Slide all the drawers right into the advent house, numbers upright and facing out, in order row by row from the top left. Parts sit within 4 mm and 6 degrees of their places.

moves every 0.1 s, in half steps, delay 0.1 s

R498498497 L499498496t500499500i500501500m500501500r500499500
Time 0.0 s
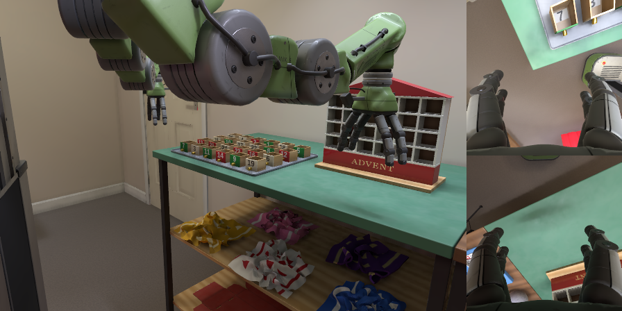C514 R578542428500600500461500592126t518426647i518574647m482574647r482426647e525499375 L422543569500600500538500408126t518574647i518426647m482426647r482574647e427498493

R513504485497494492500t500506500i500494500m500494500r500506500 L493500485t500494500i500506500m500506500r500494500
R538514468491484482500t500512500i500489500m500489500r500511500 L484502469t500488500i500512500m500512500r500488500
R549516462487482477500t500511500i500489500m500489500r500511500 L477506457t500489500i500512500m500512500r500488500
R540510469488484481500t500509499i500489499m500489499r500510499 L474508454t500491500i500511500m500511500r500489500
R529506475491488485500t500506500i500489500m500489500r500511500 L476510456t500494500i500511500m500511500r500489500
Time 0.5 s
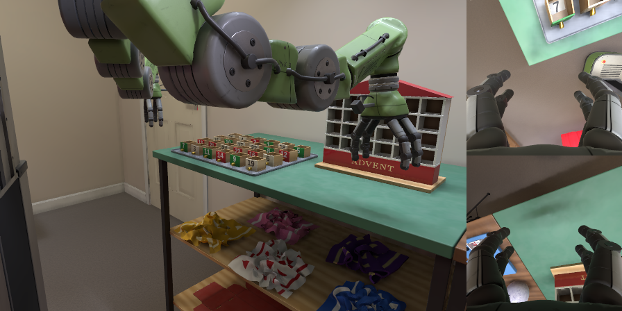C514 R586545422511599494453511588108t518438647i518562647m482562647r482438647e524501374 L419544563500600500538500408107t518562647i518439647m482439647r482561647e426504491

R524506479492490486500t500505500i500489500m500489500r500511500 L477510457t500495500i500511500m500511500r500489500
R527504479492490486500t500505500i500488500m500488500r500512500 L479510456t500495500i500511500m500511500r500489500
R539504472488484484500t500507500i500489500m500489500r500511500 L471520436t500493500i500511500m500511500r500489500
R552504462483478478500t500508500i500489500m500489500r500511500 L462532415t500492500i500511500m500511500r500489500
R561500458481474472500t500508500i500488500m500488500r500512500 L461542404t500491500i500512500m500512500r500488500
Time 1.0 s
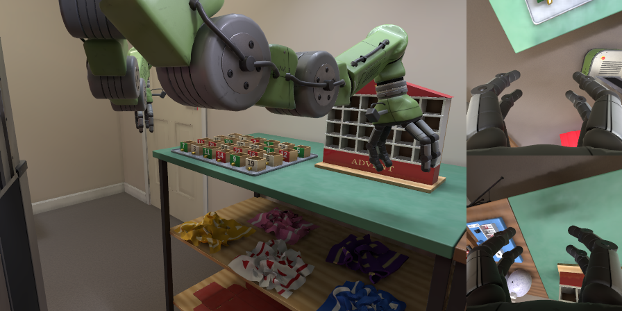C514 R595546417525596487445525580081t518448647i518545647m482545647r482455647e524503373 L412549551500600500538500408081t518552647i518455647m482455647r482545647e423513481

R562494459478472469500t500509500i500495500m500495500r500505500 L465550403t500491500i500512500m500512500r500488500
R562490462477472470500t500509500i500495500m500495500r500505500 L475562408t500491500i500512500m500512500r500488500
R560486466475472471500t500509500r500503500 L481572413t500492500i500505500m500505500r500495500
R558484470475470471500t500501500i500496500m500496500r500504500 L490578419t500490500i500505500m500505500r500495500
R558480473474470470500t500511498i500481496m500481496r500519496 L496582422t500488500
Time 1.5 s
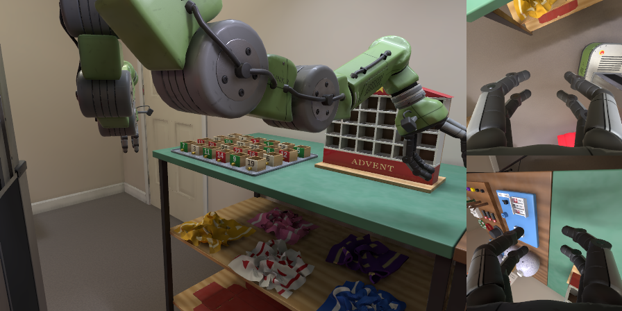C514 R612544407552583478438554557059t518461647i518536647m482536647r482464647e524508370 L405564527500600501538501408053t518538647i518469647m482469647r482531647e422527459

R554474476472470471500t500504500i500499500m500499500r500501500 L501586426t500494498i500512497m500512497r500488497
R551468478471470472500 L505590428t500499500i500501500m500501500r500499500
R547464482471470472500 L509590430t500498500
R545462486470470470500 L509590430
R541458491470470470500i500502500m500502500r500498500 L509590430i500498500m500498500r500502500
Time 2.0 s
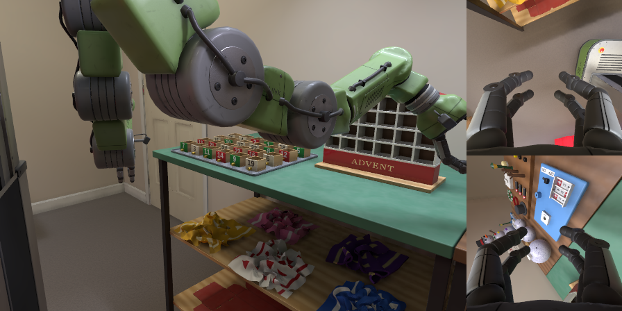C514 R626536402576562477443579524052t518465647i518534647m482534647r482466647e522514367 L407587509500600500538500408041t518530647i518473647m482473647r482527647e426544440

R538456496470472470500 L509590430
R533454500468472472500 L509590430
R528452504468472472500 L509590430
R523450507467470470500 L507590431
R519448511465470471500 L509588433
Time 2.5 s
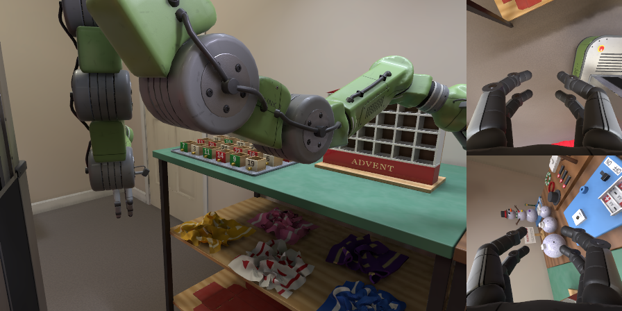C514 R636524403593535485463592487054t518465647i518535647m482535647r482465647e520518364 L409610492500600500539500408040t518528647i518472647m482472647r482528647e431551420

R511450514465472471500 L509588430
R508448517464474470500 L509590430
R502450522464474470500 L507590431
R498448524464472470500 L509586433
R492448529464472470500 L507570444
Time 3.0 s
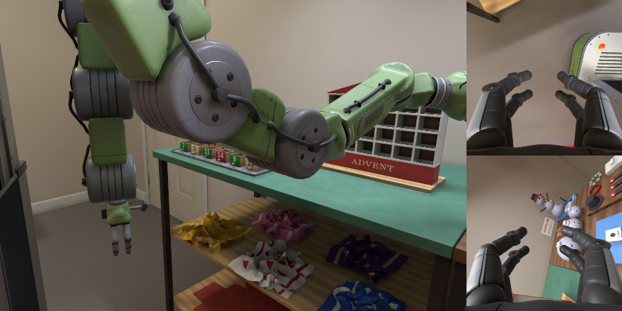C514 R639512408599511500490589455054t518465647i518535647m482535647r482465647e518523360 L411631476500600500539500408040t518528647i518472646m482472646r482528647e436552406

R488452530463474468500 L504550459
R482454532463476468500 L501526479
R476458534461476469500
R470460536461476469500 L499500498
R466462534461476467500 Le498486501
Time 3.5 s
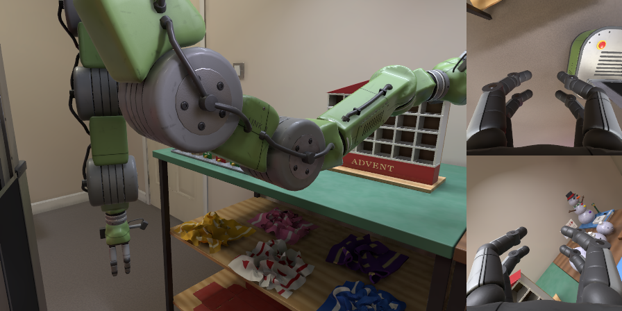C514 R635498418596487525528563428054t518465647i518535647m482535647r482465647e515526357 L412643467500600500539500408040t518528647i518472646m482472646r482528647e438552401

R461466535461476467500 Le498486501
R457470536461476467500 Le498486501
R454476536461478467500 Le498486501
R450478534461478467500 Le498486501
R447482533461478467500 Le498486501
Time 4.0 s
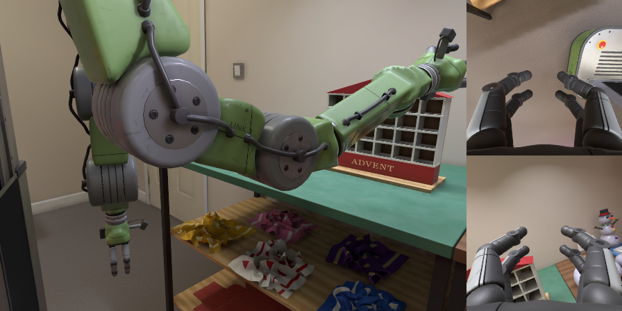C514 R624491429582474550556524421054t518465647i518535647m482535647r482465647e512524353 L412643467500600500539500408040t518528647i518472646m482472646r482528647e438552401

R445484530463478465500 Le498486501
R442492530462480464500 Le498486501
R441498528460480465500 Le498486501
R440504527460480465500 Le498486501
R439508522461480467500 Le498486501
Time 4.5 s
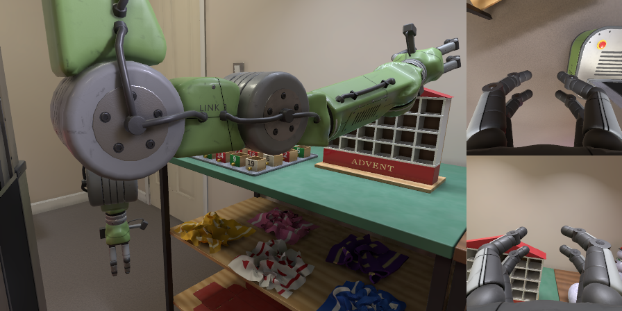C514 R609488437563473573569478432054t518465647i518535647m482535647r482465647e507511348 L412643467500600500539500408040t518528647i518472646m482472646r482528647e438552401

R438512518461480467500e486492485 Le498486501
R440514514463480465500e489504486 Le498486501
R442520510462480464500e490516487 Le498486501
R442522507462482464500e490518487 Le498486501
R443524501462482464500e487516487 Le498486501
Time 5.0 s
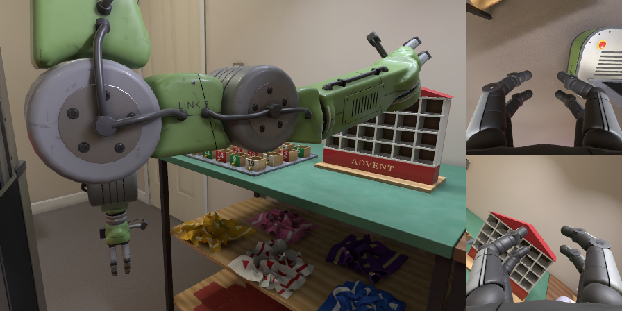C514 R593492442542484589565437458054t518465647i518535647m482535647r482465647e503510344 L412643467500600500539500408040t518528647i518472646m482472646r482528647e438552401

R445526497463482465500e489516489 Le498486501
R447528493463482465500e490516487 Le498486501
R449532489463482465500e490518490 Le498486501
R454534483463482465500e490512490 Le498486501
R457536477463482465500e490510490 Le498486501
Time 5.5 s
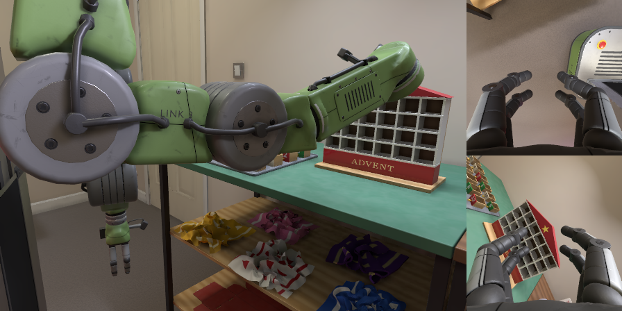C514 R579501442526504596545411492054t518465647i518535647m482535647r482465647e499514341 L412643467500600500539500408040t518528647i518472646m482472646r482528647e438552401

R460534475463482465500e491512492 Le498486501
R461536472464484467500e490510490 Le498486501
R464534467464484467500e491512492 Le498486501
R468534462463484468500e491512492
R474532457463484468500
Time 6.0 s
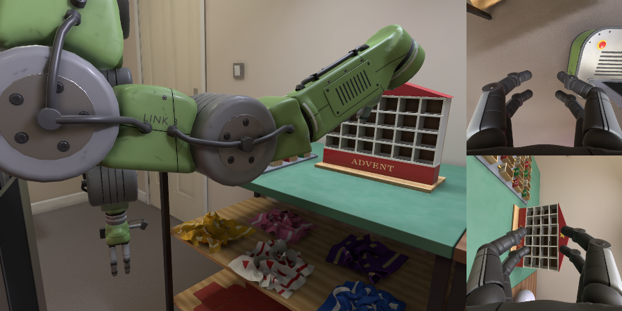C514 R569511434517529594515405527054t518465647i518535647m482535647r482465647e496517338 L412643467500600500539500408040t518528647i518472646m482472646r482528647e438552401

R476530453463484468500
R481528449463484468500
R483528445462486471500
R485526441462486471500
R488522439462486471500
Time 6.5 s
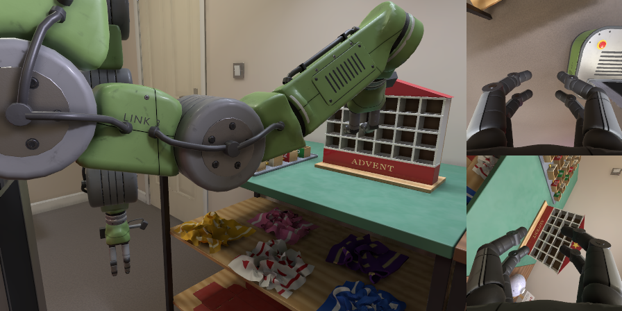C514 R564520421517554582484419556054t518465647i518535647m482535647r482465647e493518335 L412643467500600500539500408040t518528647i518472646m482472646r482528647e439552401

R491516436464486473500
R493514432462488474500
R495510431462490474500
R495508428462490477500
R498502426463490478500
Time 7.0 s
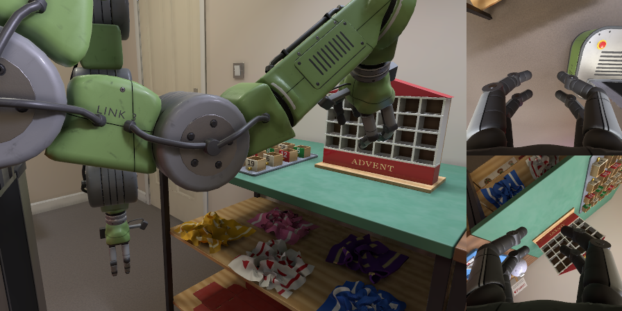C514 R563525404525573564460448576054t518465647i518535647m482535647r482465647e488517332 L412643467500600500539500408040t518528647i518472646m482472646r482528647e439552401

R498500423463490478500
R500496422463492478500
R499490420461492479500
R499486417461494479500
R499482420463494481500
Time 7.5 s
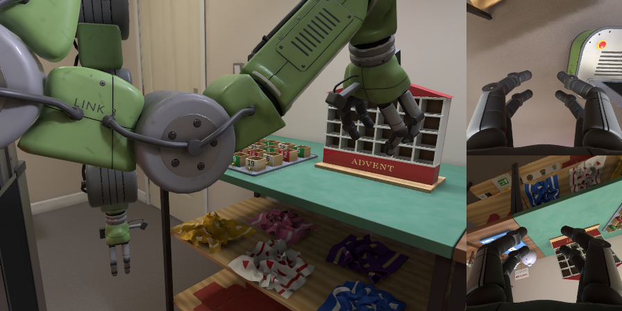C514 R563525385535584542448480583054t518465647i518535647m482535647r482465647e485516330 L412643467500600500539500408040t518528647i518472646m482472646r482528647e439552401

R498486446476496488500
R499492476489500496500
hold
hold
hold
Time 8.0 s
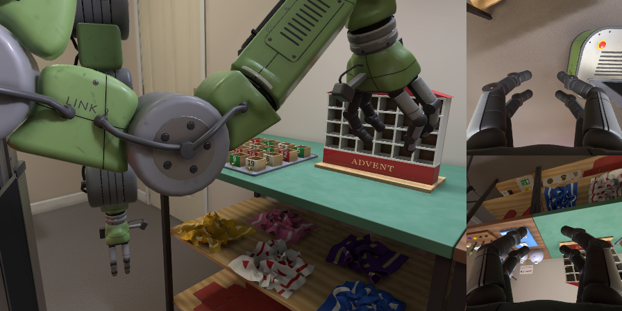C514 R563522373542587528445500584054t518465647i518535647m482535647r482465647e484517329 L412643467500600500539500408040t518528647i518472646m482472646r482528647e439552401

B501503501
B503510503
L500500500 B506520506
B509530510
R498500511 B512538512
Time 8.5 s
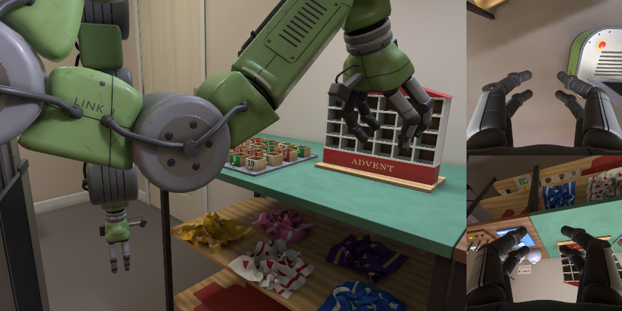C514 R562522379541586529444499583054t518465647i518535647m482535647r482465647e483517334 L411642472500600501540501408040t518528647i518472646m482472646r482528647e438552405

B514545515
B516552516
B517558519
B518562520
B519565521
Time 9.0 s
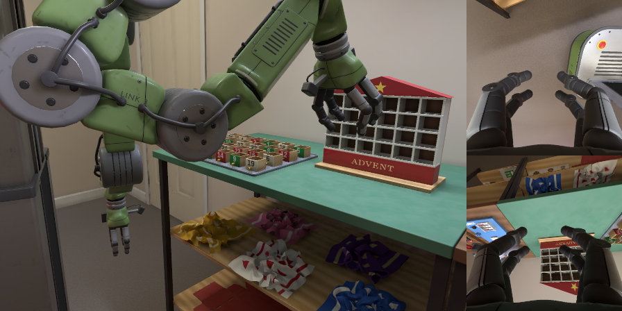C514 R558522414540587531440499580054t518465647i518535647m482535647r482465647e482517361 L401643497500600500545500411040t518528647i518472646m482472646r482528647e433552430

B520567521
B520568522
B520567522
B519565521
B519562520
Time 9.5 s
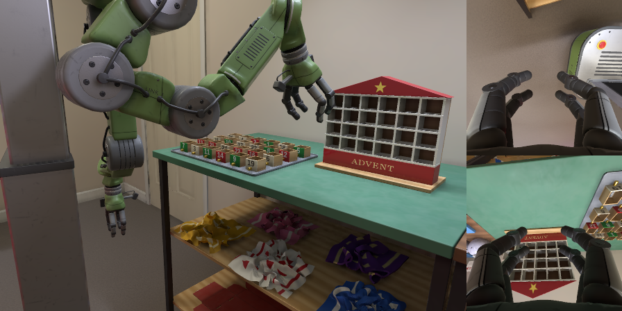C514 R550522455538587533434500575054t518465647i518535647m482535647r482465647e477517400 L388643527500600500551500414040t518528647i518472646m482472646r482528647e423552465

B517558519
B516552517
B513545514
B512537512
B509529510
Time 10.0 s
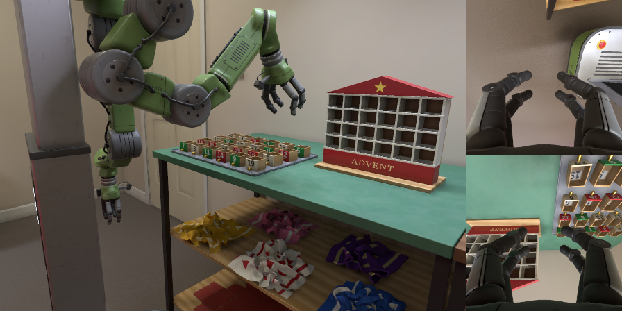C514 R539522495535587535429500571054t518465647i518535647m482535647r482465647e471517432 L373643555500600500557500418040t518528647i518472646m482472646r482528647e413552493

B507520507
B503511503
hold
hold
hold
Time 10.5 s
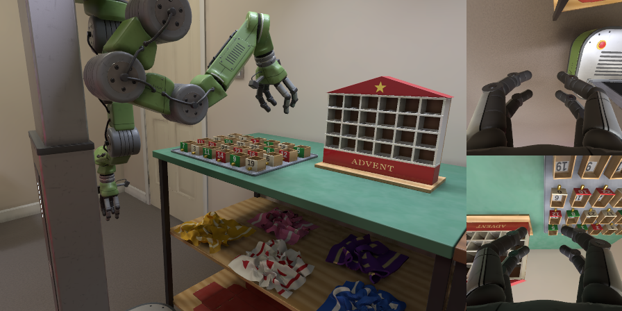C514 R536522504535587536428500570054t518465647i518535647m482535647r482465647e469517443 L369643562500600500558500419040t518528647i518472646m482472646r482528647e409552502

hold
hold
hold
R500508500e500510500 L500510500e500510500
R499524498e500526500 L499524498e500526500
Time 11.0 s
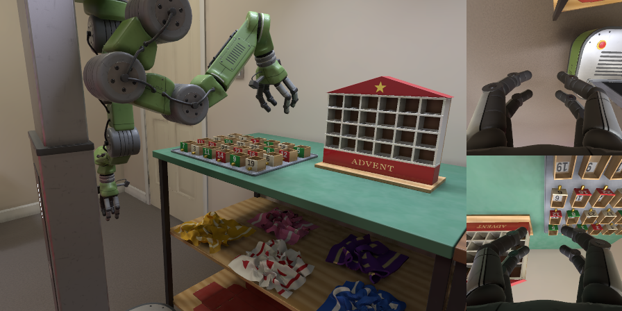C514 R536522504535587536428500570054t518465647i518535647m482535647r482465647e469517443 L369643561500600500558500419040t518528647i518472646m482472646r482528647e409552502

R500542496e500542500 L501540497e500540500
R498552496e496550497 L499550498e499546503
R499552498e496550497 L500554500e499546503
R500550500e499548498 L498550501e499546503
R500544500e500546500 L500544500e500544500
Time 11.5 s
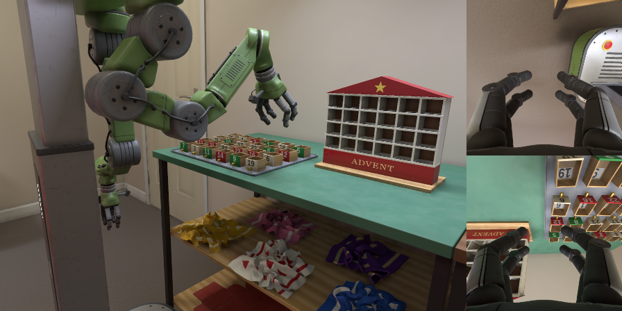C514 R536534503535587536428500570054t518465647i518535647m482535647r482465647e468527442 L369655561500600500558500419040t518528647i518472646m482472646r482528647e409561503

R499542498e500544500 L499540498e500544500
R499532498e503538501 L499532498e503542496
R499518498e504524503 L500518500e503532496
hold
hold
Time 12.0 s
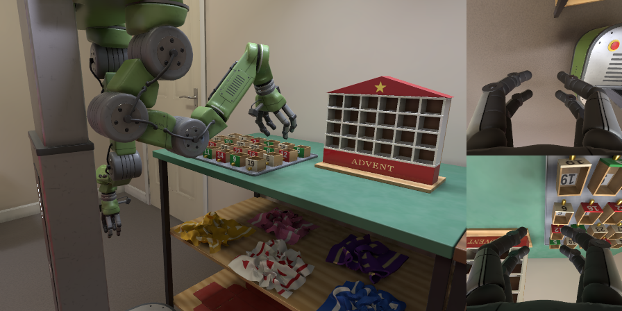C514 R537542503535587536428500570054t518465647i518535647m482535647r482465647e469537443 L369663561500600500558500419040t518528647i518472646m482472646r482528647e409572502

hold
L499502498
E499500
E485505
E458514
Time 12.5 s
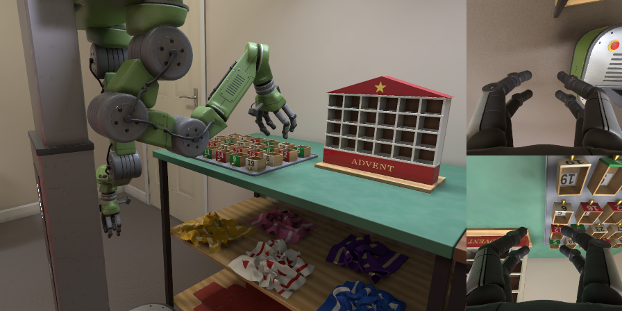C514 R536542503535587536428500570054t518465647i518535647m482535647r482465647e469536443 L369663561500600500558500419040t518528647i518472646m482472646r482528647e409572502

E425524
E402531
E400532
E420526
hold
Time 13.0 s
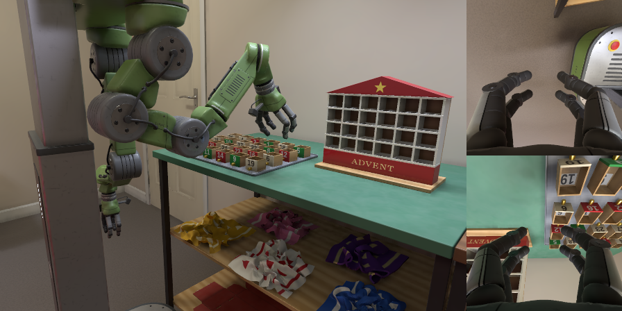C514 R536542503535587536428500570054t518465647i518535647m482535647r482465647e469536443 L369663561500600500558500419040t518528647i518472646m482472646r482528647e409572502

hold
hold
hold
hold
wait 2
R500502517
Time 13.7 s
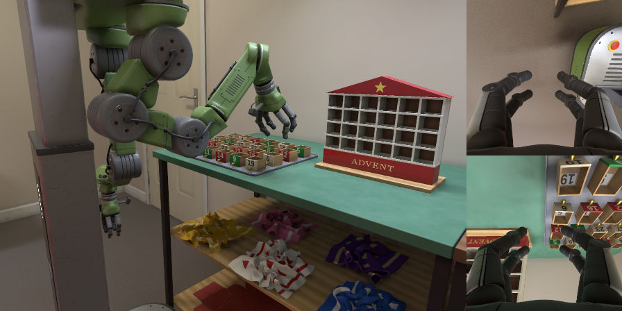C514 R536542503535587536428500570054t518465647i518535647m482535647r482465647e469536443 L369663561500600500558500419040t518528647i518472646m482472646r482528647e409572502

R499506539e519512526 Le499500502
R499510570e532520545 Le499500502
R498514592e533514558
R499516605500498500500e527502561
R498516609e526496563 Le501502498
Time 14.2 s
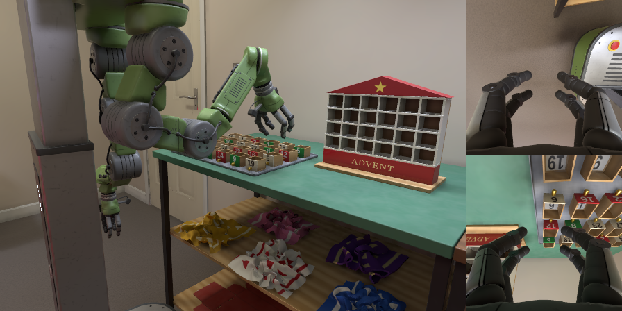C514 R536544514535587536428500570054t518465647i518535647m482535647r482465647e474539451 L369663561500600500558500419040t518528647i518472646m482472646r482528647e409572502

R498514609e522492565
R498514609e521490567 Le500498500
R497516608501498498500
R497516608
R497516608
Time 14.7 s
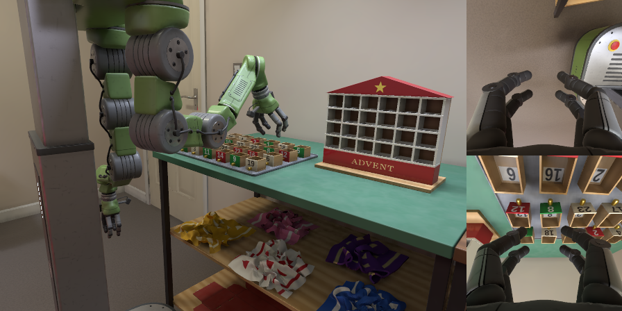C514 R536548544534587535428500569054t518465647i518535647m482535647r482465647e480536468 L369663561500600500558500419040t518528647i518472646m482472646r482528647e409572502

R498516606
R500518593
R500522576503498500500
R499530546
R499534522
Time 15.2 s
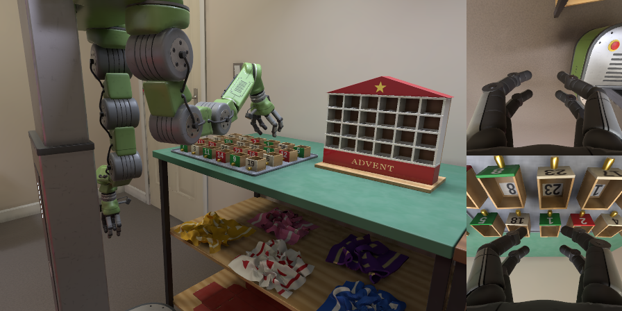C514 R536553570534587536427500568054t518465647i518535647m482535647r482465647e483530484 L369663561500600500558500419040t518528647i518472646m482472646r482528647e409572502

R499524504
hold
hold
hold
hold
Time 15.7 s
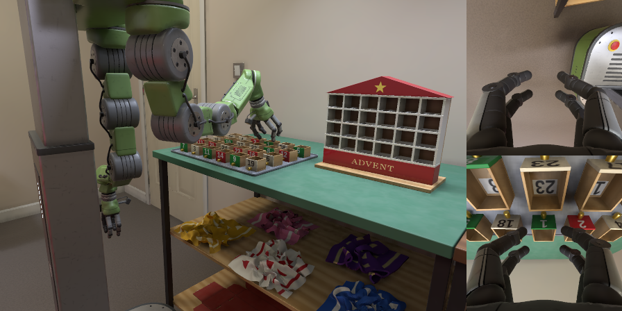C514 R536558573534587537427500568054t518465647i518535647m482535647r482465647e483531485 L369663561500600500558500419040t518528647i518472646m482472646r482528647e409572502

hold
hold
R500498493
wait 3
R497510493500504500500
R494522491500506500500
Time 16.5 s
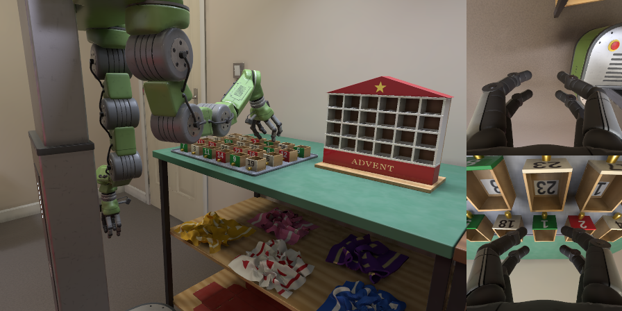C514 R536558573534587537427500568054t518465647i518535647m482535647r482465647e483531485 L369663561500600500558500419040t518528647i518472646m482472646r482528647e409572502

R496530492500506500500
R498530496
R500532497
R500528497
R500516497
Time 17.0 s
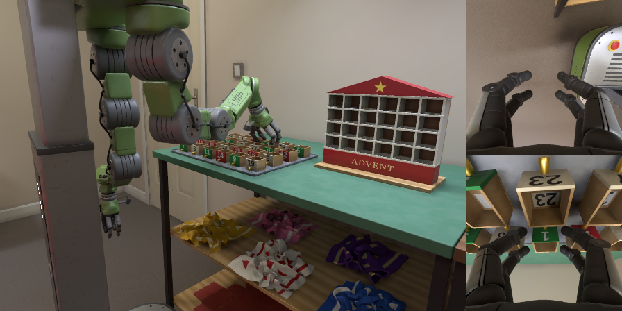C514 R535565572535587535429500571054t518465647i518535647m482535647r482465647e482535483 L369663561500600500558500419040t518528647i518472646m482472646r482528647e409572502

hold
hold
hold
Rt500506500i500494500m500494500r500506500
R500500497t500511500i500489500m500489500r500511500
Rt500503499i500495499m500495499r500505499
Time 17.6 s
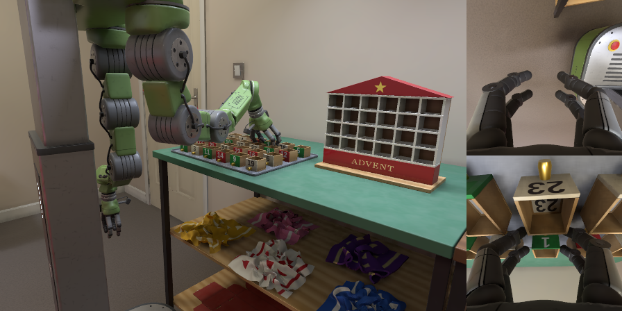C514 R535568572535587535429500571052t518466647i518534647m482534647r482466647e482536483 L369663561500600500558500419040t518528647i518472646m482472646r482528647e409572502

Rt500505499i500491498m500491498r500509498
Rt500505498i500491497m500488497r500512497
R501496498
R501480498
R500460497
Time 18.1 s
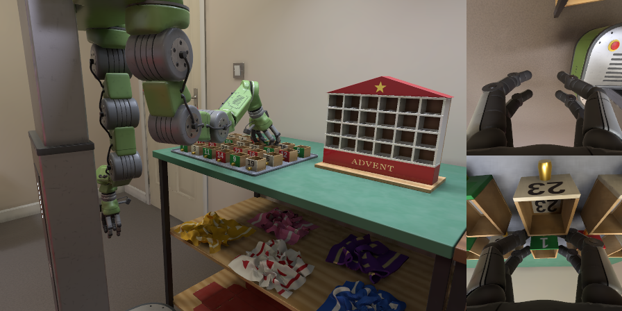C514 R535568572535587535429500571027t518477645i518520644m482530646r482470646e482536483 L369663561500600500558500419040t518528647i518472646m482472646r482528647e409572502

R499434494
R500420490
R508424471
R514438449
R523450423
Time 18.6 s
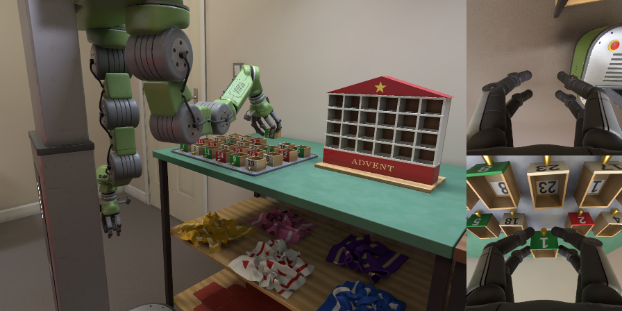C514 R536553570535587536429500571025t518478645i518519644m482530646r482470646e483530484 L369663561500600500558500419040t518528647i518472646m482472646r482528647e409572502

R527454407
R529456398500502500500
R529456398
R529458398e508498454
R530458396e510496455
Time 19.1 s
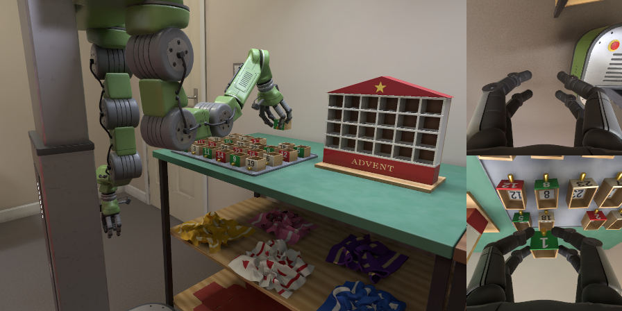C514 R543541547536586536429499571025t518478645i518519644m482530646r482470646e484530472 L369663561500600500558500419040t518528647i518472646m482472646r482528647e409572502

R532456397e511492457
R535456400
R540456403497502500500
R546454405e525478469
R552454410e533478474
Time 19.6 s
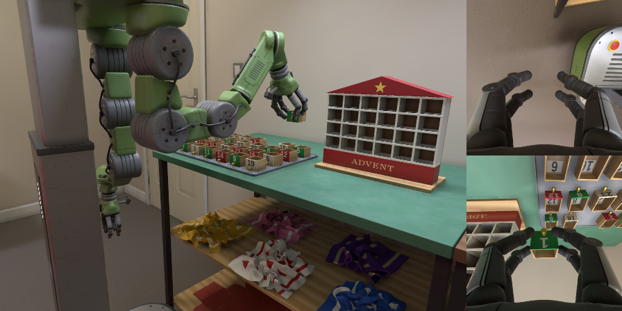C514 R551530522536586536430500571025t518478645i518519644m482530646r482470646e487527461 L369663561500600500558500419040t518528647i518472646m482472646r482528647e409572502

R556454415500502500500e541478477
R552458427e540476479
R546464439e533474482 Le500500500
R540474462
R534482480
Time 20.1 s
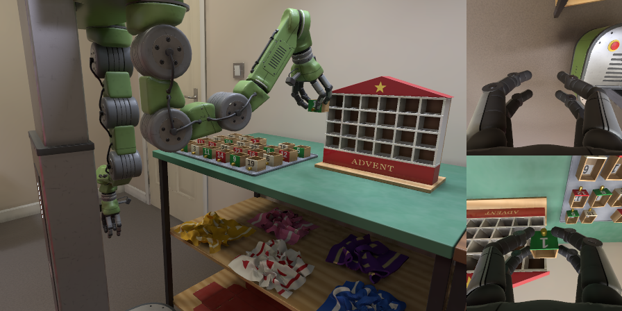C514 R565519502536587535430500572025t518478645i518519644m482530646r482470646e496521455 L369663561500600500558500419040t518528647i518472646m482472646r482528647e409571502

R526488499
R520494507
R513498509
R507498507
R502498504
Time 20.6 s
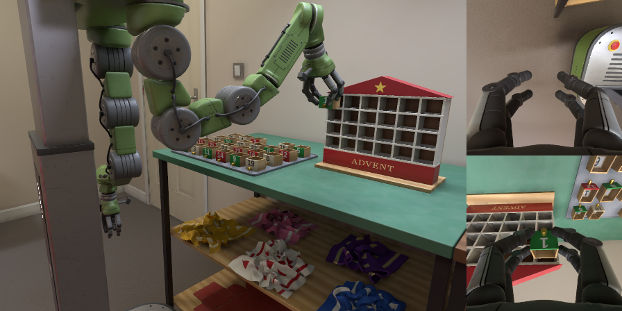C514 R571517501535587535430500572025t518478645i518519644m482530646r482470646e501518456 L369663561500600500558500419040t518528647i518472646m482472646r482528647e409572502

R500498500
hold
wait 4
R496498499
hold
R497498500
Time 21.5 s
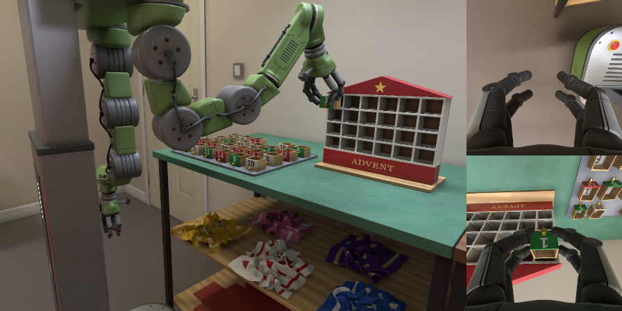C514 R572517502536587535431500572025t518478645i518519644m482530646r482470646e502518456 L369663561500600500558500419040t518528647i518472646m482472646r482528647e409572502

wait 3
R498498499
R500498503501502498500
R503498507
R506498509
R507500507
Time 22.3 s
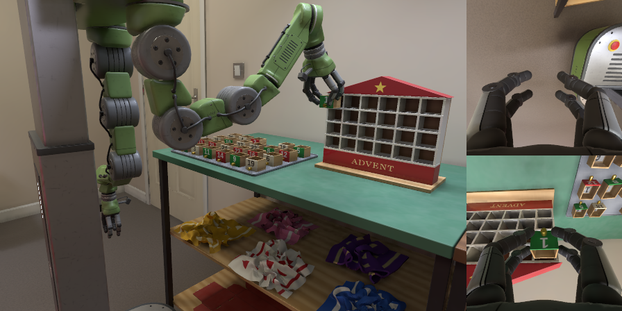C514 R572517503537586535431500572025t518478645i518519644m482530646r482470646e502518457 L369663561500600500558500419040t518528647i518472646m482472646r482528647e409572502

R507498507
R505498506
R505498506
R507498505
R507498505
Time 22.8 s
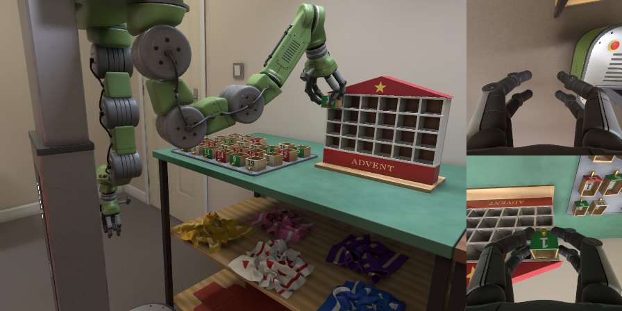C514 R574517505537586535431500573025t518478645i518519644m482530646r482470646e504517458 L369663561500600500558500419040t518528647i518472646m482472646r482528647e409572502

R505498506
R505498506
R507498507
R507498507
R505498506
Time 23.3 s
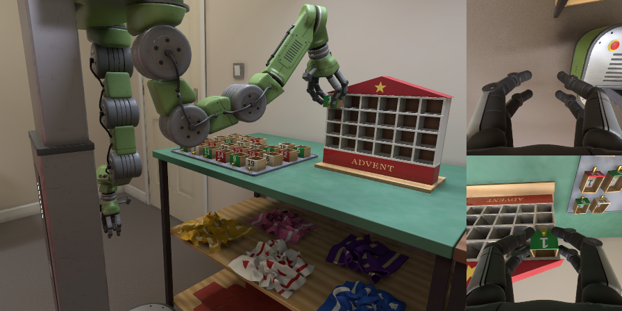C514 R577517507537586535431500572025t518478645i518519644m482530646r482470646e506517459 L369663561500600500558500419040t518528647i518472646m482472646r482528647e409572502

R507500505
R507498505
R505498506
R504498505
hold
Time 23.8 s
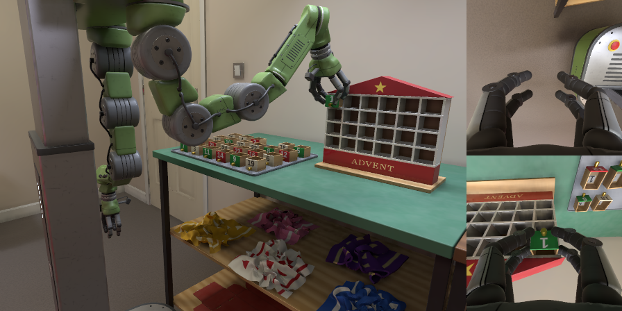C514 R579517509537586535431500572025t518478645i518519644m482530646r482470646e507516461 L369663561500600500558500419040t518528647i518472646m482472646r482528647e409572502

hold
hold
R500498500
Rt500497500i500503501m500492498r500508498
Rt500492501i500510502m500499499r500501499
Rt500488502i500515503m500504500r500496500
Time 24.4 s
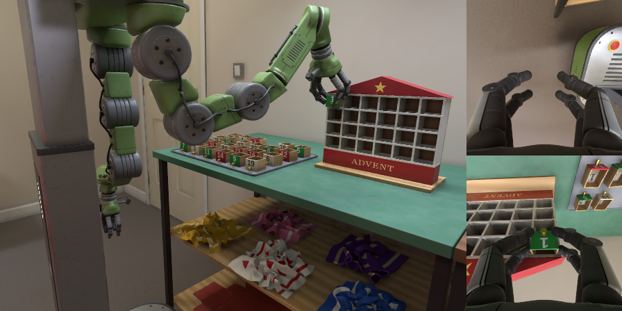C514 R579517510537586535431500572028t518476645i518520644m482530646r482470646e508516461 L369663561500600500558500419040t518528647i518472646m482472646r482528647e409572502

Ri500513502m500505500r500495500
R496498495m500505501r500495501
R484498484t500498500m500503500r500497500
R471498475500498500500m500501500r500499500
R458502480
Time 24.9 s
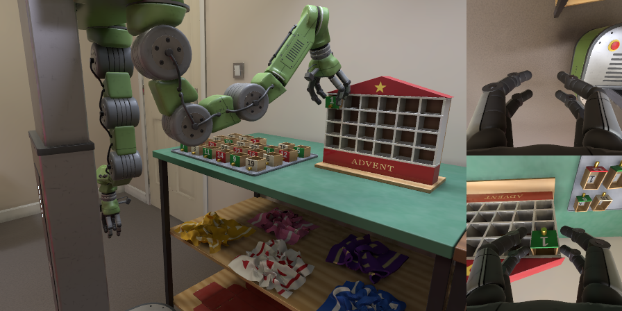C514 R577517508537586535431500572053t518465647i518534647m482535647r482465647e507516460 L369663561500600500558500419040t518528647i518472646m482472646r482528647e409572502

R455506495
R464508509
R480508518
R499504522
R515502520
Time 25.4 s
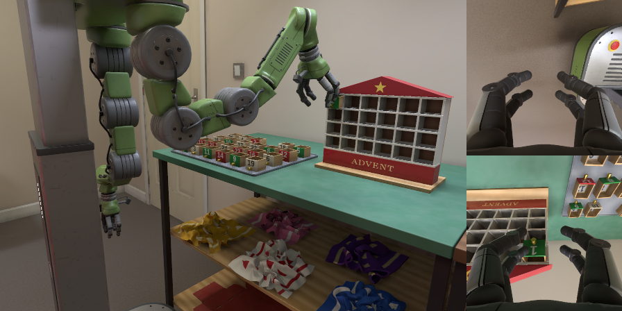C514 R570518508537586535430500572053t518465646i518534647m482535647r482465647e501519459 L369663561500600500558500419040t518528647i518472646m482472646r482528647e409572502

R520498520
R520498520
R514498515
R510500510
hold
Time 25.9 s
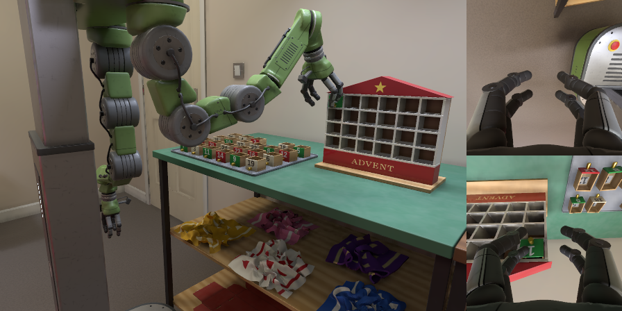C514 R574518514536586535430500572053t518465646i518534647m482535647r482465647e504517462 L369663561500600500558500419040t518528647i518472646m482472646r482528647e409572502

hold
hold
R482498487
R463498476
R443504474
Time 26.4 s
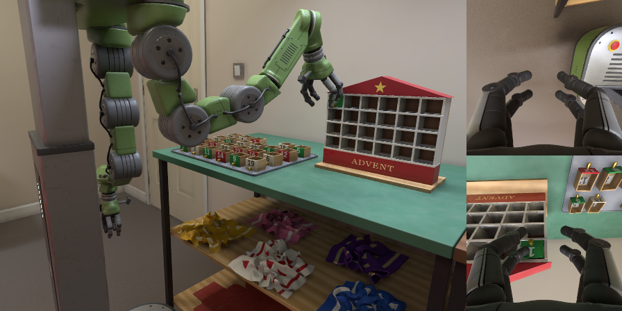C514 R574518514536586535430500572053t518465646i518534647m482535647r482465647e504518462 L369663561500600500558500419040t518528647i518472646m482472646r482528647e409572502

R429510486
R422524516499500502500
R422534547
R428542574
R434544586
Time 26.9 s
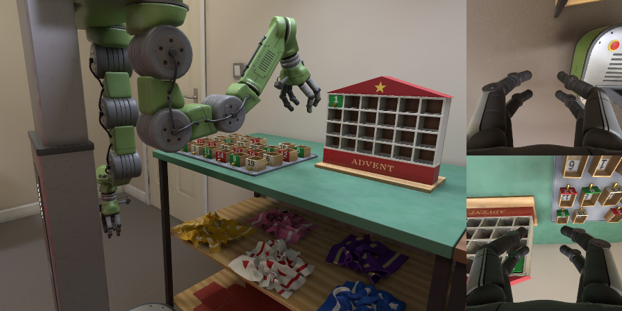C514 R557523515537586535431500572053t518465646i518534647m482535647r482465647e492524460 L369663561500600500558500419040t518528647i518472646m482472646r482528647e409572502

R444542593
R450540594
R456540596e487520550 Le501500498
R456540596
R456538599
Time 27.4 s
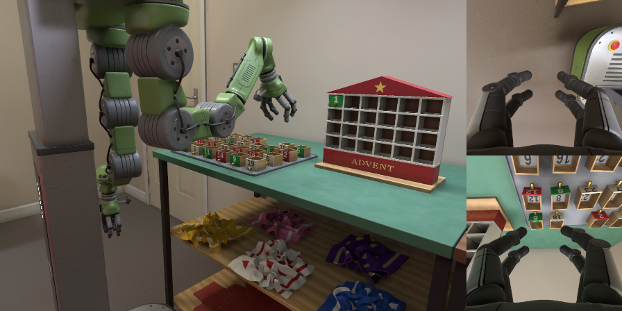C514 R542535541536587534431500572053t518465646i518534647m482535647r482465647e485530470 L369663561500600500558500419040t518528647i518472646m482472646r482528647e409572502

R456540599
R457540597
R456540596
R456538596503500500500
R456538596
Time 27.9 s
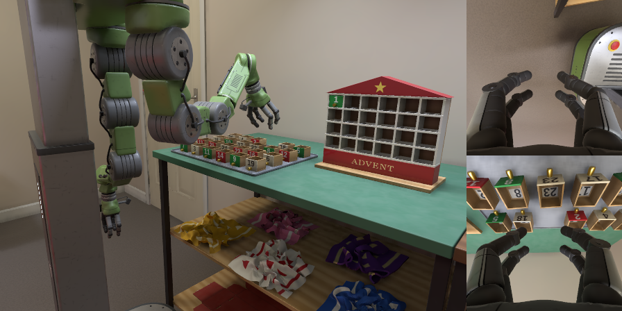C514 R531546567536587534431501572053t518465646i518534647m482535647r482465647e481530483 L369663561500600500558500419040t518528647i518472646m482472646r482528647e409572502

R462540588
R468540573
R479542547
R489540522
R499526504
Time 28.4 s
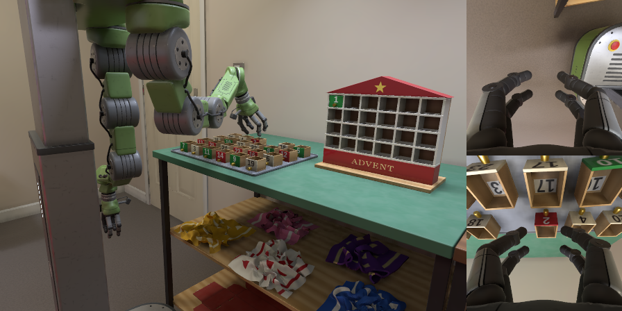C514 R523555585536587534431501572054t518465646i518534647m482535647r482465647e478527495 L369663561500600500558500419040t518528647i518472646m482472646r482528647e409572502

R501510498
hold
hold
hold
hold
hold
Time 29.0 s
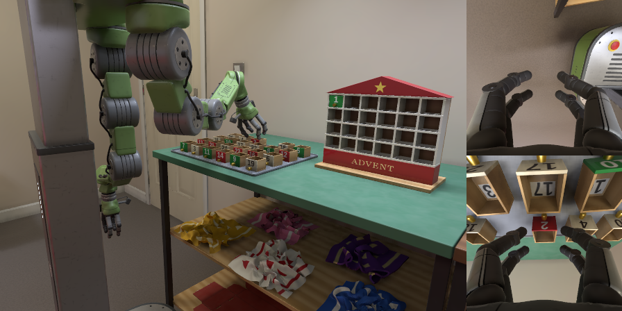C514 R523559586536586535431500572054t518465646i518534647m482535647r482465647e478529494 L369663561500600500558500419040t518528647i518472646m482472646r482528647e409572502

R501496496
hold
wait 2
R500510497
R498522496
R498530496
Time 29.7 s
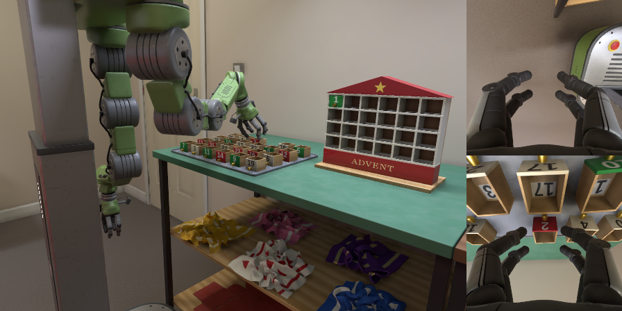C514 R523560586536586535431500572054t518465646i518534647m482535647r482465647e478529494 L369663561500600500558500419040t518528647i518472646m482472646r482528647e409572502

R498528496
R498528496
R500522497
R500512497
R500504497
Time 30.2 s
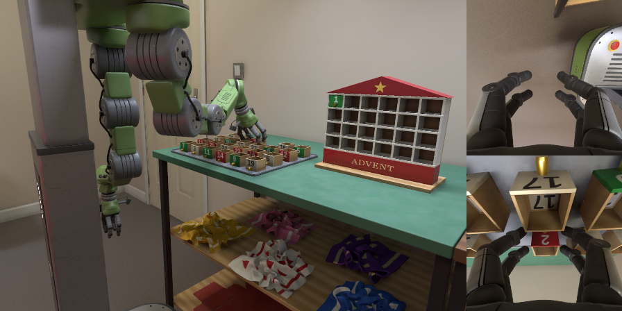C514 R522567586536586535431500572054t518465646i518534647m482535647r482465647e477532493 L369663561500600500558500419040t518528647i518472646m482472646r482528647e409572502

hold
hold
Rt500503500i500497500m500497500r500503500
R500500497t500508500i500492500m500492500r500508500
Rt500512500i500489500m500488500r500512500
Rt500504499i500494499m500494499r500506499
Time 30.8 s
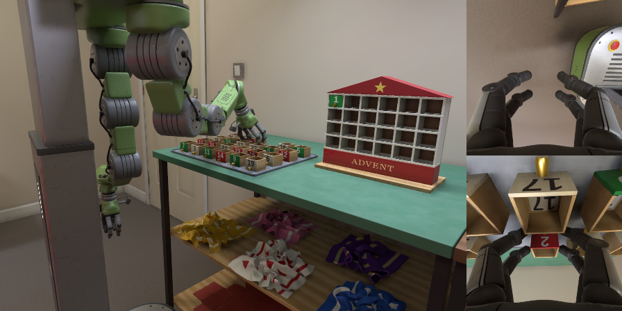C514 R522568586536586535431500572048t518468647i518532647m482533647r482467647e477533493 L369663561500600500558500419040t518528647i518472646m482472646r482528647e409572502

R500498497500502500500t500504499i500492498m500491498r500509498
R500496497t500503498i500492497m500488496r500512496
R500478497m500489497r500511497
R500456497i500497499
R501430496
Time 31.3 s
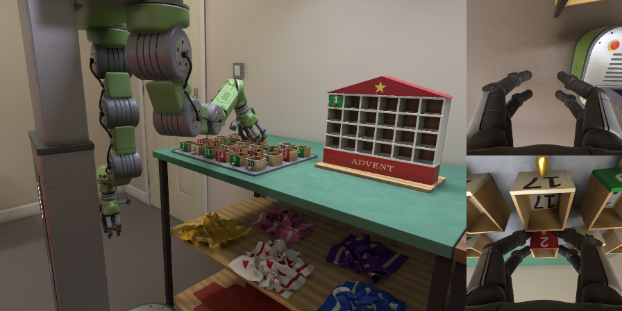C514 R523565586537586534431500573025t518477645i518519644m482530646r482470646e477532493 L369663561500600500558500419040t518528647i518472646m482472646r482528647e409572502

R504420488
R513428468
R523444443
R535458417e513516460
R541462401e519520450
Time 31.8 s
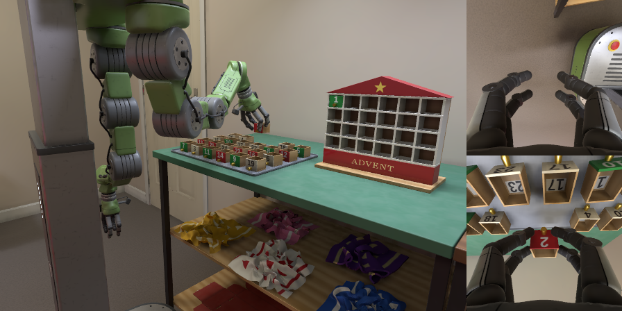C514 R526549578537586535431500573025t518477644i518519644m482530646r482470646e479527492 L369663561500600500558500419040t518528647i518472646m482472646r482528647e409572502

R544466397e518520447
R546464395
R546468395497498500500
R544466394
R544466394
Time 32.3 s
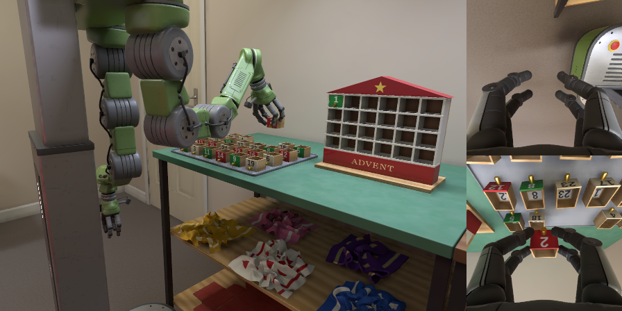C514 R536541555536586535431500572025t518477644i518519644m482530646r482470646e483532478 L369663561500600500558500419040t518528647i518472646m482472646r482528647e409572502

R546466395
R547466396
R550466396
R553464398
R557464403
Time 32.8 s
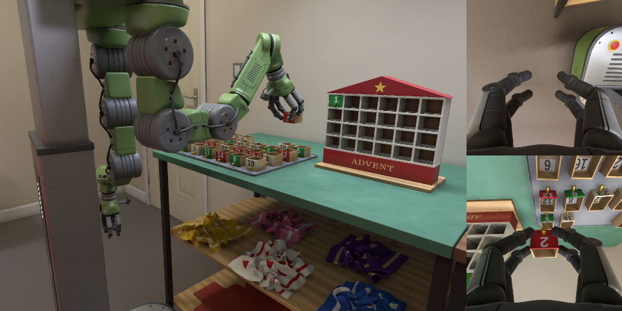C514 R549531526536586535430500572025t518477644i518519644m482530646r482470646e487530465 L369663561500600500558500419040t518528647i518472646m482472646r482528647e409572502

R562464407e533480467
R567464410
R570464412
R570462415
R566466422
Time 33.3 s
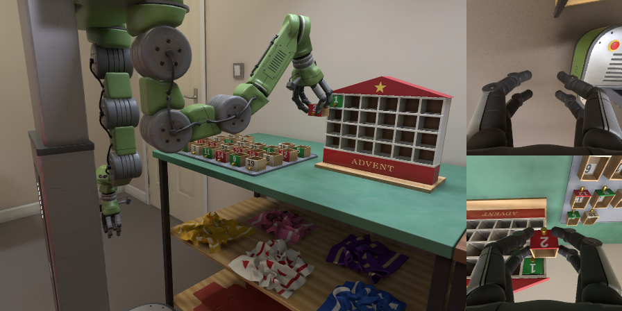C514 R566522503536587535430500572025t518477644i518519644m482530646r482470646e495524456 L369663561500600500558500419040t518528647i518472646m482472646r482528647e409572502

R558470436
R549478459
R543484481
R532492500
R521494508
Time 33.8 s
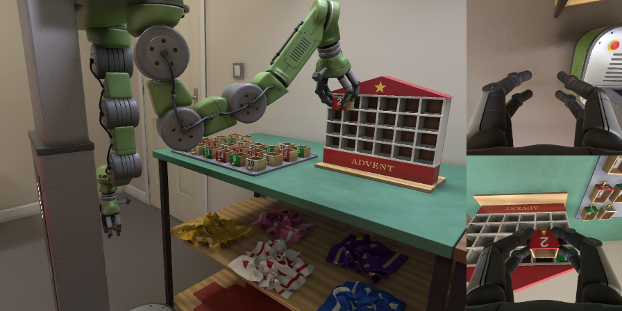C514 R580517492535587535430500572025t518477644i518519644m482530646r482470646e505516451 L369663561500600500558500419040t518528647i518472646m482472646r482528647e409572502

R513496509
R507496507501500498500
R502498504
hold
hold
R498500499
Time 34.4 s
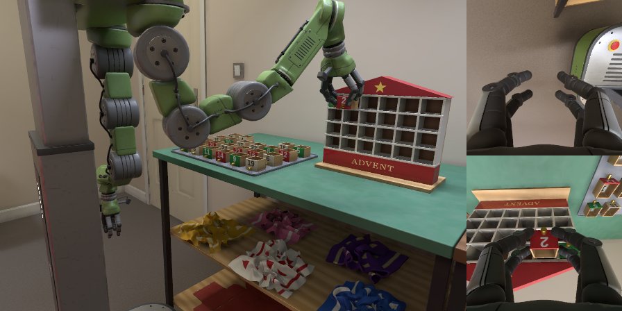C514 R583516494536587535430500572025t518477644i518519644m482530646r482470646e508515452 L369663561500600500558500419040t518528647i518472646m482472646r482528647e409572502

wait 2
R497500500501502498500
R499500504
R501500506
R505498506
R505498506
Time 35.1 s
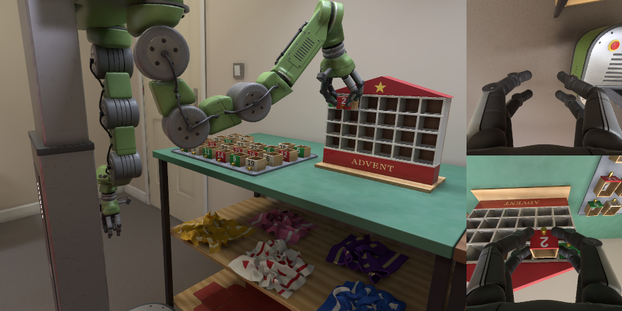C514 R584517494537586535431500572025t518477644i518519644m482530646r482470646e508516453 L369663561500600500558500419040t518528647i518472646m482472646r482528647e409572502

R505498506
R505498506
R507498507
R507496507
R505496506
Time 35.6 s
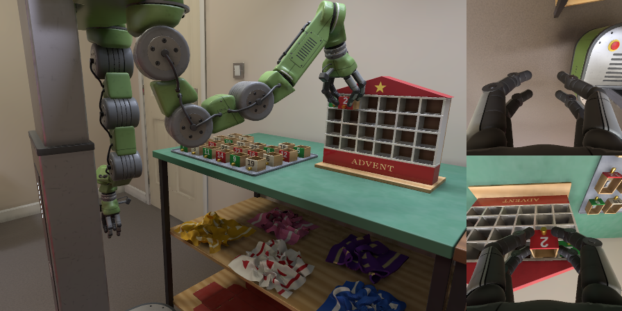C514 R586517496537586535431500572025t518477644i518519644m482530646r482470646e510515454 L369663561500600500558500419040t518528647i518472646m482472646r482528647e409572502

R505498506
R505498506
R508498506
R508498506
R505500506
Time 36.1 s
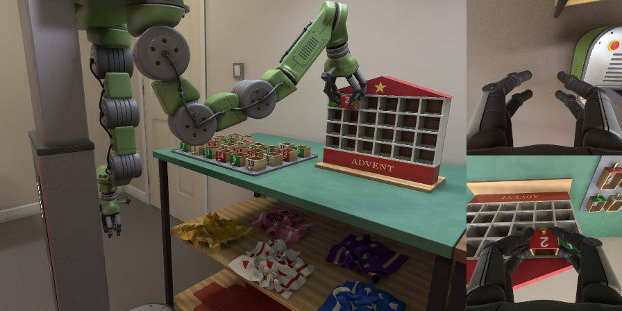C514 R588516498537586535431500572025t518477644i518519644m482530646r482470646e512514455 L369663561500600500558500419040t518528647i518472646m482472646r482528647e409572502

R504498505
hold
hold
hold
hold
hold
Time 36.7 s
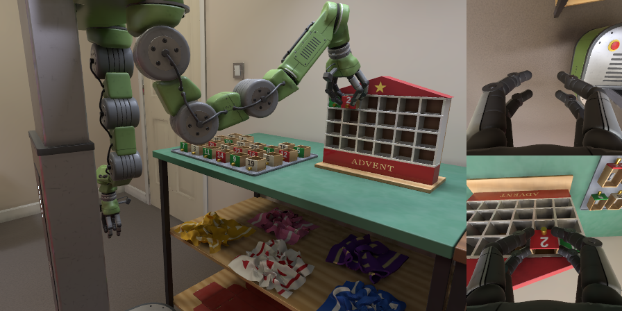C514 R589516500537586535431500572025t518477644i518519644m482530646r482470646e513513456 L369663561500600500558500419040t518528647i518472646m482472646r482528647e409572502

R496500499
hold
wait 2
R500498500
Rt500497501i500503501m500492498r500508498
Rt500492502i500510502m500499500r500501500
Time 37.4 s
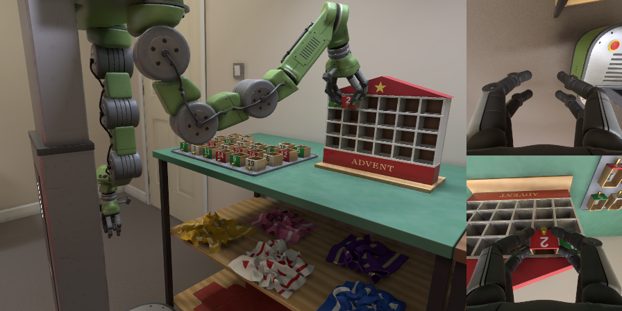C514 R589517500537586535431500572025t518477644i518519644m482530646r482470646e512514456 L369663561500600500558500419040t518528647i518472646m482472646r482528647e409572502

R497498500t500489502i500515502m500504500r500496500
Rt500491501i500513502m500505500r500495500
R495498497m500505500r500495500
R483498483m500503500r500497500
R468498472499498502500t500499500m500501500r500499500e482512484
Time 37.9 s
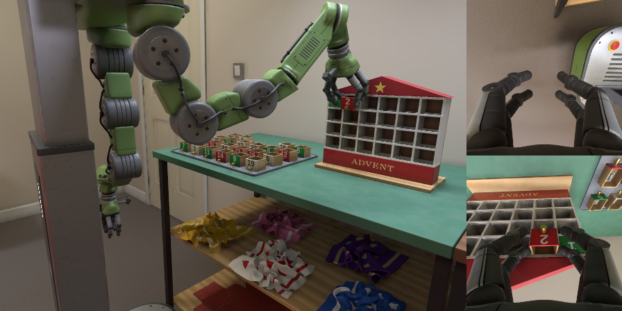C514 R588517500537586535431500572052t518466646i518534647m482535646r482465646e512513456 L369663561500600500558500419040t518528647i518472646m482472646r482528647e409572502

R456502479i500501500e475514487
R453504493e470516493
R463508510
R480508518
R501504523
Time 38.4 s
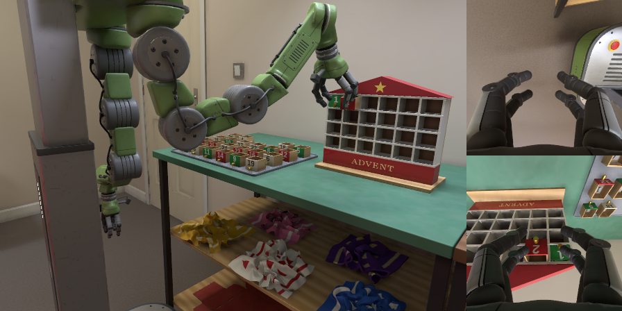C514 R579518498536586535430500572053t518465646i518535647m482535646r482465646e506517454 L369663561500600500558500419040t518528647i518472646m482472646r482528647e409572502

R517502522
R524498522
R522498521
R516498516
R509498511
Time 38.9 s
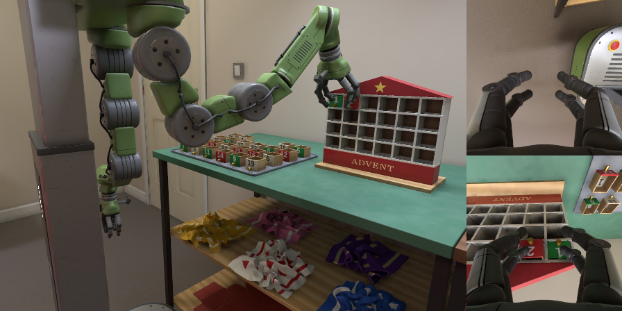C514 R584518503536587535430500572054t518465646i518535647m482535646r482465646e509516457 L369663561500600500558500419040t518528647i518472646m482472646r482528647e409572502

hold
hold
hold
R483500486
R464500474
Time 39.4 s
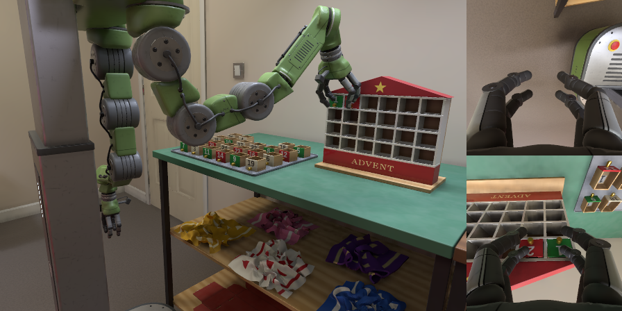C514 R584518504536587535430500572054t518465646i518535647m482535646r482465646e510515458 L369663561500600500558500419040t518528647i518472646m482472646r482528647e409572502

R438502470
R418506481
R403516505500500500500
R400524530e434538502 Le500498500
R399530546499502502500e440542511 Le500496500
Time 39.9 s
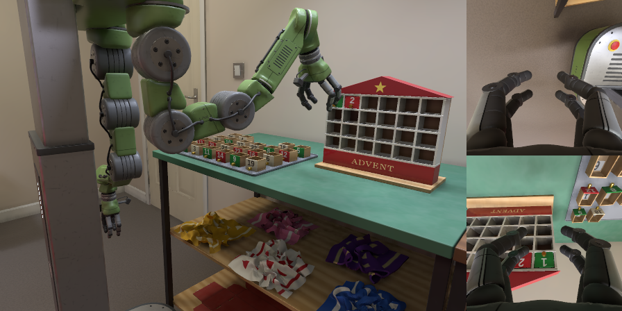C514 R566521501537586535431500572054t518465646i518535647m482535646r482465646e498521454 L369663561500600500558500419040t518528647i518472646m482472646r482528647e409572502

R399532548e443540511 Le500496500
R396532549e439532506
R396530549e440530504 Le500500500
R396528549500500503500
R399530548
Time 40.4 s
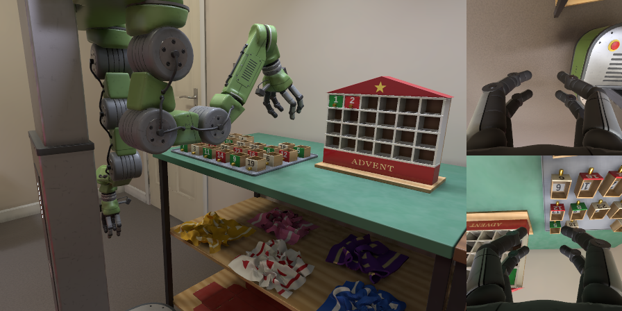C514 R541529514537586534432501573054t518465646i518535647m482535646r482465646e482531456 L369663561500600500558500419040t518528647i518472646m482472646r482528647e409572502

R399532548
R399530548500500500500
R399530548
R400530547502502501500
R400530547e465514507
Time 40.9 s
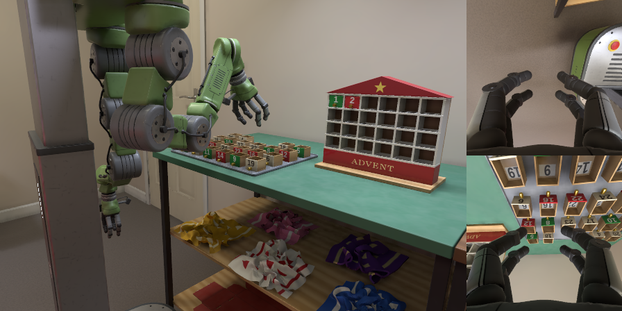C514 R515537526538586534432501574054t518465646i518535647m482535646r482465646e470537456 L369663561500600500558500419040t518528647i518472646m482472646r482528647e409572502

R399530548
R400530547499500502500
R400528547
R400530547
R400530547502500501500
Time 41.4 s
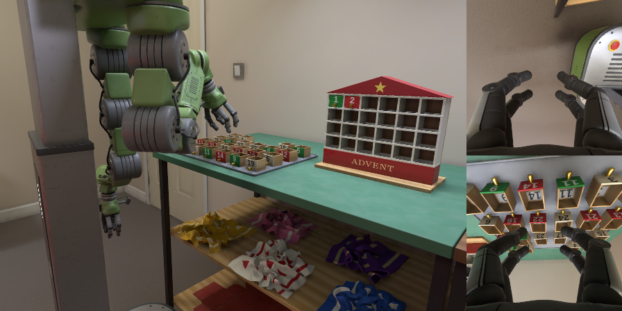C514 R489544539538586533433501575054t518465646i518535647m482535646r482465646e461539459 L369663561500600500558500419040t518528647i518472646m482472646r482528647e409572502

R400530547
R401530545
R412530540502500501500
R427532534
R452538522
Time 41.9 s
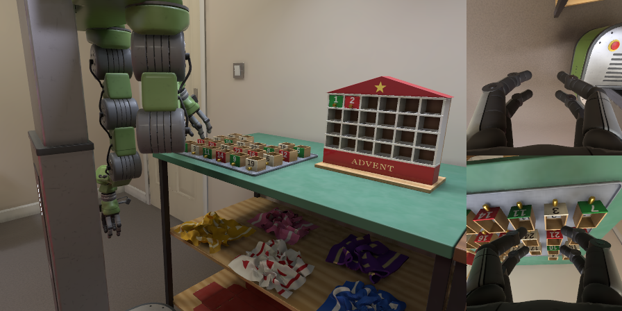C514 R465552551538586533434500575054t518465646i518535647m482535646r482465646e453539465 L369663561500600500558500419040t518528647i518472646m482472646r482528647e409572502

R476538510
R494526501
hold
hold
hold
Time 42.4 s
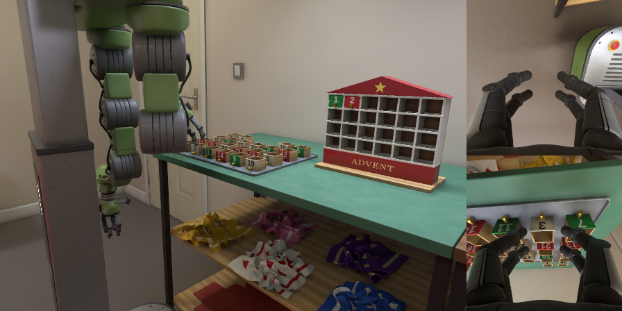C514 R460559553538586534434500575054t518465646i518535647m482535646r482465646e451541466 L369663561500600500558500419040t518528647i518472646m482472646r482528647e409572502

hold
R500498497500502500500
R501504496500500500500
R502516494500496500500
R502526494500494500500
R502530494
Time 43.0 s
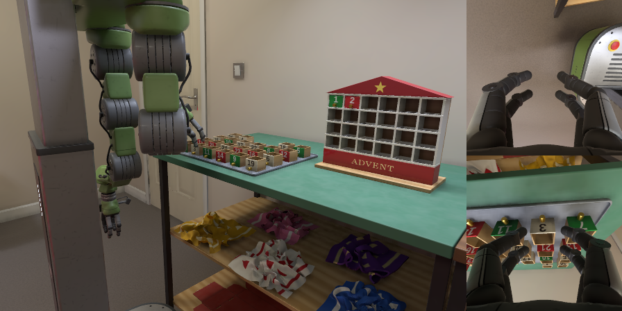C514 R460561553537586534433500574054t518465646i518535647m482535646r482465646e451542465 L369663561500600500558500419040t518528647i518472646m482472646r482528647e409572502

R501528496
R500526497
R500520497
hold
hold
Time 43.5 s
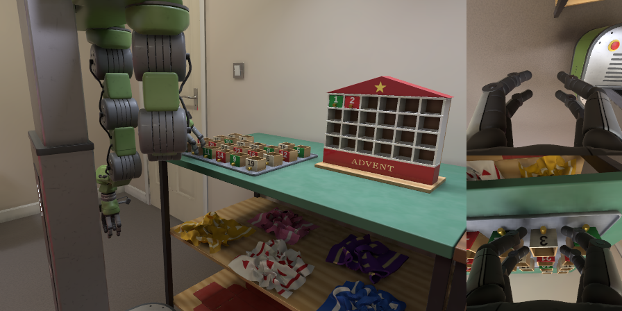C514 R460567552537586534432500573054t518465646i518535647m482535646r482465646e452545463 L369663561500600500558500419040t518528647i518472646m482472646r482528647e409572502

hold
hold
hold
R501500498
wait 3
Rt500505500i500494500m500495500r500505500
R502500497t500511500i500489500m500489500r500511500
Rt500511500i500489500m500489500r500512500
Rt500502499i500495499m500495499r500505499
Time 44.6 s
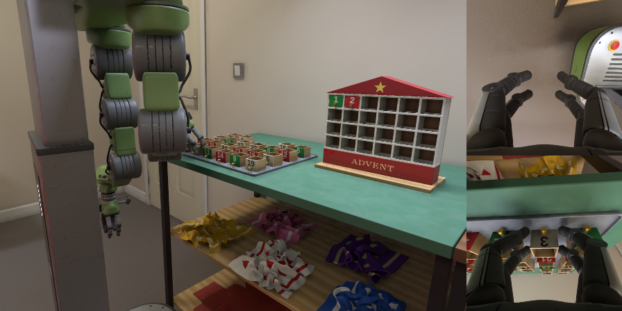C514 R461568552537586534432500573040t518473647i518528647m482530647r482470647e452546462 L369663561500600500558500419040t518528647i518472646m482472646r482528647e409572502

R500500497t500502499i500494498m500491498r500509498
R500498497t500502498i500493497m500488497r500511497
R500480497i500494498
R501458498i500497499m500489497
R504434498e498474520
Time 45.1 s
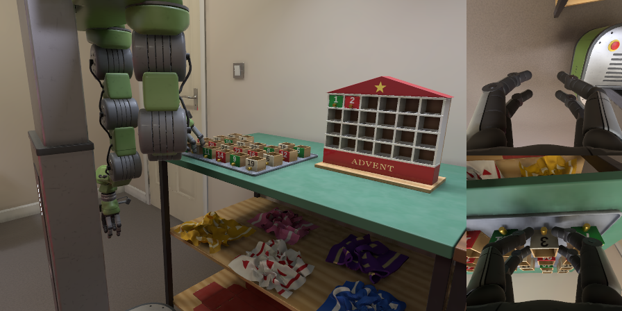C514 R461567552537586534432500573026t518477645i518519644m482530647r482470647e452545462 L369663561500600500558500419040t518528647i518472646m482472646r482528647e409572502

R509422494e498470523
R528430485
R553448474
R580464461
R595470453500500500500
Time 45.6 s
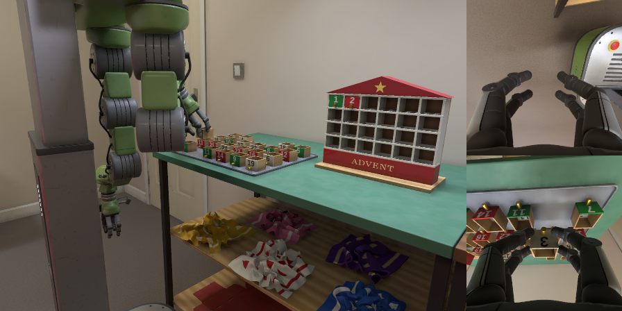C514 R468550549537586535432500573025t518477644i518519644m482530646r482470647e453539465 L369663561500600500558500419040t518528647i518472646m482472646r482528647e409572502

R602474450
R602472450
R602472450498500499500
R602474450
R602474450e530496489
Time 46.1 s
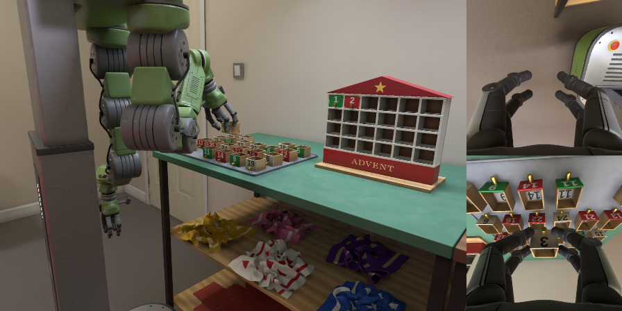C514 R494543537536587534431500573025t518477644i518519644m482530646r482470647e461539458 L369663561500600500558500419040t518528647i518472646m482472646r482528647e409572502

R602472450500500500500e532496493
R602474450e534492497
R602472450e537488497
R601472452e540488499
R601472452
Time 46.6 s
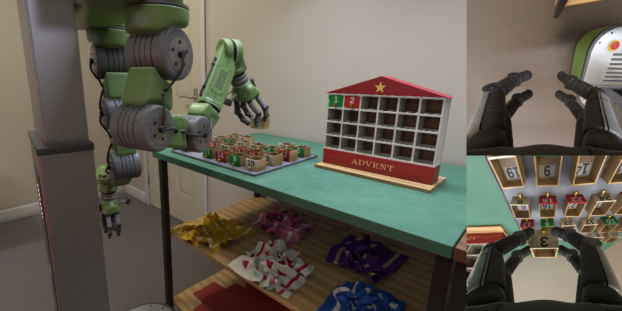C514 R521536524535587535431499572025t518477644i518519644m482530646r482470647e470537456 L369663561500600500558500419040t518528647i518472646m482472646r482528647e409572502

R601474452
R602472450500500497500
R600472449
R600472449501500498500
R600472449
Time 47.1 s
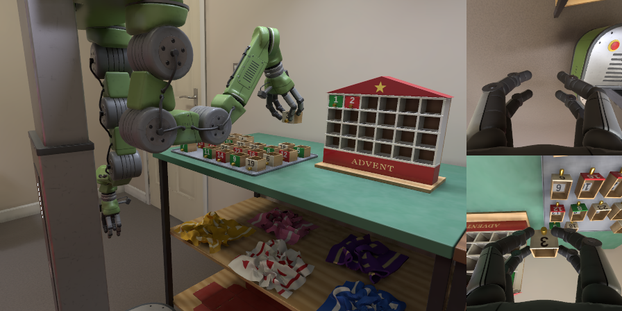C514 R547530512535587534431500572025t518477644i518519644m482530646r482470647e483531456 L369663561500600500558500419040t518528647i518472646m482472646r482528647e409572502

R600472446
R596472441
R589472434e562476485
R582470426
R577470423500500497500
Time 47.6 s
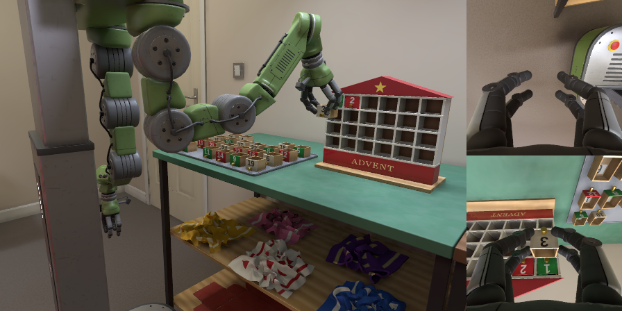C514 R572523497535587535431499572025t518477644i518519644m482530646r482470647e498523453 L369663561500600500558500419040t518528647i518472646m482472646r482528647e409572502

R568472426e539464469 Le500498500
R556476435
R547482458
R540488482
R532494500
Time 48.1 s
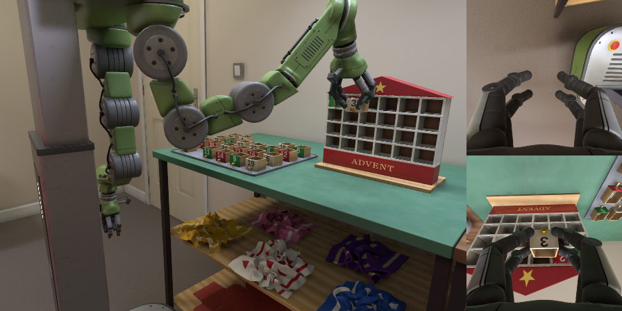C514 R588517482535587535430500572025t518477644i518519644m482530646r482470647e509515447 L369663561500600500558500419040t518528647i518472646m482472646r482528647e409572502

R523496509
R515496510
R507496507
R502498504
hold
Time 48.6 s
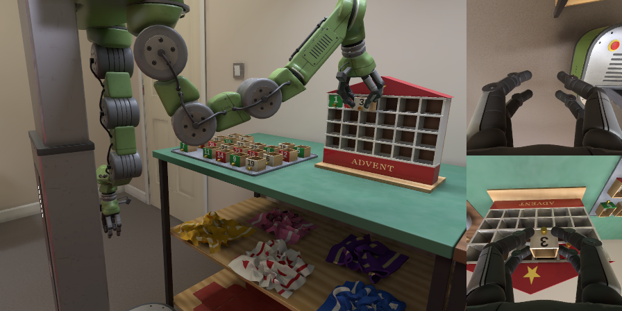C514 R593517484536587535430500572025t518477644i518519644m482530646r482470647e514513448 L369663561500600500558500419040t518528647i518472646m482472646r482528647e409572502

hold
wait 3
R496498499
R494498501
hold
hold
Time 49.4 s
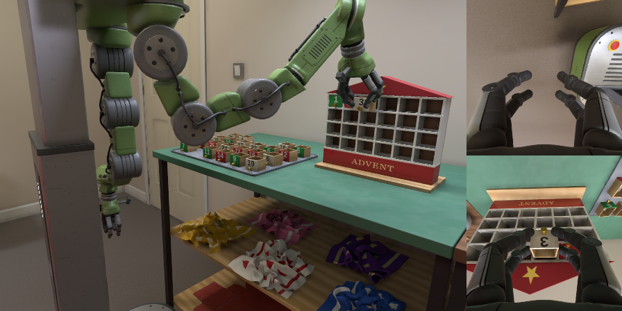C514 R593517484536587535431500572025t518477644i518519644m482530646r482470647e514513448 L369663561500600500558500419040t518528647i518472646m482472646r482528647e409572502

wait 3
R498496499501502498500
R502496501
R502498504
R505498506
R505498506
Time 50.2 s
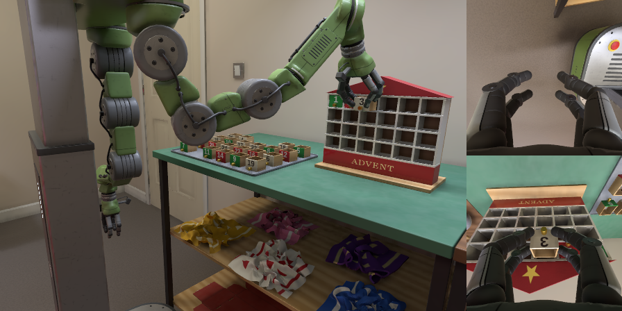C514 R593517485537586535431500572025t518477644i518519644m482530646r482470647e514513448 L369663561500600500558500419040t518528647i518472646m482472646r482528647e409572502

R505498506
R505498506
R507496507
R506498509
R504500508
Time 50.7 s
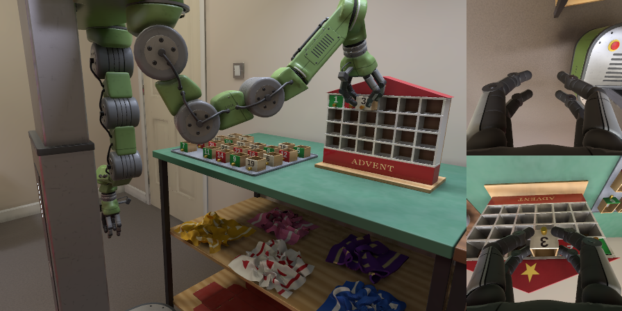C514 R595516486537586535431500573025t518477644i518519644m482530646r482470647e516512449 L369663561500600500558500419040t518528647i518472646m482472646r482528647e409572502

R505498506
R507498507
R507498507
R505498506
R505498506
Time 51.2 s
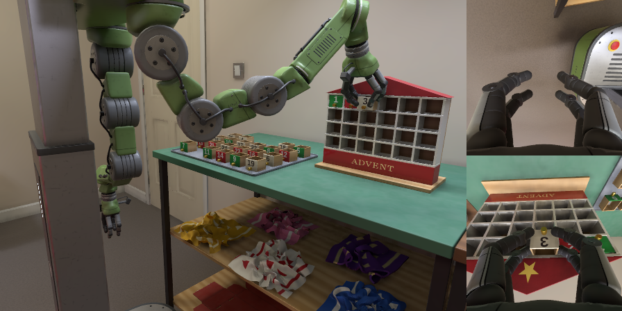C514 R598516489537586535431500572025t518477644i518519644m482530646r482470647e518511451 L369663561500600500558500419040t518528647i518472646m482472646r482528647e409572502

hold
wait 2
R498498499
R500498500t500498501i500503501m500492498r500508498
Rt500493502i500510502m500499500r500501500
Rt500489502i500515502m500504500r500496500
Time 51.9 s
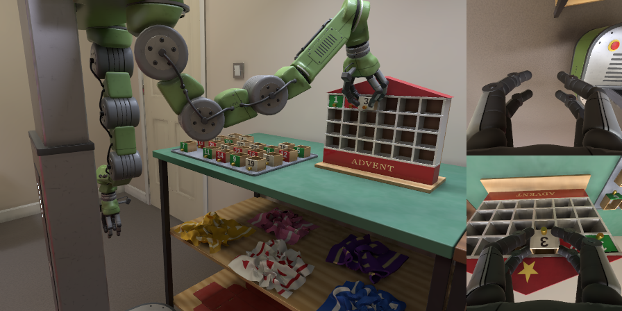C514 R599516490537586535431500573026t518477645i518519644m482530646r482470647e518511451 L369663561500600500558500419040t518528647i518472646m482472646r482528647e409572502

R497498500t500490501i500513501m500505500r500495500
R494498498i500508501m500505501r500495500
R482498484500498500500m500503500r500497500
R468498472m500501500r500499500
R456502479i500501500
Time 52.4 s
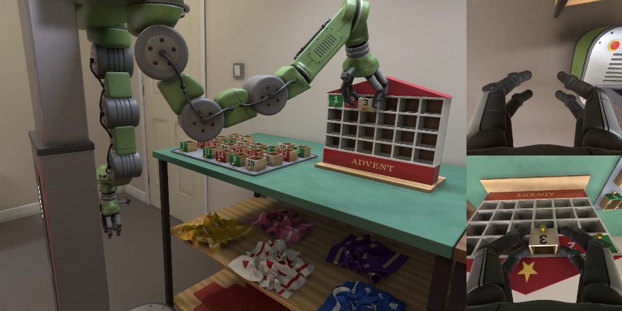C514 R598516489537586535431500572053t518465646i518534647m482535647r482465647e517511451 L369663561500600500558500419040t518528647i518472646m482472646r482528647e409572502

R453506493
R461508509
R479508519
R501506523
R517502522
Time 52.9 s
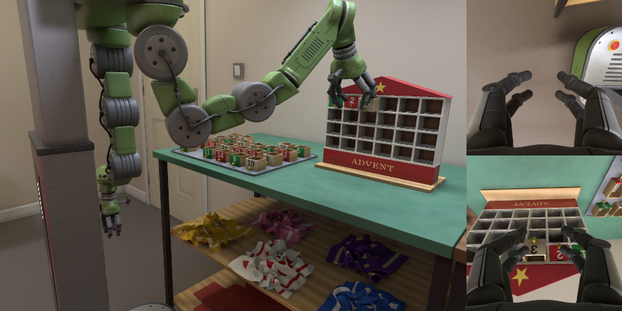C514 R589518487537586535431500572054t518465646i518535647m482535647r482465647e511515450 L369663561500600500558500419040t518528647i518472646m482472646r482528647e409572502

R523500523
R522498521
R516498516500500500500
R510496510
hold
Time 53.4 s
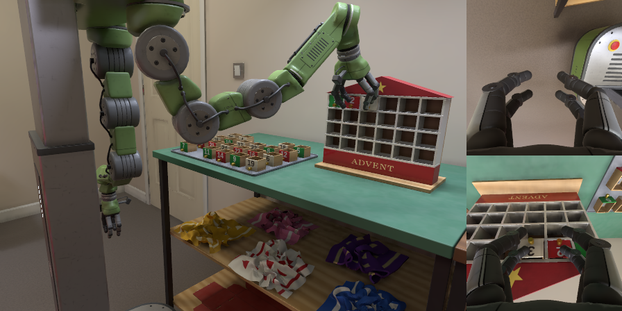C514 R594518494536587535430500572054t518465646i518535647m482535647r482465647e515513453 L369663561500600500558500419040t518528647i518472646m482472646r482528647e409572502

hold
hold
R482498487
R465500477
R443502477
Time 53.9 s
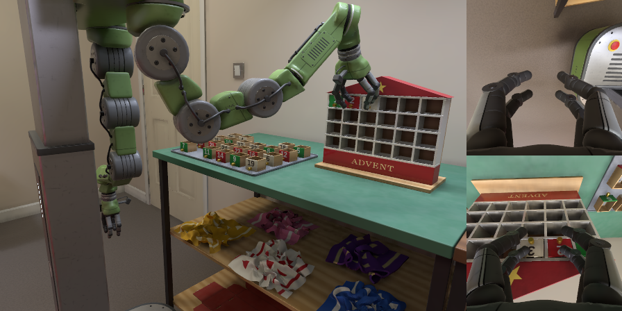C514 R594518494536586535431500572054t518465646i518535647m482535647r482465647e515513453 L369663561500600500558500419040t518528647i518472646m482472646r482528647e409572502

R429506486
R421514517499502502500e450532504 Le502500501
R421522549
R420528571499502502500
R420528578
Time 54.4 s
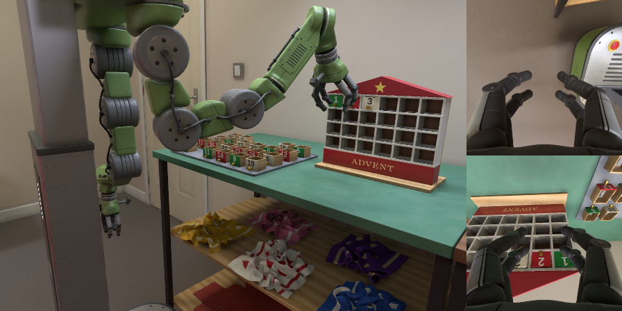C514 R577521495537586534431500573054t518465646i518535647m482535647r482465647e503521452 L369663561500600500558500419040t518528647i518472646m482472646r482528647e409572502

R420528578502504501500
R420528578
R423528580
R428526584499502502500
R434528586
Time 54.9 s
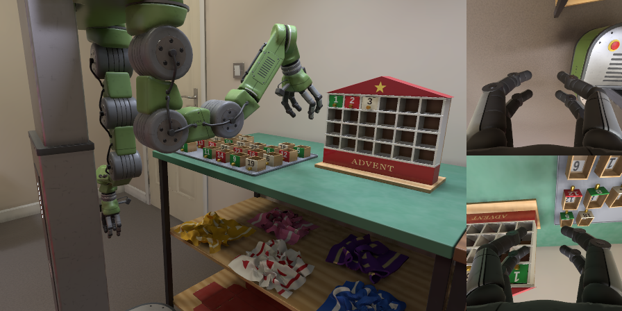C514 R557529515538586534433500575054t518465646i518535647m482535647r482465647e490528459 L369663561500600500558500419040t518528647i518472646m482472646r482528647e409572502

R436528590e477518540 Le499500502
R441528593
R444526595
R447526595
R447526595503500500500
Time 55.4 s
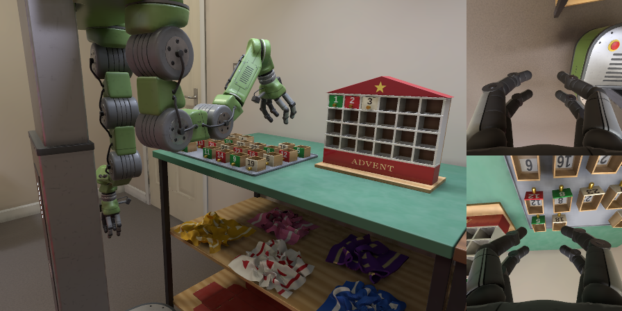C514 R541536539538587532434500575054t518465646i518535647m482535647r482465647e484531470 L369663561500600500558500419040t518528647i518472646m482472646r482528647e409572502

R447526595
R449526596
R449526596
R449526596
R448526593
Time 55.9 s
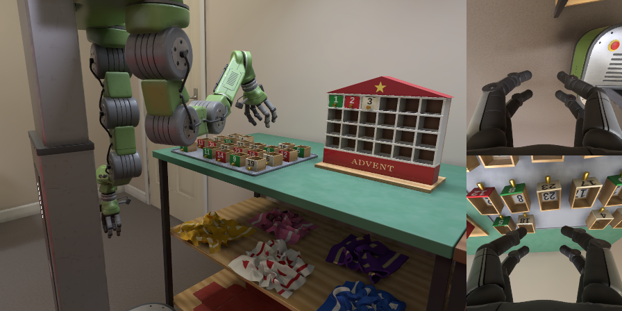C514 R528543564538587532435500576054t518465646i518535647m482535647r482465647e479529483 L369663561500600500558500419040t518528647i518472646m482472646r482528647e409572502

R448526593
R449526596
R450526594
R455526583
R463530569
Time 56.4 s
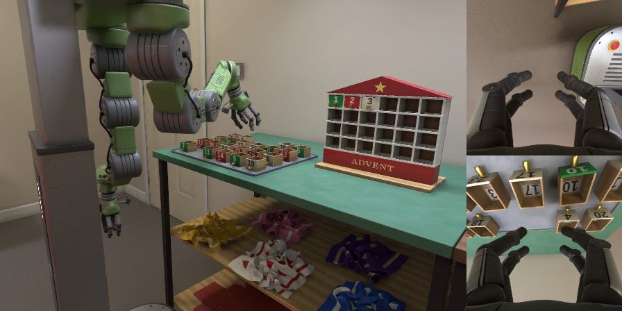C514 R514550589538587532435501576054t518465646i518535647m482535647r482465647e474522498 L369663561500600500558500419040t518528647i518472646m482472646r482528647e409572502

R477534543
R489536519
R500524503
R501508498
hold
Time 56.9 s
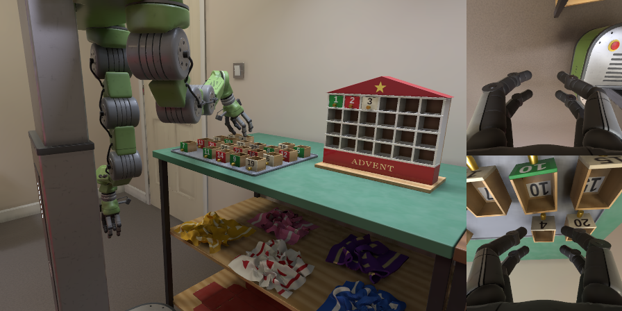C514 R509559600538587533434500575054t518465646i518535647m482535647r482465647e471518505 L369663561500600500558500419040t518528647i518472646m482472646r482528647e409572502

hold
hold
hold
R502498497
R503498495
hold
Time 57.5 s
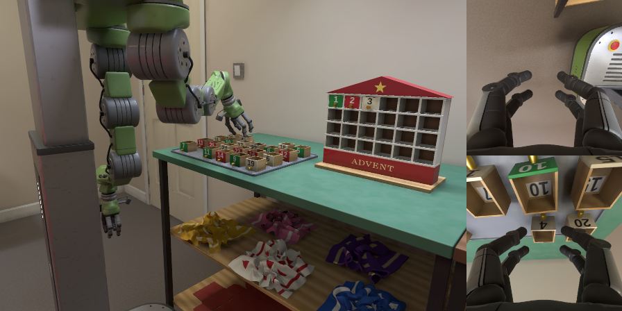C514 R509559600538586533434500575054t518465646i518535647m482535647r482465647e471519505 L369663561500600500558500419040t518528647i518472646m482472646r482528647e409572502

R501498496
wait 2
R498510496
R499522494500502500500
R499530494
R498528496
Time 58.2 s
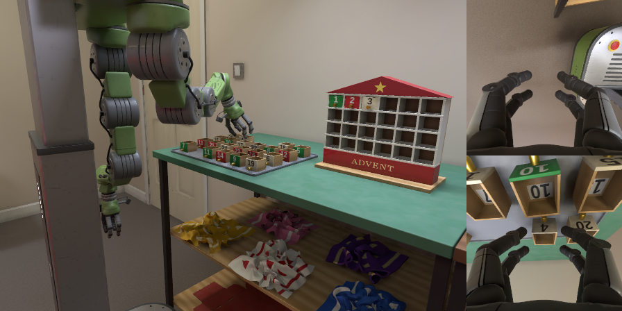C514 R509561600538586533435500576054t518465646i518535647m482535647r482465647e471520504 L369663561500600500558500419040t518528647i518472646m482472646r482528647e409572502

R498528496
R500522497
R500512497
hold
hold
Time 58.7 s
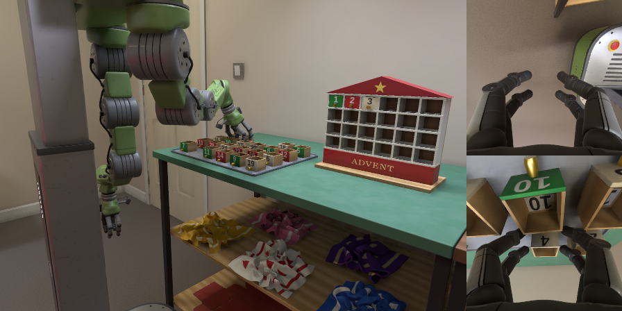C514 R509568600538586533435500576054t518465646i518535647m482535647r482465647e471523504 L369663561500600500558500419040t518528647i518472646m482472646r482528647e409572502

hold
R500500497t500505500i500494500m500494500r500506500
Rt500511500i500489500m500489500r500511500
Rt500505500i500495500m500495500r500505500
Rt500503500i500495499m500494499r500506499
Rt500503498i500492497m500490497r500511497
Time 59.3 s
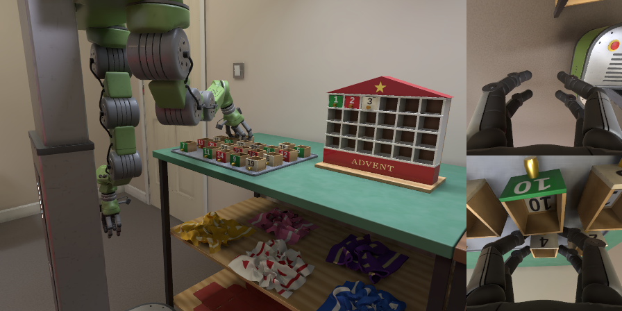C514 R509568600538586533435500576039t518473646i518528647m482531647r482469647e471523503 L369663561500600500558500419040t518528647i518472646m482472646r482528647e409572502

R500496497t500505498i500491497m500488497r500512497
R500478497
R500456497
R501432496i500499500e500476507
R503422490e504476508
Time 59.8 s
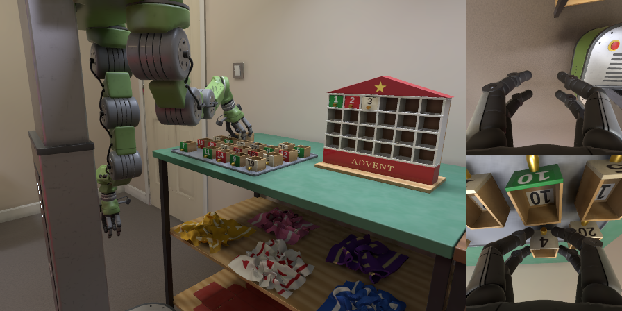C514 R509562599538586533435500576026t518477644i518519644m482530646r482470647e471521504 L369663561500600500558500419040t518528647i518472646m482472646r482528647e409572502

R514430470
R527448448
R540466423
R547472406500498500500
R553476398
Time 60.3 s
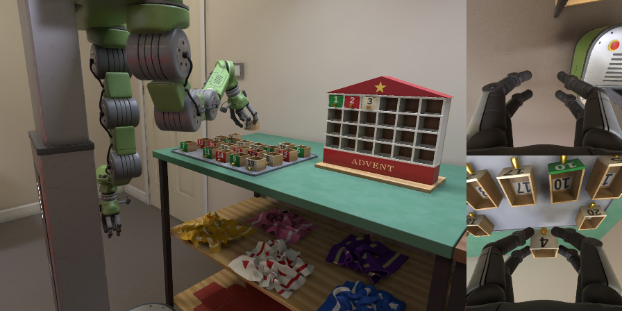C514 R515548588538586533435499576026t518477644i518519644m482530646r482470647e473522499 L369663561500600500558500419040t518528647i518472646m482472646r482528647e409572502

R554474396497498500500
R553474398497498500500
R553476398
R554476396500498500500
R554476396
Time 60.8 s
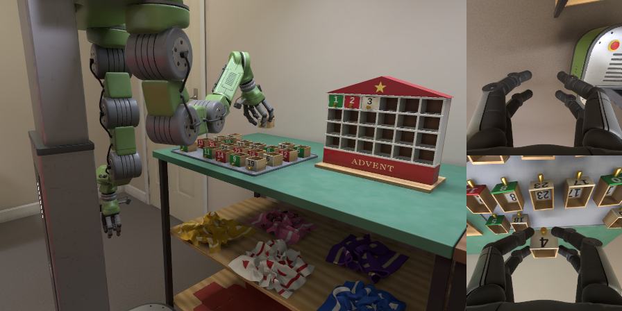C514 R529542562537586534433500574026t518477644i518519644m482530646r482470647e479529483 L369663561500600500558500419040t518528647i518472646m482472646r482528647e409572502

R553476395497498500500
R553476398497498500500e519506452
R553476398e521504454
R554476396500498500500e519500452
R558474399e523494455
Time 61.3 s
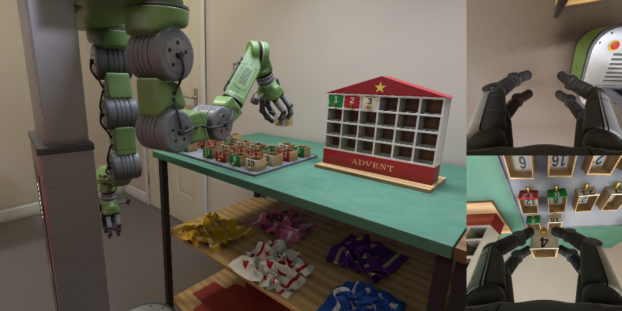C514 R542536537536586535431500573026t518477644i518519644m482530646r482470647e483531469 L369663561500600500558500419040t518528647i518472646m482472646r482528647e409572502

R558476401e526492460
R563474405497500500500
R566476407
R571474411
R572474414
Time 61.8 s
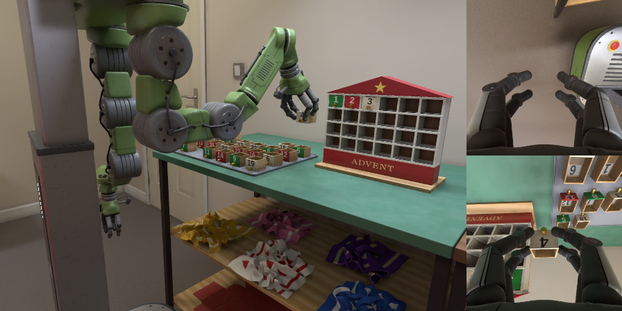C514 R558530513536587535431500572026t518477644i518519644m482530646r482470647e490529459 L369663561500600500558500419040t518528647i518472646m482472646r482528647e409572502

R573472415
R573474415
R573474415
R573474415
R574472417501500498500
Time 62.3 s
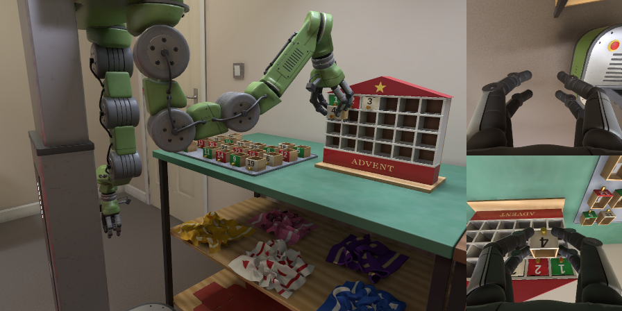C514 R578523491535587535431500572026t518477644i518519644m482530646r482470647e501522451 L369663561500600500558500419040t518528647i518472646m482472646r482528647e409572502

R573472419e555472468
R566476424e554474470
R558480436
R551484460
R540488485
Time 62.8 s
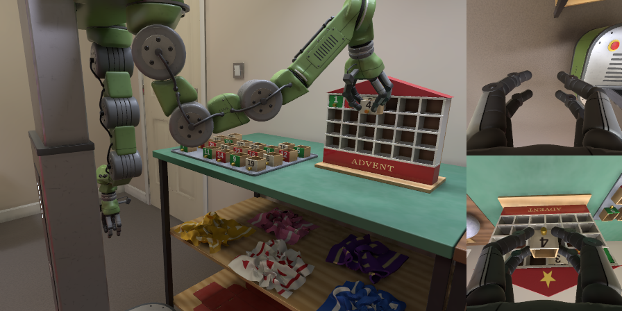C514 R595518472535587535430499572026t518477644i518519644m482530646r482470647e514514442 L369663561500600500558500419040t518528647i518472646m482472646r482528647e409571502

R530492502
R520494510
R512498511
R507498510
hold
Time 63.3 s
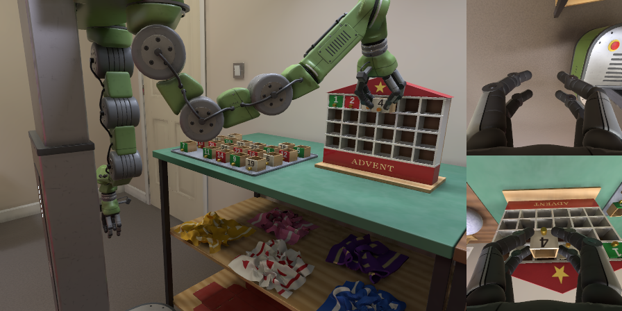C514 R602517473535587535431499572026t518477644i518519644m482530646r482470647e520510442 L369663561500600500558500419040t518528647i518472646m482472646r482528647e409571502

hold
hold
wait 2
R496498502
hold
R494498501
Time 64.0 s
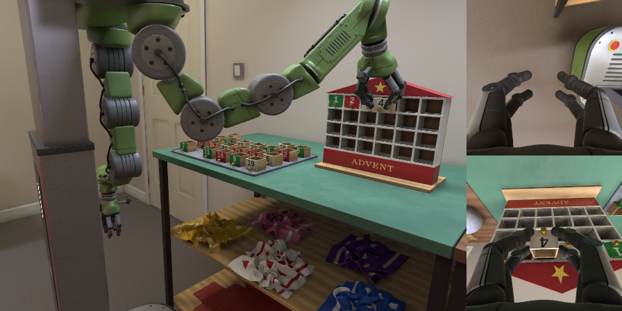C514 R603517474536586535431500572026t518477644i518519644m482530646r482470647e520510443 L369663561500600500558500419040t518528647i518472646m482472646r482528647e409571502

hold
hold
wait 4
R500498500
R502498504501502498500
R504498505
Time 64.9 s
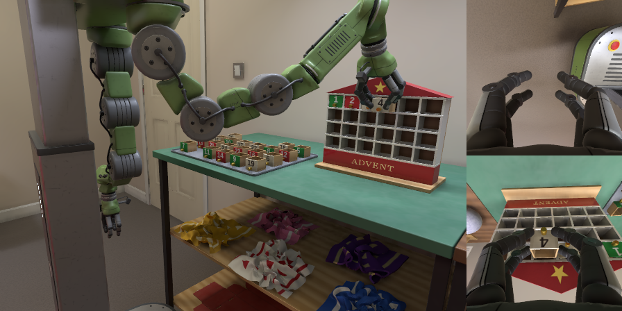C514 R603517474536586535431500572026t518477644i518519644m482530646r482470647e520510443 L369663561500600500558500419040t518528647i518472646m482472646r482528647e409571502

R504498508
R505498506
R505498506
R505498506
R505498506
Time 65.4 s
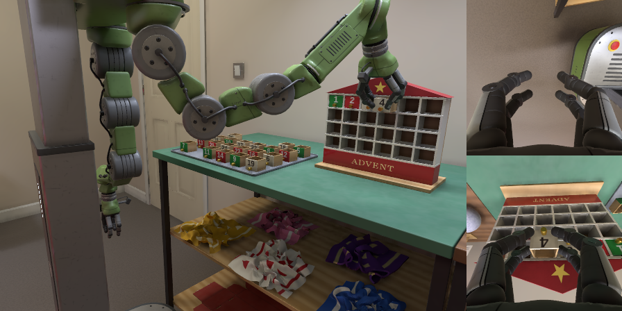C514 R604516476537586535431500573026t518477644i518519644m482530646r482470647e521510444 L369663561500600500558500419040t518528647i518472646m482472646r482528647e409571502

R505498506
R504496508
R504498508
R505498506
R505498506
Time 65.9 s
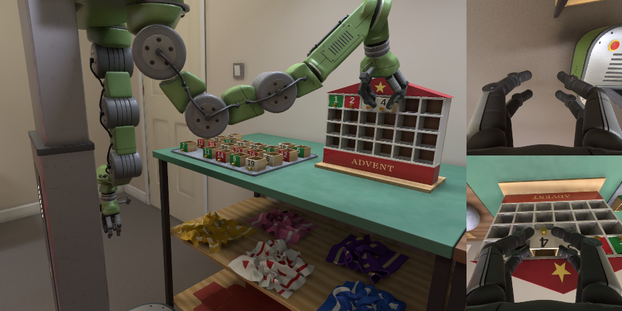C514 R606517478537586535431500573026t518477644i518519644m482530646r482470647e523509445 L369663561500600500558500419040t518528647i518472646m482472646r482528647e409571502

R505498506
R504498508
R503498507
R500498503
hold
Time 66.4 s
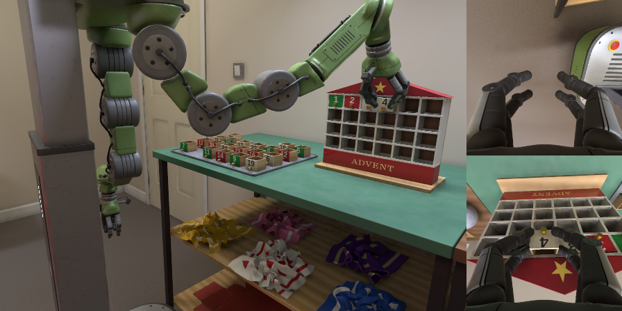C514 R608517480537586535431500573026t518477644i518519644m482530646r482470647e524508446 L369663561500600500558500419040t518528647i518472646m482472646r482528647e409571502

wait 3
R499498502t500499501i500501501m500490498r500510498
Rt500496502i500506502m500495499r500505499
Rt500491502i500513502m500502500r500498500
Rt500489501i500514502m500505500r500495500
Ri500511501m500505500r500495500
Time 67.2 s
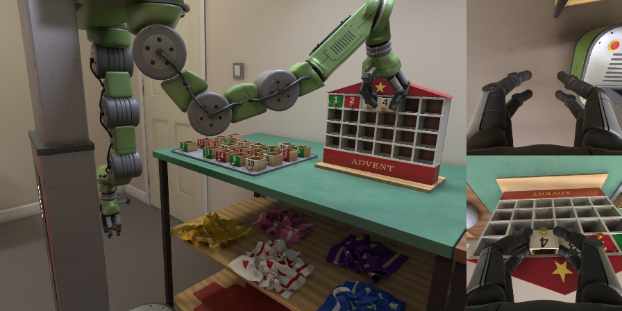C514 R608517480537586535431500573035t518473646i518524646m482530646r482469647e524508446 L369663561500600500558500419040t518528647i518472646m482472646r482528647e409571502

R495498497t500496500m500504500
R482498484498498499500m500502500
R468498472497498500500
R456500479r500501500
R453504493r500501500
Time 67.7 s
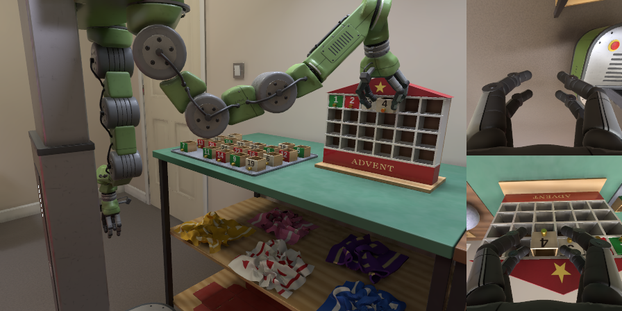C514 R606517478537586535431500572054t518465646i518535647m482535646r482465647e522509445 L369663561500600500558500419040t518528647i518472646m482472646r482528647e409571502

R463508510
R479508519
R500504524
R515502523
R524500522
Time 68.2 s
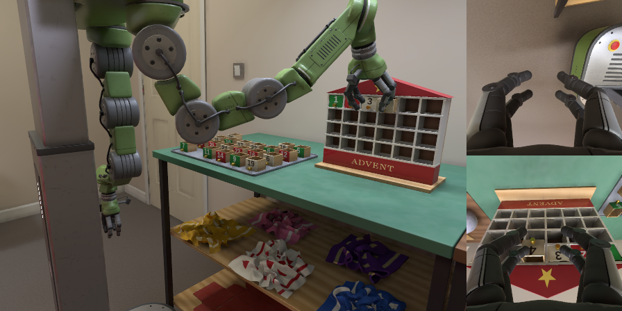C514 R599518479536587534431501572054t518465646i518535646m482535646r482465647e518512446 L369663561500600500558500419040t518528647i518472646m482472646r482528647e409571502

R522498521
R516496516
R507498510
R502498504
R499498502
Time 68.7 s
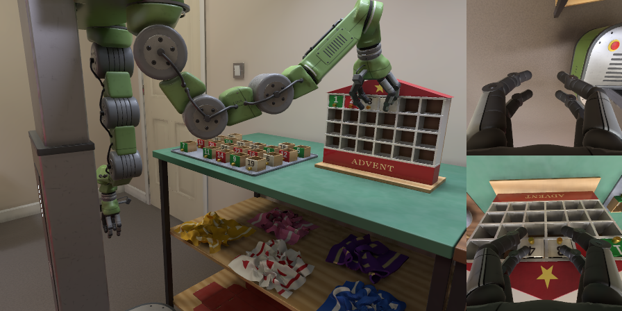C514 R604518484536587534431500572054t518465646i518535646m482535646r482465647e521510448 L369663561500600500558500419040t518528647i518472646m482472646r482528647e409571502

hold
hold
R482498487
R465500477
R444506475
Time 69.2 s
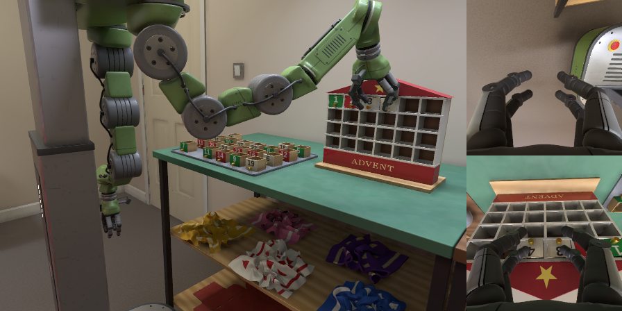C514 R603518484536587534431500572054t518465646i518535646m482535646r482465647e521510448 L369663561500600500558500419040t518528647i518472646m482472646r482528647e409571502

R432512486500498500500
R426524514e452544502 Le501500498
R427536544
R427546564500496503500
R426550573 L500500500
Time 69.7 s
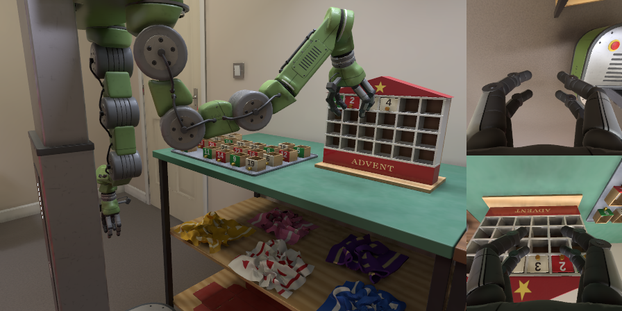C514 R585524486537586535430501572054t518465646i518535646m482535646r482465647e509520447 L369663561500600500558500419040t518528647i518472646m482472646r482528647e409572502

R424550571
R424550571500496500500
R426548570
R427548571
R429548575500496503500
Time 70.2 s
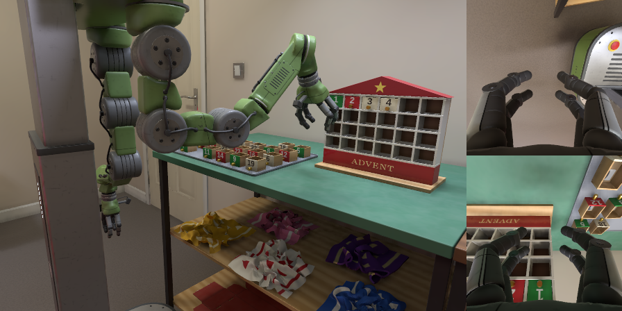C514 R569536503536586536428501570054t518465646i518535646m482535646r482465647e495532453 L369663561500600500558500419040t518528647i518472646m482472646r482528647e409572502

R435548577
R453546587e482530532 Le498500499
R474540595500498500500
R504534601
R524528601
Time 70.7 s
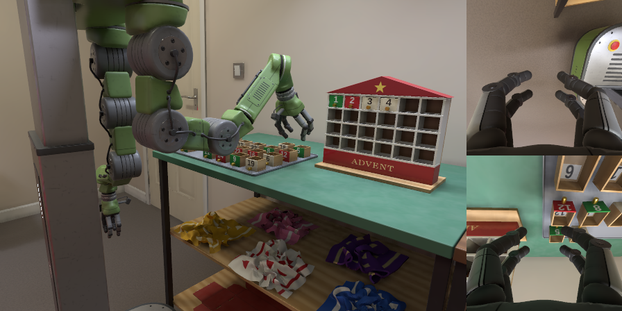C514 R555549527534587536427501568054t518465646i518535646m482535646r482465647e488540460 L369663561500600500558500419040t518528647i518472646m482472646r482528647e409572502

R533524588
R530524571
R520528544
R510532520
R505522503
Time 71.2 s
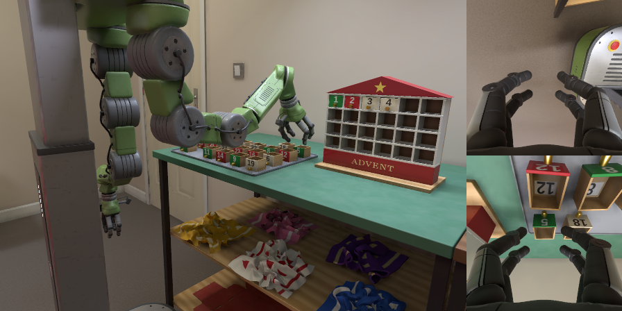C514 R562557546534587536427500568054t518465646i518535646m482535646r482465647e494537472 L369663561500600500558500419040t518528647i518472646m482472646r482528647e409572502

R501508498
hold
hold
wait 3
R502498497
hold
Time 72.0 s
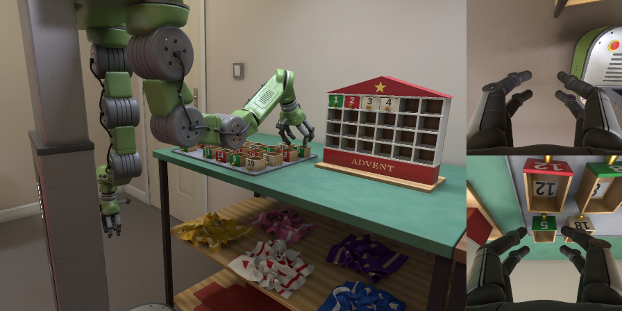C514 R562559546534587536427500568054t518465646i518535646m482535646r482465647e494538472 L369663561500600500558500419040t518528647i518472646m482472646r482528647e409572502

hold
hold
R498512496
R498524496500502500500
R498530496500504500500
R500528497
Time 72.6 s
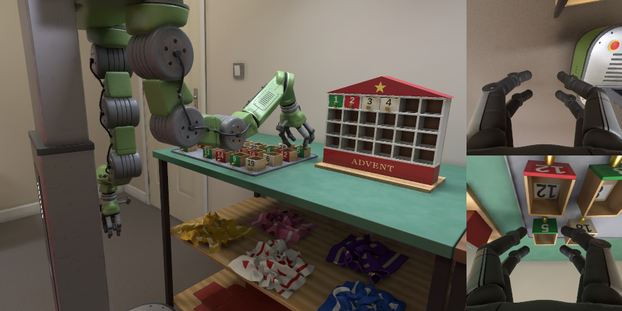C514 R562561545534587536427500568054t518465646i518535646m482535646r482465647e493539472 L369663561500600500558500419040t518528647i518472646m482472646r482528647e409572502

R498526499
R500522497
R497514498
hold
R498498499
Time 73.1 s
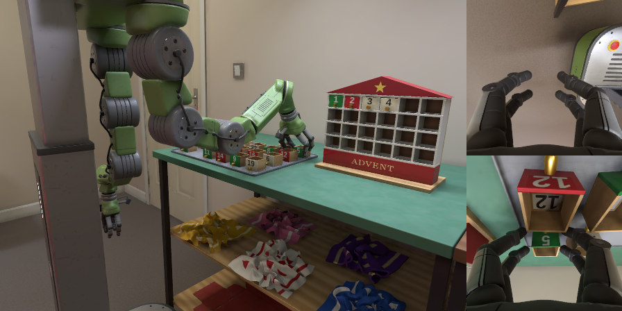C514 R562568545535587535428500569054t518465646i518535646m482535646r482465647e492542470 L369663561500600500558500419040t518528647i518472646m482472646r482528647e409572502

hold
hold
hold
Rt500505500i500495500m500495500r500506500
R500500497t500511500i500489500m500489500r500511500
Rt500503500i500498500m500498500r500502500
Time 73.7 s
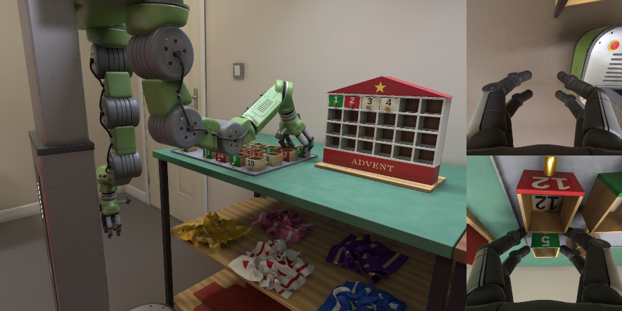C514 R562568545535587536428500569052t518466647i518534647m482534646r482466647e492542470 L369663561500600500558500419040t518528647i518472646m482472646r482528647e409572502

Rt500503499i500494499m500494499r500506499
R498500499t500504498i500492497m500489497r500511497
R498496499i500490497m500488497
R498480499
R500458497i500498500
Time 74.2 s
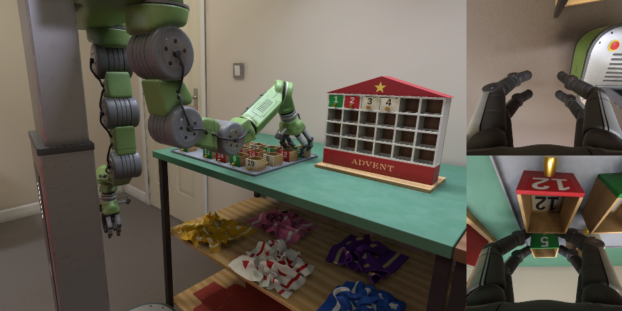C514 R562567545535587536428500569029t518476645i518521644m482530646r482471646e492542470 L369663561500600500558500419040t518528647i518472646m482472646r482528647e409572502

R498434496
R497424490
R488434472
R477452449500502500500
R467470422500504500500
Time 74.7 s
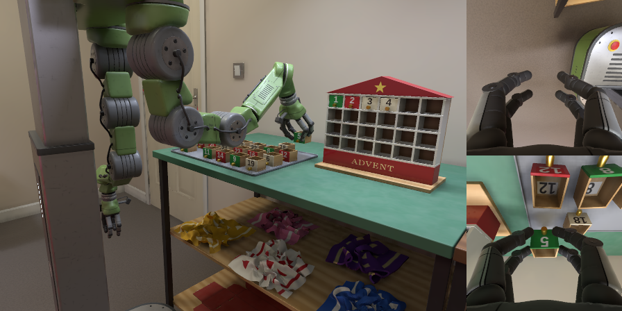C514 R561552542535587536428500569028t518476645i518520644m482530646r482471646e493536471 L369663561500600500558500419040t518528647i518472646m482472646r482528647e409572502

R464476403500504500500
R476478392500504500500
R499472391
R529468398499502502500
R552464407
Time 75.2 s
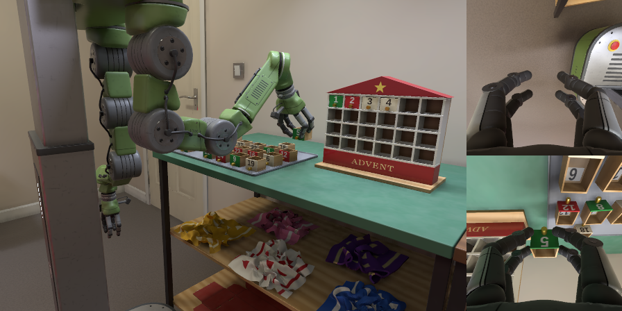C514 R555546520537586536430500571028t518476645i518520644m482530646r482471646e487539458 L369663561500600500558500419040t518528647i518472646m482472646r482528647e409572502

R566462414e542474479
R571460418e551474480
R571458418e552470478
R571458418e550462474 Le499498502
R571458418
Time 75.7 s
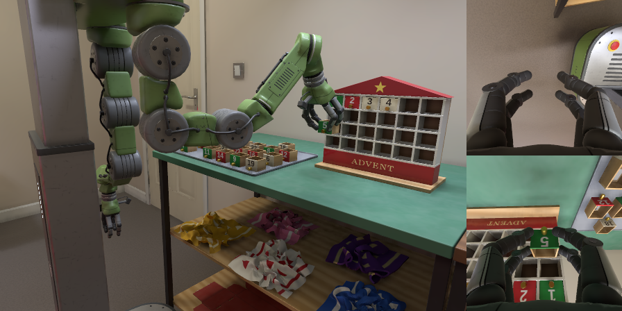C514 R573535496536587535430500572028t518476645i518520644m482530646r482471646e497533452 L369663561500600500558500419040t518528647i518472646m482472646r482528647e409571502

R571460418
R570458420
R571458421
R571458421
R569458421
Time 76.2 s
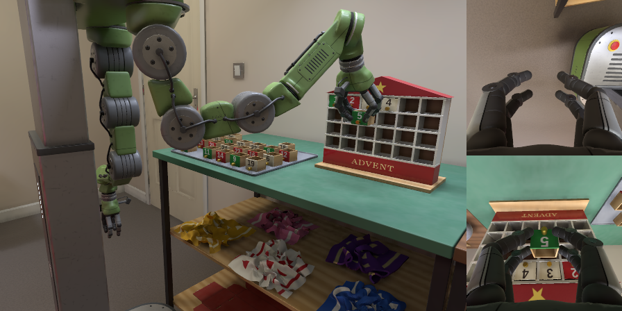C514 R592525476535587535430500572028t518476645i518520644m482530646r482471646e510521444 L369663561500600500558500419040t518528647i518472646m482472646r482528647e409571502

R563462429
R556468442
R546476467
R538484488
R529490504
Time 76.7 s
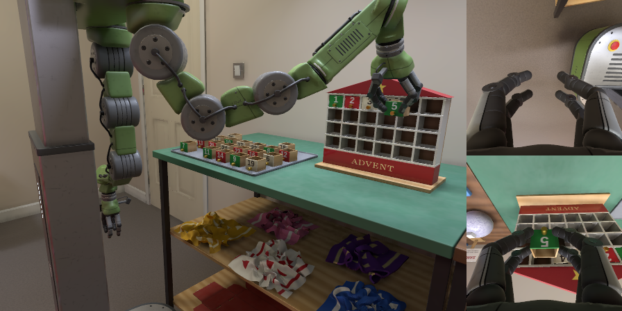C514 R607517461535587535430499572028t518476645i518520644m482530646r482471646e522509437 L369663561500600500558500419040t518528647i518472646m482472646r482528647e409571503

R520494510
R512496514
R507498510
hold
hold
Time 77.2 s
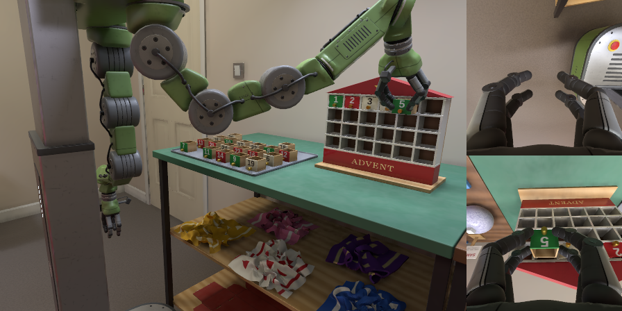C514 R612516463536587535430500572028t518476645i518520644m482530646r482471646e526506438 L369663561500600500558500419040t518528647i518472646m482472646r482528647e409571502

hold
hold
hold
R496498502
hold
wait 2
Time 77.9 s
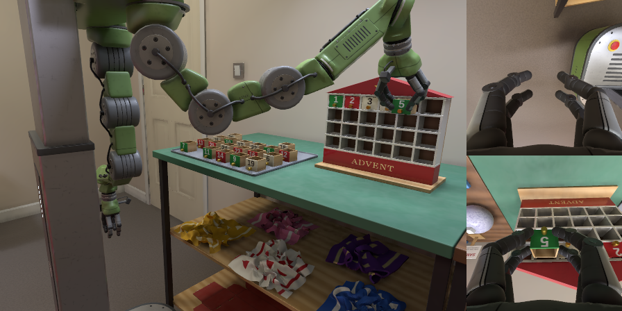C514 R612517464536587535430500572028t518476645i518520644m482530646r482471646e526506438 L369663561500600500558500419040t518528647i518472646m482472646r482528647e409571502

hold
R497498500
R500498503500502500500
R501498506
R504498508
R504496508
R505496506
R505498506
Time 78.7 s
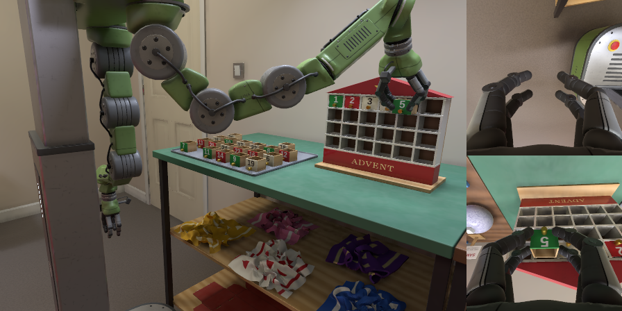C514 R613517465536587534431500572028t518476645i518520644m482530646r482471646e527505439 L369663561500600500558500419040t518528647i518472646m482472646r482528647e409571502

R504498508
R504496508
R504496508
R504498508
R504498508
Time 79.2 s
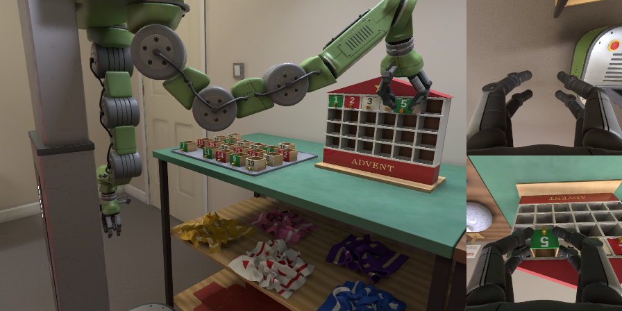C514 R615516467536587534431500572028t518476645i518520644m482530646r482471646e528504440 L369663561500600500558500419040t518528647i518472646m482472646r482528647e409571502

R505498506
R505498506
R505498506
R504498508
R502498504
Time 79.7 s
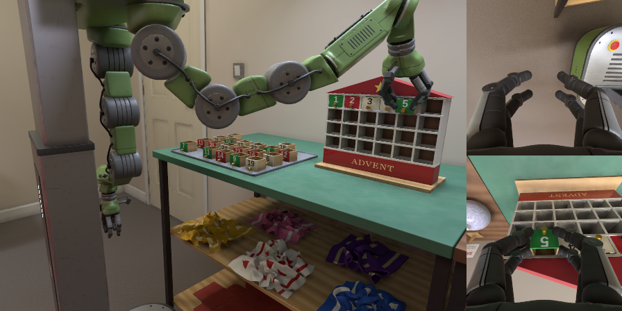C514 R617517469536587534431500572028t518476645i518520644m482530646r482471646e530503441 L369663561500600500558500419040t518528647i518472646m482472646r482528647e409571502

hold
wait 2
R497496500
R499498502t500498501i500503501m500492499r500507499
R499498502t500493502i500509502m500499500r500501500
Rt500490502i500514502m500504500r500495500
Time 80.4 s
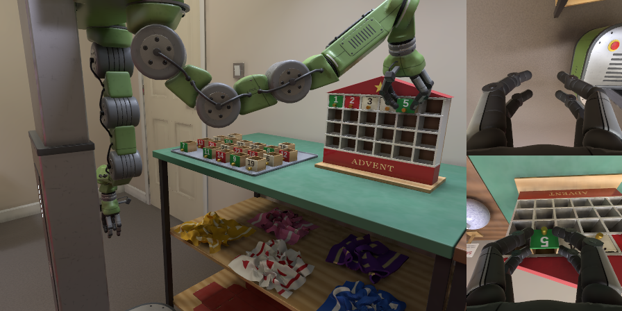C514 R618516470536587534431500572028t518476645i518521644m482530646r482471646e530503441 L369663561500600500558500419040t518528647i518472646m482472646r482528647e409571502

Rt500491501m500505500r500495500
R494498498r500495500
R482498484i500503500
R465498473m500501500r500499500
R455500477
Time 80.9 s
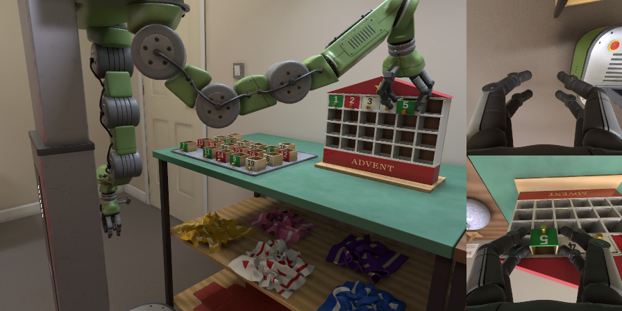C514 R617517469536587534431500572053t518465647i518534646m482535646r482465647e529504441 L369663561500600500558500419040t518528647i518472646m482472646r482528647e409571502

R452504495e473530496
R462508512e480524503
R478508521e489516509
R500504524e503502512
R515502523
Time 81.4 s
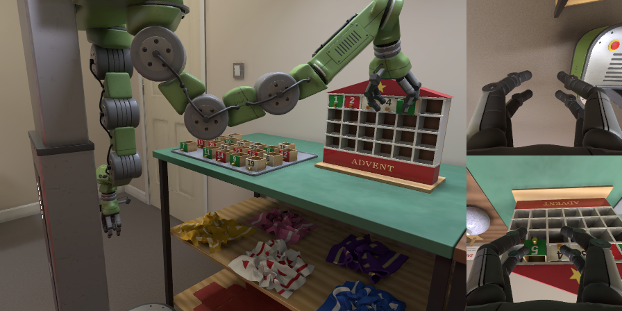C514 R608518468537586535431500573053t518465647i518534646m482535646r482465647e524510440 L369663561500600500558500419040t518528647i518472646m482472646r482528647e409572502

R523498523
R521498522
R516498516
R509496511
hold
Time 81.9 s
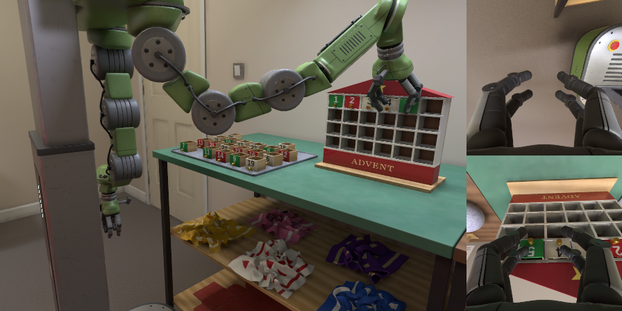C514 R613518473536587534431500572053t518465647i518534646m482535646r482465647e527507443 L369663561500600500558500419040t518528647i518472646m482472646r482528647e409572502

R499498502
hold
hold
R481498489
R460498477
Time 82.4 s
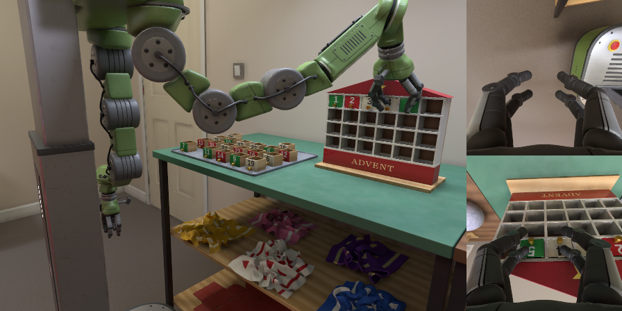C514 R614518474536587534431500572053t518465647i518534646m482535646r482465647e528507444 L369663561500600500558500419040t518528647i518472646m482472646r482528647e409572502

R440500477
R425502491
R417508524
R415514557
R415518577499498502500
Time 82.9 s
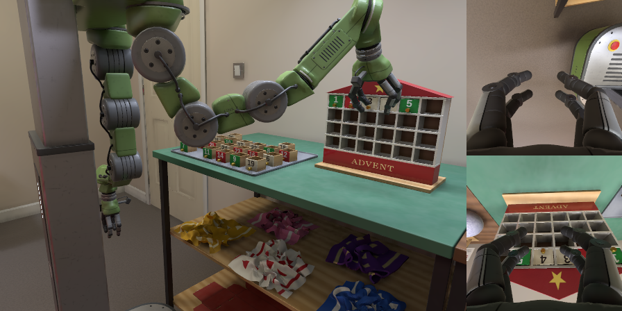C514 R597520474537586535431501573053t518465647i518534646m482535646r482465647e517514442 L369663561500600500558500419040t518528647i518472646m482472646r482528647e409572502

R415518584
R415516584
R414516583e450530536 Le500498500
R411520579
R411526576
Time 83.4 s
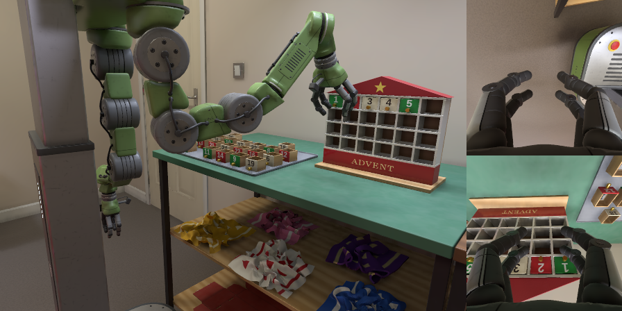C514 R576524495537586534431501572053t518465647i518534646m482535646r482465647e503522451 L369663561500600500558500419040t518528647i518472646m482472646r482528647e409572502

R407536569
R405542560
R404552545
R405560533
R406570521
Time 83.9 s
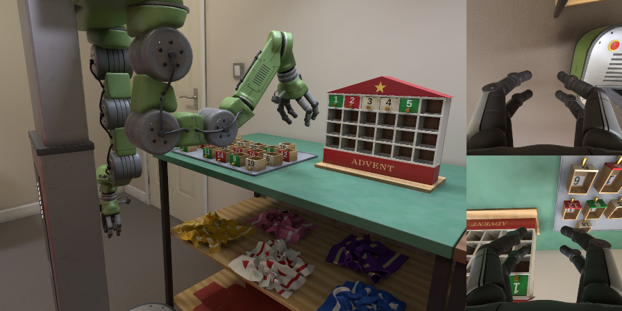C514 R552535510537586534431501572053t518465647i518534646m482535646r482465647e487532455 L369663561500600500558500419040t518528647i518472646m482472646r482528647e409572502

R408574515
R413574512
R423572509e447552467 Le500498500
R448564507
R474552501
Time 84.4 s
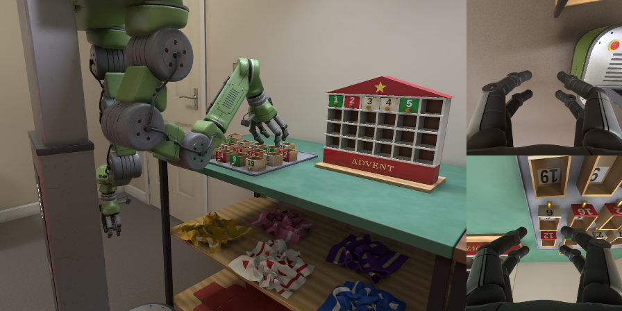C514 R531553514537586534431501572053t518465647i518534646m482535646r482465647e470546448 L369663561500600500558500419040t518528647i518472646m482472646r482528647e409572502

R493532500
R498512499
hold
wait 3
R501498498
R502500497
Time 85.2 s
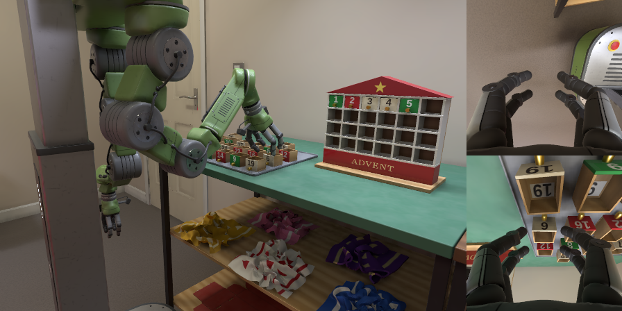C514 R529559514536587534431500572053t518465647i518534646m482535646r482465647e467550445 L369663561500600500558500419040t518528647i518472646m482472646r482528647e409572502

hold
hold
hold
R500508500500504500500
R499518502500508500500
R497526500502508501500
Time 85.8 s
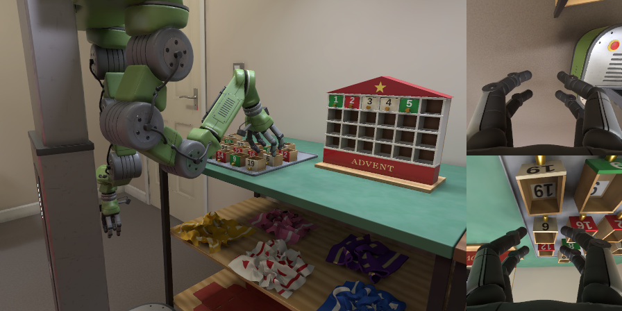C514 R529560514537587534432500573053t518465647i518534646m482535646r482465647e467551445 L369663561500600500558500419040t518528647i518472646m482472646r482528647e409572502

R498530499500506500500
R498530499
R498526499
R500516497
hold
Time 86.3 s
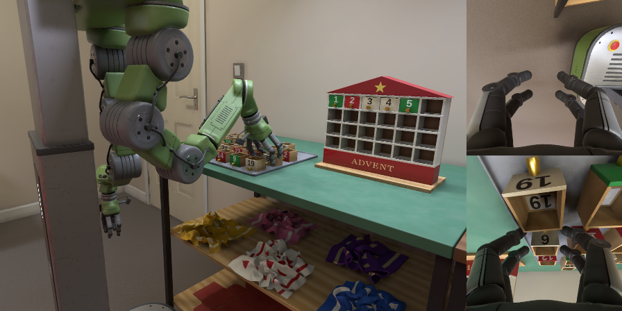C514 R529567514538587532435501576053t518465647i518534646m482535646r482465647e465554443 L369663561500600500558500419040t518528647i518472646m482472646r482528647e409572502

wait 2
R498500499t500506500i500495500m500495500r500506500
R498502499t500511500i500489500m500489500r500511500
Rt500511500i500489500m500488500r500511500
Rt500502499i500496499m500495499r500505499
Rt500502498i500495498m500491497r500509497
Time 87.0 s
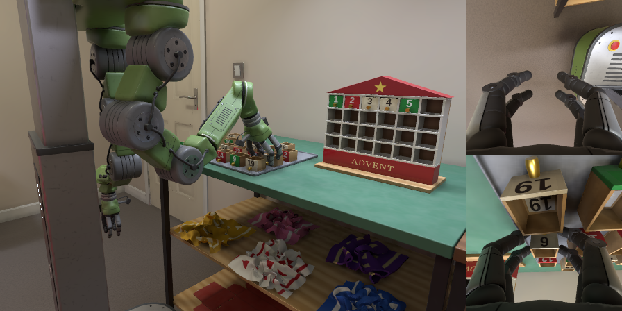C514 R529568514538587532435500576036t518475647i518526646m482530647r482470647e465554443 L369663561500600500558500419040t518528647i518472646m482472646r482528647e409572502

R500496500t500502499i500494498m500489497r500512497
R500478500t500503499r500511497
R500456500
R503430500
R510414497
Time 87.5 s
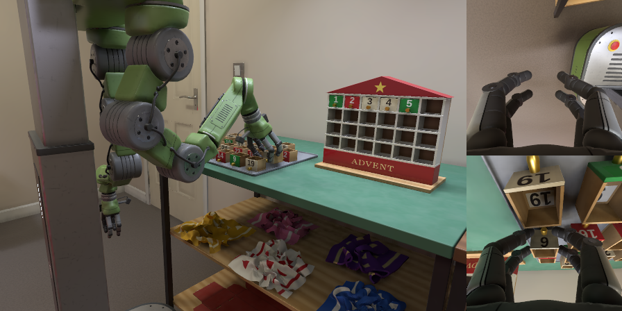C514 R529564514538587532434500576026t518477645i518519644m482530646r482470646e466552444 L369663561500600500558500419040t518528647i518472646m482472646r482528647e409572502

R535412493
R560420489502498501500
R581426487502496501500
R590430483500496500500
R593432476501496498500
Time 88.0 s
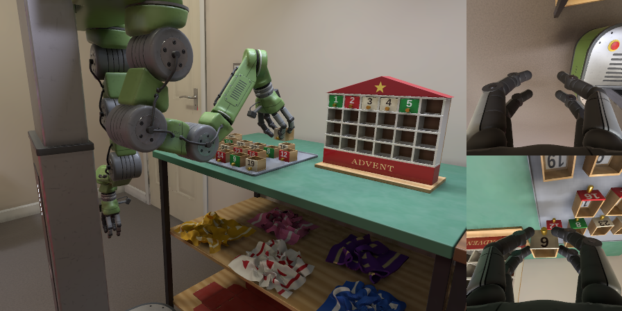C514 R540543513537587534433499575025t518478645i518519644m482530646r482471646e476540452 L369663561500600500558500419040t518528647i518472646m482472646r482528647e409572502

R594436469501496498500e570452516
R592444457e571458507
R593452446500498497500
R588462432
R585470423
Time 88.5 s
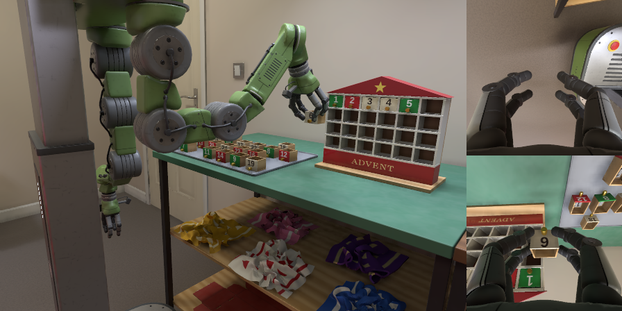C514 R562529506536587535431499573025t518478645i518519644m482530646r482471646e494527455 L369663561500600500558500419040t518528647i518472646m482472646r482528647e409571503

R579478417501500498500
R577482413
R577482413
R577484413
R577484413
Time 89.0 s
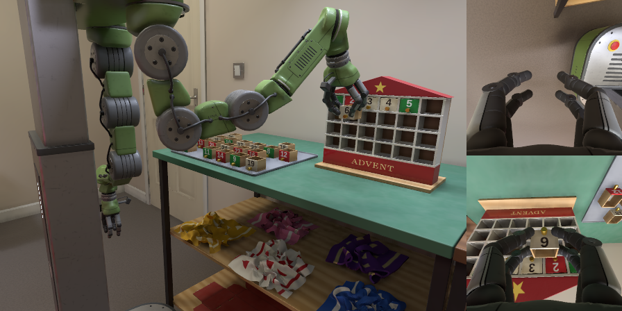C514 R586523484535587535430499572025t518478645i518519644m482530646r482471646e508519447 L369663561500600500558500419040t518528647i518472646m482472646r482528647e409571503

R576484414
R576482414e558470460
R575484416e558470460
R570484422
R563486432
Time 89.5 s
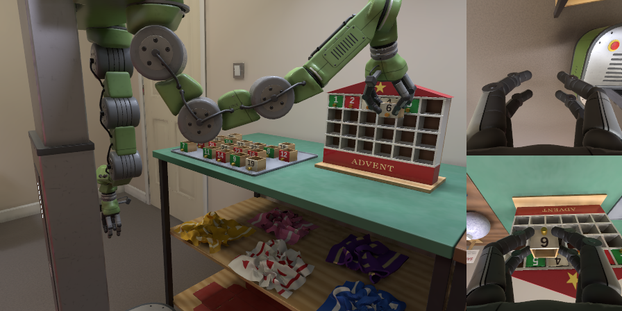C514 R606519462535587535430499572025t518478645i518519644m482530646r482471646e522511437 L369663561500600500558500419040t518528647i518472646m482472646r482528647e409572502

R553488457
R544492483
R533496502
R522498511
R512498514
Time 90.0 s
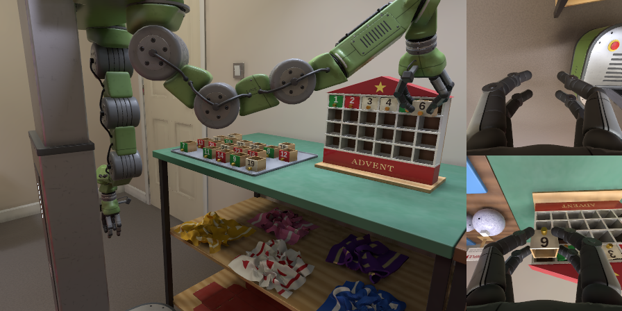C514 R620517451535587535430499572025t518478645i518519644m482530646r482471646e531502431 L369663561500600500558500419040t518528647i518472646m482472646r482528647e409572502

R506496512
R503498507
hold
hold
R496498502
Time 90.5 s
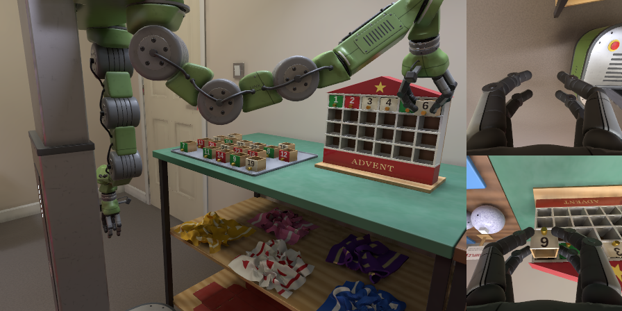C514 R622517453536586535431500572025t518478645i518519644m482530646r482471646e533501432 L369663561500600500558500419040t518528647i518472646m482472646r482528647e409572502

hold
hold
R496496502
hold
R494496501
hold
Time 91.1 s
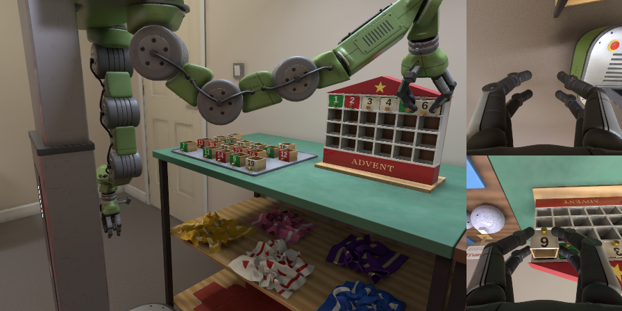C514 R622517454536586535431500572025t518478645i518519644m482530646r482471646e533501433 L369663561500600500558500419040t518528647i518472646m482472646r482528647e409572502

hold
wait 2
R499498502
hold
R500498503
R502496504
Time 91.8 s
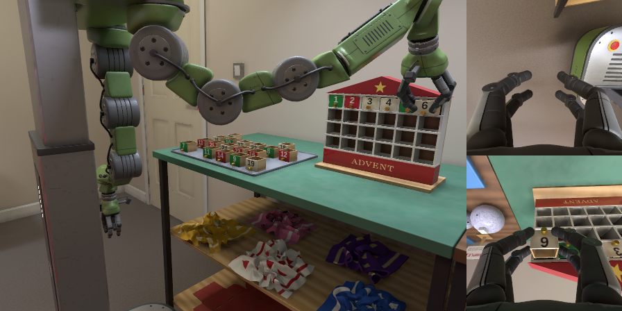C514 R622517454536586535431500572025t518478645i518519644m482530646r482471646e533501433 L369663561500600500558500419040t518528647i518472646m482472646r482528647e409572502

R503496507
R504498508
R506498509
R506496509
R504498508
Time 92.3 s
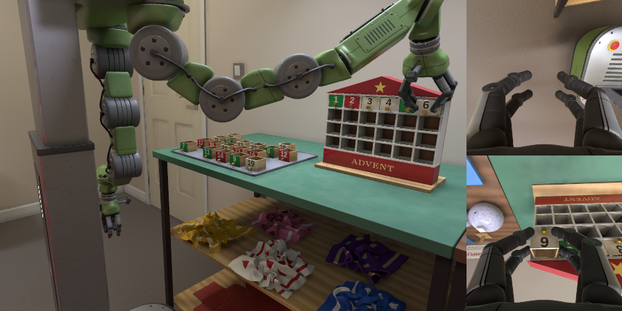C514 R624516456536586535431500572025t518478645i518519644m482530646r482471646e534500434 L369663561500600500558500419040t518528647i518472646m482472646r482528647e409572502

R505498506
R505496506
R504498508
R504498508
R506496509
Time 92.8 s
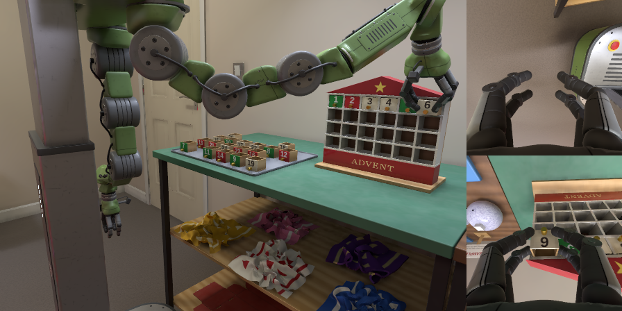C514 R626517458536586535431500572025t518478645i518519644m482530646r482471646e535498435 L369663561500600500558500419040t518528647i518472646m482472646r482528647e409572502

R506498509
R504498508
R501498506
hold
hold
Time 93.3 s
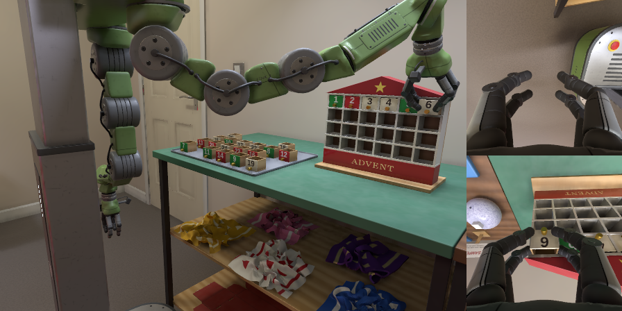C514 R628517459536586535431500572025t518478645i518519644m482530646r482471646e536497436 L369663561500600500558500419040t518528647i518472646m482472646r482528647e409572502

hold
hold
hold
R498498499
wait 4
Rt500498500i500503500m500493498r500507498
R499496502t500492502i500510502m500499500r500501500
Rt500489502i500515502m500504500r500495500
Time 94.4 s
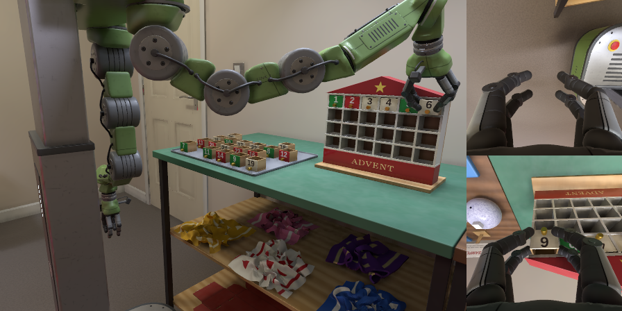C514 R628517459536586535431500572028t518476645i518520644m482530646r482470646e536497436 L369663561500600500558500419040t518528647i518472646m482472646r482528647e409572502

Rt500490501i500513502m500505500r500495500
R494498498m500505500r500495500
R479498485m500502500r500498500
R465498473
R453502479
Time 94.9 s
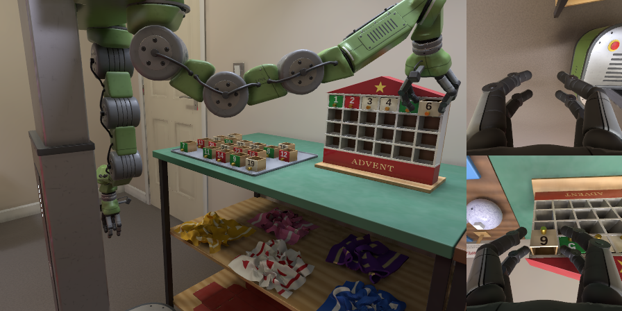C514 R626516458536586535431500572053t518465646i518534647m482535646r482465646e536498435 L369663561500600500558500419040t518528647i518472646m482472646r482528647e409572502

R452504495
R462508512
R478506521
R498504523
R515500523
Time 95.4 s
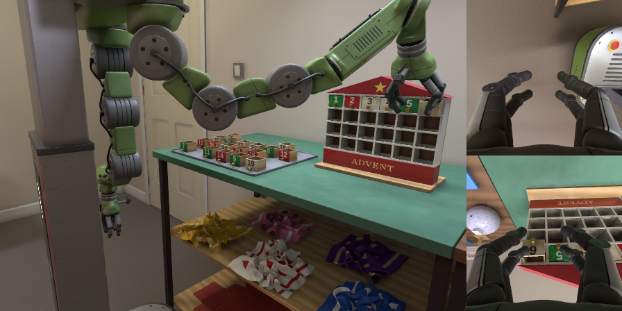C514 R618518458537586535431500572054t518465646i518535647m482535646r482465646e530505435 L369663561500600500558500419040t518528647i518472646m482472646r482528647e409572502

R521500522
R519498521
R516498516
R509496511
R503496507
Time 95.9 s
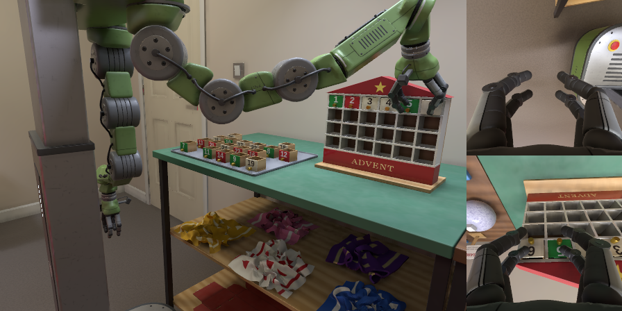C514 R623518463536587535431500572054t518465646i518535647m482535646r482465646e533502438 L369663561500600500558500419040t518528647i518472646m482472646r482528647e409572502

hold
R497498500
hold
R494498498
R481498489
R465498477
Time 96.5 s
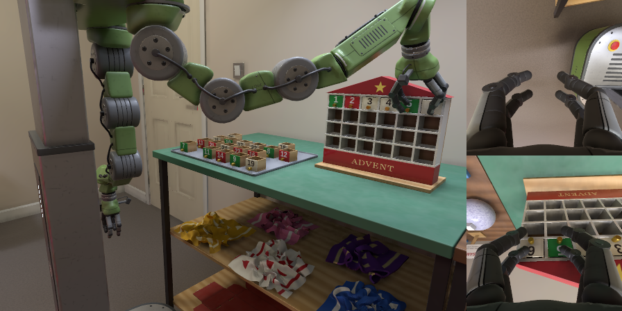C514 R623518464536586535431500572054t518465646i518535647m482535646r482465646e533501438 L369663561500600500558500419040t518528647i518472646m482472646r482528647e409572502

R443500477
R427502489
R418506522
R417508554e453542528 Le499500502
R418512577499498502500
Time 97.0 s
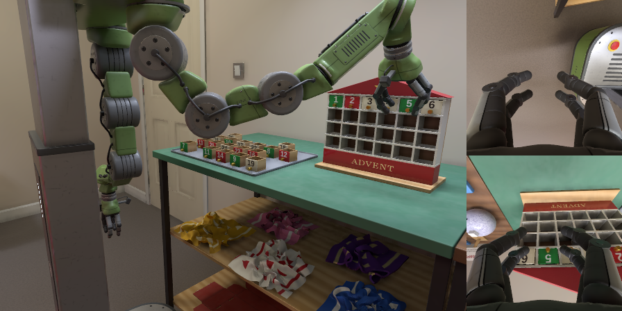C514 R609519462537586535431500572054t518465646i518535647m482535646r482465646e524510437 L369663561500600500558500419040t518528647i518472646m482472646r482528647e409572502

R418514584
R415514584
R414512583
R415512582
R416512583500498503500
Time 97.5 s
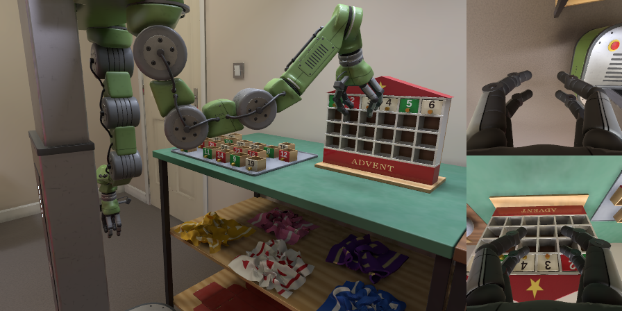C514 R589522482537586535431501572054t518465646i518535647m482535646r482465646e510520446 L369663561500600500558500419040t518528647i518472646m482472646r482528647e409571502

R415514584
R413516580
R411516577e450526528 Le499500502
R409516573
R408518567
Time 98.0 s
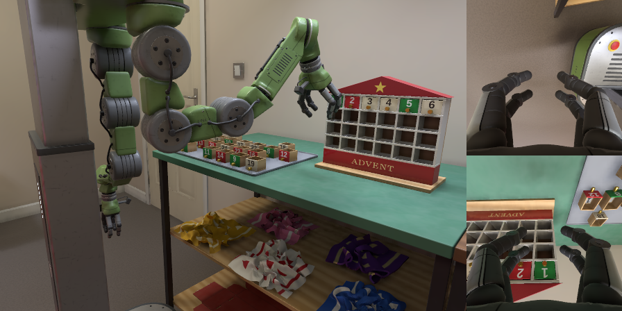C514 R567526502536586535430500572054t518465646i518535647m482535646r482465646e496526454 L369663561500600500558500419040t518528647i518472646m482472646r482528647e409571502

R404520562
R402520558500498500500
R399520556
R398520553
R398522550
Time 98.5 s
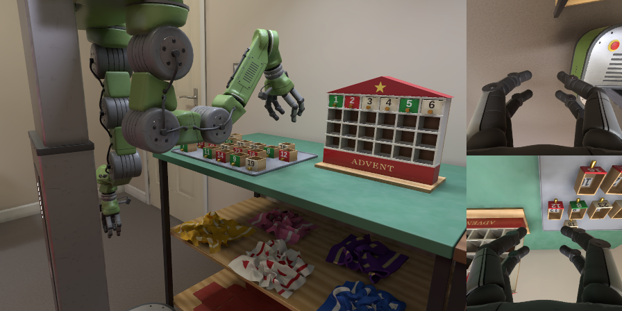C514 R545531517537586535430501571054t518465646i518535647m482535646r482465646e482532458 L369663561500600500558500419040t518528647i518472646m482472646r482528647e409571502

R397524547e455518505
R397524547e460518508 Le501504498
R399524548e463514508
R398522550e463506508
R396524549e463506510
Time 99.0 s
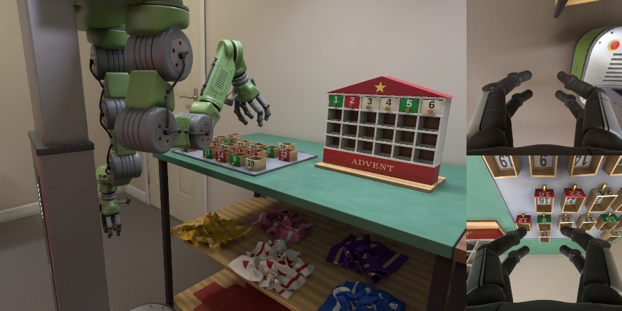C514 R516537532537586535430501571054t518465646i518535647m482535646r482465646e470536459 L369663561500600500558500419040t518528647i518472646m482472646r482528647e409572502

R397522547e466506513
R399522548e470504518
R399522548e470500521
R397522547e469498522
R397522547e469496527
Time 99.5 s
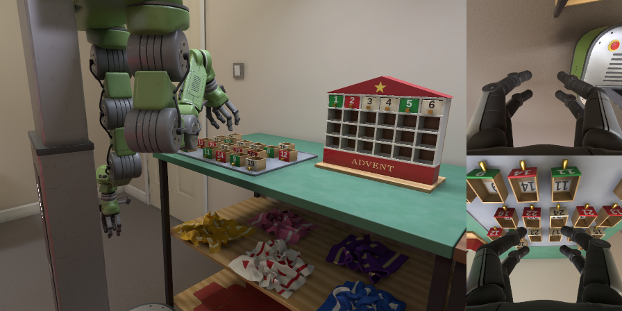C514 R490543545537586535430501571054t518465646i518535647m482535646r482465646e461537463 L369663561500600500558500419040t518528647i518472646m482472646r482528647e409572502

R396522549e466496530
R399522548e465494532
R399522548e464492533
R400522547e463490535
R409524541e464492533
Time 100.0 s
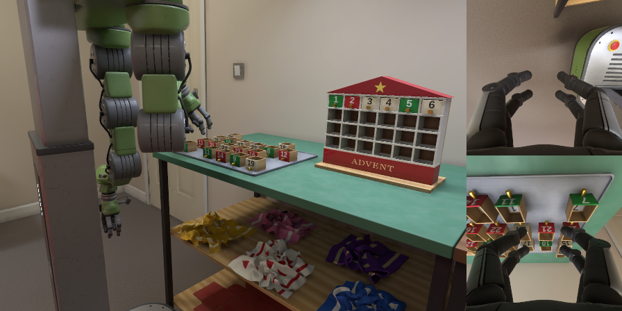C514 R464549558537586535430501571054t518465646i518535647m482535646r482465646e452536471 L369663561500600500558500419040t518528647i518472646m482472646r482528647e409572502

R424528534e470496525
R452534522e481508513 Le500500500
R476536510
R494524501
hold
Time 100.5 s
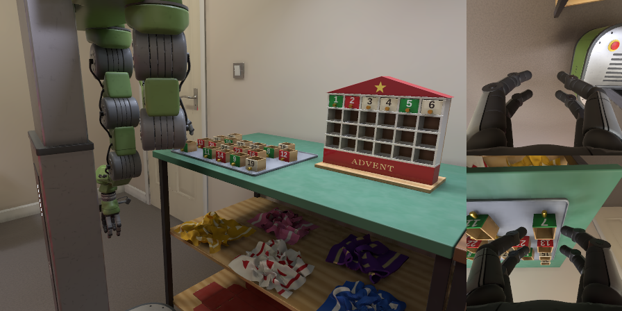C514 R447557566537586535430501571054t518465646i518535647m482535646r482465646e445535477 L369663561500600500558500419040t518528647i518472646m482472646r482528647e409572502

hold
hold
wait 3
R502500497
R503500495
R502500497
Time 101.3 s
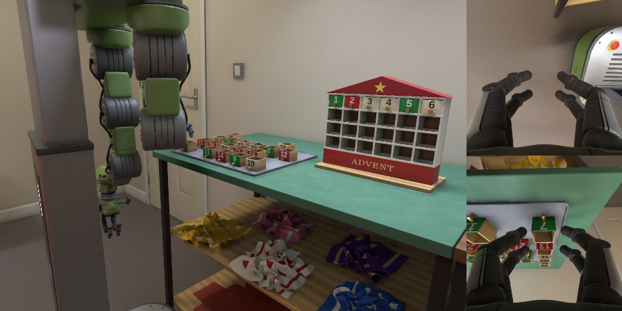C514 R447559566536586535430500571054t518465646i518535647m482535646r482465646e445536476 L369663561500600500558500419040t518528647i518472646m482472646r482528647e409572502

hold
hold
R501510498500502500500
R501522498
R502530497502502501500
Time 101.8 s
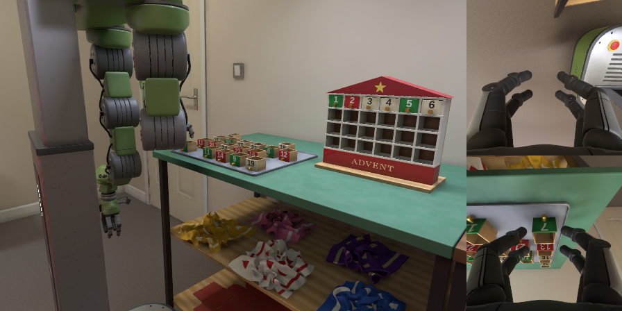C514 R448560566536587535430501572054t518465646i518535647m482535646r482465646e445537476 L369663561500600500558500419040t518528647i518472646m482472646r482528647e409572502

R502530497502502501500
R501528498
R501524498
hold
R500504497
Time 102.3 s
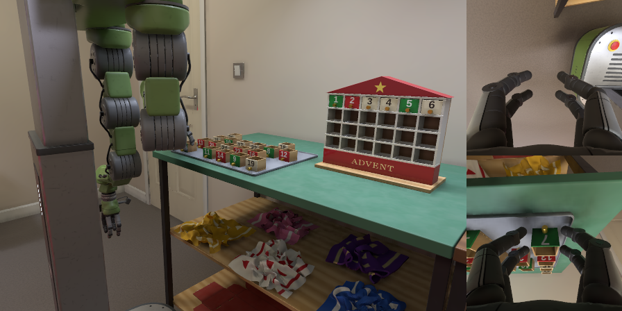C514 R448567566536587535431500572054t518465646i518535647m482535646r482465646e446540475 L369663561500600500558500419040t518528647i518472646m482472646r482528647e409572502

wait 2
Rt500502500i500497500m500498500r500503500
R500500497t500508500i500491500m500492500r500508500
Rt500512500i500489500m500488500r500512500
Rt500503499i500496499m500496499r500504499
Rt500503499i500493498m500492498r500508498
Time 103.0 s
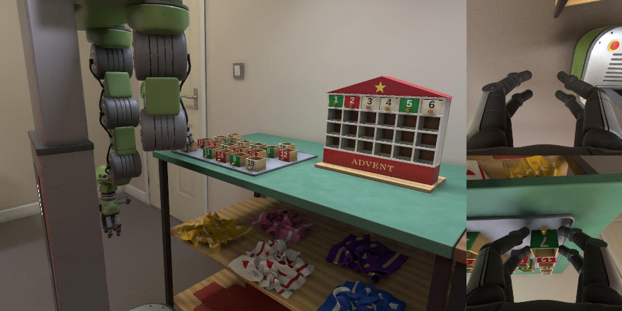C514 R448568565536587535431500572040t518472646i518528647m482531647r482470647e446540474 L369663561500600500558500419040t518528647i518472646m482472646r482528647e409572502

R500496500t500503499i500492497m500489497r500511497
R500480500t500504499
R501458498i500496499
R503434495
R509422494
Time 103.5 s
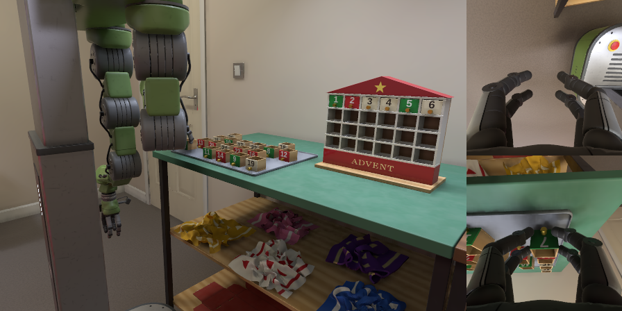C514 R448564566536587535431500572026t518477645i518519644m482530646r482470646e446539475 L369663561500600500558500419040t518528647i518472646m482472646r482528647e409572502

R528432485
R551452473
R575470460
R594476451
R602480447
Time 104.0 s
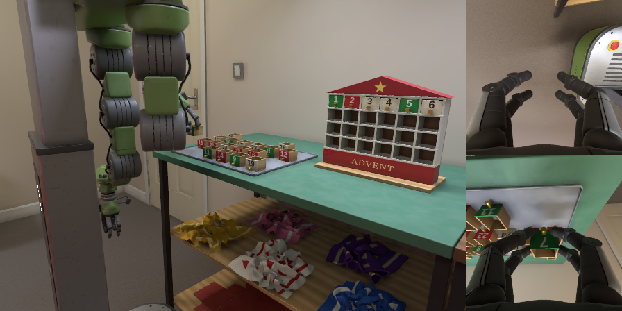C514 R457550561536587535431499572026t518477645i518518644m482530646r482470646e449534474 L369663561500600500558500419040t518528647i518472646m482472646r482528647e409572502

R602480447e536514470 Le500498500
R602480447
R602480450
R603482448
R602482447
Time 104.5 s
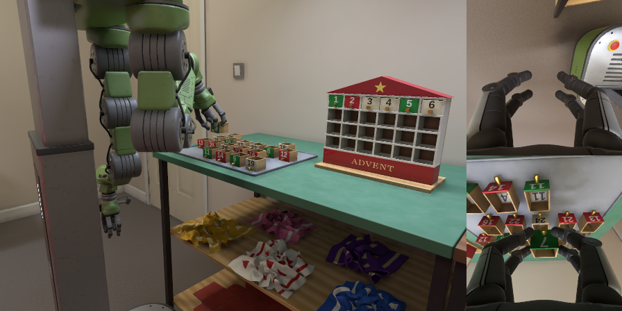C514 R484545548536587535431499572026t518477645i518518644m482530646r482470646e459537465 L369663561500600500558500419040t518528647i518472646m482472646r482528647e409571502

R602480447
R602480447
R602480447
R602480447e535496493
R602478447e537494497
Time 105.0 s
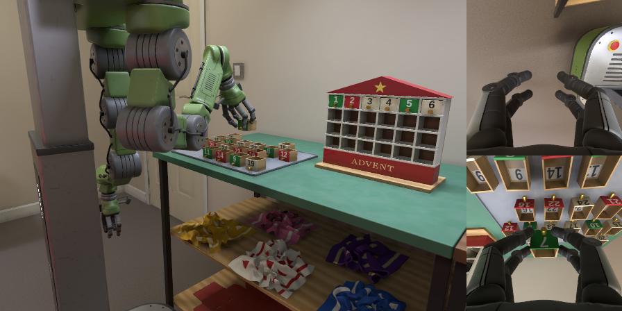C514 R510540535536587535431499572026t518477645i518518644m482530646r482470646e468537459 L369663561500600500558500419040t518528647i518472646m482472646r482528647e409571502

R602480447e541492497
R602480447e542488496
R600480449e546486498
R600480449e550486499
R602480447e554484500
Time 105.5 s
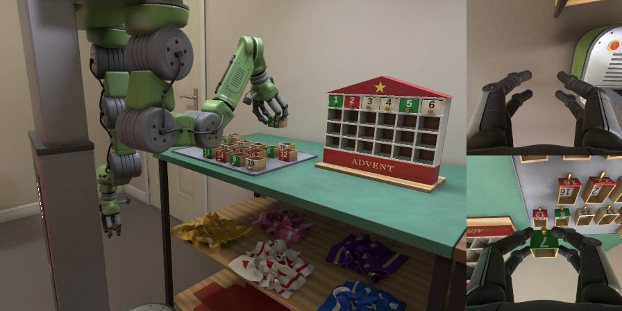C514 R536535522535587535431499572026t518477645i518518644m482530646r482470646e478534458 L369663561500600500558500419040t518528647i518472646m482472646r482528647e409571502

R600480446
R597478447
R586480446
R570482447
R551486456
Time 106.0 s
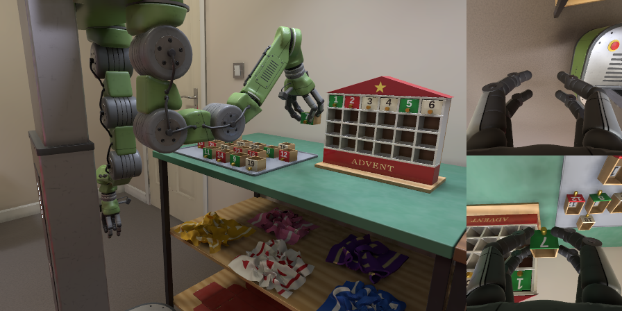C514 R562530509535587535431499572026t518477645i518518644m482530646r482470646e493529456 L369663561500600500558500419040t518528647i518472646m482472646r482528647e409571503

R540490472
R530492489
R522496501
R515496506
R510498507
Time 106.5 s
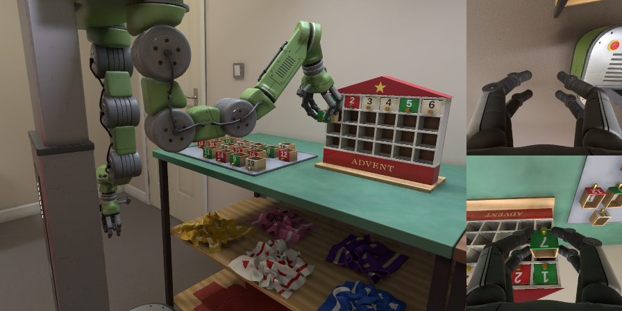C514 R572528503536587535431499572026t518477645i518518644m482530646r482470646e499526455 L369663561500600500558500419040t518528647i518472646m482472646r482528647e409571503

hold
hold
hold
hold
hold
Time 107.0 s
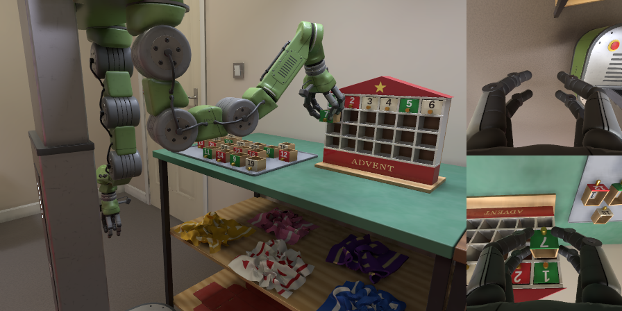C514 R574528504536587535431500572026t518477645i518518644m482530646r482470646e500525456 L369663561500600500558500419040t518528647i518472646m482472646r482528647e409571503

R497498500
R496498499
hold
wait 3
R500498500
R502498501501500498500
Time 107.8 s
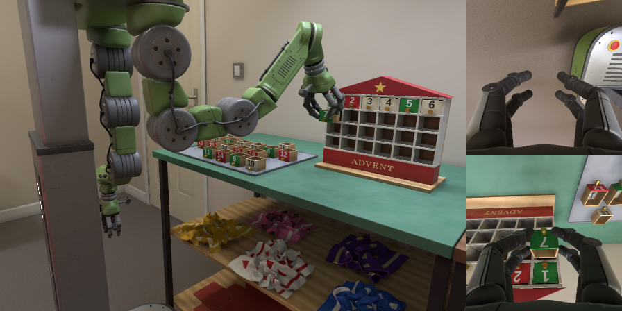C514 R573528504536587535431500572026t518477645i518518644m482530646r482470646e500525456 L369663561500600500558500419040t518528647i518472646m482472646r482528647e409571503

R503500502
R504500505501500498500
R505498506
R507498507
R505498506
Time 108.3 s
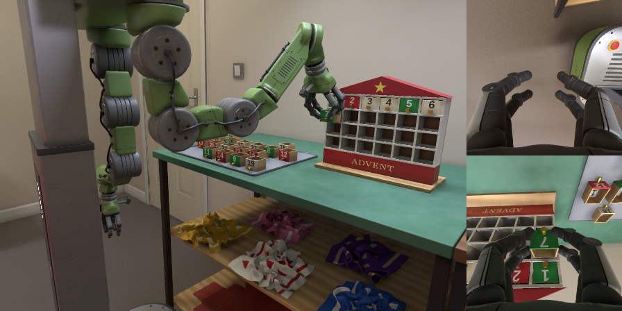C514 R575528505537586535431500572026t518477645i518518644m482530646r482470646e501526456 L369663561500600500558500419040t518528647i518472646m482472646r482528647e409571503

R505498506
R505498506
R507498505
R507498505
R505498506
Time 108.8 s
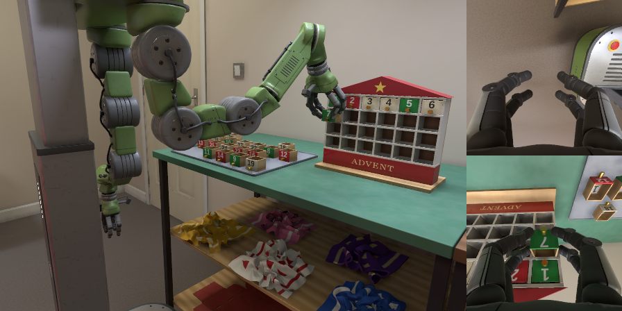C514 R577528507537586535431500572026t518477645i518518644m482530646r482470646e503525458 L369663561500600500558500419040t518528647i518472646m482472646r482528647e409571503

R505498506
R505498506
R505500506
R505498506
R503498502
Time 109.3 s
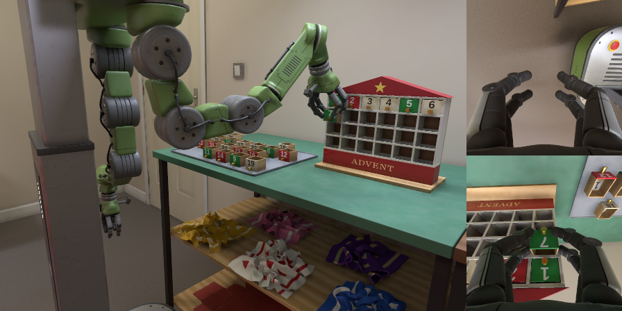C514 R578528509537586535431500572026t518477645i518518644m482530646r482470646e504524459 L369663561500600500558500419040t518528647i518472646m482472646r482528647e409571503

hold
hold
hold
R500498500
Rt500497501i500504501m500492499r500508499
Rt500492502i500510502m500499500r500501500
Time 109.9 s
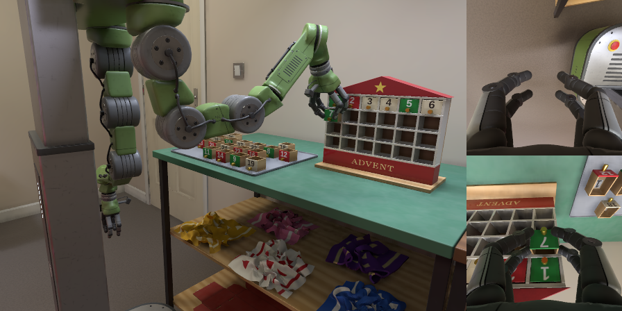C514 R579528510537586535431500572026t518477645i518518644m482530646r482470646e505524459 L369663561500600500558500419040t518528647i518472646m482472646r482528647e409571503

Rt500489501i500515502m500504500r500496500
Rt500491501i500513502m500505500r500495500
R495498497m500505500r500495500
R483498483m500502500r500497500
R468498472499500502500
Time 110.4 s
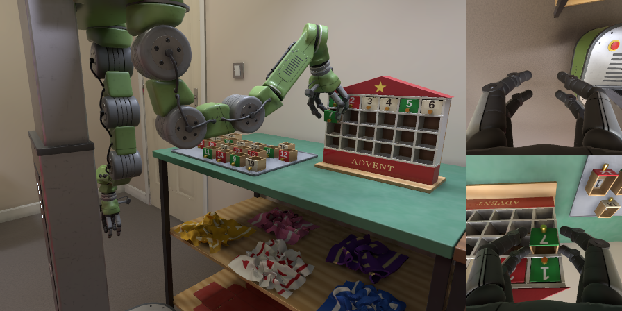C514 R579528510537586535431500572052t518465647i518534647m482534646r482466647e504524459 L369663561500600500558500419040t518528647i518472646m482472646r482528647e409571503

R457502477
R455506495
R464508509
R480508518
R501504523
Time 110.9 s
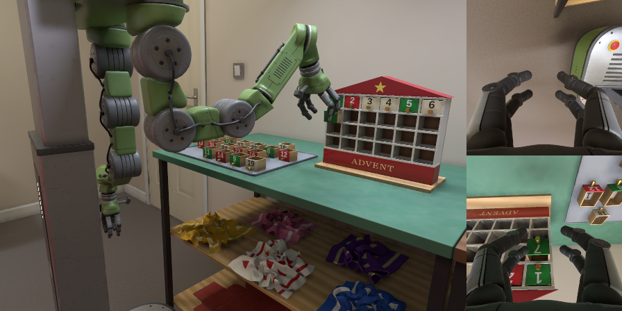C514 R570529507537586535431500572054t518465647i518535647m482535646r482465647e498527457 L369663561500600500558500419040t518528647i518472646m482472646r482528647e409571503

R515502523e519496518
R524498522e523494519
R523500519e520494517
R517496514e515494513
R509498511
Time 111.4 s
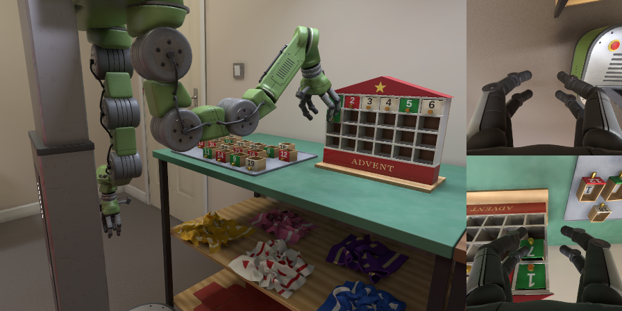C514 R574530513536587535431500572054t518465647i518535647m482535646r482465647e501526460 L369663561500600500558500418040t518528647i518472646m482472646r482528647e409572502

hold
hold
hold
R485498487
R469498478
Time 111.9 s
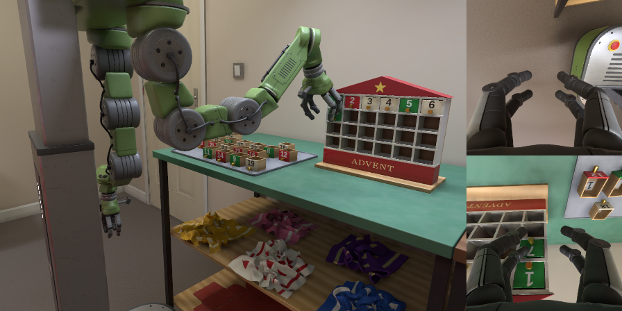C514 R575530515536586535431500572054t518465647i518535647m482535646r482465647e503525462 L369663561500600500558500419040t518528647i518472646m482472646r482528647e409572502

R448504473500498500500
R435510481
R430522504499496502500
R431532532499494502500
R432542554499492502500
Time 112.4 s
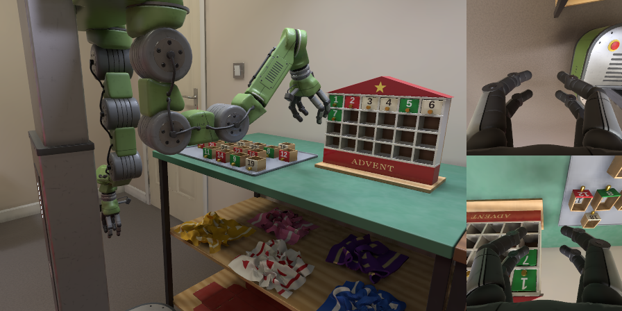C514 R562532511536586535430500571054t518465647i518535647m482535646r482465647e493530457 L369663561500600500558500419040t518528647i518472646m482472646r482528647e409572502

R432546564500492500500
R433546570
R434546571
R436546572
R439546572
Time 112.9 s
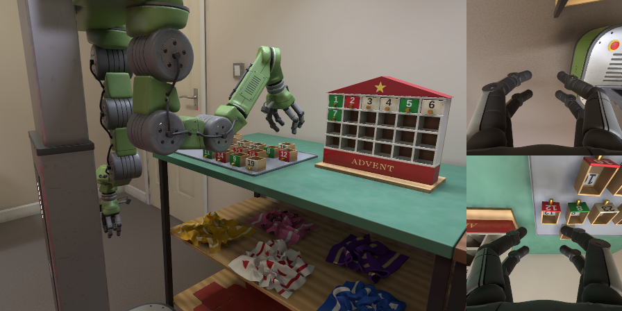C514 R546543527535586537427500568054t518465647i518535647m482535646r482465647e483538461 L369663561500600500558500419040t518528647i518472646m482472646r482528647e409572502

R446546565500498500500e481524523 Le499500502
R454546553
R471544533
R485538514
R496524502
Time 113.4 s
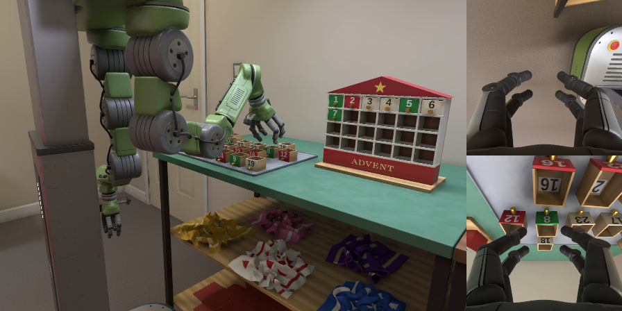C514 R533556543534587536426501568054t518465647i518535647m482535646r482465647e478544465 L369663561500600500558500419040t518528647i518472646m482472646r482528647e409572502

hold
hold
R500498497
hold
hold
R500510497
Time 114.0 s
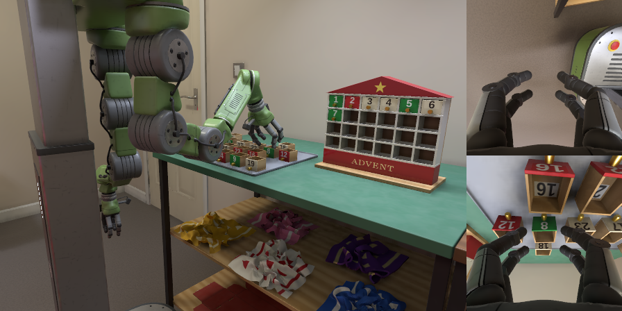C514 R533559543534586537426500568054t518465647i518535647m482535646r482465647e477545465 L369663561500600500558500419040t518528647i518472646m482472646r482528647e409572502

R498522496
R498530496
R498528499
R498526499
R498524499
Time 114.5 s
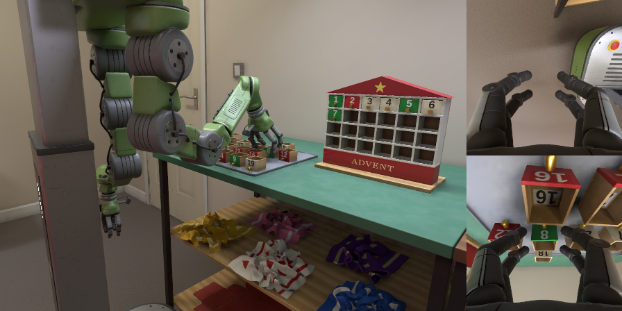C514 R533565543534587537426500568054t518465647i518535647m482535646r482465647e476548463 L369663561500600500558500419040t518528647i518472646m482472646r482528647e409572502

hold
R500504497
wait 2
R498500499t500503500i500497500m500497500r500503500
Rt500509500i500491500m500492500r500508500
Rt500512500i500489500m500488500r500512500
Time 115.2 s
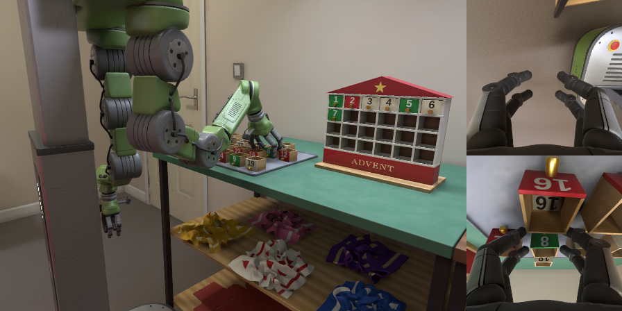C514 R533568543534586537426500568053t518465647i518534647m482535646r482465647e476549462 L369663561500600500558500419040t518528647i518472646m482472646r482528647e409572502

Rt500503499i500494499m500495499r500505499
Rt500503499i500492498m500491498r500509498
R500496497t500503498i500492497m500488497r500512497
R500480497r500512497
R500460497t500503499
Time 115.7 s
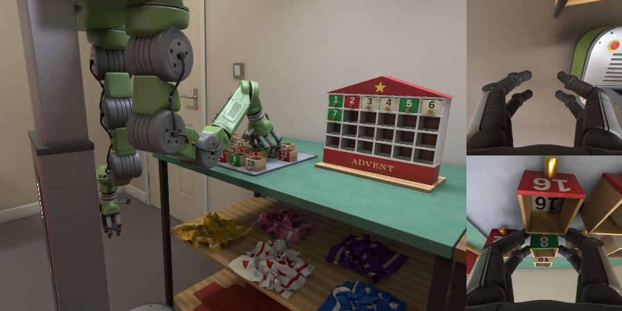C514 R533568543534586537426500567030t518475646i518521645m482530646r482470647e476549462 L369663561500600500558500419040t518528647i518472646m482472646r482528647e409572502

R500436497502502501500
R503420492
R516420477
R532432459500502500500
R547442440
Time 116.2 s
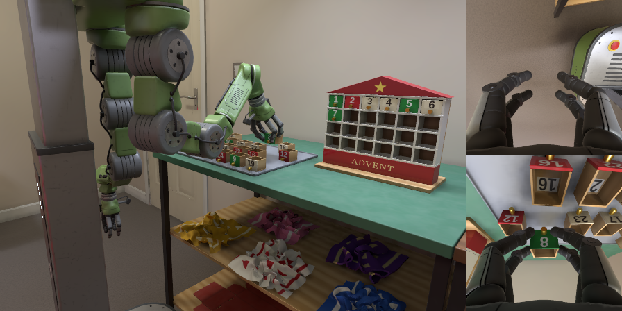C514 R534552542534586537427500568024t518478645i518518644m482530646r482470646e478542465 L369663561500600500558500419040t518528647i518472646m482472646r482528647e409572502

R558444429500504500500
R562444424500504500500
R562444424498504499500
R562446424498504499500
R563448422500504500500e537470482
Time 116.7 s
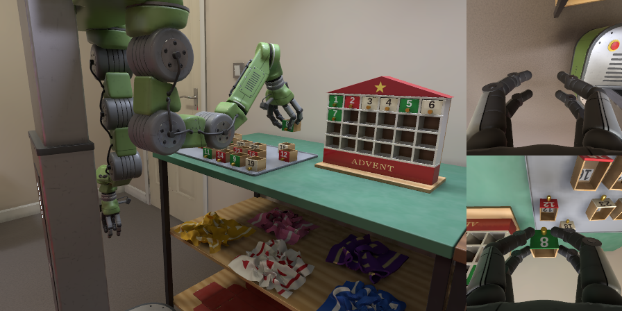C514 R548538525535586536429500570024t518478645i518518644m482530646r482470646e485535461 L369663561500600500558500419040t518528647i518472646m482472646r482528647e409572502

R564456420500504500500
R566466417
R568478416
R568488416498502499500
R561494425
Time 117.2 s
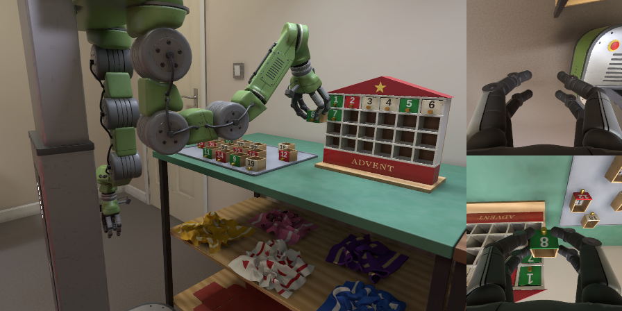C514 R565528504535587535430499572024t518478645i518518644m482530646r482470646e495527455 L369663561500600500558500419040t518528647i518472646m482472646r482528647e409572502

R553500440
R544500465
R539500486
R529498504
R521498508
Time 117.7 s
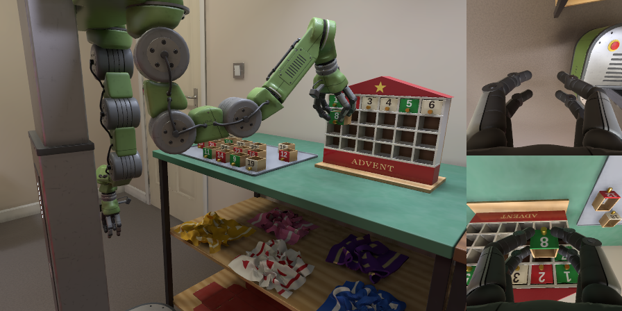C514 R579528492536587535431500572024t518478645i518518644m482530646r482470646e503525450 L369663561500600500558500419040t518528647i518472646m482472646r482528647e409572502

R511498508
R507498507
hold
hold
hold
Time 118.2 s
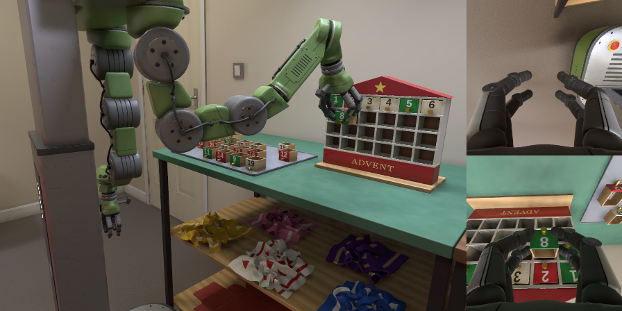C514 R583528494536587534431500572024t518478645i518518644m482530646r482470646e506524452 L369663561500600500558500419040t518528647i518472646m482472646r482528647e409572502

hold
R500498503503500500500
R502498504504498498500
R504498505
R505498503
R505498506
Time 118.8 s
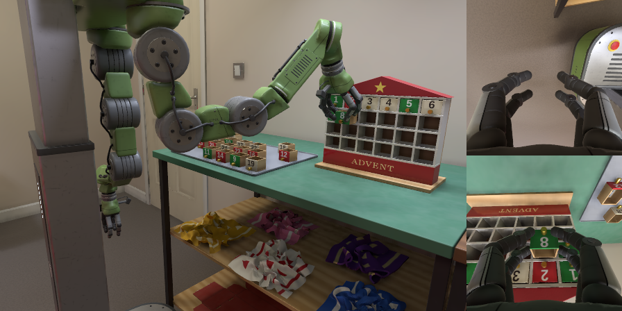C514 R584528495537586536430500572024t518478645i518518644m482530646r482470646e506524452 L369663561500600500558500419040t518528647i518472646m482472646r482528647e409572502

R505498506
R505498506
R505498506
R505498506
R507498507
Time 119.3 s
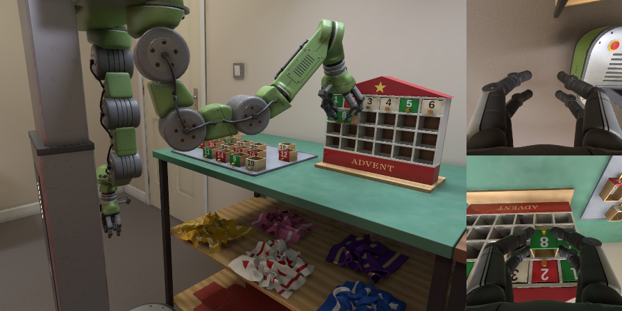C514 R585528496536586536430500572024t518478645i518518644m482530646r482470646e508524453 L369663561500600500558500419040t518528647i518472646m482472646r482528647e409572502

R507498507
R507498507
R505498506
R505498506
R505498506
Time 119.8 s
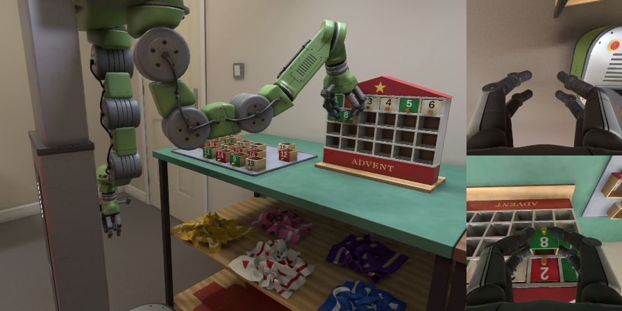C514 R588528499536586536430500572024t518478645i518518644m482530646r482470646e509523454 L369663561500600500558500419040t518528647i518472646m482472646r482528647e409572502

R505498506
R503498502
hold
hold
R500498500
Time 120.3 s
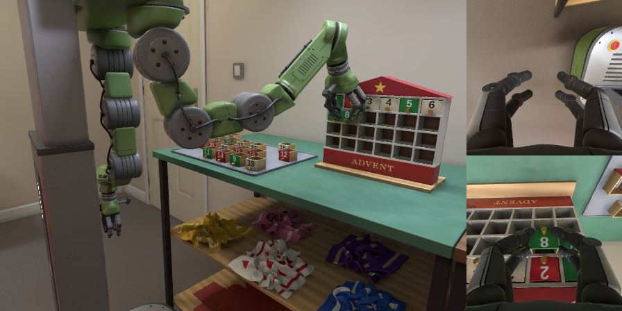C514 R589528500536586536430500572024t518478645i518518644m482530646r482470646e510522455 L369663561500600500558500419040t518528647i518472646m482472646r482528647e409572502

Rt500497500i500504501m500493498r500507498
Rt500491502i500511503m500500499r500500499
Rt500488502i500516503m500504500r500495500
Ri500513502m500505501r500494501
R497498498t500495500i500508500r500494501
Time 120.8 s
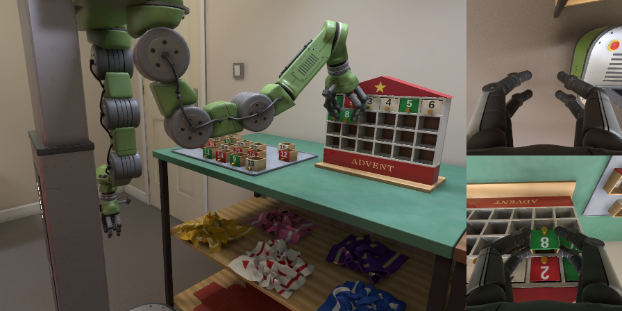C514 R589528500536586536430500572041t518470646i518527646m482532646r482470646e511522455 L369663561500600500558500419040t518528647i518472646m482472646r482528647e409572502

R483498486497502500500t500498500m500504500r500493501
R468500472e481512489
R456502479m500501500r500498500e472518487
R453506493m500499500r500501500e470518493
R464506509e477512501
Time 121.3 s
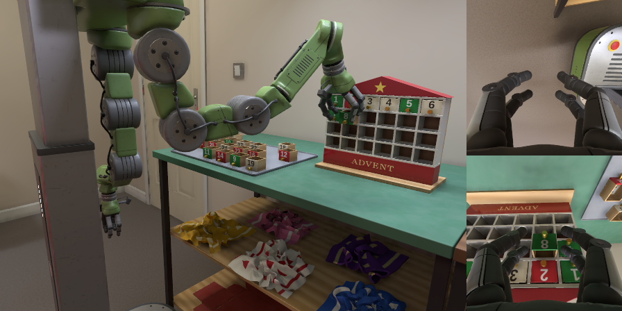C514 R584528497537586535431500572054t518465647i518535646m482536647r482463647e507524453 L369663561500600500558500419040t518528647i518472646m482472646r482528647e409572502

R478508517r500502500e491510509 Le500500500
R501506523
R517502524
R524498522
R520498520
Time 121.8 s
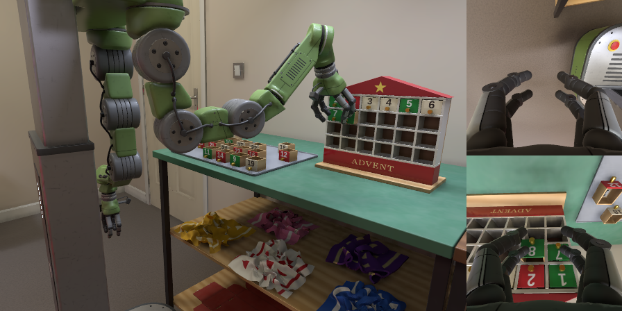C514 R581530501536586535431500572054t518465647i518535646m482535647r482465647e505526455 L369663561500600500558500419040t518528647i518472646m482472646r482528647e409572502

R516498516
R509498511
R504498505
hold
Rr500499500
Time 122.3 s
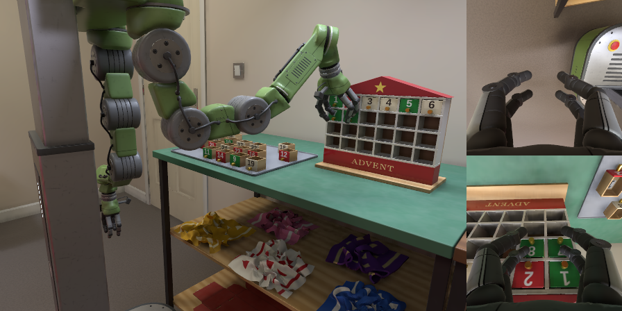C514 R585530505536587534431500572054t518465647i518535646m482535647r482466647e508524458 L369663561500600500558500419040t518528647i518472646m482472646r482528647e409572502

hold
R498498496
R483498486
R465498477
R443496477
R428494488
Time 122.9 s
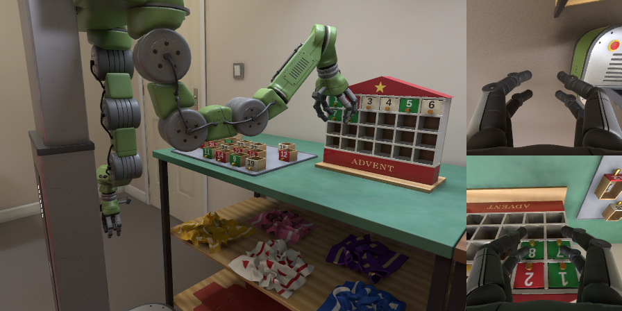C514 R582530503537586535431500572054t518465647i518535646m482535647r482465647e506526456 L369663561500600500558500419040t518528647i518472646m482472646r482528647e409572502

R417492517499502502500
R413492543
R405504550499502502500
R398518540
R392532521
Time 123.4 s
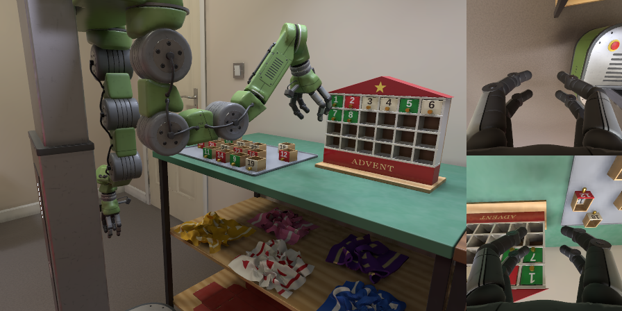C514 R562529508537586534432501573054t518465647i518535646m482535647r482465647e492529456 L369663561500600500558500419040t518528647i518472646m482472646r482528647e409572502

R389540507
R390544503e429546472 Le500498500
R393546502
R393546502
R392546504
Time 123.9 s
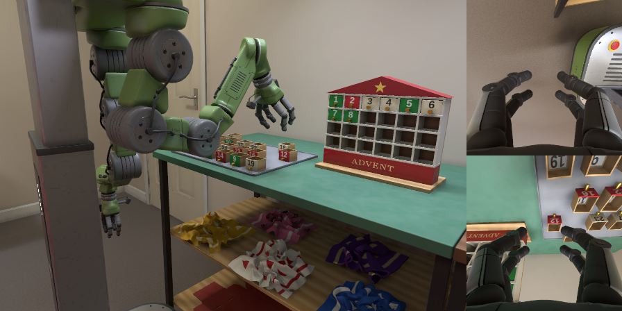C514 R534539511538586534432501574054t518465647i518535646m482535647r482465647e474539450 L369663561500600500558500419040t518528647i518472646m482472646r482528647e409572502

R390546503
R393548502
R403548502
R418548501
R446548500
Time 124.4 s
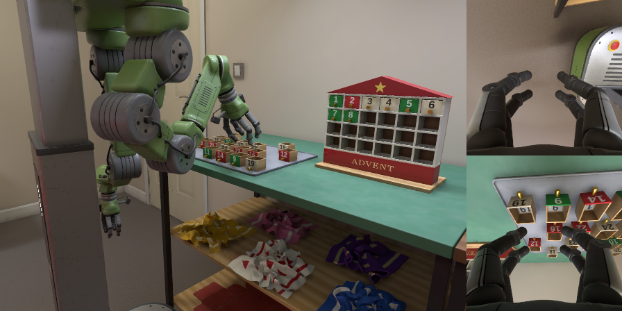C514 R508550512538586534432501574054t518465647i518535646m482535647r482465647e460547438 L369663561500600500558500419040t518528647i518472646m482472646r482528647e409572502

R473544500
R490528500
hold
hold
hold
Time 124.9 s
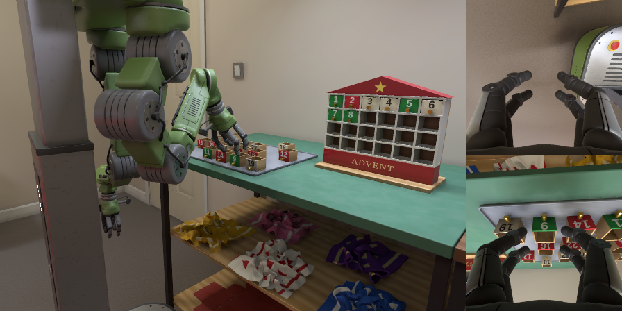C514 R500559512537587534432500573054t518465647i518535646m482535647r482465647e458551432 L369663561500600500558500419040t518528647i518472646m482472646r482528647e409572502

hold
hold
R503500500
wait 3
R500512500
R500524500e498518496 Le500498500
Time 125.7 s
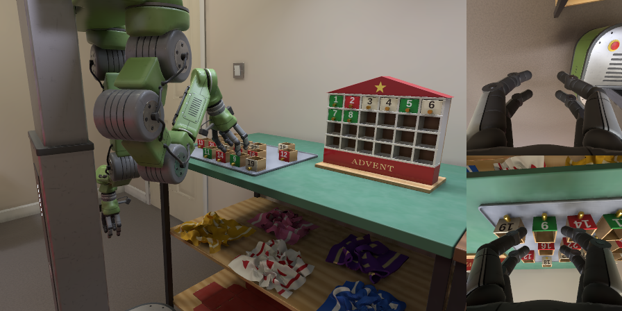C514 R500559512537587534432500573054t518465647i518535646m482535647r482465647e458551433 L369663561500600500558500419040t518528647i518472646m482472646r482528647e409572502

R500530500
R501528498
R501528498
R500524500
R500514500
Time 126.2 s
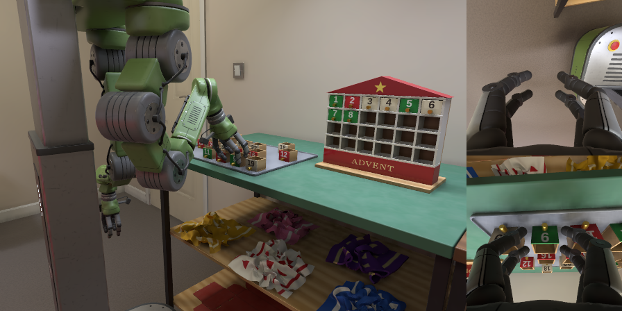C514 R500566512537587534432500573054t518465647i518535646m482535647r482465647e457555431 L369663561500600500558500419040t518528647i518472646m482472646r482528647e409572502

hold
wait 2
R500502497t500506500i500495500m500494500r500506500
R500502497500502500500t500511500i500489500m500489500r500511500
Rt500503499i500496499m500496499r500504499
Rt500505499i500491498m500491498r500509498
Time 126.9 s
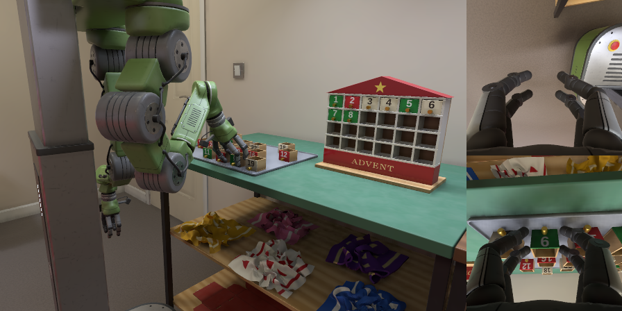C514 R500568512537587534432500574044t518470647i518531647m482531647r482469647e457556430 L369663561500600500558500419040t518528647i518472646m482472646r482528647e409572502

Rt500505499i500491498m500488497r500512497
R500496500t500506498i500491498
R500480500t500503499i500495499
R500458500
R501434498
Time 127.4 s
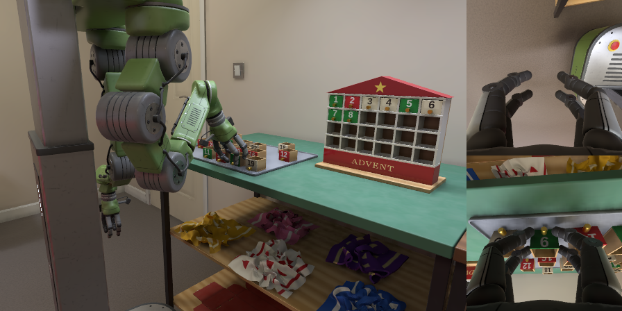C514 R500566512537587533433500574026t518478645i518519644m482530646r482470646e457555431 L369663561500600500558500419040t518528647i518472646m482472646r482528647e409572502

R508422499
R531426498
R558440497
R584450496500498500500
R598456496
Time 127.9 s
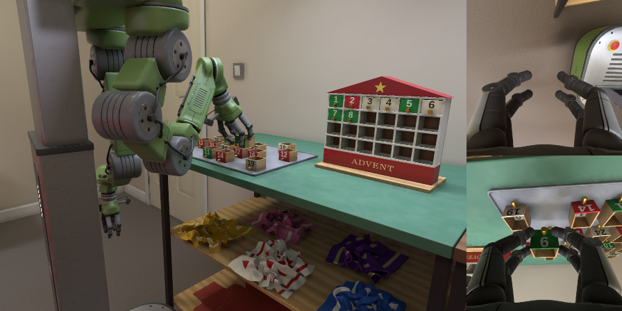C514 R506550512537587533433500574026t518477645i518519644m482530646r482471646e460547439 L369663561500600500558500419040t518528647i518472646m482472646r482528647e409572502

R607456495
R608456493501500498500e556472545
R607456495e566474545
R607458495e569468537 Le500500500
R607460491501498498500e573466532
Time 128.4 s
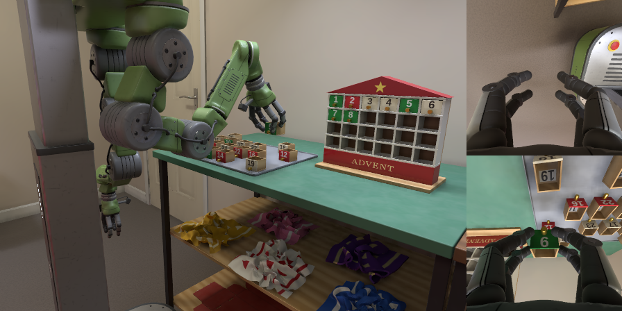C514 R533539511536587534432500573025t518477645i518519644m482530646r482471646e473539450 L369663561500600500558500419040t518528647i518472646m482472646r482528647e409572502

R606460485e573466525
R605464474e571466514 Le499498502
R601470462
R597480447
R591486435
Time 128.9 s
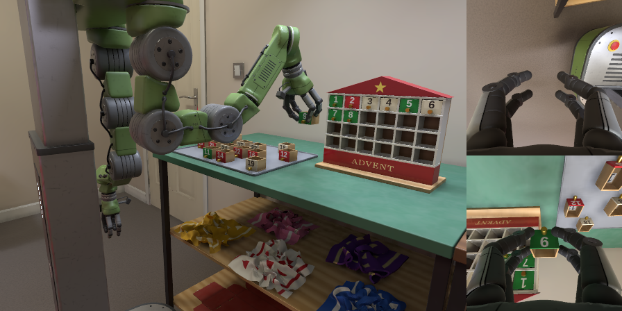C514 R560530506535587535431499572025t518477645i518519644m482530646r482471646e492529455 L369663561500600500558500419040t518528647i518472646m482472646r482528647e409572502

R583494424
R578498418
R569500421
R559500434
R549500459
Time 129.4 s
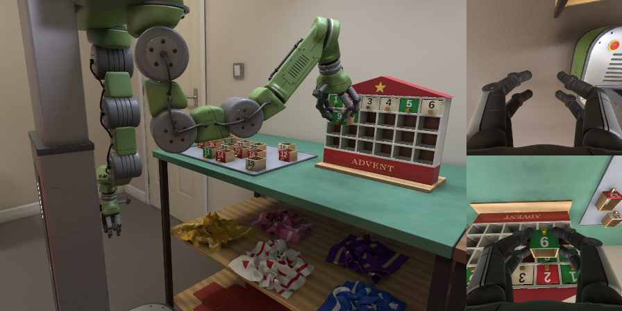C514 R581528488535587535431499572025t518477645i518519644m482530646r482471646e504525448 L369663561500600500558500419040t518528647i518472646m482472646r482528647e409572502

R542500483
R532498500
R521498508
R512498511
R507498507
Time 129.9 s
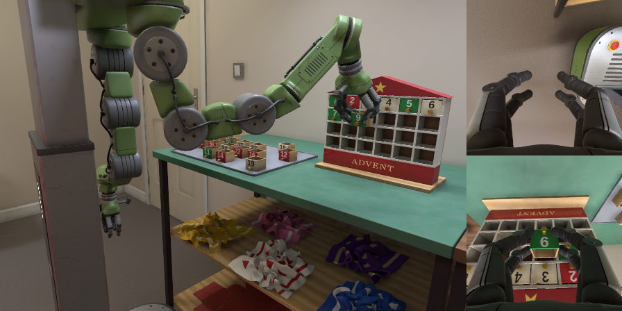C514 R592528483536587535431499572025t518477645i518519644m482530646r482471646e511522447 L369663561500600500558500419040t518528647i518472646m482472646r482528647e409572502

R504498505
hold
R497498500
hold
hold
hold
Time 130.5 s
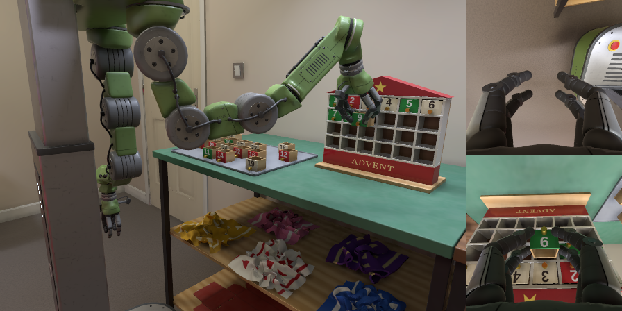C514 R593528484536587535431500572025t518477645i518519644m482530646r482471646e512522448 L369663561500600500558500419040t518528647i518472646m482472646r482528647e409572502

R500498500501500498500
R500498503
R502498504501502498500
R504498505
R505498506
R507498507
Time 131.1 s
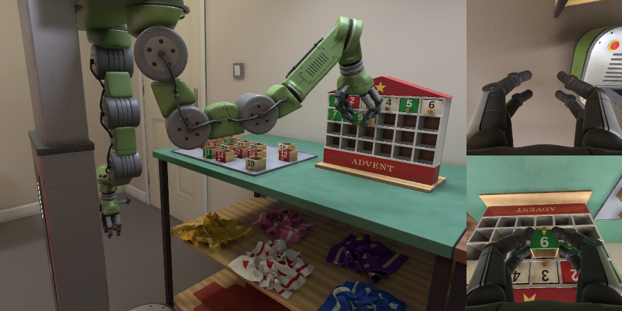C514 R594528485537586535432500573025t518477645i518519644m482530646r482471646e512522448 L369663561500600500558500419040t518528647i518472646m482472646r482528647e409572502

R507498507
R505498506
R505498506
R505498506
R504498508
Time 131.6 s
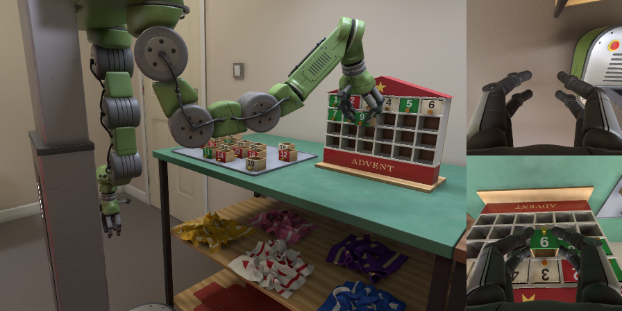C514 R596528487537586535432500573025t518477645i518519644m482530646r482471646e514521449 L369663561500600500558500419040t518528647i518472646m482472646r482528647e409572502

R504498508
R505498506
R505498506
R505498506
R504498505
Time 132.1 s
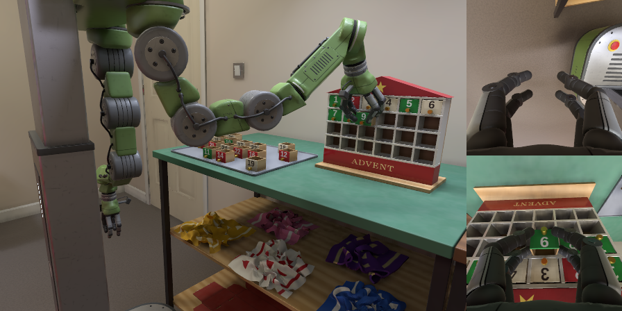C514 R598528489537586535432500573025t518477645i518519644m482530646r482471646e515520450 L369663561500600500558500419040t518528647i518472646m482472646r482528647e409572502

hold
R500498500
hold
R498498499
hold
Rt500497501i500504501m500492499r500507499
R500498500t500492502i500511502m500499500r500500499
Rt500488501i500515502m500504500r500495500
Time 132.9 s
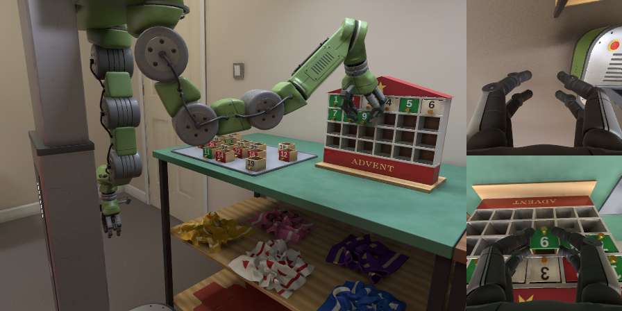C514 R599528490537586535432500573026t518477645i518519644m482530646r482471646e516520451 L369663561500600500558500419040t518528647i518472646m482472646r482528647e409572502

Rt500491501i500512502m500505500r500495500
Rm500505500r500495500
R497498498r500495500
R482498484500498500500r500494501
R467498471499498502500m500503500r500494501e485514487
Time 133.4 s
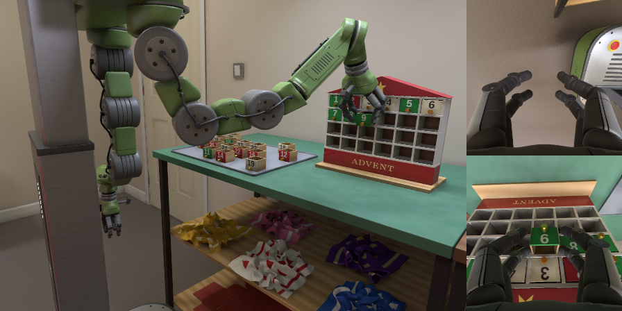C514 R599528490537586535432500573052t518466647i518534647m482533647r482468646e516520451 L369663561500600500558500419040t518528647i518472646m482472646r482528647e409572502

R455502477m500501500r500498500
R452504495r500501500
R463508510m500499500r500502500
R479508519r500502500
R501506523
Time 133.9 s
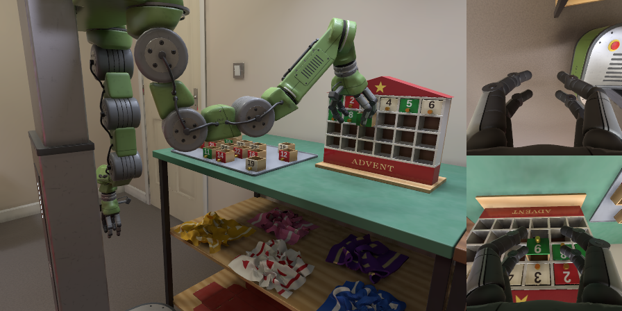C514 R590529487537586535431500573053t518465647i518534647m482536647r482463647e510524449 L369663561500600500558500419040t518528647i518472646m482472646r482528647e409572502

R518502523
R524500522
R522498521
R516496516
R509496511
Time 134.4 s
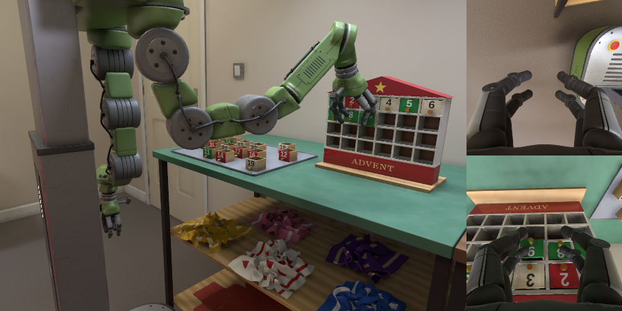C514 R593530493536587535431500572053t518465647i518534647m482535647r482465647e513523452 L369663561500600500558500419040t518528647i518472646m482472646r482528647e409572502

R504498505
hold
hold
hold
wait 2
R497498500
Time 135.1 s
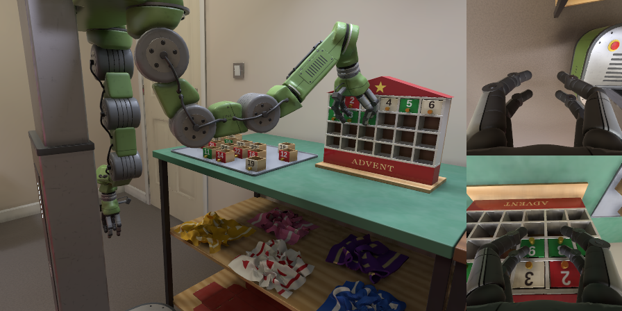C514 R595530495536586535431500572053t518465647i518534647m482535647r482465647e514522453 L369663561500600500558500419040t518528647i518472646m482472646r482528647e409572502

hold
hold
hold
R480498486
R461498475
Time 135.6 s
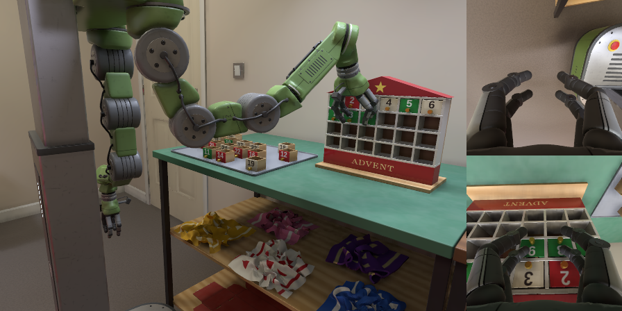C514 R595530495536586535431500572053t518465647i518534647m482535647r482465647e514522453 L369663561500600500558500419040t518528647i518472646m482472646r482528647e409572502

R439496476500498500500
R427494489500496500500
R418490522500494500500
R414490554499492502500
R415496577499492502500
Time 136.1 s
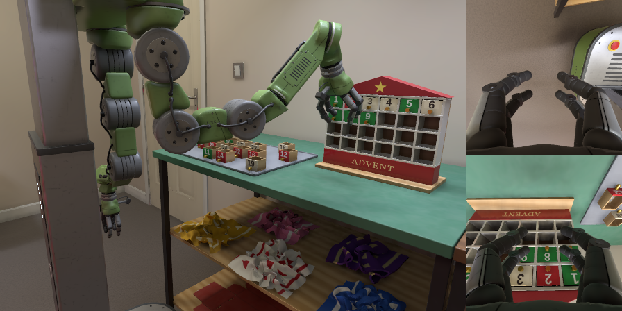C514 R580529493536586536430500571053t518465647i518534647m482535647r482465647e503526450 L369663561500600500558500419040t518528647i518472646m482472646r482528647e409572502

R416504583499494502500
R417514586
R418520584e460524533 Le500498500
R419524582e462524532
R419526582e464524530 Le500498500
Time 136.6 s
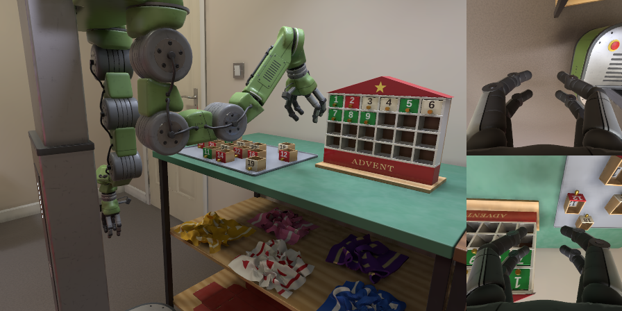C514 R559531513535586536427500568053t518465647i518534647m482535647r482465647e492530458 L369663561500600500558500419040t518528647i518472646m482472646r482528647e409572502

R421526583
R421526583
R421526583
R419526582
R419524582
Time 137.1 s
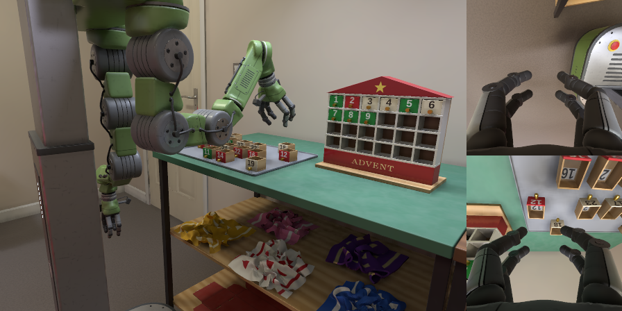C514 R539538535534587536427501568053t518465647i518534647m482535647r482465647e482534466 L369663561500600500558500419040t518528647i518472646m482472646r482528647e409572502

R422524582
R422526582
R421526583
R419524582
R420524581e472500546 Le499500502
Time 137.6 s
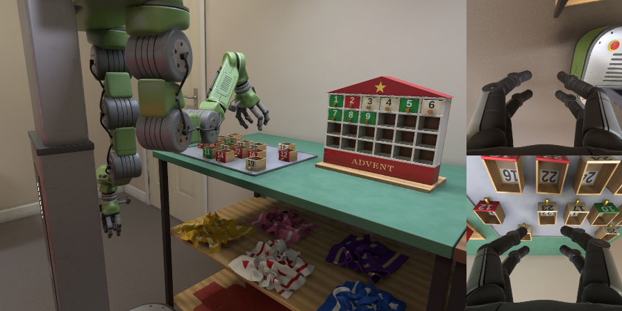C514 R519545557534587536427501568053t518465647i518534647m482535647r482465647e474535476 L369663561500600500558500419040t518528647i518472646m482472646r482528647e409572502

R420524581
R423526580
R429526572
R440528560
R460534538
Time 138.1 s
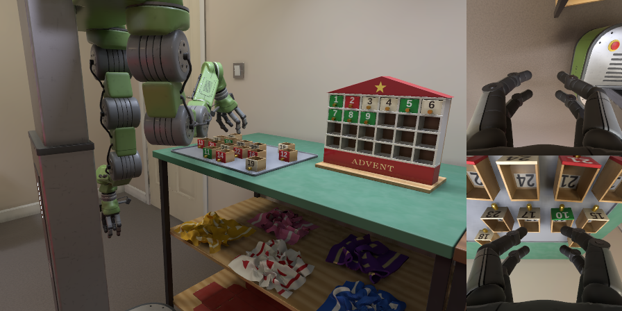C514 R499552578534587536427501568053t518465647i518534647m482535647r482465647e467533488 L369663561500600500558500419040t518528647i518472646m482472646r482528647e409572502

R482538519
R495526504
R500508497
R501500496
R500500497500498500500
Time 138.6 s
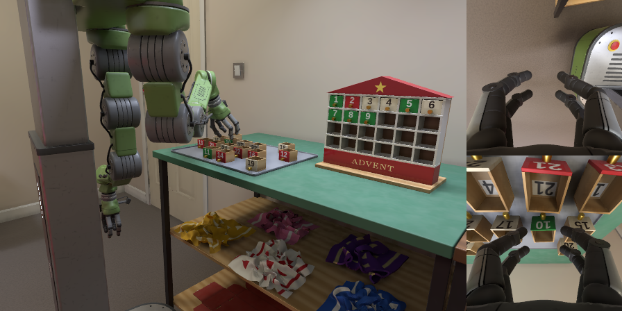C514 R493559584534587537427500568053t518465647i518534647m482535647r482465647e464534490 L369663561500600500558500419040t518528647i518472646m482472646r482528647e409572502

R500498497
hold
hold
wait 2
R501496496
hold
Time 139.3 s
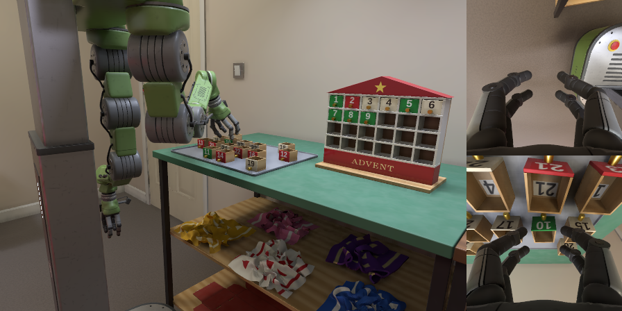C514 R493559584534587537426500567053t518465647i518534647m482535647r482465647e464534490 L369663561500600500558500419040t518528647i518472646m482472646r482528647e409572502

hold
hold
R500510497
R499522494500502500500
R499530494
R498530496
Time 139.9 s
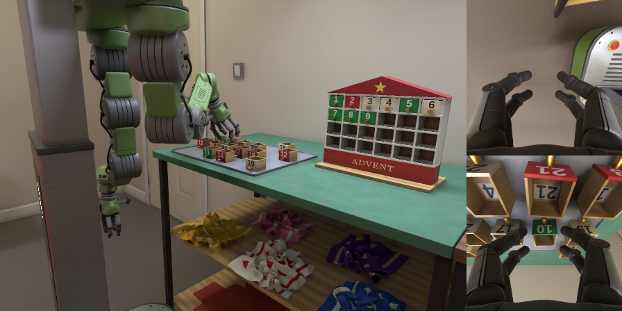C514 R494562583534587536427500568053t518465647i518534647m482535647r482465647e464535489 L369663561500600500558500419040t518528647i518472646m482472646r482528647e409572502

R498528496
R500522497
R500512497
hold
hold
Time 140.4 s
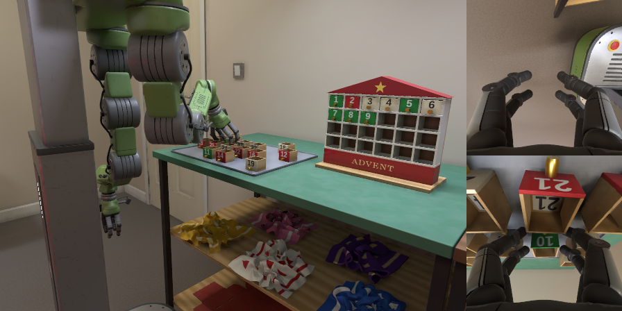C514 R493567583534587536427500568053t518465647i518534647m482535647r482465647e464538488 L369663561500600500558500419040t518528647i518472646m482472646r482528647e409572502

hold
Rt500506500i500494500m500494500r500506500
R501500498t500511500i500489500m500489500r500511500
Rt500503499i500495499m500496499r500504499
R500500497t500505499i500492498m500492498r500509498
Rt500505498i500491497m500488497r500512497
R500496497
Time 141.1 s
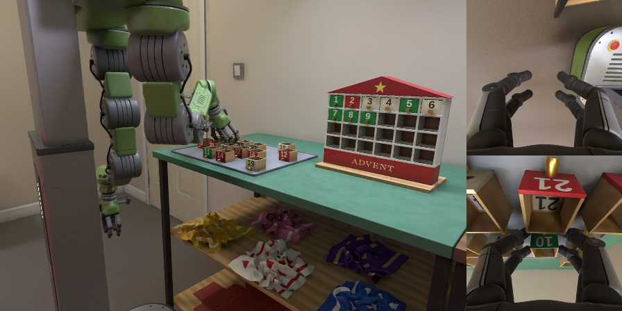C514 R493568583534587536427500568038t518472646i518526646m482531646r482470646e464538488 L369663561500600500558500419040t518528647i518472646m482472646r482528647e409572502

R500478497
R500454497
R501430496
R507420490
R525432471
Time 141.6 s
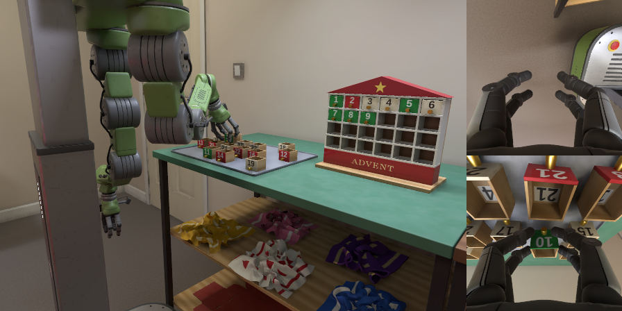C514 R493562583534587536427500568024t518478645i518518644m482530646r482470646e464535489 L369663561500600500558500419040t518528647i518472646m482472646r482528647e409572502

R542450451500502500500
R562466431
R573470419
R577474413500502500500e530516455
R577474413e529514457
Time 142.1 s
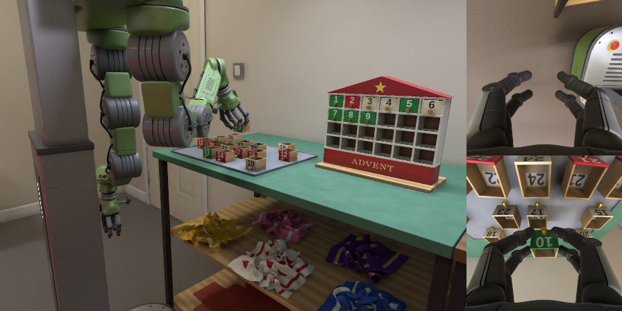C514 R505547570534587537427500569024t518478645i518518644m482530646r482470646e469533483 L369663561500600500558500419040t518528647i518472646m482472646r482528647e409572502

R578474411e530508458
R580474412500502500500e529502459
R580474412500504500500e531500460
R578474411e530498465
R577474413
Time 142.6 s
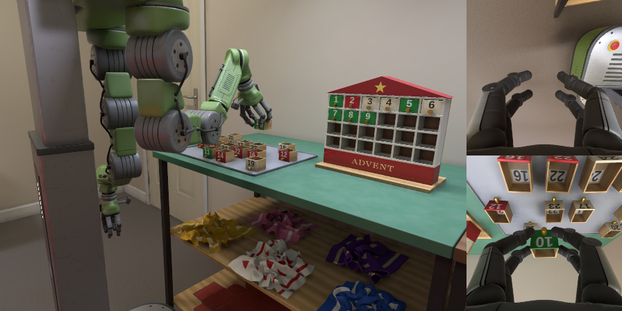C514 R525541548535586537428499570024t518478645i518518644m482530646r482470646e477535472 L369663561500600500558500419040t518528647i518472646m482472646r482528647e409572502

R577474413498502499500
R577474413498504499500
R577474413
R577474413
R577474413500502500500
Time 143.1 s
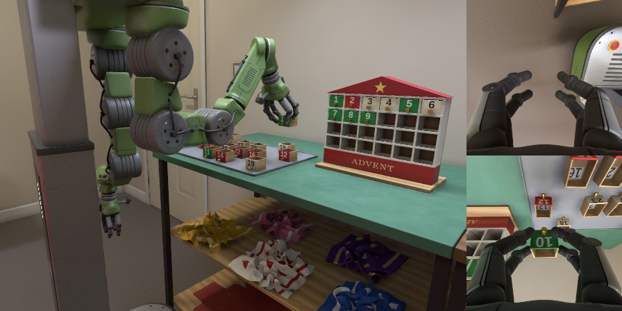C514 R546535526536586536430500571024t518478645i518518644m482530646r482470646e485533463 L369663561500600500558500419040t518528647i518472646m482472646r482528647e409572502

R577474413
R577478413
R577482413498502499500
R577484413e545486471
R578488411e546488469
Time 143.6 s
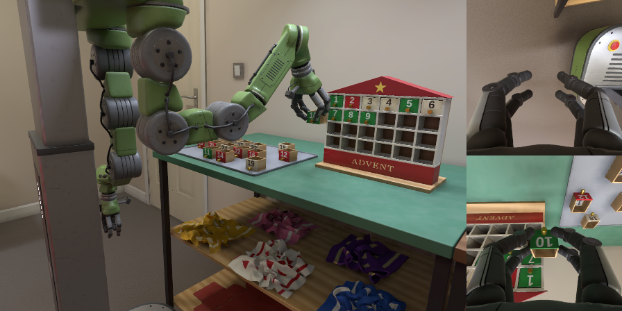C514 R566529504535587535430499572024t518478645i518518644m482530646r482470646e495528455 L369663561500600500558500419040t518528647i518472646m482472646r482528647e409572502

R578492411e549488466
R578496411e547488465
R577498413e548488463
R570500420501502498500e546488467
R564500430e541488470
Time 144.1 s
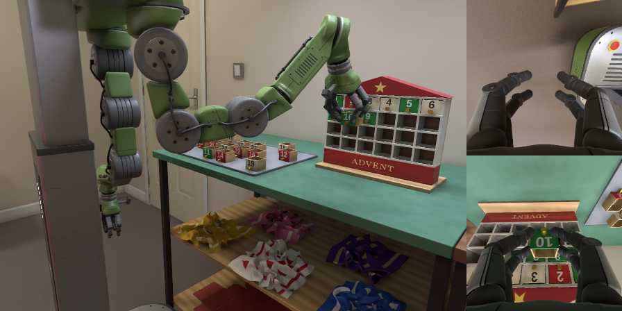C514 R586528482535587535430500572024t518478645i518518644m482530646r482470646e508524446 L369663561500600500558500419040t518528647i518472646m482472646r482528647e409572502

R554500455e538488481
R546498481e532488493
R532498500e525492503
R523498509e517494507
R513496512e514498508 Le500498500
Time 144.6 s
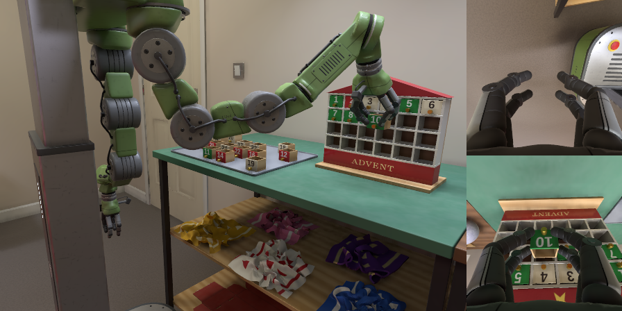C514 R600528472536587535431499572024t518478645i518518644m482530646r482470646e517520442 L369663561500600500558500419040t518528647i518472646m482472646r482528647e409572502

R507498510
hold
R499500502
hold
hold
hold
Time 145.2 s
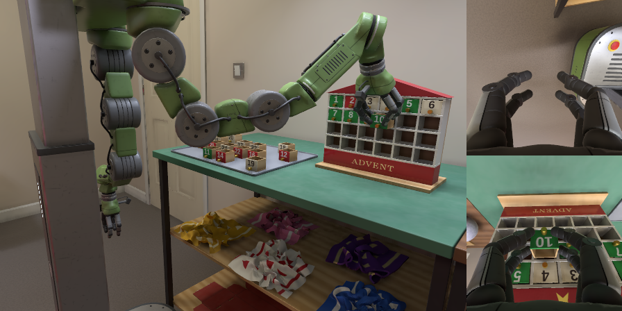C514 R603528474536586535431500572024t518478645i518518644m482530646r482470646e519520443 L369663561500600500558500419040t518528647i518472646m482472646r482528647e409572502

hold
R494498501
hold
hold
R497498500
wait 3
R500498500498502499500
R500496503
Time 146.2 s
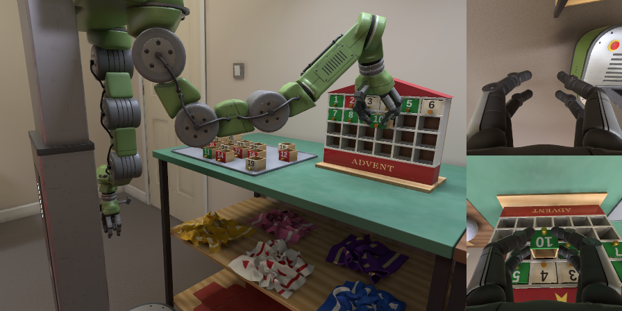C514 R602528474536586535431500572024t518478645i518518644m482530646r482470646e519520443 L369663561500600500558500419040t518528647i518472646m482472646r482528647e409572502

R500496503
R502498504
R504498505
R507498507
R507496507
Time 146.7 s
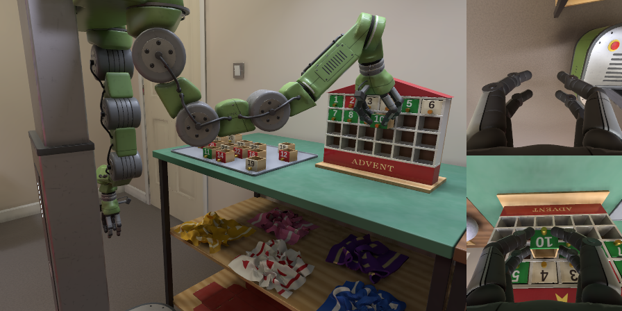C514 R603528475537587534432500573024t518478645i518518644m482530646r482470646e519520444 L369663561500600500558500419040t518528647i518472646m482472646r482528647e409572502

R505498506
R505496506
R506496509
R506498509
R506500509
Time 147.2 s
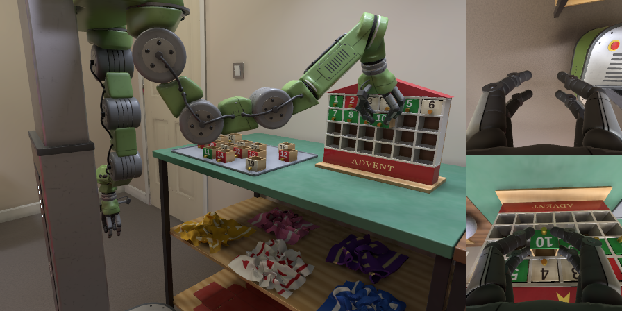C514 R606528477537586534432500573024t518478645i518518644m482530646r482470646e521518445 L369663561500600500558500419040t518528647i518472646m482472646r482528647e409572502

R505498506
R505498506
R507498507
R505498506
hold
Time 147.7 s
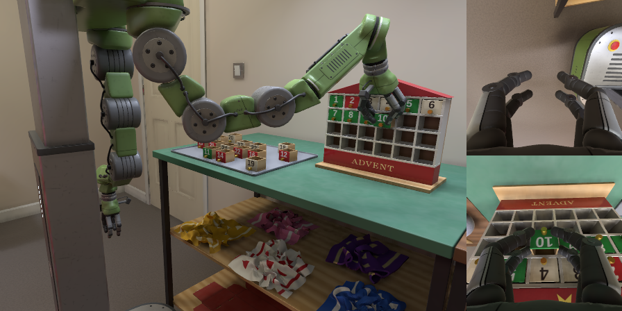C514 R608528479537587534432500573024t518478645i518518644m482530646r482470646e523517446 L369663561500600500558500419040t518528647i518472646m482472646r482528647e409572502

hold
hold
R497498500
R499498502t500497501i500503501m500492499r500508499
Rt500492502i500511502m500499500r500501500
Rt500488501i500516502m500504500r500496500
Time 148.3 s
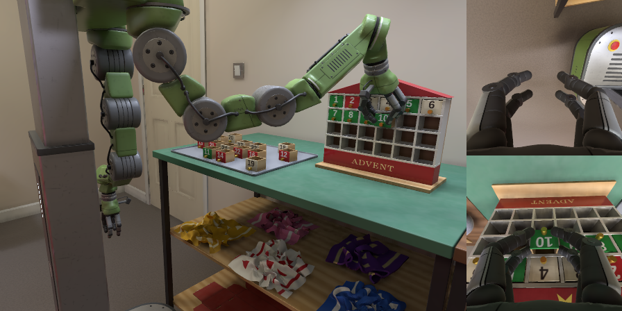C514 R608528480537586534432500573025t518478645i518518644m482530646r482470646e523517446 L369663561500600500558500419040t518528647i518472646m482472646r482528647e409572502

Rt500490501i500514502m500505500r500495500
R497498498m500505500r500495500
R483496486m500505500
R467498474m500505500
R455502480m500502500r500499500
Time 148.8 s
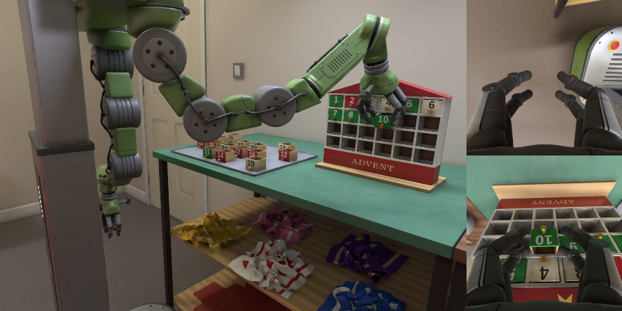C514 R608528480537586534432500573053t518465647i518534647m482533646r482466647e522518446 L369663561500600500558500419040t518528647i518472646m482472646r482528647e409572502

R452506495m500499500
R463508510
R479508519500498503500r500501500
R501504523
R517500522
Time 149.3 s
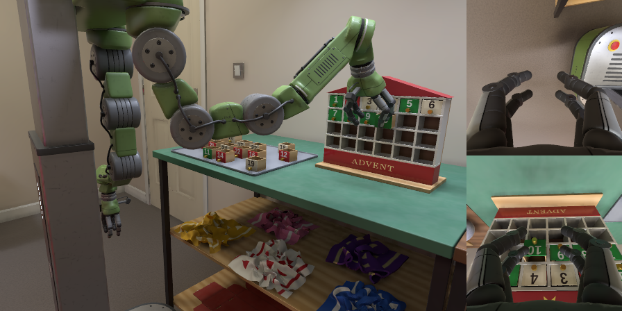C514 R599529478537586534432501573054t518465647i518535647m482535646r482464647e516522445 L369663561500600500558500419040t518528647i518472646m482472646r482528647e409572502

R524498522
R520498520
R514498518
R509498511
hold
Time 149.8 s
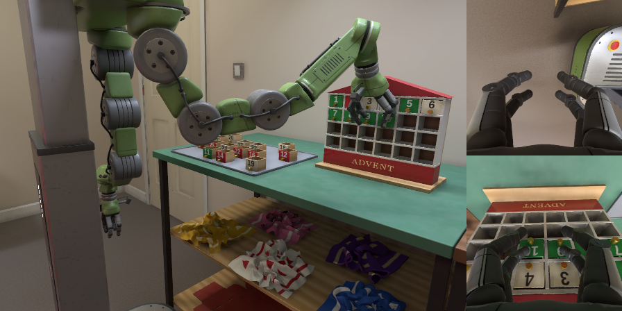C514 R604530484536587534431500572054t518465647i518535647m482535646r482465647e520520448 L369663561500600500558500419040t518528647i518472646m482472646r482528647e409572502

hold
Rr500499500
hold
R495498497
R482498487
R465498477
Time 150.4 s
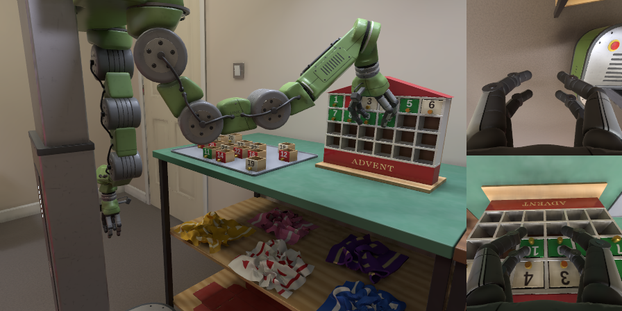C514 R604530484536587535431500573054t518465647i518535647m482535646r482465647e520519448 L369663561500600500558500419040t518528647i518472646m482472646r482528647e409572502

R445496478
R429496489
R420496519
R420494551
R419494572499498502500
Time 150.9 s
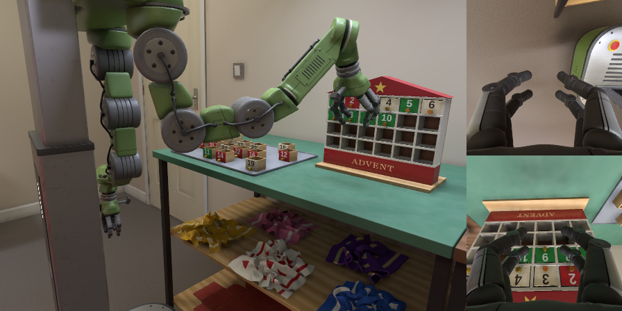C514 R588529483537586535431500573054t518465647i518535647m482535646r482465647e510524446 L369663561500600500558500419040t518528647i518472646m482472646r482528647e409572502

R417494581
R413496580e457512533 Le500498500
R412498575500498500500
R410504568
R405508565
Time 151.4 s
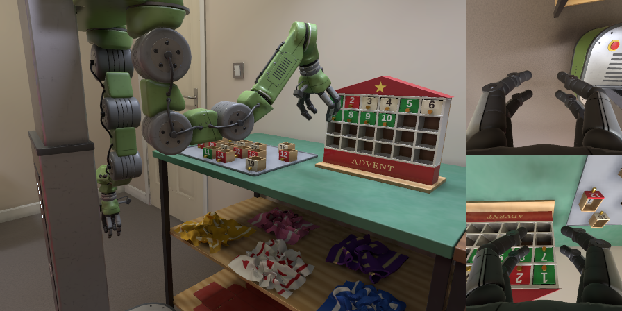C514 R567528503537586534431501572054t518465647i518535647m482535646r482465647e497528454 L369663561500600500558500419040t518528647i518472646m482472646r482528647e409572502

R401514557500498503500
R398518550
R397524542
R394526538
R394530535
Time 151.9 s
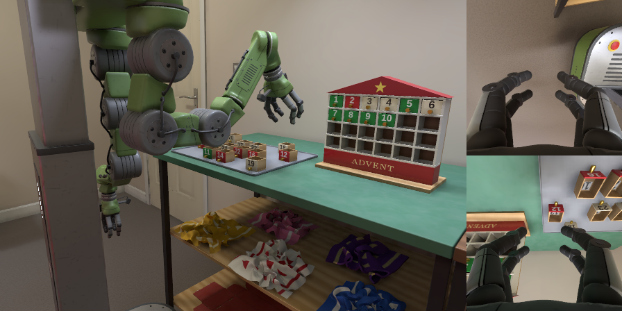C514 R541533517536586535430500572054t518465647i518535647m482535646r482465647e482533457 L369663561500600500558500419040t518528647i518472646m482472646r482528647e409572502

R395530533e450530491 Le500498500
R395532533
R395532533
R395532533
R395530533
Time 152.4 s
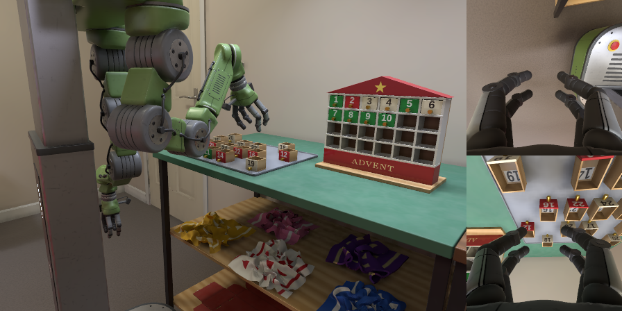C514 R517540525536586535430500572054t518465647i518535647m482535646r482465647e469540454 L369663561500600500558500419040t518528647i518472646m482472646r482528647e409572502

R395530533
R396530532
R396532532
R396532532
R406532529500498500500e480510508
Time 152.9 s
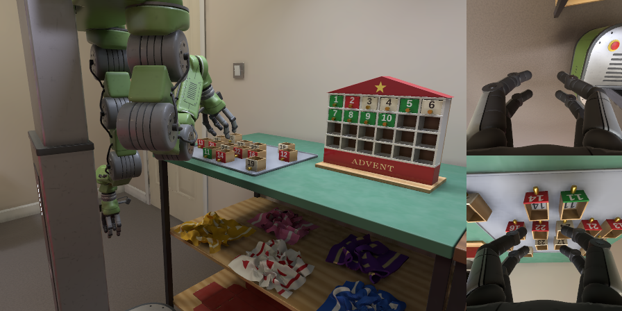C514 R488549534536587535430500572054t518465647i518535647m482535646r482465647e460542452 L369663561500600500558500419040t518528647i518472646m482472646r482528647e409572502

R422532523e481514509 Le501502498
R451538514
R475538507
R493526500
hold
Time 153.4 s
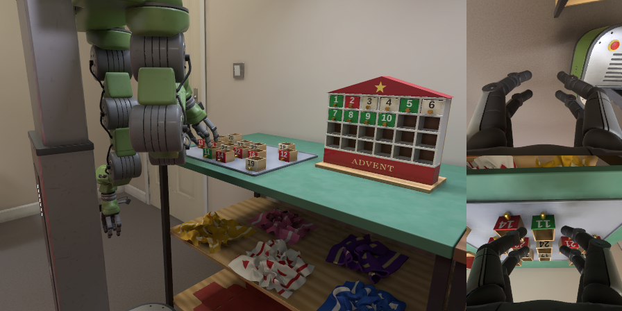C514 R473558539536586535430501571054t518465647i518535647m482535646r482465647e456546453 L369663561500600500558500419040t518528647i518472646m482472646r482528647e409572502

R501500498
hold
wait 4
R502500497
hold
hold
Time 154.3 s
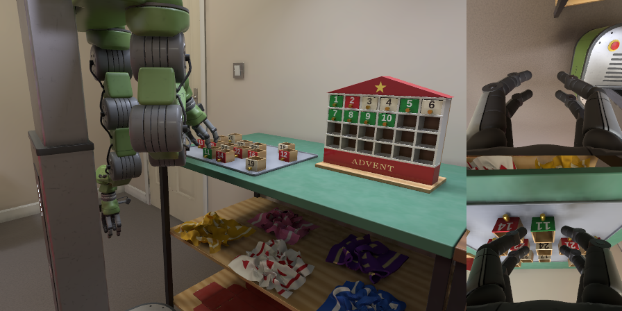C514 R474559539536587535430500571054t518465647i518535647m482535646r482465647e457546453 L369663561500600500558500419040t518528647i518472646m482472646r482528647e409572502

hold
R502512497500498500500
R505524496
R505530496500498500500
R502528497502498501500
R500528497
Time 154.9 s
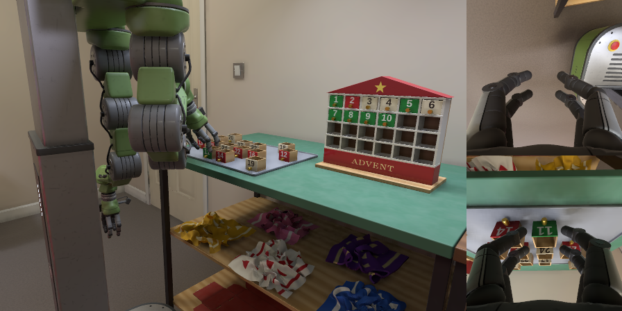C514 R474563539535587535429500570054t518465647i518535647m482535646r482465647e457548451 L369663561500600500558500419040t518528647i518472646m482472646r482528647e409572502

R501524498
R501514498
hold
hold
hold
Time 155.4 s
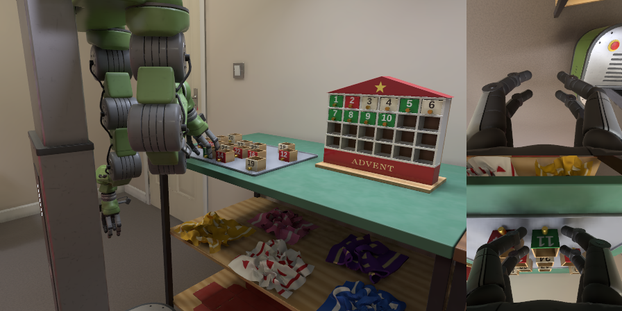C514 R474568538535587536428500570054t518465647i518535647m482535646r482465647e457551449 L369663561500600500558500419040t518528647i518472646m482472646r482528647e409572502

Rt500506500i500494500m500495500r500506500
Rt500511500i500489500m500489500r500511500
R500502497t500505500i500495500m500495500r500505500
Rt500503499i500494499m500494499r500506499
Rt500504498i500492497m500489497r500511497
R500496500t500505498i500491497m500488497r500512497
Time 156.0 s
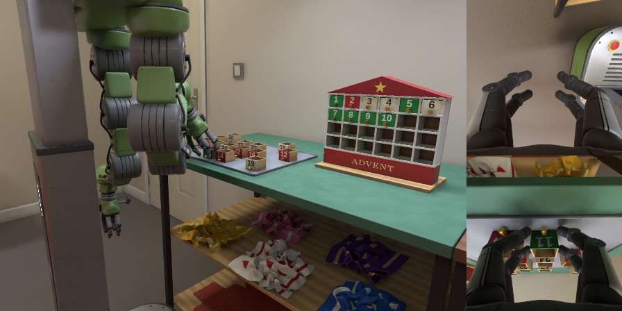C514 R474568538535587536428500570037t518473646i518526646m482530647r482470647e457551449 L369663561500600500558500419040t518528647i518472646m482472646r482528647e409572502

R500480500t500504499
R501458498
R502434497i500499500
R508422496
R530430489
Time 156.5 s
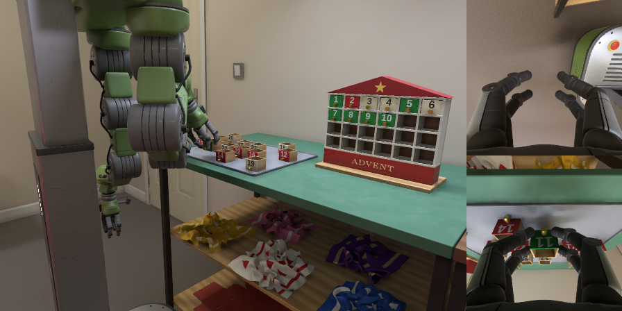C514 R475558538535587536428500570025t518478645i518519644m482530646r482470646e457547451 L369663561500600500558500419040t518528647i518472646m482472646r482528647e409572502

R554446482
R579462473
R595468467500502500500
R604470464e526498501 Le500498500
R607468463
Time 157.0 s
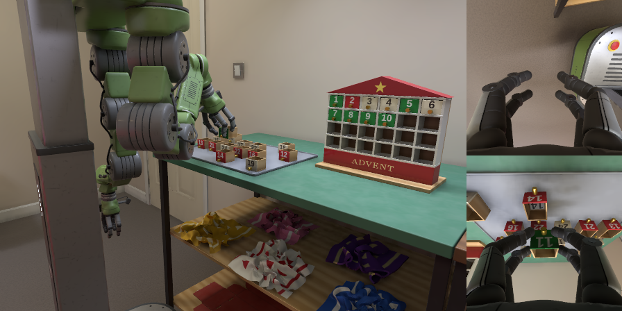C514 R492546533534587536429499570025t518478645i518519644m482530646r482470646e460542452 L369663561500600500558500419040t518528647i518472646m482472646r482528647e409572502

R606470465500502497500
R604470464
R604470464
R604470464500502500500
R604470464
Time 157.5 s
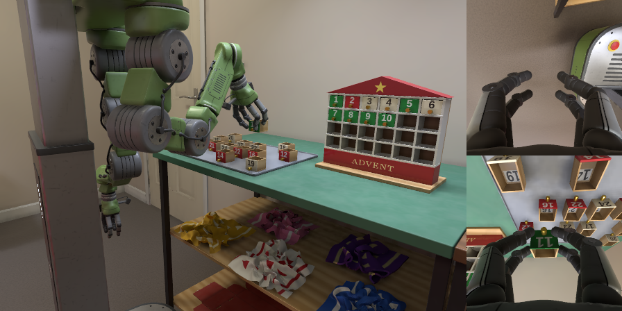C514 R517540525535587535429500571025t518478645i518519644m482530646r482470646e469539454 L369663561500600500558500419040t518528647i518472646m482472646r482528647e409572502

R604470464501504498500
R606470462
R604470461500502497500e559478510
R600474456e561480507
R598476449e560482499
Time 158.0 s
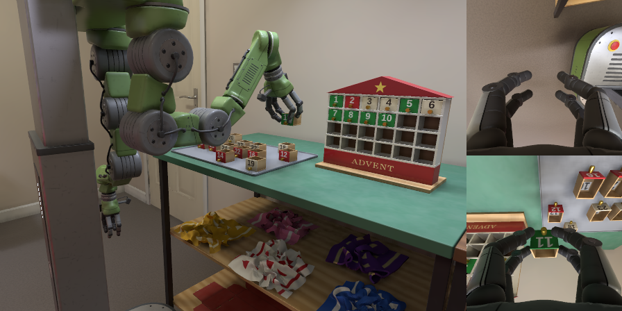C514 R544532516535587535430500572025t518478645i518519644m482530646r482470646e482532457 L369663561500600500558500419040t518528647i518472646m482472646r482528647e409572502

R595482443501502498500
R593484436
R588488428
R585492423
R580496419
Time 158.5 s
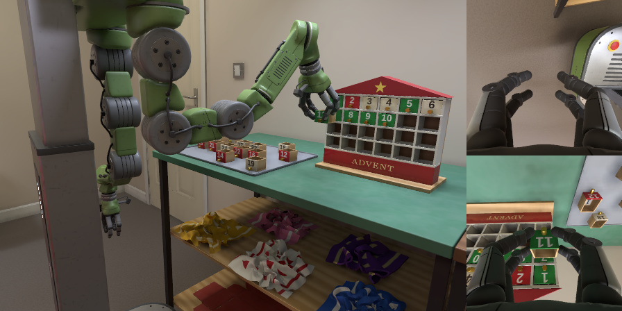C514 R571528499536587535431500572025t518478645i518519644m482530646r482470646e497527454 L369663561500600500558500419040t518528647i518472646m482472646r482528647e409571502

R576498417
R576498414
R574498413
R573500415e550488464
R572500416e551488463
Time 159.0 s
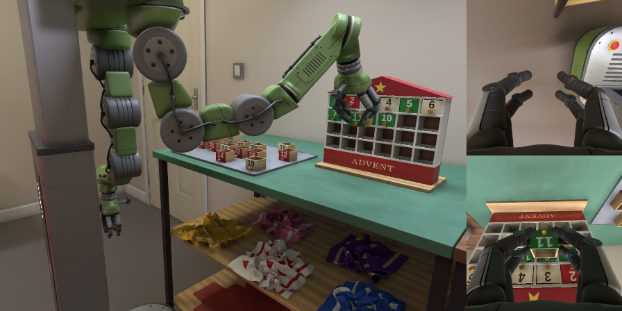C514 R591528477536587535431499572025t518478645i518519644m482530646r482470646e510523445 L369663561500600500558500419040t518528647i518472646m482472646r482528647e409571502

R566500424e548486468
R558498436e541484473 Le500500500
R550498462
R540498485
R529498504
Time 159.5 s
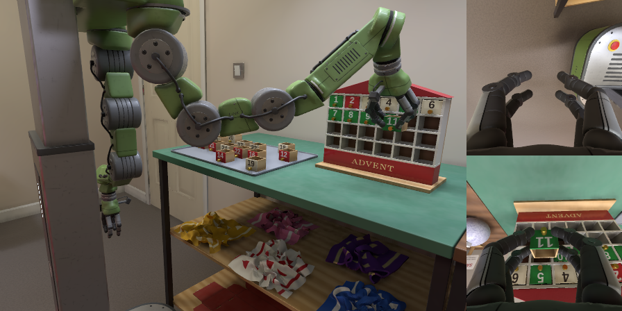C514 R606528462535587535431499572025t518478645i518519644m482530646r482470646e521518437 L369663561500600500558500419040t518528647i518472646m482472646r482528647e409572502

R521498512
R512498514
R507498510
hold
hold
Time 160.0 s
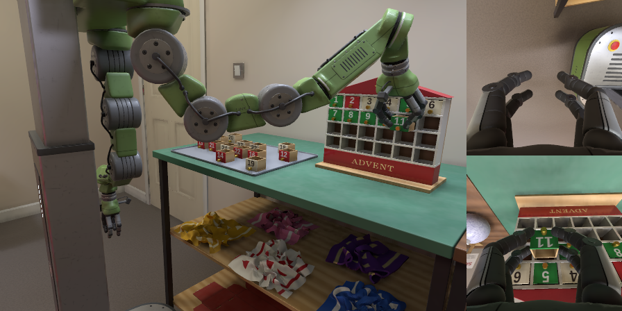C514 R612528464536587535431500572025t518478645i518519644m482530646r482470646e525516438 L369663561500600500558500419040t518528647i518472646m482472646r482528647e409572502

hold
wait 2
R496496502
hold
R496496502
hold
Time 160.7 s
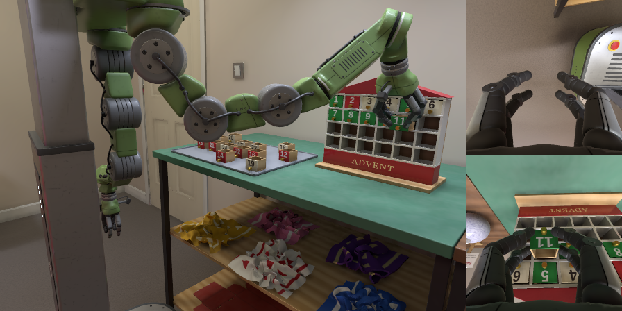C514 R612528464536587535431500572025t518478645i518519644m482530646r482470646e525516438 L369663561500600500558500419040t518528647i518472646m482472646r482528647e409572502

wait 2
R497498500500502500500
R499498502500504500500
R499498504500504500500
R503498507
R504498508
R505498506
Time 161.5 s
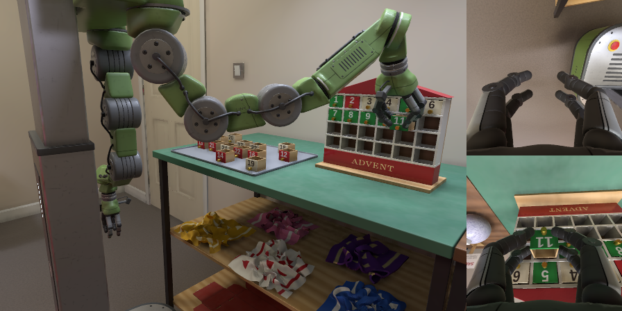C514 R612528465537587534433500574025t518478645i518519644m482530646r482470646e525516439 L369663561500600500558500419040t518528647i518472646m482472646r482528647e409572502

R505498506
R505498506
R504496508
R504496508
R504498508
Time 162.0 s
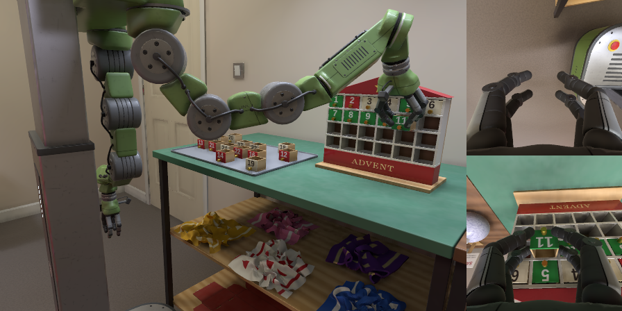C514 R615528466537587534433500574025t518478645i518519644m482530646r482470646e527515440 L369663561500600500558500419040t518528647i518472646m482472646r482528647e409572502

R505498506
R505498506
R505498506
R504498508
R504496508
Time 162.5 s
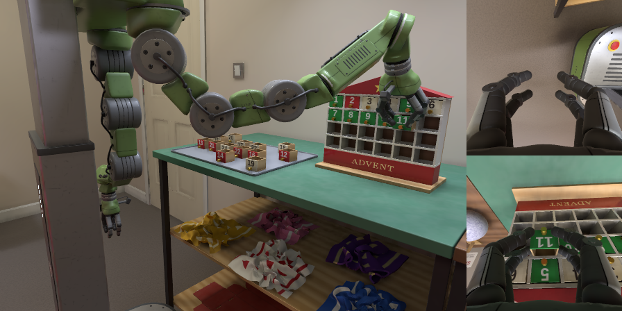C514 R617528468537587534433500574025t518478645i518519644m482530646r482470646e528514441 L369663561500600500558500419040t518528647i518472646m482472646r482528647e409572502

R504498505
R500498503
hold
hold
hold
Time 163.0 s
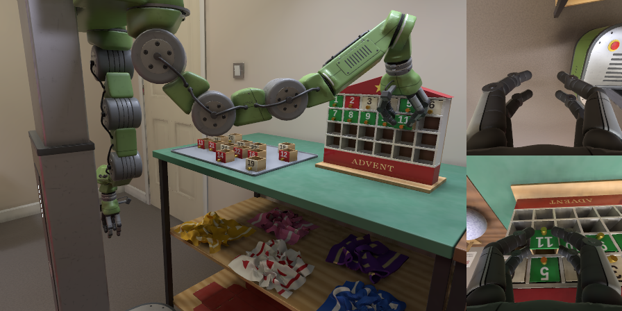C514 R618528470537587534433500574025t518478645i518519644m482530646r482470646e529513441 L369663561500600500558500419040t518528647i518472646m482472646r482528647e409572502

hold
R499498502t500498500i500503501m500492498r500508498
Rt500492501i500510502m500498499r500501499
Rt500488502i500515502m500504500r500496500
Ri500513502m500505501r500495501
R495498497m500505501r500495501
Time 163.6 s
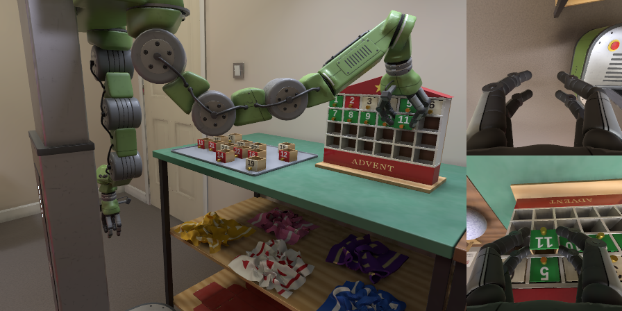C514 R618528470537587534433500574045t518469646i518529646m482531646r482468646e529513441 L369663561500600500558500419040t518528647i518472646m482472646r482528647e409572502

R483498486t500498500m500505500r500497500
R467498474500498500500m500504500
R455502480m500501500
R452504495500498500500m500499500
R463506510r500501500
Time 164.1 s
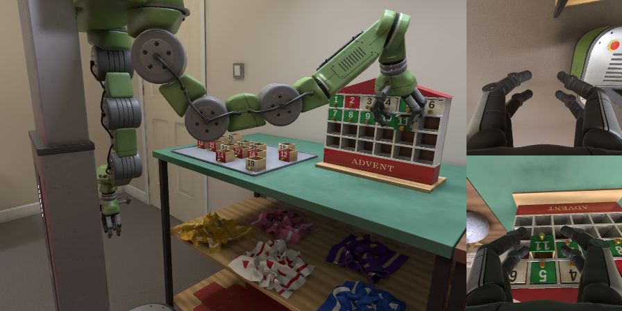C514 R612528466537586534432500573053t518465647i518534647m482536647r482464647e525516439 L369663561500600500558500419040t518528647i518472646m482472646r482528647e409572502

R479506519
R501506523
R515502523
R523498523
R521498522
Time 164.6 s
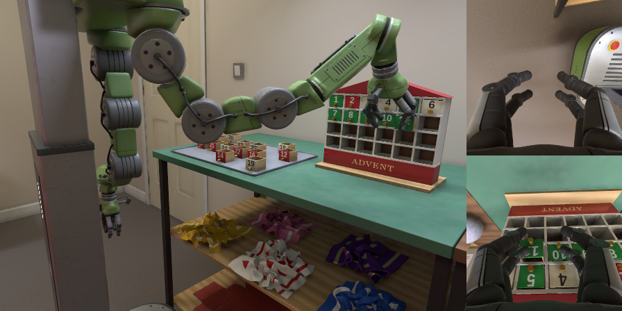C514 R610530471536587534432500573053t518465647i518534647m482535647r482465647e523518441 L369663561500600500558500419040t518528647i518472646m482472646r482528647e409572502

R516498516
R510496510
hold
R499498502
hold
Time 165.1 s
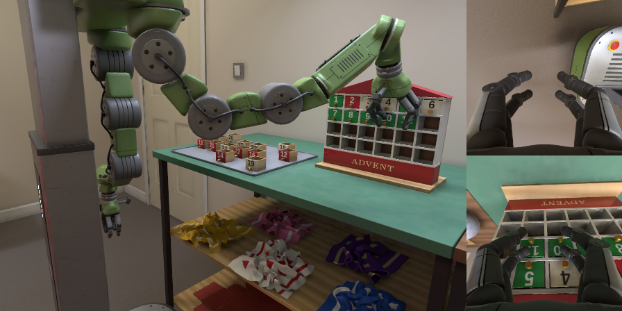C514 R614530474536587534432500573053t518465647i518534647m482535647r482465647e526515443 L369663561500600500558500419040t518528647i518472646m482472646r482528647e409572502

hold
R482498487
R465498477
R443498477
R430496487
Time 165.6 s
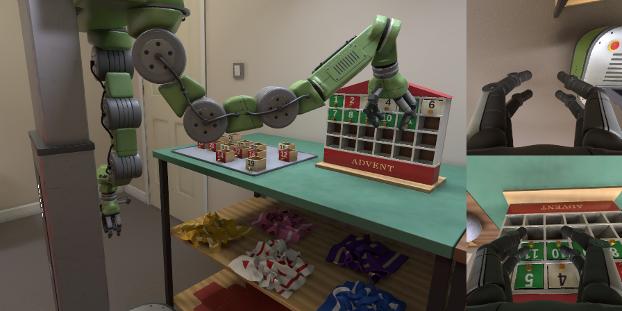C514 R610530472537586534432500573053t518465647i518534647m482535647r482465647e524518442 L369663561500600500558500419040t518528647i518472646m482472646r482528647e409572502

R421494517500500500500
R421494549500502500500
R420494571
R419494580499502502500e456518537 Le500498500
R419496582
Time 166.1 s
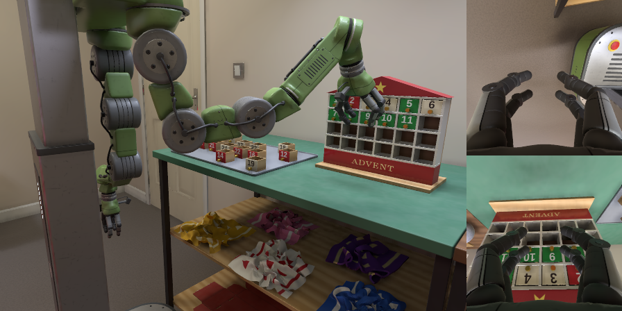C514 R590529481538586534433501574053t518465647i518534647m482535647r482465647e511524445 L369663561500600500558500419040t518528647i518472646m482472646r482528647e409572502

R419500582500502503500
R420508581
R420516581
R423526580500500500500
R427536578500502500500
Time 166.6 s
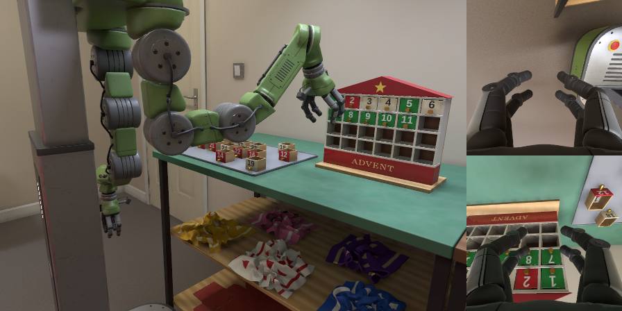C514 R570531502538586533434500575053t518465647i518534647m482535647r482465647e499529454 L369663561500600500558500419040t518528647i518472646m482472646r482528647e409572502

R430546573
R434554571
R436560570
R438562566
R444562561
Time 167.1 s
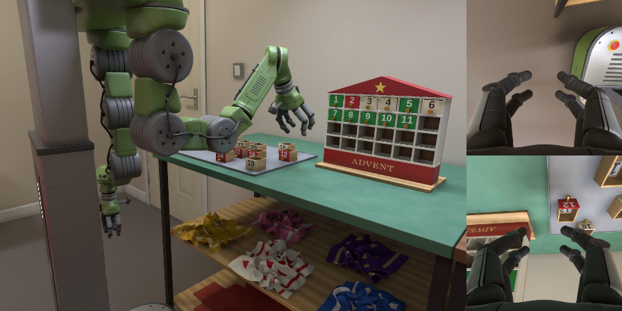C514 R553544521539586532435501576053t518465647i518534647m482535647r482465647e487538460 L369663561500600500558500419040t518528647i518472646m482472646r482528647e409572502

R453562552e473538510 Le500498500
R468556534
R484546516
R493526503
R497510498
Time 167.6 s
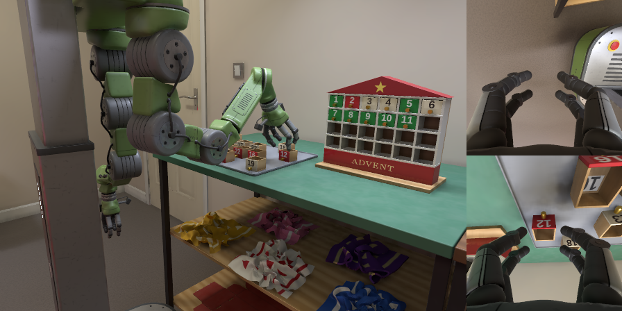C514 R545558530538587532435501576053t518465647i518534647m482535647r482465647e480546461 L369663561500600500558500419040t518528647i518472646m482472646r482528647e409572502

hold
hold
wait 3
R501498496
hold
hold
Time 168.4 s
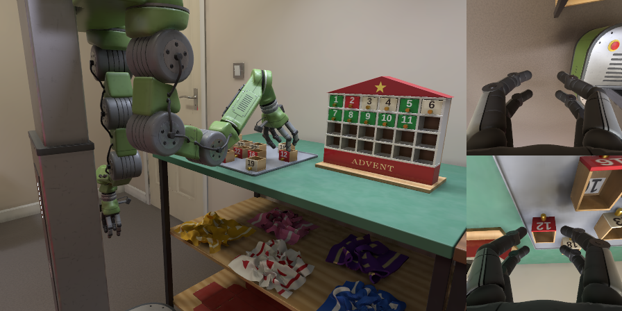C514 R545559530538586533435500576053t518465647i518534647m482535647r482465647e480547460 L369663561500600500558500419040t518528647i518472646m482472646r482528647e409572502

hold
R501510498
R502522497500498500500
R502530497
R500528497
R498526499
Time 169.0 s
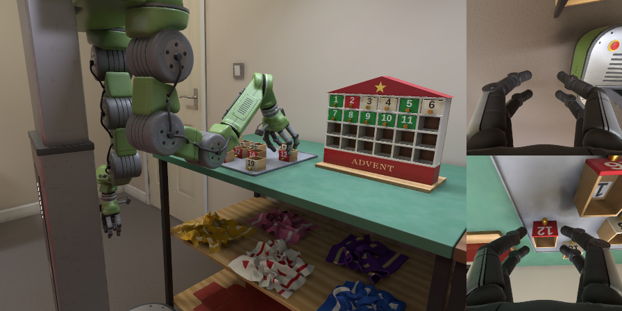C514 R546563530538587533434500575053t518465647i518534647m482535647r482465647e480549459 L369663561500600500558500419040t518528647i518472646m482472646r482528647e409572502

R498522499
R500514497
hold
hold
hold
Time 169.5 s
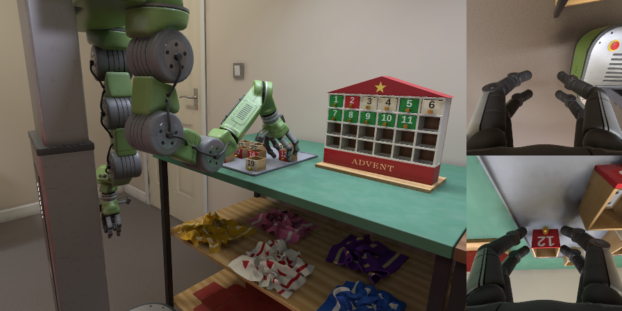C514 R546568530538587533434500575053t518465647i518534647m482535647r482465647e479551458 L369663561500600500558500419040t518528647i518472646m482472646r482528647e409572502

R498500499t500506500i500494500m500494500r500506500
Rt500511500i500489500m500489500r500511500
R498500499t500503499i500496499m500496499r500504499
Rt500504499i500492498m500492498r500509498
Rt500504498i500491497m500488497r500512497
R498496499t500506499
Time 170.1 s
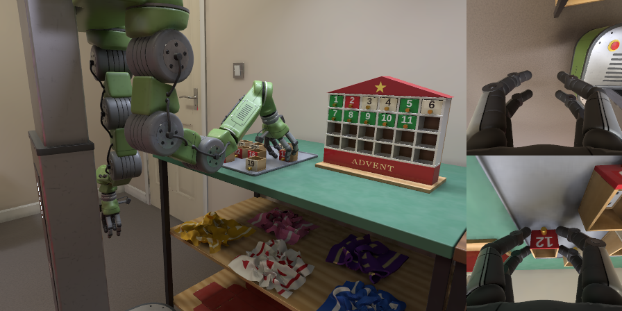C514 R546568530538587533434500575037t518473646i518525646m482530646r482470646e479551458 L369663561500600500558500419040t518528647i518472646m482472646r482528647e409572502

R498480499
R498458499t500501500
R501432496
R504418491
R517416476502498501500
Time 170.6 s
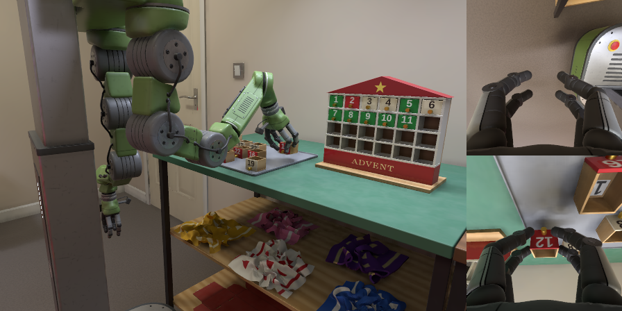C514 R546558530538586533434500575025t518477645i518518644m482530646r482471646e480548460 L369663561500600500558500419040t518528647i518472646m482472646r482528647e409572502

R533426457
R550432440500498500500
R560436430
R563440425500498500500
R562442424500498500500
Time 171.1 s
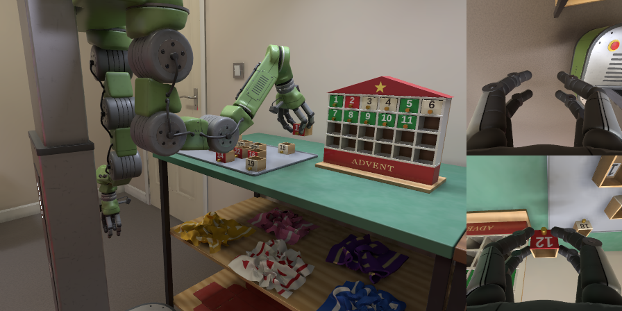C514 R557540517537587534433500574025t518477645i518518644m482530646r482471646e488537459 L369663561500600500558500419040t518528647i518472646m482472646r482528647e409572502

R563448422
R567456420498498499500
R571466418e549470473
R572474416e550478472
R573484415e549482469
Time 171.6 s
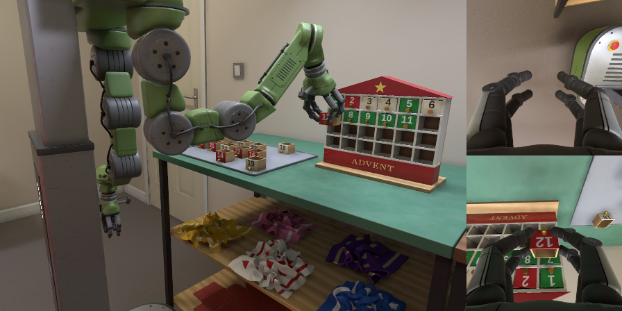C514 R572530499536587534431500573025t518477645i518518644m482530646r482471646e499528453 L369663561500600500558500419040t518528647i518472646m482472646r482528647e409572502

R573490415e547486465
R572494414
R572498414
R573500415
R573500415
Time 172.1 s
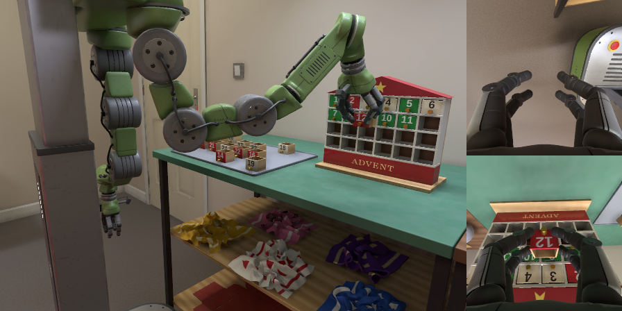C514 R593528475536587534431500573025t518477645i518518644m482530646r482471646e511523444 L369663561500600500558500419040t518528647i518472646m482472646r482528647e409571502

R573500415
R571500418
R564498428
R557498440
R548498463
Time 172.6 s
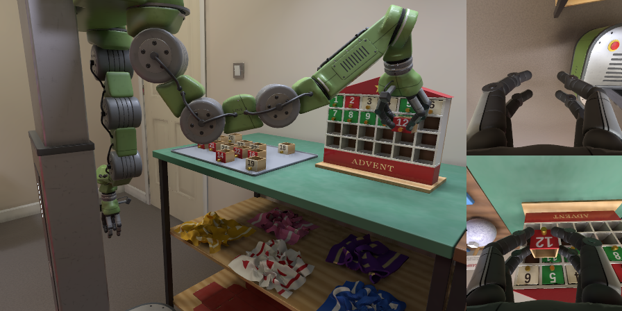C514 R612528455536587535431499572025t518477645i518518644m482530646r482471646e524516434 L369663561500600500558500419040t518528647i518472646m482472646r482528647e409571502

R539498486
R529498504
R521498512
R512498514
R507498510
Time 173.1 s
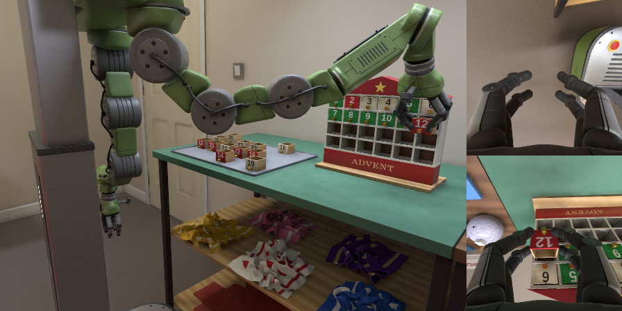C514 R621528453536587534431500573025t518477645i518518644m482530646r482471646e530511432 L369663561500600500558500419040t518528647i518472646m482472646r482528647e409571502

hold
R498496503
hold
hold
hold
hold
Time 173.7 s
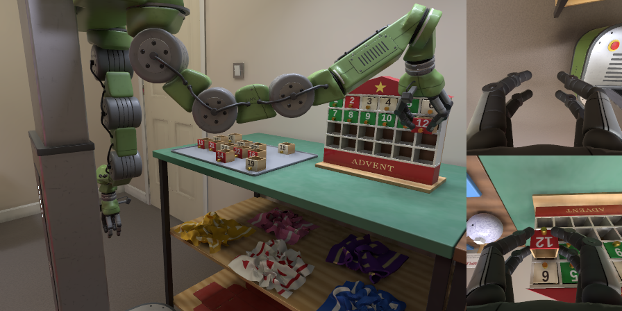C514 R622528453536587534431500573025t518477645i518518644m482530646r482471646e531510433 L369663561500600500558500419040t518528647i518472646m482472646r482528647e409571502

R496498502
hold
R496498502
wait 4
R497496500501502498500
R499496502
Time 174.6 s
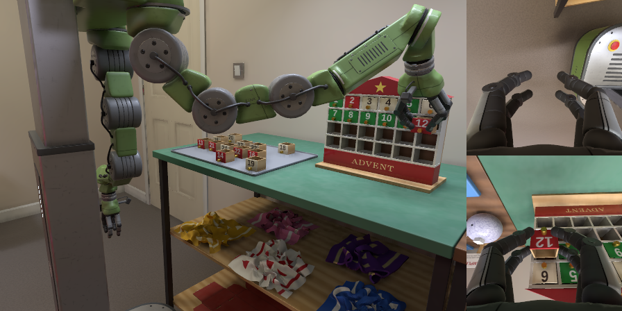C514 R622528454536587534432500573025t518477645i518518644m482530646r482471646e531510433 L369663561500600500558500419040t518528647i518472646m482472646r482528647e409571502

R499496504501502498500
R503498507
R504498508
R505498506
R505496506
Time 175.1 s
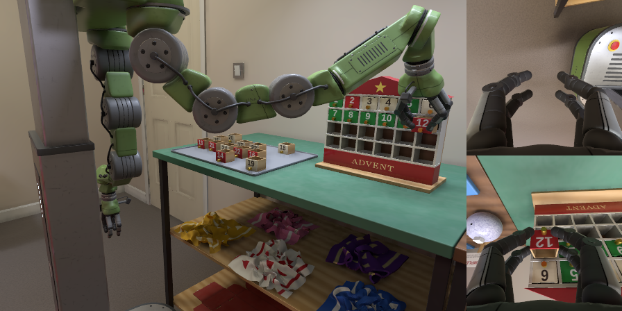C514 R623528455538586534432500574025t518477645i518518644m482530646r482471646e531510434 L369663561500600500558500419040t518528647i518472646m482472646r482528647e409571502

R504496508
R504496508
R506498509
R507498507
R506498509
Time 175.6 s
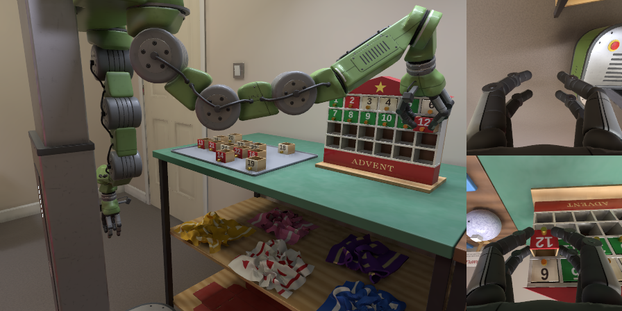C514 R625528457538586534432500574025t518477645i518518644m482530646r482471646e532509435 L369663561500600500558500419040t518528647i518472646m482472646r482528647e409571502

R504496508
R504496508
R504498508
R504498508
hold
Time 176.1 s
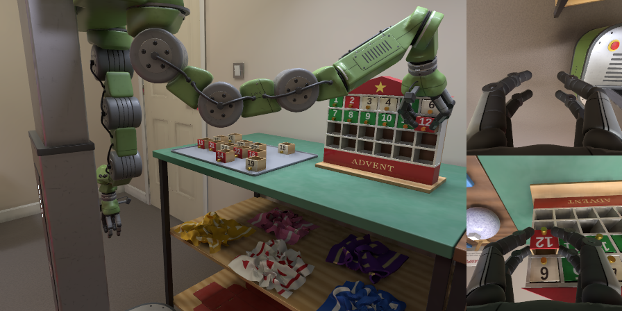C514 R627528459538586534432500574025t518477645i518518644m482530646r482470646e534507436 L369663561500600500558500419040t518528647i518472646m482472646r482528647e409571502

hold
R497498500
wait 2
R499498502t500499500i500501501m500490498r500510498
Rt500495501i500507502m500495499r500504499
Rt500490501i500513502m500502500r500498500
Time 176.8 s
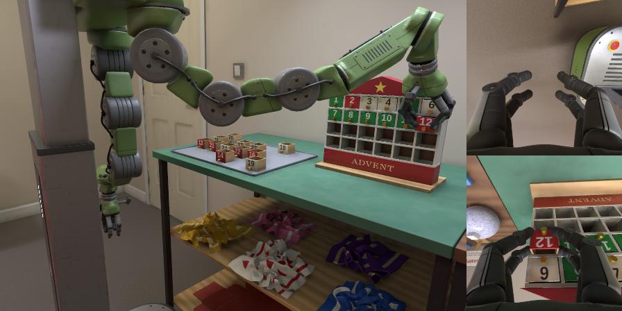C514 R628528460538586534432500574026t518477645i518519644m482530646r482470646e534507436 L369663561500600500558500419040t518528647i518472646m482472646r482528647e409571502

R497496500t500489501i500515502m500505500r500495500
Rt500493501m500505500r500495500
R494496498m500505500
R480496486m500505500r500498500
R467498474499498502500
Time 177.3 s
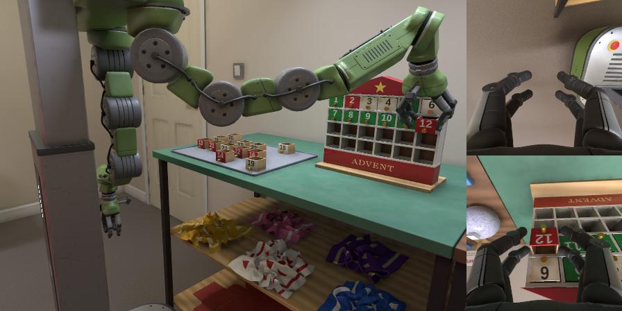C514 R627528459538586534432500574053t518465647i518534647m482534646r482465646e534507436 L369663561500600500558500419040t518528647i518472646m482472646r482528647e409571502

R455502480m500501500
R452504495m500499500
R463508510
R479508519
R500504524
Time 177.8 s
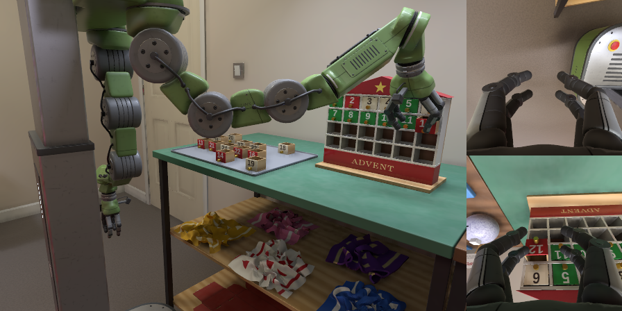C514 R618529457537586534432500573053t518465647i518535647m482536646r482465646e528513435 L369663561500600500558500419040t518528647i518472646m482472646r482528647e409571502

R514502525
R523498523
R522498521
R516496516
R509496511
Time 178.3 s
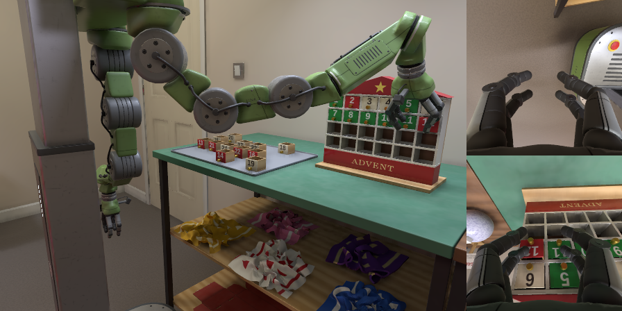C514 R623530463536587534432500573053t518465647i518535647m482536646r482465646e531511438 L369663561500600500558500419040t518528647i518472646m482472646r482528647e409571502

R503496507
hold
hold
hold
R480498486
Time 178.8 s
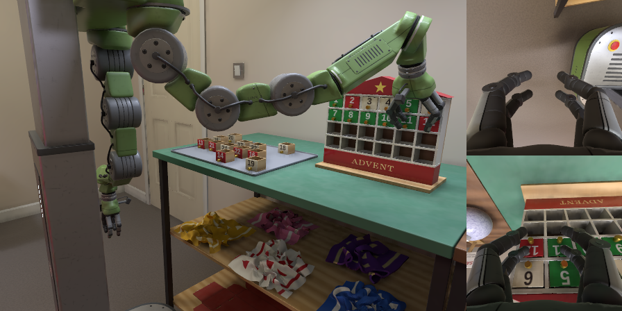C514 R624530464537587534432500573053t518465647i518535647m482536646r482465646e532510438 L369663561500600500558500419040t518528647i518472646m482472646r482528647e409571502

R460498477e479528488
R439498479e465540487
R426496494e456540496
R418494525e450534511
R415494560e449530527
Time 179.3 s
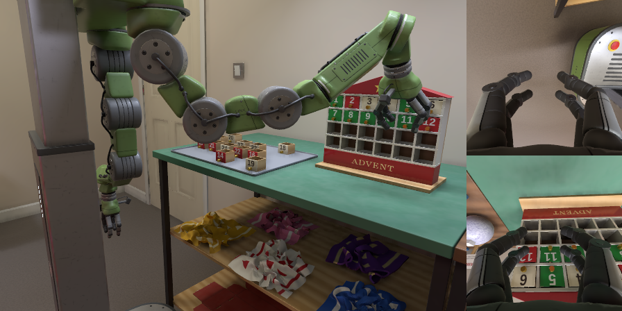C514 R611529461537586534432500573053t518465647i518535647m482536646r482465646e525517437 L369663561500600500558500419040t518528647i518472646m482472646r482528647e409572502

R415494582499500502500e449526540
R413494588
R413494588500502503500
R413494588
R412496585
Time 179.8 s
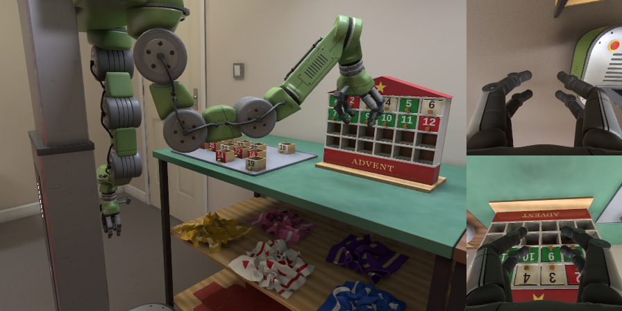C514 R590528481538586533433500574053t518465647i518535647m482536646r482465646e511524445 L369663561500600500558500419040t518528647i518472646m482472646r482528647e409572502

R411498586
R411500584500500500500
R409504583
R409508580
R408512577500500503500e453518528
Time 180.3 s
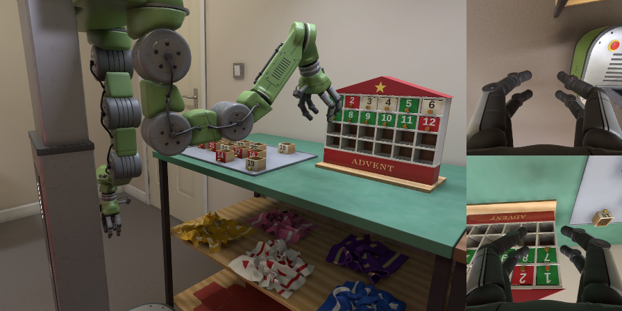C514 R568529503538586533434501575053t518465647i518535647m482536646r482465646e497528454 L369663561500600500558500419040t518528647i518472646m482472646r482528647e409572502

R406514573e454520526 Le501504498
R406518570
R406520570
R406522570
R406522570
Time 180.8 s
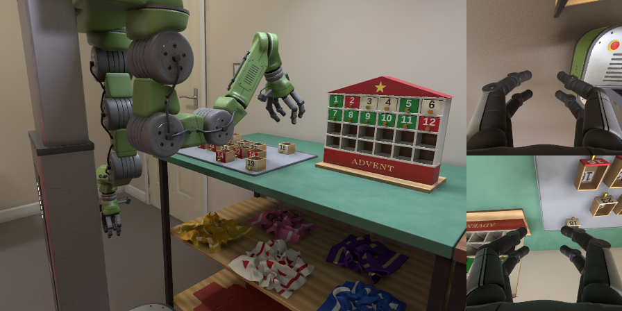C514 R544533521538587533434500575053t518465647i518535647m482536646r482465646e484533460 L369663561500600500558500419040t518528647i518472646m482472646r482528647e409572502

R404522569
R405522567
R405522567
R407522569e465510529 Le500498500
R405522567e465508532
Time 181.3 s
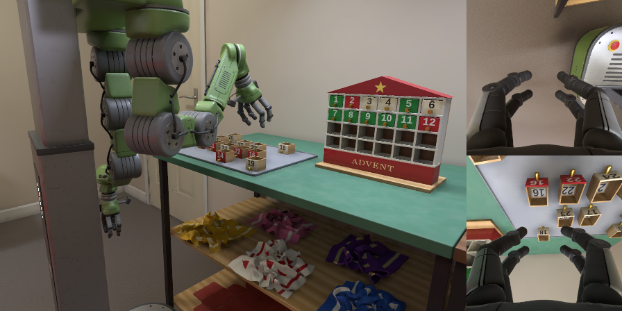C514 R520539540538587533434500575053t518465647i518535647m482536646r482465646e473535465 L369663561500600500558500419040t518528647i518472646m482472646r482528647e409572502

R407522569e465504532
R405522567e464498533
R405522567e466496534
R405522567e466494537
R408522567e464494540
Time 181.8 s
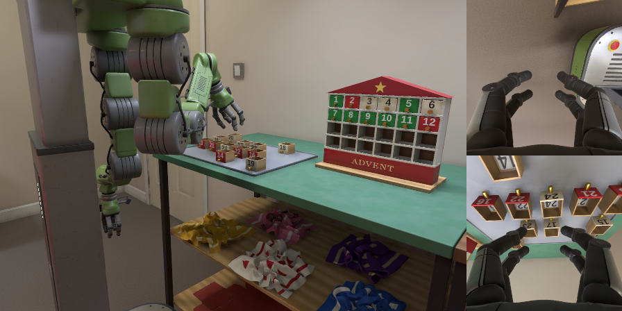C514 R495545558538587532434501575053t518465647i518535647m482536646r482465646e465536474 L369663561500600500558500419040t518528647i518472646m482472646r482528647e409572502

R408520567
R405522567
R406522566
R417522558
R431524549
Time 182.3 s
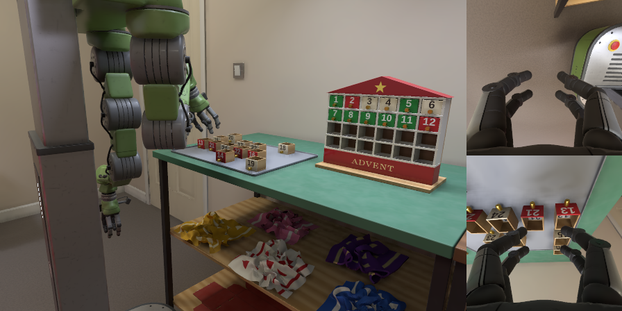C514 R474551574538587532434501575053t518465647i518535647m482536646r482465646e455532486 L369663561500600500558500419040t518528647i518472646m482472646r482528647e409572502

R455532532
R478538514
R493526503
R500510497
hold
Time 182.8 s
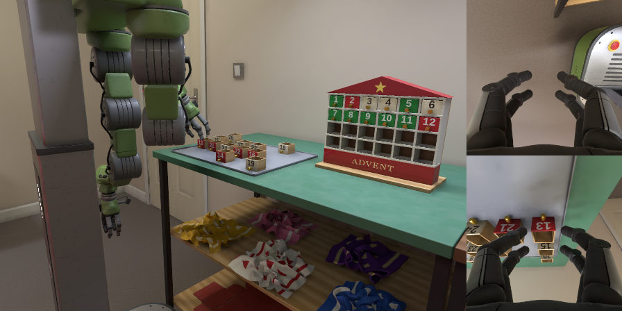C514 R463559582538587533434500575053t518465647i518535647m482536646r482465646e450532490 L369663561500600500558500419040t518528647i518472646m482472646r482528647e409572502

hold
hold
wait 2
R503498495
hold
hold
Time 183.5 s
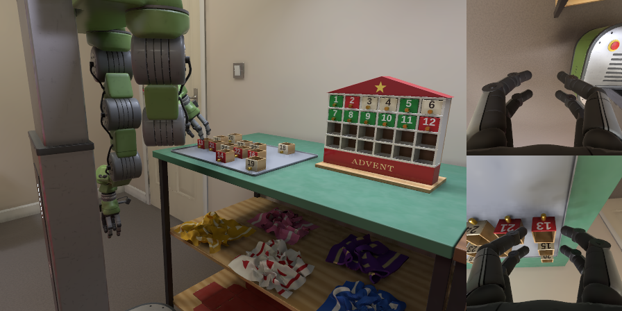C514 R463559582537587533434500575053t518465647i518535647m482536646r482465646e450532490 L369663561500600500558500419040t518528647i518472646m482472646r482528647e409572502

hold
R502512497
R502524497
R502530497500502500500
R501528498
R500526497
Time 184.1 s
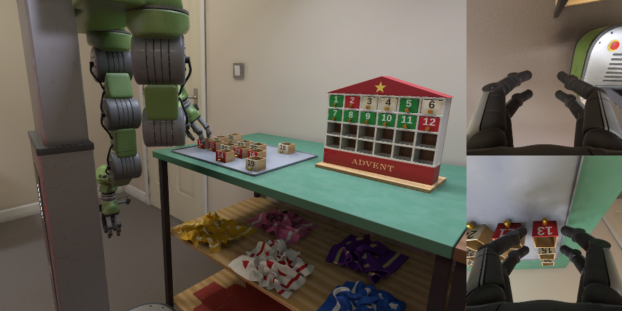C514 R464563581537587533434500575053t518465647i518535647m482536646r482465646e451534489 L369663561500600500558500419040t518528647i518472646m482472646r482528647e409572502

R500522497
R500512497
R500504497
hold
hold
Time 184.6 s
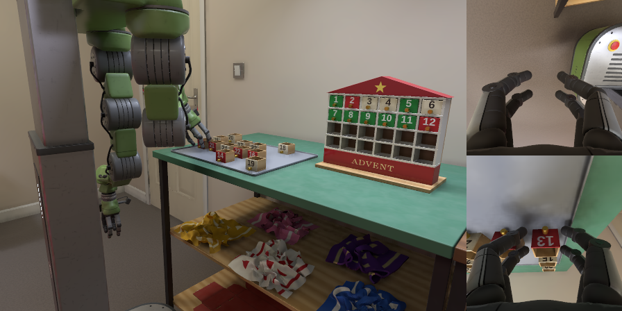C514 R464568581538587533434500575053t518465647i518535647m482536646r482465646e451536488 L369663561500600500558500419040t518528647i518472646m482472646r482528647e409572502

Rt500503500i500497500m500498500r500503500
R501500498t500508500i500491500m500492500r500508500
Rt500511500i500489500m500488500r500512500
Rt500502500i500498500m500498500r500502500
R500498497t500503499i500495499m500494499r500506499
R500496497t500504498i500492497m500489497r500511497
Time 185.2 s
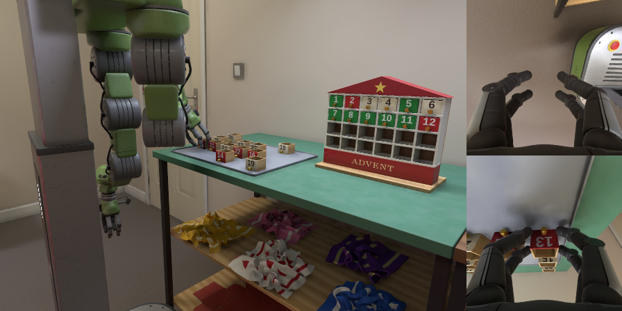C514 R464568581538587533434500575037t518474647i518527647m482531647r482470647e451536488 L369663561500600500558500419040t518528647i518472646m482472646r482528647e409572502

R500478497t500506498i500491497r500512497
R500454497
R502432497
R509424491
R526436477
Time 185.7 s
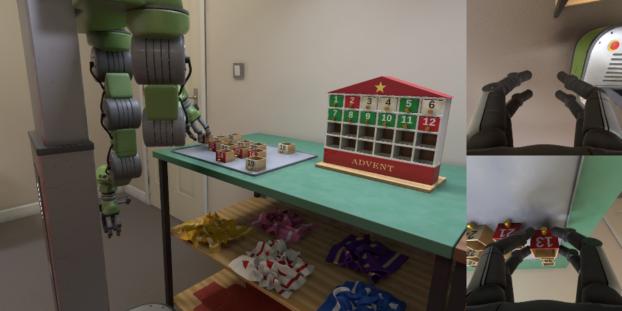C514 R464560581538587533434500575024t518479645i518519644m482530646r482471646e451533489 L369663561500600500558500419040t518528647i518472646m482472646r482528647e409572502

R548456460
R572476443
R588484432500498500500e537530458 Le500498500
R594490427
R595490425
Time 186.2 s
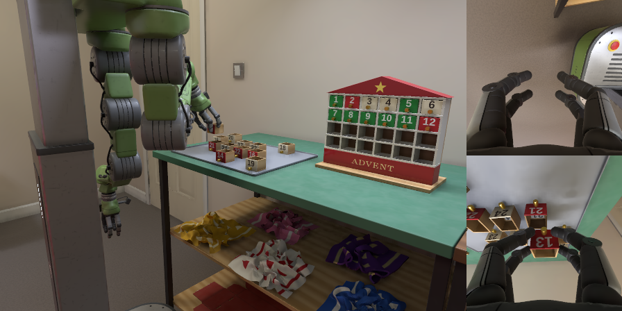C514 R478549571537587534434499575024t518479645i518518644m482530646r482471646e457533483 L369663561500600500558500419040t518528647i518472646m482472646r482528647e409572502

R595488425
R594488427498500499500
R596490428
R596490428
R594488427
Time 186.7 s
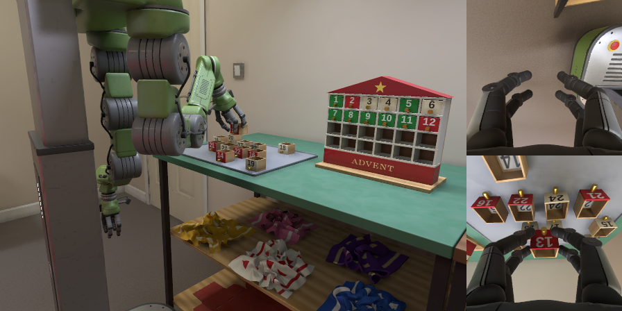C514 R502547553537587534433500574024t518479645i518518644m482530646r482471646e466538471 L369663561500600500558500419040t518528647i518472646m482472646r482528647e409572502

R594488427
R594488427
R594488427501498498500e535508476 Le500498500
R594490427
R594488427
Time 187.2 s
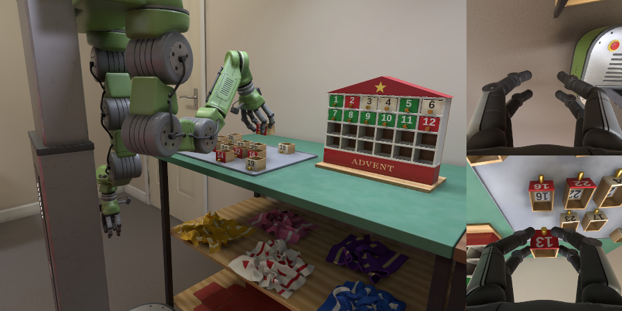C514 R527544535537587534432499574024t518479645i518518644m482530646r482471646e475540462 L369663561500600500558500419040t518528647i518472646m482472646r482528647e409572502

R594488427498500499500
R592488426
R591488427
R593488429
R586488434
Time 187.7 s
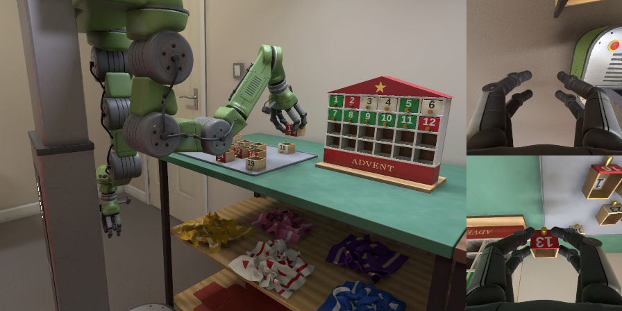C514 R551542516536587534432500573024t518479645i518518644m482530646r482471646e485538457 L369663561500600500558500419040t518528647i518472646m482472646r482528647e409572502

R576490441
R560492457
R545494471
R531494490
R523496502e524500507 Le500498500
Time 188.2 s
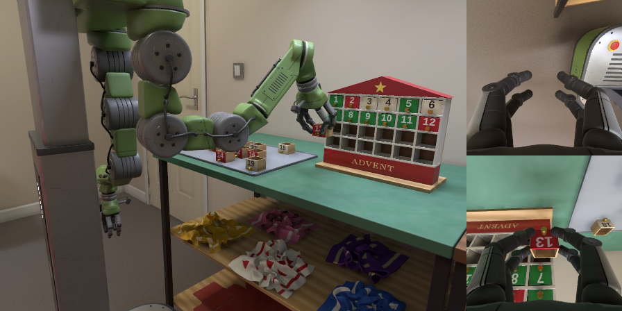C514 R569540504536587534432500573024t518479645i518518644m482530646r482471646e495535454 L369663561500600500558500419040t518528647i518472646m482472646r482528647e409572502

R516498509
R510498507
R505498503500498500500
hold
hold
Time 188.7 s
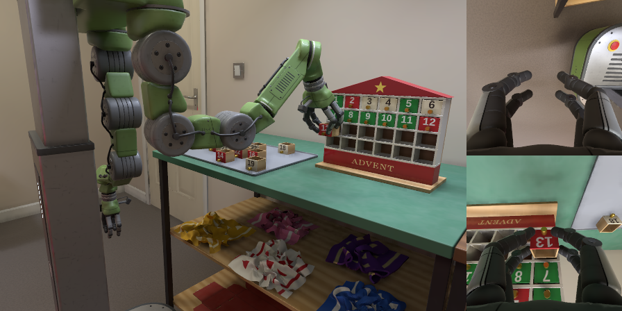C514 R574540505536587534432500573024t518479645i518518644m482530646r482471646e499534455 L369663561500600500558500419040t518528647i518472646m482472646r482528647e409572502

hold
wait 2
R496500499
hold
R497498500
hold
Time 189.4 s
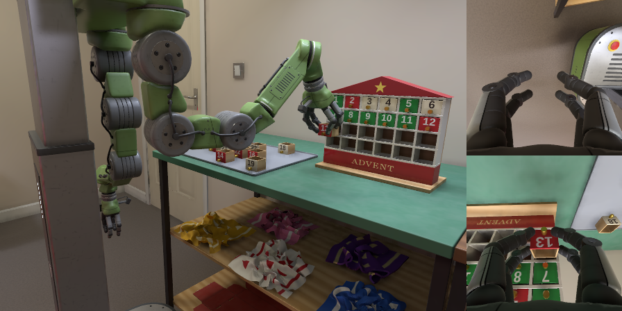C514 R574540505536587534431500573024t518479645i518518644m482530646r482471646e499534455 L369663561500600500558500419040t518528647i518472646m482472646r482528647e409572502

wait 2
R498498499501502498500
R500500500
R502500501501502498500
R505498503
R507498505
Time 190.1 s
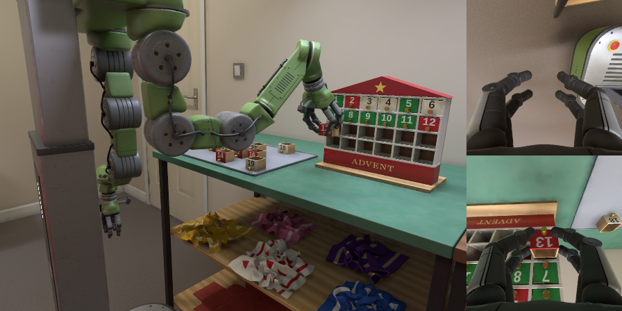C514 R574540505537586534432500573024t518479645i518518644m482530646r482471646e499535455 L369663561500600500558500419040t518528647i518472646m482472646r482528647e409572502

R505498506
R505498506
R505498506
R507498505
R507498505
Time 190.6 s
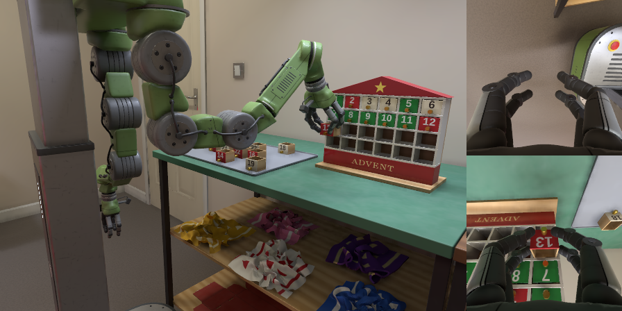C514 R576540507537586534432500574024t518479645i518518644m482530646r482471646e500534457 L369663561500600500558500419040t518528647i518472646m482472646r482528647e409572502

R507498505
R505498506
R505498506
R505500506
R507498505
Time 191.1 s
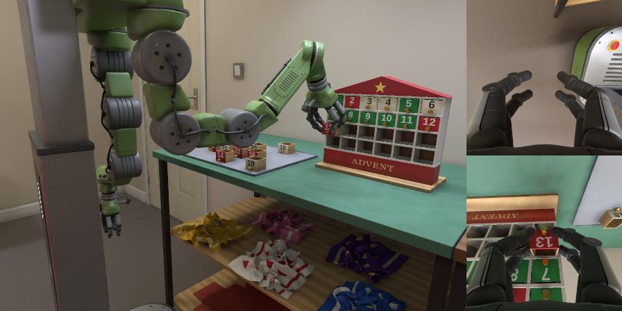C514 R578540509537586534432500574024t518479645i518518644m482530646r482471646e502533458 L369663561500600500558500419040t518528647i518472646m482472646r482528647e409572502

R507498505
R505498503
hold
hold
R498498499
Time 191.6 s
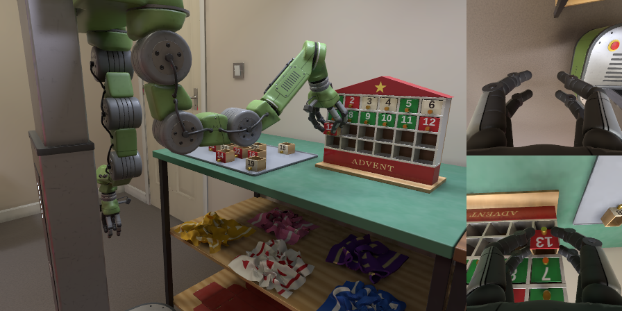C514 R580540510537586534432500574024t518479645i518518644m482530646r482471646e503532459 L369663561500600500558500419040t518528647i518472646m482472646r482528647e409572502

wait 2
R500498500t500497500i500503501m500492498r500507498
Rt500491502i500510503m500499500r500501500
Rt500488502i500516503m500504500r500495500
Rt500490501m500505500r500495500
Rm500505500r500495500
R497498498m500502500
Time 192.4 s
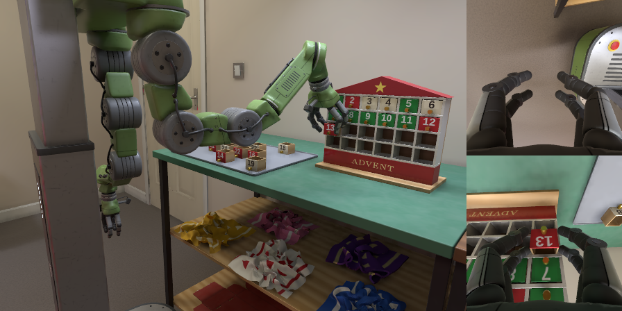C514 R580540510537586534432500574048t518467646i518531647m482533646r482468646e503532459 L369663561500600500558500419040t518528647i518472646m482472646r482528647e409572502

R485498487r500496500
R470498473499498502500
R456502476r500499500
R451504492r500501500
R461508509
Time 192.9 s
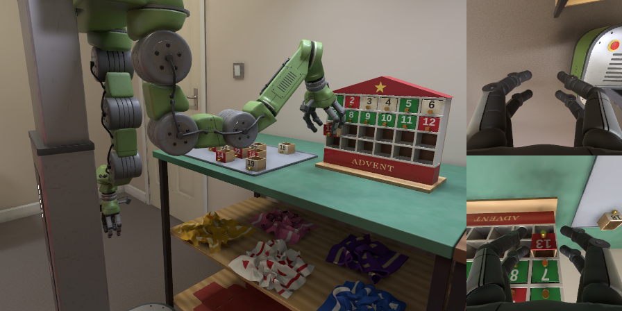C514 R575540507537586534432500573053t518465646i518534647m482535646r482464646e499534456 L369663561500600500558500419040t518528647i518472646m482472646r482528647e409572502

R477508518
R499506522
R518502523
R524498522
R522498521
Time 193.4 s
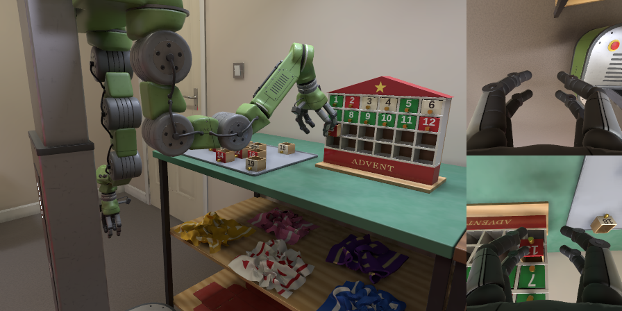C514 R571541511537587534432500573053t518465646i518534647m482535646r482465646e497535458 L369663561500600500558500419040t518528647i518472646m482472646r482528647e409572502

R516498516
R512498511
R505498506
R502498501
hold
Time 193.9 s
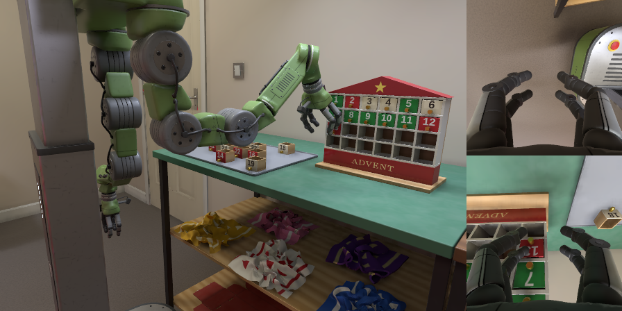C514 R576541515536587534432500573053t518465646i518534647m482535646r482465646e501533461 L369663561500600500558500419040t518528647i518472646m482472646r482528647e409572502

hold
R485498487
R466500476
R436502469
R413504470500498500500
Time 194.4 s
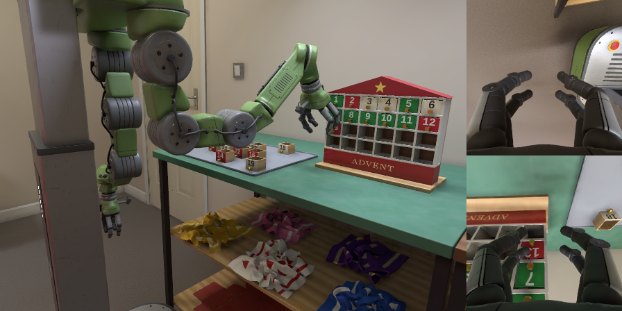C514 R573541513537586534432500573053t518465646i518534647m482535646r482465646e498534459 L369663561500600500558500419040t518528647i518472646m482472646r482528647e409572502

R396508487
R392512507
R392516521499496502500
R392518524e440524487 Le500498500
R390518523499496502500
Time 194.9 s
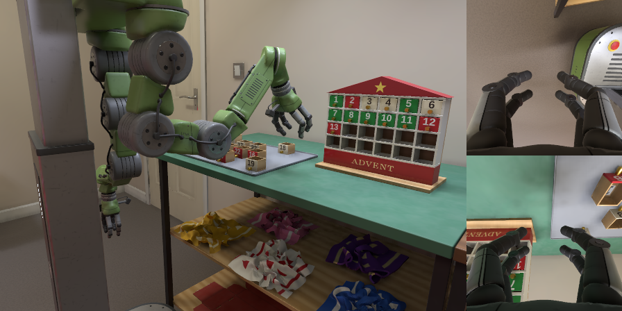C514 R548544512537586535431500572053t518465646i518534647m482535646r482465646e481541453 L369663561500600500558500419040t518528647i518472646m482472646r482528647e409572502

R390516523
R390516523500496503500
R390516523500496503500
R389518524
R391518525499496502500
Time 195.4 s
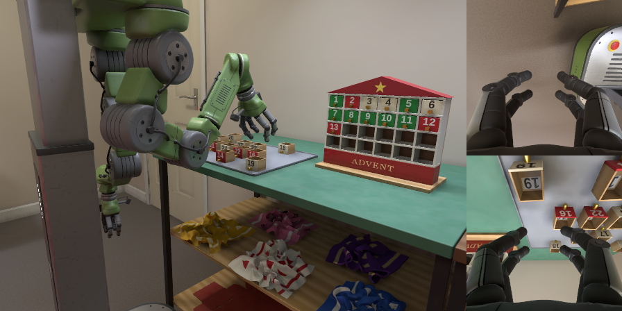C514 R523548517536586536429500570053t518465646i518534647m482535646r482465646e467546448 L369663561500600500558500419040t518528647i518472646m482472646r482528647e409571502

R391516525
R393516522502496501500
R406520519502496501500
R425526515e489514492 Le500498500
R453532511499498502500
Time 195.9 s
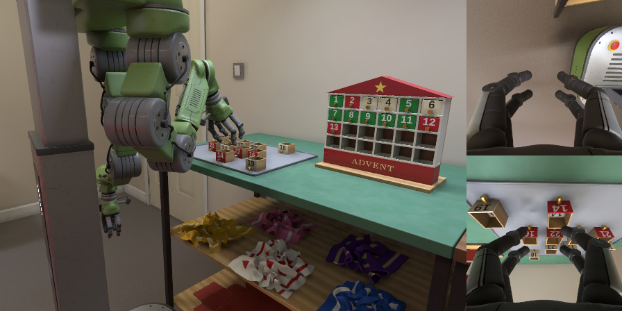C514 R494552524535586537427500568053t518465646i518534647m482535646r482465646e460547442 L369663561500600500558500419040t518528647i518472646m482472646r482528647e409571502

R477534505
R493524500
hold
hold
hold
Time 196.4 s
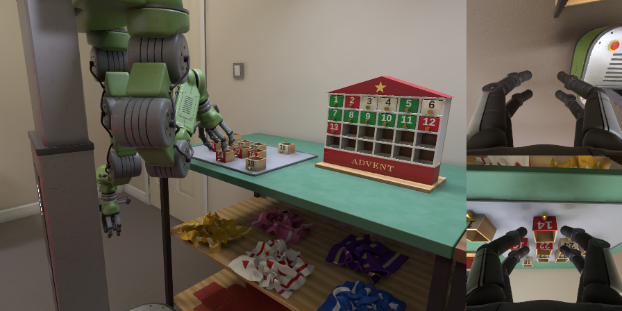C514 R488559525534586537427500568053t518465646i518534647m482535646r482465646e459550441 L369663561500600500558500419040t518528647i518472646m482472646r482528647e409571503

R498512499
R498524499500502500500
R498530499
R498528499
R498528499
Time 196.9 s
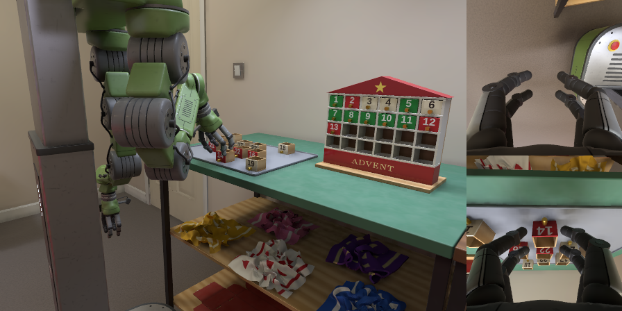C514 R487563525535586536427500569053t518465646i518534647m482535646r482465646e459552439 L369663561500600500558500419040t518528647i518472646m482472646r482528647e409571503

R498524499
hold
hold
hold
R500502500t500505500i500494499m500495500r500505500
R500504500t500511500i500489499m500489500r500511500
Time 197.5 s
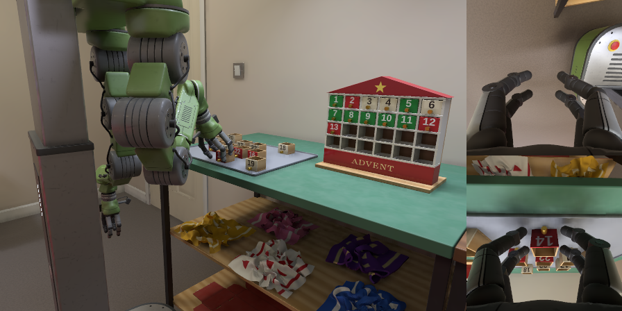C514 R487567525535586536427500568053t518465646i518534647m482535646r482465646e459554437 L369663561500600500558500419040t518528647i518472646m482472646r482528647e409571503

Rt500505500i500496500m500495500r500505500
Rt500502499i500495499m500495499r500505499
Rt500503499i500492498m500490498r500510498
R501496498i500491497m500489497r500511497
R501480498t500504499i500493498
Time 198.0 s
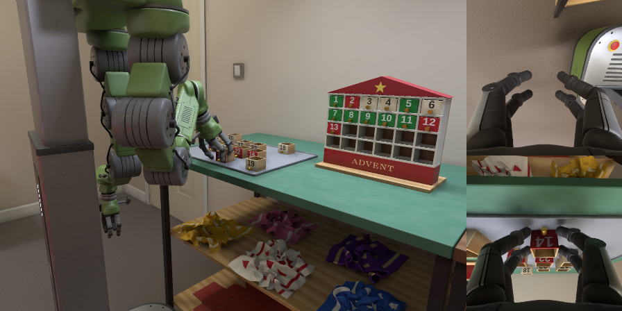C514 R487568525535586536427500568036t518473646i518525645m482530646r482470646e459554437 L369663561500600500558500419040t518528647i518472646m482472646r482528647e409571503

R501458498i500497499
R502434497
R508422496
R531430490
R557446482500502500500
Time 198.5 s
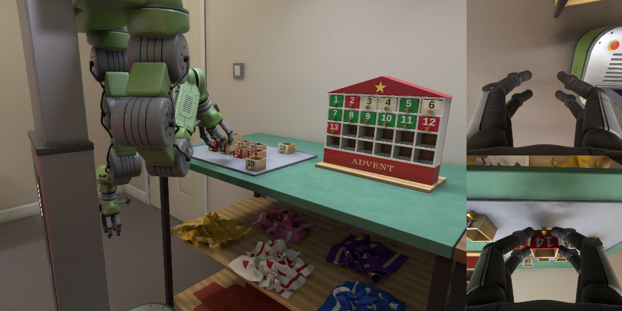C514 R488556525534586537427500568026t518477645i518519644m482530646r482470646e459549441 L369663561500600500558500419040t518528647i518472646m482472646r482528647e409571503

R583458476
R599464472500502500500
R608468469500504500500e528488520
R609468467e534486522
R608468469e541484525
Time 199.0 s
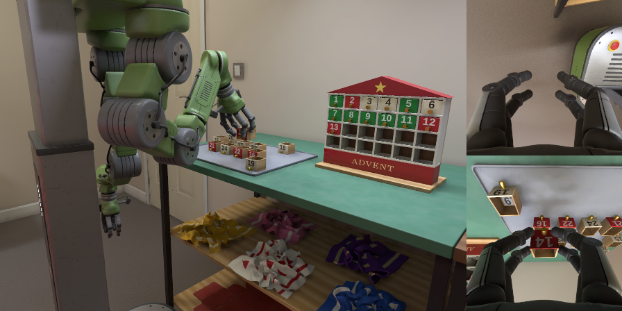C514 R509545519534587536428500569026t518477645i518518644m482530646r482470646e464543446 L369663561500600500558500419040t518528647i518472646m482472646r482528647e409571503

R606466468501502498500e547482524
R606468468501504498500e556486528 Le500504500
R608468469e563482525
R608468469e567478523
R608466469500504497500e569470517
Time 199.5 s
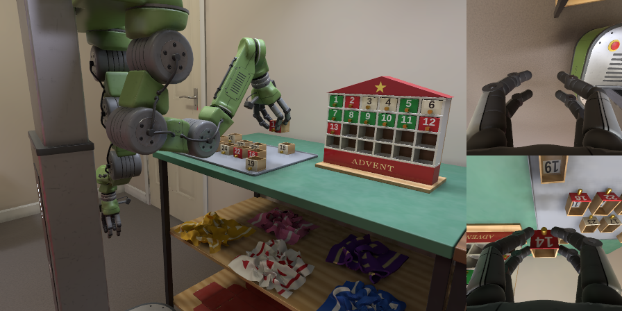C514 R537537511535587536429499571026t518477645i518518644m482530646r482470646e477538452 L369663561500600500558500419040t518528647i518472646m482472646r482528647e409571503

R606468468e566464510 Le500504500
R604470468
R601484462501502498500
R595500457501504498500
R578526453
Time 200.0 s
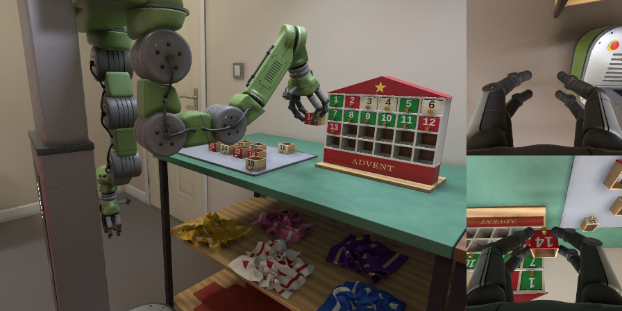C514 R564530503535587535431499572026t518477645i518518644m482530646r482470646e494530454 L369663561500600500558500419040t518528647i518472646m482472646r482528647e409571502

R558540453
R541540463
R531530478
R525518493
R519510504
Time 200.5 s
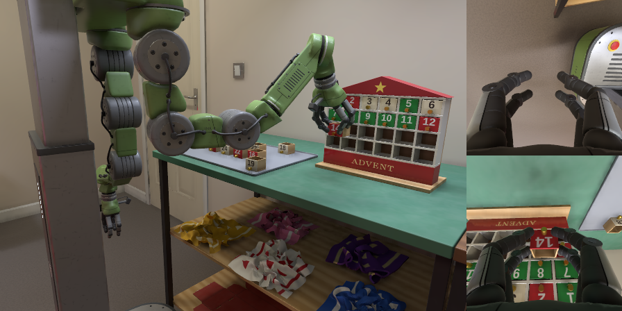C514 R579538493536587535431499573026t518477645i518518644m482530646r482470646e502533450 L369663561500600500558500419040t518528647i518472646m482472646r482528647e409571503

R516504509
R510500507
R504498505
R499498502
hold
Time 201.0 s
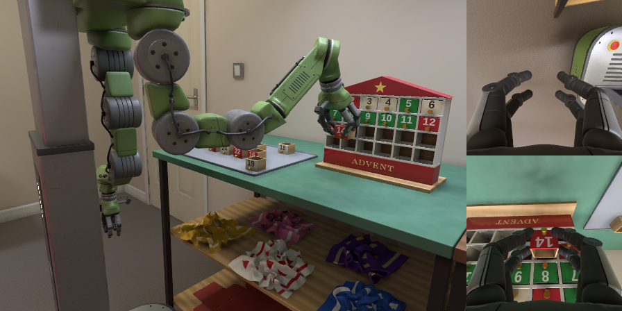C514 R583540494536587534432500573026t518477645i518518644m482530646r482470646e504533451 L369663561500600500558500419040t518528647i518472646m482472646r482528647e409571503

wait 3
R499498502501500498500
R500498503
R502498504
R507496505
R507498507
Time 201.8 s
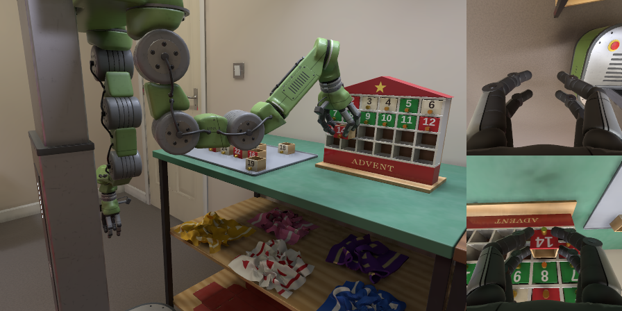C514 R584540495537586535432500573026t518477645i518518644m482530646r482470646e504533452 L369663561500600500558500419040t518528647i518472646m482472646r482528647e409571503

R507498507
R505498506
R505498506
R507496507
R508496506
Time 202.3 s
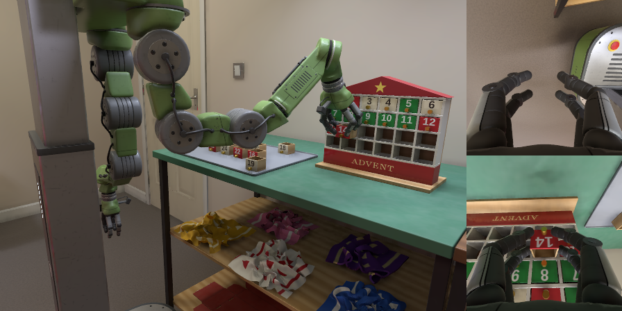C514 R586540497537586535432500573026t518477645i518518644m482530646r482470646e506532453 L369663561500600500558500419040t518528647i518472646m482472646r482528647e409571503

R508498506
R505500506
R505498506
R505498506
R505498506
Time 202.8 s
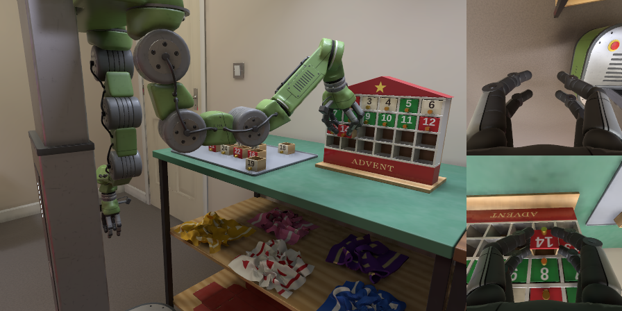C514 R588539499537586535432500573026t518477645i518518644m482530646r482470646e508531454 L369663561500600500558500419040t518528647i518472646m482472646r482528647e409571503

R504498505
hold
hold
hold
Rm500490498r500510498
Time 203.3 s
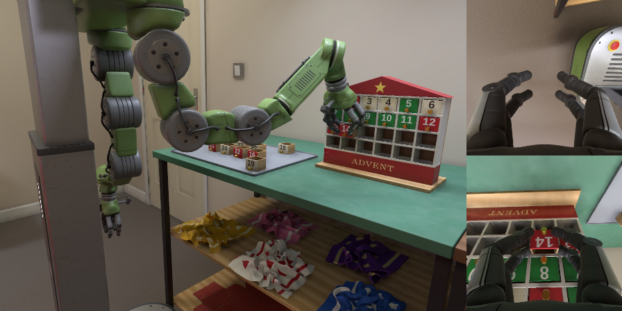C514 R589539500537586535432500573026t518477645i518518644m482530646r482470646e509531455 L369663561500600500558500419040t518528647i518472646m482472646r482528647e409571503

R500498500t500497501i500504502m500493499r500507499
Rt500492502i500511503m500500499r500499500
Rt500489502i500515503m500505501r500495501
Ri500513501r500495500
R495500497m500505500r500495500
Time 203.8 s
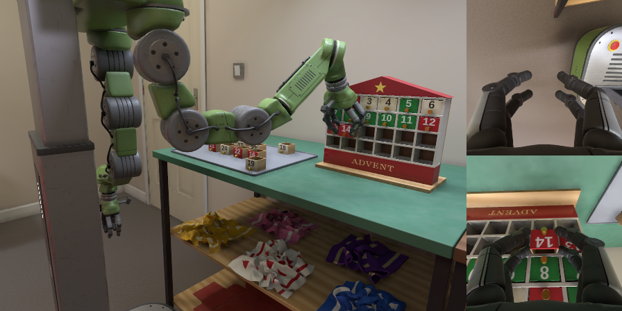C514 R589539500537586535432500573042t518470646i518527646m482531646r482469646e509531455 L369663561500600500558500419040t518528647i518472646m482472646r482528647e409571503

R482498484t500498500r500495500
R467498474m500504500
R456502479m500501500r500499500
R453506493499500502500m500499500r500501500
R464508509
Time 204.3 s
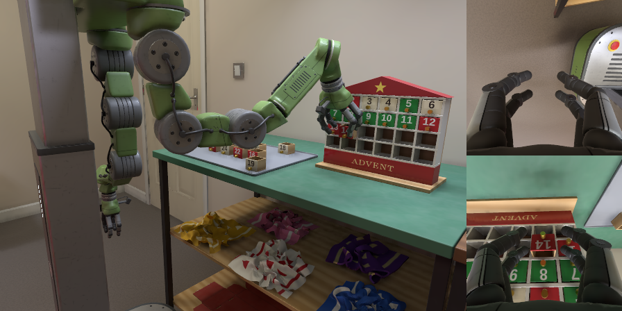C514 R584539497537586535432500573054t518465647i518535646m482536647r482464647e504533452 L369663561500600500558500419040t518528647i518472646m482472646r482528647e409571503

R480508520
R503506524
R518502523
R522498521
R520496520
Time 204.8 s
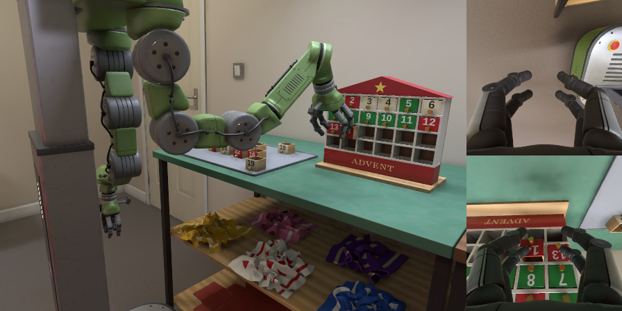C514 R581541501536587534432500573054t518465647i518535646m482535646r482464647e503534454 L369663561500600500558500419040t518528647i518472646m482472646r482528647e409571502

R516498516
R510498510
hold
hold
R498498499
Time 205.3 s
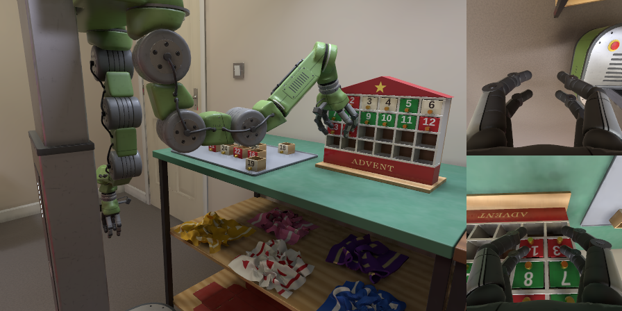C514 R585541505536587534432500573054t518465647i518535646m482535646r482465647e506532457 L369663561500600500558500419040t518528647i518472646m482472646r482528647e409571503

hold
R497498498
R485500487
R467496477e479516488
R449486471e470514483
R440472474e468504487
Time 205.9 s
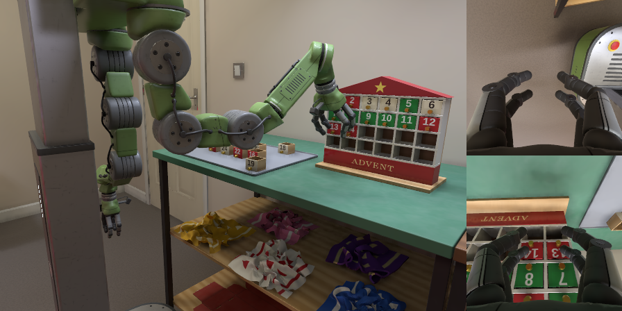C514 R582541503537586534432500573054t518465647i518535646m482535646r482465647e504534455 L369663561500600500558500419040t518528647i518472646m482472646r482528647e409571502

R443452491500502500500
R448440514
R448448539
R443470555499500502500
R432496567
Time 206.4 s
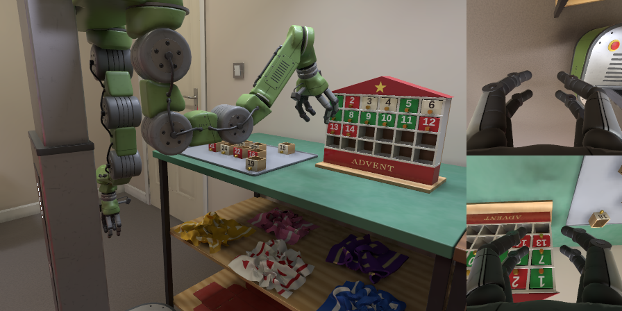C514 R567530505538586534432500574054t518465647i518535646m482535646r482465647e497530455 L369663561500600500558500419040t518528647i518472646m482472646r482528647e409571503

R425512574
R421520579
R423520580
R424522579
R424522579e467514533
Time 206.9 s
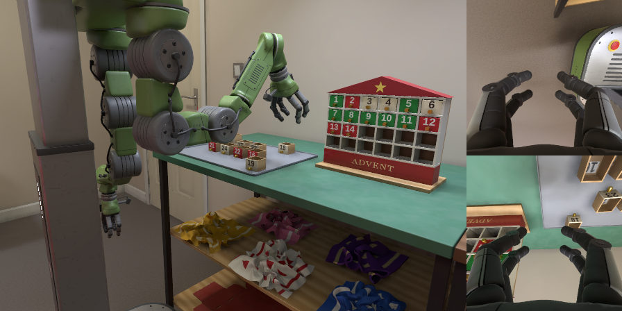C514 R548533525537586534433501574054t518465647i518535646m482535646r482465647e487532463 L369663561500600500558500419040t518528647i518472646m482472646r482528647e409571503

R423522577e470516535 Le501502498
R423520577
R423518577
R423520577
R424522579
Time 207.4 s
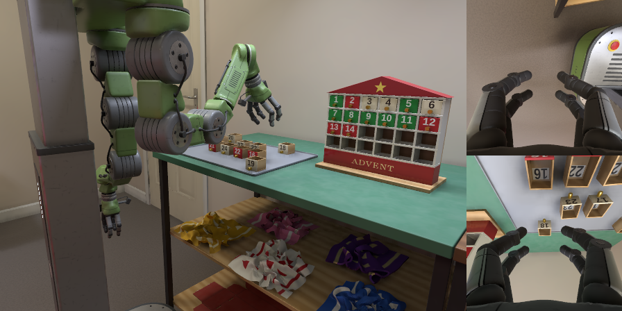C514 R529539545537587533433501574054t518465647i518535646m482535646r482465647e479535472 L369663561500600500558500419040t518528647i518472646m482472646r482528647e409571503

R424522579
R424520579
R424518576
R424520576
R424520576
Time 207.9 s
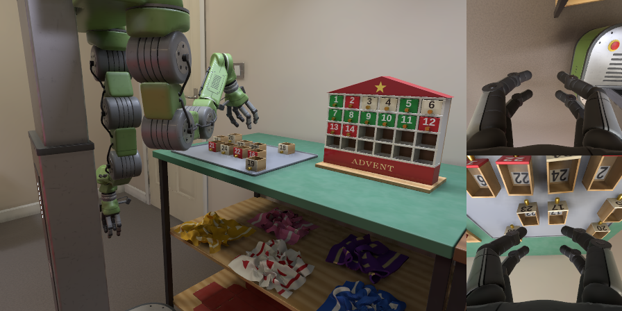C514 R509545566537587533433501574054t518465647i518535646m482535646r482465647e471533482 L369663561500600500558500419040t518528647i518472646m482472646r482528647e409571503

R424520576
R423520577
R425520577
R427520575e467478553 Le500498500
R434522566
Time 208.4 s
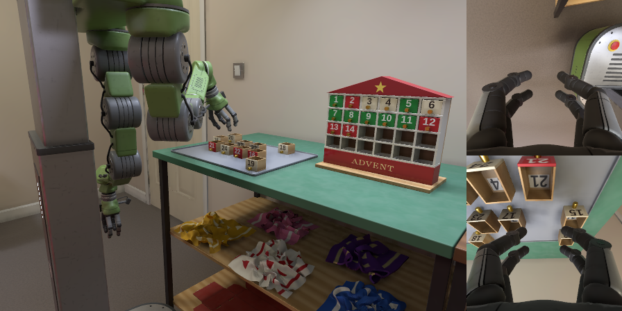C514 R490550587537587533433501574054t518465647i518535646m482535646r482465647e463528494 L369663561500600500558500419040t518528647i518472646m482472646r482528647e409571502

R446526555
R467532533
R484534516
R496524502
hold
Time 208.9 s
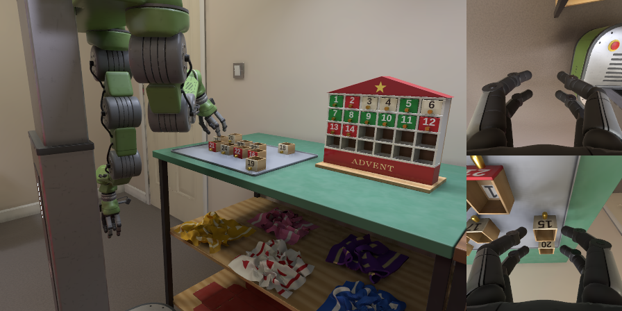C514 R480558597537587533433501574054t518465647i518535646m482535646r482465647e457525502 L369663561500600500558500419040t518528647i518472646m482472646r482528647e409571502

hold
hold
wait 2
R501498496
hold
R501498496
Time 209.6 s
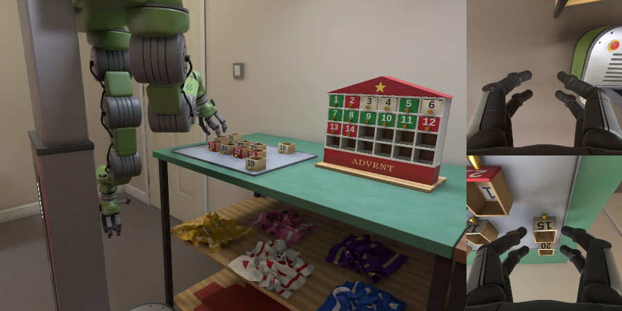C514 R480559597537587534432500574054t518465647i518535646m482535646r482465647e457526501 L369663561500600500558500419040t518528647i518472646m482472646r482528647e409571503

hold
hold
R498510499
R498522499
R498530499
R500530497
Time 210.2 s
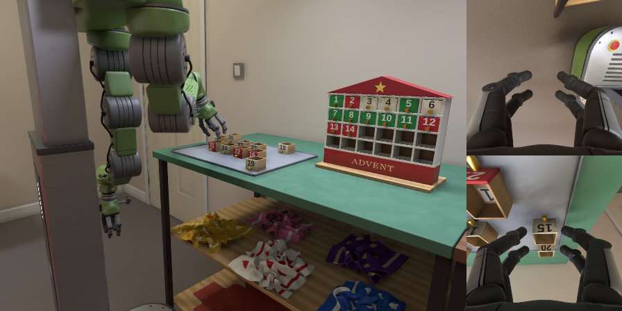C514 R480561597537587534432500574054t518465647i518535646m482535646r482465647e457527501 L369663561500600500558500419040t518528647i518472646m482472646r482528647e409571503

R500526497
R500522497
R498512499
hold
R500498497
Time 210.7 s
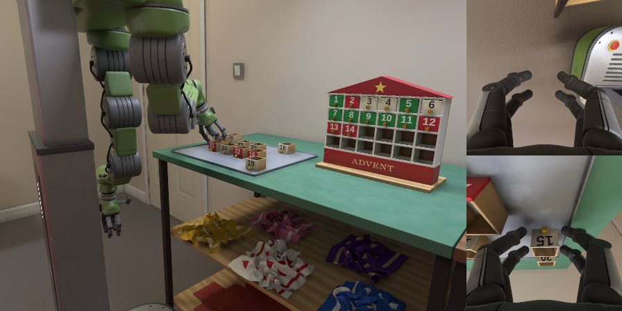C514 R480567597537587534432500574054t518465647i518535646m482535646r482465647e457529500 L369663561500600500558500419040t518528647i518472646m482472646r482528647e409571503

hold
Rt500503500i500497500m500497500r500503500
R500500497500502500500t500509500i500492500m500492500r500508500
Rt500512500i500488500m500488500r500512500
Rt500503499i500495499m500495499r500505499
Rt500503498i500493498m500491498r500509498
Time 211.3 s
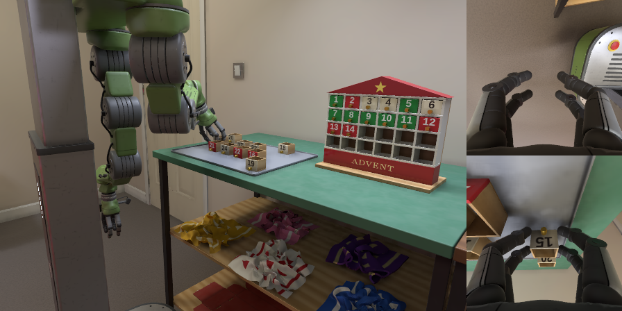C514 R480568597537587533433500574036t518475647i518527646m482530647r482470647e457529501 L369663561500600500558500419040t518528647i518472646m482472646r482528647e409571503

Rt500503498i500493498m500489497r500512497
R500496497r500512497
R500478497
R500456497
R501432496
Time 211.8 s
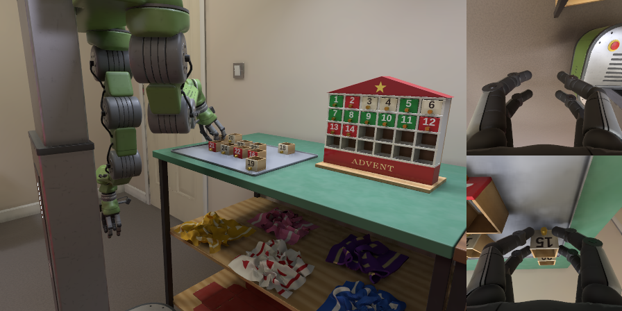C514 R480565597537587533433500574026t518477645i518520644m482530646r482470646e457529501 L369663561500600500558500419040t518528647i518472646m482472646r482528647e409571503

R507422490
R521432473
R539452456
R558468436
R571474421
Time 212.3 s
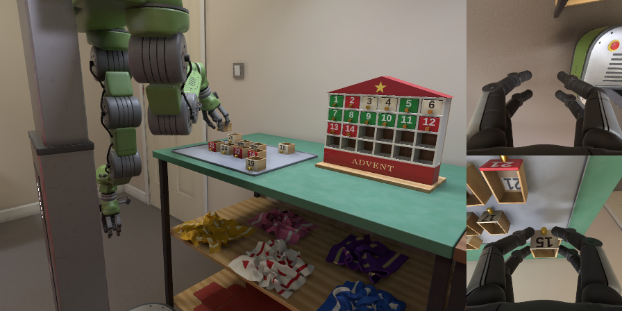C514 R485550591537586534433500574026t518477645i518519644m482530646r482470646e459525499 L369663561500600500558500419040t518528647i518472646m482472646r482528647e409571503

R577478413
R577478413
R577478413e535526454 Le499498502
R579478414498500499500
R579480414
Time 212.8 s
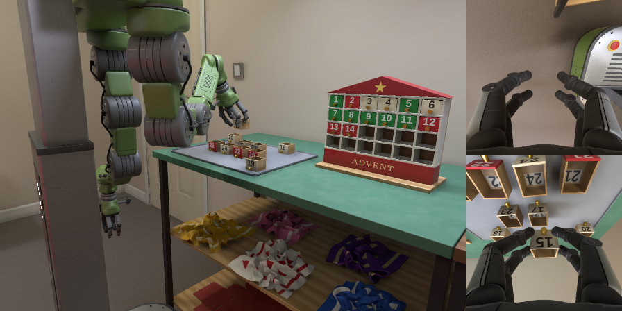C514 R505544570537586534433500574026t518477645i518519644m482530646r482470646e468531487 L369663561500600500558500419040t518528647i518472646m482472646r482528647e409571503

R579480414
R578478411
R577478413500500500500
R577478413
R576478414
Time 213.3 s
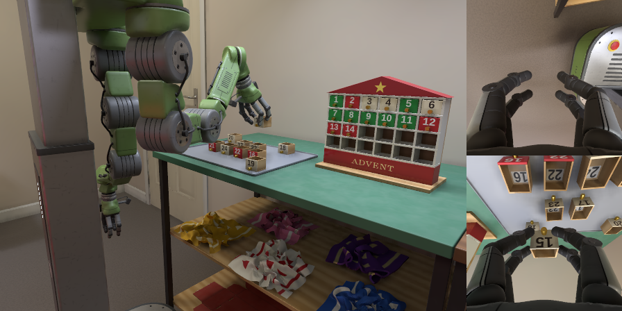C514 R525539548537586535432499573026t518477645i518519644m482530646r482470646e476534474 L369663561500600500558500419040t518528647i518472646m482472646r482528647e409571503

R578478415
R576478414498500499500
R576478414e537494470
R576478414e538492471
R576478414e538488471
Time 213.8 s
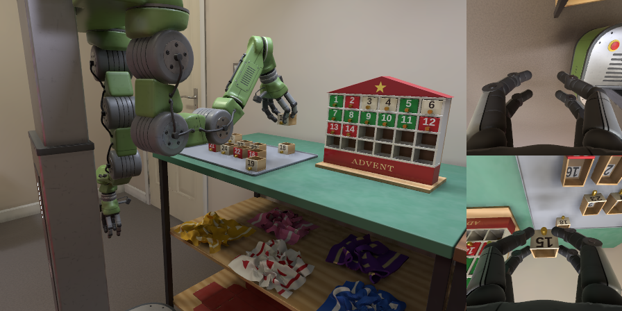C514 R545534527537586534432500573026t518477645i518519644m482530646r482470646e484533465 L369663561500600500558500419040t518528647i518472646m482472646r482528647e409571503

R576478414500500500500e539484469 Le500502500
R576482414
R576484414
R576494414
R576508414498500499500
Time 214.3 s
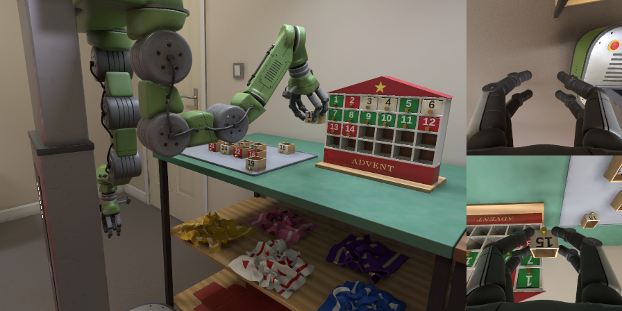C514 R564529505536586535432499573026t518477645i518519644m482530646r482470646e494530456 L369663561500600500558500419040t518528647i518472646m482472646r482528647e409571503

R575522416
R573530419
R564534428
R556532439
R548524463
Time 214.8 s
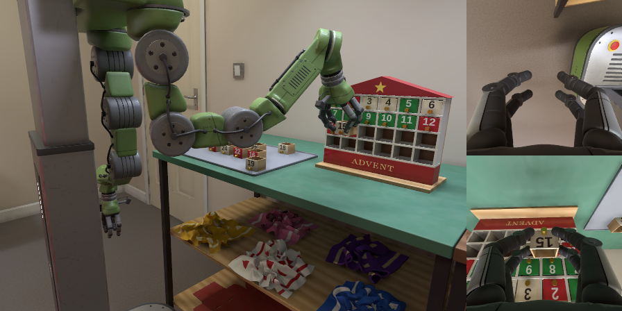C514 R583536485536587534431500573026t518477645i518519644m482530646r482470646e503531448 L369663561500600500558500419040t518528647i518472646m482472646r482528647e409571503

R541514487
R530508502
R520502510
R512498511
R507498507
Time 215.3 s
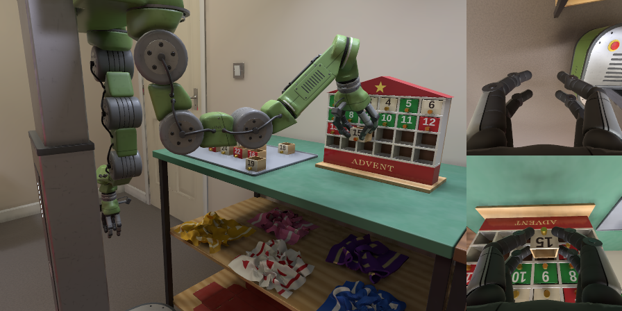C514 R592540483536587534431500573026t518477645i518519644m482530646r482470646e509531447 L369663561500600500558500419040t518528647i518472646m482472646r482528647e409571503

R502498504
hold
R498498499
R498498499
hold
hold
R497498500
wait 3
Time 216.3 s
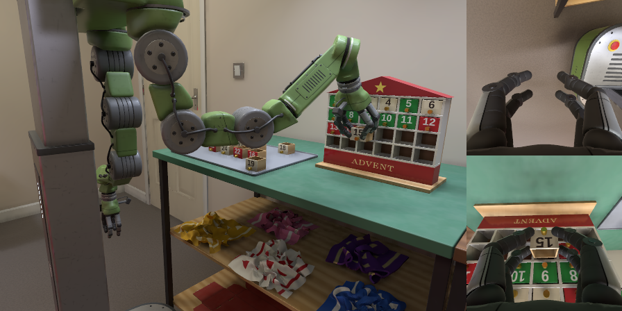C514 R593539484537587534432500573026t518477645i518519644m482530646r482470646e510531447 L369663561500600500558500419040t518528647i518472646m482472646r482528647e409571503

R497498500
hold
R499498502503502500500
R502498504
R505498506
R507498507
R507498507
R505498506
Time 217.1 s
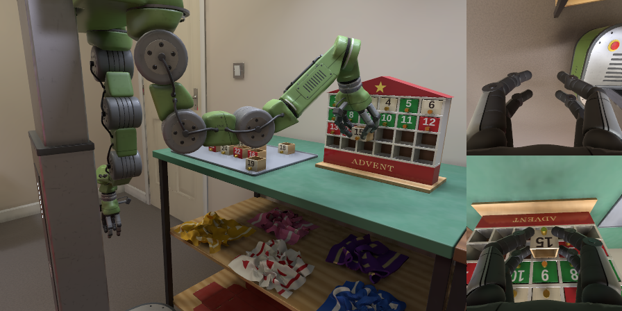C514 R594539486537586535432499574026t518477645i518519644m482530646r482470646e511530448 L369663561500600500558500419040t518528647i518472646m482472646r482528647e409571503

R505498506
R505498506
R505498506
R505498506
R505498506
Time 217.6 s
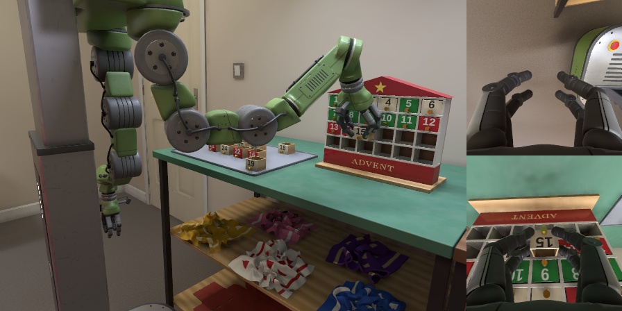C514 R596539487537586535432499574026t518477645i518519644m482530646r482470646e512530449 L369663561500600500558500419040t518528647i518472646m482472646r482528647e409571503

R505498506
R505498506
R505498506
R505498506
R502498504
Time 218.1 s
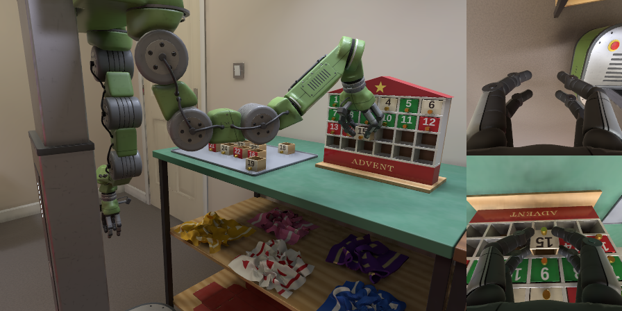C514 R598539489537586535432499573026t518477645i518519644m482530646r482470646e514529450 L369663561500600500558500419040t518528647i518472646m482472646r482528647e409571503

hold
hold
hold
R500498500t500499500i500501500m500490498r500510498
Rt500495501i500507501m500496499r500504499
Rt500490502i500513502m500503500r500497500
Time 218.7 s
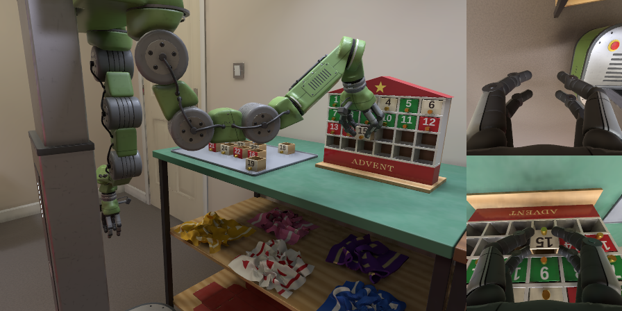C514 R599539490537586535432499574026t518477645i518519644m482530646r482470646e514528450 L369663561500600500558500419040t518528647i518472646m482472646r482528647e409571503

Rt500489502i500514502m500505500r500495500
Rm500505500r500495500
R495498497e503508502 Le500498500
R483498486498498499500m500504500
R469498475497498500500
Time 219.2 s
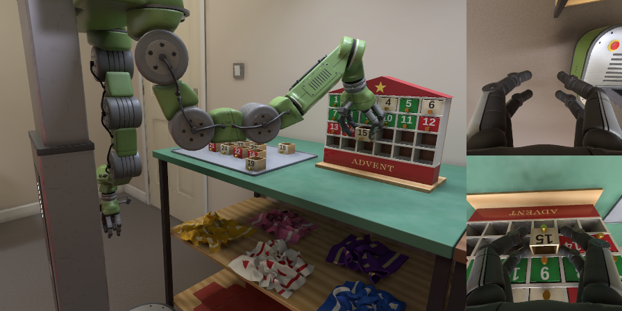C514 R599539490537586535432499574053t518466647i518534647m482534646r482466646e514529450 L369663561500600500558500419040t518528647i518472646m482472646r482528647e409571503

R455500480m500501500
R452504495m500499500
R463508510
R479508519
R501506523
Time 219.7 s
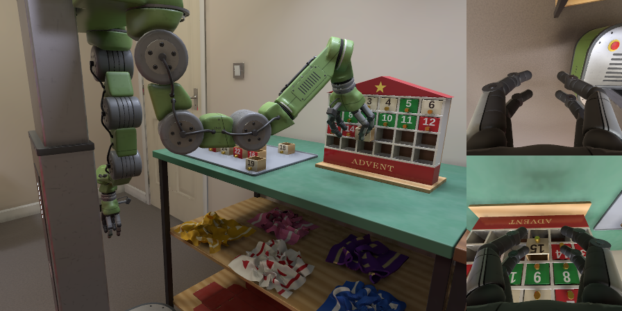C514 R590540487537586534432500573053t518465647i518535647m482536646r482465646e508533449 L369663561500600500558500419040t518528647i518472646m482472646r482528647e409571503

R518502523
R524498522
R522498521
R516498516
R510496510
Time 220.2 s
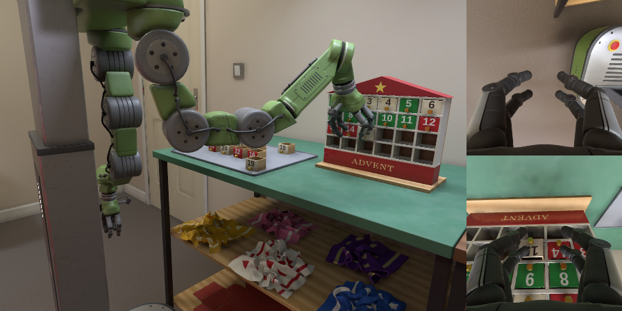C514 R593541493536587534432500573053t518465647i518535647m482535646r482465646e511531452 L369663561500600500558500419040t518528647i518472646m482472646r482528647e409571503

R504498505
hold
hold
R498498499
R495498497
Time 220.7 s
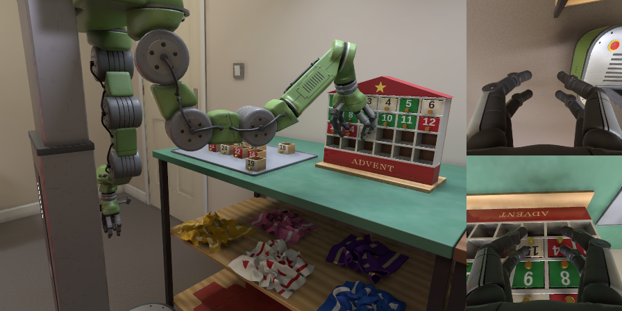C514 R595541495537587534432500573053t518465647i518535647m482535646r482465646e512531453 L369663561500600500558500419040t518528647i518472646m482472646r482528647e409571503

R480498486
R463496476
R443488477
R430478487
R425462515500502500500
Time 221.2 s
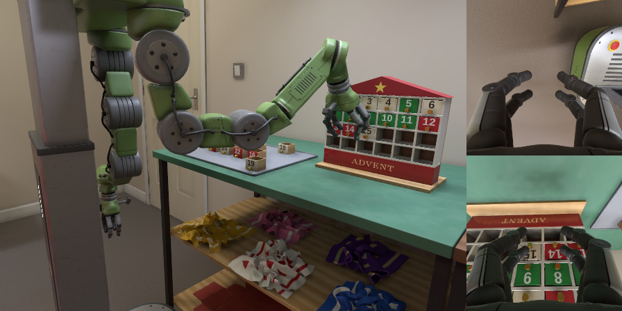C514 R587540491537586534432500573053t518465647i518535647m482535646r482465646e507533450 L369663561500600500558500419040t518528647i518472646m482472646r482528647e409571503

R424450544
R417454564499502502500
R410470568499502502500
R401498562
R399520556e442530513 Le500498500
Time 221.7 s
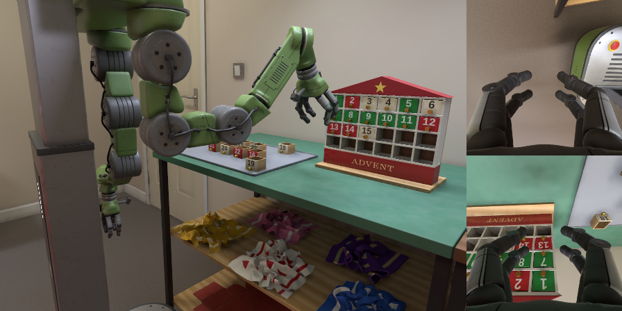C514 R566531504538586533433501574053t518465647i518535647m482535646r482465646e496530455 L369663561500600500558500419040t518528647i518472646m482472646r482528647e409571503

R398538550
R400546547
R400550547500500503500
R400548547
R399548546
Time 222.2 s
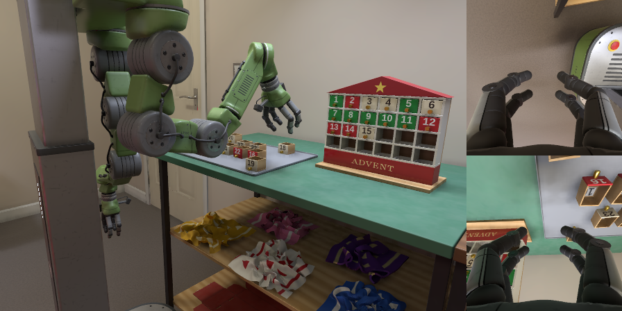C514 R543540515538586533433501575053t518465647i518535647m482535646r482465646e480540456 L369663561500600500558500419040t518528647i518472646m482472646r482528647e409571503

R400548544
R409548541
R423548536
R449548523
R473544510
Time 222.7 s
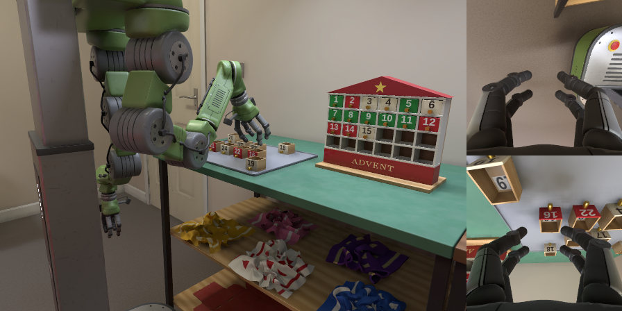C514 R518554527538587533434501575053t518465647i518535647m482535646r482465646e468547453 L369663561500600500558500419040t518528647i518472646m482472646r482528647e409571503

R492528501e495520494 Le500498500
hold
hold
hold
hold
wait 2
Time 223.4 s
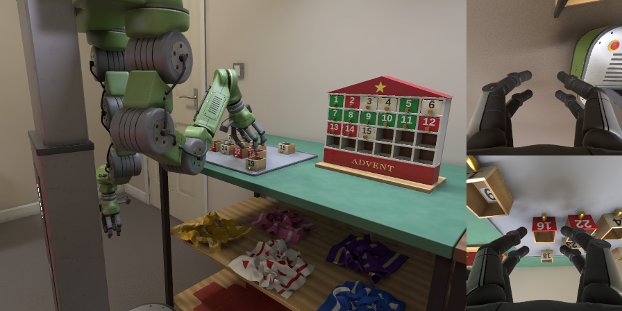C514 R516559528537587533433500575053t518465647i518535647m482535646r482465646e467551452 L369663561500600500558500419040t518528647i518472646m482472646r482528647e409571503

R501500498
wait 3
R500510497
R501522498
R500530500
R500530500
R498528499
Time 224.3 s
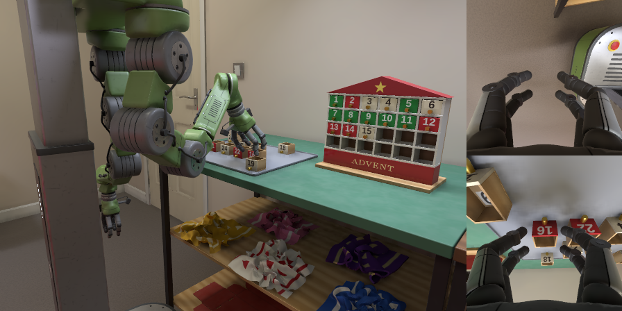C514 R516563528537587533433500575053t518465647i518535647m482535646r482465646e466553450 L369663561500600500558500419040t518528647i518472646m482472646r482528647e409571503

R500524497
hold
R498504499
hold
hold
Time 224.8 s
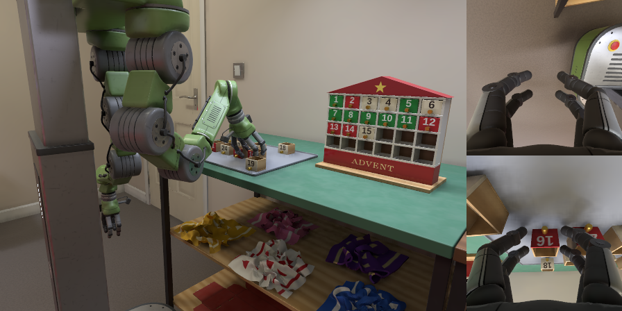C514 R516567528537587533433500575053t518465647i518535647m482535646r482465646e465555449 L369663561500600500558500419040t518528647i518472646m482472646r482528647e409571503

R500500497t500503500i500497500m500497500r500503500
R501502498t500509500i500492500m500492500r500508500
Rt500511500i500489500m500488500r500512500
Rt500503499i500495499m500495499r500505499
Rt500504498i500493498m500492498r500508498
R498496499t500504498i500492497m500488497r500511497
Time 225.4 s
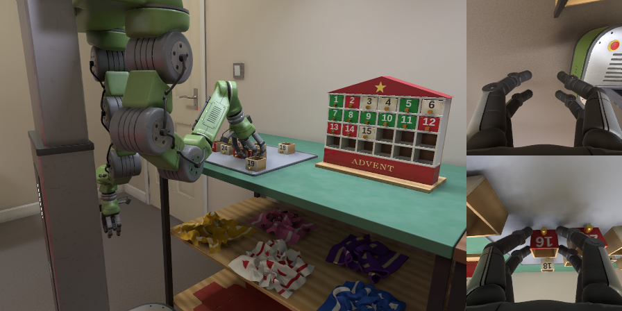C514 R516568528537587533433500575036t518474647i518526646m482530647r482470647e465555449 L369663561500600500558500419040t518528647i518472646m482472646r482528647e409571503

R498478499i500493498r500512497
R500456497
R502432497
R509420494
R530424485
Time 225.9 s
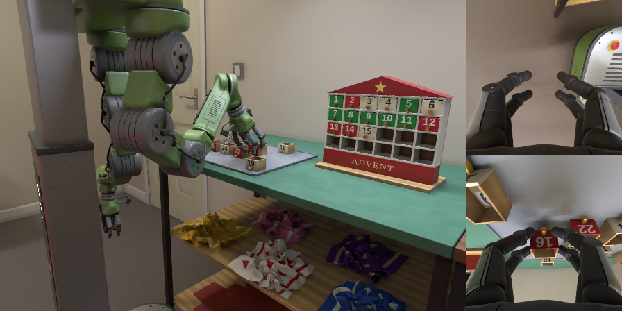C514 R516560528537587533433500575024t518478645i518519644m482530646r482470646e466551451 L369663561500600500558500419040t518528647i518472646m482472646r482528647e409571503

R554438472
R577450461
R591454455
R596454451501498498500
R598454449
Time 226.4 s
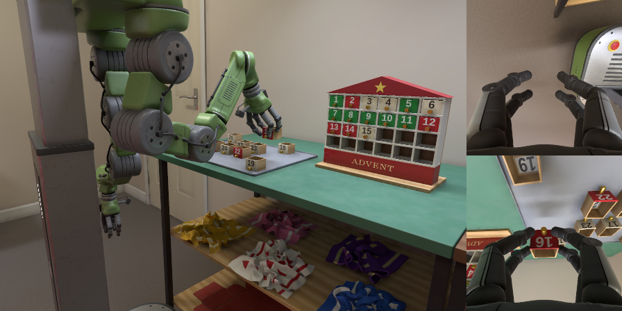C514 R529546522537587533433500574024t518478645i518519644m482530646r482470646e474542455 L369663561500600500558500419040t518528647i518472646m482472646r482528647e409571503

R596456451e559470507
R596456451e566470508
R594462447e564470499
R596468441
R594478434500498500500
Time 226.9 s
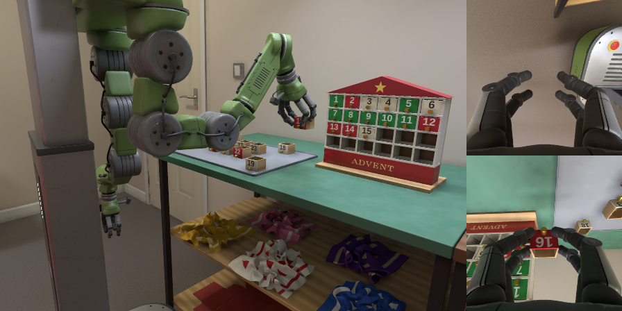C514 R556534508536587534432500574024t518478645i518518644m482530646r482470646e489534456 L369663561500600500558500419040t518528647i518472646m482472646r482528647e409570503

R590488429
R585500423500500497500
R583512419
R576522417
R572528416
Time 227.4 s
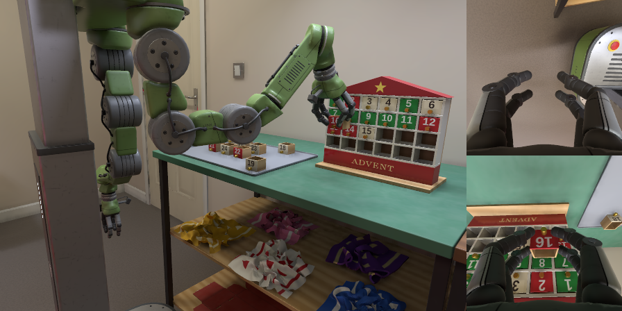C514 R580532490536587534431500573024t518478645i518518644m482530646r482470646e503529450 L369663561500600500558500419040t518528647i518472646m482472646r482528647e409570503

R563528422
R558524433
R549518459
R542512483
R532504500
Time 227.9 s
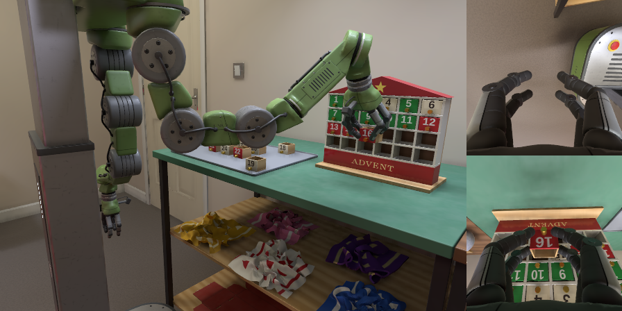C514 R596539472536587534431500573024t518478645i518518644m482530646r482470646e512530442 L369663561500600500558500419040t518528647i518472646m482472646r482528647e409570503

R520500510
R512500511
R507498510
hold
hold
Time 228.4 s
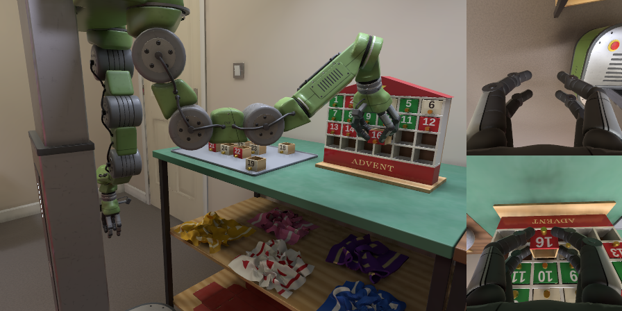C514 R602540474537587534432500573024t518478645i518518644m482530646r482470646e516528443 L369663561500600500558500419040t518528647i518472646m482472646r482528647e409570503

hold
hold
hold
R497498500
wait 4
R497496500
R499496504503500500500
R501498506
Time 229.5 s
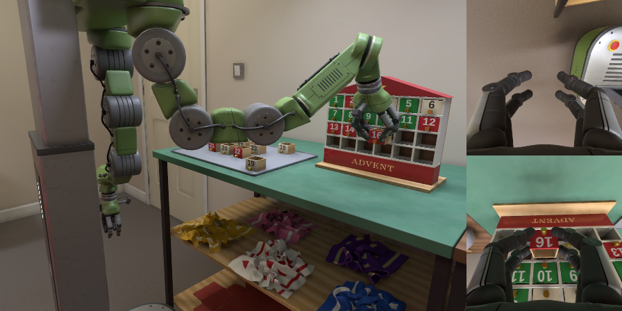C514 R603539474537586534432500573024t518478645i518518644m482530646r482470646e516528443 L369663561500600500558500419040t518528647i518472646m482472646r482528647e409570503

R504500505
R505498506
R507496507
R505498506
R505498506
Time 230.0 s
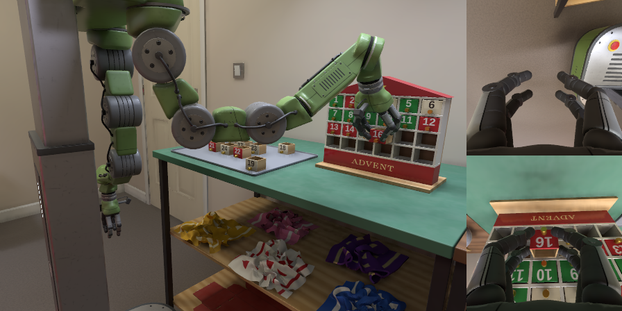C514 R604539476537586535432499573024t518478645i518518644m482530646r482470646e517527444 L369663561500600500558500419040t518528647i518472646m482472646r482528647e409570503

R505498506
R505496506
R504498508
R506498509
R507498507
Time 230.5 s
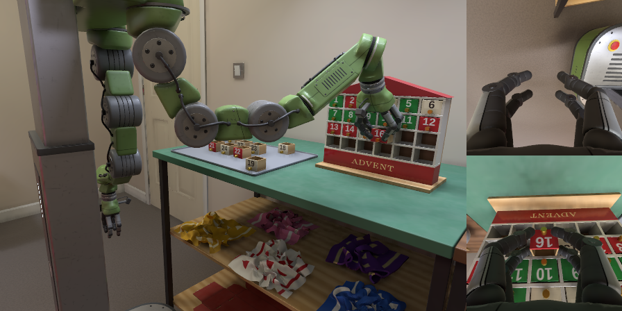C514 R606539478537586535432499573024t518478645i518518644m482530646r482470646e519526444 L369663561500600500558500419040t518528647i518472646m482472646r482528647e409570503

R505498506
R505498506
R505498506
hold
hold
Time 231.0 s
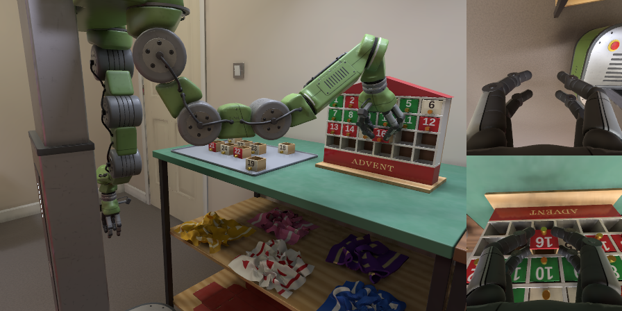C514 R608539480537586535432499573024t518478645i518518644m482530646r482470646e520525446 L369663561500600500558500419040t518528647i518472646m482472646r482528647e409570503

hold
hold
Rt500499500i500501501m500490498r500510498
R499498502t500494501i500507502m500496499r500504499
Rt500489501i500514502m500503500r500497500
Rt500488502i500515502m500505501r500495501
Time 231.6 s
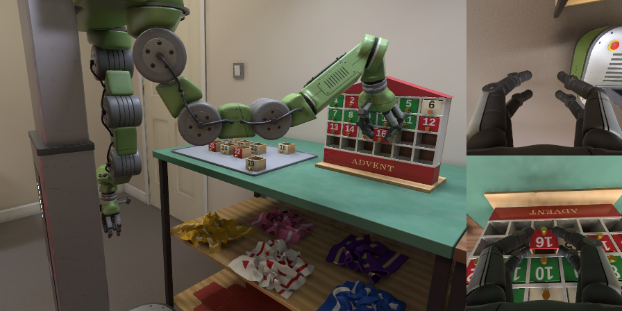C514 R608539480537586535432499573031t518475645i518522645m482530646r482470646e520525446 L369663561500600500558500419040t518528647i518472646m482472646r482528647e409570503

Rm500505500r500495500
R495498497m500505500
R482496484t500499500r500498500e495512494
R467498474497500500500
R455502480m500501500
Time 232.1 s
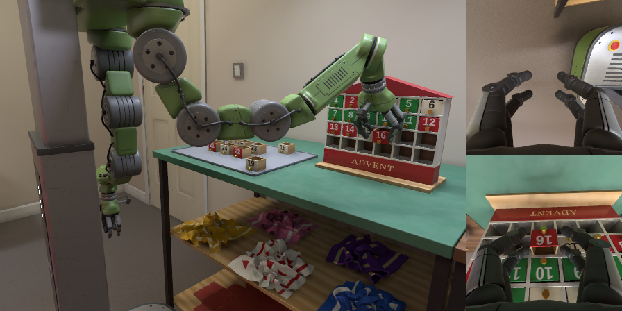C514 R607539479537586535432499573054t518465647i518535647m482535647r482465646e520526445 L369663561500600500558500419040t518528647i518472646m482472646r482528647e409570503

R452504495m500499500
R463508510
R479508519
R501504523
R518500523
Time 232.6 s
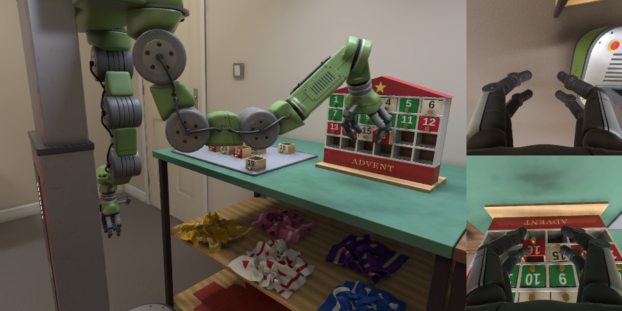C514 R598541479537587534432500573054t518465647i518535647m482535647r482464647e514531445 L369663561500600500558500419040t518528647i518472646m482472646r482528647e409571503

R524498522
R522498521
R516498516
R509498511
R503498507
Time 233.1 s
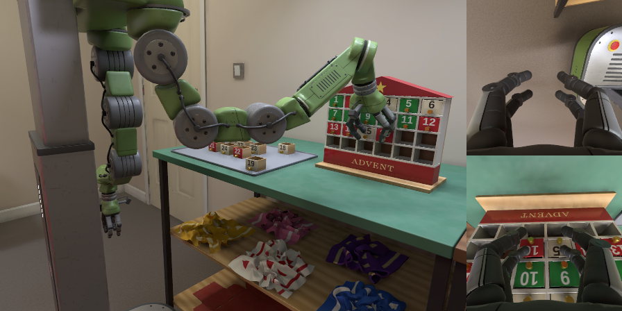C514 R604541484536587534432500573054t518465647i518535647m482535647r482464647e518528448 L369663561500600500558500419040t518528647i518472646m482472646r482528647e409571503

hold
R498498499
hold
hold
hold
R482498487
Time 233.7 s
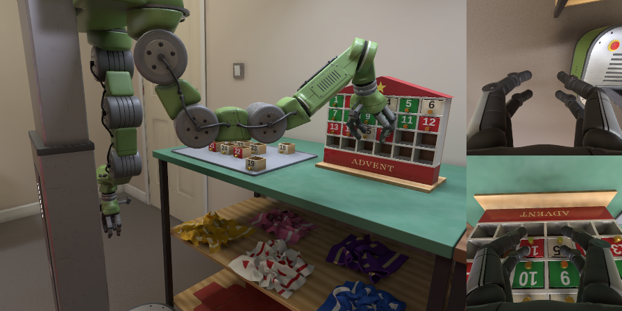C514 R604541485537587534432500573054t518465647i518535647m482535647r482465647e518528448 L369663561500600500558500419040t518528647i518472646m482472646r482528647e409571503

R462496478
R441494475
R429488489
R423480519
R421472552
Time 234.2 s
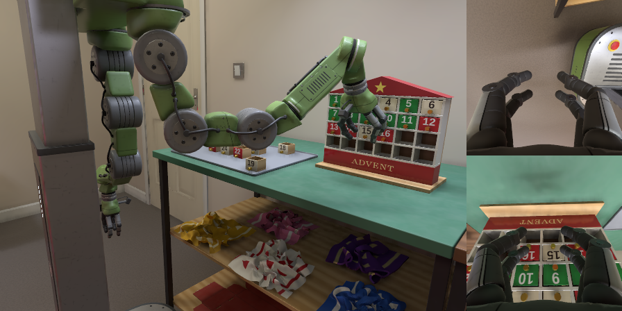C514 R594540481537586534432500573054t518465647i518535647m482535647r482465647e511532446 L369663561500600500558500419040t518528647i518472646m482472646r482528647e409571503

R420468573499498502500
R419468580500496503500
R417470581
R417474581e464494536
R418482584500498500500e463498538
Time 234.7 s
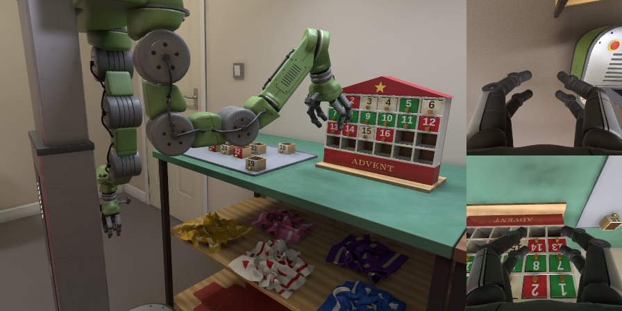C514 R574533498536586534431500573054t518465647i518535647m482535647r482465647e500531453 L369663561500600500558500419040t518528647i518472646m482472646r482528647e409571503

R418492584e463502535
R418504584e460504533
R419512582e462510532
R420520581e464516533 Le501500498
R423526580
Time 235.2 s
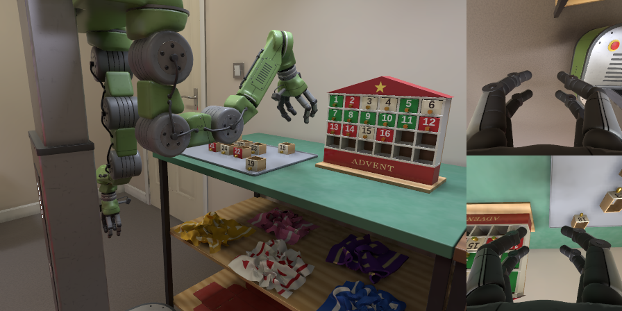C514 R554532519537586534431501572054t518465647i518535647m482535647r482464647e490532461 L369663561500600500558500419040t518528647i518472646m482472646r482528647e409571503

R423532580
R423534580
R421534579
R423534577
R424534579
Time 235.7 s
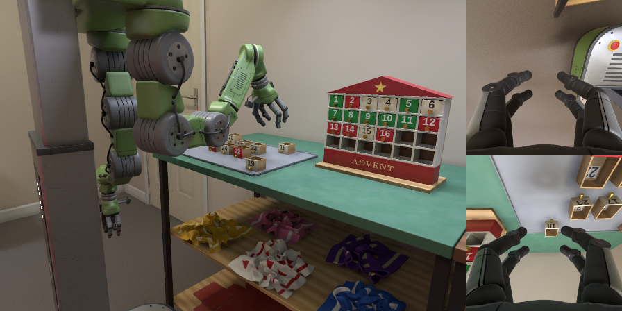C514 R534540540536587534431501572054t518465647i518535647m482535647r482464647e480536470 L369663561500600500558500419040t518528647i518472646m482472646r482528647e409571503

R424532579
R424534579
R424534576
R431534569e474508536 Le500498500
R442534557
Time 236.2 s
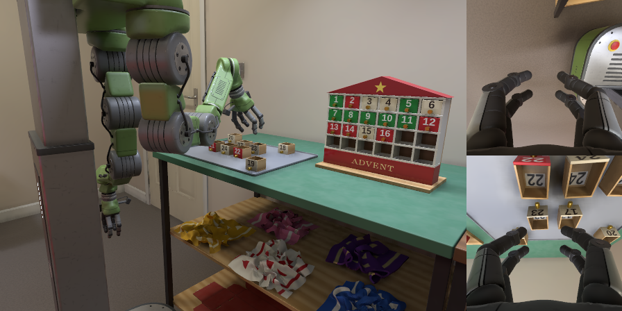C514 R515549561536587534431501572054t518465647i518535647m482535647r482465647e472537479 L369663561500600500558500419040t518528647i518472646m482472646r482528647e409571503

R463538535
R481540516
R493526503
hold
hold
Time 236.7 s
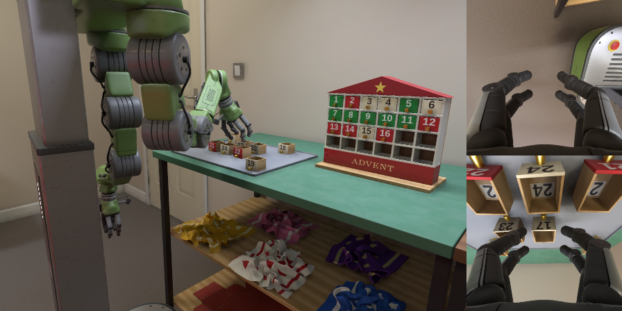C514 R506559570536587534431501572054t518465647i518535647m482535647r482465647e469540482 L369663561500600500558500419040t518528647i518472646m482472646r482528647e409571503

hold
hold
R502498497
R503498495
hold
hold
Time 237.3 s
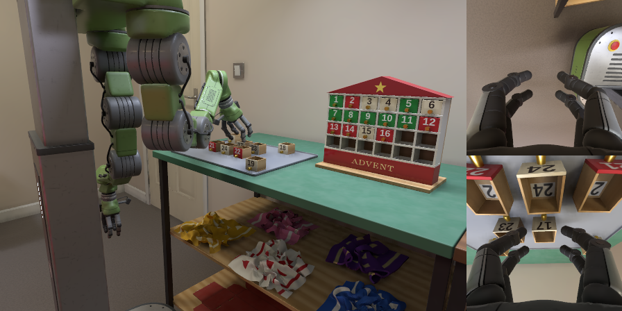C514 R506559570536587535430500572054t518465647i518535647m482535647r482465647e469541482 L369663561500600500558500419040t518528647i518472646m482472646r482528647e409571503

hold
R500510497
R500522497
R500530497
R500530497
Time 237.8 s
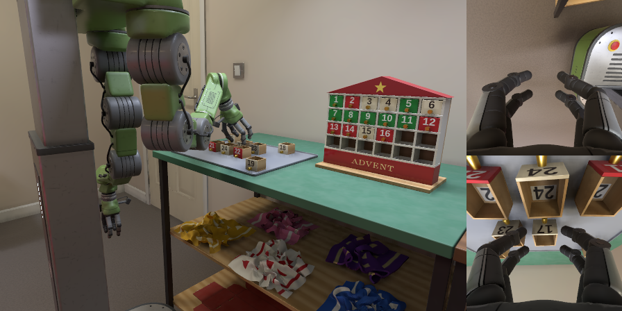C514 R506562570536587535431500572054t518465647i518535647m482535647r482465647e469542481 L369663561500600500558500419040t518528647i518472646m482472646r482528647e409571503

R500528497
R500522497
R500512497
R500504497
hold
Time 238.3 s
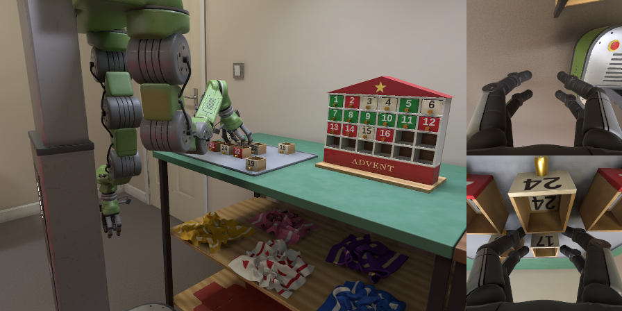C514 R506567570536587535431500572054t518465647i518535647m482535647r482465647e468544480 L369663561500600500558500419040t518528647i518472646m482472646r482528647e409571503

hold
Rt500503500i500497500m500497500r500503500
R500500497t500509500i500492500m500492500r500509500
Rt500512500i500488500m500488500r500512500
Rt500504499i500494499m500494499r500506499
Rt500504498i500492497m500490497r500510497
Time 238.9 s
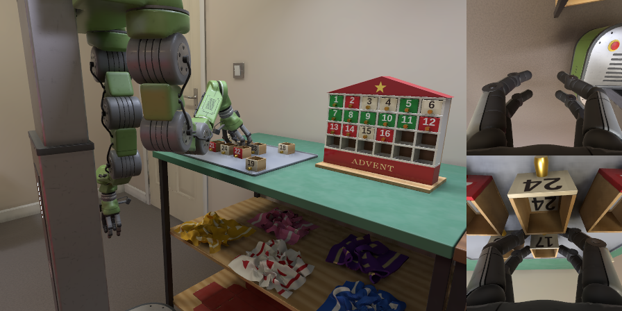C514 R506568570536587535430500572036t518474647i518526647m482530647r482470647e468545480 L369663561500600500558500419040t518528647i518472646m482472646r482528647e409571503

R500496497t500503498i500492497m500488496r500512496
R500478497i500494498m500488497r500512497
R500456497
R501432496i500499500
R507420490
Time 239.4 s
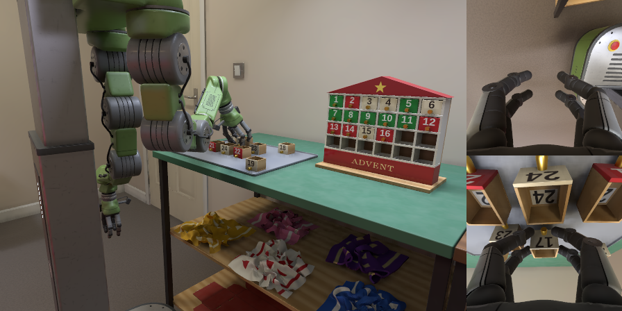C514 R506562570536587535430500572025t518477645i518519644m482530646r482470646e469543480 L369663561500600500558500419040t518528647i518472646m482472646r482528647e409571503

R521428473
R540448455
R558462433
R570466420
R573470415
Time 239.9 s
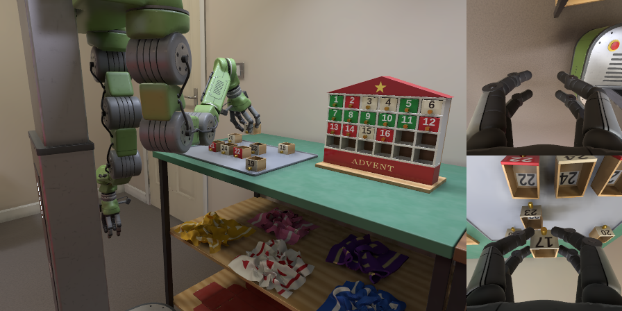C514 R516548560536586535430500572025t518478645i518519644m482530646r482470646e472537479 L369663561500600500558500419040t518528647i518472646m482472646r482528647e409571503

R576470414500502500500e532502466 Le500498500
R576470414
R575470416
R575470416
R576468414
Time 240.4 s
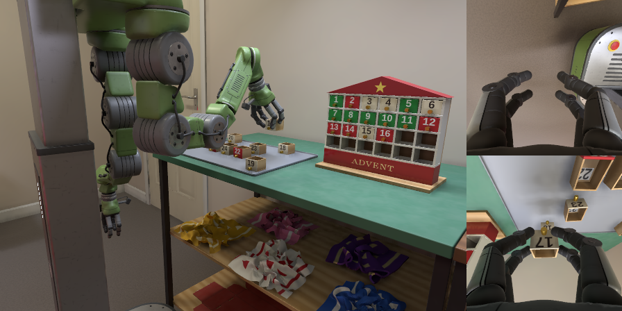C514 R535540538536586535431500572025t518478645i518519644m482530646r482470646e480537469 L369663561500600500558500419040t518528647i518472646m482472646r482528647e409570503

R576470414
R575470416
R573470415
R574472413500502500500
R576478414e543486471
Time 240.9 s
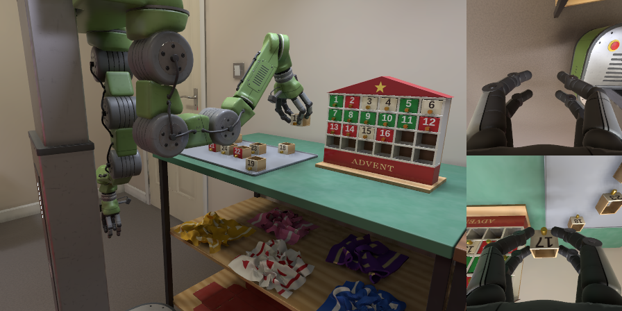C514 R555533517536587535431500572025t518478645i518519644m482530646r482470646e489533461 L369663561500600500558500419040t518528647i518472646m482472646r482528647e409570503

R577484413e544488473
R577492413e542490469
R577496413e542490466
R574506413e543498467 Le500498500
R574510413
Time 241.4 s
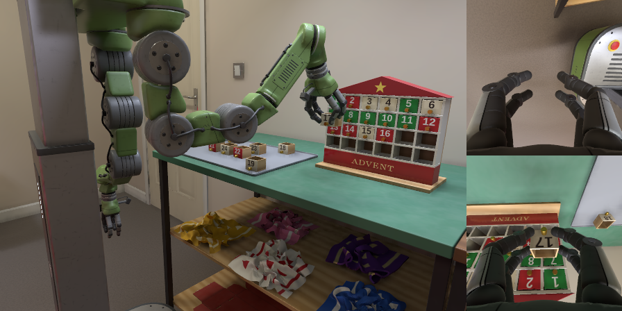C514 R575530495536587535431499572025t518478645i518519644m482530646r482470646e500529452 L369663561500600500558500419040t518528647i518472646m482472646r482528647e409570503

R574516413
R576520414
R575522416
R574522417
R566520424
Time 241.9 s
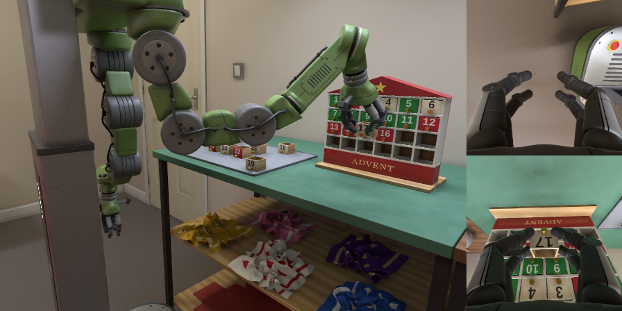C514 R595536473535587535431499572025t518478645i518519644m482530646r482470646e511528443 L369663561500600500558500419040t518528647i518472646m482472646r482528647e409570503

R560516437
R551512460
R542508483
R530504502
R522500511
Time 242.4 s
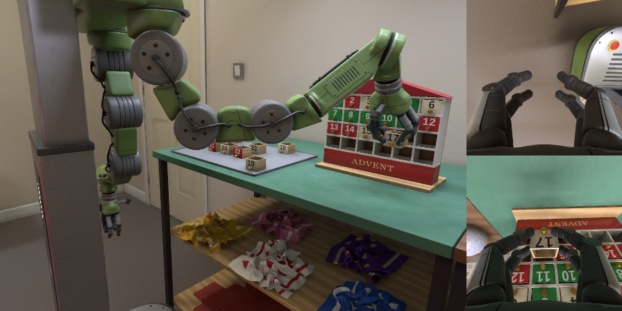C514 R608539462535587535431499572025t518478645i518519644m482530646r482470646e521526437 L369663561500600500558500419040t518528647i518472646m482472646r482528647e409570503

R513498512
R507496510
R503498507
hold
hold
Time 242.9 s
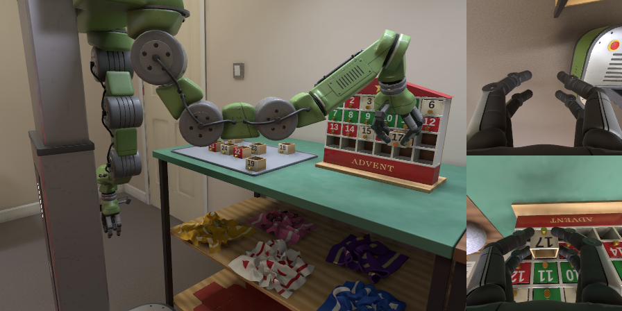C514 R612540464536587535431499573025t518478645i518519644m482530646r482470646e523524438 L369663561500600500558500419040t518528647i518472646m482472646r482528647e409570503

hold
hold
hold
R494498501
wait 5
R499498502500502497500
R502496504
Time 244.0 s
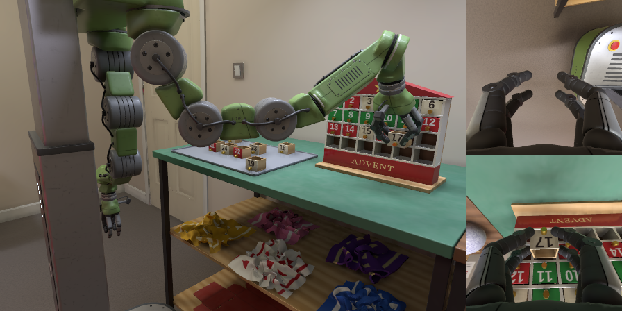C514 R612540464536587535431499573025t518478645i518519644m482530646r482470646e523524438 L369663561500600500558500419040t518528647i518472646m482472646r482528647e409570503

R504498505
R505496506
R506498509
R506498509500502500500
R504498508
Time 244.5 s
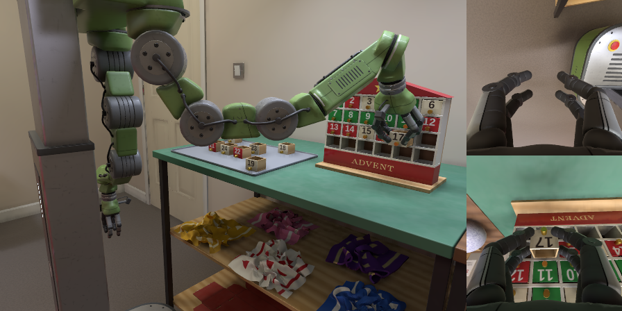C514 R614539465537586534432500573025t518478645i518519644m482530646r482470646e524524439 L369663561500600500558500419040t518528647i518472646m482472646r482528647e409570503

R505496506
R505496506
R504498508
R504498508
R505498506
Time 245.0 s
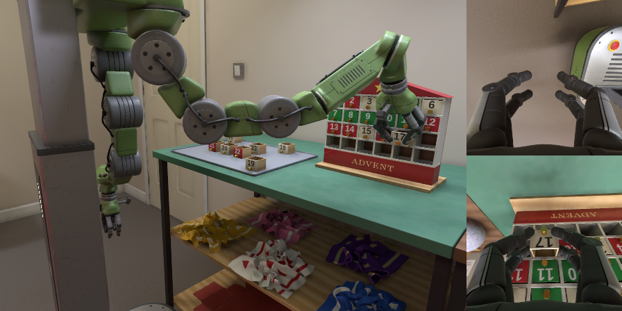C514 R616539467537586534433500574025t518478645i518519644m482530646r482470646e525523440 L369663561500600500558500419040t518528647i518472646m482472646r482528647e409570503

R505498506
R505498506
R505498506
R504496505
hold
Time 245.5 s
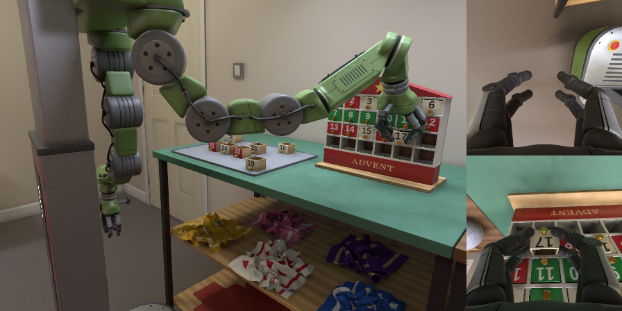C514 R618540469537586534433500574025t518478645i518519644m482530646r482470646e526522441 L369663561500600500558500419040t518528647i518472646m482472646r482528647e409570503

R499498502
R497498500
hold
hold
R499498502t500498500i500503500m500492498r500508498
Rt500493502i500510502m500498500r500501500
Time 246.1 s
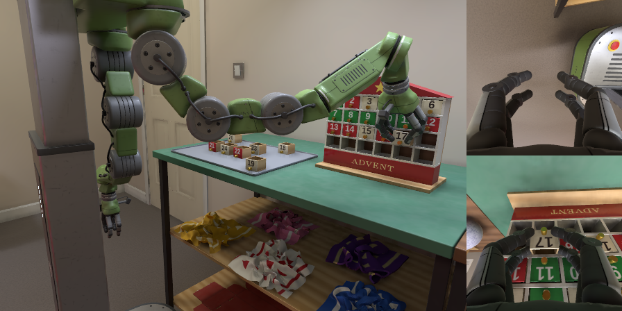C514 R618539469538586534433500574025t518478645i518519644m482530646r482470646e527521441 L369663561500600500558500419040t518528647i518472646m482472646r482528647e409570503

Rt500489502i500515503m500504501r500496501
Rt500490501i500513502m500505500r500495500
Ri500508501m500505500r500495500
Rr500497500
R485498487500498500500
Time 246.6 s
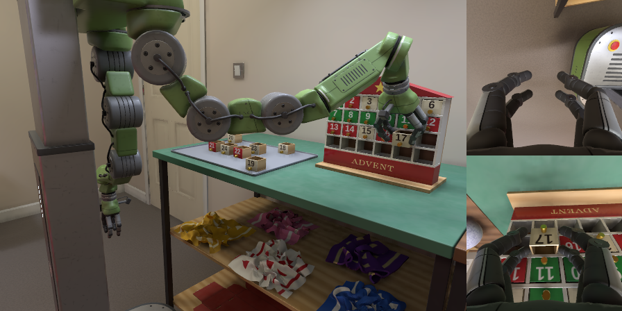C514 R618540470538586534433500574050t518467646i518532646m482533647r482467647e527521441 L369663561500600500558500419040t518528647i518472646m482472646r482528647e409570503

R470498474i500501500r500498500
R456500476499498502500r500499500
R451504492
R459506510m500499500r500501500
R473508520
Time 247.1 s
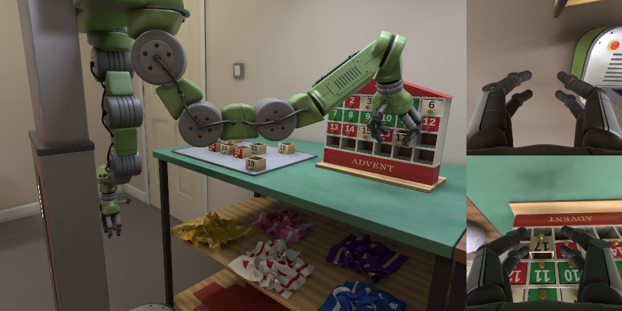C514 R612540466537586534432500573053t518465646i518535647m482535647r482464647e522525439 L369663561500600500558500419040t518528647i518472646m482472646r482528647e409570503

R497504525
R514502525
R523500523
R524498522
R517496517
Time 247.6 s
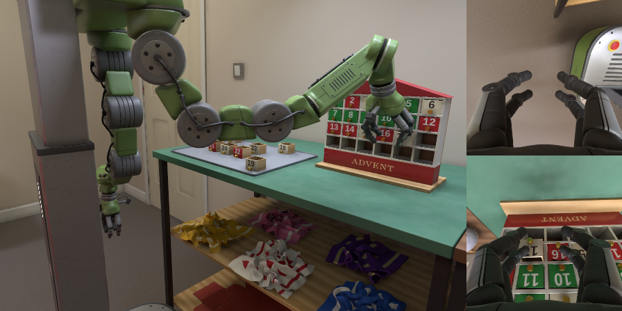C514 R611541472536587534432500573054t518465646i518535647m482535647r482465647e522526442 L369663561500600500558500419040t518528647i518472646m482472646r482528647e409570503

R511496513
R505498506
hold
hold
R483498490e492518494 Le500498500
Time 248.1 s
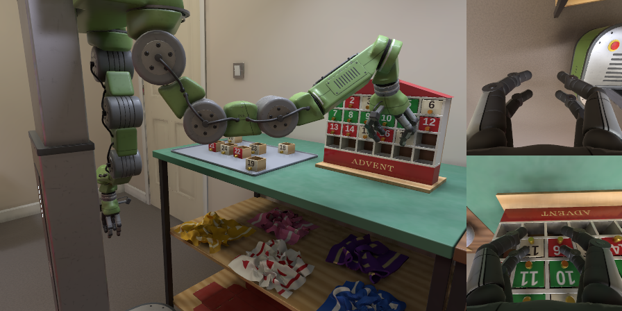C514 R614541474536587534432500573054t518465646i518535647m482535647r482465647e524523443 L369663561500600500558500419040t518528647i518472646m482472646r482528647e409570503

R465498480
R443500477
R430502484
R425504513
R424506544
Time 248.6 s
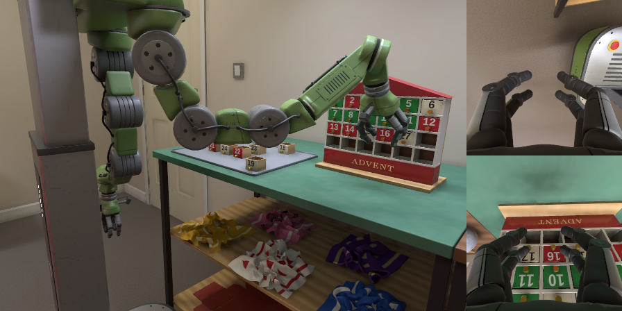C514 R604542471537586534432500573054t518465646i518535647m482535647r482465647e517530441 L369663561500600500558500419040t518528647i518472646m482472646r482528647e409570503

R424510569
R421512579
R422512582
R420512581
R421512579502500501500
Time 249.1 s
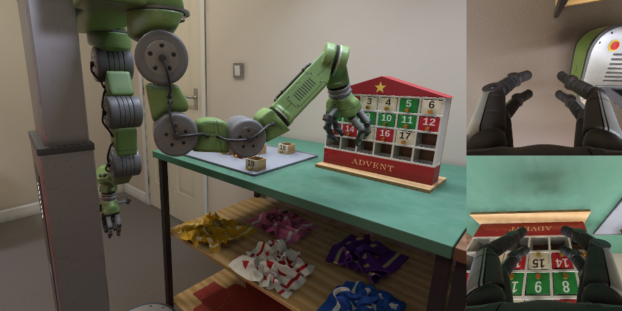C514 R585544487537586534432501573054t518465646i518535647m482535647r482465647e504537448 L369663561500600500558500419040t518528647i518472646m482472646r482528647e409570503

R421512579
R423510577
R423512580e463518528 Le500498500
R426510583
R432512584
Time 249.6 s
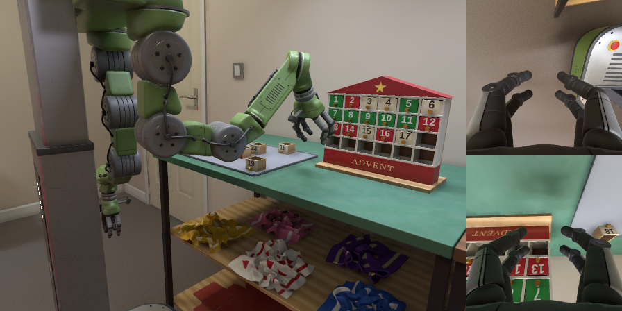C514 R567547505537586534432500574054t518465646i518535647m482535647r482465647e492542455 L369663561500600500558500419040t518528647i518472646m482472646r482528647e409570503

R440512590
R449512596
R462510601500500500500
R474508605
R483508606
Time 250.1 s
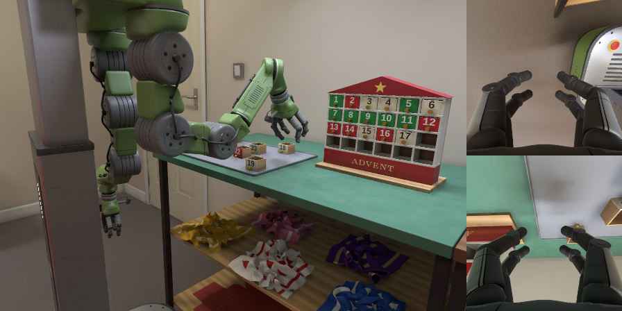C514 R552551531537587533432500574054t518465646i518535647m482535647r482465647e487543465 L369663561500600500558500419040t518528647i518472646m482472646r482528647e409570503

R487508604
R489512591
R492516573
R496526544
R500530520
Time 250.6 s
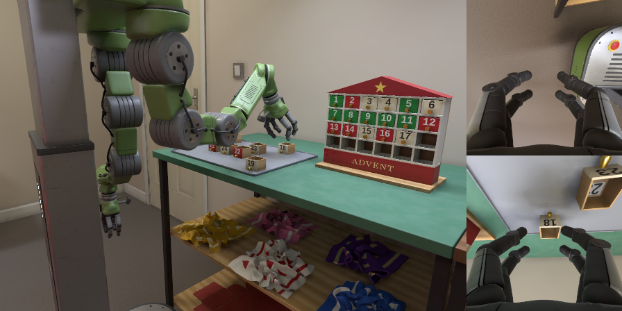C514 R548554556537587533432501574054t518465646i518535647m482535647r482465647e488537479 L369663561500600500558500419040t518528647i518472646m482472646r482528647e409570503

R500522503
R501508498
hold
hold
hold
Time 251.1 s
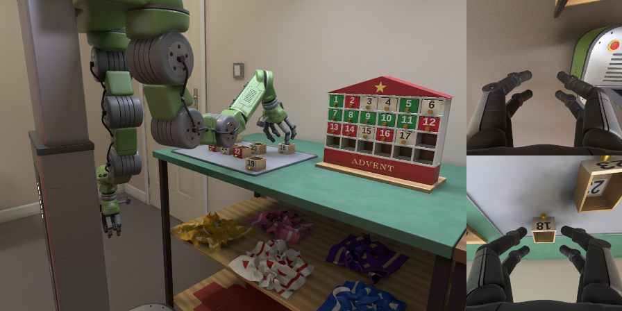C514 R548559559537587534432500573054t518465646i518535647m482535647r482465647e488539480 L369663561500600500558500419040t518528647i518472646m482472646r482528647e409570503

hold
hold
R501498496
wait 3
R500510497
R500522497
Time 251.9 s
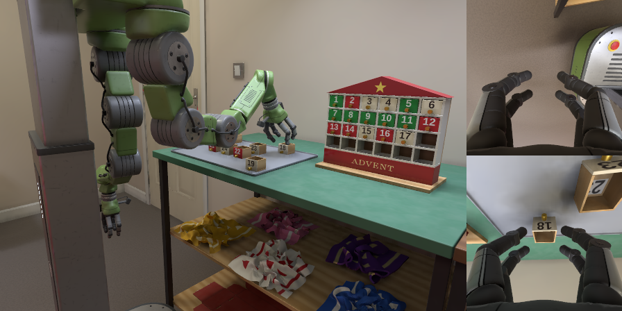C514 R548559559537587534432500573054t518465646i518535647m482535647r482465647e488539480 L369663561500600500558500419040t518528647i518472646m482472646r482528647e409570503

R501530496
R501530498
R500528497
R500524497
hold
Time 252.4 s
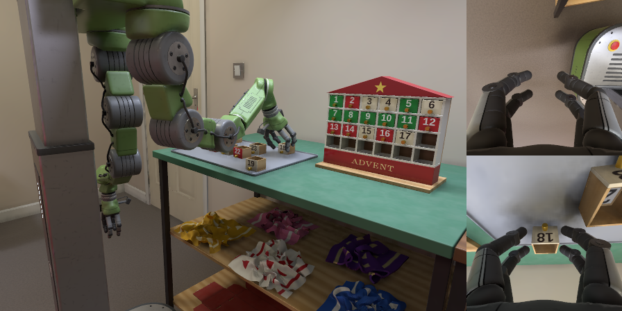C514 R549566559537587534432500573054t518465646i518535647m482535647r482465647e487542478 L369663561500600500558500419040t518528647i518472646m482472646r482528647e409570503

R498504499
R498498499
hold
Rt500502500i500497500m500497500r500503500
R500500497t500508500i500492500m500492500r500509500
Rt500511500i500489500m500489500r500511500
Rt500503500i500495499m500495499r500505499
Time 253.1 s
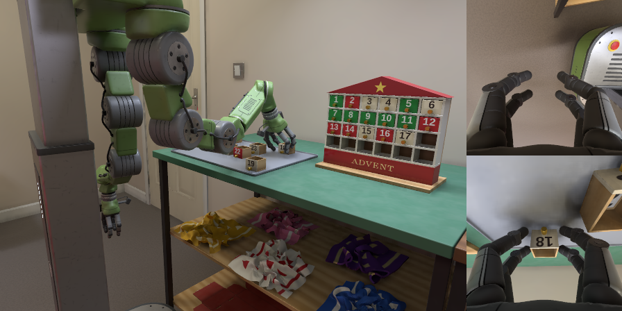C514 R549568559537587534432500573045t518470646i518530647m482531647r482469647e487543478 L369663561500600500558500419040t518528647i518472646m482472646r482528647e409570503

Rt500502499i500493498m500491498r500509498
Rt500502499i500493498m500488497r500511497
R501496498i500494498
R500480497m500489497r500511497
R500458497
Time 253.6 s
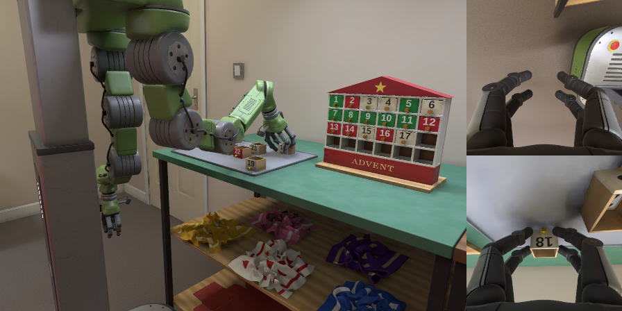C514 R549567559537587534432500573029t518475645i518520644m482530647r482470647e487543478 L369663561500600500558500419040t518528647i518472646m482472646r482528647e409570503

R498436496
R499424492e511470513
R501436471e507482500
R504454449e504496481
R508476420e499514460 Le500504500
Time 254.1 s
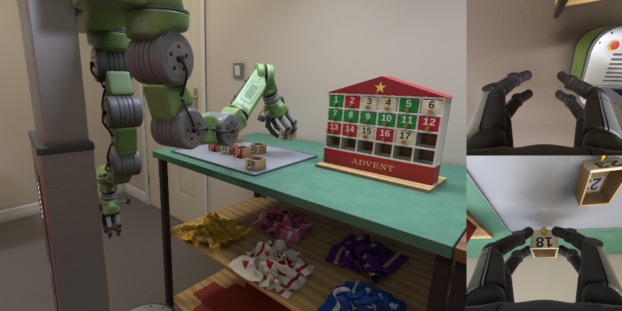C514 R549553557537586534432500573028t518476645i518520644m482530646r482470646e488537479 L369663561500600500558500419040t518528647i518472646m482472646r482528647e409570503

R509486398
R513492386
R518490385
R527492389
R537492394499500502500
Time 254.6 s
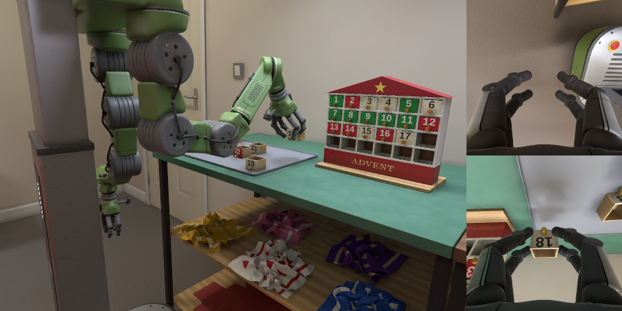C514 R552549530537586534432500573028t518476645i518520644m482530646r482470646e487542466 L369663561500600500558500419040t518528647i518472646m482472646r482528647e409570503

R549490397
R560490403
R568490408
R572488414
R573486415
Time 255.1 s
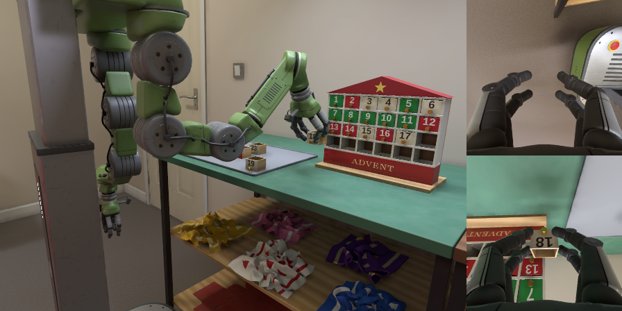C514 R567547505536587534432500573028t518476645i518520644m482530646r482470646e492542454 L369663561500600500558500419040t518528647i518472646m482472646r482528647e409570503

R573488415e547490472 Le500498500
R573488415
R573488415
R572488416
R572488416
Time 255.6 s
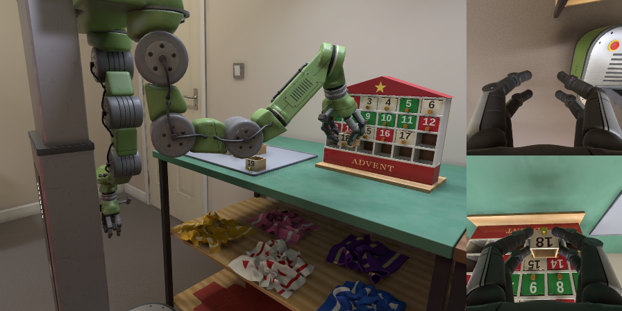C514 R584544486536587534432499573028t518476645i518520644m482530646r482470646e504537447 L369663561500600500558500419040t518528647i518472646m482472646r482528647e409570503

R572488416
R573488415
R573488415
R571486418
R564488428
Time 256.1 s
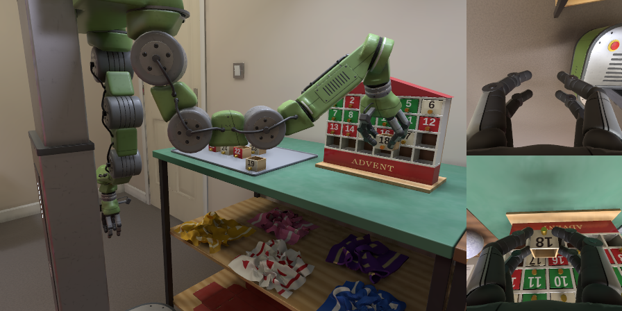C514 R603542464536587534432499573028t518476645i518520644m482530646r482470646e517529438 L369663561500600500558500419040t518528647i518472646m482472646r482528647e409570503

R556490442
R546492467
R538494488
R529496504
R521496512
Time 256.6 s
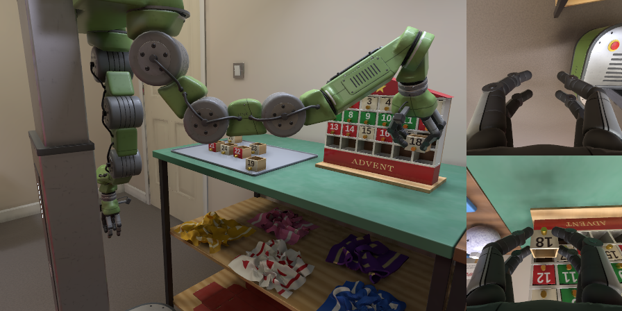C514 R619540451536587534432499573028t518476645i518520644m482530646r482470646e527521432 L369663561500600500558500419040t518528647i518472646m482472646r482528647e409570503

R513496512
R506496509
R501498506
hold
hold
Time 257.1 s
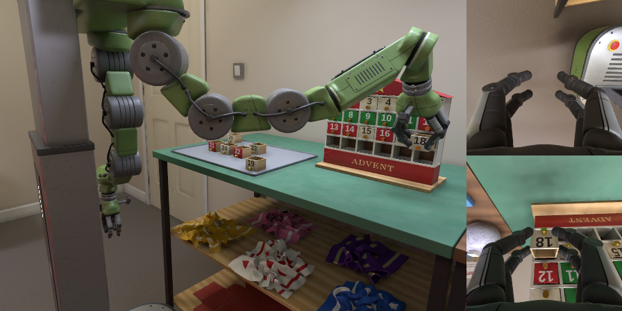C514 R622540453536587534432500573028t518476645i518520644m482530646r482470646e529519433 L369663561500600500558500419040t518528647i518472646m482472646r482528647e409570503

hold
hold
hold
R496496502
hold
R496496502
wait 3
R499498502501500498500
R500498503
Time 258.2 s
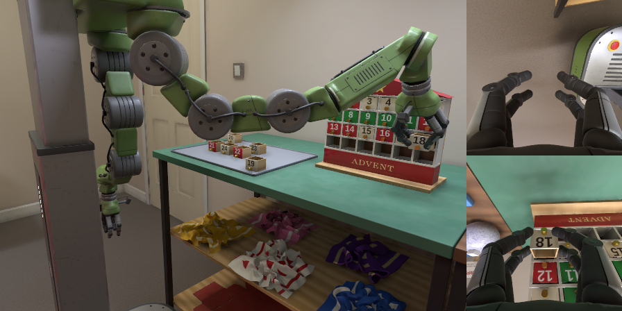C514 R622539454537587534432500573028t518476645i518520644m482530646r482470646e529519433 L369663561500600500558500419040t518528647i518472646m482472646r482528647e409570503

R501498506
R503496507
R504496508
R505498506
R505498506
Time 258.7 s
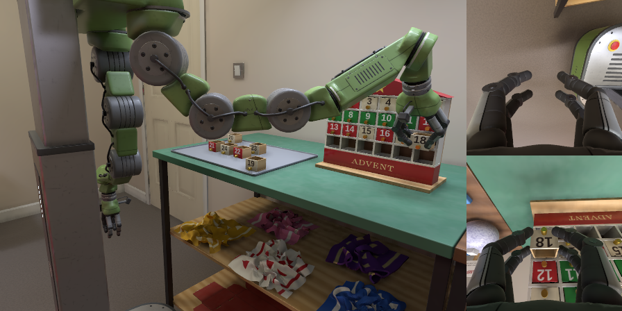C514 R623539455537586534432500573028t518476645i518520644m482530646r482470646e530518434 L369663561500600500558500419040t518528647i518472646m482472646r482528647e409570503

R505498506
R504496508
R504498508
R506496509
R506498509
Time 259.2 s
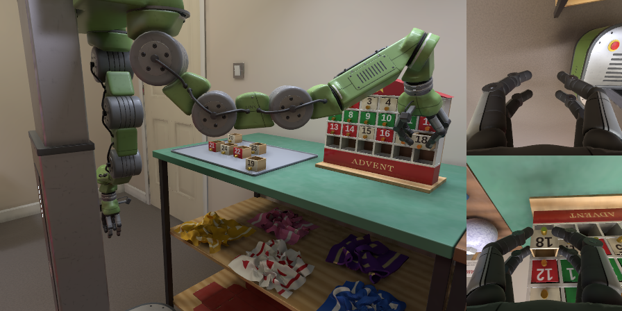C514 R625539457537586534432500573028t518476645i518520644m482530646r482470646e531517435 L369663561500600500558500419040t518528647i518472646m482472646r482528647e409570503

R504498508
R504498508
R505496506
R505496506
R502498504
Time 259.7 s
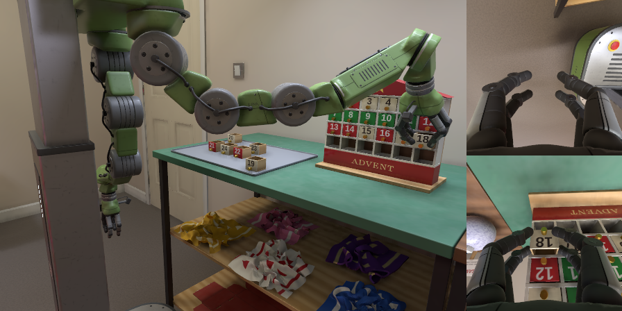C514 R627539459537586534432500573028t518476645i518520644m482530646r482470646e533515436 L369663561500600500558500419040t518528647i518472646m482472646r482528647e409570503

hold
hold
hold
R497496500
R499496502t500499500i500502501m500491498r500509498
Rt500494500i500508502m500498499r500502499
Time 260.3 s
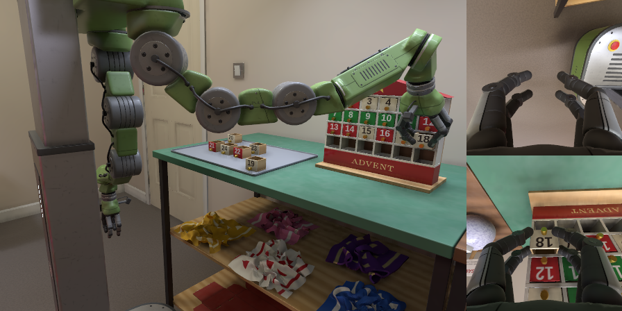C514 R628539459537586534432500573028t518476645i518520644m482530646r482470646e533515436 L369663561500600500558500419040t518528647i518472646m482472646r482528647e409570503

Rt500490501i500514502m500504500r500496500
R497498500t500491501i500513502m500505500r500495500
R494498498m500505500r500495500
R480498486r500497500
R466498476m500504501r500499500
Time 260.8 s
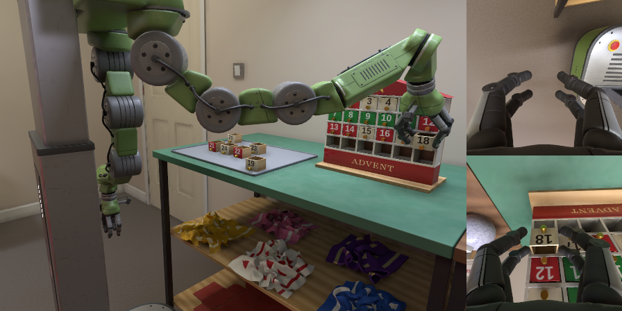C514 R627539459537586534432500573053t518465646i518534647m482534646r482465646e533515436 L369663561500600500558500419040t518528647i518472646m482472646r482528647e409570503

R454502482m500501500
R451504497m500499500
R463508510499498502500
R479506519
R500504524
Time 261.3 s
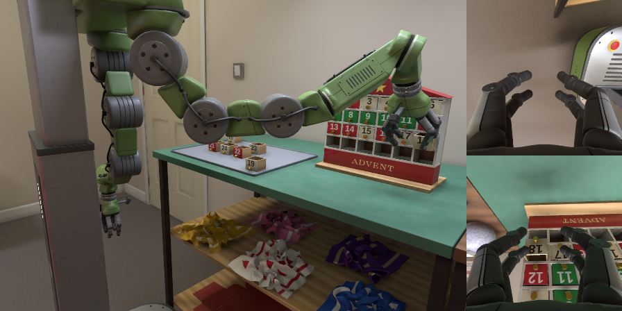C514 R618541457537586534432500573053t518465646i518534647m482535646r482465646e527522435 L369663561500600500558500419040t518528647i518472646m482472646r482528647e409570503

R515502523
R523498523
R522498521
R516496516
R509496511
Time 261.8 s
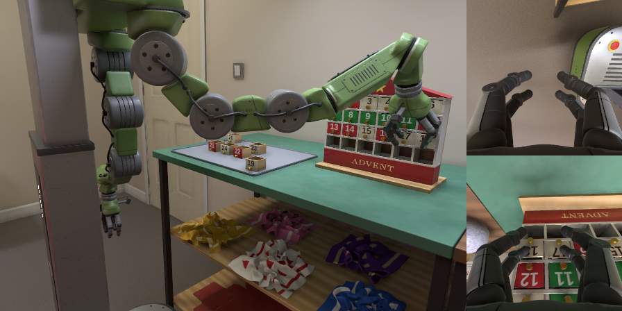C514 R622541463536587534431500573053t518465646i518535647m482535646r482465646e529519437 L369663561500600500558500419040t518528647i518472646m482472646r482528647e409570503

R503498507
hold
hold
hold
R484498488
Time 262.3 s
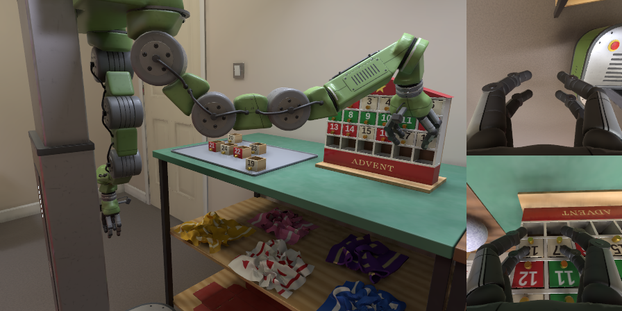C514 R623541464536587534431500573053t518465646i518535647m482535646r482465646e530518438 L369663561500600500558500419040t518528647i518472646m482472646r482528647e409570503

R465498477e481530489 Le500498500
R443494477
R430492487
R424488517
R422482547500498500500
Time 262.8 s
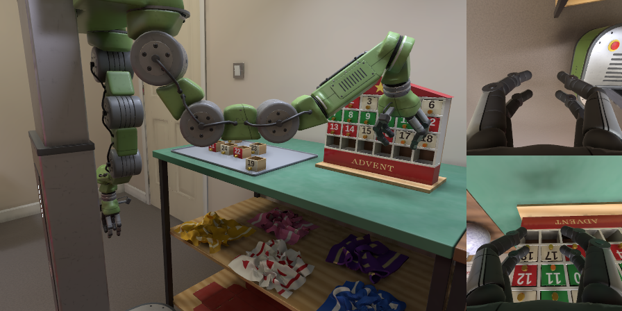C514 R612541461537586534432500573053t518465646i518535647m482535646r482465646e524525436 L369663561500600500558500419040t518528647i518472646m482472646r482528647e409570503

R423478570
R423478577499496502500
R420478581
R420478581500496503500
R420478581
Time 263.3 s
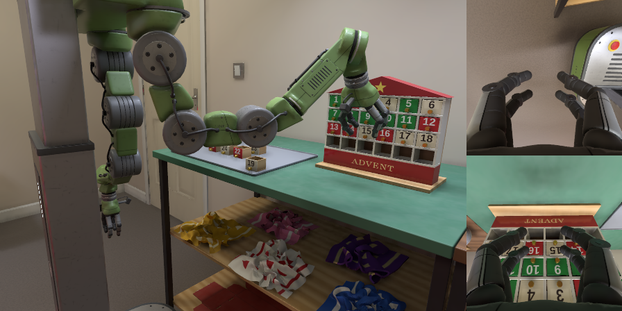C514 R593536479537586535431501572053t518465646i518535647m482535646r482465646e512530444 L369663561500600500558500419040t518528647i518472646m482472646r482528647e409570503

R420478581500496503500
R419478580
R417482578500496500500e461504534 Le500498500
R412490568
R405500557
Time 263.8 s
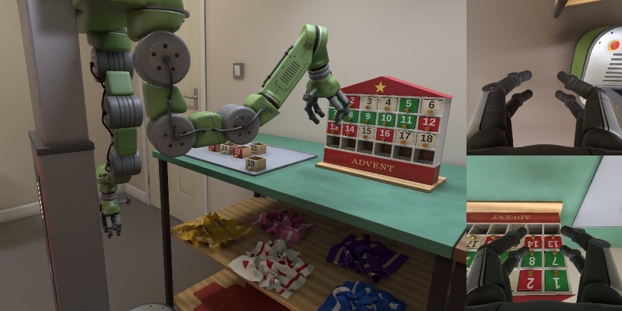C514 R572531499536586535429501570053t518465646i518535647m482535646r482465646e501530452 L369663561500600500558500419040t518528647i518472646m482472646r482528647e409570503

R398510540500498503500
R393520527
R394532508
R396542494500498500500
R398548484
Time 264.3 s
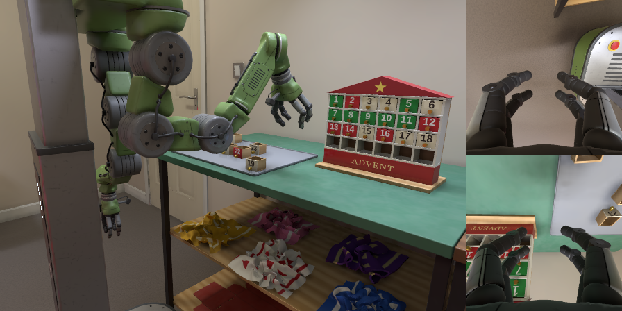C514 R546536506536586536428501570053t518465646i518535647m482535646r482465646e484536452 L369663561500600500558500419040t518528647i518472646m482472646r482528647e408570503

R400552478e427548455 Le500498500
R403552475
R404552476
R413552477
R426554479
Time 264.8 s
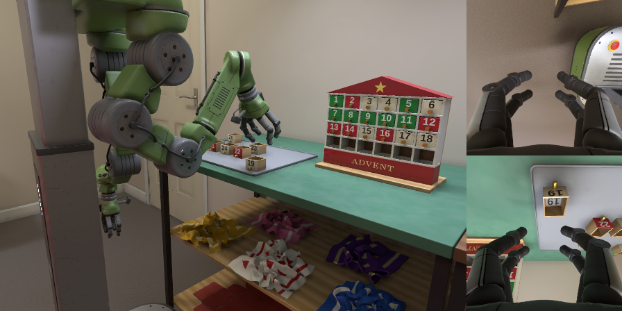C514 R522548501536586536428501569053t518465646i518535647m482535646r482465646e464549440 L369663561500600500558500419040t518528647i518472646m482472646r482528647e408569503

R452552485e459520451
R476546493
R492528497
R498510499
R500502500
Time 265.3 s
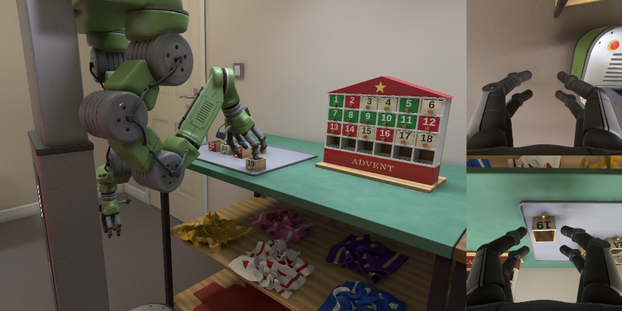C514 R513558498536586536428501569053t518465646i518535647m482535646r482465646e455554430 L369663561500600500558500419040t518528647i518472646m482472646r482528647e408569503

hold
hold
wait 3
R501502498
hold
hold
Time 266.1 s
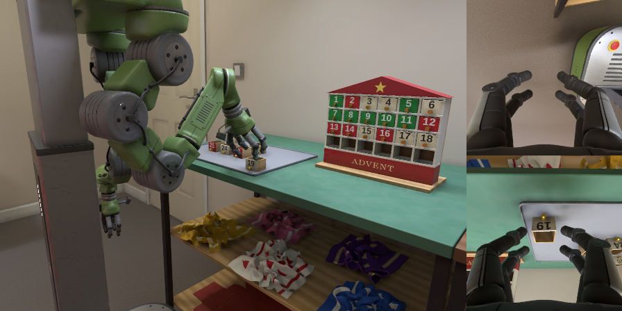C514 R513559498535586536428500569053t518465646i518535647m482535646r482465646e455555430 L369663561500600500558500419040t518528647i518472646m482472646r482528647e408569503

R500500500
hold
R500502500
R500512500
R501522498500498500500
R501528498
R501528498
R498528499
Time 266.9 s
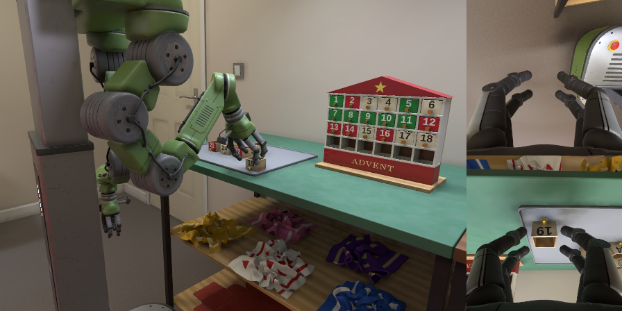C514 R514563498535586536427500569053t518465646i518535647m482535646r482465646e454556429 L369663561500600500558500419040t518528647i518472646m482472646r482528647e408569503

R498524499
R500514500
hold
hold
R498500499
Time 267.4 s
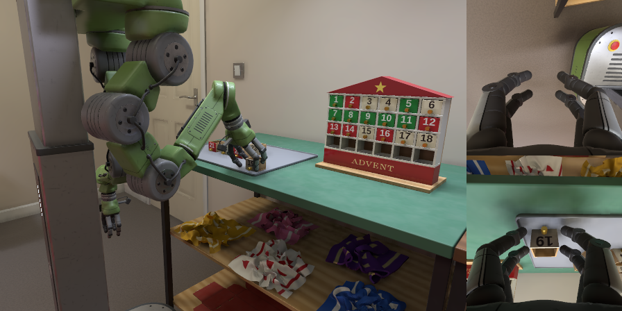C514 R514567498535586537427500569053t518465646i518535647m482535646r482465646e453559427 L369663561500600500558500419040t518528647i518472646m482472646r482528647e408569503

Rt500502500i500497500m500497500r500503500
Rt500508500i500491500m500492500r500508500
R498502499500500503500t500509500i500492500m500492500r500508500
Rt500504499i500494498m500494499r500506499
R501502498500500500500t500504499i500492498m500490498r500510498
Rt500504498i500492497m500489497r500511497
R500496500t500504499
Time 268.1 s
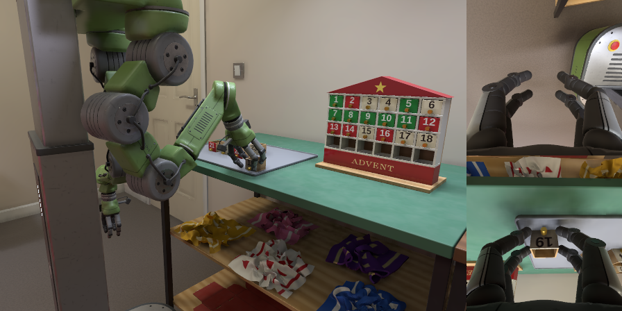C514 R513568498534587537427500569036t518473646i518525645m482530646r482470646e453558427 L369663561500600500558500419040t518528647i518472646m482472646r482528647e408569503

R500478500i500497499
R501458498
R503436500
R510426500
R530438502r500511498
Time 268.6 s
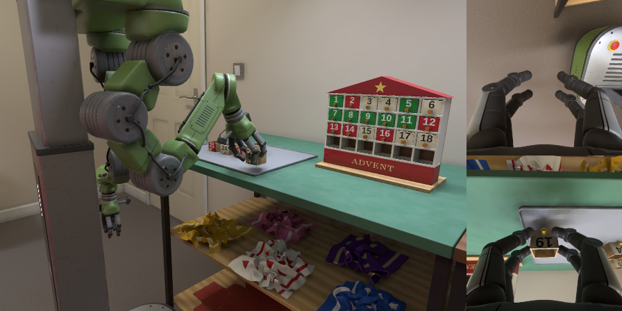C514 R514562498534587537427500569026t518477645i518519644m482530646r482470646e455555429 L369663561500600500558500419040t518528647i518472646m482472646r482528647e408569503

R555462502500502500500
R584484506500504500500
R606494507500504500500
R616498506500504500500e571494548
R619498506501504498500e577494543
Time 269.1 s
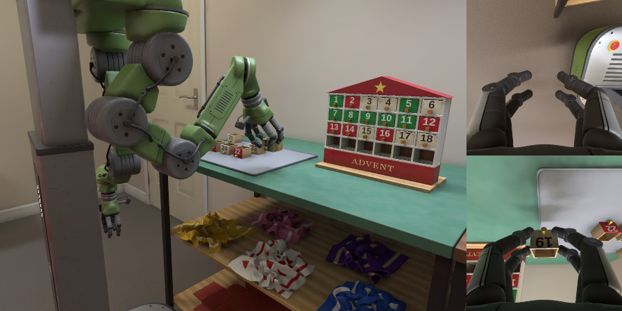C514 R530551500534587536428500570026t518477645i518519644m482530646r482470646e465548440 L369663561500600500558500419040t518528647i518472646m482472646r482528647e408569503

R617498505501504498500e580494540 Le501500498
R614498505501504498500
R606498507500504497500
R593498507501504496500
R573498508
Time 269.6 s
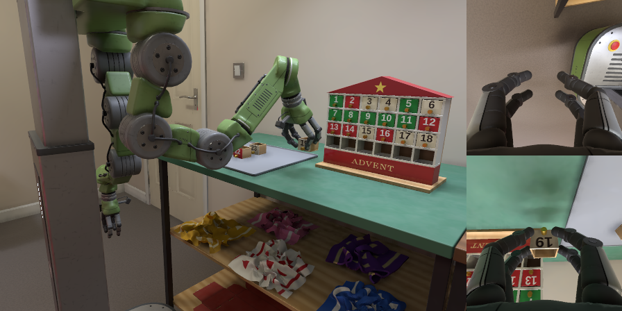C514 R559551501535587534430499572026t518477645i518519644m482530646r482470646e486545450 L369663561500600500558500419040t518528647i518472646m482472646r482528647e408570503

R553500508
R533498512501502498500
R521498512
R515498510
R509500509
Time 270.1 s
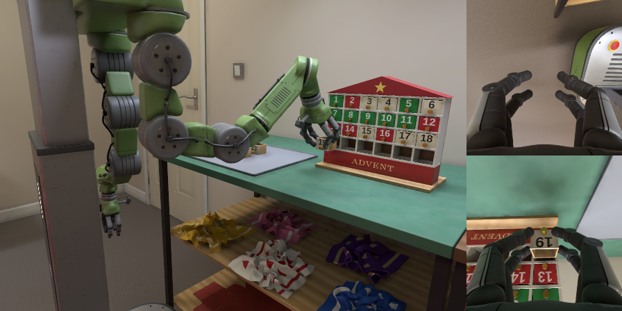C514 R572551504536587534431499573026t518477645i518519644m482530646r482470646e495542453 L369663561500600500558500419040t518528647i518472646m482472646r482528647e408570503

R504500505
hold
R498498499
hold
hold
hold
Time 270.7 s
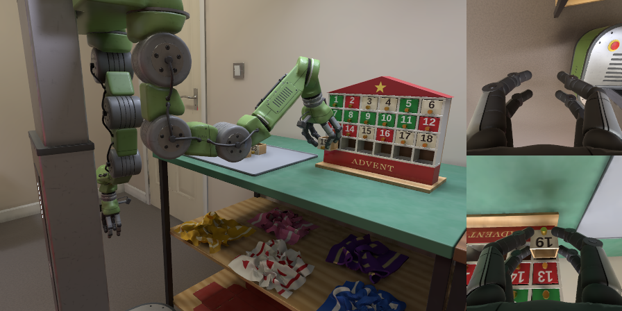C514 R574551505536587534432500573026t518477645i518519644m482530646r482470646e496542454 L369663561500600500558500419040t518528647i518472646m482472646r482528647e408570503

hold
R497498498
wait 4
R500498500
R502496501
R502496501501500498500
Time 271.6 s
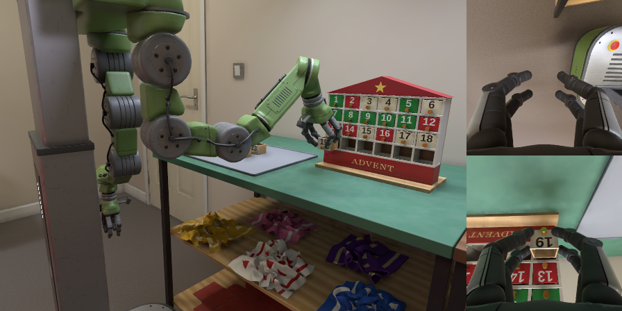C514 R574551505536587534432500573026t518477645i518519644m482530646r482470646e496542454 L369663561500600500558500419040t518528647i518472646m482472646r482528647e408570503

R503498502
R505500503
R507498507
R507498507
R507498507
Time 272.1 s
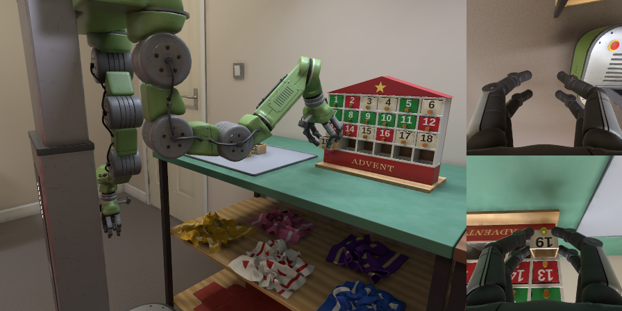C514 R576551507537586535432500573026t518477645i518519644m482530646r482470646e497541455 L369663561500600500558500419040t518528647i518472646m482472646r482528647e408570503

R505498506
R505498506
R508498506
R508498506
R507500505
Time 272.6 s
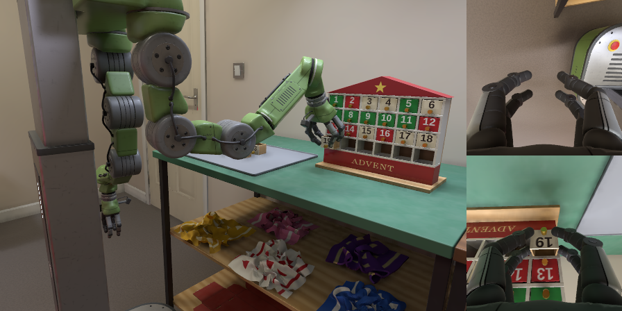C514 R578551509537586535432500573026t518477645i518519644m482530646r482470646e499540456 L369663561500600500558500419040t518528647i518472646m482472646r482528647e408570503

R505498506
R507498507
R507498507
hold
hold
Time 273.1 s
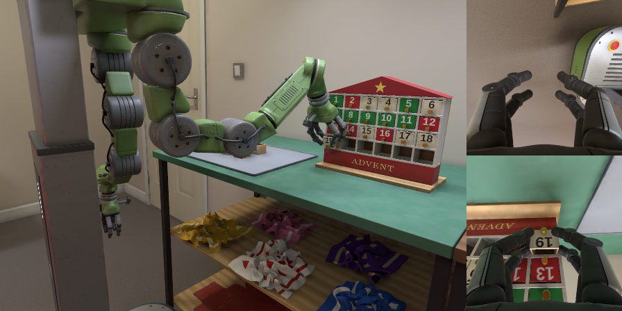C514 R580551510537586535432500573026t518477645i518519644m482530646r482470646e501540457 L369663561500600500558500419040t518528647i518472646m482472646r482528647e408570503

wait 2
Rt500499500i500501501m500491498r500510498
R500498500t500495501i500506502m500496499r500504499
Rt500490501i500513502m500503500r500498500
Rt500490502i500514502m500505501r500495501
Rt500493501m500505500r500495500
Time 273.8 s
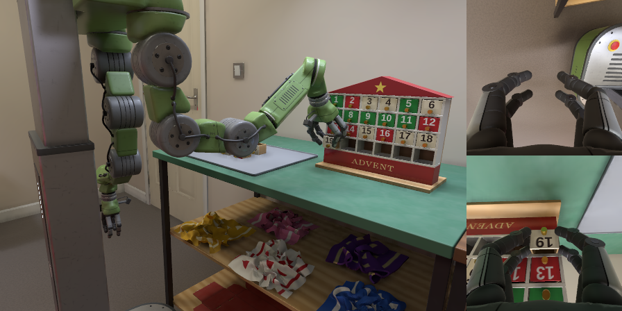C514 R580551511537586535432500573041t518470646i518527646m482532646r482469646e501539458 L369663561500600500558500419040t518528647i518472646m482472646r482528647e408570503

R495498497r500496500
R483498483m500501500r500496500
R468500472499502502500
R456502479r500499500
R454506496r500501500
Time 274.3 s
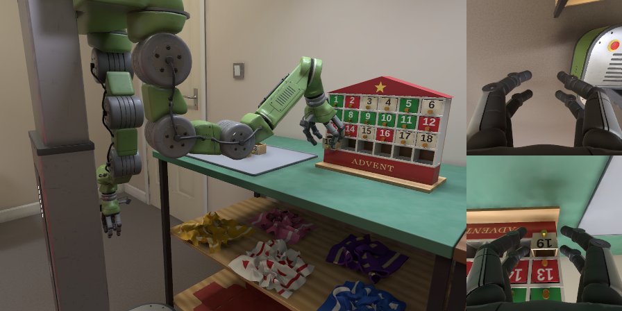C514 R576551507537587534432500574053t518465647i518534647m482535647r482464647e498541456 L369663561500600500558500419040t518528647i518472646m482472646r482528647e408570503

R465508512
R480508518
R502504521
R517502522500498500500
R524498522
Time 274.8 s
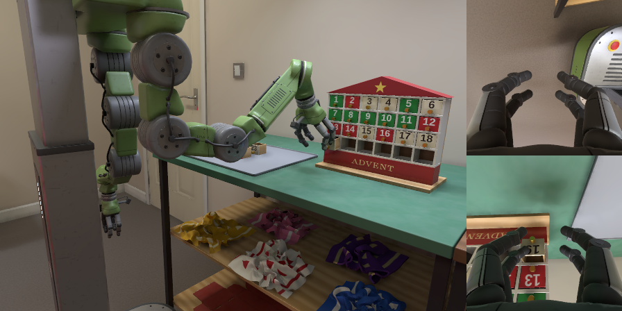C514 R571553511537587534432500574053t518465647i518534647m482535647r482465647e494543456 L369663561500600500558500419040t518528647i518472646m482472646r482528647e408570503

R522498521
R516496516
R510498510
R505498503
hold
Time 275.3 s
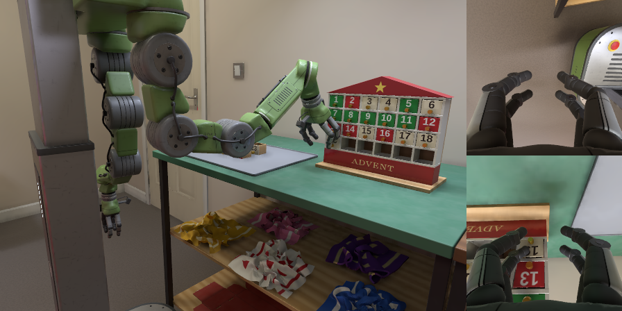C514 R576553515536587534432500573053t518465647i518534647m482535647r482465647e498540459 L369663561500600500558500419040t518528647i518472646m482472646r482528647e409570503

hold
R484500488
R465500477
R444498475
R430496484
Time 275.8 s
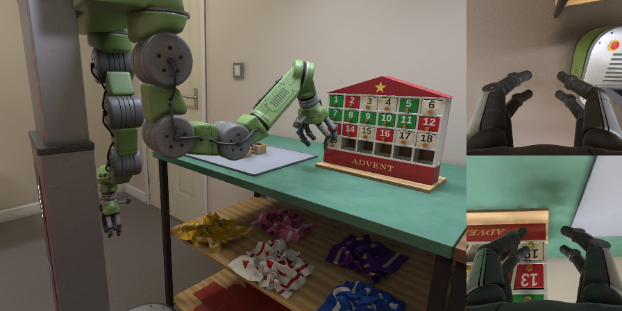C514 R571553513537587534432500573053t518465647i518534647m482535647r482465647e496542458 L369663561500600500558500419040t518528647i518472646m482472646r482528647e408570503

R422498516500502500500
R421500549e462512515 Le500498500
R423500573e470504528
R428500584e476498534
R432500589e479492539
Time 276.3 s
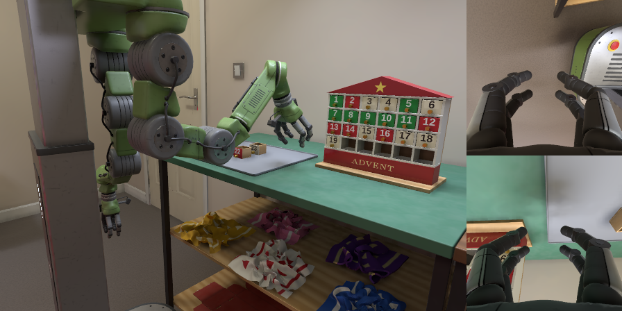C514 R552553522538586534433500574053t518465647i518534647m482535647r482465647e485545458 L369663561500600500558500419040t518528647i518472646m482472646r482528647e408569503

R437500592e485490546
R440498595e487486550
R440500595e486484551
R439498592e484484553
R439498592e485482556
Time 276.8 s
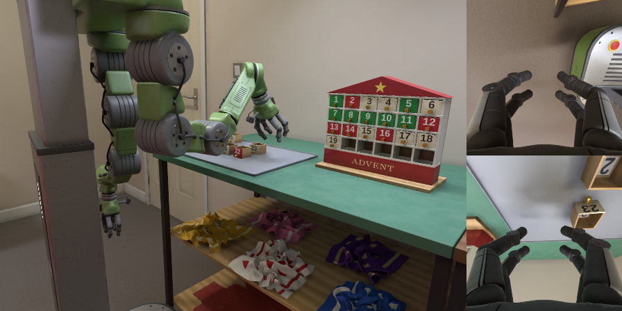C514 R537553546537587533433500574053t518465647i518534647m482535647r482465647e481542469 L369663561500600500558500419040t518528647i518472646m482472646r482528647e408569503

R441498593e484478557
R440498595e483474559
R441498593e480472559
R441498593e479468561
R441498593e479464561
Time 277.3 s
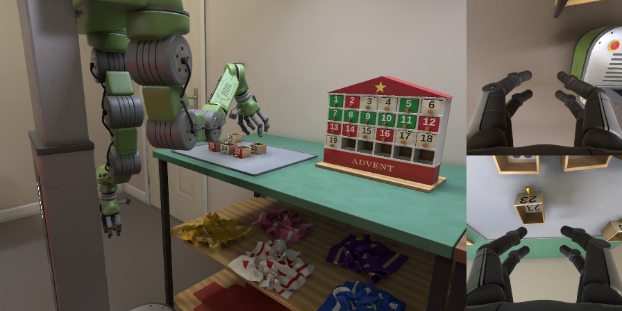C514 R521553571537587533433501574053t518465647i518534647m482535647r482465647e477536484 L369663561500600500558500419040t518528647i518472646m482472646r482528647e408569503

R441498593e477460563
R441500593e476454564
R441498593e475448563
R441498593e475440566
R443498590e475430566 Le500500500
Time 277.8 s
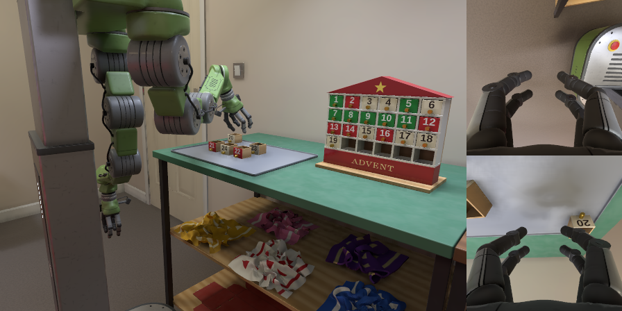C514 R508553593537587533433501574053t518465647i518534647m482535647r482465647e471524501 L369663561500600500558500419040t518528647i518472646m482472646r482528647e408569503

R451502578e479428556
R460510563e483434547 Le499496502
R476524537e489460529
R487528518e495484514
R498522503502500501500e501502506 Le500500500
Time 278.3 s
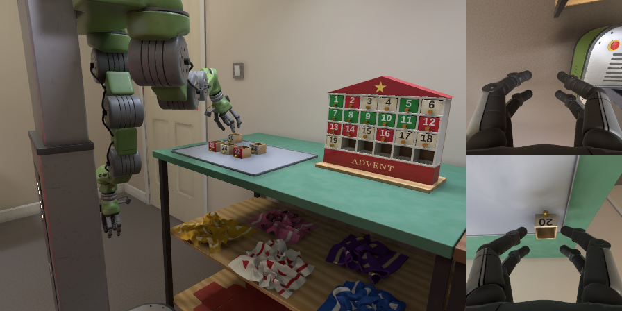C514 R496557612537587533433501574053t518465647i518534647m482535647r482465647e465508514 L369663561500600500558500419040t518528647i518472646m482472646r482528647e408569503

R501508498
hold
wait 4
R501498496
hold
R501498496
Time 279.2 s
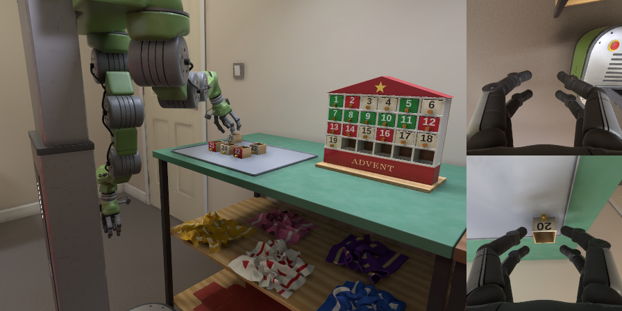C514 R496559613537587534433500574053t518465647i518534647m482535647r482465647e466508515 L369663561500600500558500419040t518528647i518472646m482472646r482528647e408569503

R501496496
hold
hold
R500510497
R501522498
R501530498
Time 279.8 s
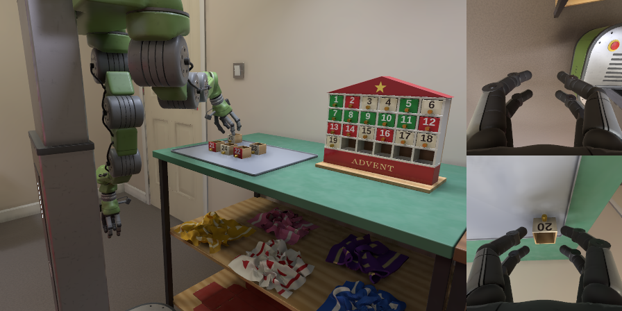C514 R496560613537587533433500574053t518465647i518534647m482535647r482465647e466509515 L369663561500600500558500419040t518528647i518472646m482472646r482528647e408569503

R500528497
R500526497
R500522497
R500512497
hold
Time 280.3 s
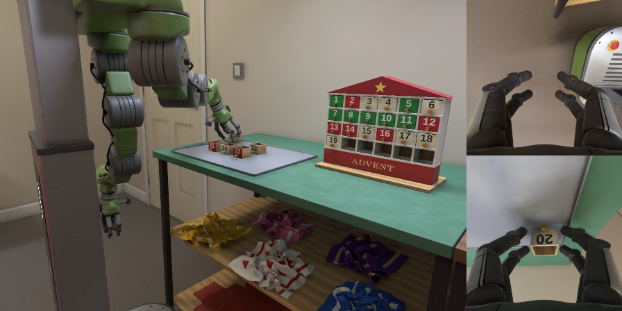C514 R496567613537587533433500574053t518465647i518534647m482535647r482465647e466510515 L369663561500600500558500419040t518528647i518472646m482472646r482528647e408569503

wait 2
Rt500505500i500494500m500494500r500506500
R499500494500498500500t500511500i500489500m500489500r500511500
Rt500503499i500496499m500496499r500504499
Rt500505499i500492498m500492498r500508498
R500498497t500504498i500491497m500488497r500511497
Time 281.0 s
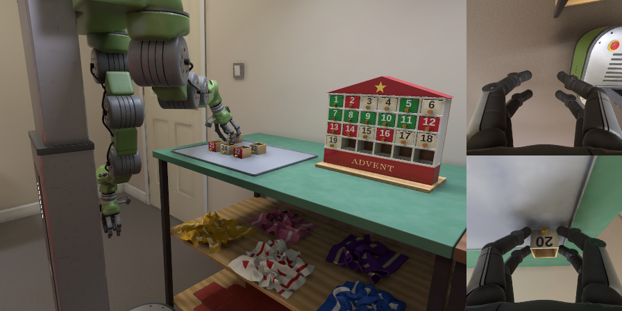C514 R496568613537587534432500573038t518473646i518527647m482531647r482470647e466512514 L369663561500600500558500419040t518528647i518472646m482472646r482528647e408569503

R500494497i500492498
R500478497r500511498
R500458497t500501500
R501434496
R504424488
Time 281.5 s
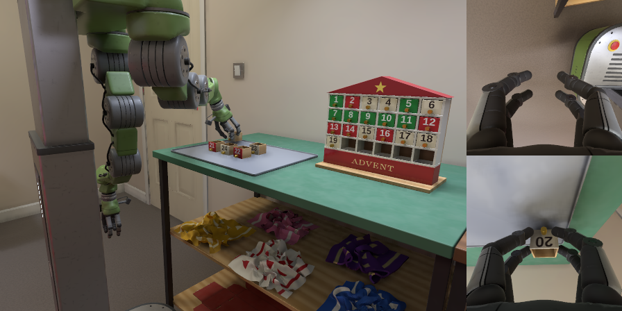C514 R496564613537587534432500573027t518477645i518519644m482530646r482470646e466510515 L369663561500600500558500419040t518528647i518472646m482472646r482528647e408569503

R514436473
R525460454
R541482429e518566454 Le499498502
R551492411
R559500400
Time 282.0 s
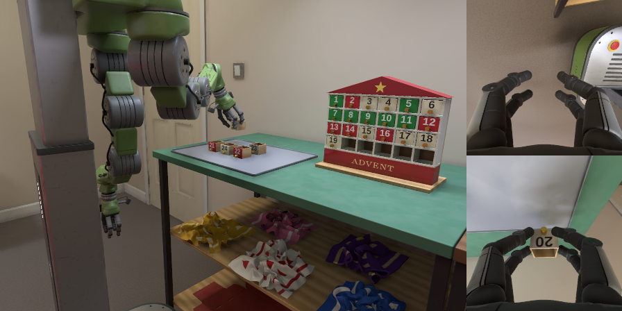C514 R500551607537587534432500573026t518477645i518519644m482530646r482470646e468515509 L369663561500600500558500419040t518528647i518472646m482472646r482528647e408569503

R559500400
R559500400
R561500401
R561500401
R559500400
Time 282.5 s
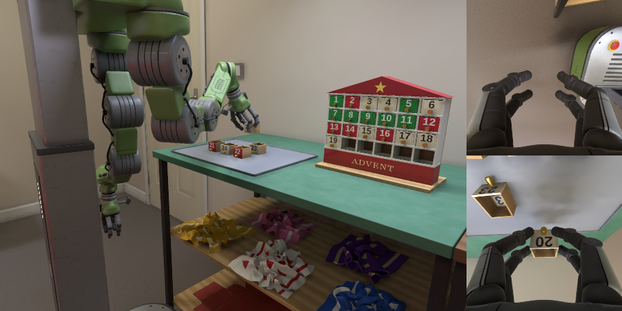C514 R516551580537586535432499573026t518477645i518519644m482530646r482470646e474530492 L369663561500600500558500419040t518528647i518472646m482472646r482528647e408569503

R560500398
R560500398
R561500401
R560500403e518528447 Le500498500
R559502400
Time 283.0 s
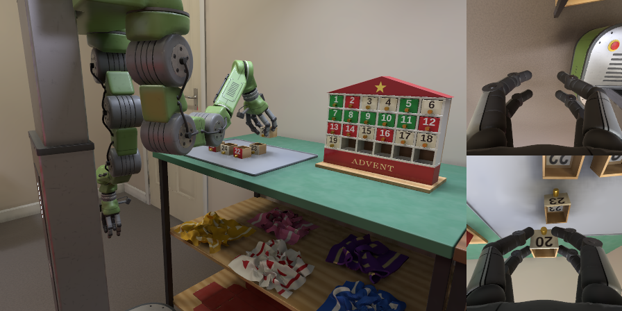C514 R531551555537586534432500573026t518477645i518519644m482530646r482470646e479538475 L369663561500600500558500419040t518528647i518472646m482472646r482528647e408569503

R559502400
R561500401
R561498404
R563498405
R566500407
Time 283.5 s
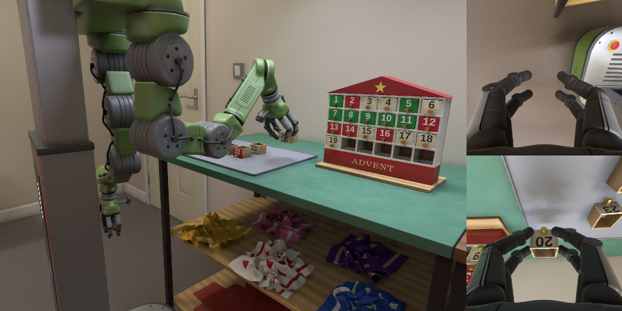C514 R545551533536587534432500573026t518477645i518519644m482530646r482470646e483543462 L369663561500600500558500419040t518528647i518472646m482472646r482528647e408569503

R570500410
R573500412
R574498413
R575498416
R568498426
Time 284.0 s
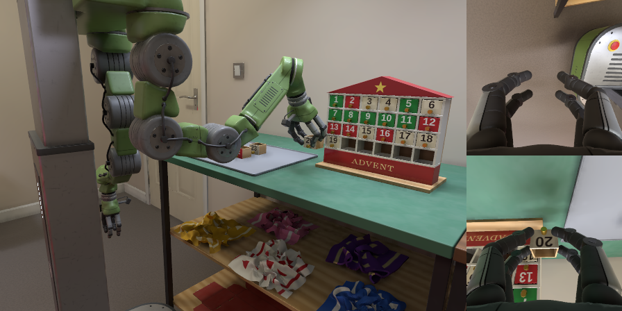C514 R565551507536587534432500573026t518477645i518519644m482530646r482470646e490542453 L369663561500600500558500419040t518528647i518472646m482472646r482528647e408569503

R558498436
R545498454500500497500e531500488 Le500498500
R537498472
R529496491
R522498501
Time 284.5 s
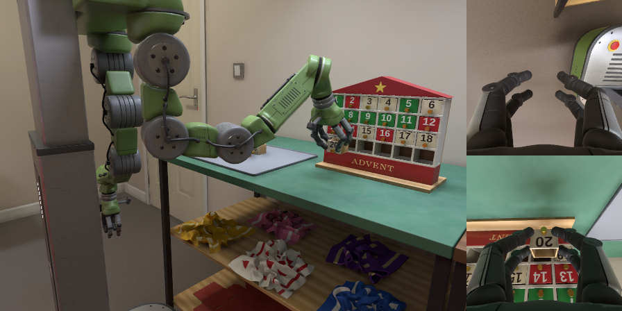C514 R579551494536587534432500573026t518477645i518519644m482530646r482470646e498541449 L369663561500600500558500419040t518528647i518472646m482472646r482528647e408568503

R513498507
R508498506
R504498505
hold
R497498500
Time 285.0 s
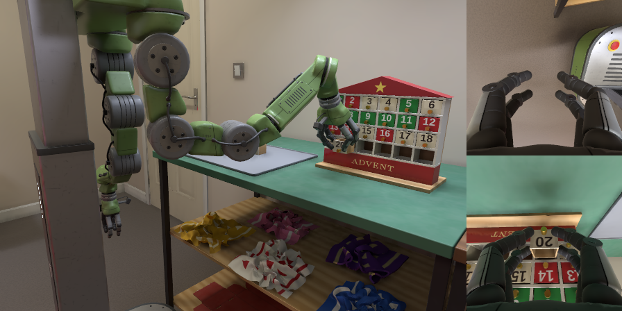C514 R584551494537587534432500573026t518477645i518519644m482530646r482470646e501540450 L369663561500600500558500419040t518528647i518472646m482472646r482528647e408568503

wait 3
R497498500
hold
R497498500
hold
hold
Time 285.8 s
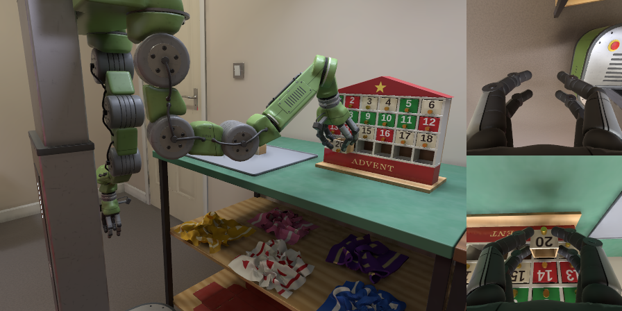C514 R583551495537587534432500573026t518477645i518519644m482530646r482470646e501540450 L369663561500600500558500419040t518528647i518472646m482472646r482528647e408568503

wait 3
R500498503502502501500
R504498505
R505498506
R505500506
R505498506
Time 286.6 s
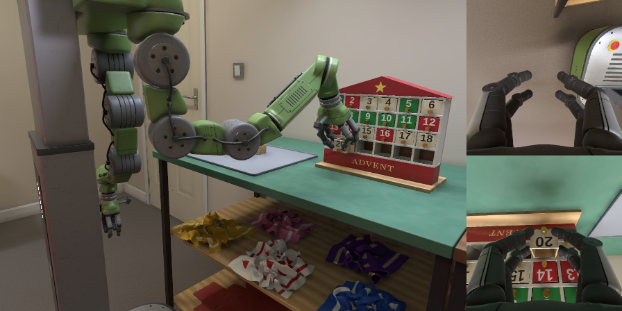C514 R584551496537587534432500574026t518477645i518519644m482530646r482470646e502540451 L369663561500600500558500419040t518528647i518472646m482472646r482528647e408568503

R505498506
R505498506
R505498506
R507498505
R507498505
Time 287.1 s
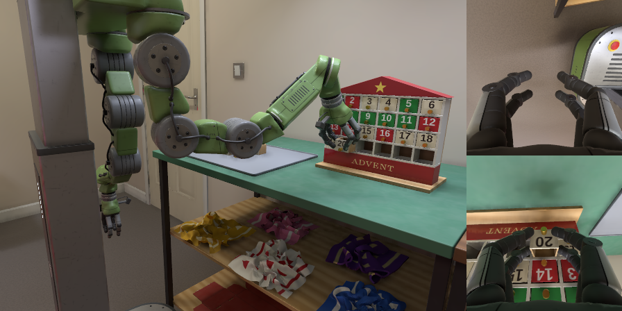C514 R586551498537587534432499574026t518477645i518519644m482530646r482470646e503539452 L369663561500600500558500419040t518528647i518472646m482472646r482528647e408568503

R505498506
R507498507
R507498507
R505498506
R504498505
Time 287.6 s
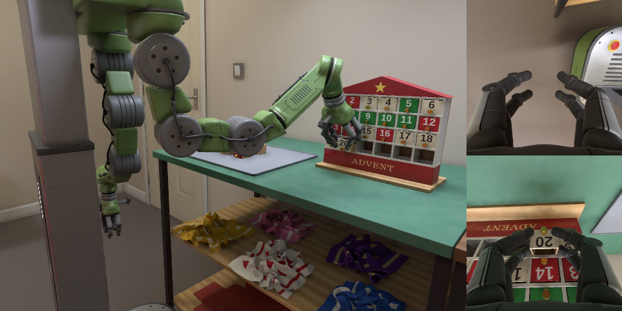C514 R588551500537587534432499574026t518477645i518519644m482530646r482470646e505538453 L369663561500600500558500419040t518528647i518472646m482472646r482528647e408568503

R502498504
hold
R498498499
hold
hold
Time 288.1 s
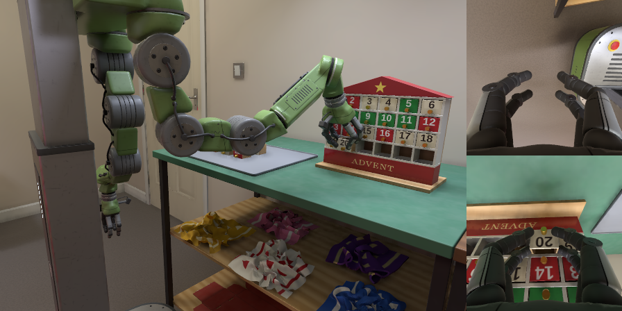C514 R589551500537587534432500574026t518477645i518519644m482530646r482470646e506537454 L369663561500600500558500419040t518528647i518472646m482472646r482528647e408568503

R500498500t500499500i500501500m500490498r500510498
Rt500495501i500506501m500496499r500505499
Rt500490501i500513502m500502500r500498500
Rt500490501i500515502m500505500r500495500
Rt500493501m500505500r500495500
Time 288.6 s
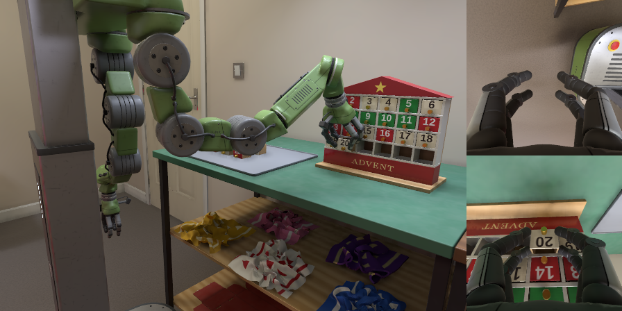C514 R589551500537587534432500574041t518470646i518527645m482531646r482469646e506537454 L369663561500600500558500419040t518528647i518472646m482472646r482528647e408568503

R495498497m500505500r500496500
R482498484
R467500474498498499500
R456502479m500500501
R453506493m500499500r500500501
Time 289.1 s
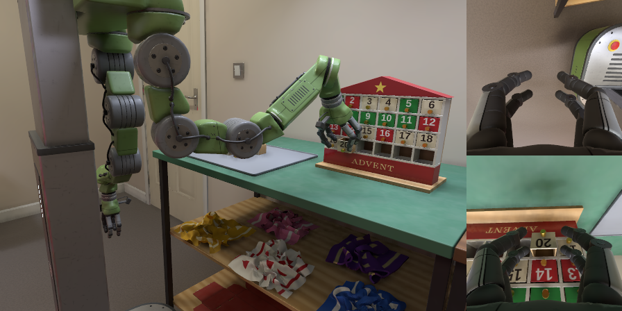C514 R585551497537586534432500573054t518465646i518535646m482536646r482465646e503539452 L369663561500600500558500419040t518528647i518472646m482472646r482528647e408568503

R463508510
R479508519m500499500r500501500
R504506522
R518502523
R524500522
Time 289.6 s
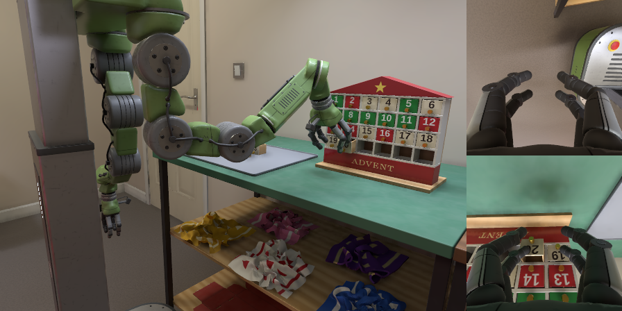C514 R580553501537587534432500573054t518465646i518535646m482535647r482465647e498541452 L369663561500600500558500419040t518528647i518472646m482472646r482528647e408568503

R522498521
R517498514
R510496510
R504498505
hold
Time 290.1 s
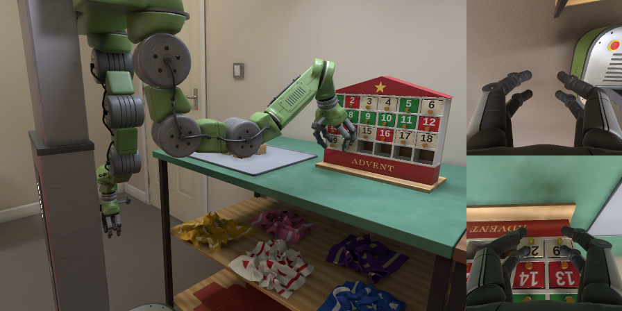C514 R585553505537587534432500573054t518465646i518535646m482535647r482465647e503539455 L369663561500600500558500419040t518528647i518472646m482472646r482528647e408568503

hold
hold
R482498487
R463498476
R439498476
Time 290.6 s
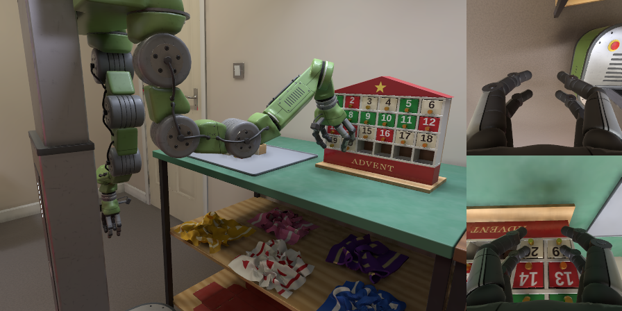C514 R583553504537587534432501573054t518465646i518535646m482535647r482465647e502539455 L369663561500600500558500419040t518528647i518472646m482472646r482528647e408568503

R422498486
R409500514
R405500543
R403500563
R404500569500502503500
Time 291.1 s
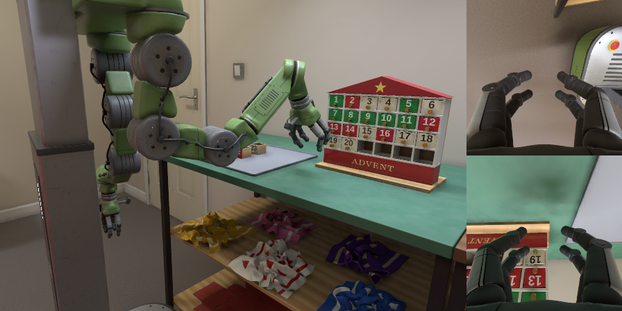C514 R562553507538586534432501573054t518465646i518535646m482535647r482465647e488544452 L369663561500600500558500419040t518528647i518472646m482472646r482528647e408568503

R402500568
R404500566
R402500568500500500500
R402500568
R404498566
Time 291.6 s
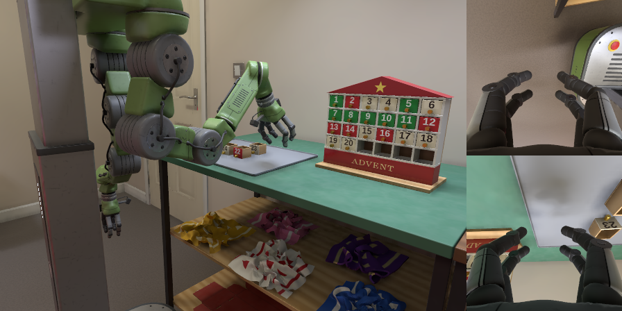C514 R538553524538586533433501574054t518465646i518535646m482535647r482465647e477545455 L369663561500600500558500419040t518528647i518472646m482472646r482528647e408568503

R404500566502500501500
R404502566
R405500565
R405498565500500500500
R405498567
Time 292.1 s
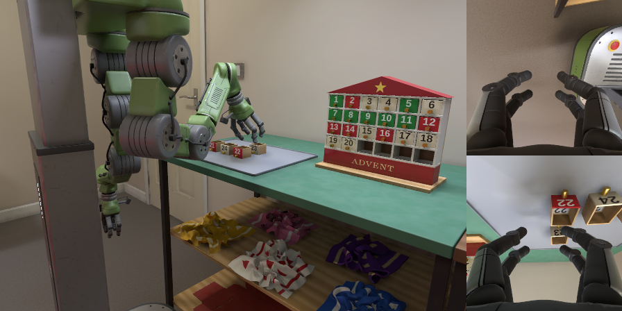C514 R513553542538586533434501575054t518465646i518535646m482535647r482465647e469544461 L369663561500600500558500419040t518528647i518472646m482472646r482528647e408568503

R405498567502502501500
R405500565
R405500565
R406500563
R418502557
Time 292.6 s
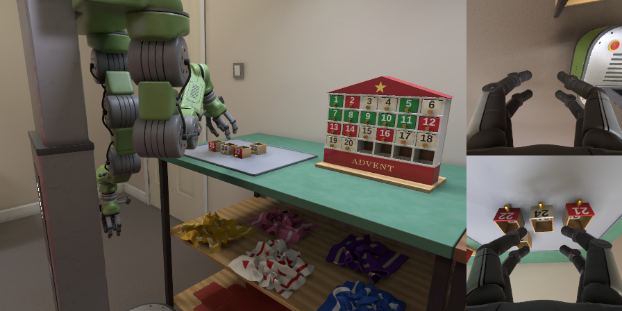C514 R489553559538586532435501576054t518465646i518535646m482535647r482465647e461539472 L369663561500600500558500419040t518528647i518472646m482472646r482528647e408568503

R432510547
R455522529
R477530511
R494524501
hold
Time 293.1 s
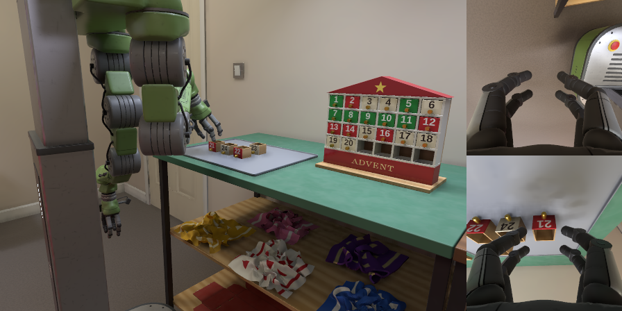C514 R476557568538586533435501576054t518465646i518535646m482535647r482465647e456537478 L369663561500600500558500419040t518528647i518472646m482472646r482528647e408568503

R500500497500500500500
hold
hold
hold
hold
hold
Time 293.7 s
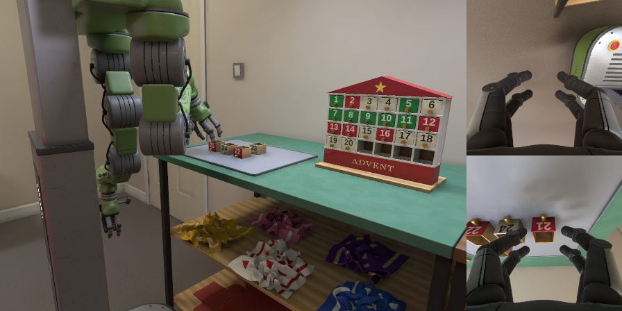C514 R476559568538586533434500576054t518465646i518535646m482535647r482465647e456538478 L369663561500600500558500419040t518528647i518472646m482472646r482528647e408568503

hold
R502500497
hold
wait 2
R501510498
R502522497
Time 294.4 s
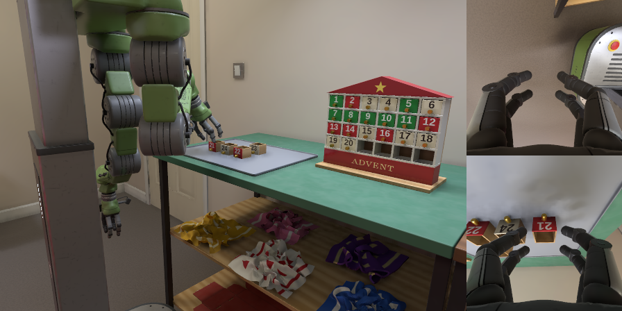C514 R477559568538586533434500576054t518465646i518535646m482535647r482465647e456538478 L369663561500600500558500419040t518528647i518472646m482472646r482528647e408568503

R502530497
R502528497
R501526498
R500522497
R500514497
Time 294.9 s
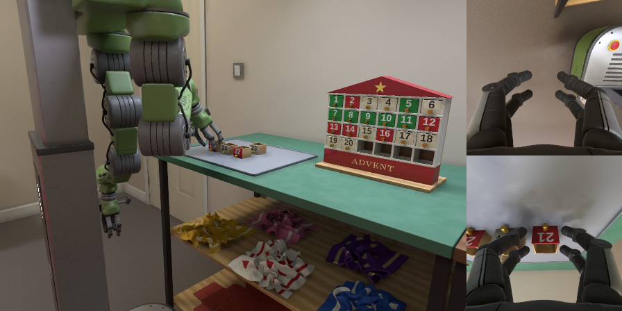C514 R477566568538586533434500576054t518465646i518535646m482535647r482465647e456541476 L369663561500600500558500419040t518528647i518472646m482472646r482528647e408568503

R500504497
hold
hold
R498500499t500505500i500495501m500494500r500506500
Rt500511500i500489501m500489500r500511500
Rt500511500i500489500m500489500r500511500
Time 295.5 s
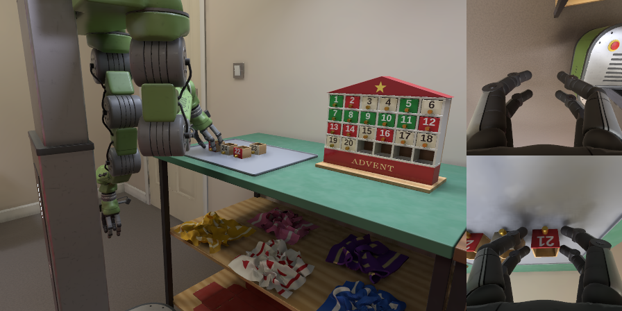C514 R477568568538586533434500576050t518468647i518533647m482533647r482468647e456542476 L369663561500600500558500419040t518528647i518472646m482472646r482528647e408568503

Rt500502499i500496499m500495499r500504499
R501500498t500501499i500495498m500491497r500509497
R501498498t500502498i500495497m500488496r500511496
R501480498t500503499i500495498m500489497
R500456497
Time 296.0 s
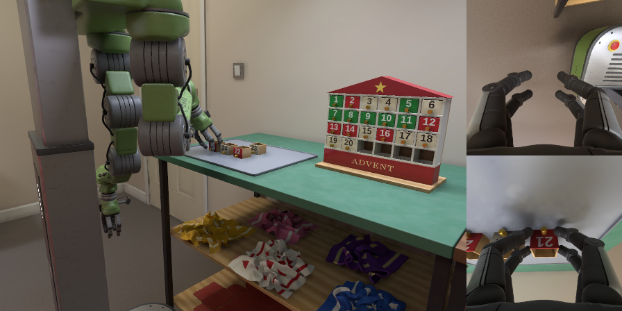C514 R477567568538586533434500576030t518476645i518522644m482530646r482470646e456542476 L369663561500600500558500419040t518528647i518472646m482472646r482528647e408568503

R501432496i500499500r500511498
R509422491
R527430480
R546450467
R568466450
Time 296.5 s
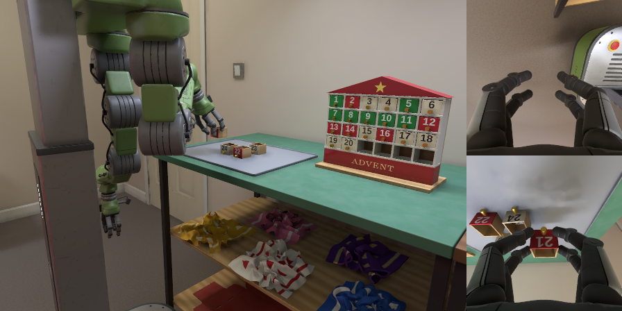C514 R479553567538586533434500575028t518477645i518520644m482530646r482470646e457535478 L369663561500600500558500419040t518528647i518472646m482472646r482528647e408568503

R584472437500498500500
R592474430
R593474431
R592474433
R589476433500500500500
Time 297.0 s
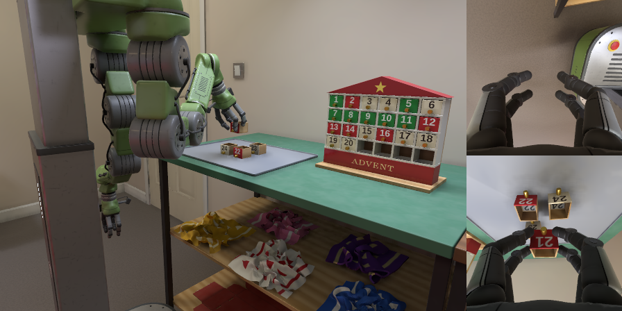C514 R502545550537586534433500575028t518477645i518520644m482530646r482470646e465536469 L369663561500600500558500419040t518528647i518472646m482472646r482528647e408568503

R590476432
R592476433
R592474433498500499500
R590474432
R590474432
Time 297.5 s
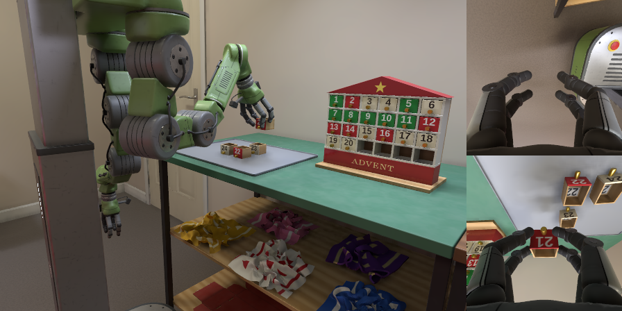C514 R526538533537587534433500574028t518477645i518520644m482530646r482470646e473534462 L369663561500600500558500419040t518528647i518472646m482472646r482528647e408568504

R592476433500500500500
R592476433
R589476433
R590474432500498497500
R590478432
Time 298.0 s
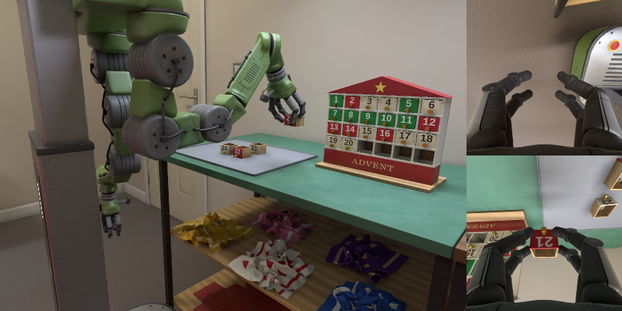C514 R547533518536587534433499574028t518477645i518520644m482530646r482470646e483530458 L369663561500600500558500419040t518528647i518472646m482472646r482528647e408568503

R590488429
R586502428
R581520425
R575536423
R566552424
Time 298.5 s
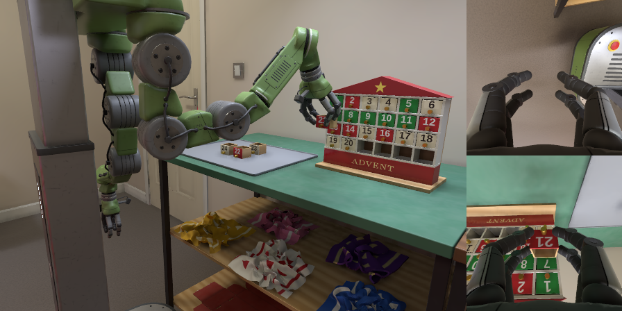C514 R570532501536587534432500573028t518477645i518520644m482530646r482470646e495527452 L369663561500600500558500419040t518528647i518472646m482472646r482528647e408568503

R558562429
R550562437
R544554448
R539540469
R535526488
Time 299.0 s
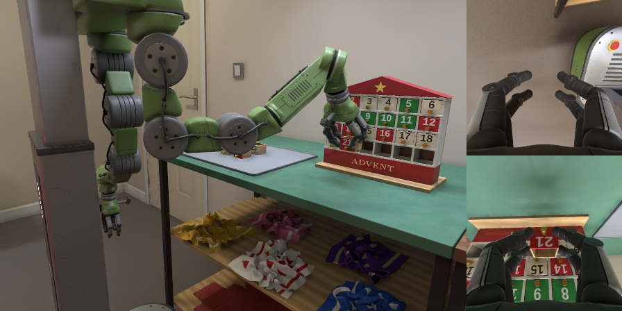C514 R586548483536587534432500573028t518477645i518520644m482530646r482470646e500534445 L369663561500600500558500419040t518528647i518472646m482472646r482528647e408568503

R528512503
R519504508
R512500511
R507500510500500500500
hold
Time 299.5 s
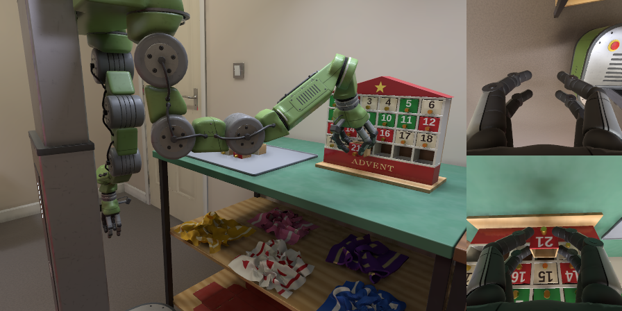C514 R593551484537587534432500573028t518477645i518520644m482530646r482470646e504535446 L369663561500600500558500419040t518528647i518472646m482472646r482528647e408568503

hold
hold
hold
hold
R497498500
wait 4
R497498500
R499496502501502498500
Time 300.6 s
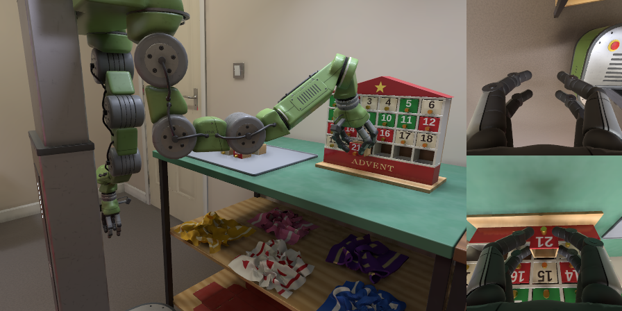C514 R593551484537587534432500573028t518477645i518520644m482530646r482470646e505534446 L369663561500600500558500419040t518528647i518472646m482472646r482528647e408568503

R501496506
R504498508
R507498507
R507498507
R505498506
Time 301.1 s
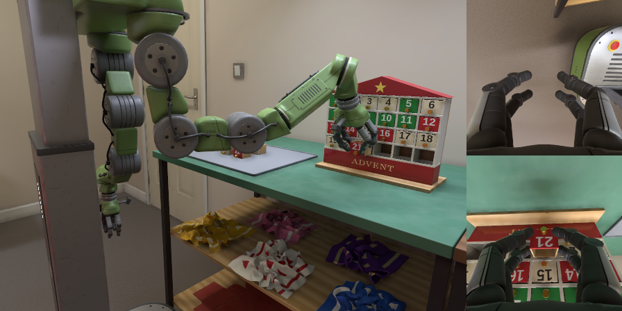C514 R594551486537586534433500574028t518477645i518520644m482530646r482470646e506534447 L369663561500600500558500419040t518528647i518472646m482472646r482528647e408568503

R505498506
R505498506
R505498506
R505498506
R507496507
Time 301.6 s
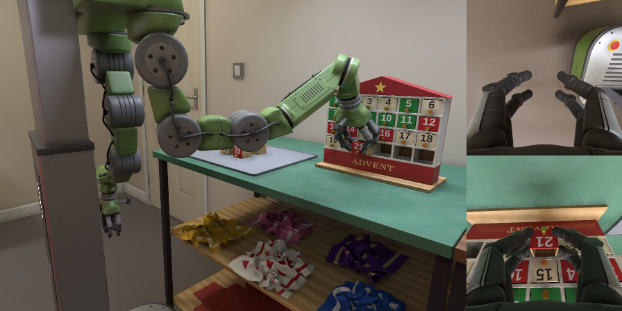C514 R596551488537586534433500574028t518477645i518520644m482530646r482470646e507533448 L369663561500600500558500419040t518528647i518472646m482472646r482528647e408568503

R507498507
R505500506
R505498506
R505496506
hold
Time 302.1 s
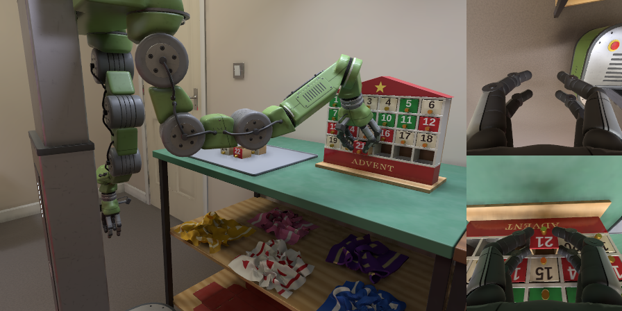C514 R598551490537586534433500574028t518477645i518520644m482530646r482470646e509532449 L369663561500600500558500419040t518528647i518472646m482472646r482528647e408568503

hold
hold
R498498499
R500498500t500497501i500503501m500493499r500507499
Rt500492501i500510502m500500499r500501500
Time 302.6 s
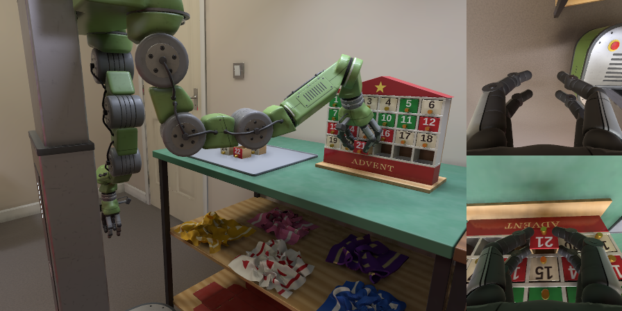C514 R599551490537586534433500574028t518477645i518520644m482530646r482470646e510532449 L369663561500600500558500419040t518528647i518472646m482472646r482528647e408568503

Rt500489501i500514502m500505500r500496500
Rt500491501m500505500r500495500
R495498497m500505501r500495500
R482498484r500498500
R467498474500498500500m500504500
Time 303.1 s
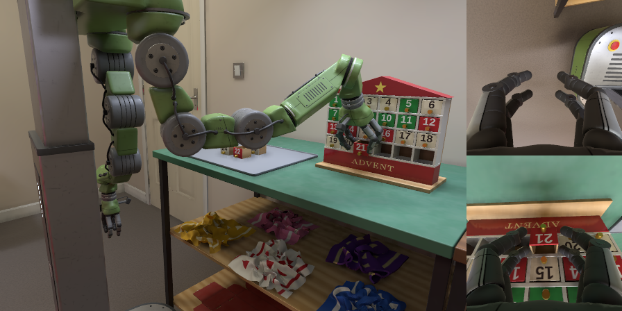C514 R598551490537586534433500574053t518465646i518534646m482534647r482465647e510532449 L369663561500600500558500419040t518528647i518472646m482472646r482528647e408568503

R455502480m500500499
R453506493
R463508510m500499500
R480508518
R501506523
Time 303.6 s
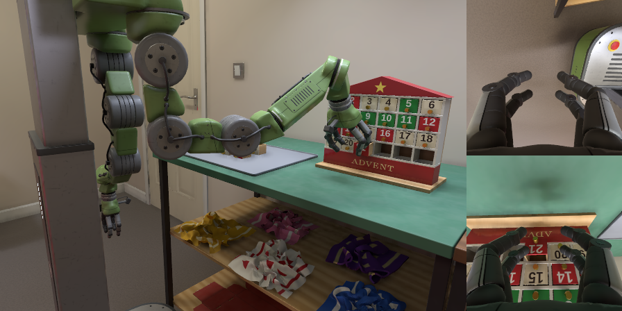C514 R589552488537586535432500573054t518465647i518534646m482535646r482465647e502536447 L369663561500600500558500419040t518528647i518472646m482472646r482528647e408568503

R518504523
R525498523
R522496521500500500500
R516498516
R509498511
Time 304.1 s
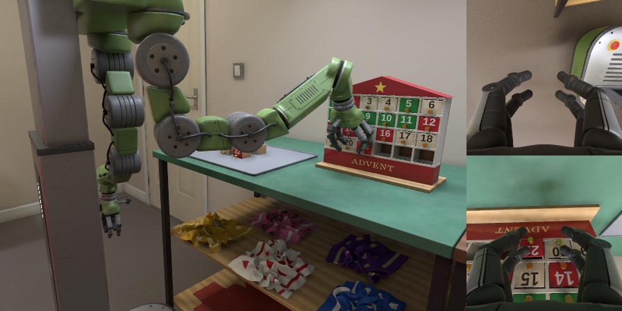C514 R593553493537586534432500573054t518465647i518534646m482535647r482465646e506534450 L369663561500600500558500419040t518528647i518472646m482472646r482528647e408568503

R505498506
R502498501
hold
hold
R480498486
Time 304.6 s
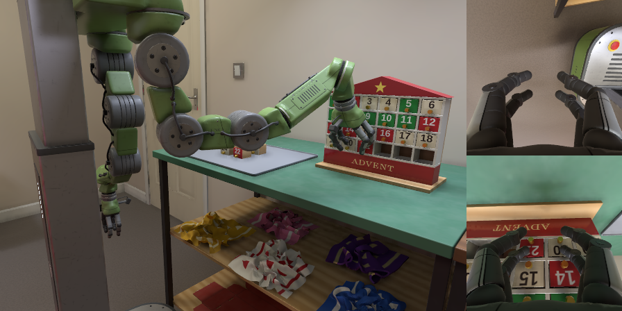C514 R595553495537586534432500573054t518465647i518534646m482535647r482465646e507534451 L369663561500600500558500419040t518528647i518472646m482472646r482528647e408568503

R461496475
R444486472
R435470481
R435448505500502500500
R439430530499504502500
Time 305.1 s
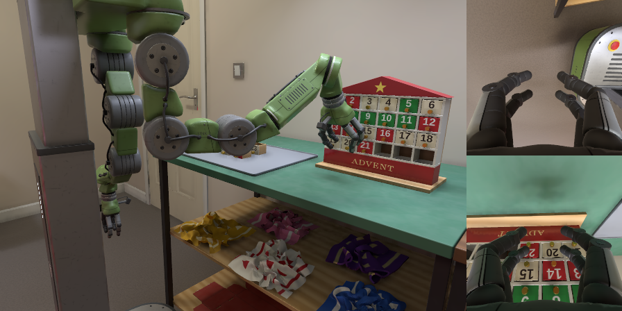C514 R583549490538586534432500573054t518465647i518534646m482535647r482465646e499536448 L369663561500600500558500419040t518528647i518472646m482472646r482528647e408568503

R438420552
R434424558499504502500e486466530
R421442562e481490533 Le500500500
R409466563e469504530
R403496561e458520524 Le500498500
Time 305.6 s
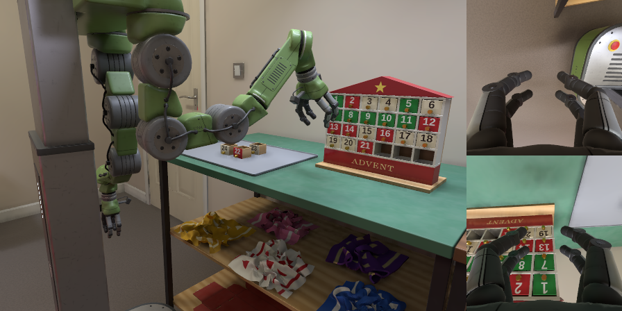C514 R566532504539586532435501576054t518465647i518534646m482535647r482465646e494530454 L369663561500600500558500419040t518528647i518472646m482472646r482528647e408569503

R401518560e453532518 Le500496500
R401532557e449538513 Le500496500
R401538557
R402538555
R402538555502500501500
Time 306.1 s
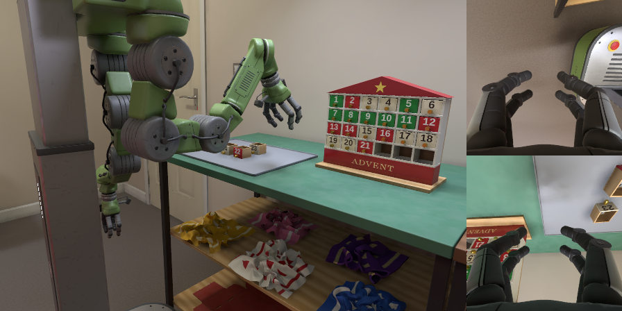C514 R541538519539586532435501576054t518465647i518534646m482535647r482465646e482537458 L369663561500600500558500419040t518528647i518472646m482472646r482528647e408568504

R403538553
R402538555
R402538555
R404538555
R414538549
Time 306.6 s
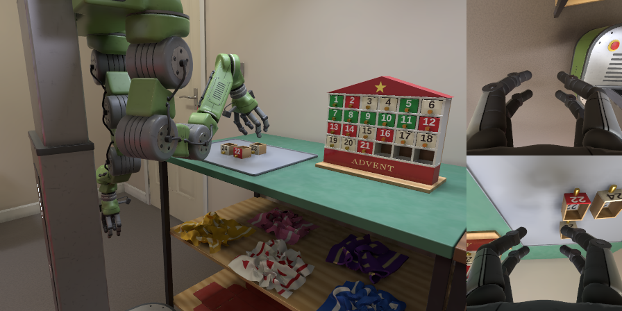C514 R516548533539586533435501576054t518465647i518534646m482535647r482465646e470543459 L369663561500600500558500419040t518528647i518472646m482472646r482528647e408568504

R427538541
R453542525
R475542511
R492526501
R498510499
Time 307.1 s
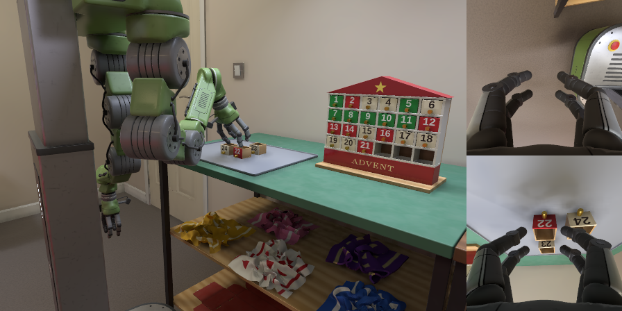C514 R503558541539586533435500576054t518465647i518534646m482535647r482465646e464547459 L369663561500600500558500419040t518528647i518472646m482472646r482528647e408568504

hold
hold
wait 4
R502500497
hold
R500500497
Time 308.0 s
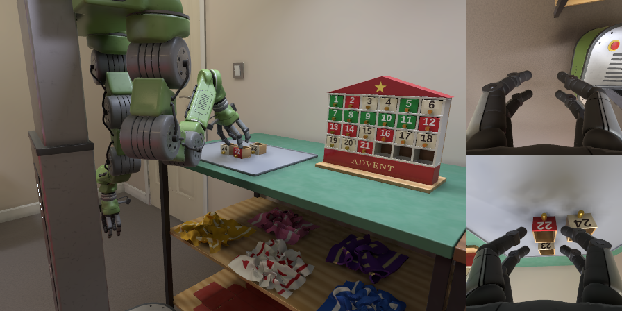C514 R503559541538586533435500576054t518465647i518534646m482535647r482465646e464548459 L369663561500600500558500419040t518528647i518472646m482472646r482528647e408568504

hold
R498500499
R501510498
R501522498
R500530497
R498528499
R500526497
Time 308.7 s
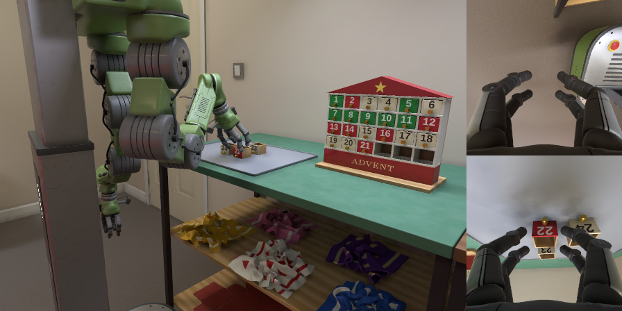C514 R503563541538586533435500576054t518465647i518534646m482535647r482465646e464550458 L369663561500600500558500419040t518528647i518472646m482472646r482528647e408568504

R500522497
R500514497
hold
hold
hold
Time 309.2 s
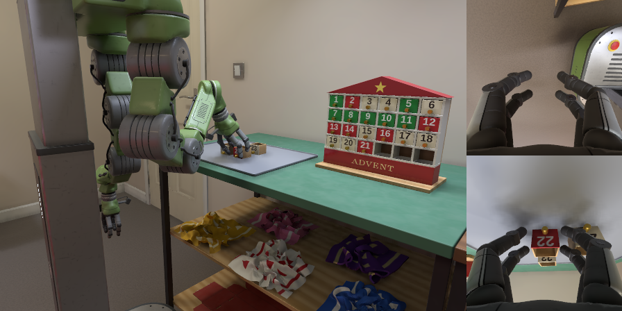C514 R503567541538586533435500576054t518465647i518534646m482535647r482465646e463552456 L369663561500600500558500419040t518528647i518472646m482472646r482528647e408568504

R500500500t500506500i500495500m500495500r500505500
R500502500t500511500i500489500m500489500r500511500
R500502500499500502500t500505500i500496500m500495500r500505500
R500500497t500503499i500494499m500494499r500506499
Rt500504498i500492498m500489497r500511497
R500496497t500505498i500491498m500488497r500512497
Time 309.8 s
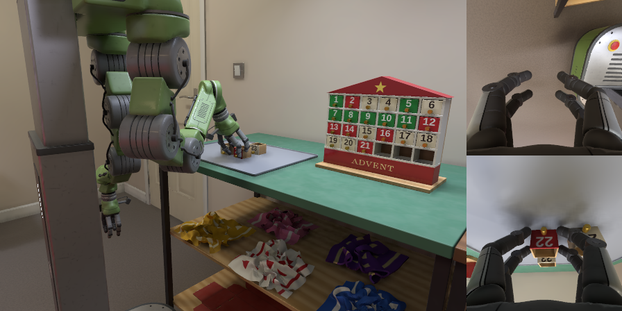C514 R503568541538587532435500576038t518473646i518527646m482530647r482470647e464552456 L369663561500600500558500419040t518528647i518472646m482472646r482528647e408568504

R500480497t500504499
R501458498
R502434497
R508420496
R526426484
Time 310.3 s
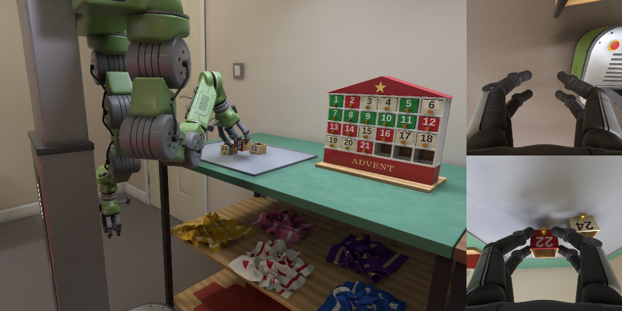C514 R503560541538587532435500576025t518477645i518519644m482530646r482470646e464548458 L369663561500600500558500419040t518528647i518472646m482472646r482528647e408568504

R550440472500498500500
R573454459
R588458452
R596460448
R596460448501498498500
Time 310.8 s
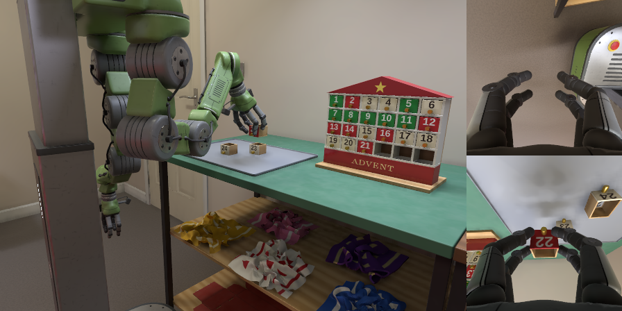C514 R520545533537587533434500575025t518478645i518519644m482530646r482470646e470541460 L369663561500600500558500419040t518528647i518472646m482472646r482528647e408568504

R596460448e546482501 Le500498500
R594460447e548478502
R594460447e552474500
R594466444500498500500 Le501506498
R595476440
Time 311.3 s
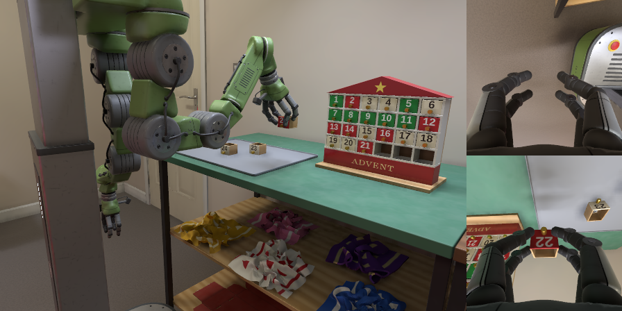C514 R544535520537587534433499574025t518478645i518519644m482530646r482470646e482535459 L369663561500600500558500419040t518528647i518472646m482472646r482528647e408567504

R593484436
R589494431500500497500
R585506426
R580518422
R576528421
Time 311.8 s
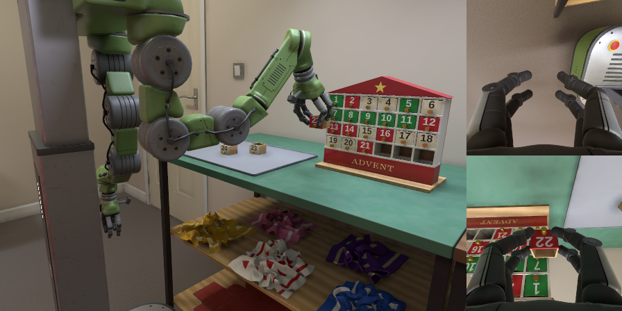C514 R568533503536587534432500573025t518478645i518519644m482530646r482470646e495531455 L369663561500600500558500419040t518528647i518472646m482472646r482528647e408568504

R571536421
R569540421
R567544420
R564544420
R560540427
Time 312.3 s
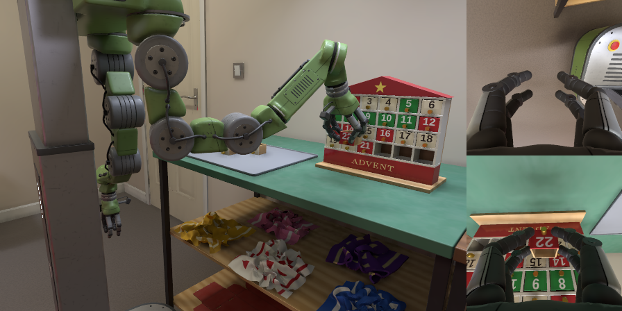C514 R587544482536587534432500573025t518478645i518519644m482530646r482470646e503535446 L369663561500600500558500419040t518528647i518472646m482472646r482528647e408568504

R553534442
R547524465
R539514486
R528506503
R519502511
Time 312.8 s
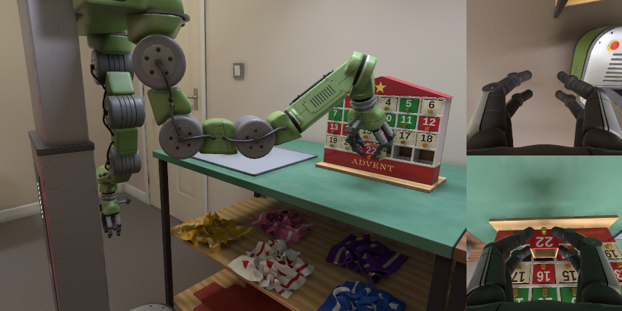C514 R599551472536587534432500573025t518478645i518519644m482530646r482470646e511536441 L369663561500600500558500419040t518528647i518472646m482472646r482528647e408568504

R512500511
R509498509
hold
hold
hold
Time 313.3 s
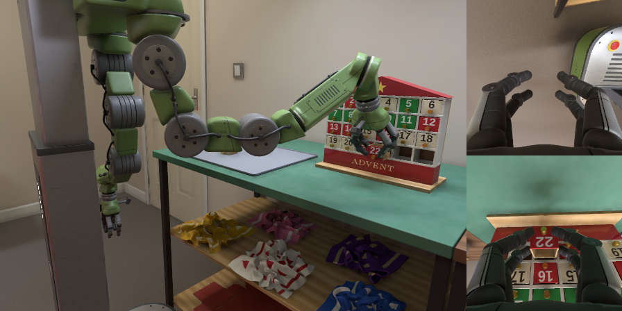C514 R603551474537587534432500573025t518478645i518519644m482530646r482470646e513535442 L369663561500600500558500419040t518528647i518472646m482472646r482528647e408568504

hold
R497498500
R496498502
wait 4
R498496499
R500496500
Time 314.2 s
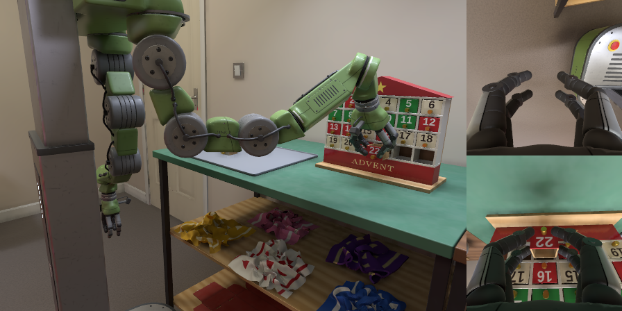C514 R602551474537587534432500573025t518478645i518519644m482530646r482470646e513535443 L369663561500600500558500419040t518528647i518472646m482472646r482528647e408568504

R502496501
R504498505
R505498506
R507498507
R507498507
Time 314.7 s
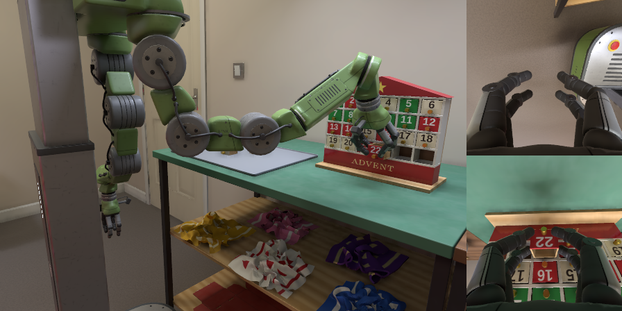C514 R604551475537587534432500573025t518478645i518519644m482530646r482470646e514534443 L369663561500600500558500419040t518528647i518472646m482472646r482528647e408568504

R504498508
R504496508
R505496506
R507498507
R507500507
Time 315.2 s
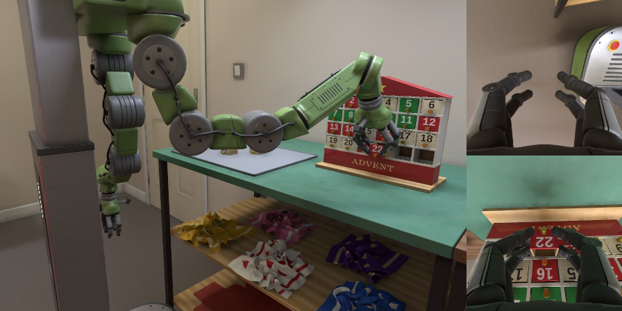C514 R606551477537587534432500573025t518478645i518519644m482530646r482470646e516533444 L369663561500600500558500419040t518528647i518472646m482472646r482528647e408568504

R506498509
R504496508
R505498506
R505498506
hold
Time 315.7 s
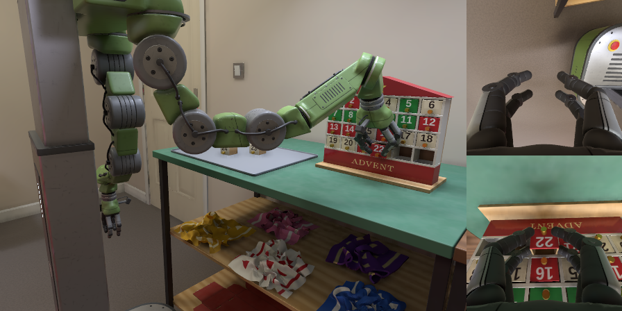C514 R608551479537587534432500573025t518478645i518519644m482530646r482470646e517532445 L369663561500600500558500419040t518528647i518472646m482472646r482528647e408568504

hold
R498498499
hold
hold
R500498500t500499500i500501500m500490498r500511498
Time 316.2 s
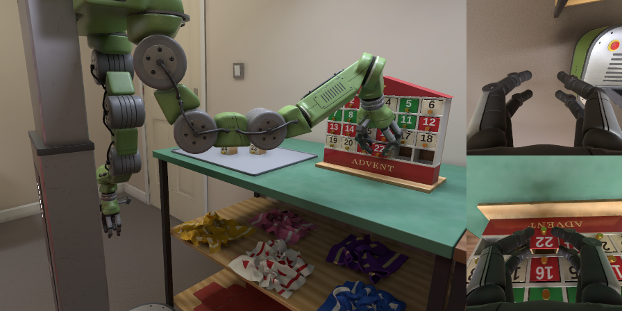C514 R608551480537587534432500573025t518478645i518519644m482530646r482470646e518531445 L369663561500600500558500419040t518528647i518472646m482472646r482528647e408568504

Rt500495501i500506501m500495499r500505499
R499498502t500490502i500513502m500502500r500498500
Rt500489502i500515502m500505500r500495500
Rm500505500r500495500
R495498497m500504500r500496500
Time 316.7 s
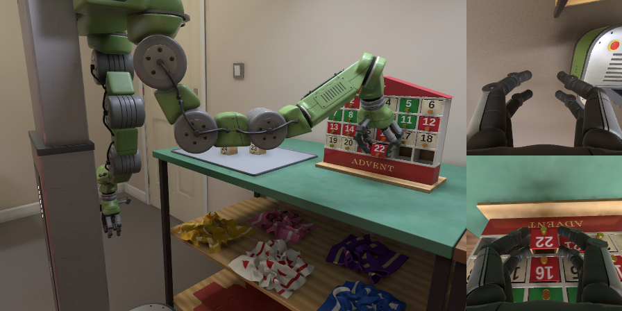C514 R609551480537587534432500573048t518467647i518531646m482532646r482468646e518531446 L369663561500600500558500419040t518528647i518472646m482472646r482528647e408568504

R482498484m500504500
R465498473
R455502480m500501500
R454504496502498501500m500499500
R463508510r500501500
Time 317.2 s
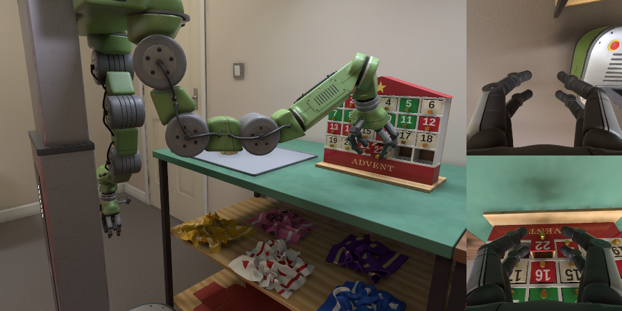C514 R602551476537586534432500573053t518465647i518535646m482536646r482465646e514534443 L369663561500600500558500419040t518528647i518472646m482472646r482528647e408568504

R479508519
R501506523
R518502523
R525498523
R522498521
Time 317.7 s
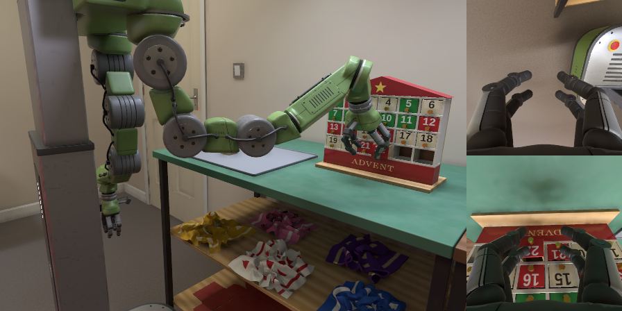C514 R601553481536587535432499573053t518465647i518535646m482535646r482465646e512536445 L369663561500600500558500419040t518528647i518472646m482472646r482528647e408568504

R517496517
R509496511
R504498505
hold
hold
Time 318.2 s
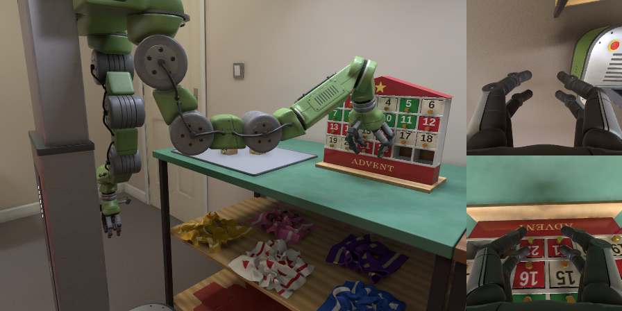C514 R604553485536587535432499573053t518465647i518535646m482535646r482465646e515533447 L369663561500600500558500419040t518528647i518472646m482472646r482528647e408568504

hold
R481498489
R463496479
R444492475e465528487 Le500498500
R433482484
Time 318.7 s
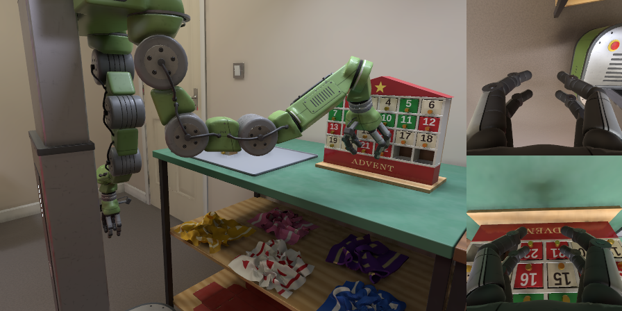C514 R600553482536586535432499573054t518465647i518535646m482535646r482465646e512535446 L369663561500600500558500419040t518528647i518472646m482472646r482528647e408568504

R429470513500498500500
R428456542500496500500
R429448562499496502500
R427444571499496502500
R428446574499496502500
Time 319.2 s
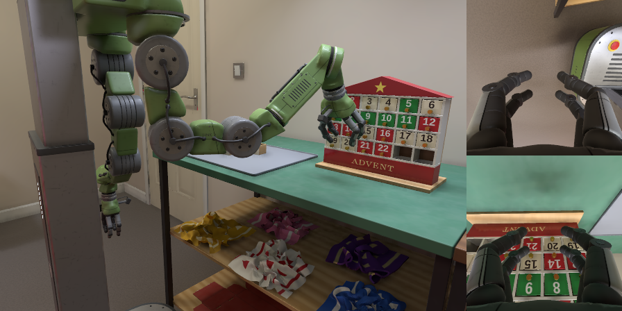C514 R582543490536586535430500572054t518465647i518535646m482535646r482465646e503537448 L369663561500600500558500419040t518528647i518472646m482472646r482528647e408568504

R427450575500494500500
R425460577
R423470577
R421484579500498503500
R420496581500496503500
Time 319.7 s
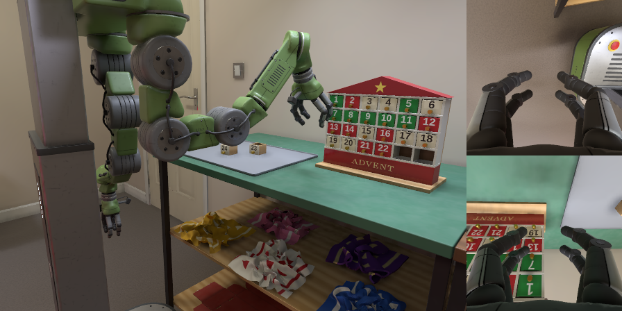C514 R563533509536586536429501570054t518465647i518535646m482535646r482465646e495532456 L369663561500600500558500419040t518528647i518472646m482472646r482528647e408568504

R422512582
R423522580
R425534577
R428538574
R429544575
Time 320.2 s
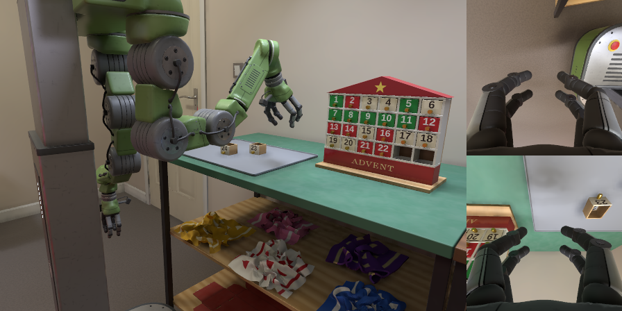C514 R544538530534587536428500569054t518465647i518535646m482535646r482465646e485534463 L369663561500600500558500419040t518528647i518472646m482472646r482528647e408568504

R429542575
R427542575
R428542574
R435542567
R446544555
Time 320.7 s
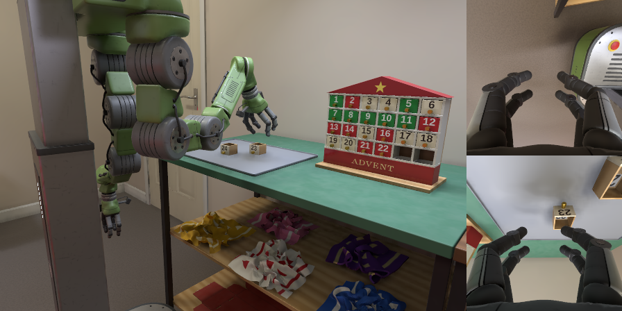C514 R526550550534587536428500569054t518465647i518535646m482535646r482465646e477539470 L369663561500600500558500419040t518528647i518472646m482472646r482528647e408568504

R464544533
R482540514
R493524503
hold
R500500497
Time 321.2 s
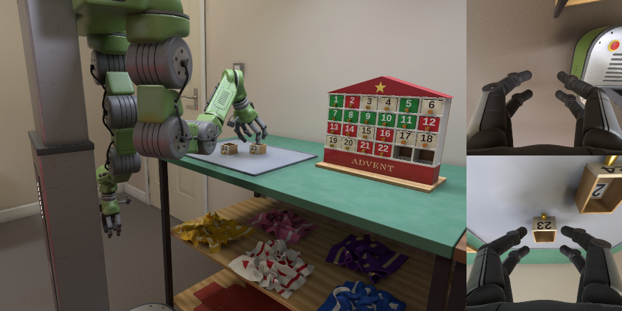C514 R519559557534587536427500569054t518465647i518535646m482535646r482465646e473543472 L369663561500600500558500419040t518528647i518472646m482472646r482528647e408568504

hold
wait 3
R501498496
hold
R501498496
hold
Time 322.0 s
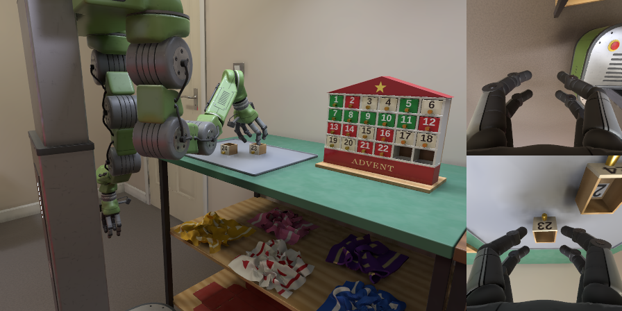C514 R520559556534587536427500569054t518465647i518535646m482535646r482465646e473543472 L369663561500600500558500419040t518528647i518472646m482472646r482528647e408568504

hold
R500510497
R500524497
R500530497
R500528497
R500526497
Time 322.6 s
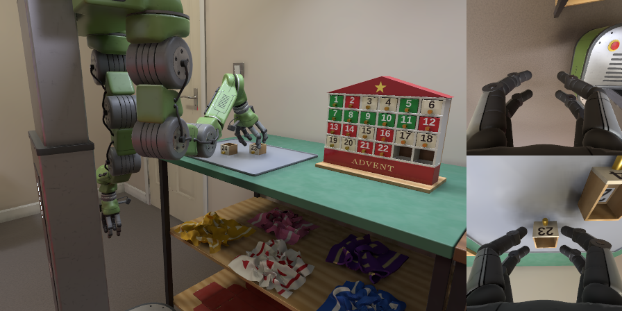C514 R520563556534587536427500569054t518465647i518535646m482535646r482465646e473545470 L369663561500600500558500419040t518528647i518472646m482472646r482528647e408568504

R500524497
R500514497
hold
hold
hold
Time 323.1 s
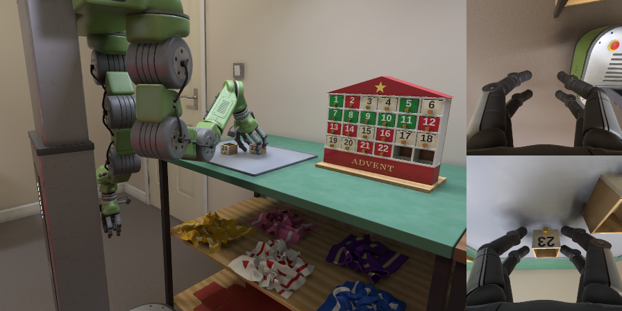C514 R520568556534587536427500569054t518465647i518535646m482535646r482465646e472547469 L369663561500600500558500419040t518528647i518472646m482472646r482528647e408568504

R498498499t500506500i500495500m500495500r500505500
R498500499t500512500i500489500m500489500r500511500
Rt500502500i500499500m500498500r500502500
Rt500504499i500494499m500493499r500507499
Rt500505498i500491498m500489497r500511497
R500496497t500507498m500488497r500512497
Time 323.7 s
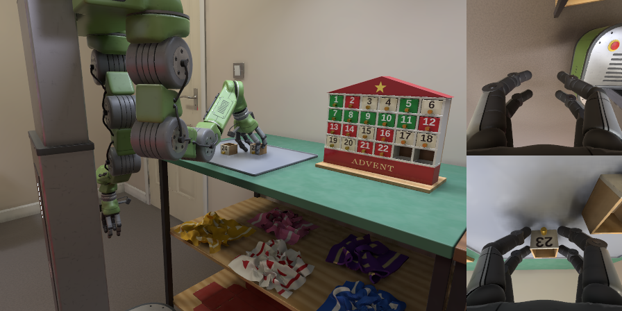C514 R520568556534587536427500569042t518472647i518529646m482531647r482469647e472547469 L369663561500600500558500419040t518528647i518472646m482472646r482528647e408568504

R500480497i500493498
R500458497i500497499
R501432496501498498500
R506420492
R519424477500500500500
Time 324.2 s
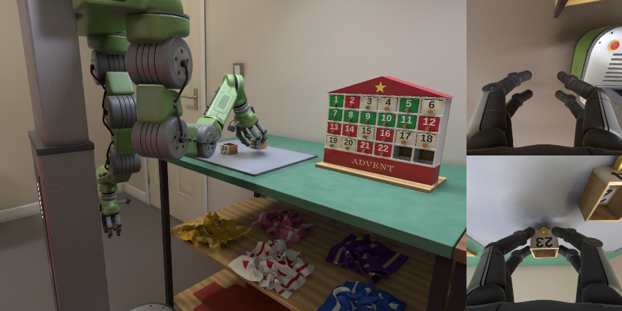C514 R520560556534586537427500568025t518478645i518519644m482530646r482470646e473544471 L369663561500600500558500419040t518528647i518472646m482472646r482528647e408568504

R535440458500502500500
R554452438500504500500
R565456426500504500500
R570456420
R569458417498504499500
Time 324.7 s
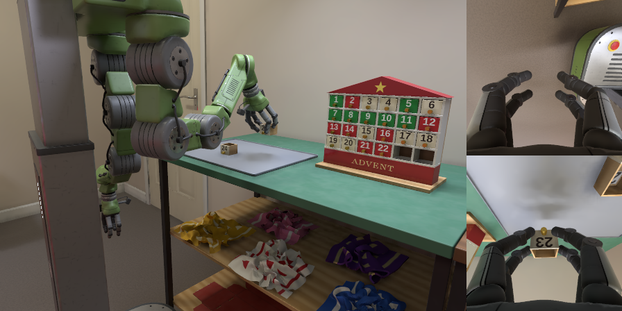C514 R530545545535586537428500570025t518478645i518519644m482530646r482470646e478537468 L369663561500600500558500419040t518528647i518472646m482472646r482528647e408568504

R571458418
R570460420500504500500
R570462420500504500500
R571468418
R572476416498504499500
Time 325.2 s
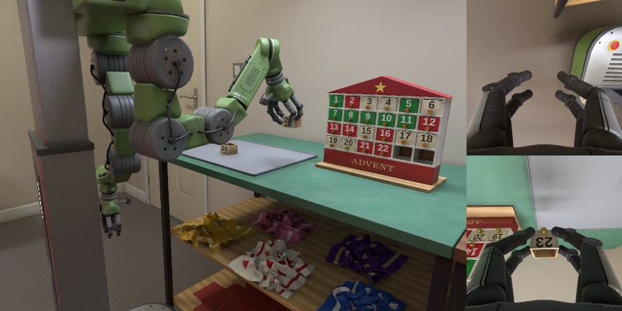C514 R549535524536586536430500571025t518478645i518519644m482530646r482470646e485532461 L369663561500600500558500419040t518528647i518472646m482472646r482528647e408568504

R573484415
R574494413
R574504413500502500500
R572516416
R571524418
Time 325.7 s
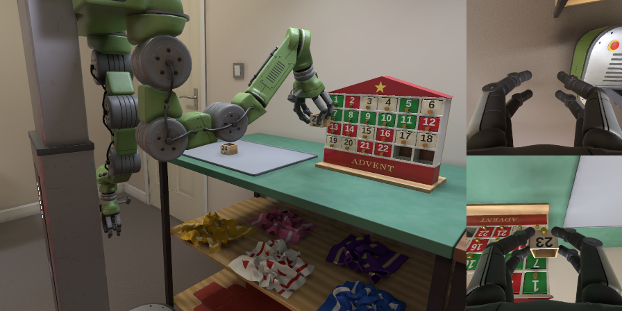C514 R568532503536587534431500573025t518478645i518519644m482530646r482470646e494529453 L369663561500600500558500419040t518528647i518472646m482472646r482528647e408568504

R571530418
R571534418
R570536420
R570536420
R570536420
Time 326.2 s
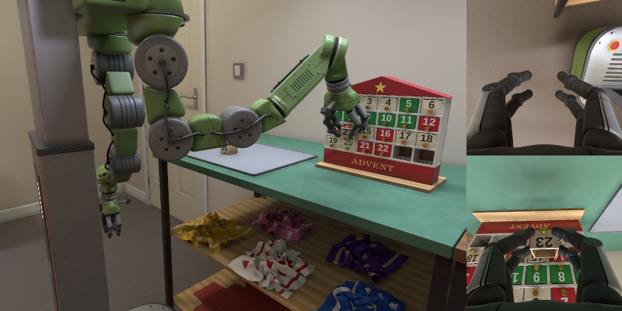C514 R585539484536587535431499573025t518478645i518519644m482530646r482470646e503531445 L369663561500600500558500419040t518528647i518472646m482472646r482528647e408568504

R567536423
R562530431
R556526442
R547518465
R538512488
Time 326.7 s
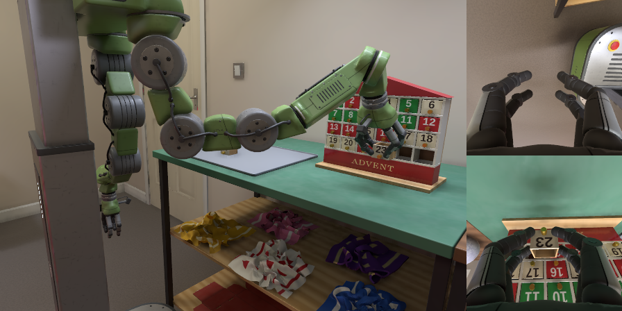C514 R604549463536587535431499573025t518478645i518519644m482530646r482470646e513531437 L369663561500600500558500419040t518528647i518472646m482472646r482528647e408568504

R528504505
R521500512
R513498512
R507498510
hold
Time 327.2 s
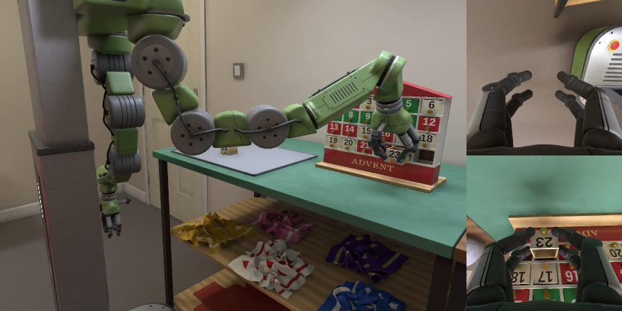C514 R612551463536587534432500573025t518478645i518519644m482530646r482470646e519528437 L369663561500600500558500419040t518528647i518472646m482472646r482528647e408568504

hold
R498496499
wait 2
R497498500
R498496503501502498500
R499496504501504498500
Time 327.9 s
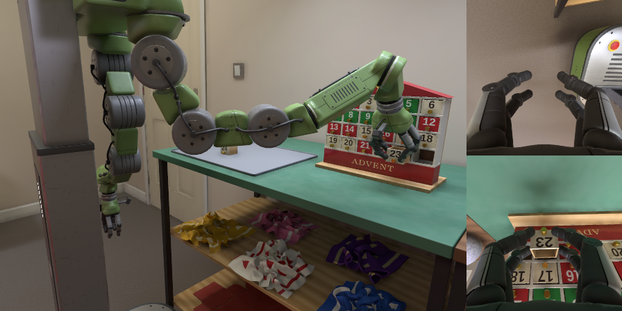C514 R612551464537587534432500573025t518478645i518519644m482530646r482470646e519528438 L369663561500600500558500419040t518528647i518472646m482472646r482528647e408568504

R501498506
R504498505
R505498506
R505498506
R506498509
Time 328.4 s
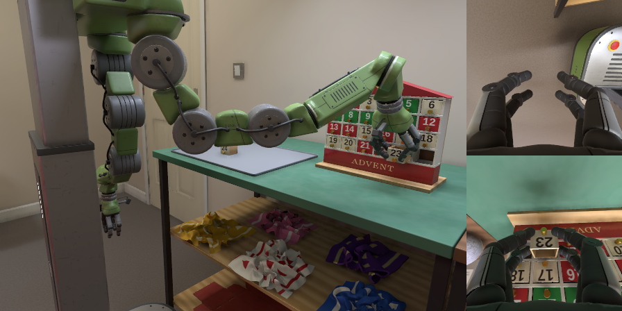C514 R613551465538586534433500574025t518478645i518519644m482530646r482470646e520528438 L369663561500600500558500419040t518528647i518472646m482472646r482528647e408568504

R506498509
R506496509
R505496506
R505498506500500500500
R507498507
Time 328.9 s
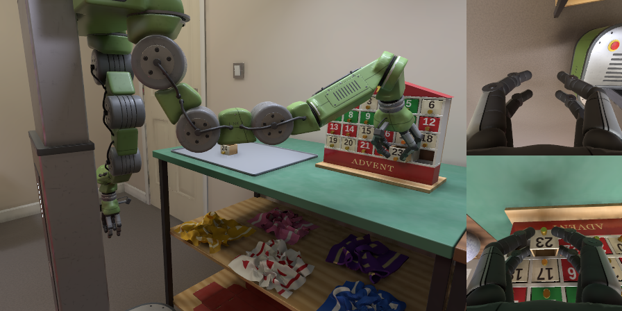C514 R615551467538586534433500574025t518478645i518519644m482530646r482471646e521527439 L369663561500600500558500419040t518528647i518472646m482472646r482528647e408568504

R507498507
R507498507
R506498509
hold
R500498503
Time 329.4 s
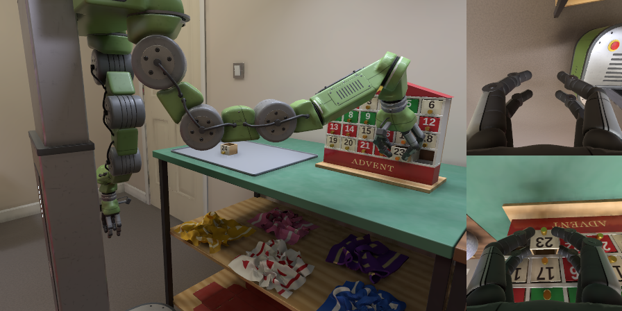C514 R618551469537586534433500574025t518478645i518519644m482530646r482471646e523525440 L369663561500600500558500419040t518528647i518472646m482472646r482528647e408568504

hold
hold
hold
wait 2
R494498501
hold
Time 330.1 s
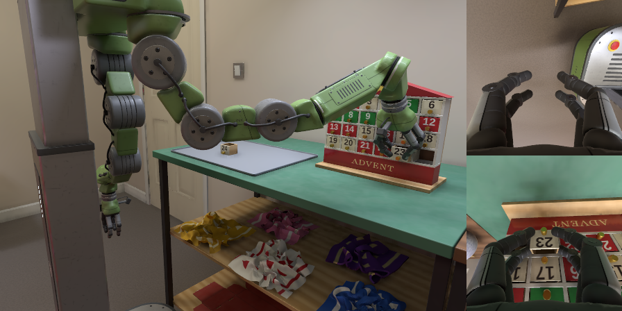C514 R618551470537586534433500574025t518478645i518519644m482530646r482471646e523525441 L369663561500600500558500419040t518528647i518472646m482472646r482528647e408568504

R496496502
hold
hold
hold
Rt500499500i500501500m500490498r500510498
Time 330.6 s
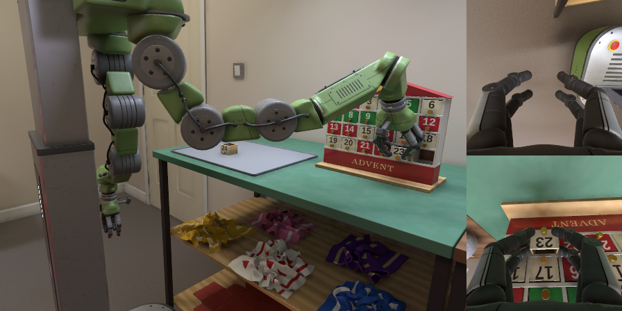C514 R618551470537586534433500574025t518478645i518519644m482530646r482471646e523525441 L369663561500600500558500419040t518528647i518472646m482472646r482528647e408568504

R499498502t500494501i500507502m500496499r500504499
Rt500489501i500513502m500503500r500497500
Rt500488501i500514502m500505500r500495500
Rt500492501m500505500r500495500
R494498498m500505501
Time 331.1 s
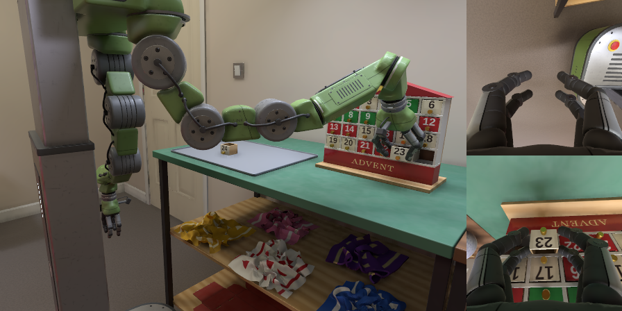C514 R618551470537586534433500574048t518467646i518531646m482532646r482467646e523525441 L369663561500600500558500419040t518528647i518472646m482472646r482528647e408568504

R480496486500498500500m500505500
R467498474m500505500
R455500480499498502500m500501500
R454506496m500499500
R465508512
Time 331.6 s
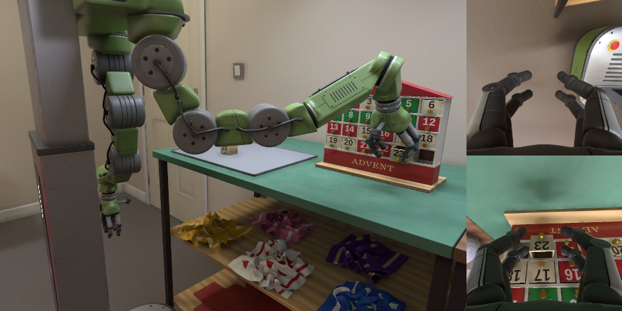C514 R613551466537586534432500574053t518465647i518534646m482537646r482465646e519528439 L369663561500600500558500419040t518528647i518472646m482472646r482528647e408568504

R480508518
R501504523
R515502523
R523498523
R522498521
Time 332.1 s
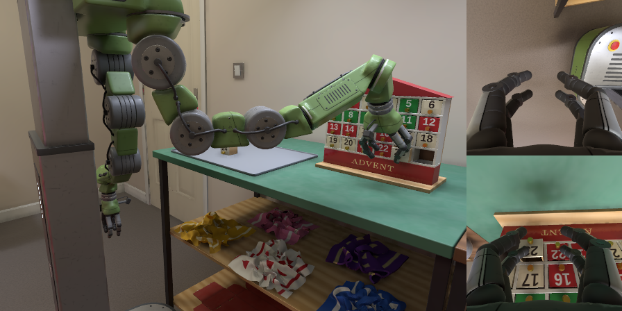C514 R610553471536587534432500573053t518465647i518534646m482536647r482465646e517530441 L369663561500600500558500419040t518528647i518472646m482472646r482528647e408568504

R516496516
R509498511
hold
hold
hold
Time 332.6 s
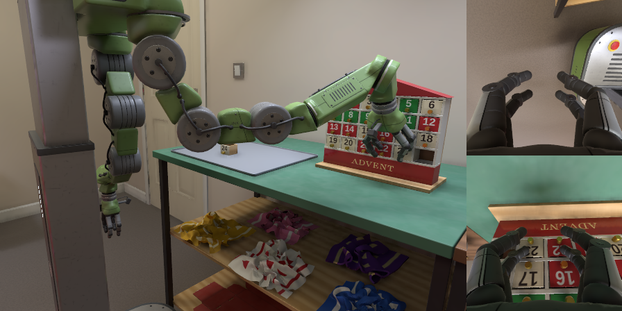C514 R614553475536587534432500573053t518465647i518534646m482536647r482465646e521527443 L369663561500600500558500419040t518528647i518472646m482472646r482528647e408568504

R484498488
R466496478
R443492477
R430486487
R426476514500498500500
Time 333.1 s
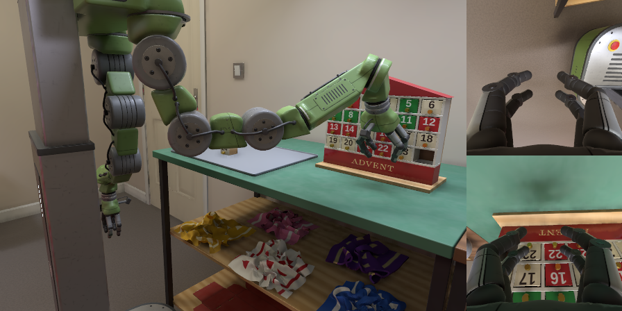C514 R606552471537587534432500573054t518465647i518534646m482536647r482465646e516531441 L369663561500600500558500419040t518528647i518472646m482472646r482528647e408568504

R427466544500496500500
R426458565
R425456574499496502500
R425454577
R425454577502496501500
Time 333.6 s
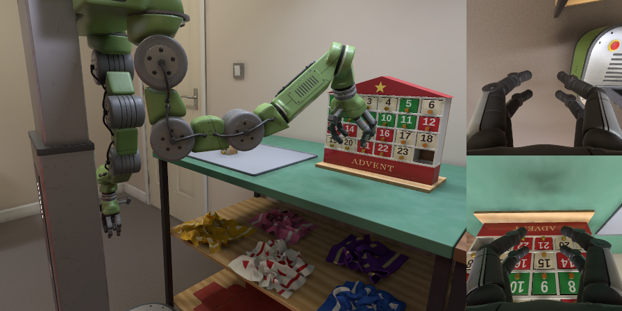C514 R590544482537586535431501572054t518465647i518534646m482536647r482465646e504532445 L369663561500600500558500419040t518528647i518472646m482472646r482528647e408568504

R424454576502496501500
R422458575
R419464575499496502500e476496534 Le500498500
R417472576
R414484572
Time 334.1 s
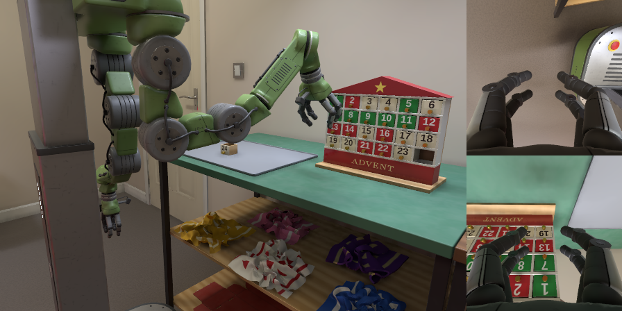C514 R568533503536586535429501570054t518465647i518534646m482536647r482465646e495529453 L369663561500600500558500419040t518528647i518472646m482472646r482528647e408568504

R411492569502498501500
R409504565
R407512561
R407522559
R408528557
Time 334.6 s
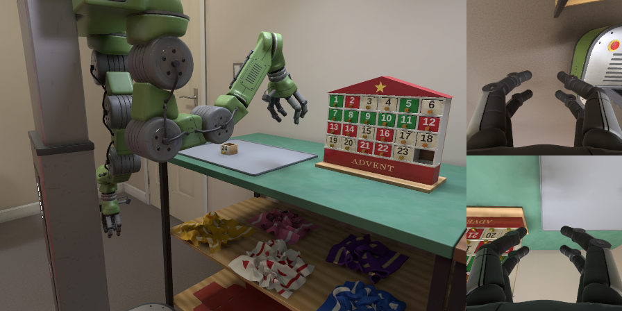C514 R548533519535586536428500570054t518465647i518534646m482536647r482465646e484531458 L369663561500600500558500419040t518528647i518472646m482472646r482528647e408568504

R406532556
R407534554
R407534554
R407534554
R407532554
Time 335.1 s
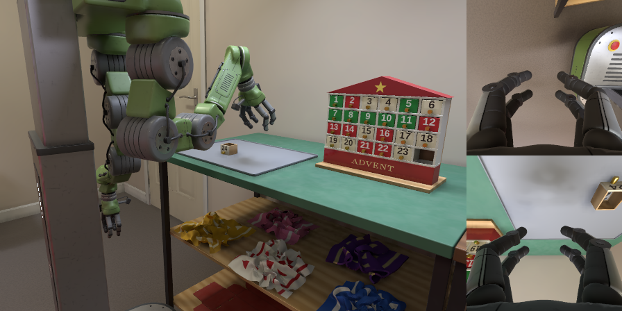C514 R522542535535586536428501570054t518465647i518534646m482536647r482465646e473536460 L369663561500600500558500419040t518528647i518472646m482472646r482528647e408568504

R406532553
R406532553
R410532551
R419534548
R432536540
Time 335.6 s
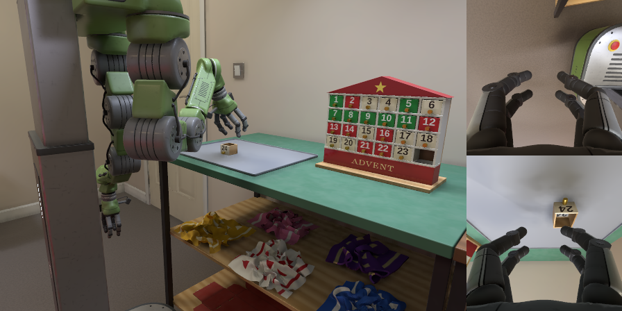C514 R498550549535586536428501570054t518465647i518534646m482536647r482465646e465539464 L369663561500600500558500419040t518528647i518472646m482472646r482528647e408568504

R455538525
R477538511
R494524501
hold
hold
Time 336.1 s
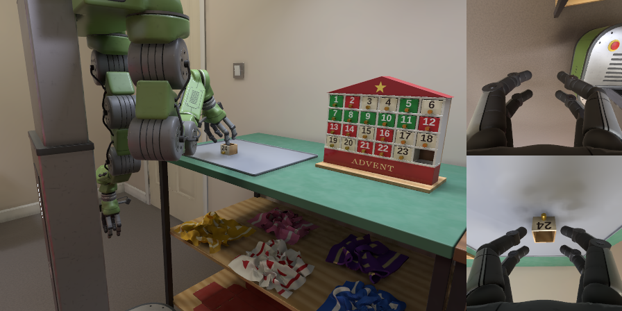C514 R490558554535586536428500570054t518465647i518534646m482536647r482465646e461542465 L369663561500600500558500419040t518528647i518472646m482472646r482528647e408568504

R500500497
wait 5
R502500497
hold
hold
hold
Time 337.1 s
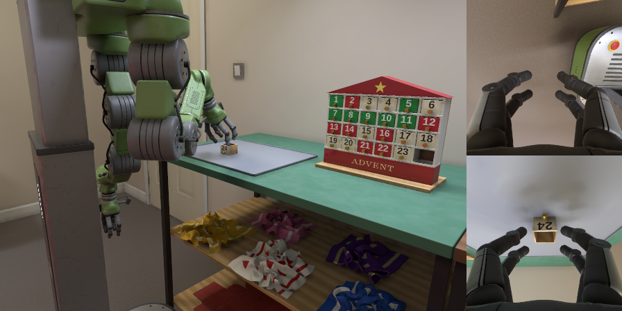C514 R490559554535586536428500569054t518465647i518534646m482536647r482465646e461542465 L369663561500600500558500419040t518528647i518472646m482472646r482528647e408568504

R500510497
R501522498
R501530498
R500528500
R498526499
R500522497
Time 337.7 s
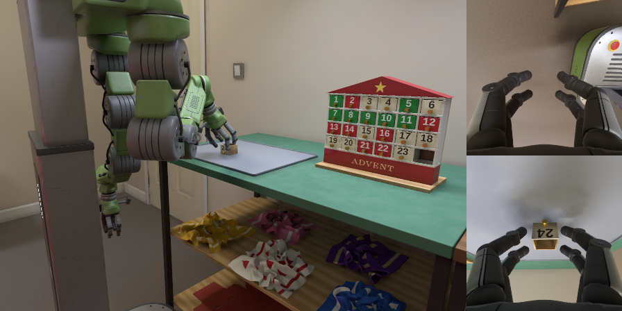C514 R491563554535587536428500570054t518465647i518534646m482536647r482465646e461545463 L369663561500600500558500419040t518528647i518472646m482472646r482528647e408568504

R500514497
hold
hold
hold
R500500497t500506500i500495500m500494500r500505500
Rt500511500i500489500m500489500r500511500
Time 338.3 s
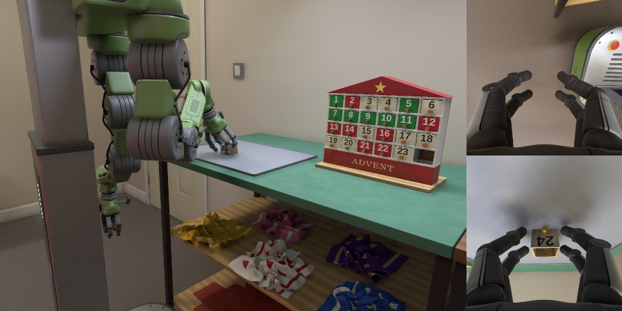C514 R490567554535586536428500569054t518465647i518534646m482536647r482465646e461546462 L369663561500600500558500419040t518528647i518472646m482472646r482528647e408568504

Rt500511500i500489500m500488500r500512500
Rt500502499i500496499m500496499r500504499
Rt500502498i500495498m500491497r500508498
R498498499t500503498i500494498m500488497r500511497
R498480499
R500458497
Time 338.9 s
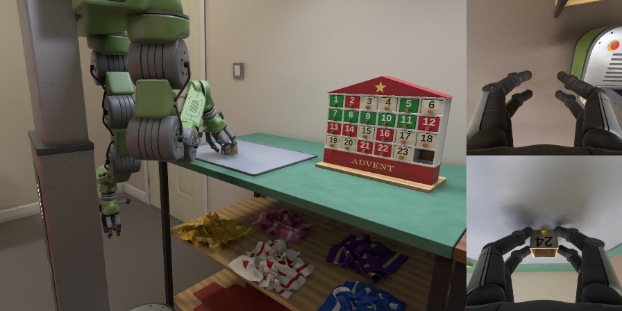C514 R490568554535586536428500569030t518476645i518522645m482529646r482470646e461546462 L369663561500600500558500419040t518528647i518472646m482472646r482528647e408568504

R502434497
R507422493500502500500
R524430483
R544448470
R568462453
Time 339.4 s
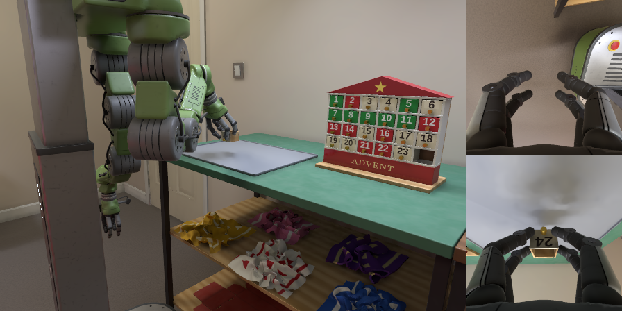C514 R491554554535586536428500570025t518478645i518519644m482529647r482470646e462539466 L369663561500600500558500419040t518528647i518472646m482472646r482528647e408568504

R585466443500502500500
R591470437
R591472437
R591472437500502500500
R591472437
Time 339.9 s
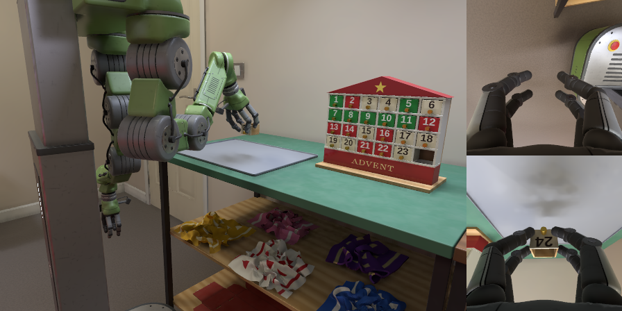C514 R513544540535587536429500570025t518478645i518519644m482529647r482470646e469537460 L369663561500600500558500419040t518528647i518472646m482472646r482528647e408568504

R591470437
R591470437500504497500
R593470439
R590472439
R590472439500502500500
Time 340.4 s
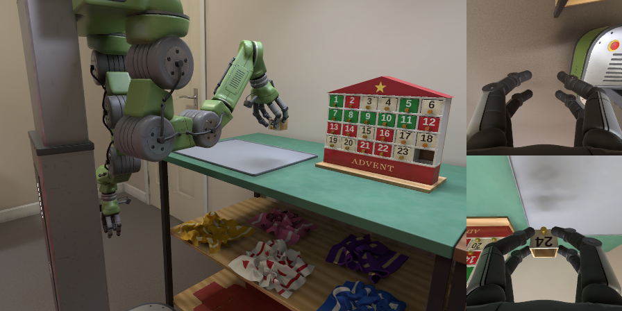C514 R537537524536586535430500572025t518478645i518519644m482529647r482470646e477533457 L369663561500600500558500419040t518528647i518472646m482472646r482528647e408568504

R591472437
R591476435
R588482432500502497500
R586490428
R584496427
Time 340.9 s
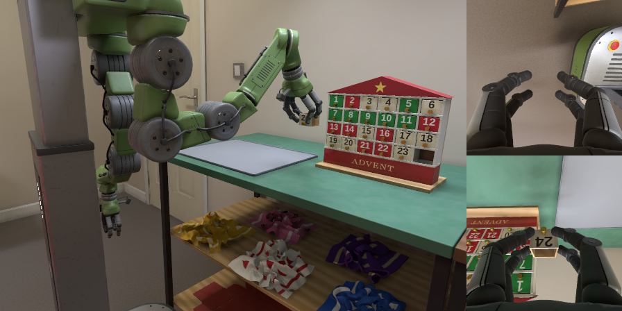C514 R560531508536587535431500572025t518478645i518519644m482529647r482470646e489528454 L369663561500600500558500419040t518528647i518472646m482472646r482528647e408568504

R582504423500502500500
R580514422
R577522420
R573528419
R570532420500502497500
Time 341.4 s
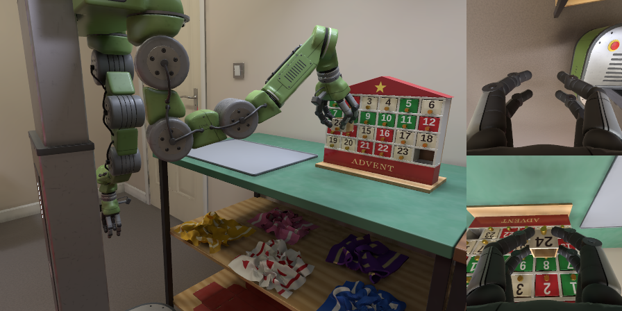C514 R582534489535587534431499573025t518478645i518519644m482529647r482470646e501526448 L369663561500600500558500419040t518528647i518472646m482472646r482528647e408568504

R568534418
R568534418
R568534418
R569536421
R567534423
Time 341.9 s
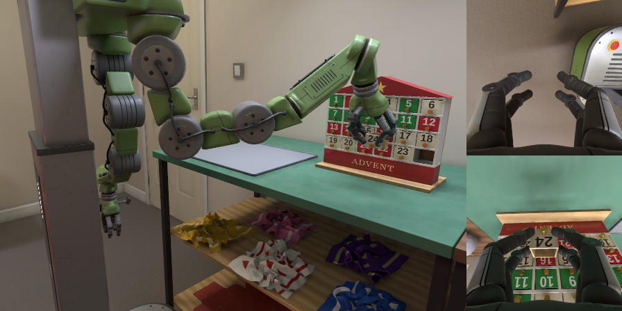C514 R600543468536587534432499573025t518478645i518519644m482529647r482470646e511527439 L369663561500600500558500419040t518528647i518472646m482472646r482528647e408568504

R562530431
R553526442
R546518467
R538510488
R528504505
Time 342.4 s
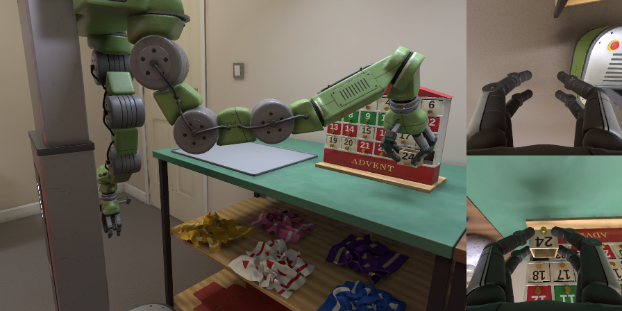C514 R616550452536587534432499573025t518478645i518519644m482529647r482470646e522524432 L369663561500600500558500419040t518528647i518472646m482472646r482528647e408568504

R519500511
R512498514
R507498510
R503498507
hold
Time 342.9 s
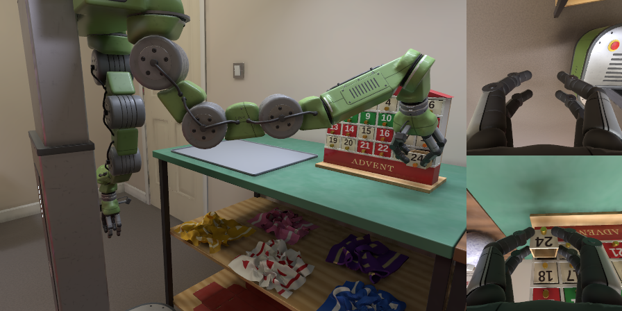C514 R621551453536587534432500573025t518478645i518519644m482529647r482470646e526522433 L369663561500600500558500419040t518528647i518472646m482472646r482528647e408568504

hold
R497498500
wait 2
R496498502
hold
R496496502
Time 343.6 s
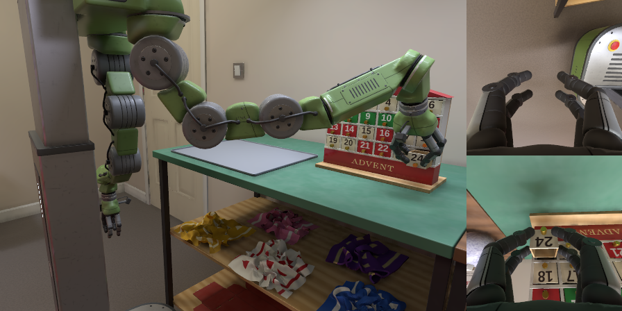C514 R622551454537587534432500573025t518478645i518519644m482529647r482470646e526522433 L369663561500600500558500419040t518528647i518472646m482472646r482528647e408568504

hold
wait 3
R497498500501500498500
R496496502
R499496504501500498500
R503496507
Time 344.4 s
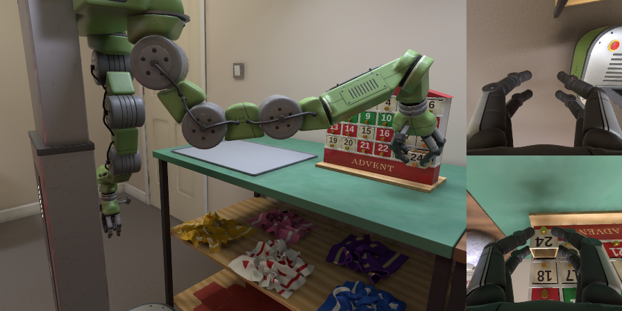C514 R621551454537586534432500573025t518478645i518519644m482529647r482470646e525522433 L369663561500600500558500419040t518528647i518472646m482472646r482528647e408568504

R505498506
R505498506
R505498506
R504498508
R506496509
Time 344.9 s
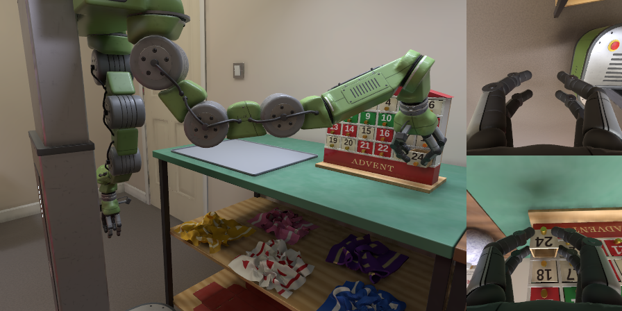C514 R623551456537586535432500573025t518478645i518519644m482529647r482470646e527521434 L369663561500600500558500419040t518528647i518472646m482472646r482528647e408568504

R506496509
R507498507
R505498506
R504496508
R504496508
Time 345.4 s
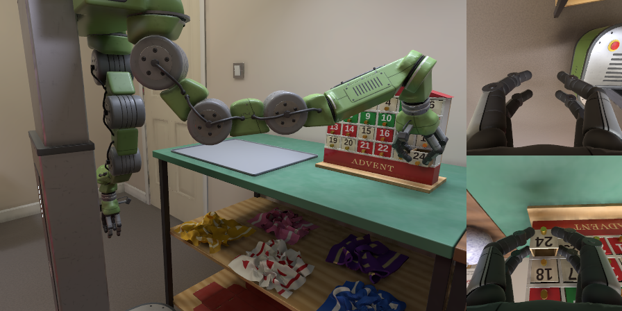C514 R625551458537586535432500573025t518478645i518519644m482529647r482470646e528520435 L369663561500600500558500419040t518528647i518472646m482472646r482528647e408568504

R506498509
R506498509
hold
R499498502
hold
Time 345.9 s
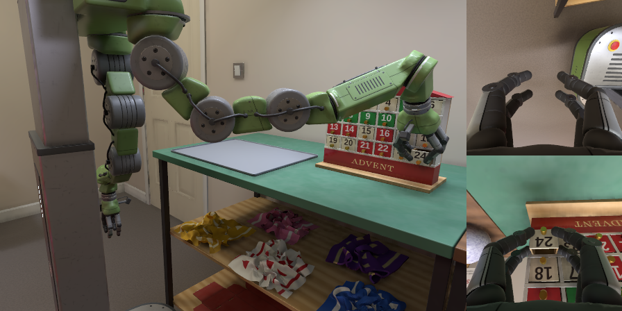C514 R627551460537586535432500573025t518478645i518519644m482529647r482470646e530518436 L369663561500600500558500419040t518528647i518472646m482472646r482528647e408568504

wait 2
R499496502t500498500i500503500m500492498r500508498
Rt500492501i500509501m500499499r500502499
Rt500488502i500515502m500505500r500496500
Rt500490502i500513502m500506500r500496500
R495498497t500494501m500505500r500495500
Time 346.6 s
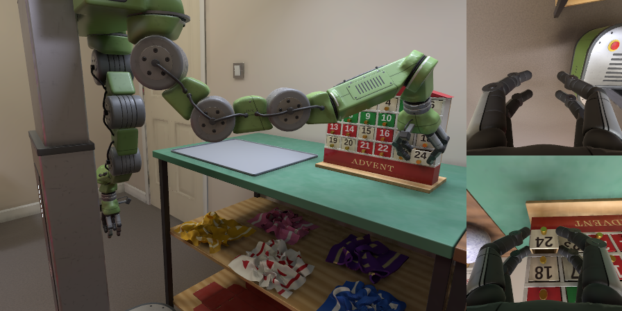C514 R627551460537586535432500573044t518469646i518529646m482531646r482468646e530518436 L369663561500600500558500419040t518528647i518472646m482472646r482528647e408568504

R482498484m500505500r500498500
R466498476499500502500
R455502480i500501500m500501500
R454504496m500499500
R463508510
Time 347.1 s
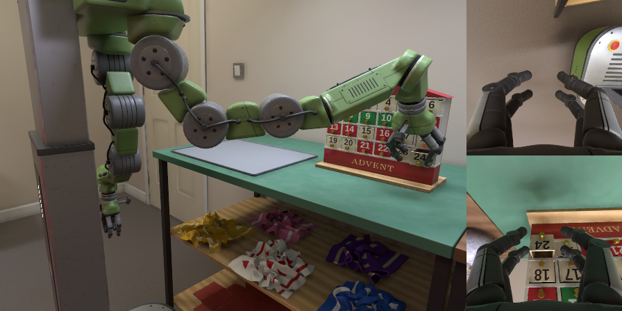C514 R621551456537586534432500573053t518465647i518534646m482536646r482465646e526522434 L369663561500600500558500419040t518528647i518472646m482472646r482528647e408568504

R479506519
R501504523
R517502524
R523500523
R522498521
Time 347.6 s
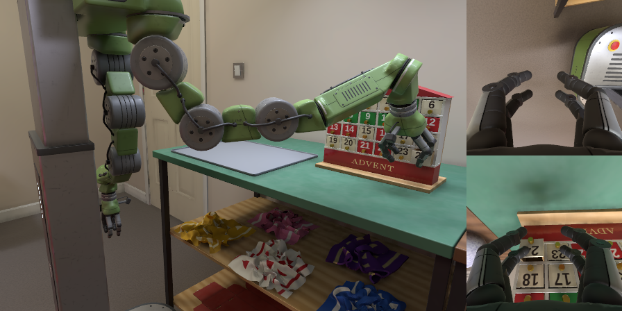C514 R620553461537587534432500573054t518465647i518535646m482535646r482465646e524524436 L369663561500600500558500419040t518528647i518472646m482472646r482528647e408568504

R516498516
R509496511
R504496505
hold
hold
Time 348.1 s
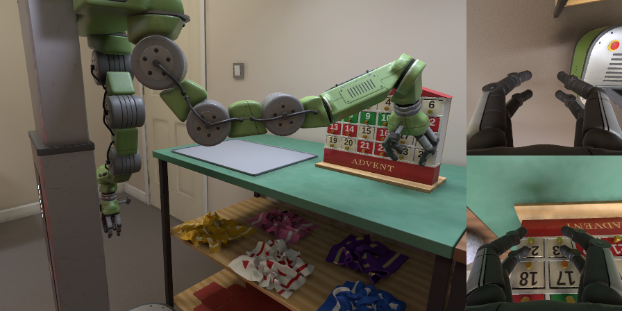C514 R624553464537587534432500573054t518465647i518535646m482535646r482465646e527521438 L369663561500600500558500419040t518528647i518472646m482472646r482528647e408568504

R497498500
R494498498
R484498488
R468496472
R450492452
R438484439
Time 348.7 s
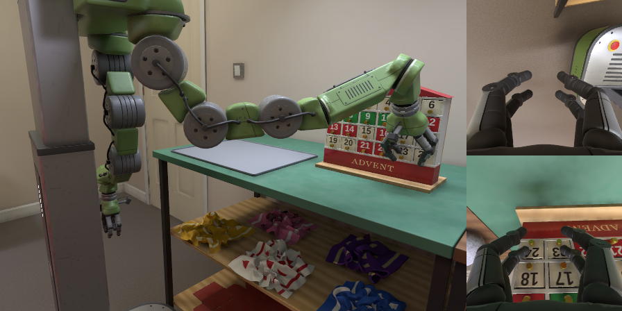C514 R621553462537586534432500573054t518465647i518535646m482535646r482465646e525523437 L369663561500600500558500419040t518528647i518472646m482472646r482528647e408568504

R433474428
R436468427
R449468441
R463476459
R481486479
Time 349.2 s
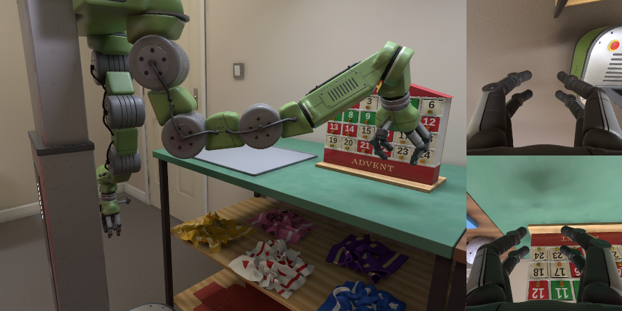C514 R606547445538586534432500573054t518465647i518535646m482535646r482465646e514527429 L369663561500600500558500419040t518528647i518472646m482472646r482528647e408568504

hold
hold
hold
hold
hold
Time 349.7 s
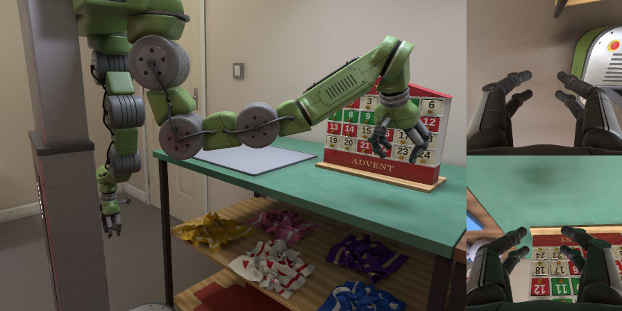C514 R604545443537586534432500573054t518465647i518535646m482535646r482465646e513526428 L369663561500600500558500419040t518528647i518472646m482472646r482528647e408568504

hold
hold
hold
hold
hold
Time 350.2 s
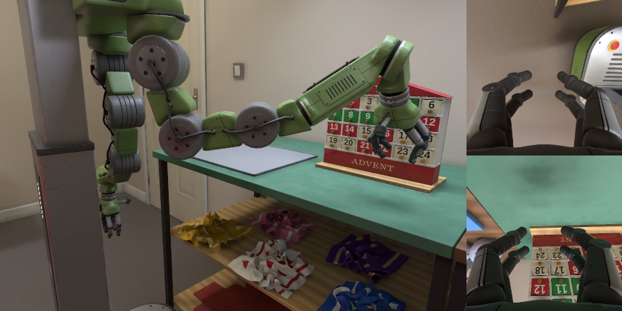C514 R604545443537587534432500573054t518465647i518535646m482535646r482465646e513526428 L369663561500600500558500419040t518528647i518472646m482472646r482528647e408568504

hold
hold
hold
hold
hold
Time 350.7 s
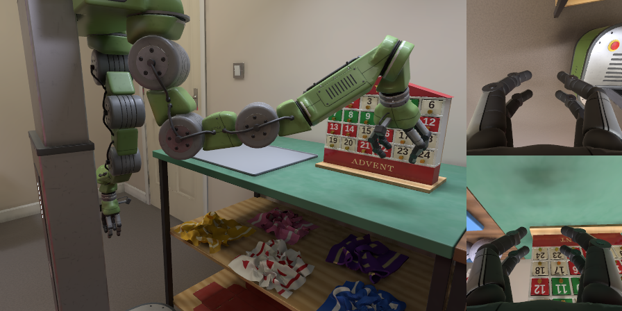C514 R604545443537587534432500573054t518465647i518535646m482535646r482465646e513526428 L369663561500600500558500419040t518528647i518472646m482472646r482528647e408568504

done
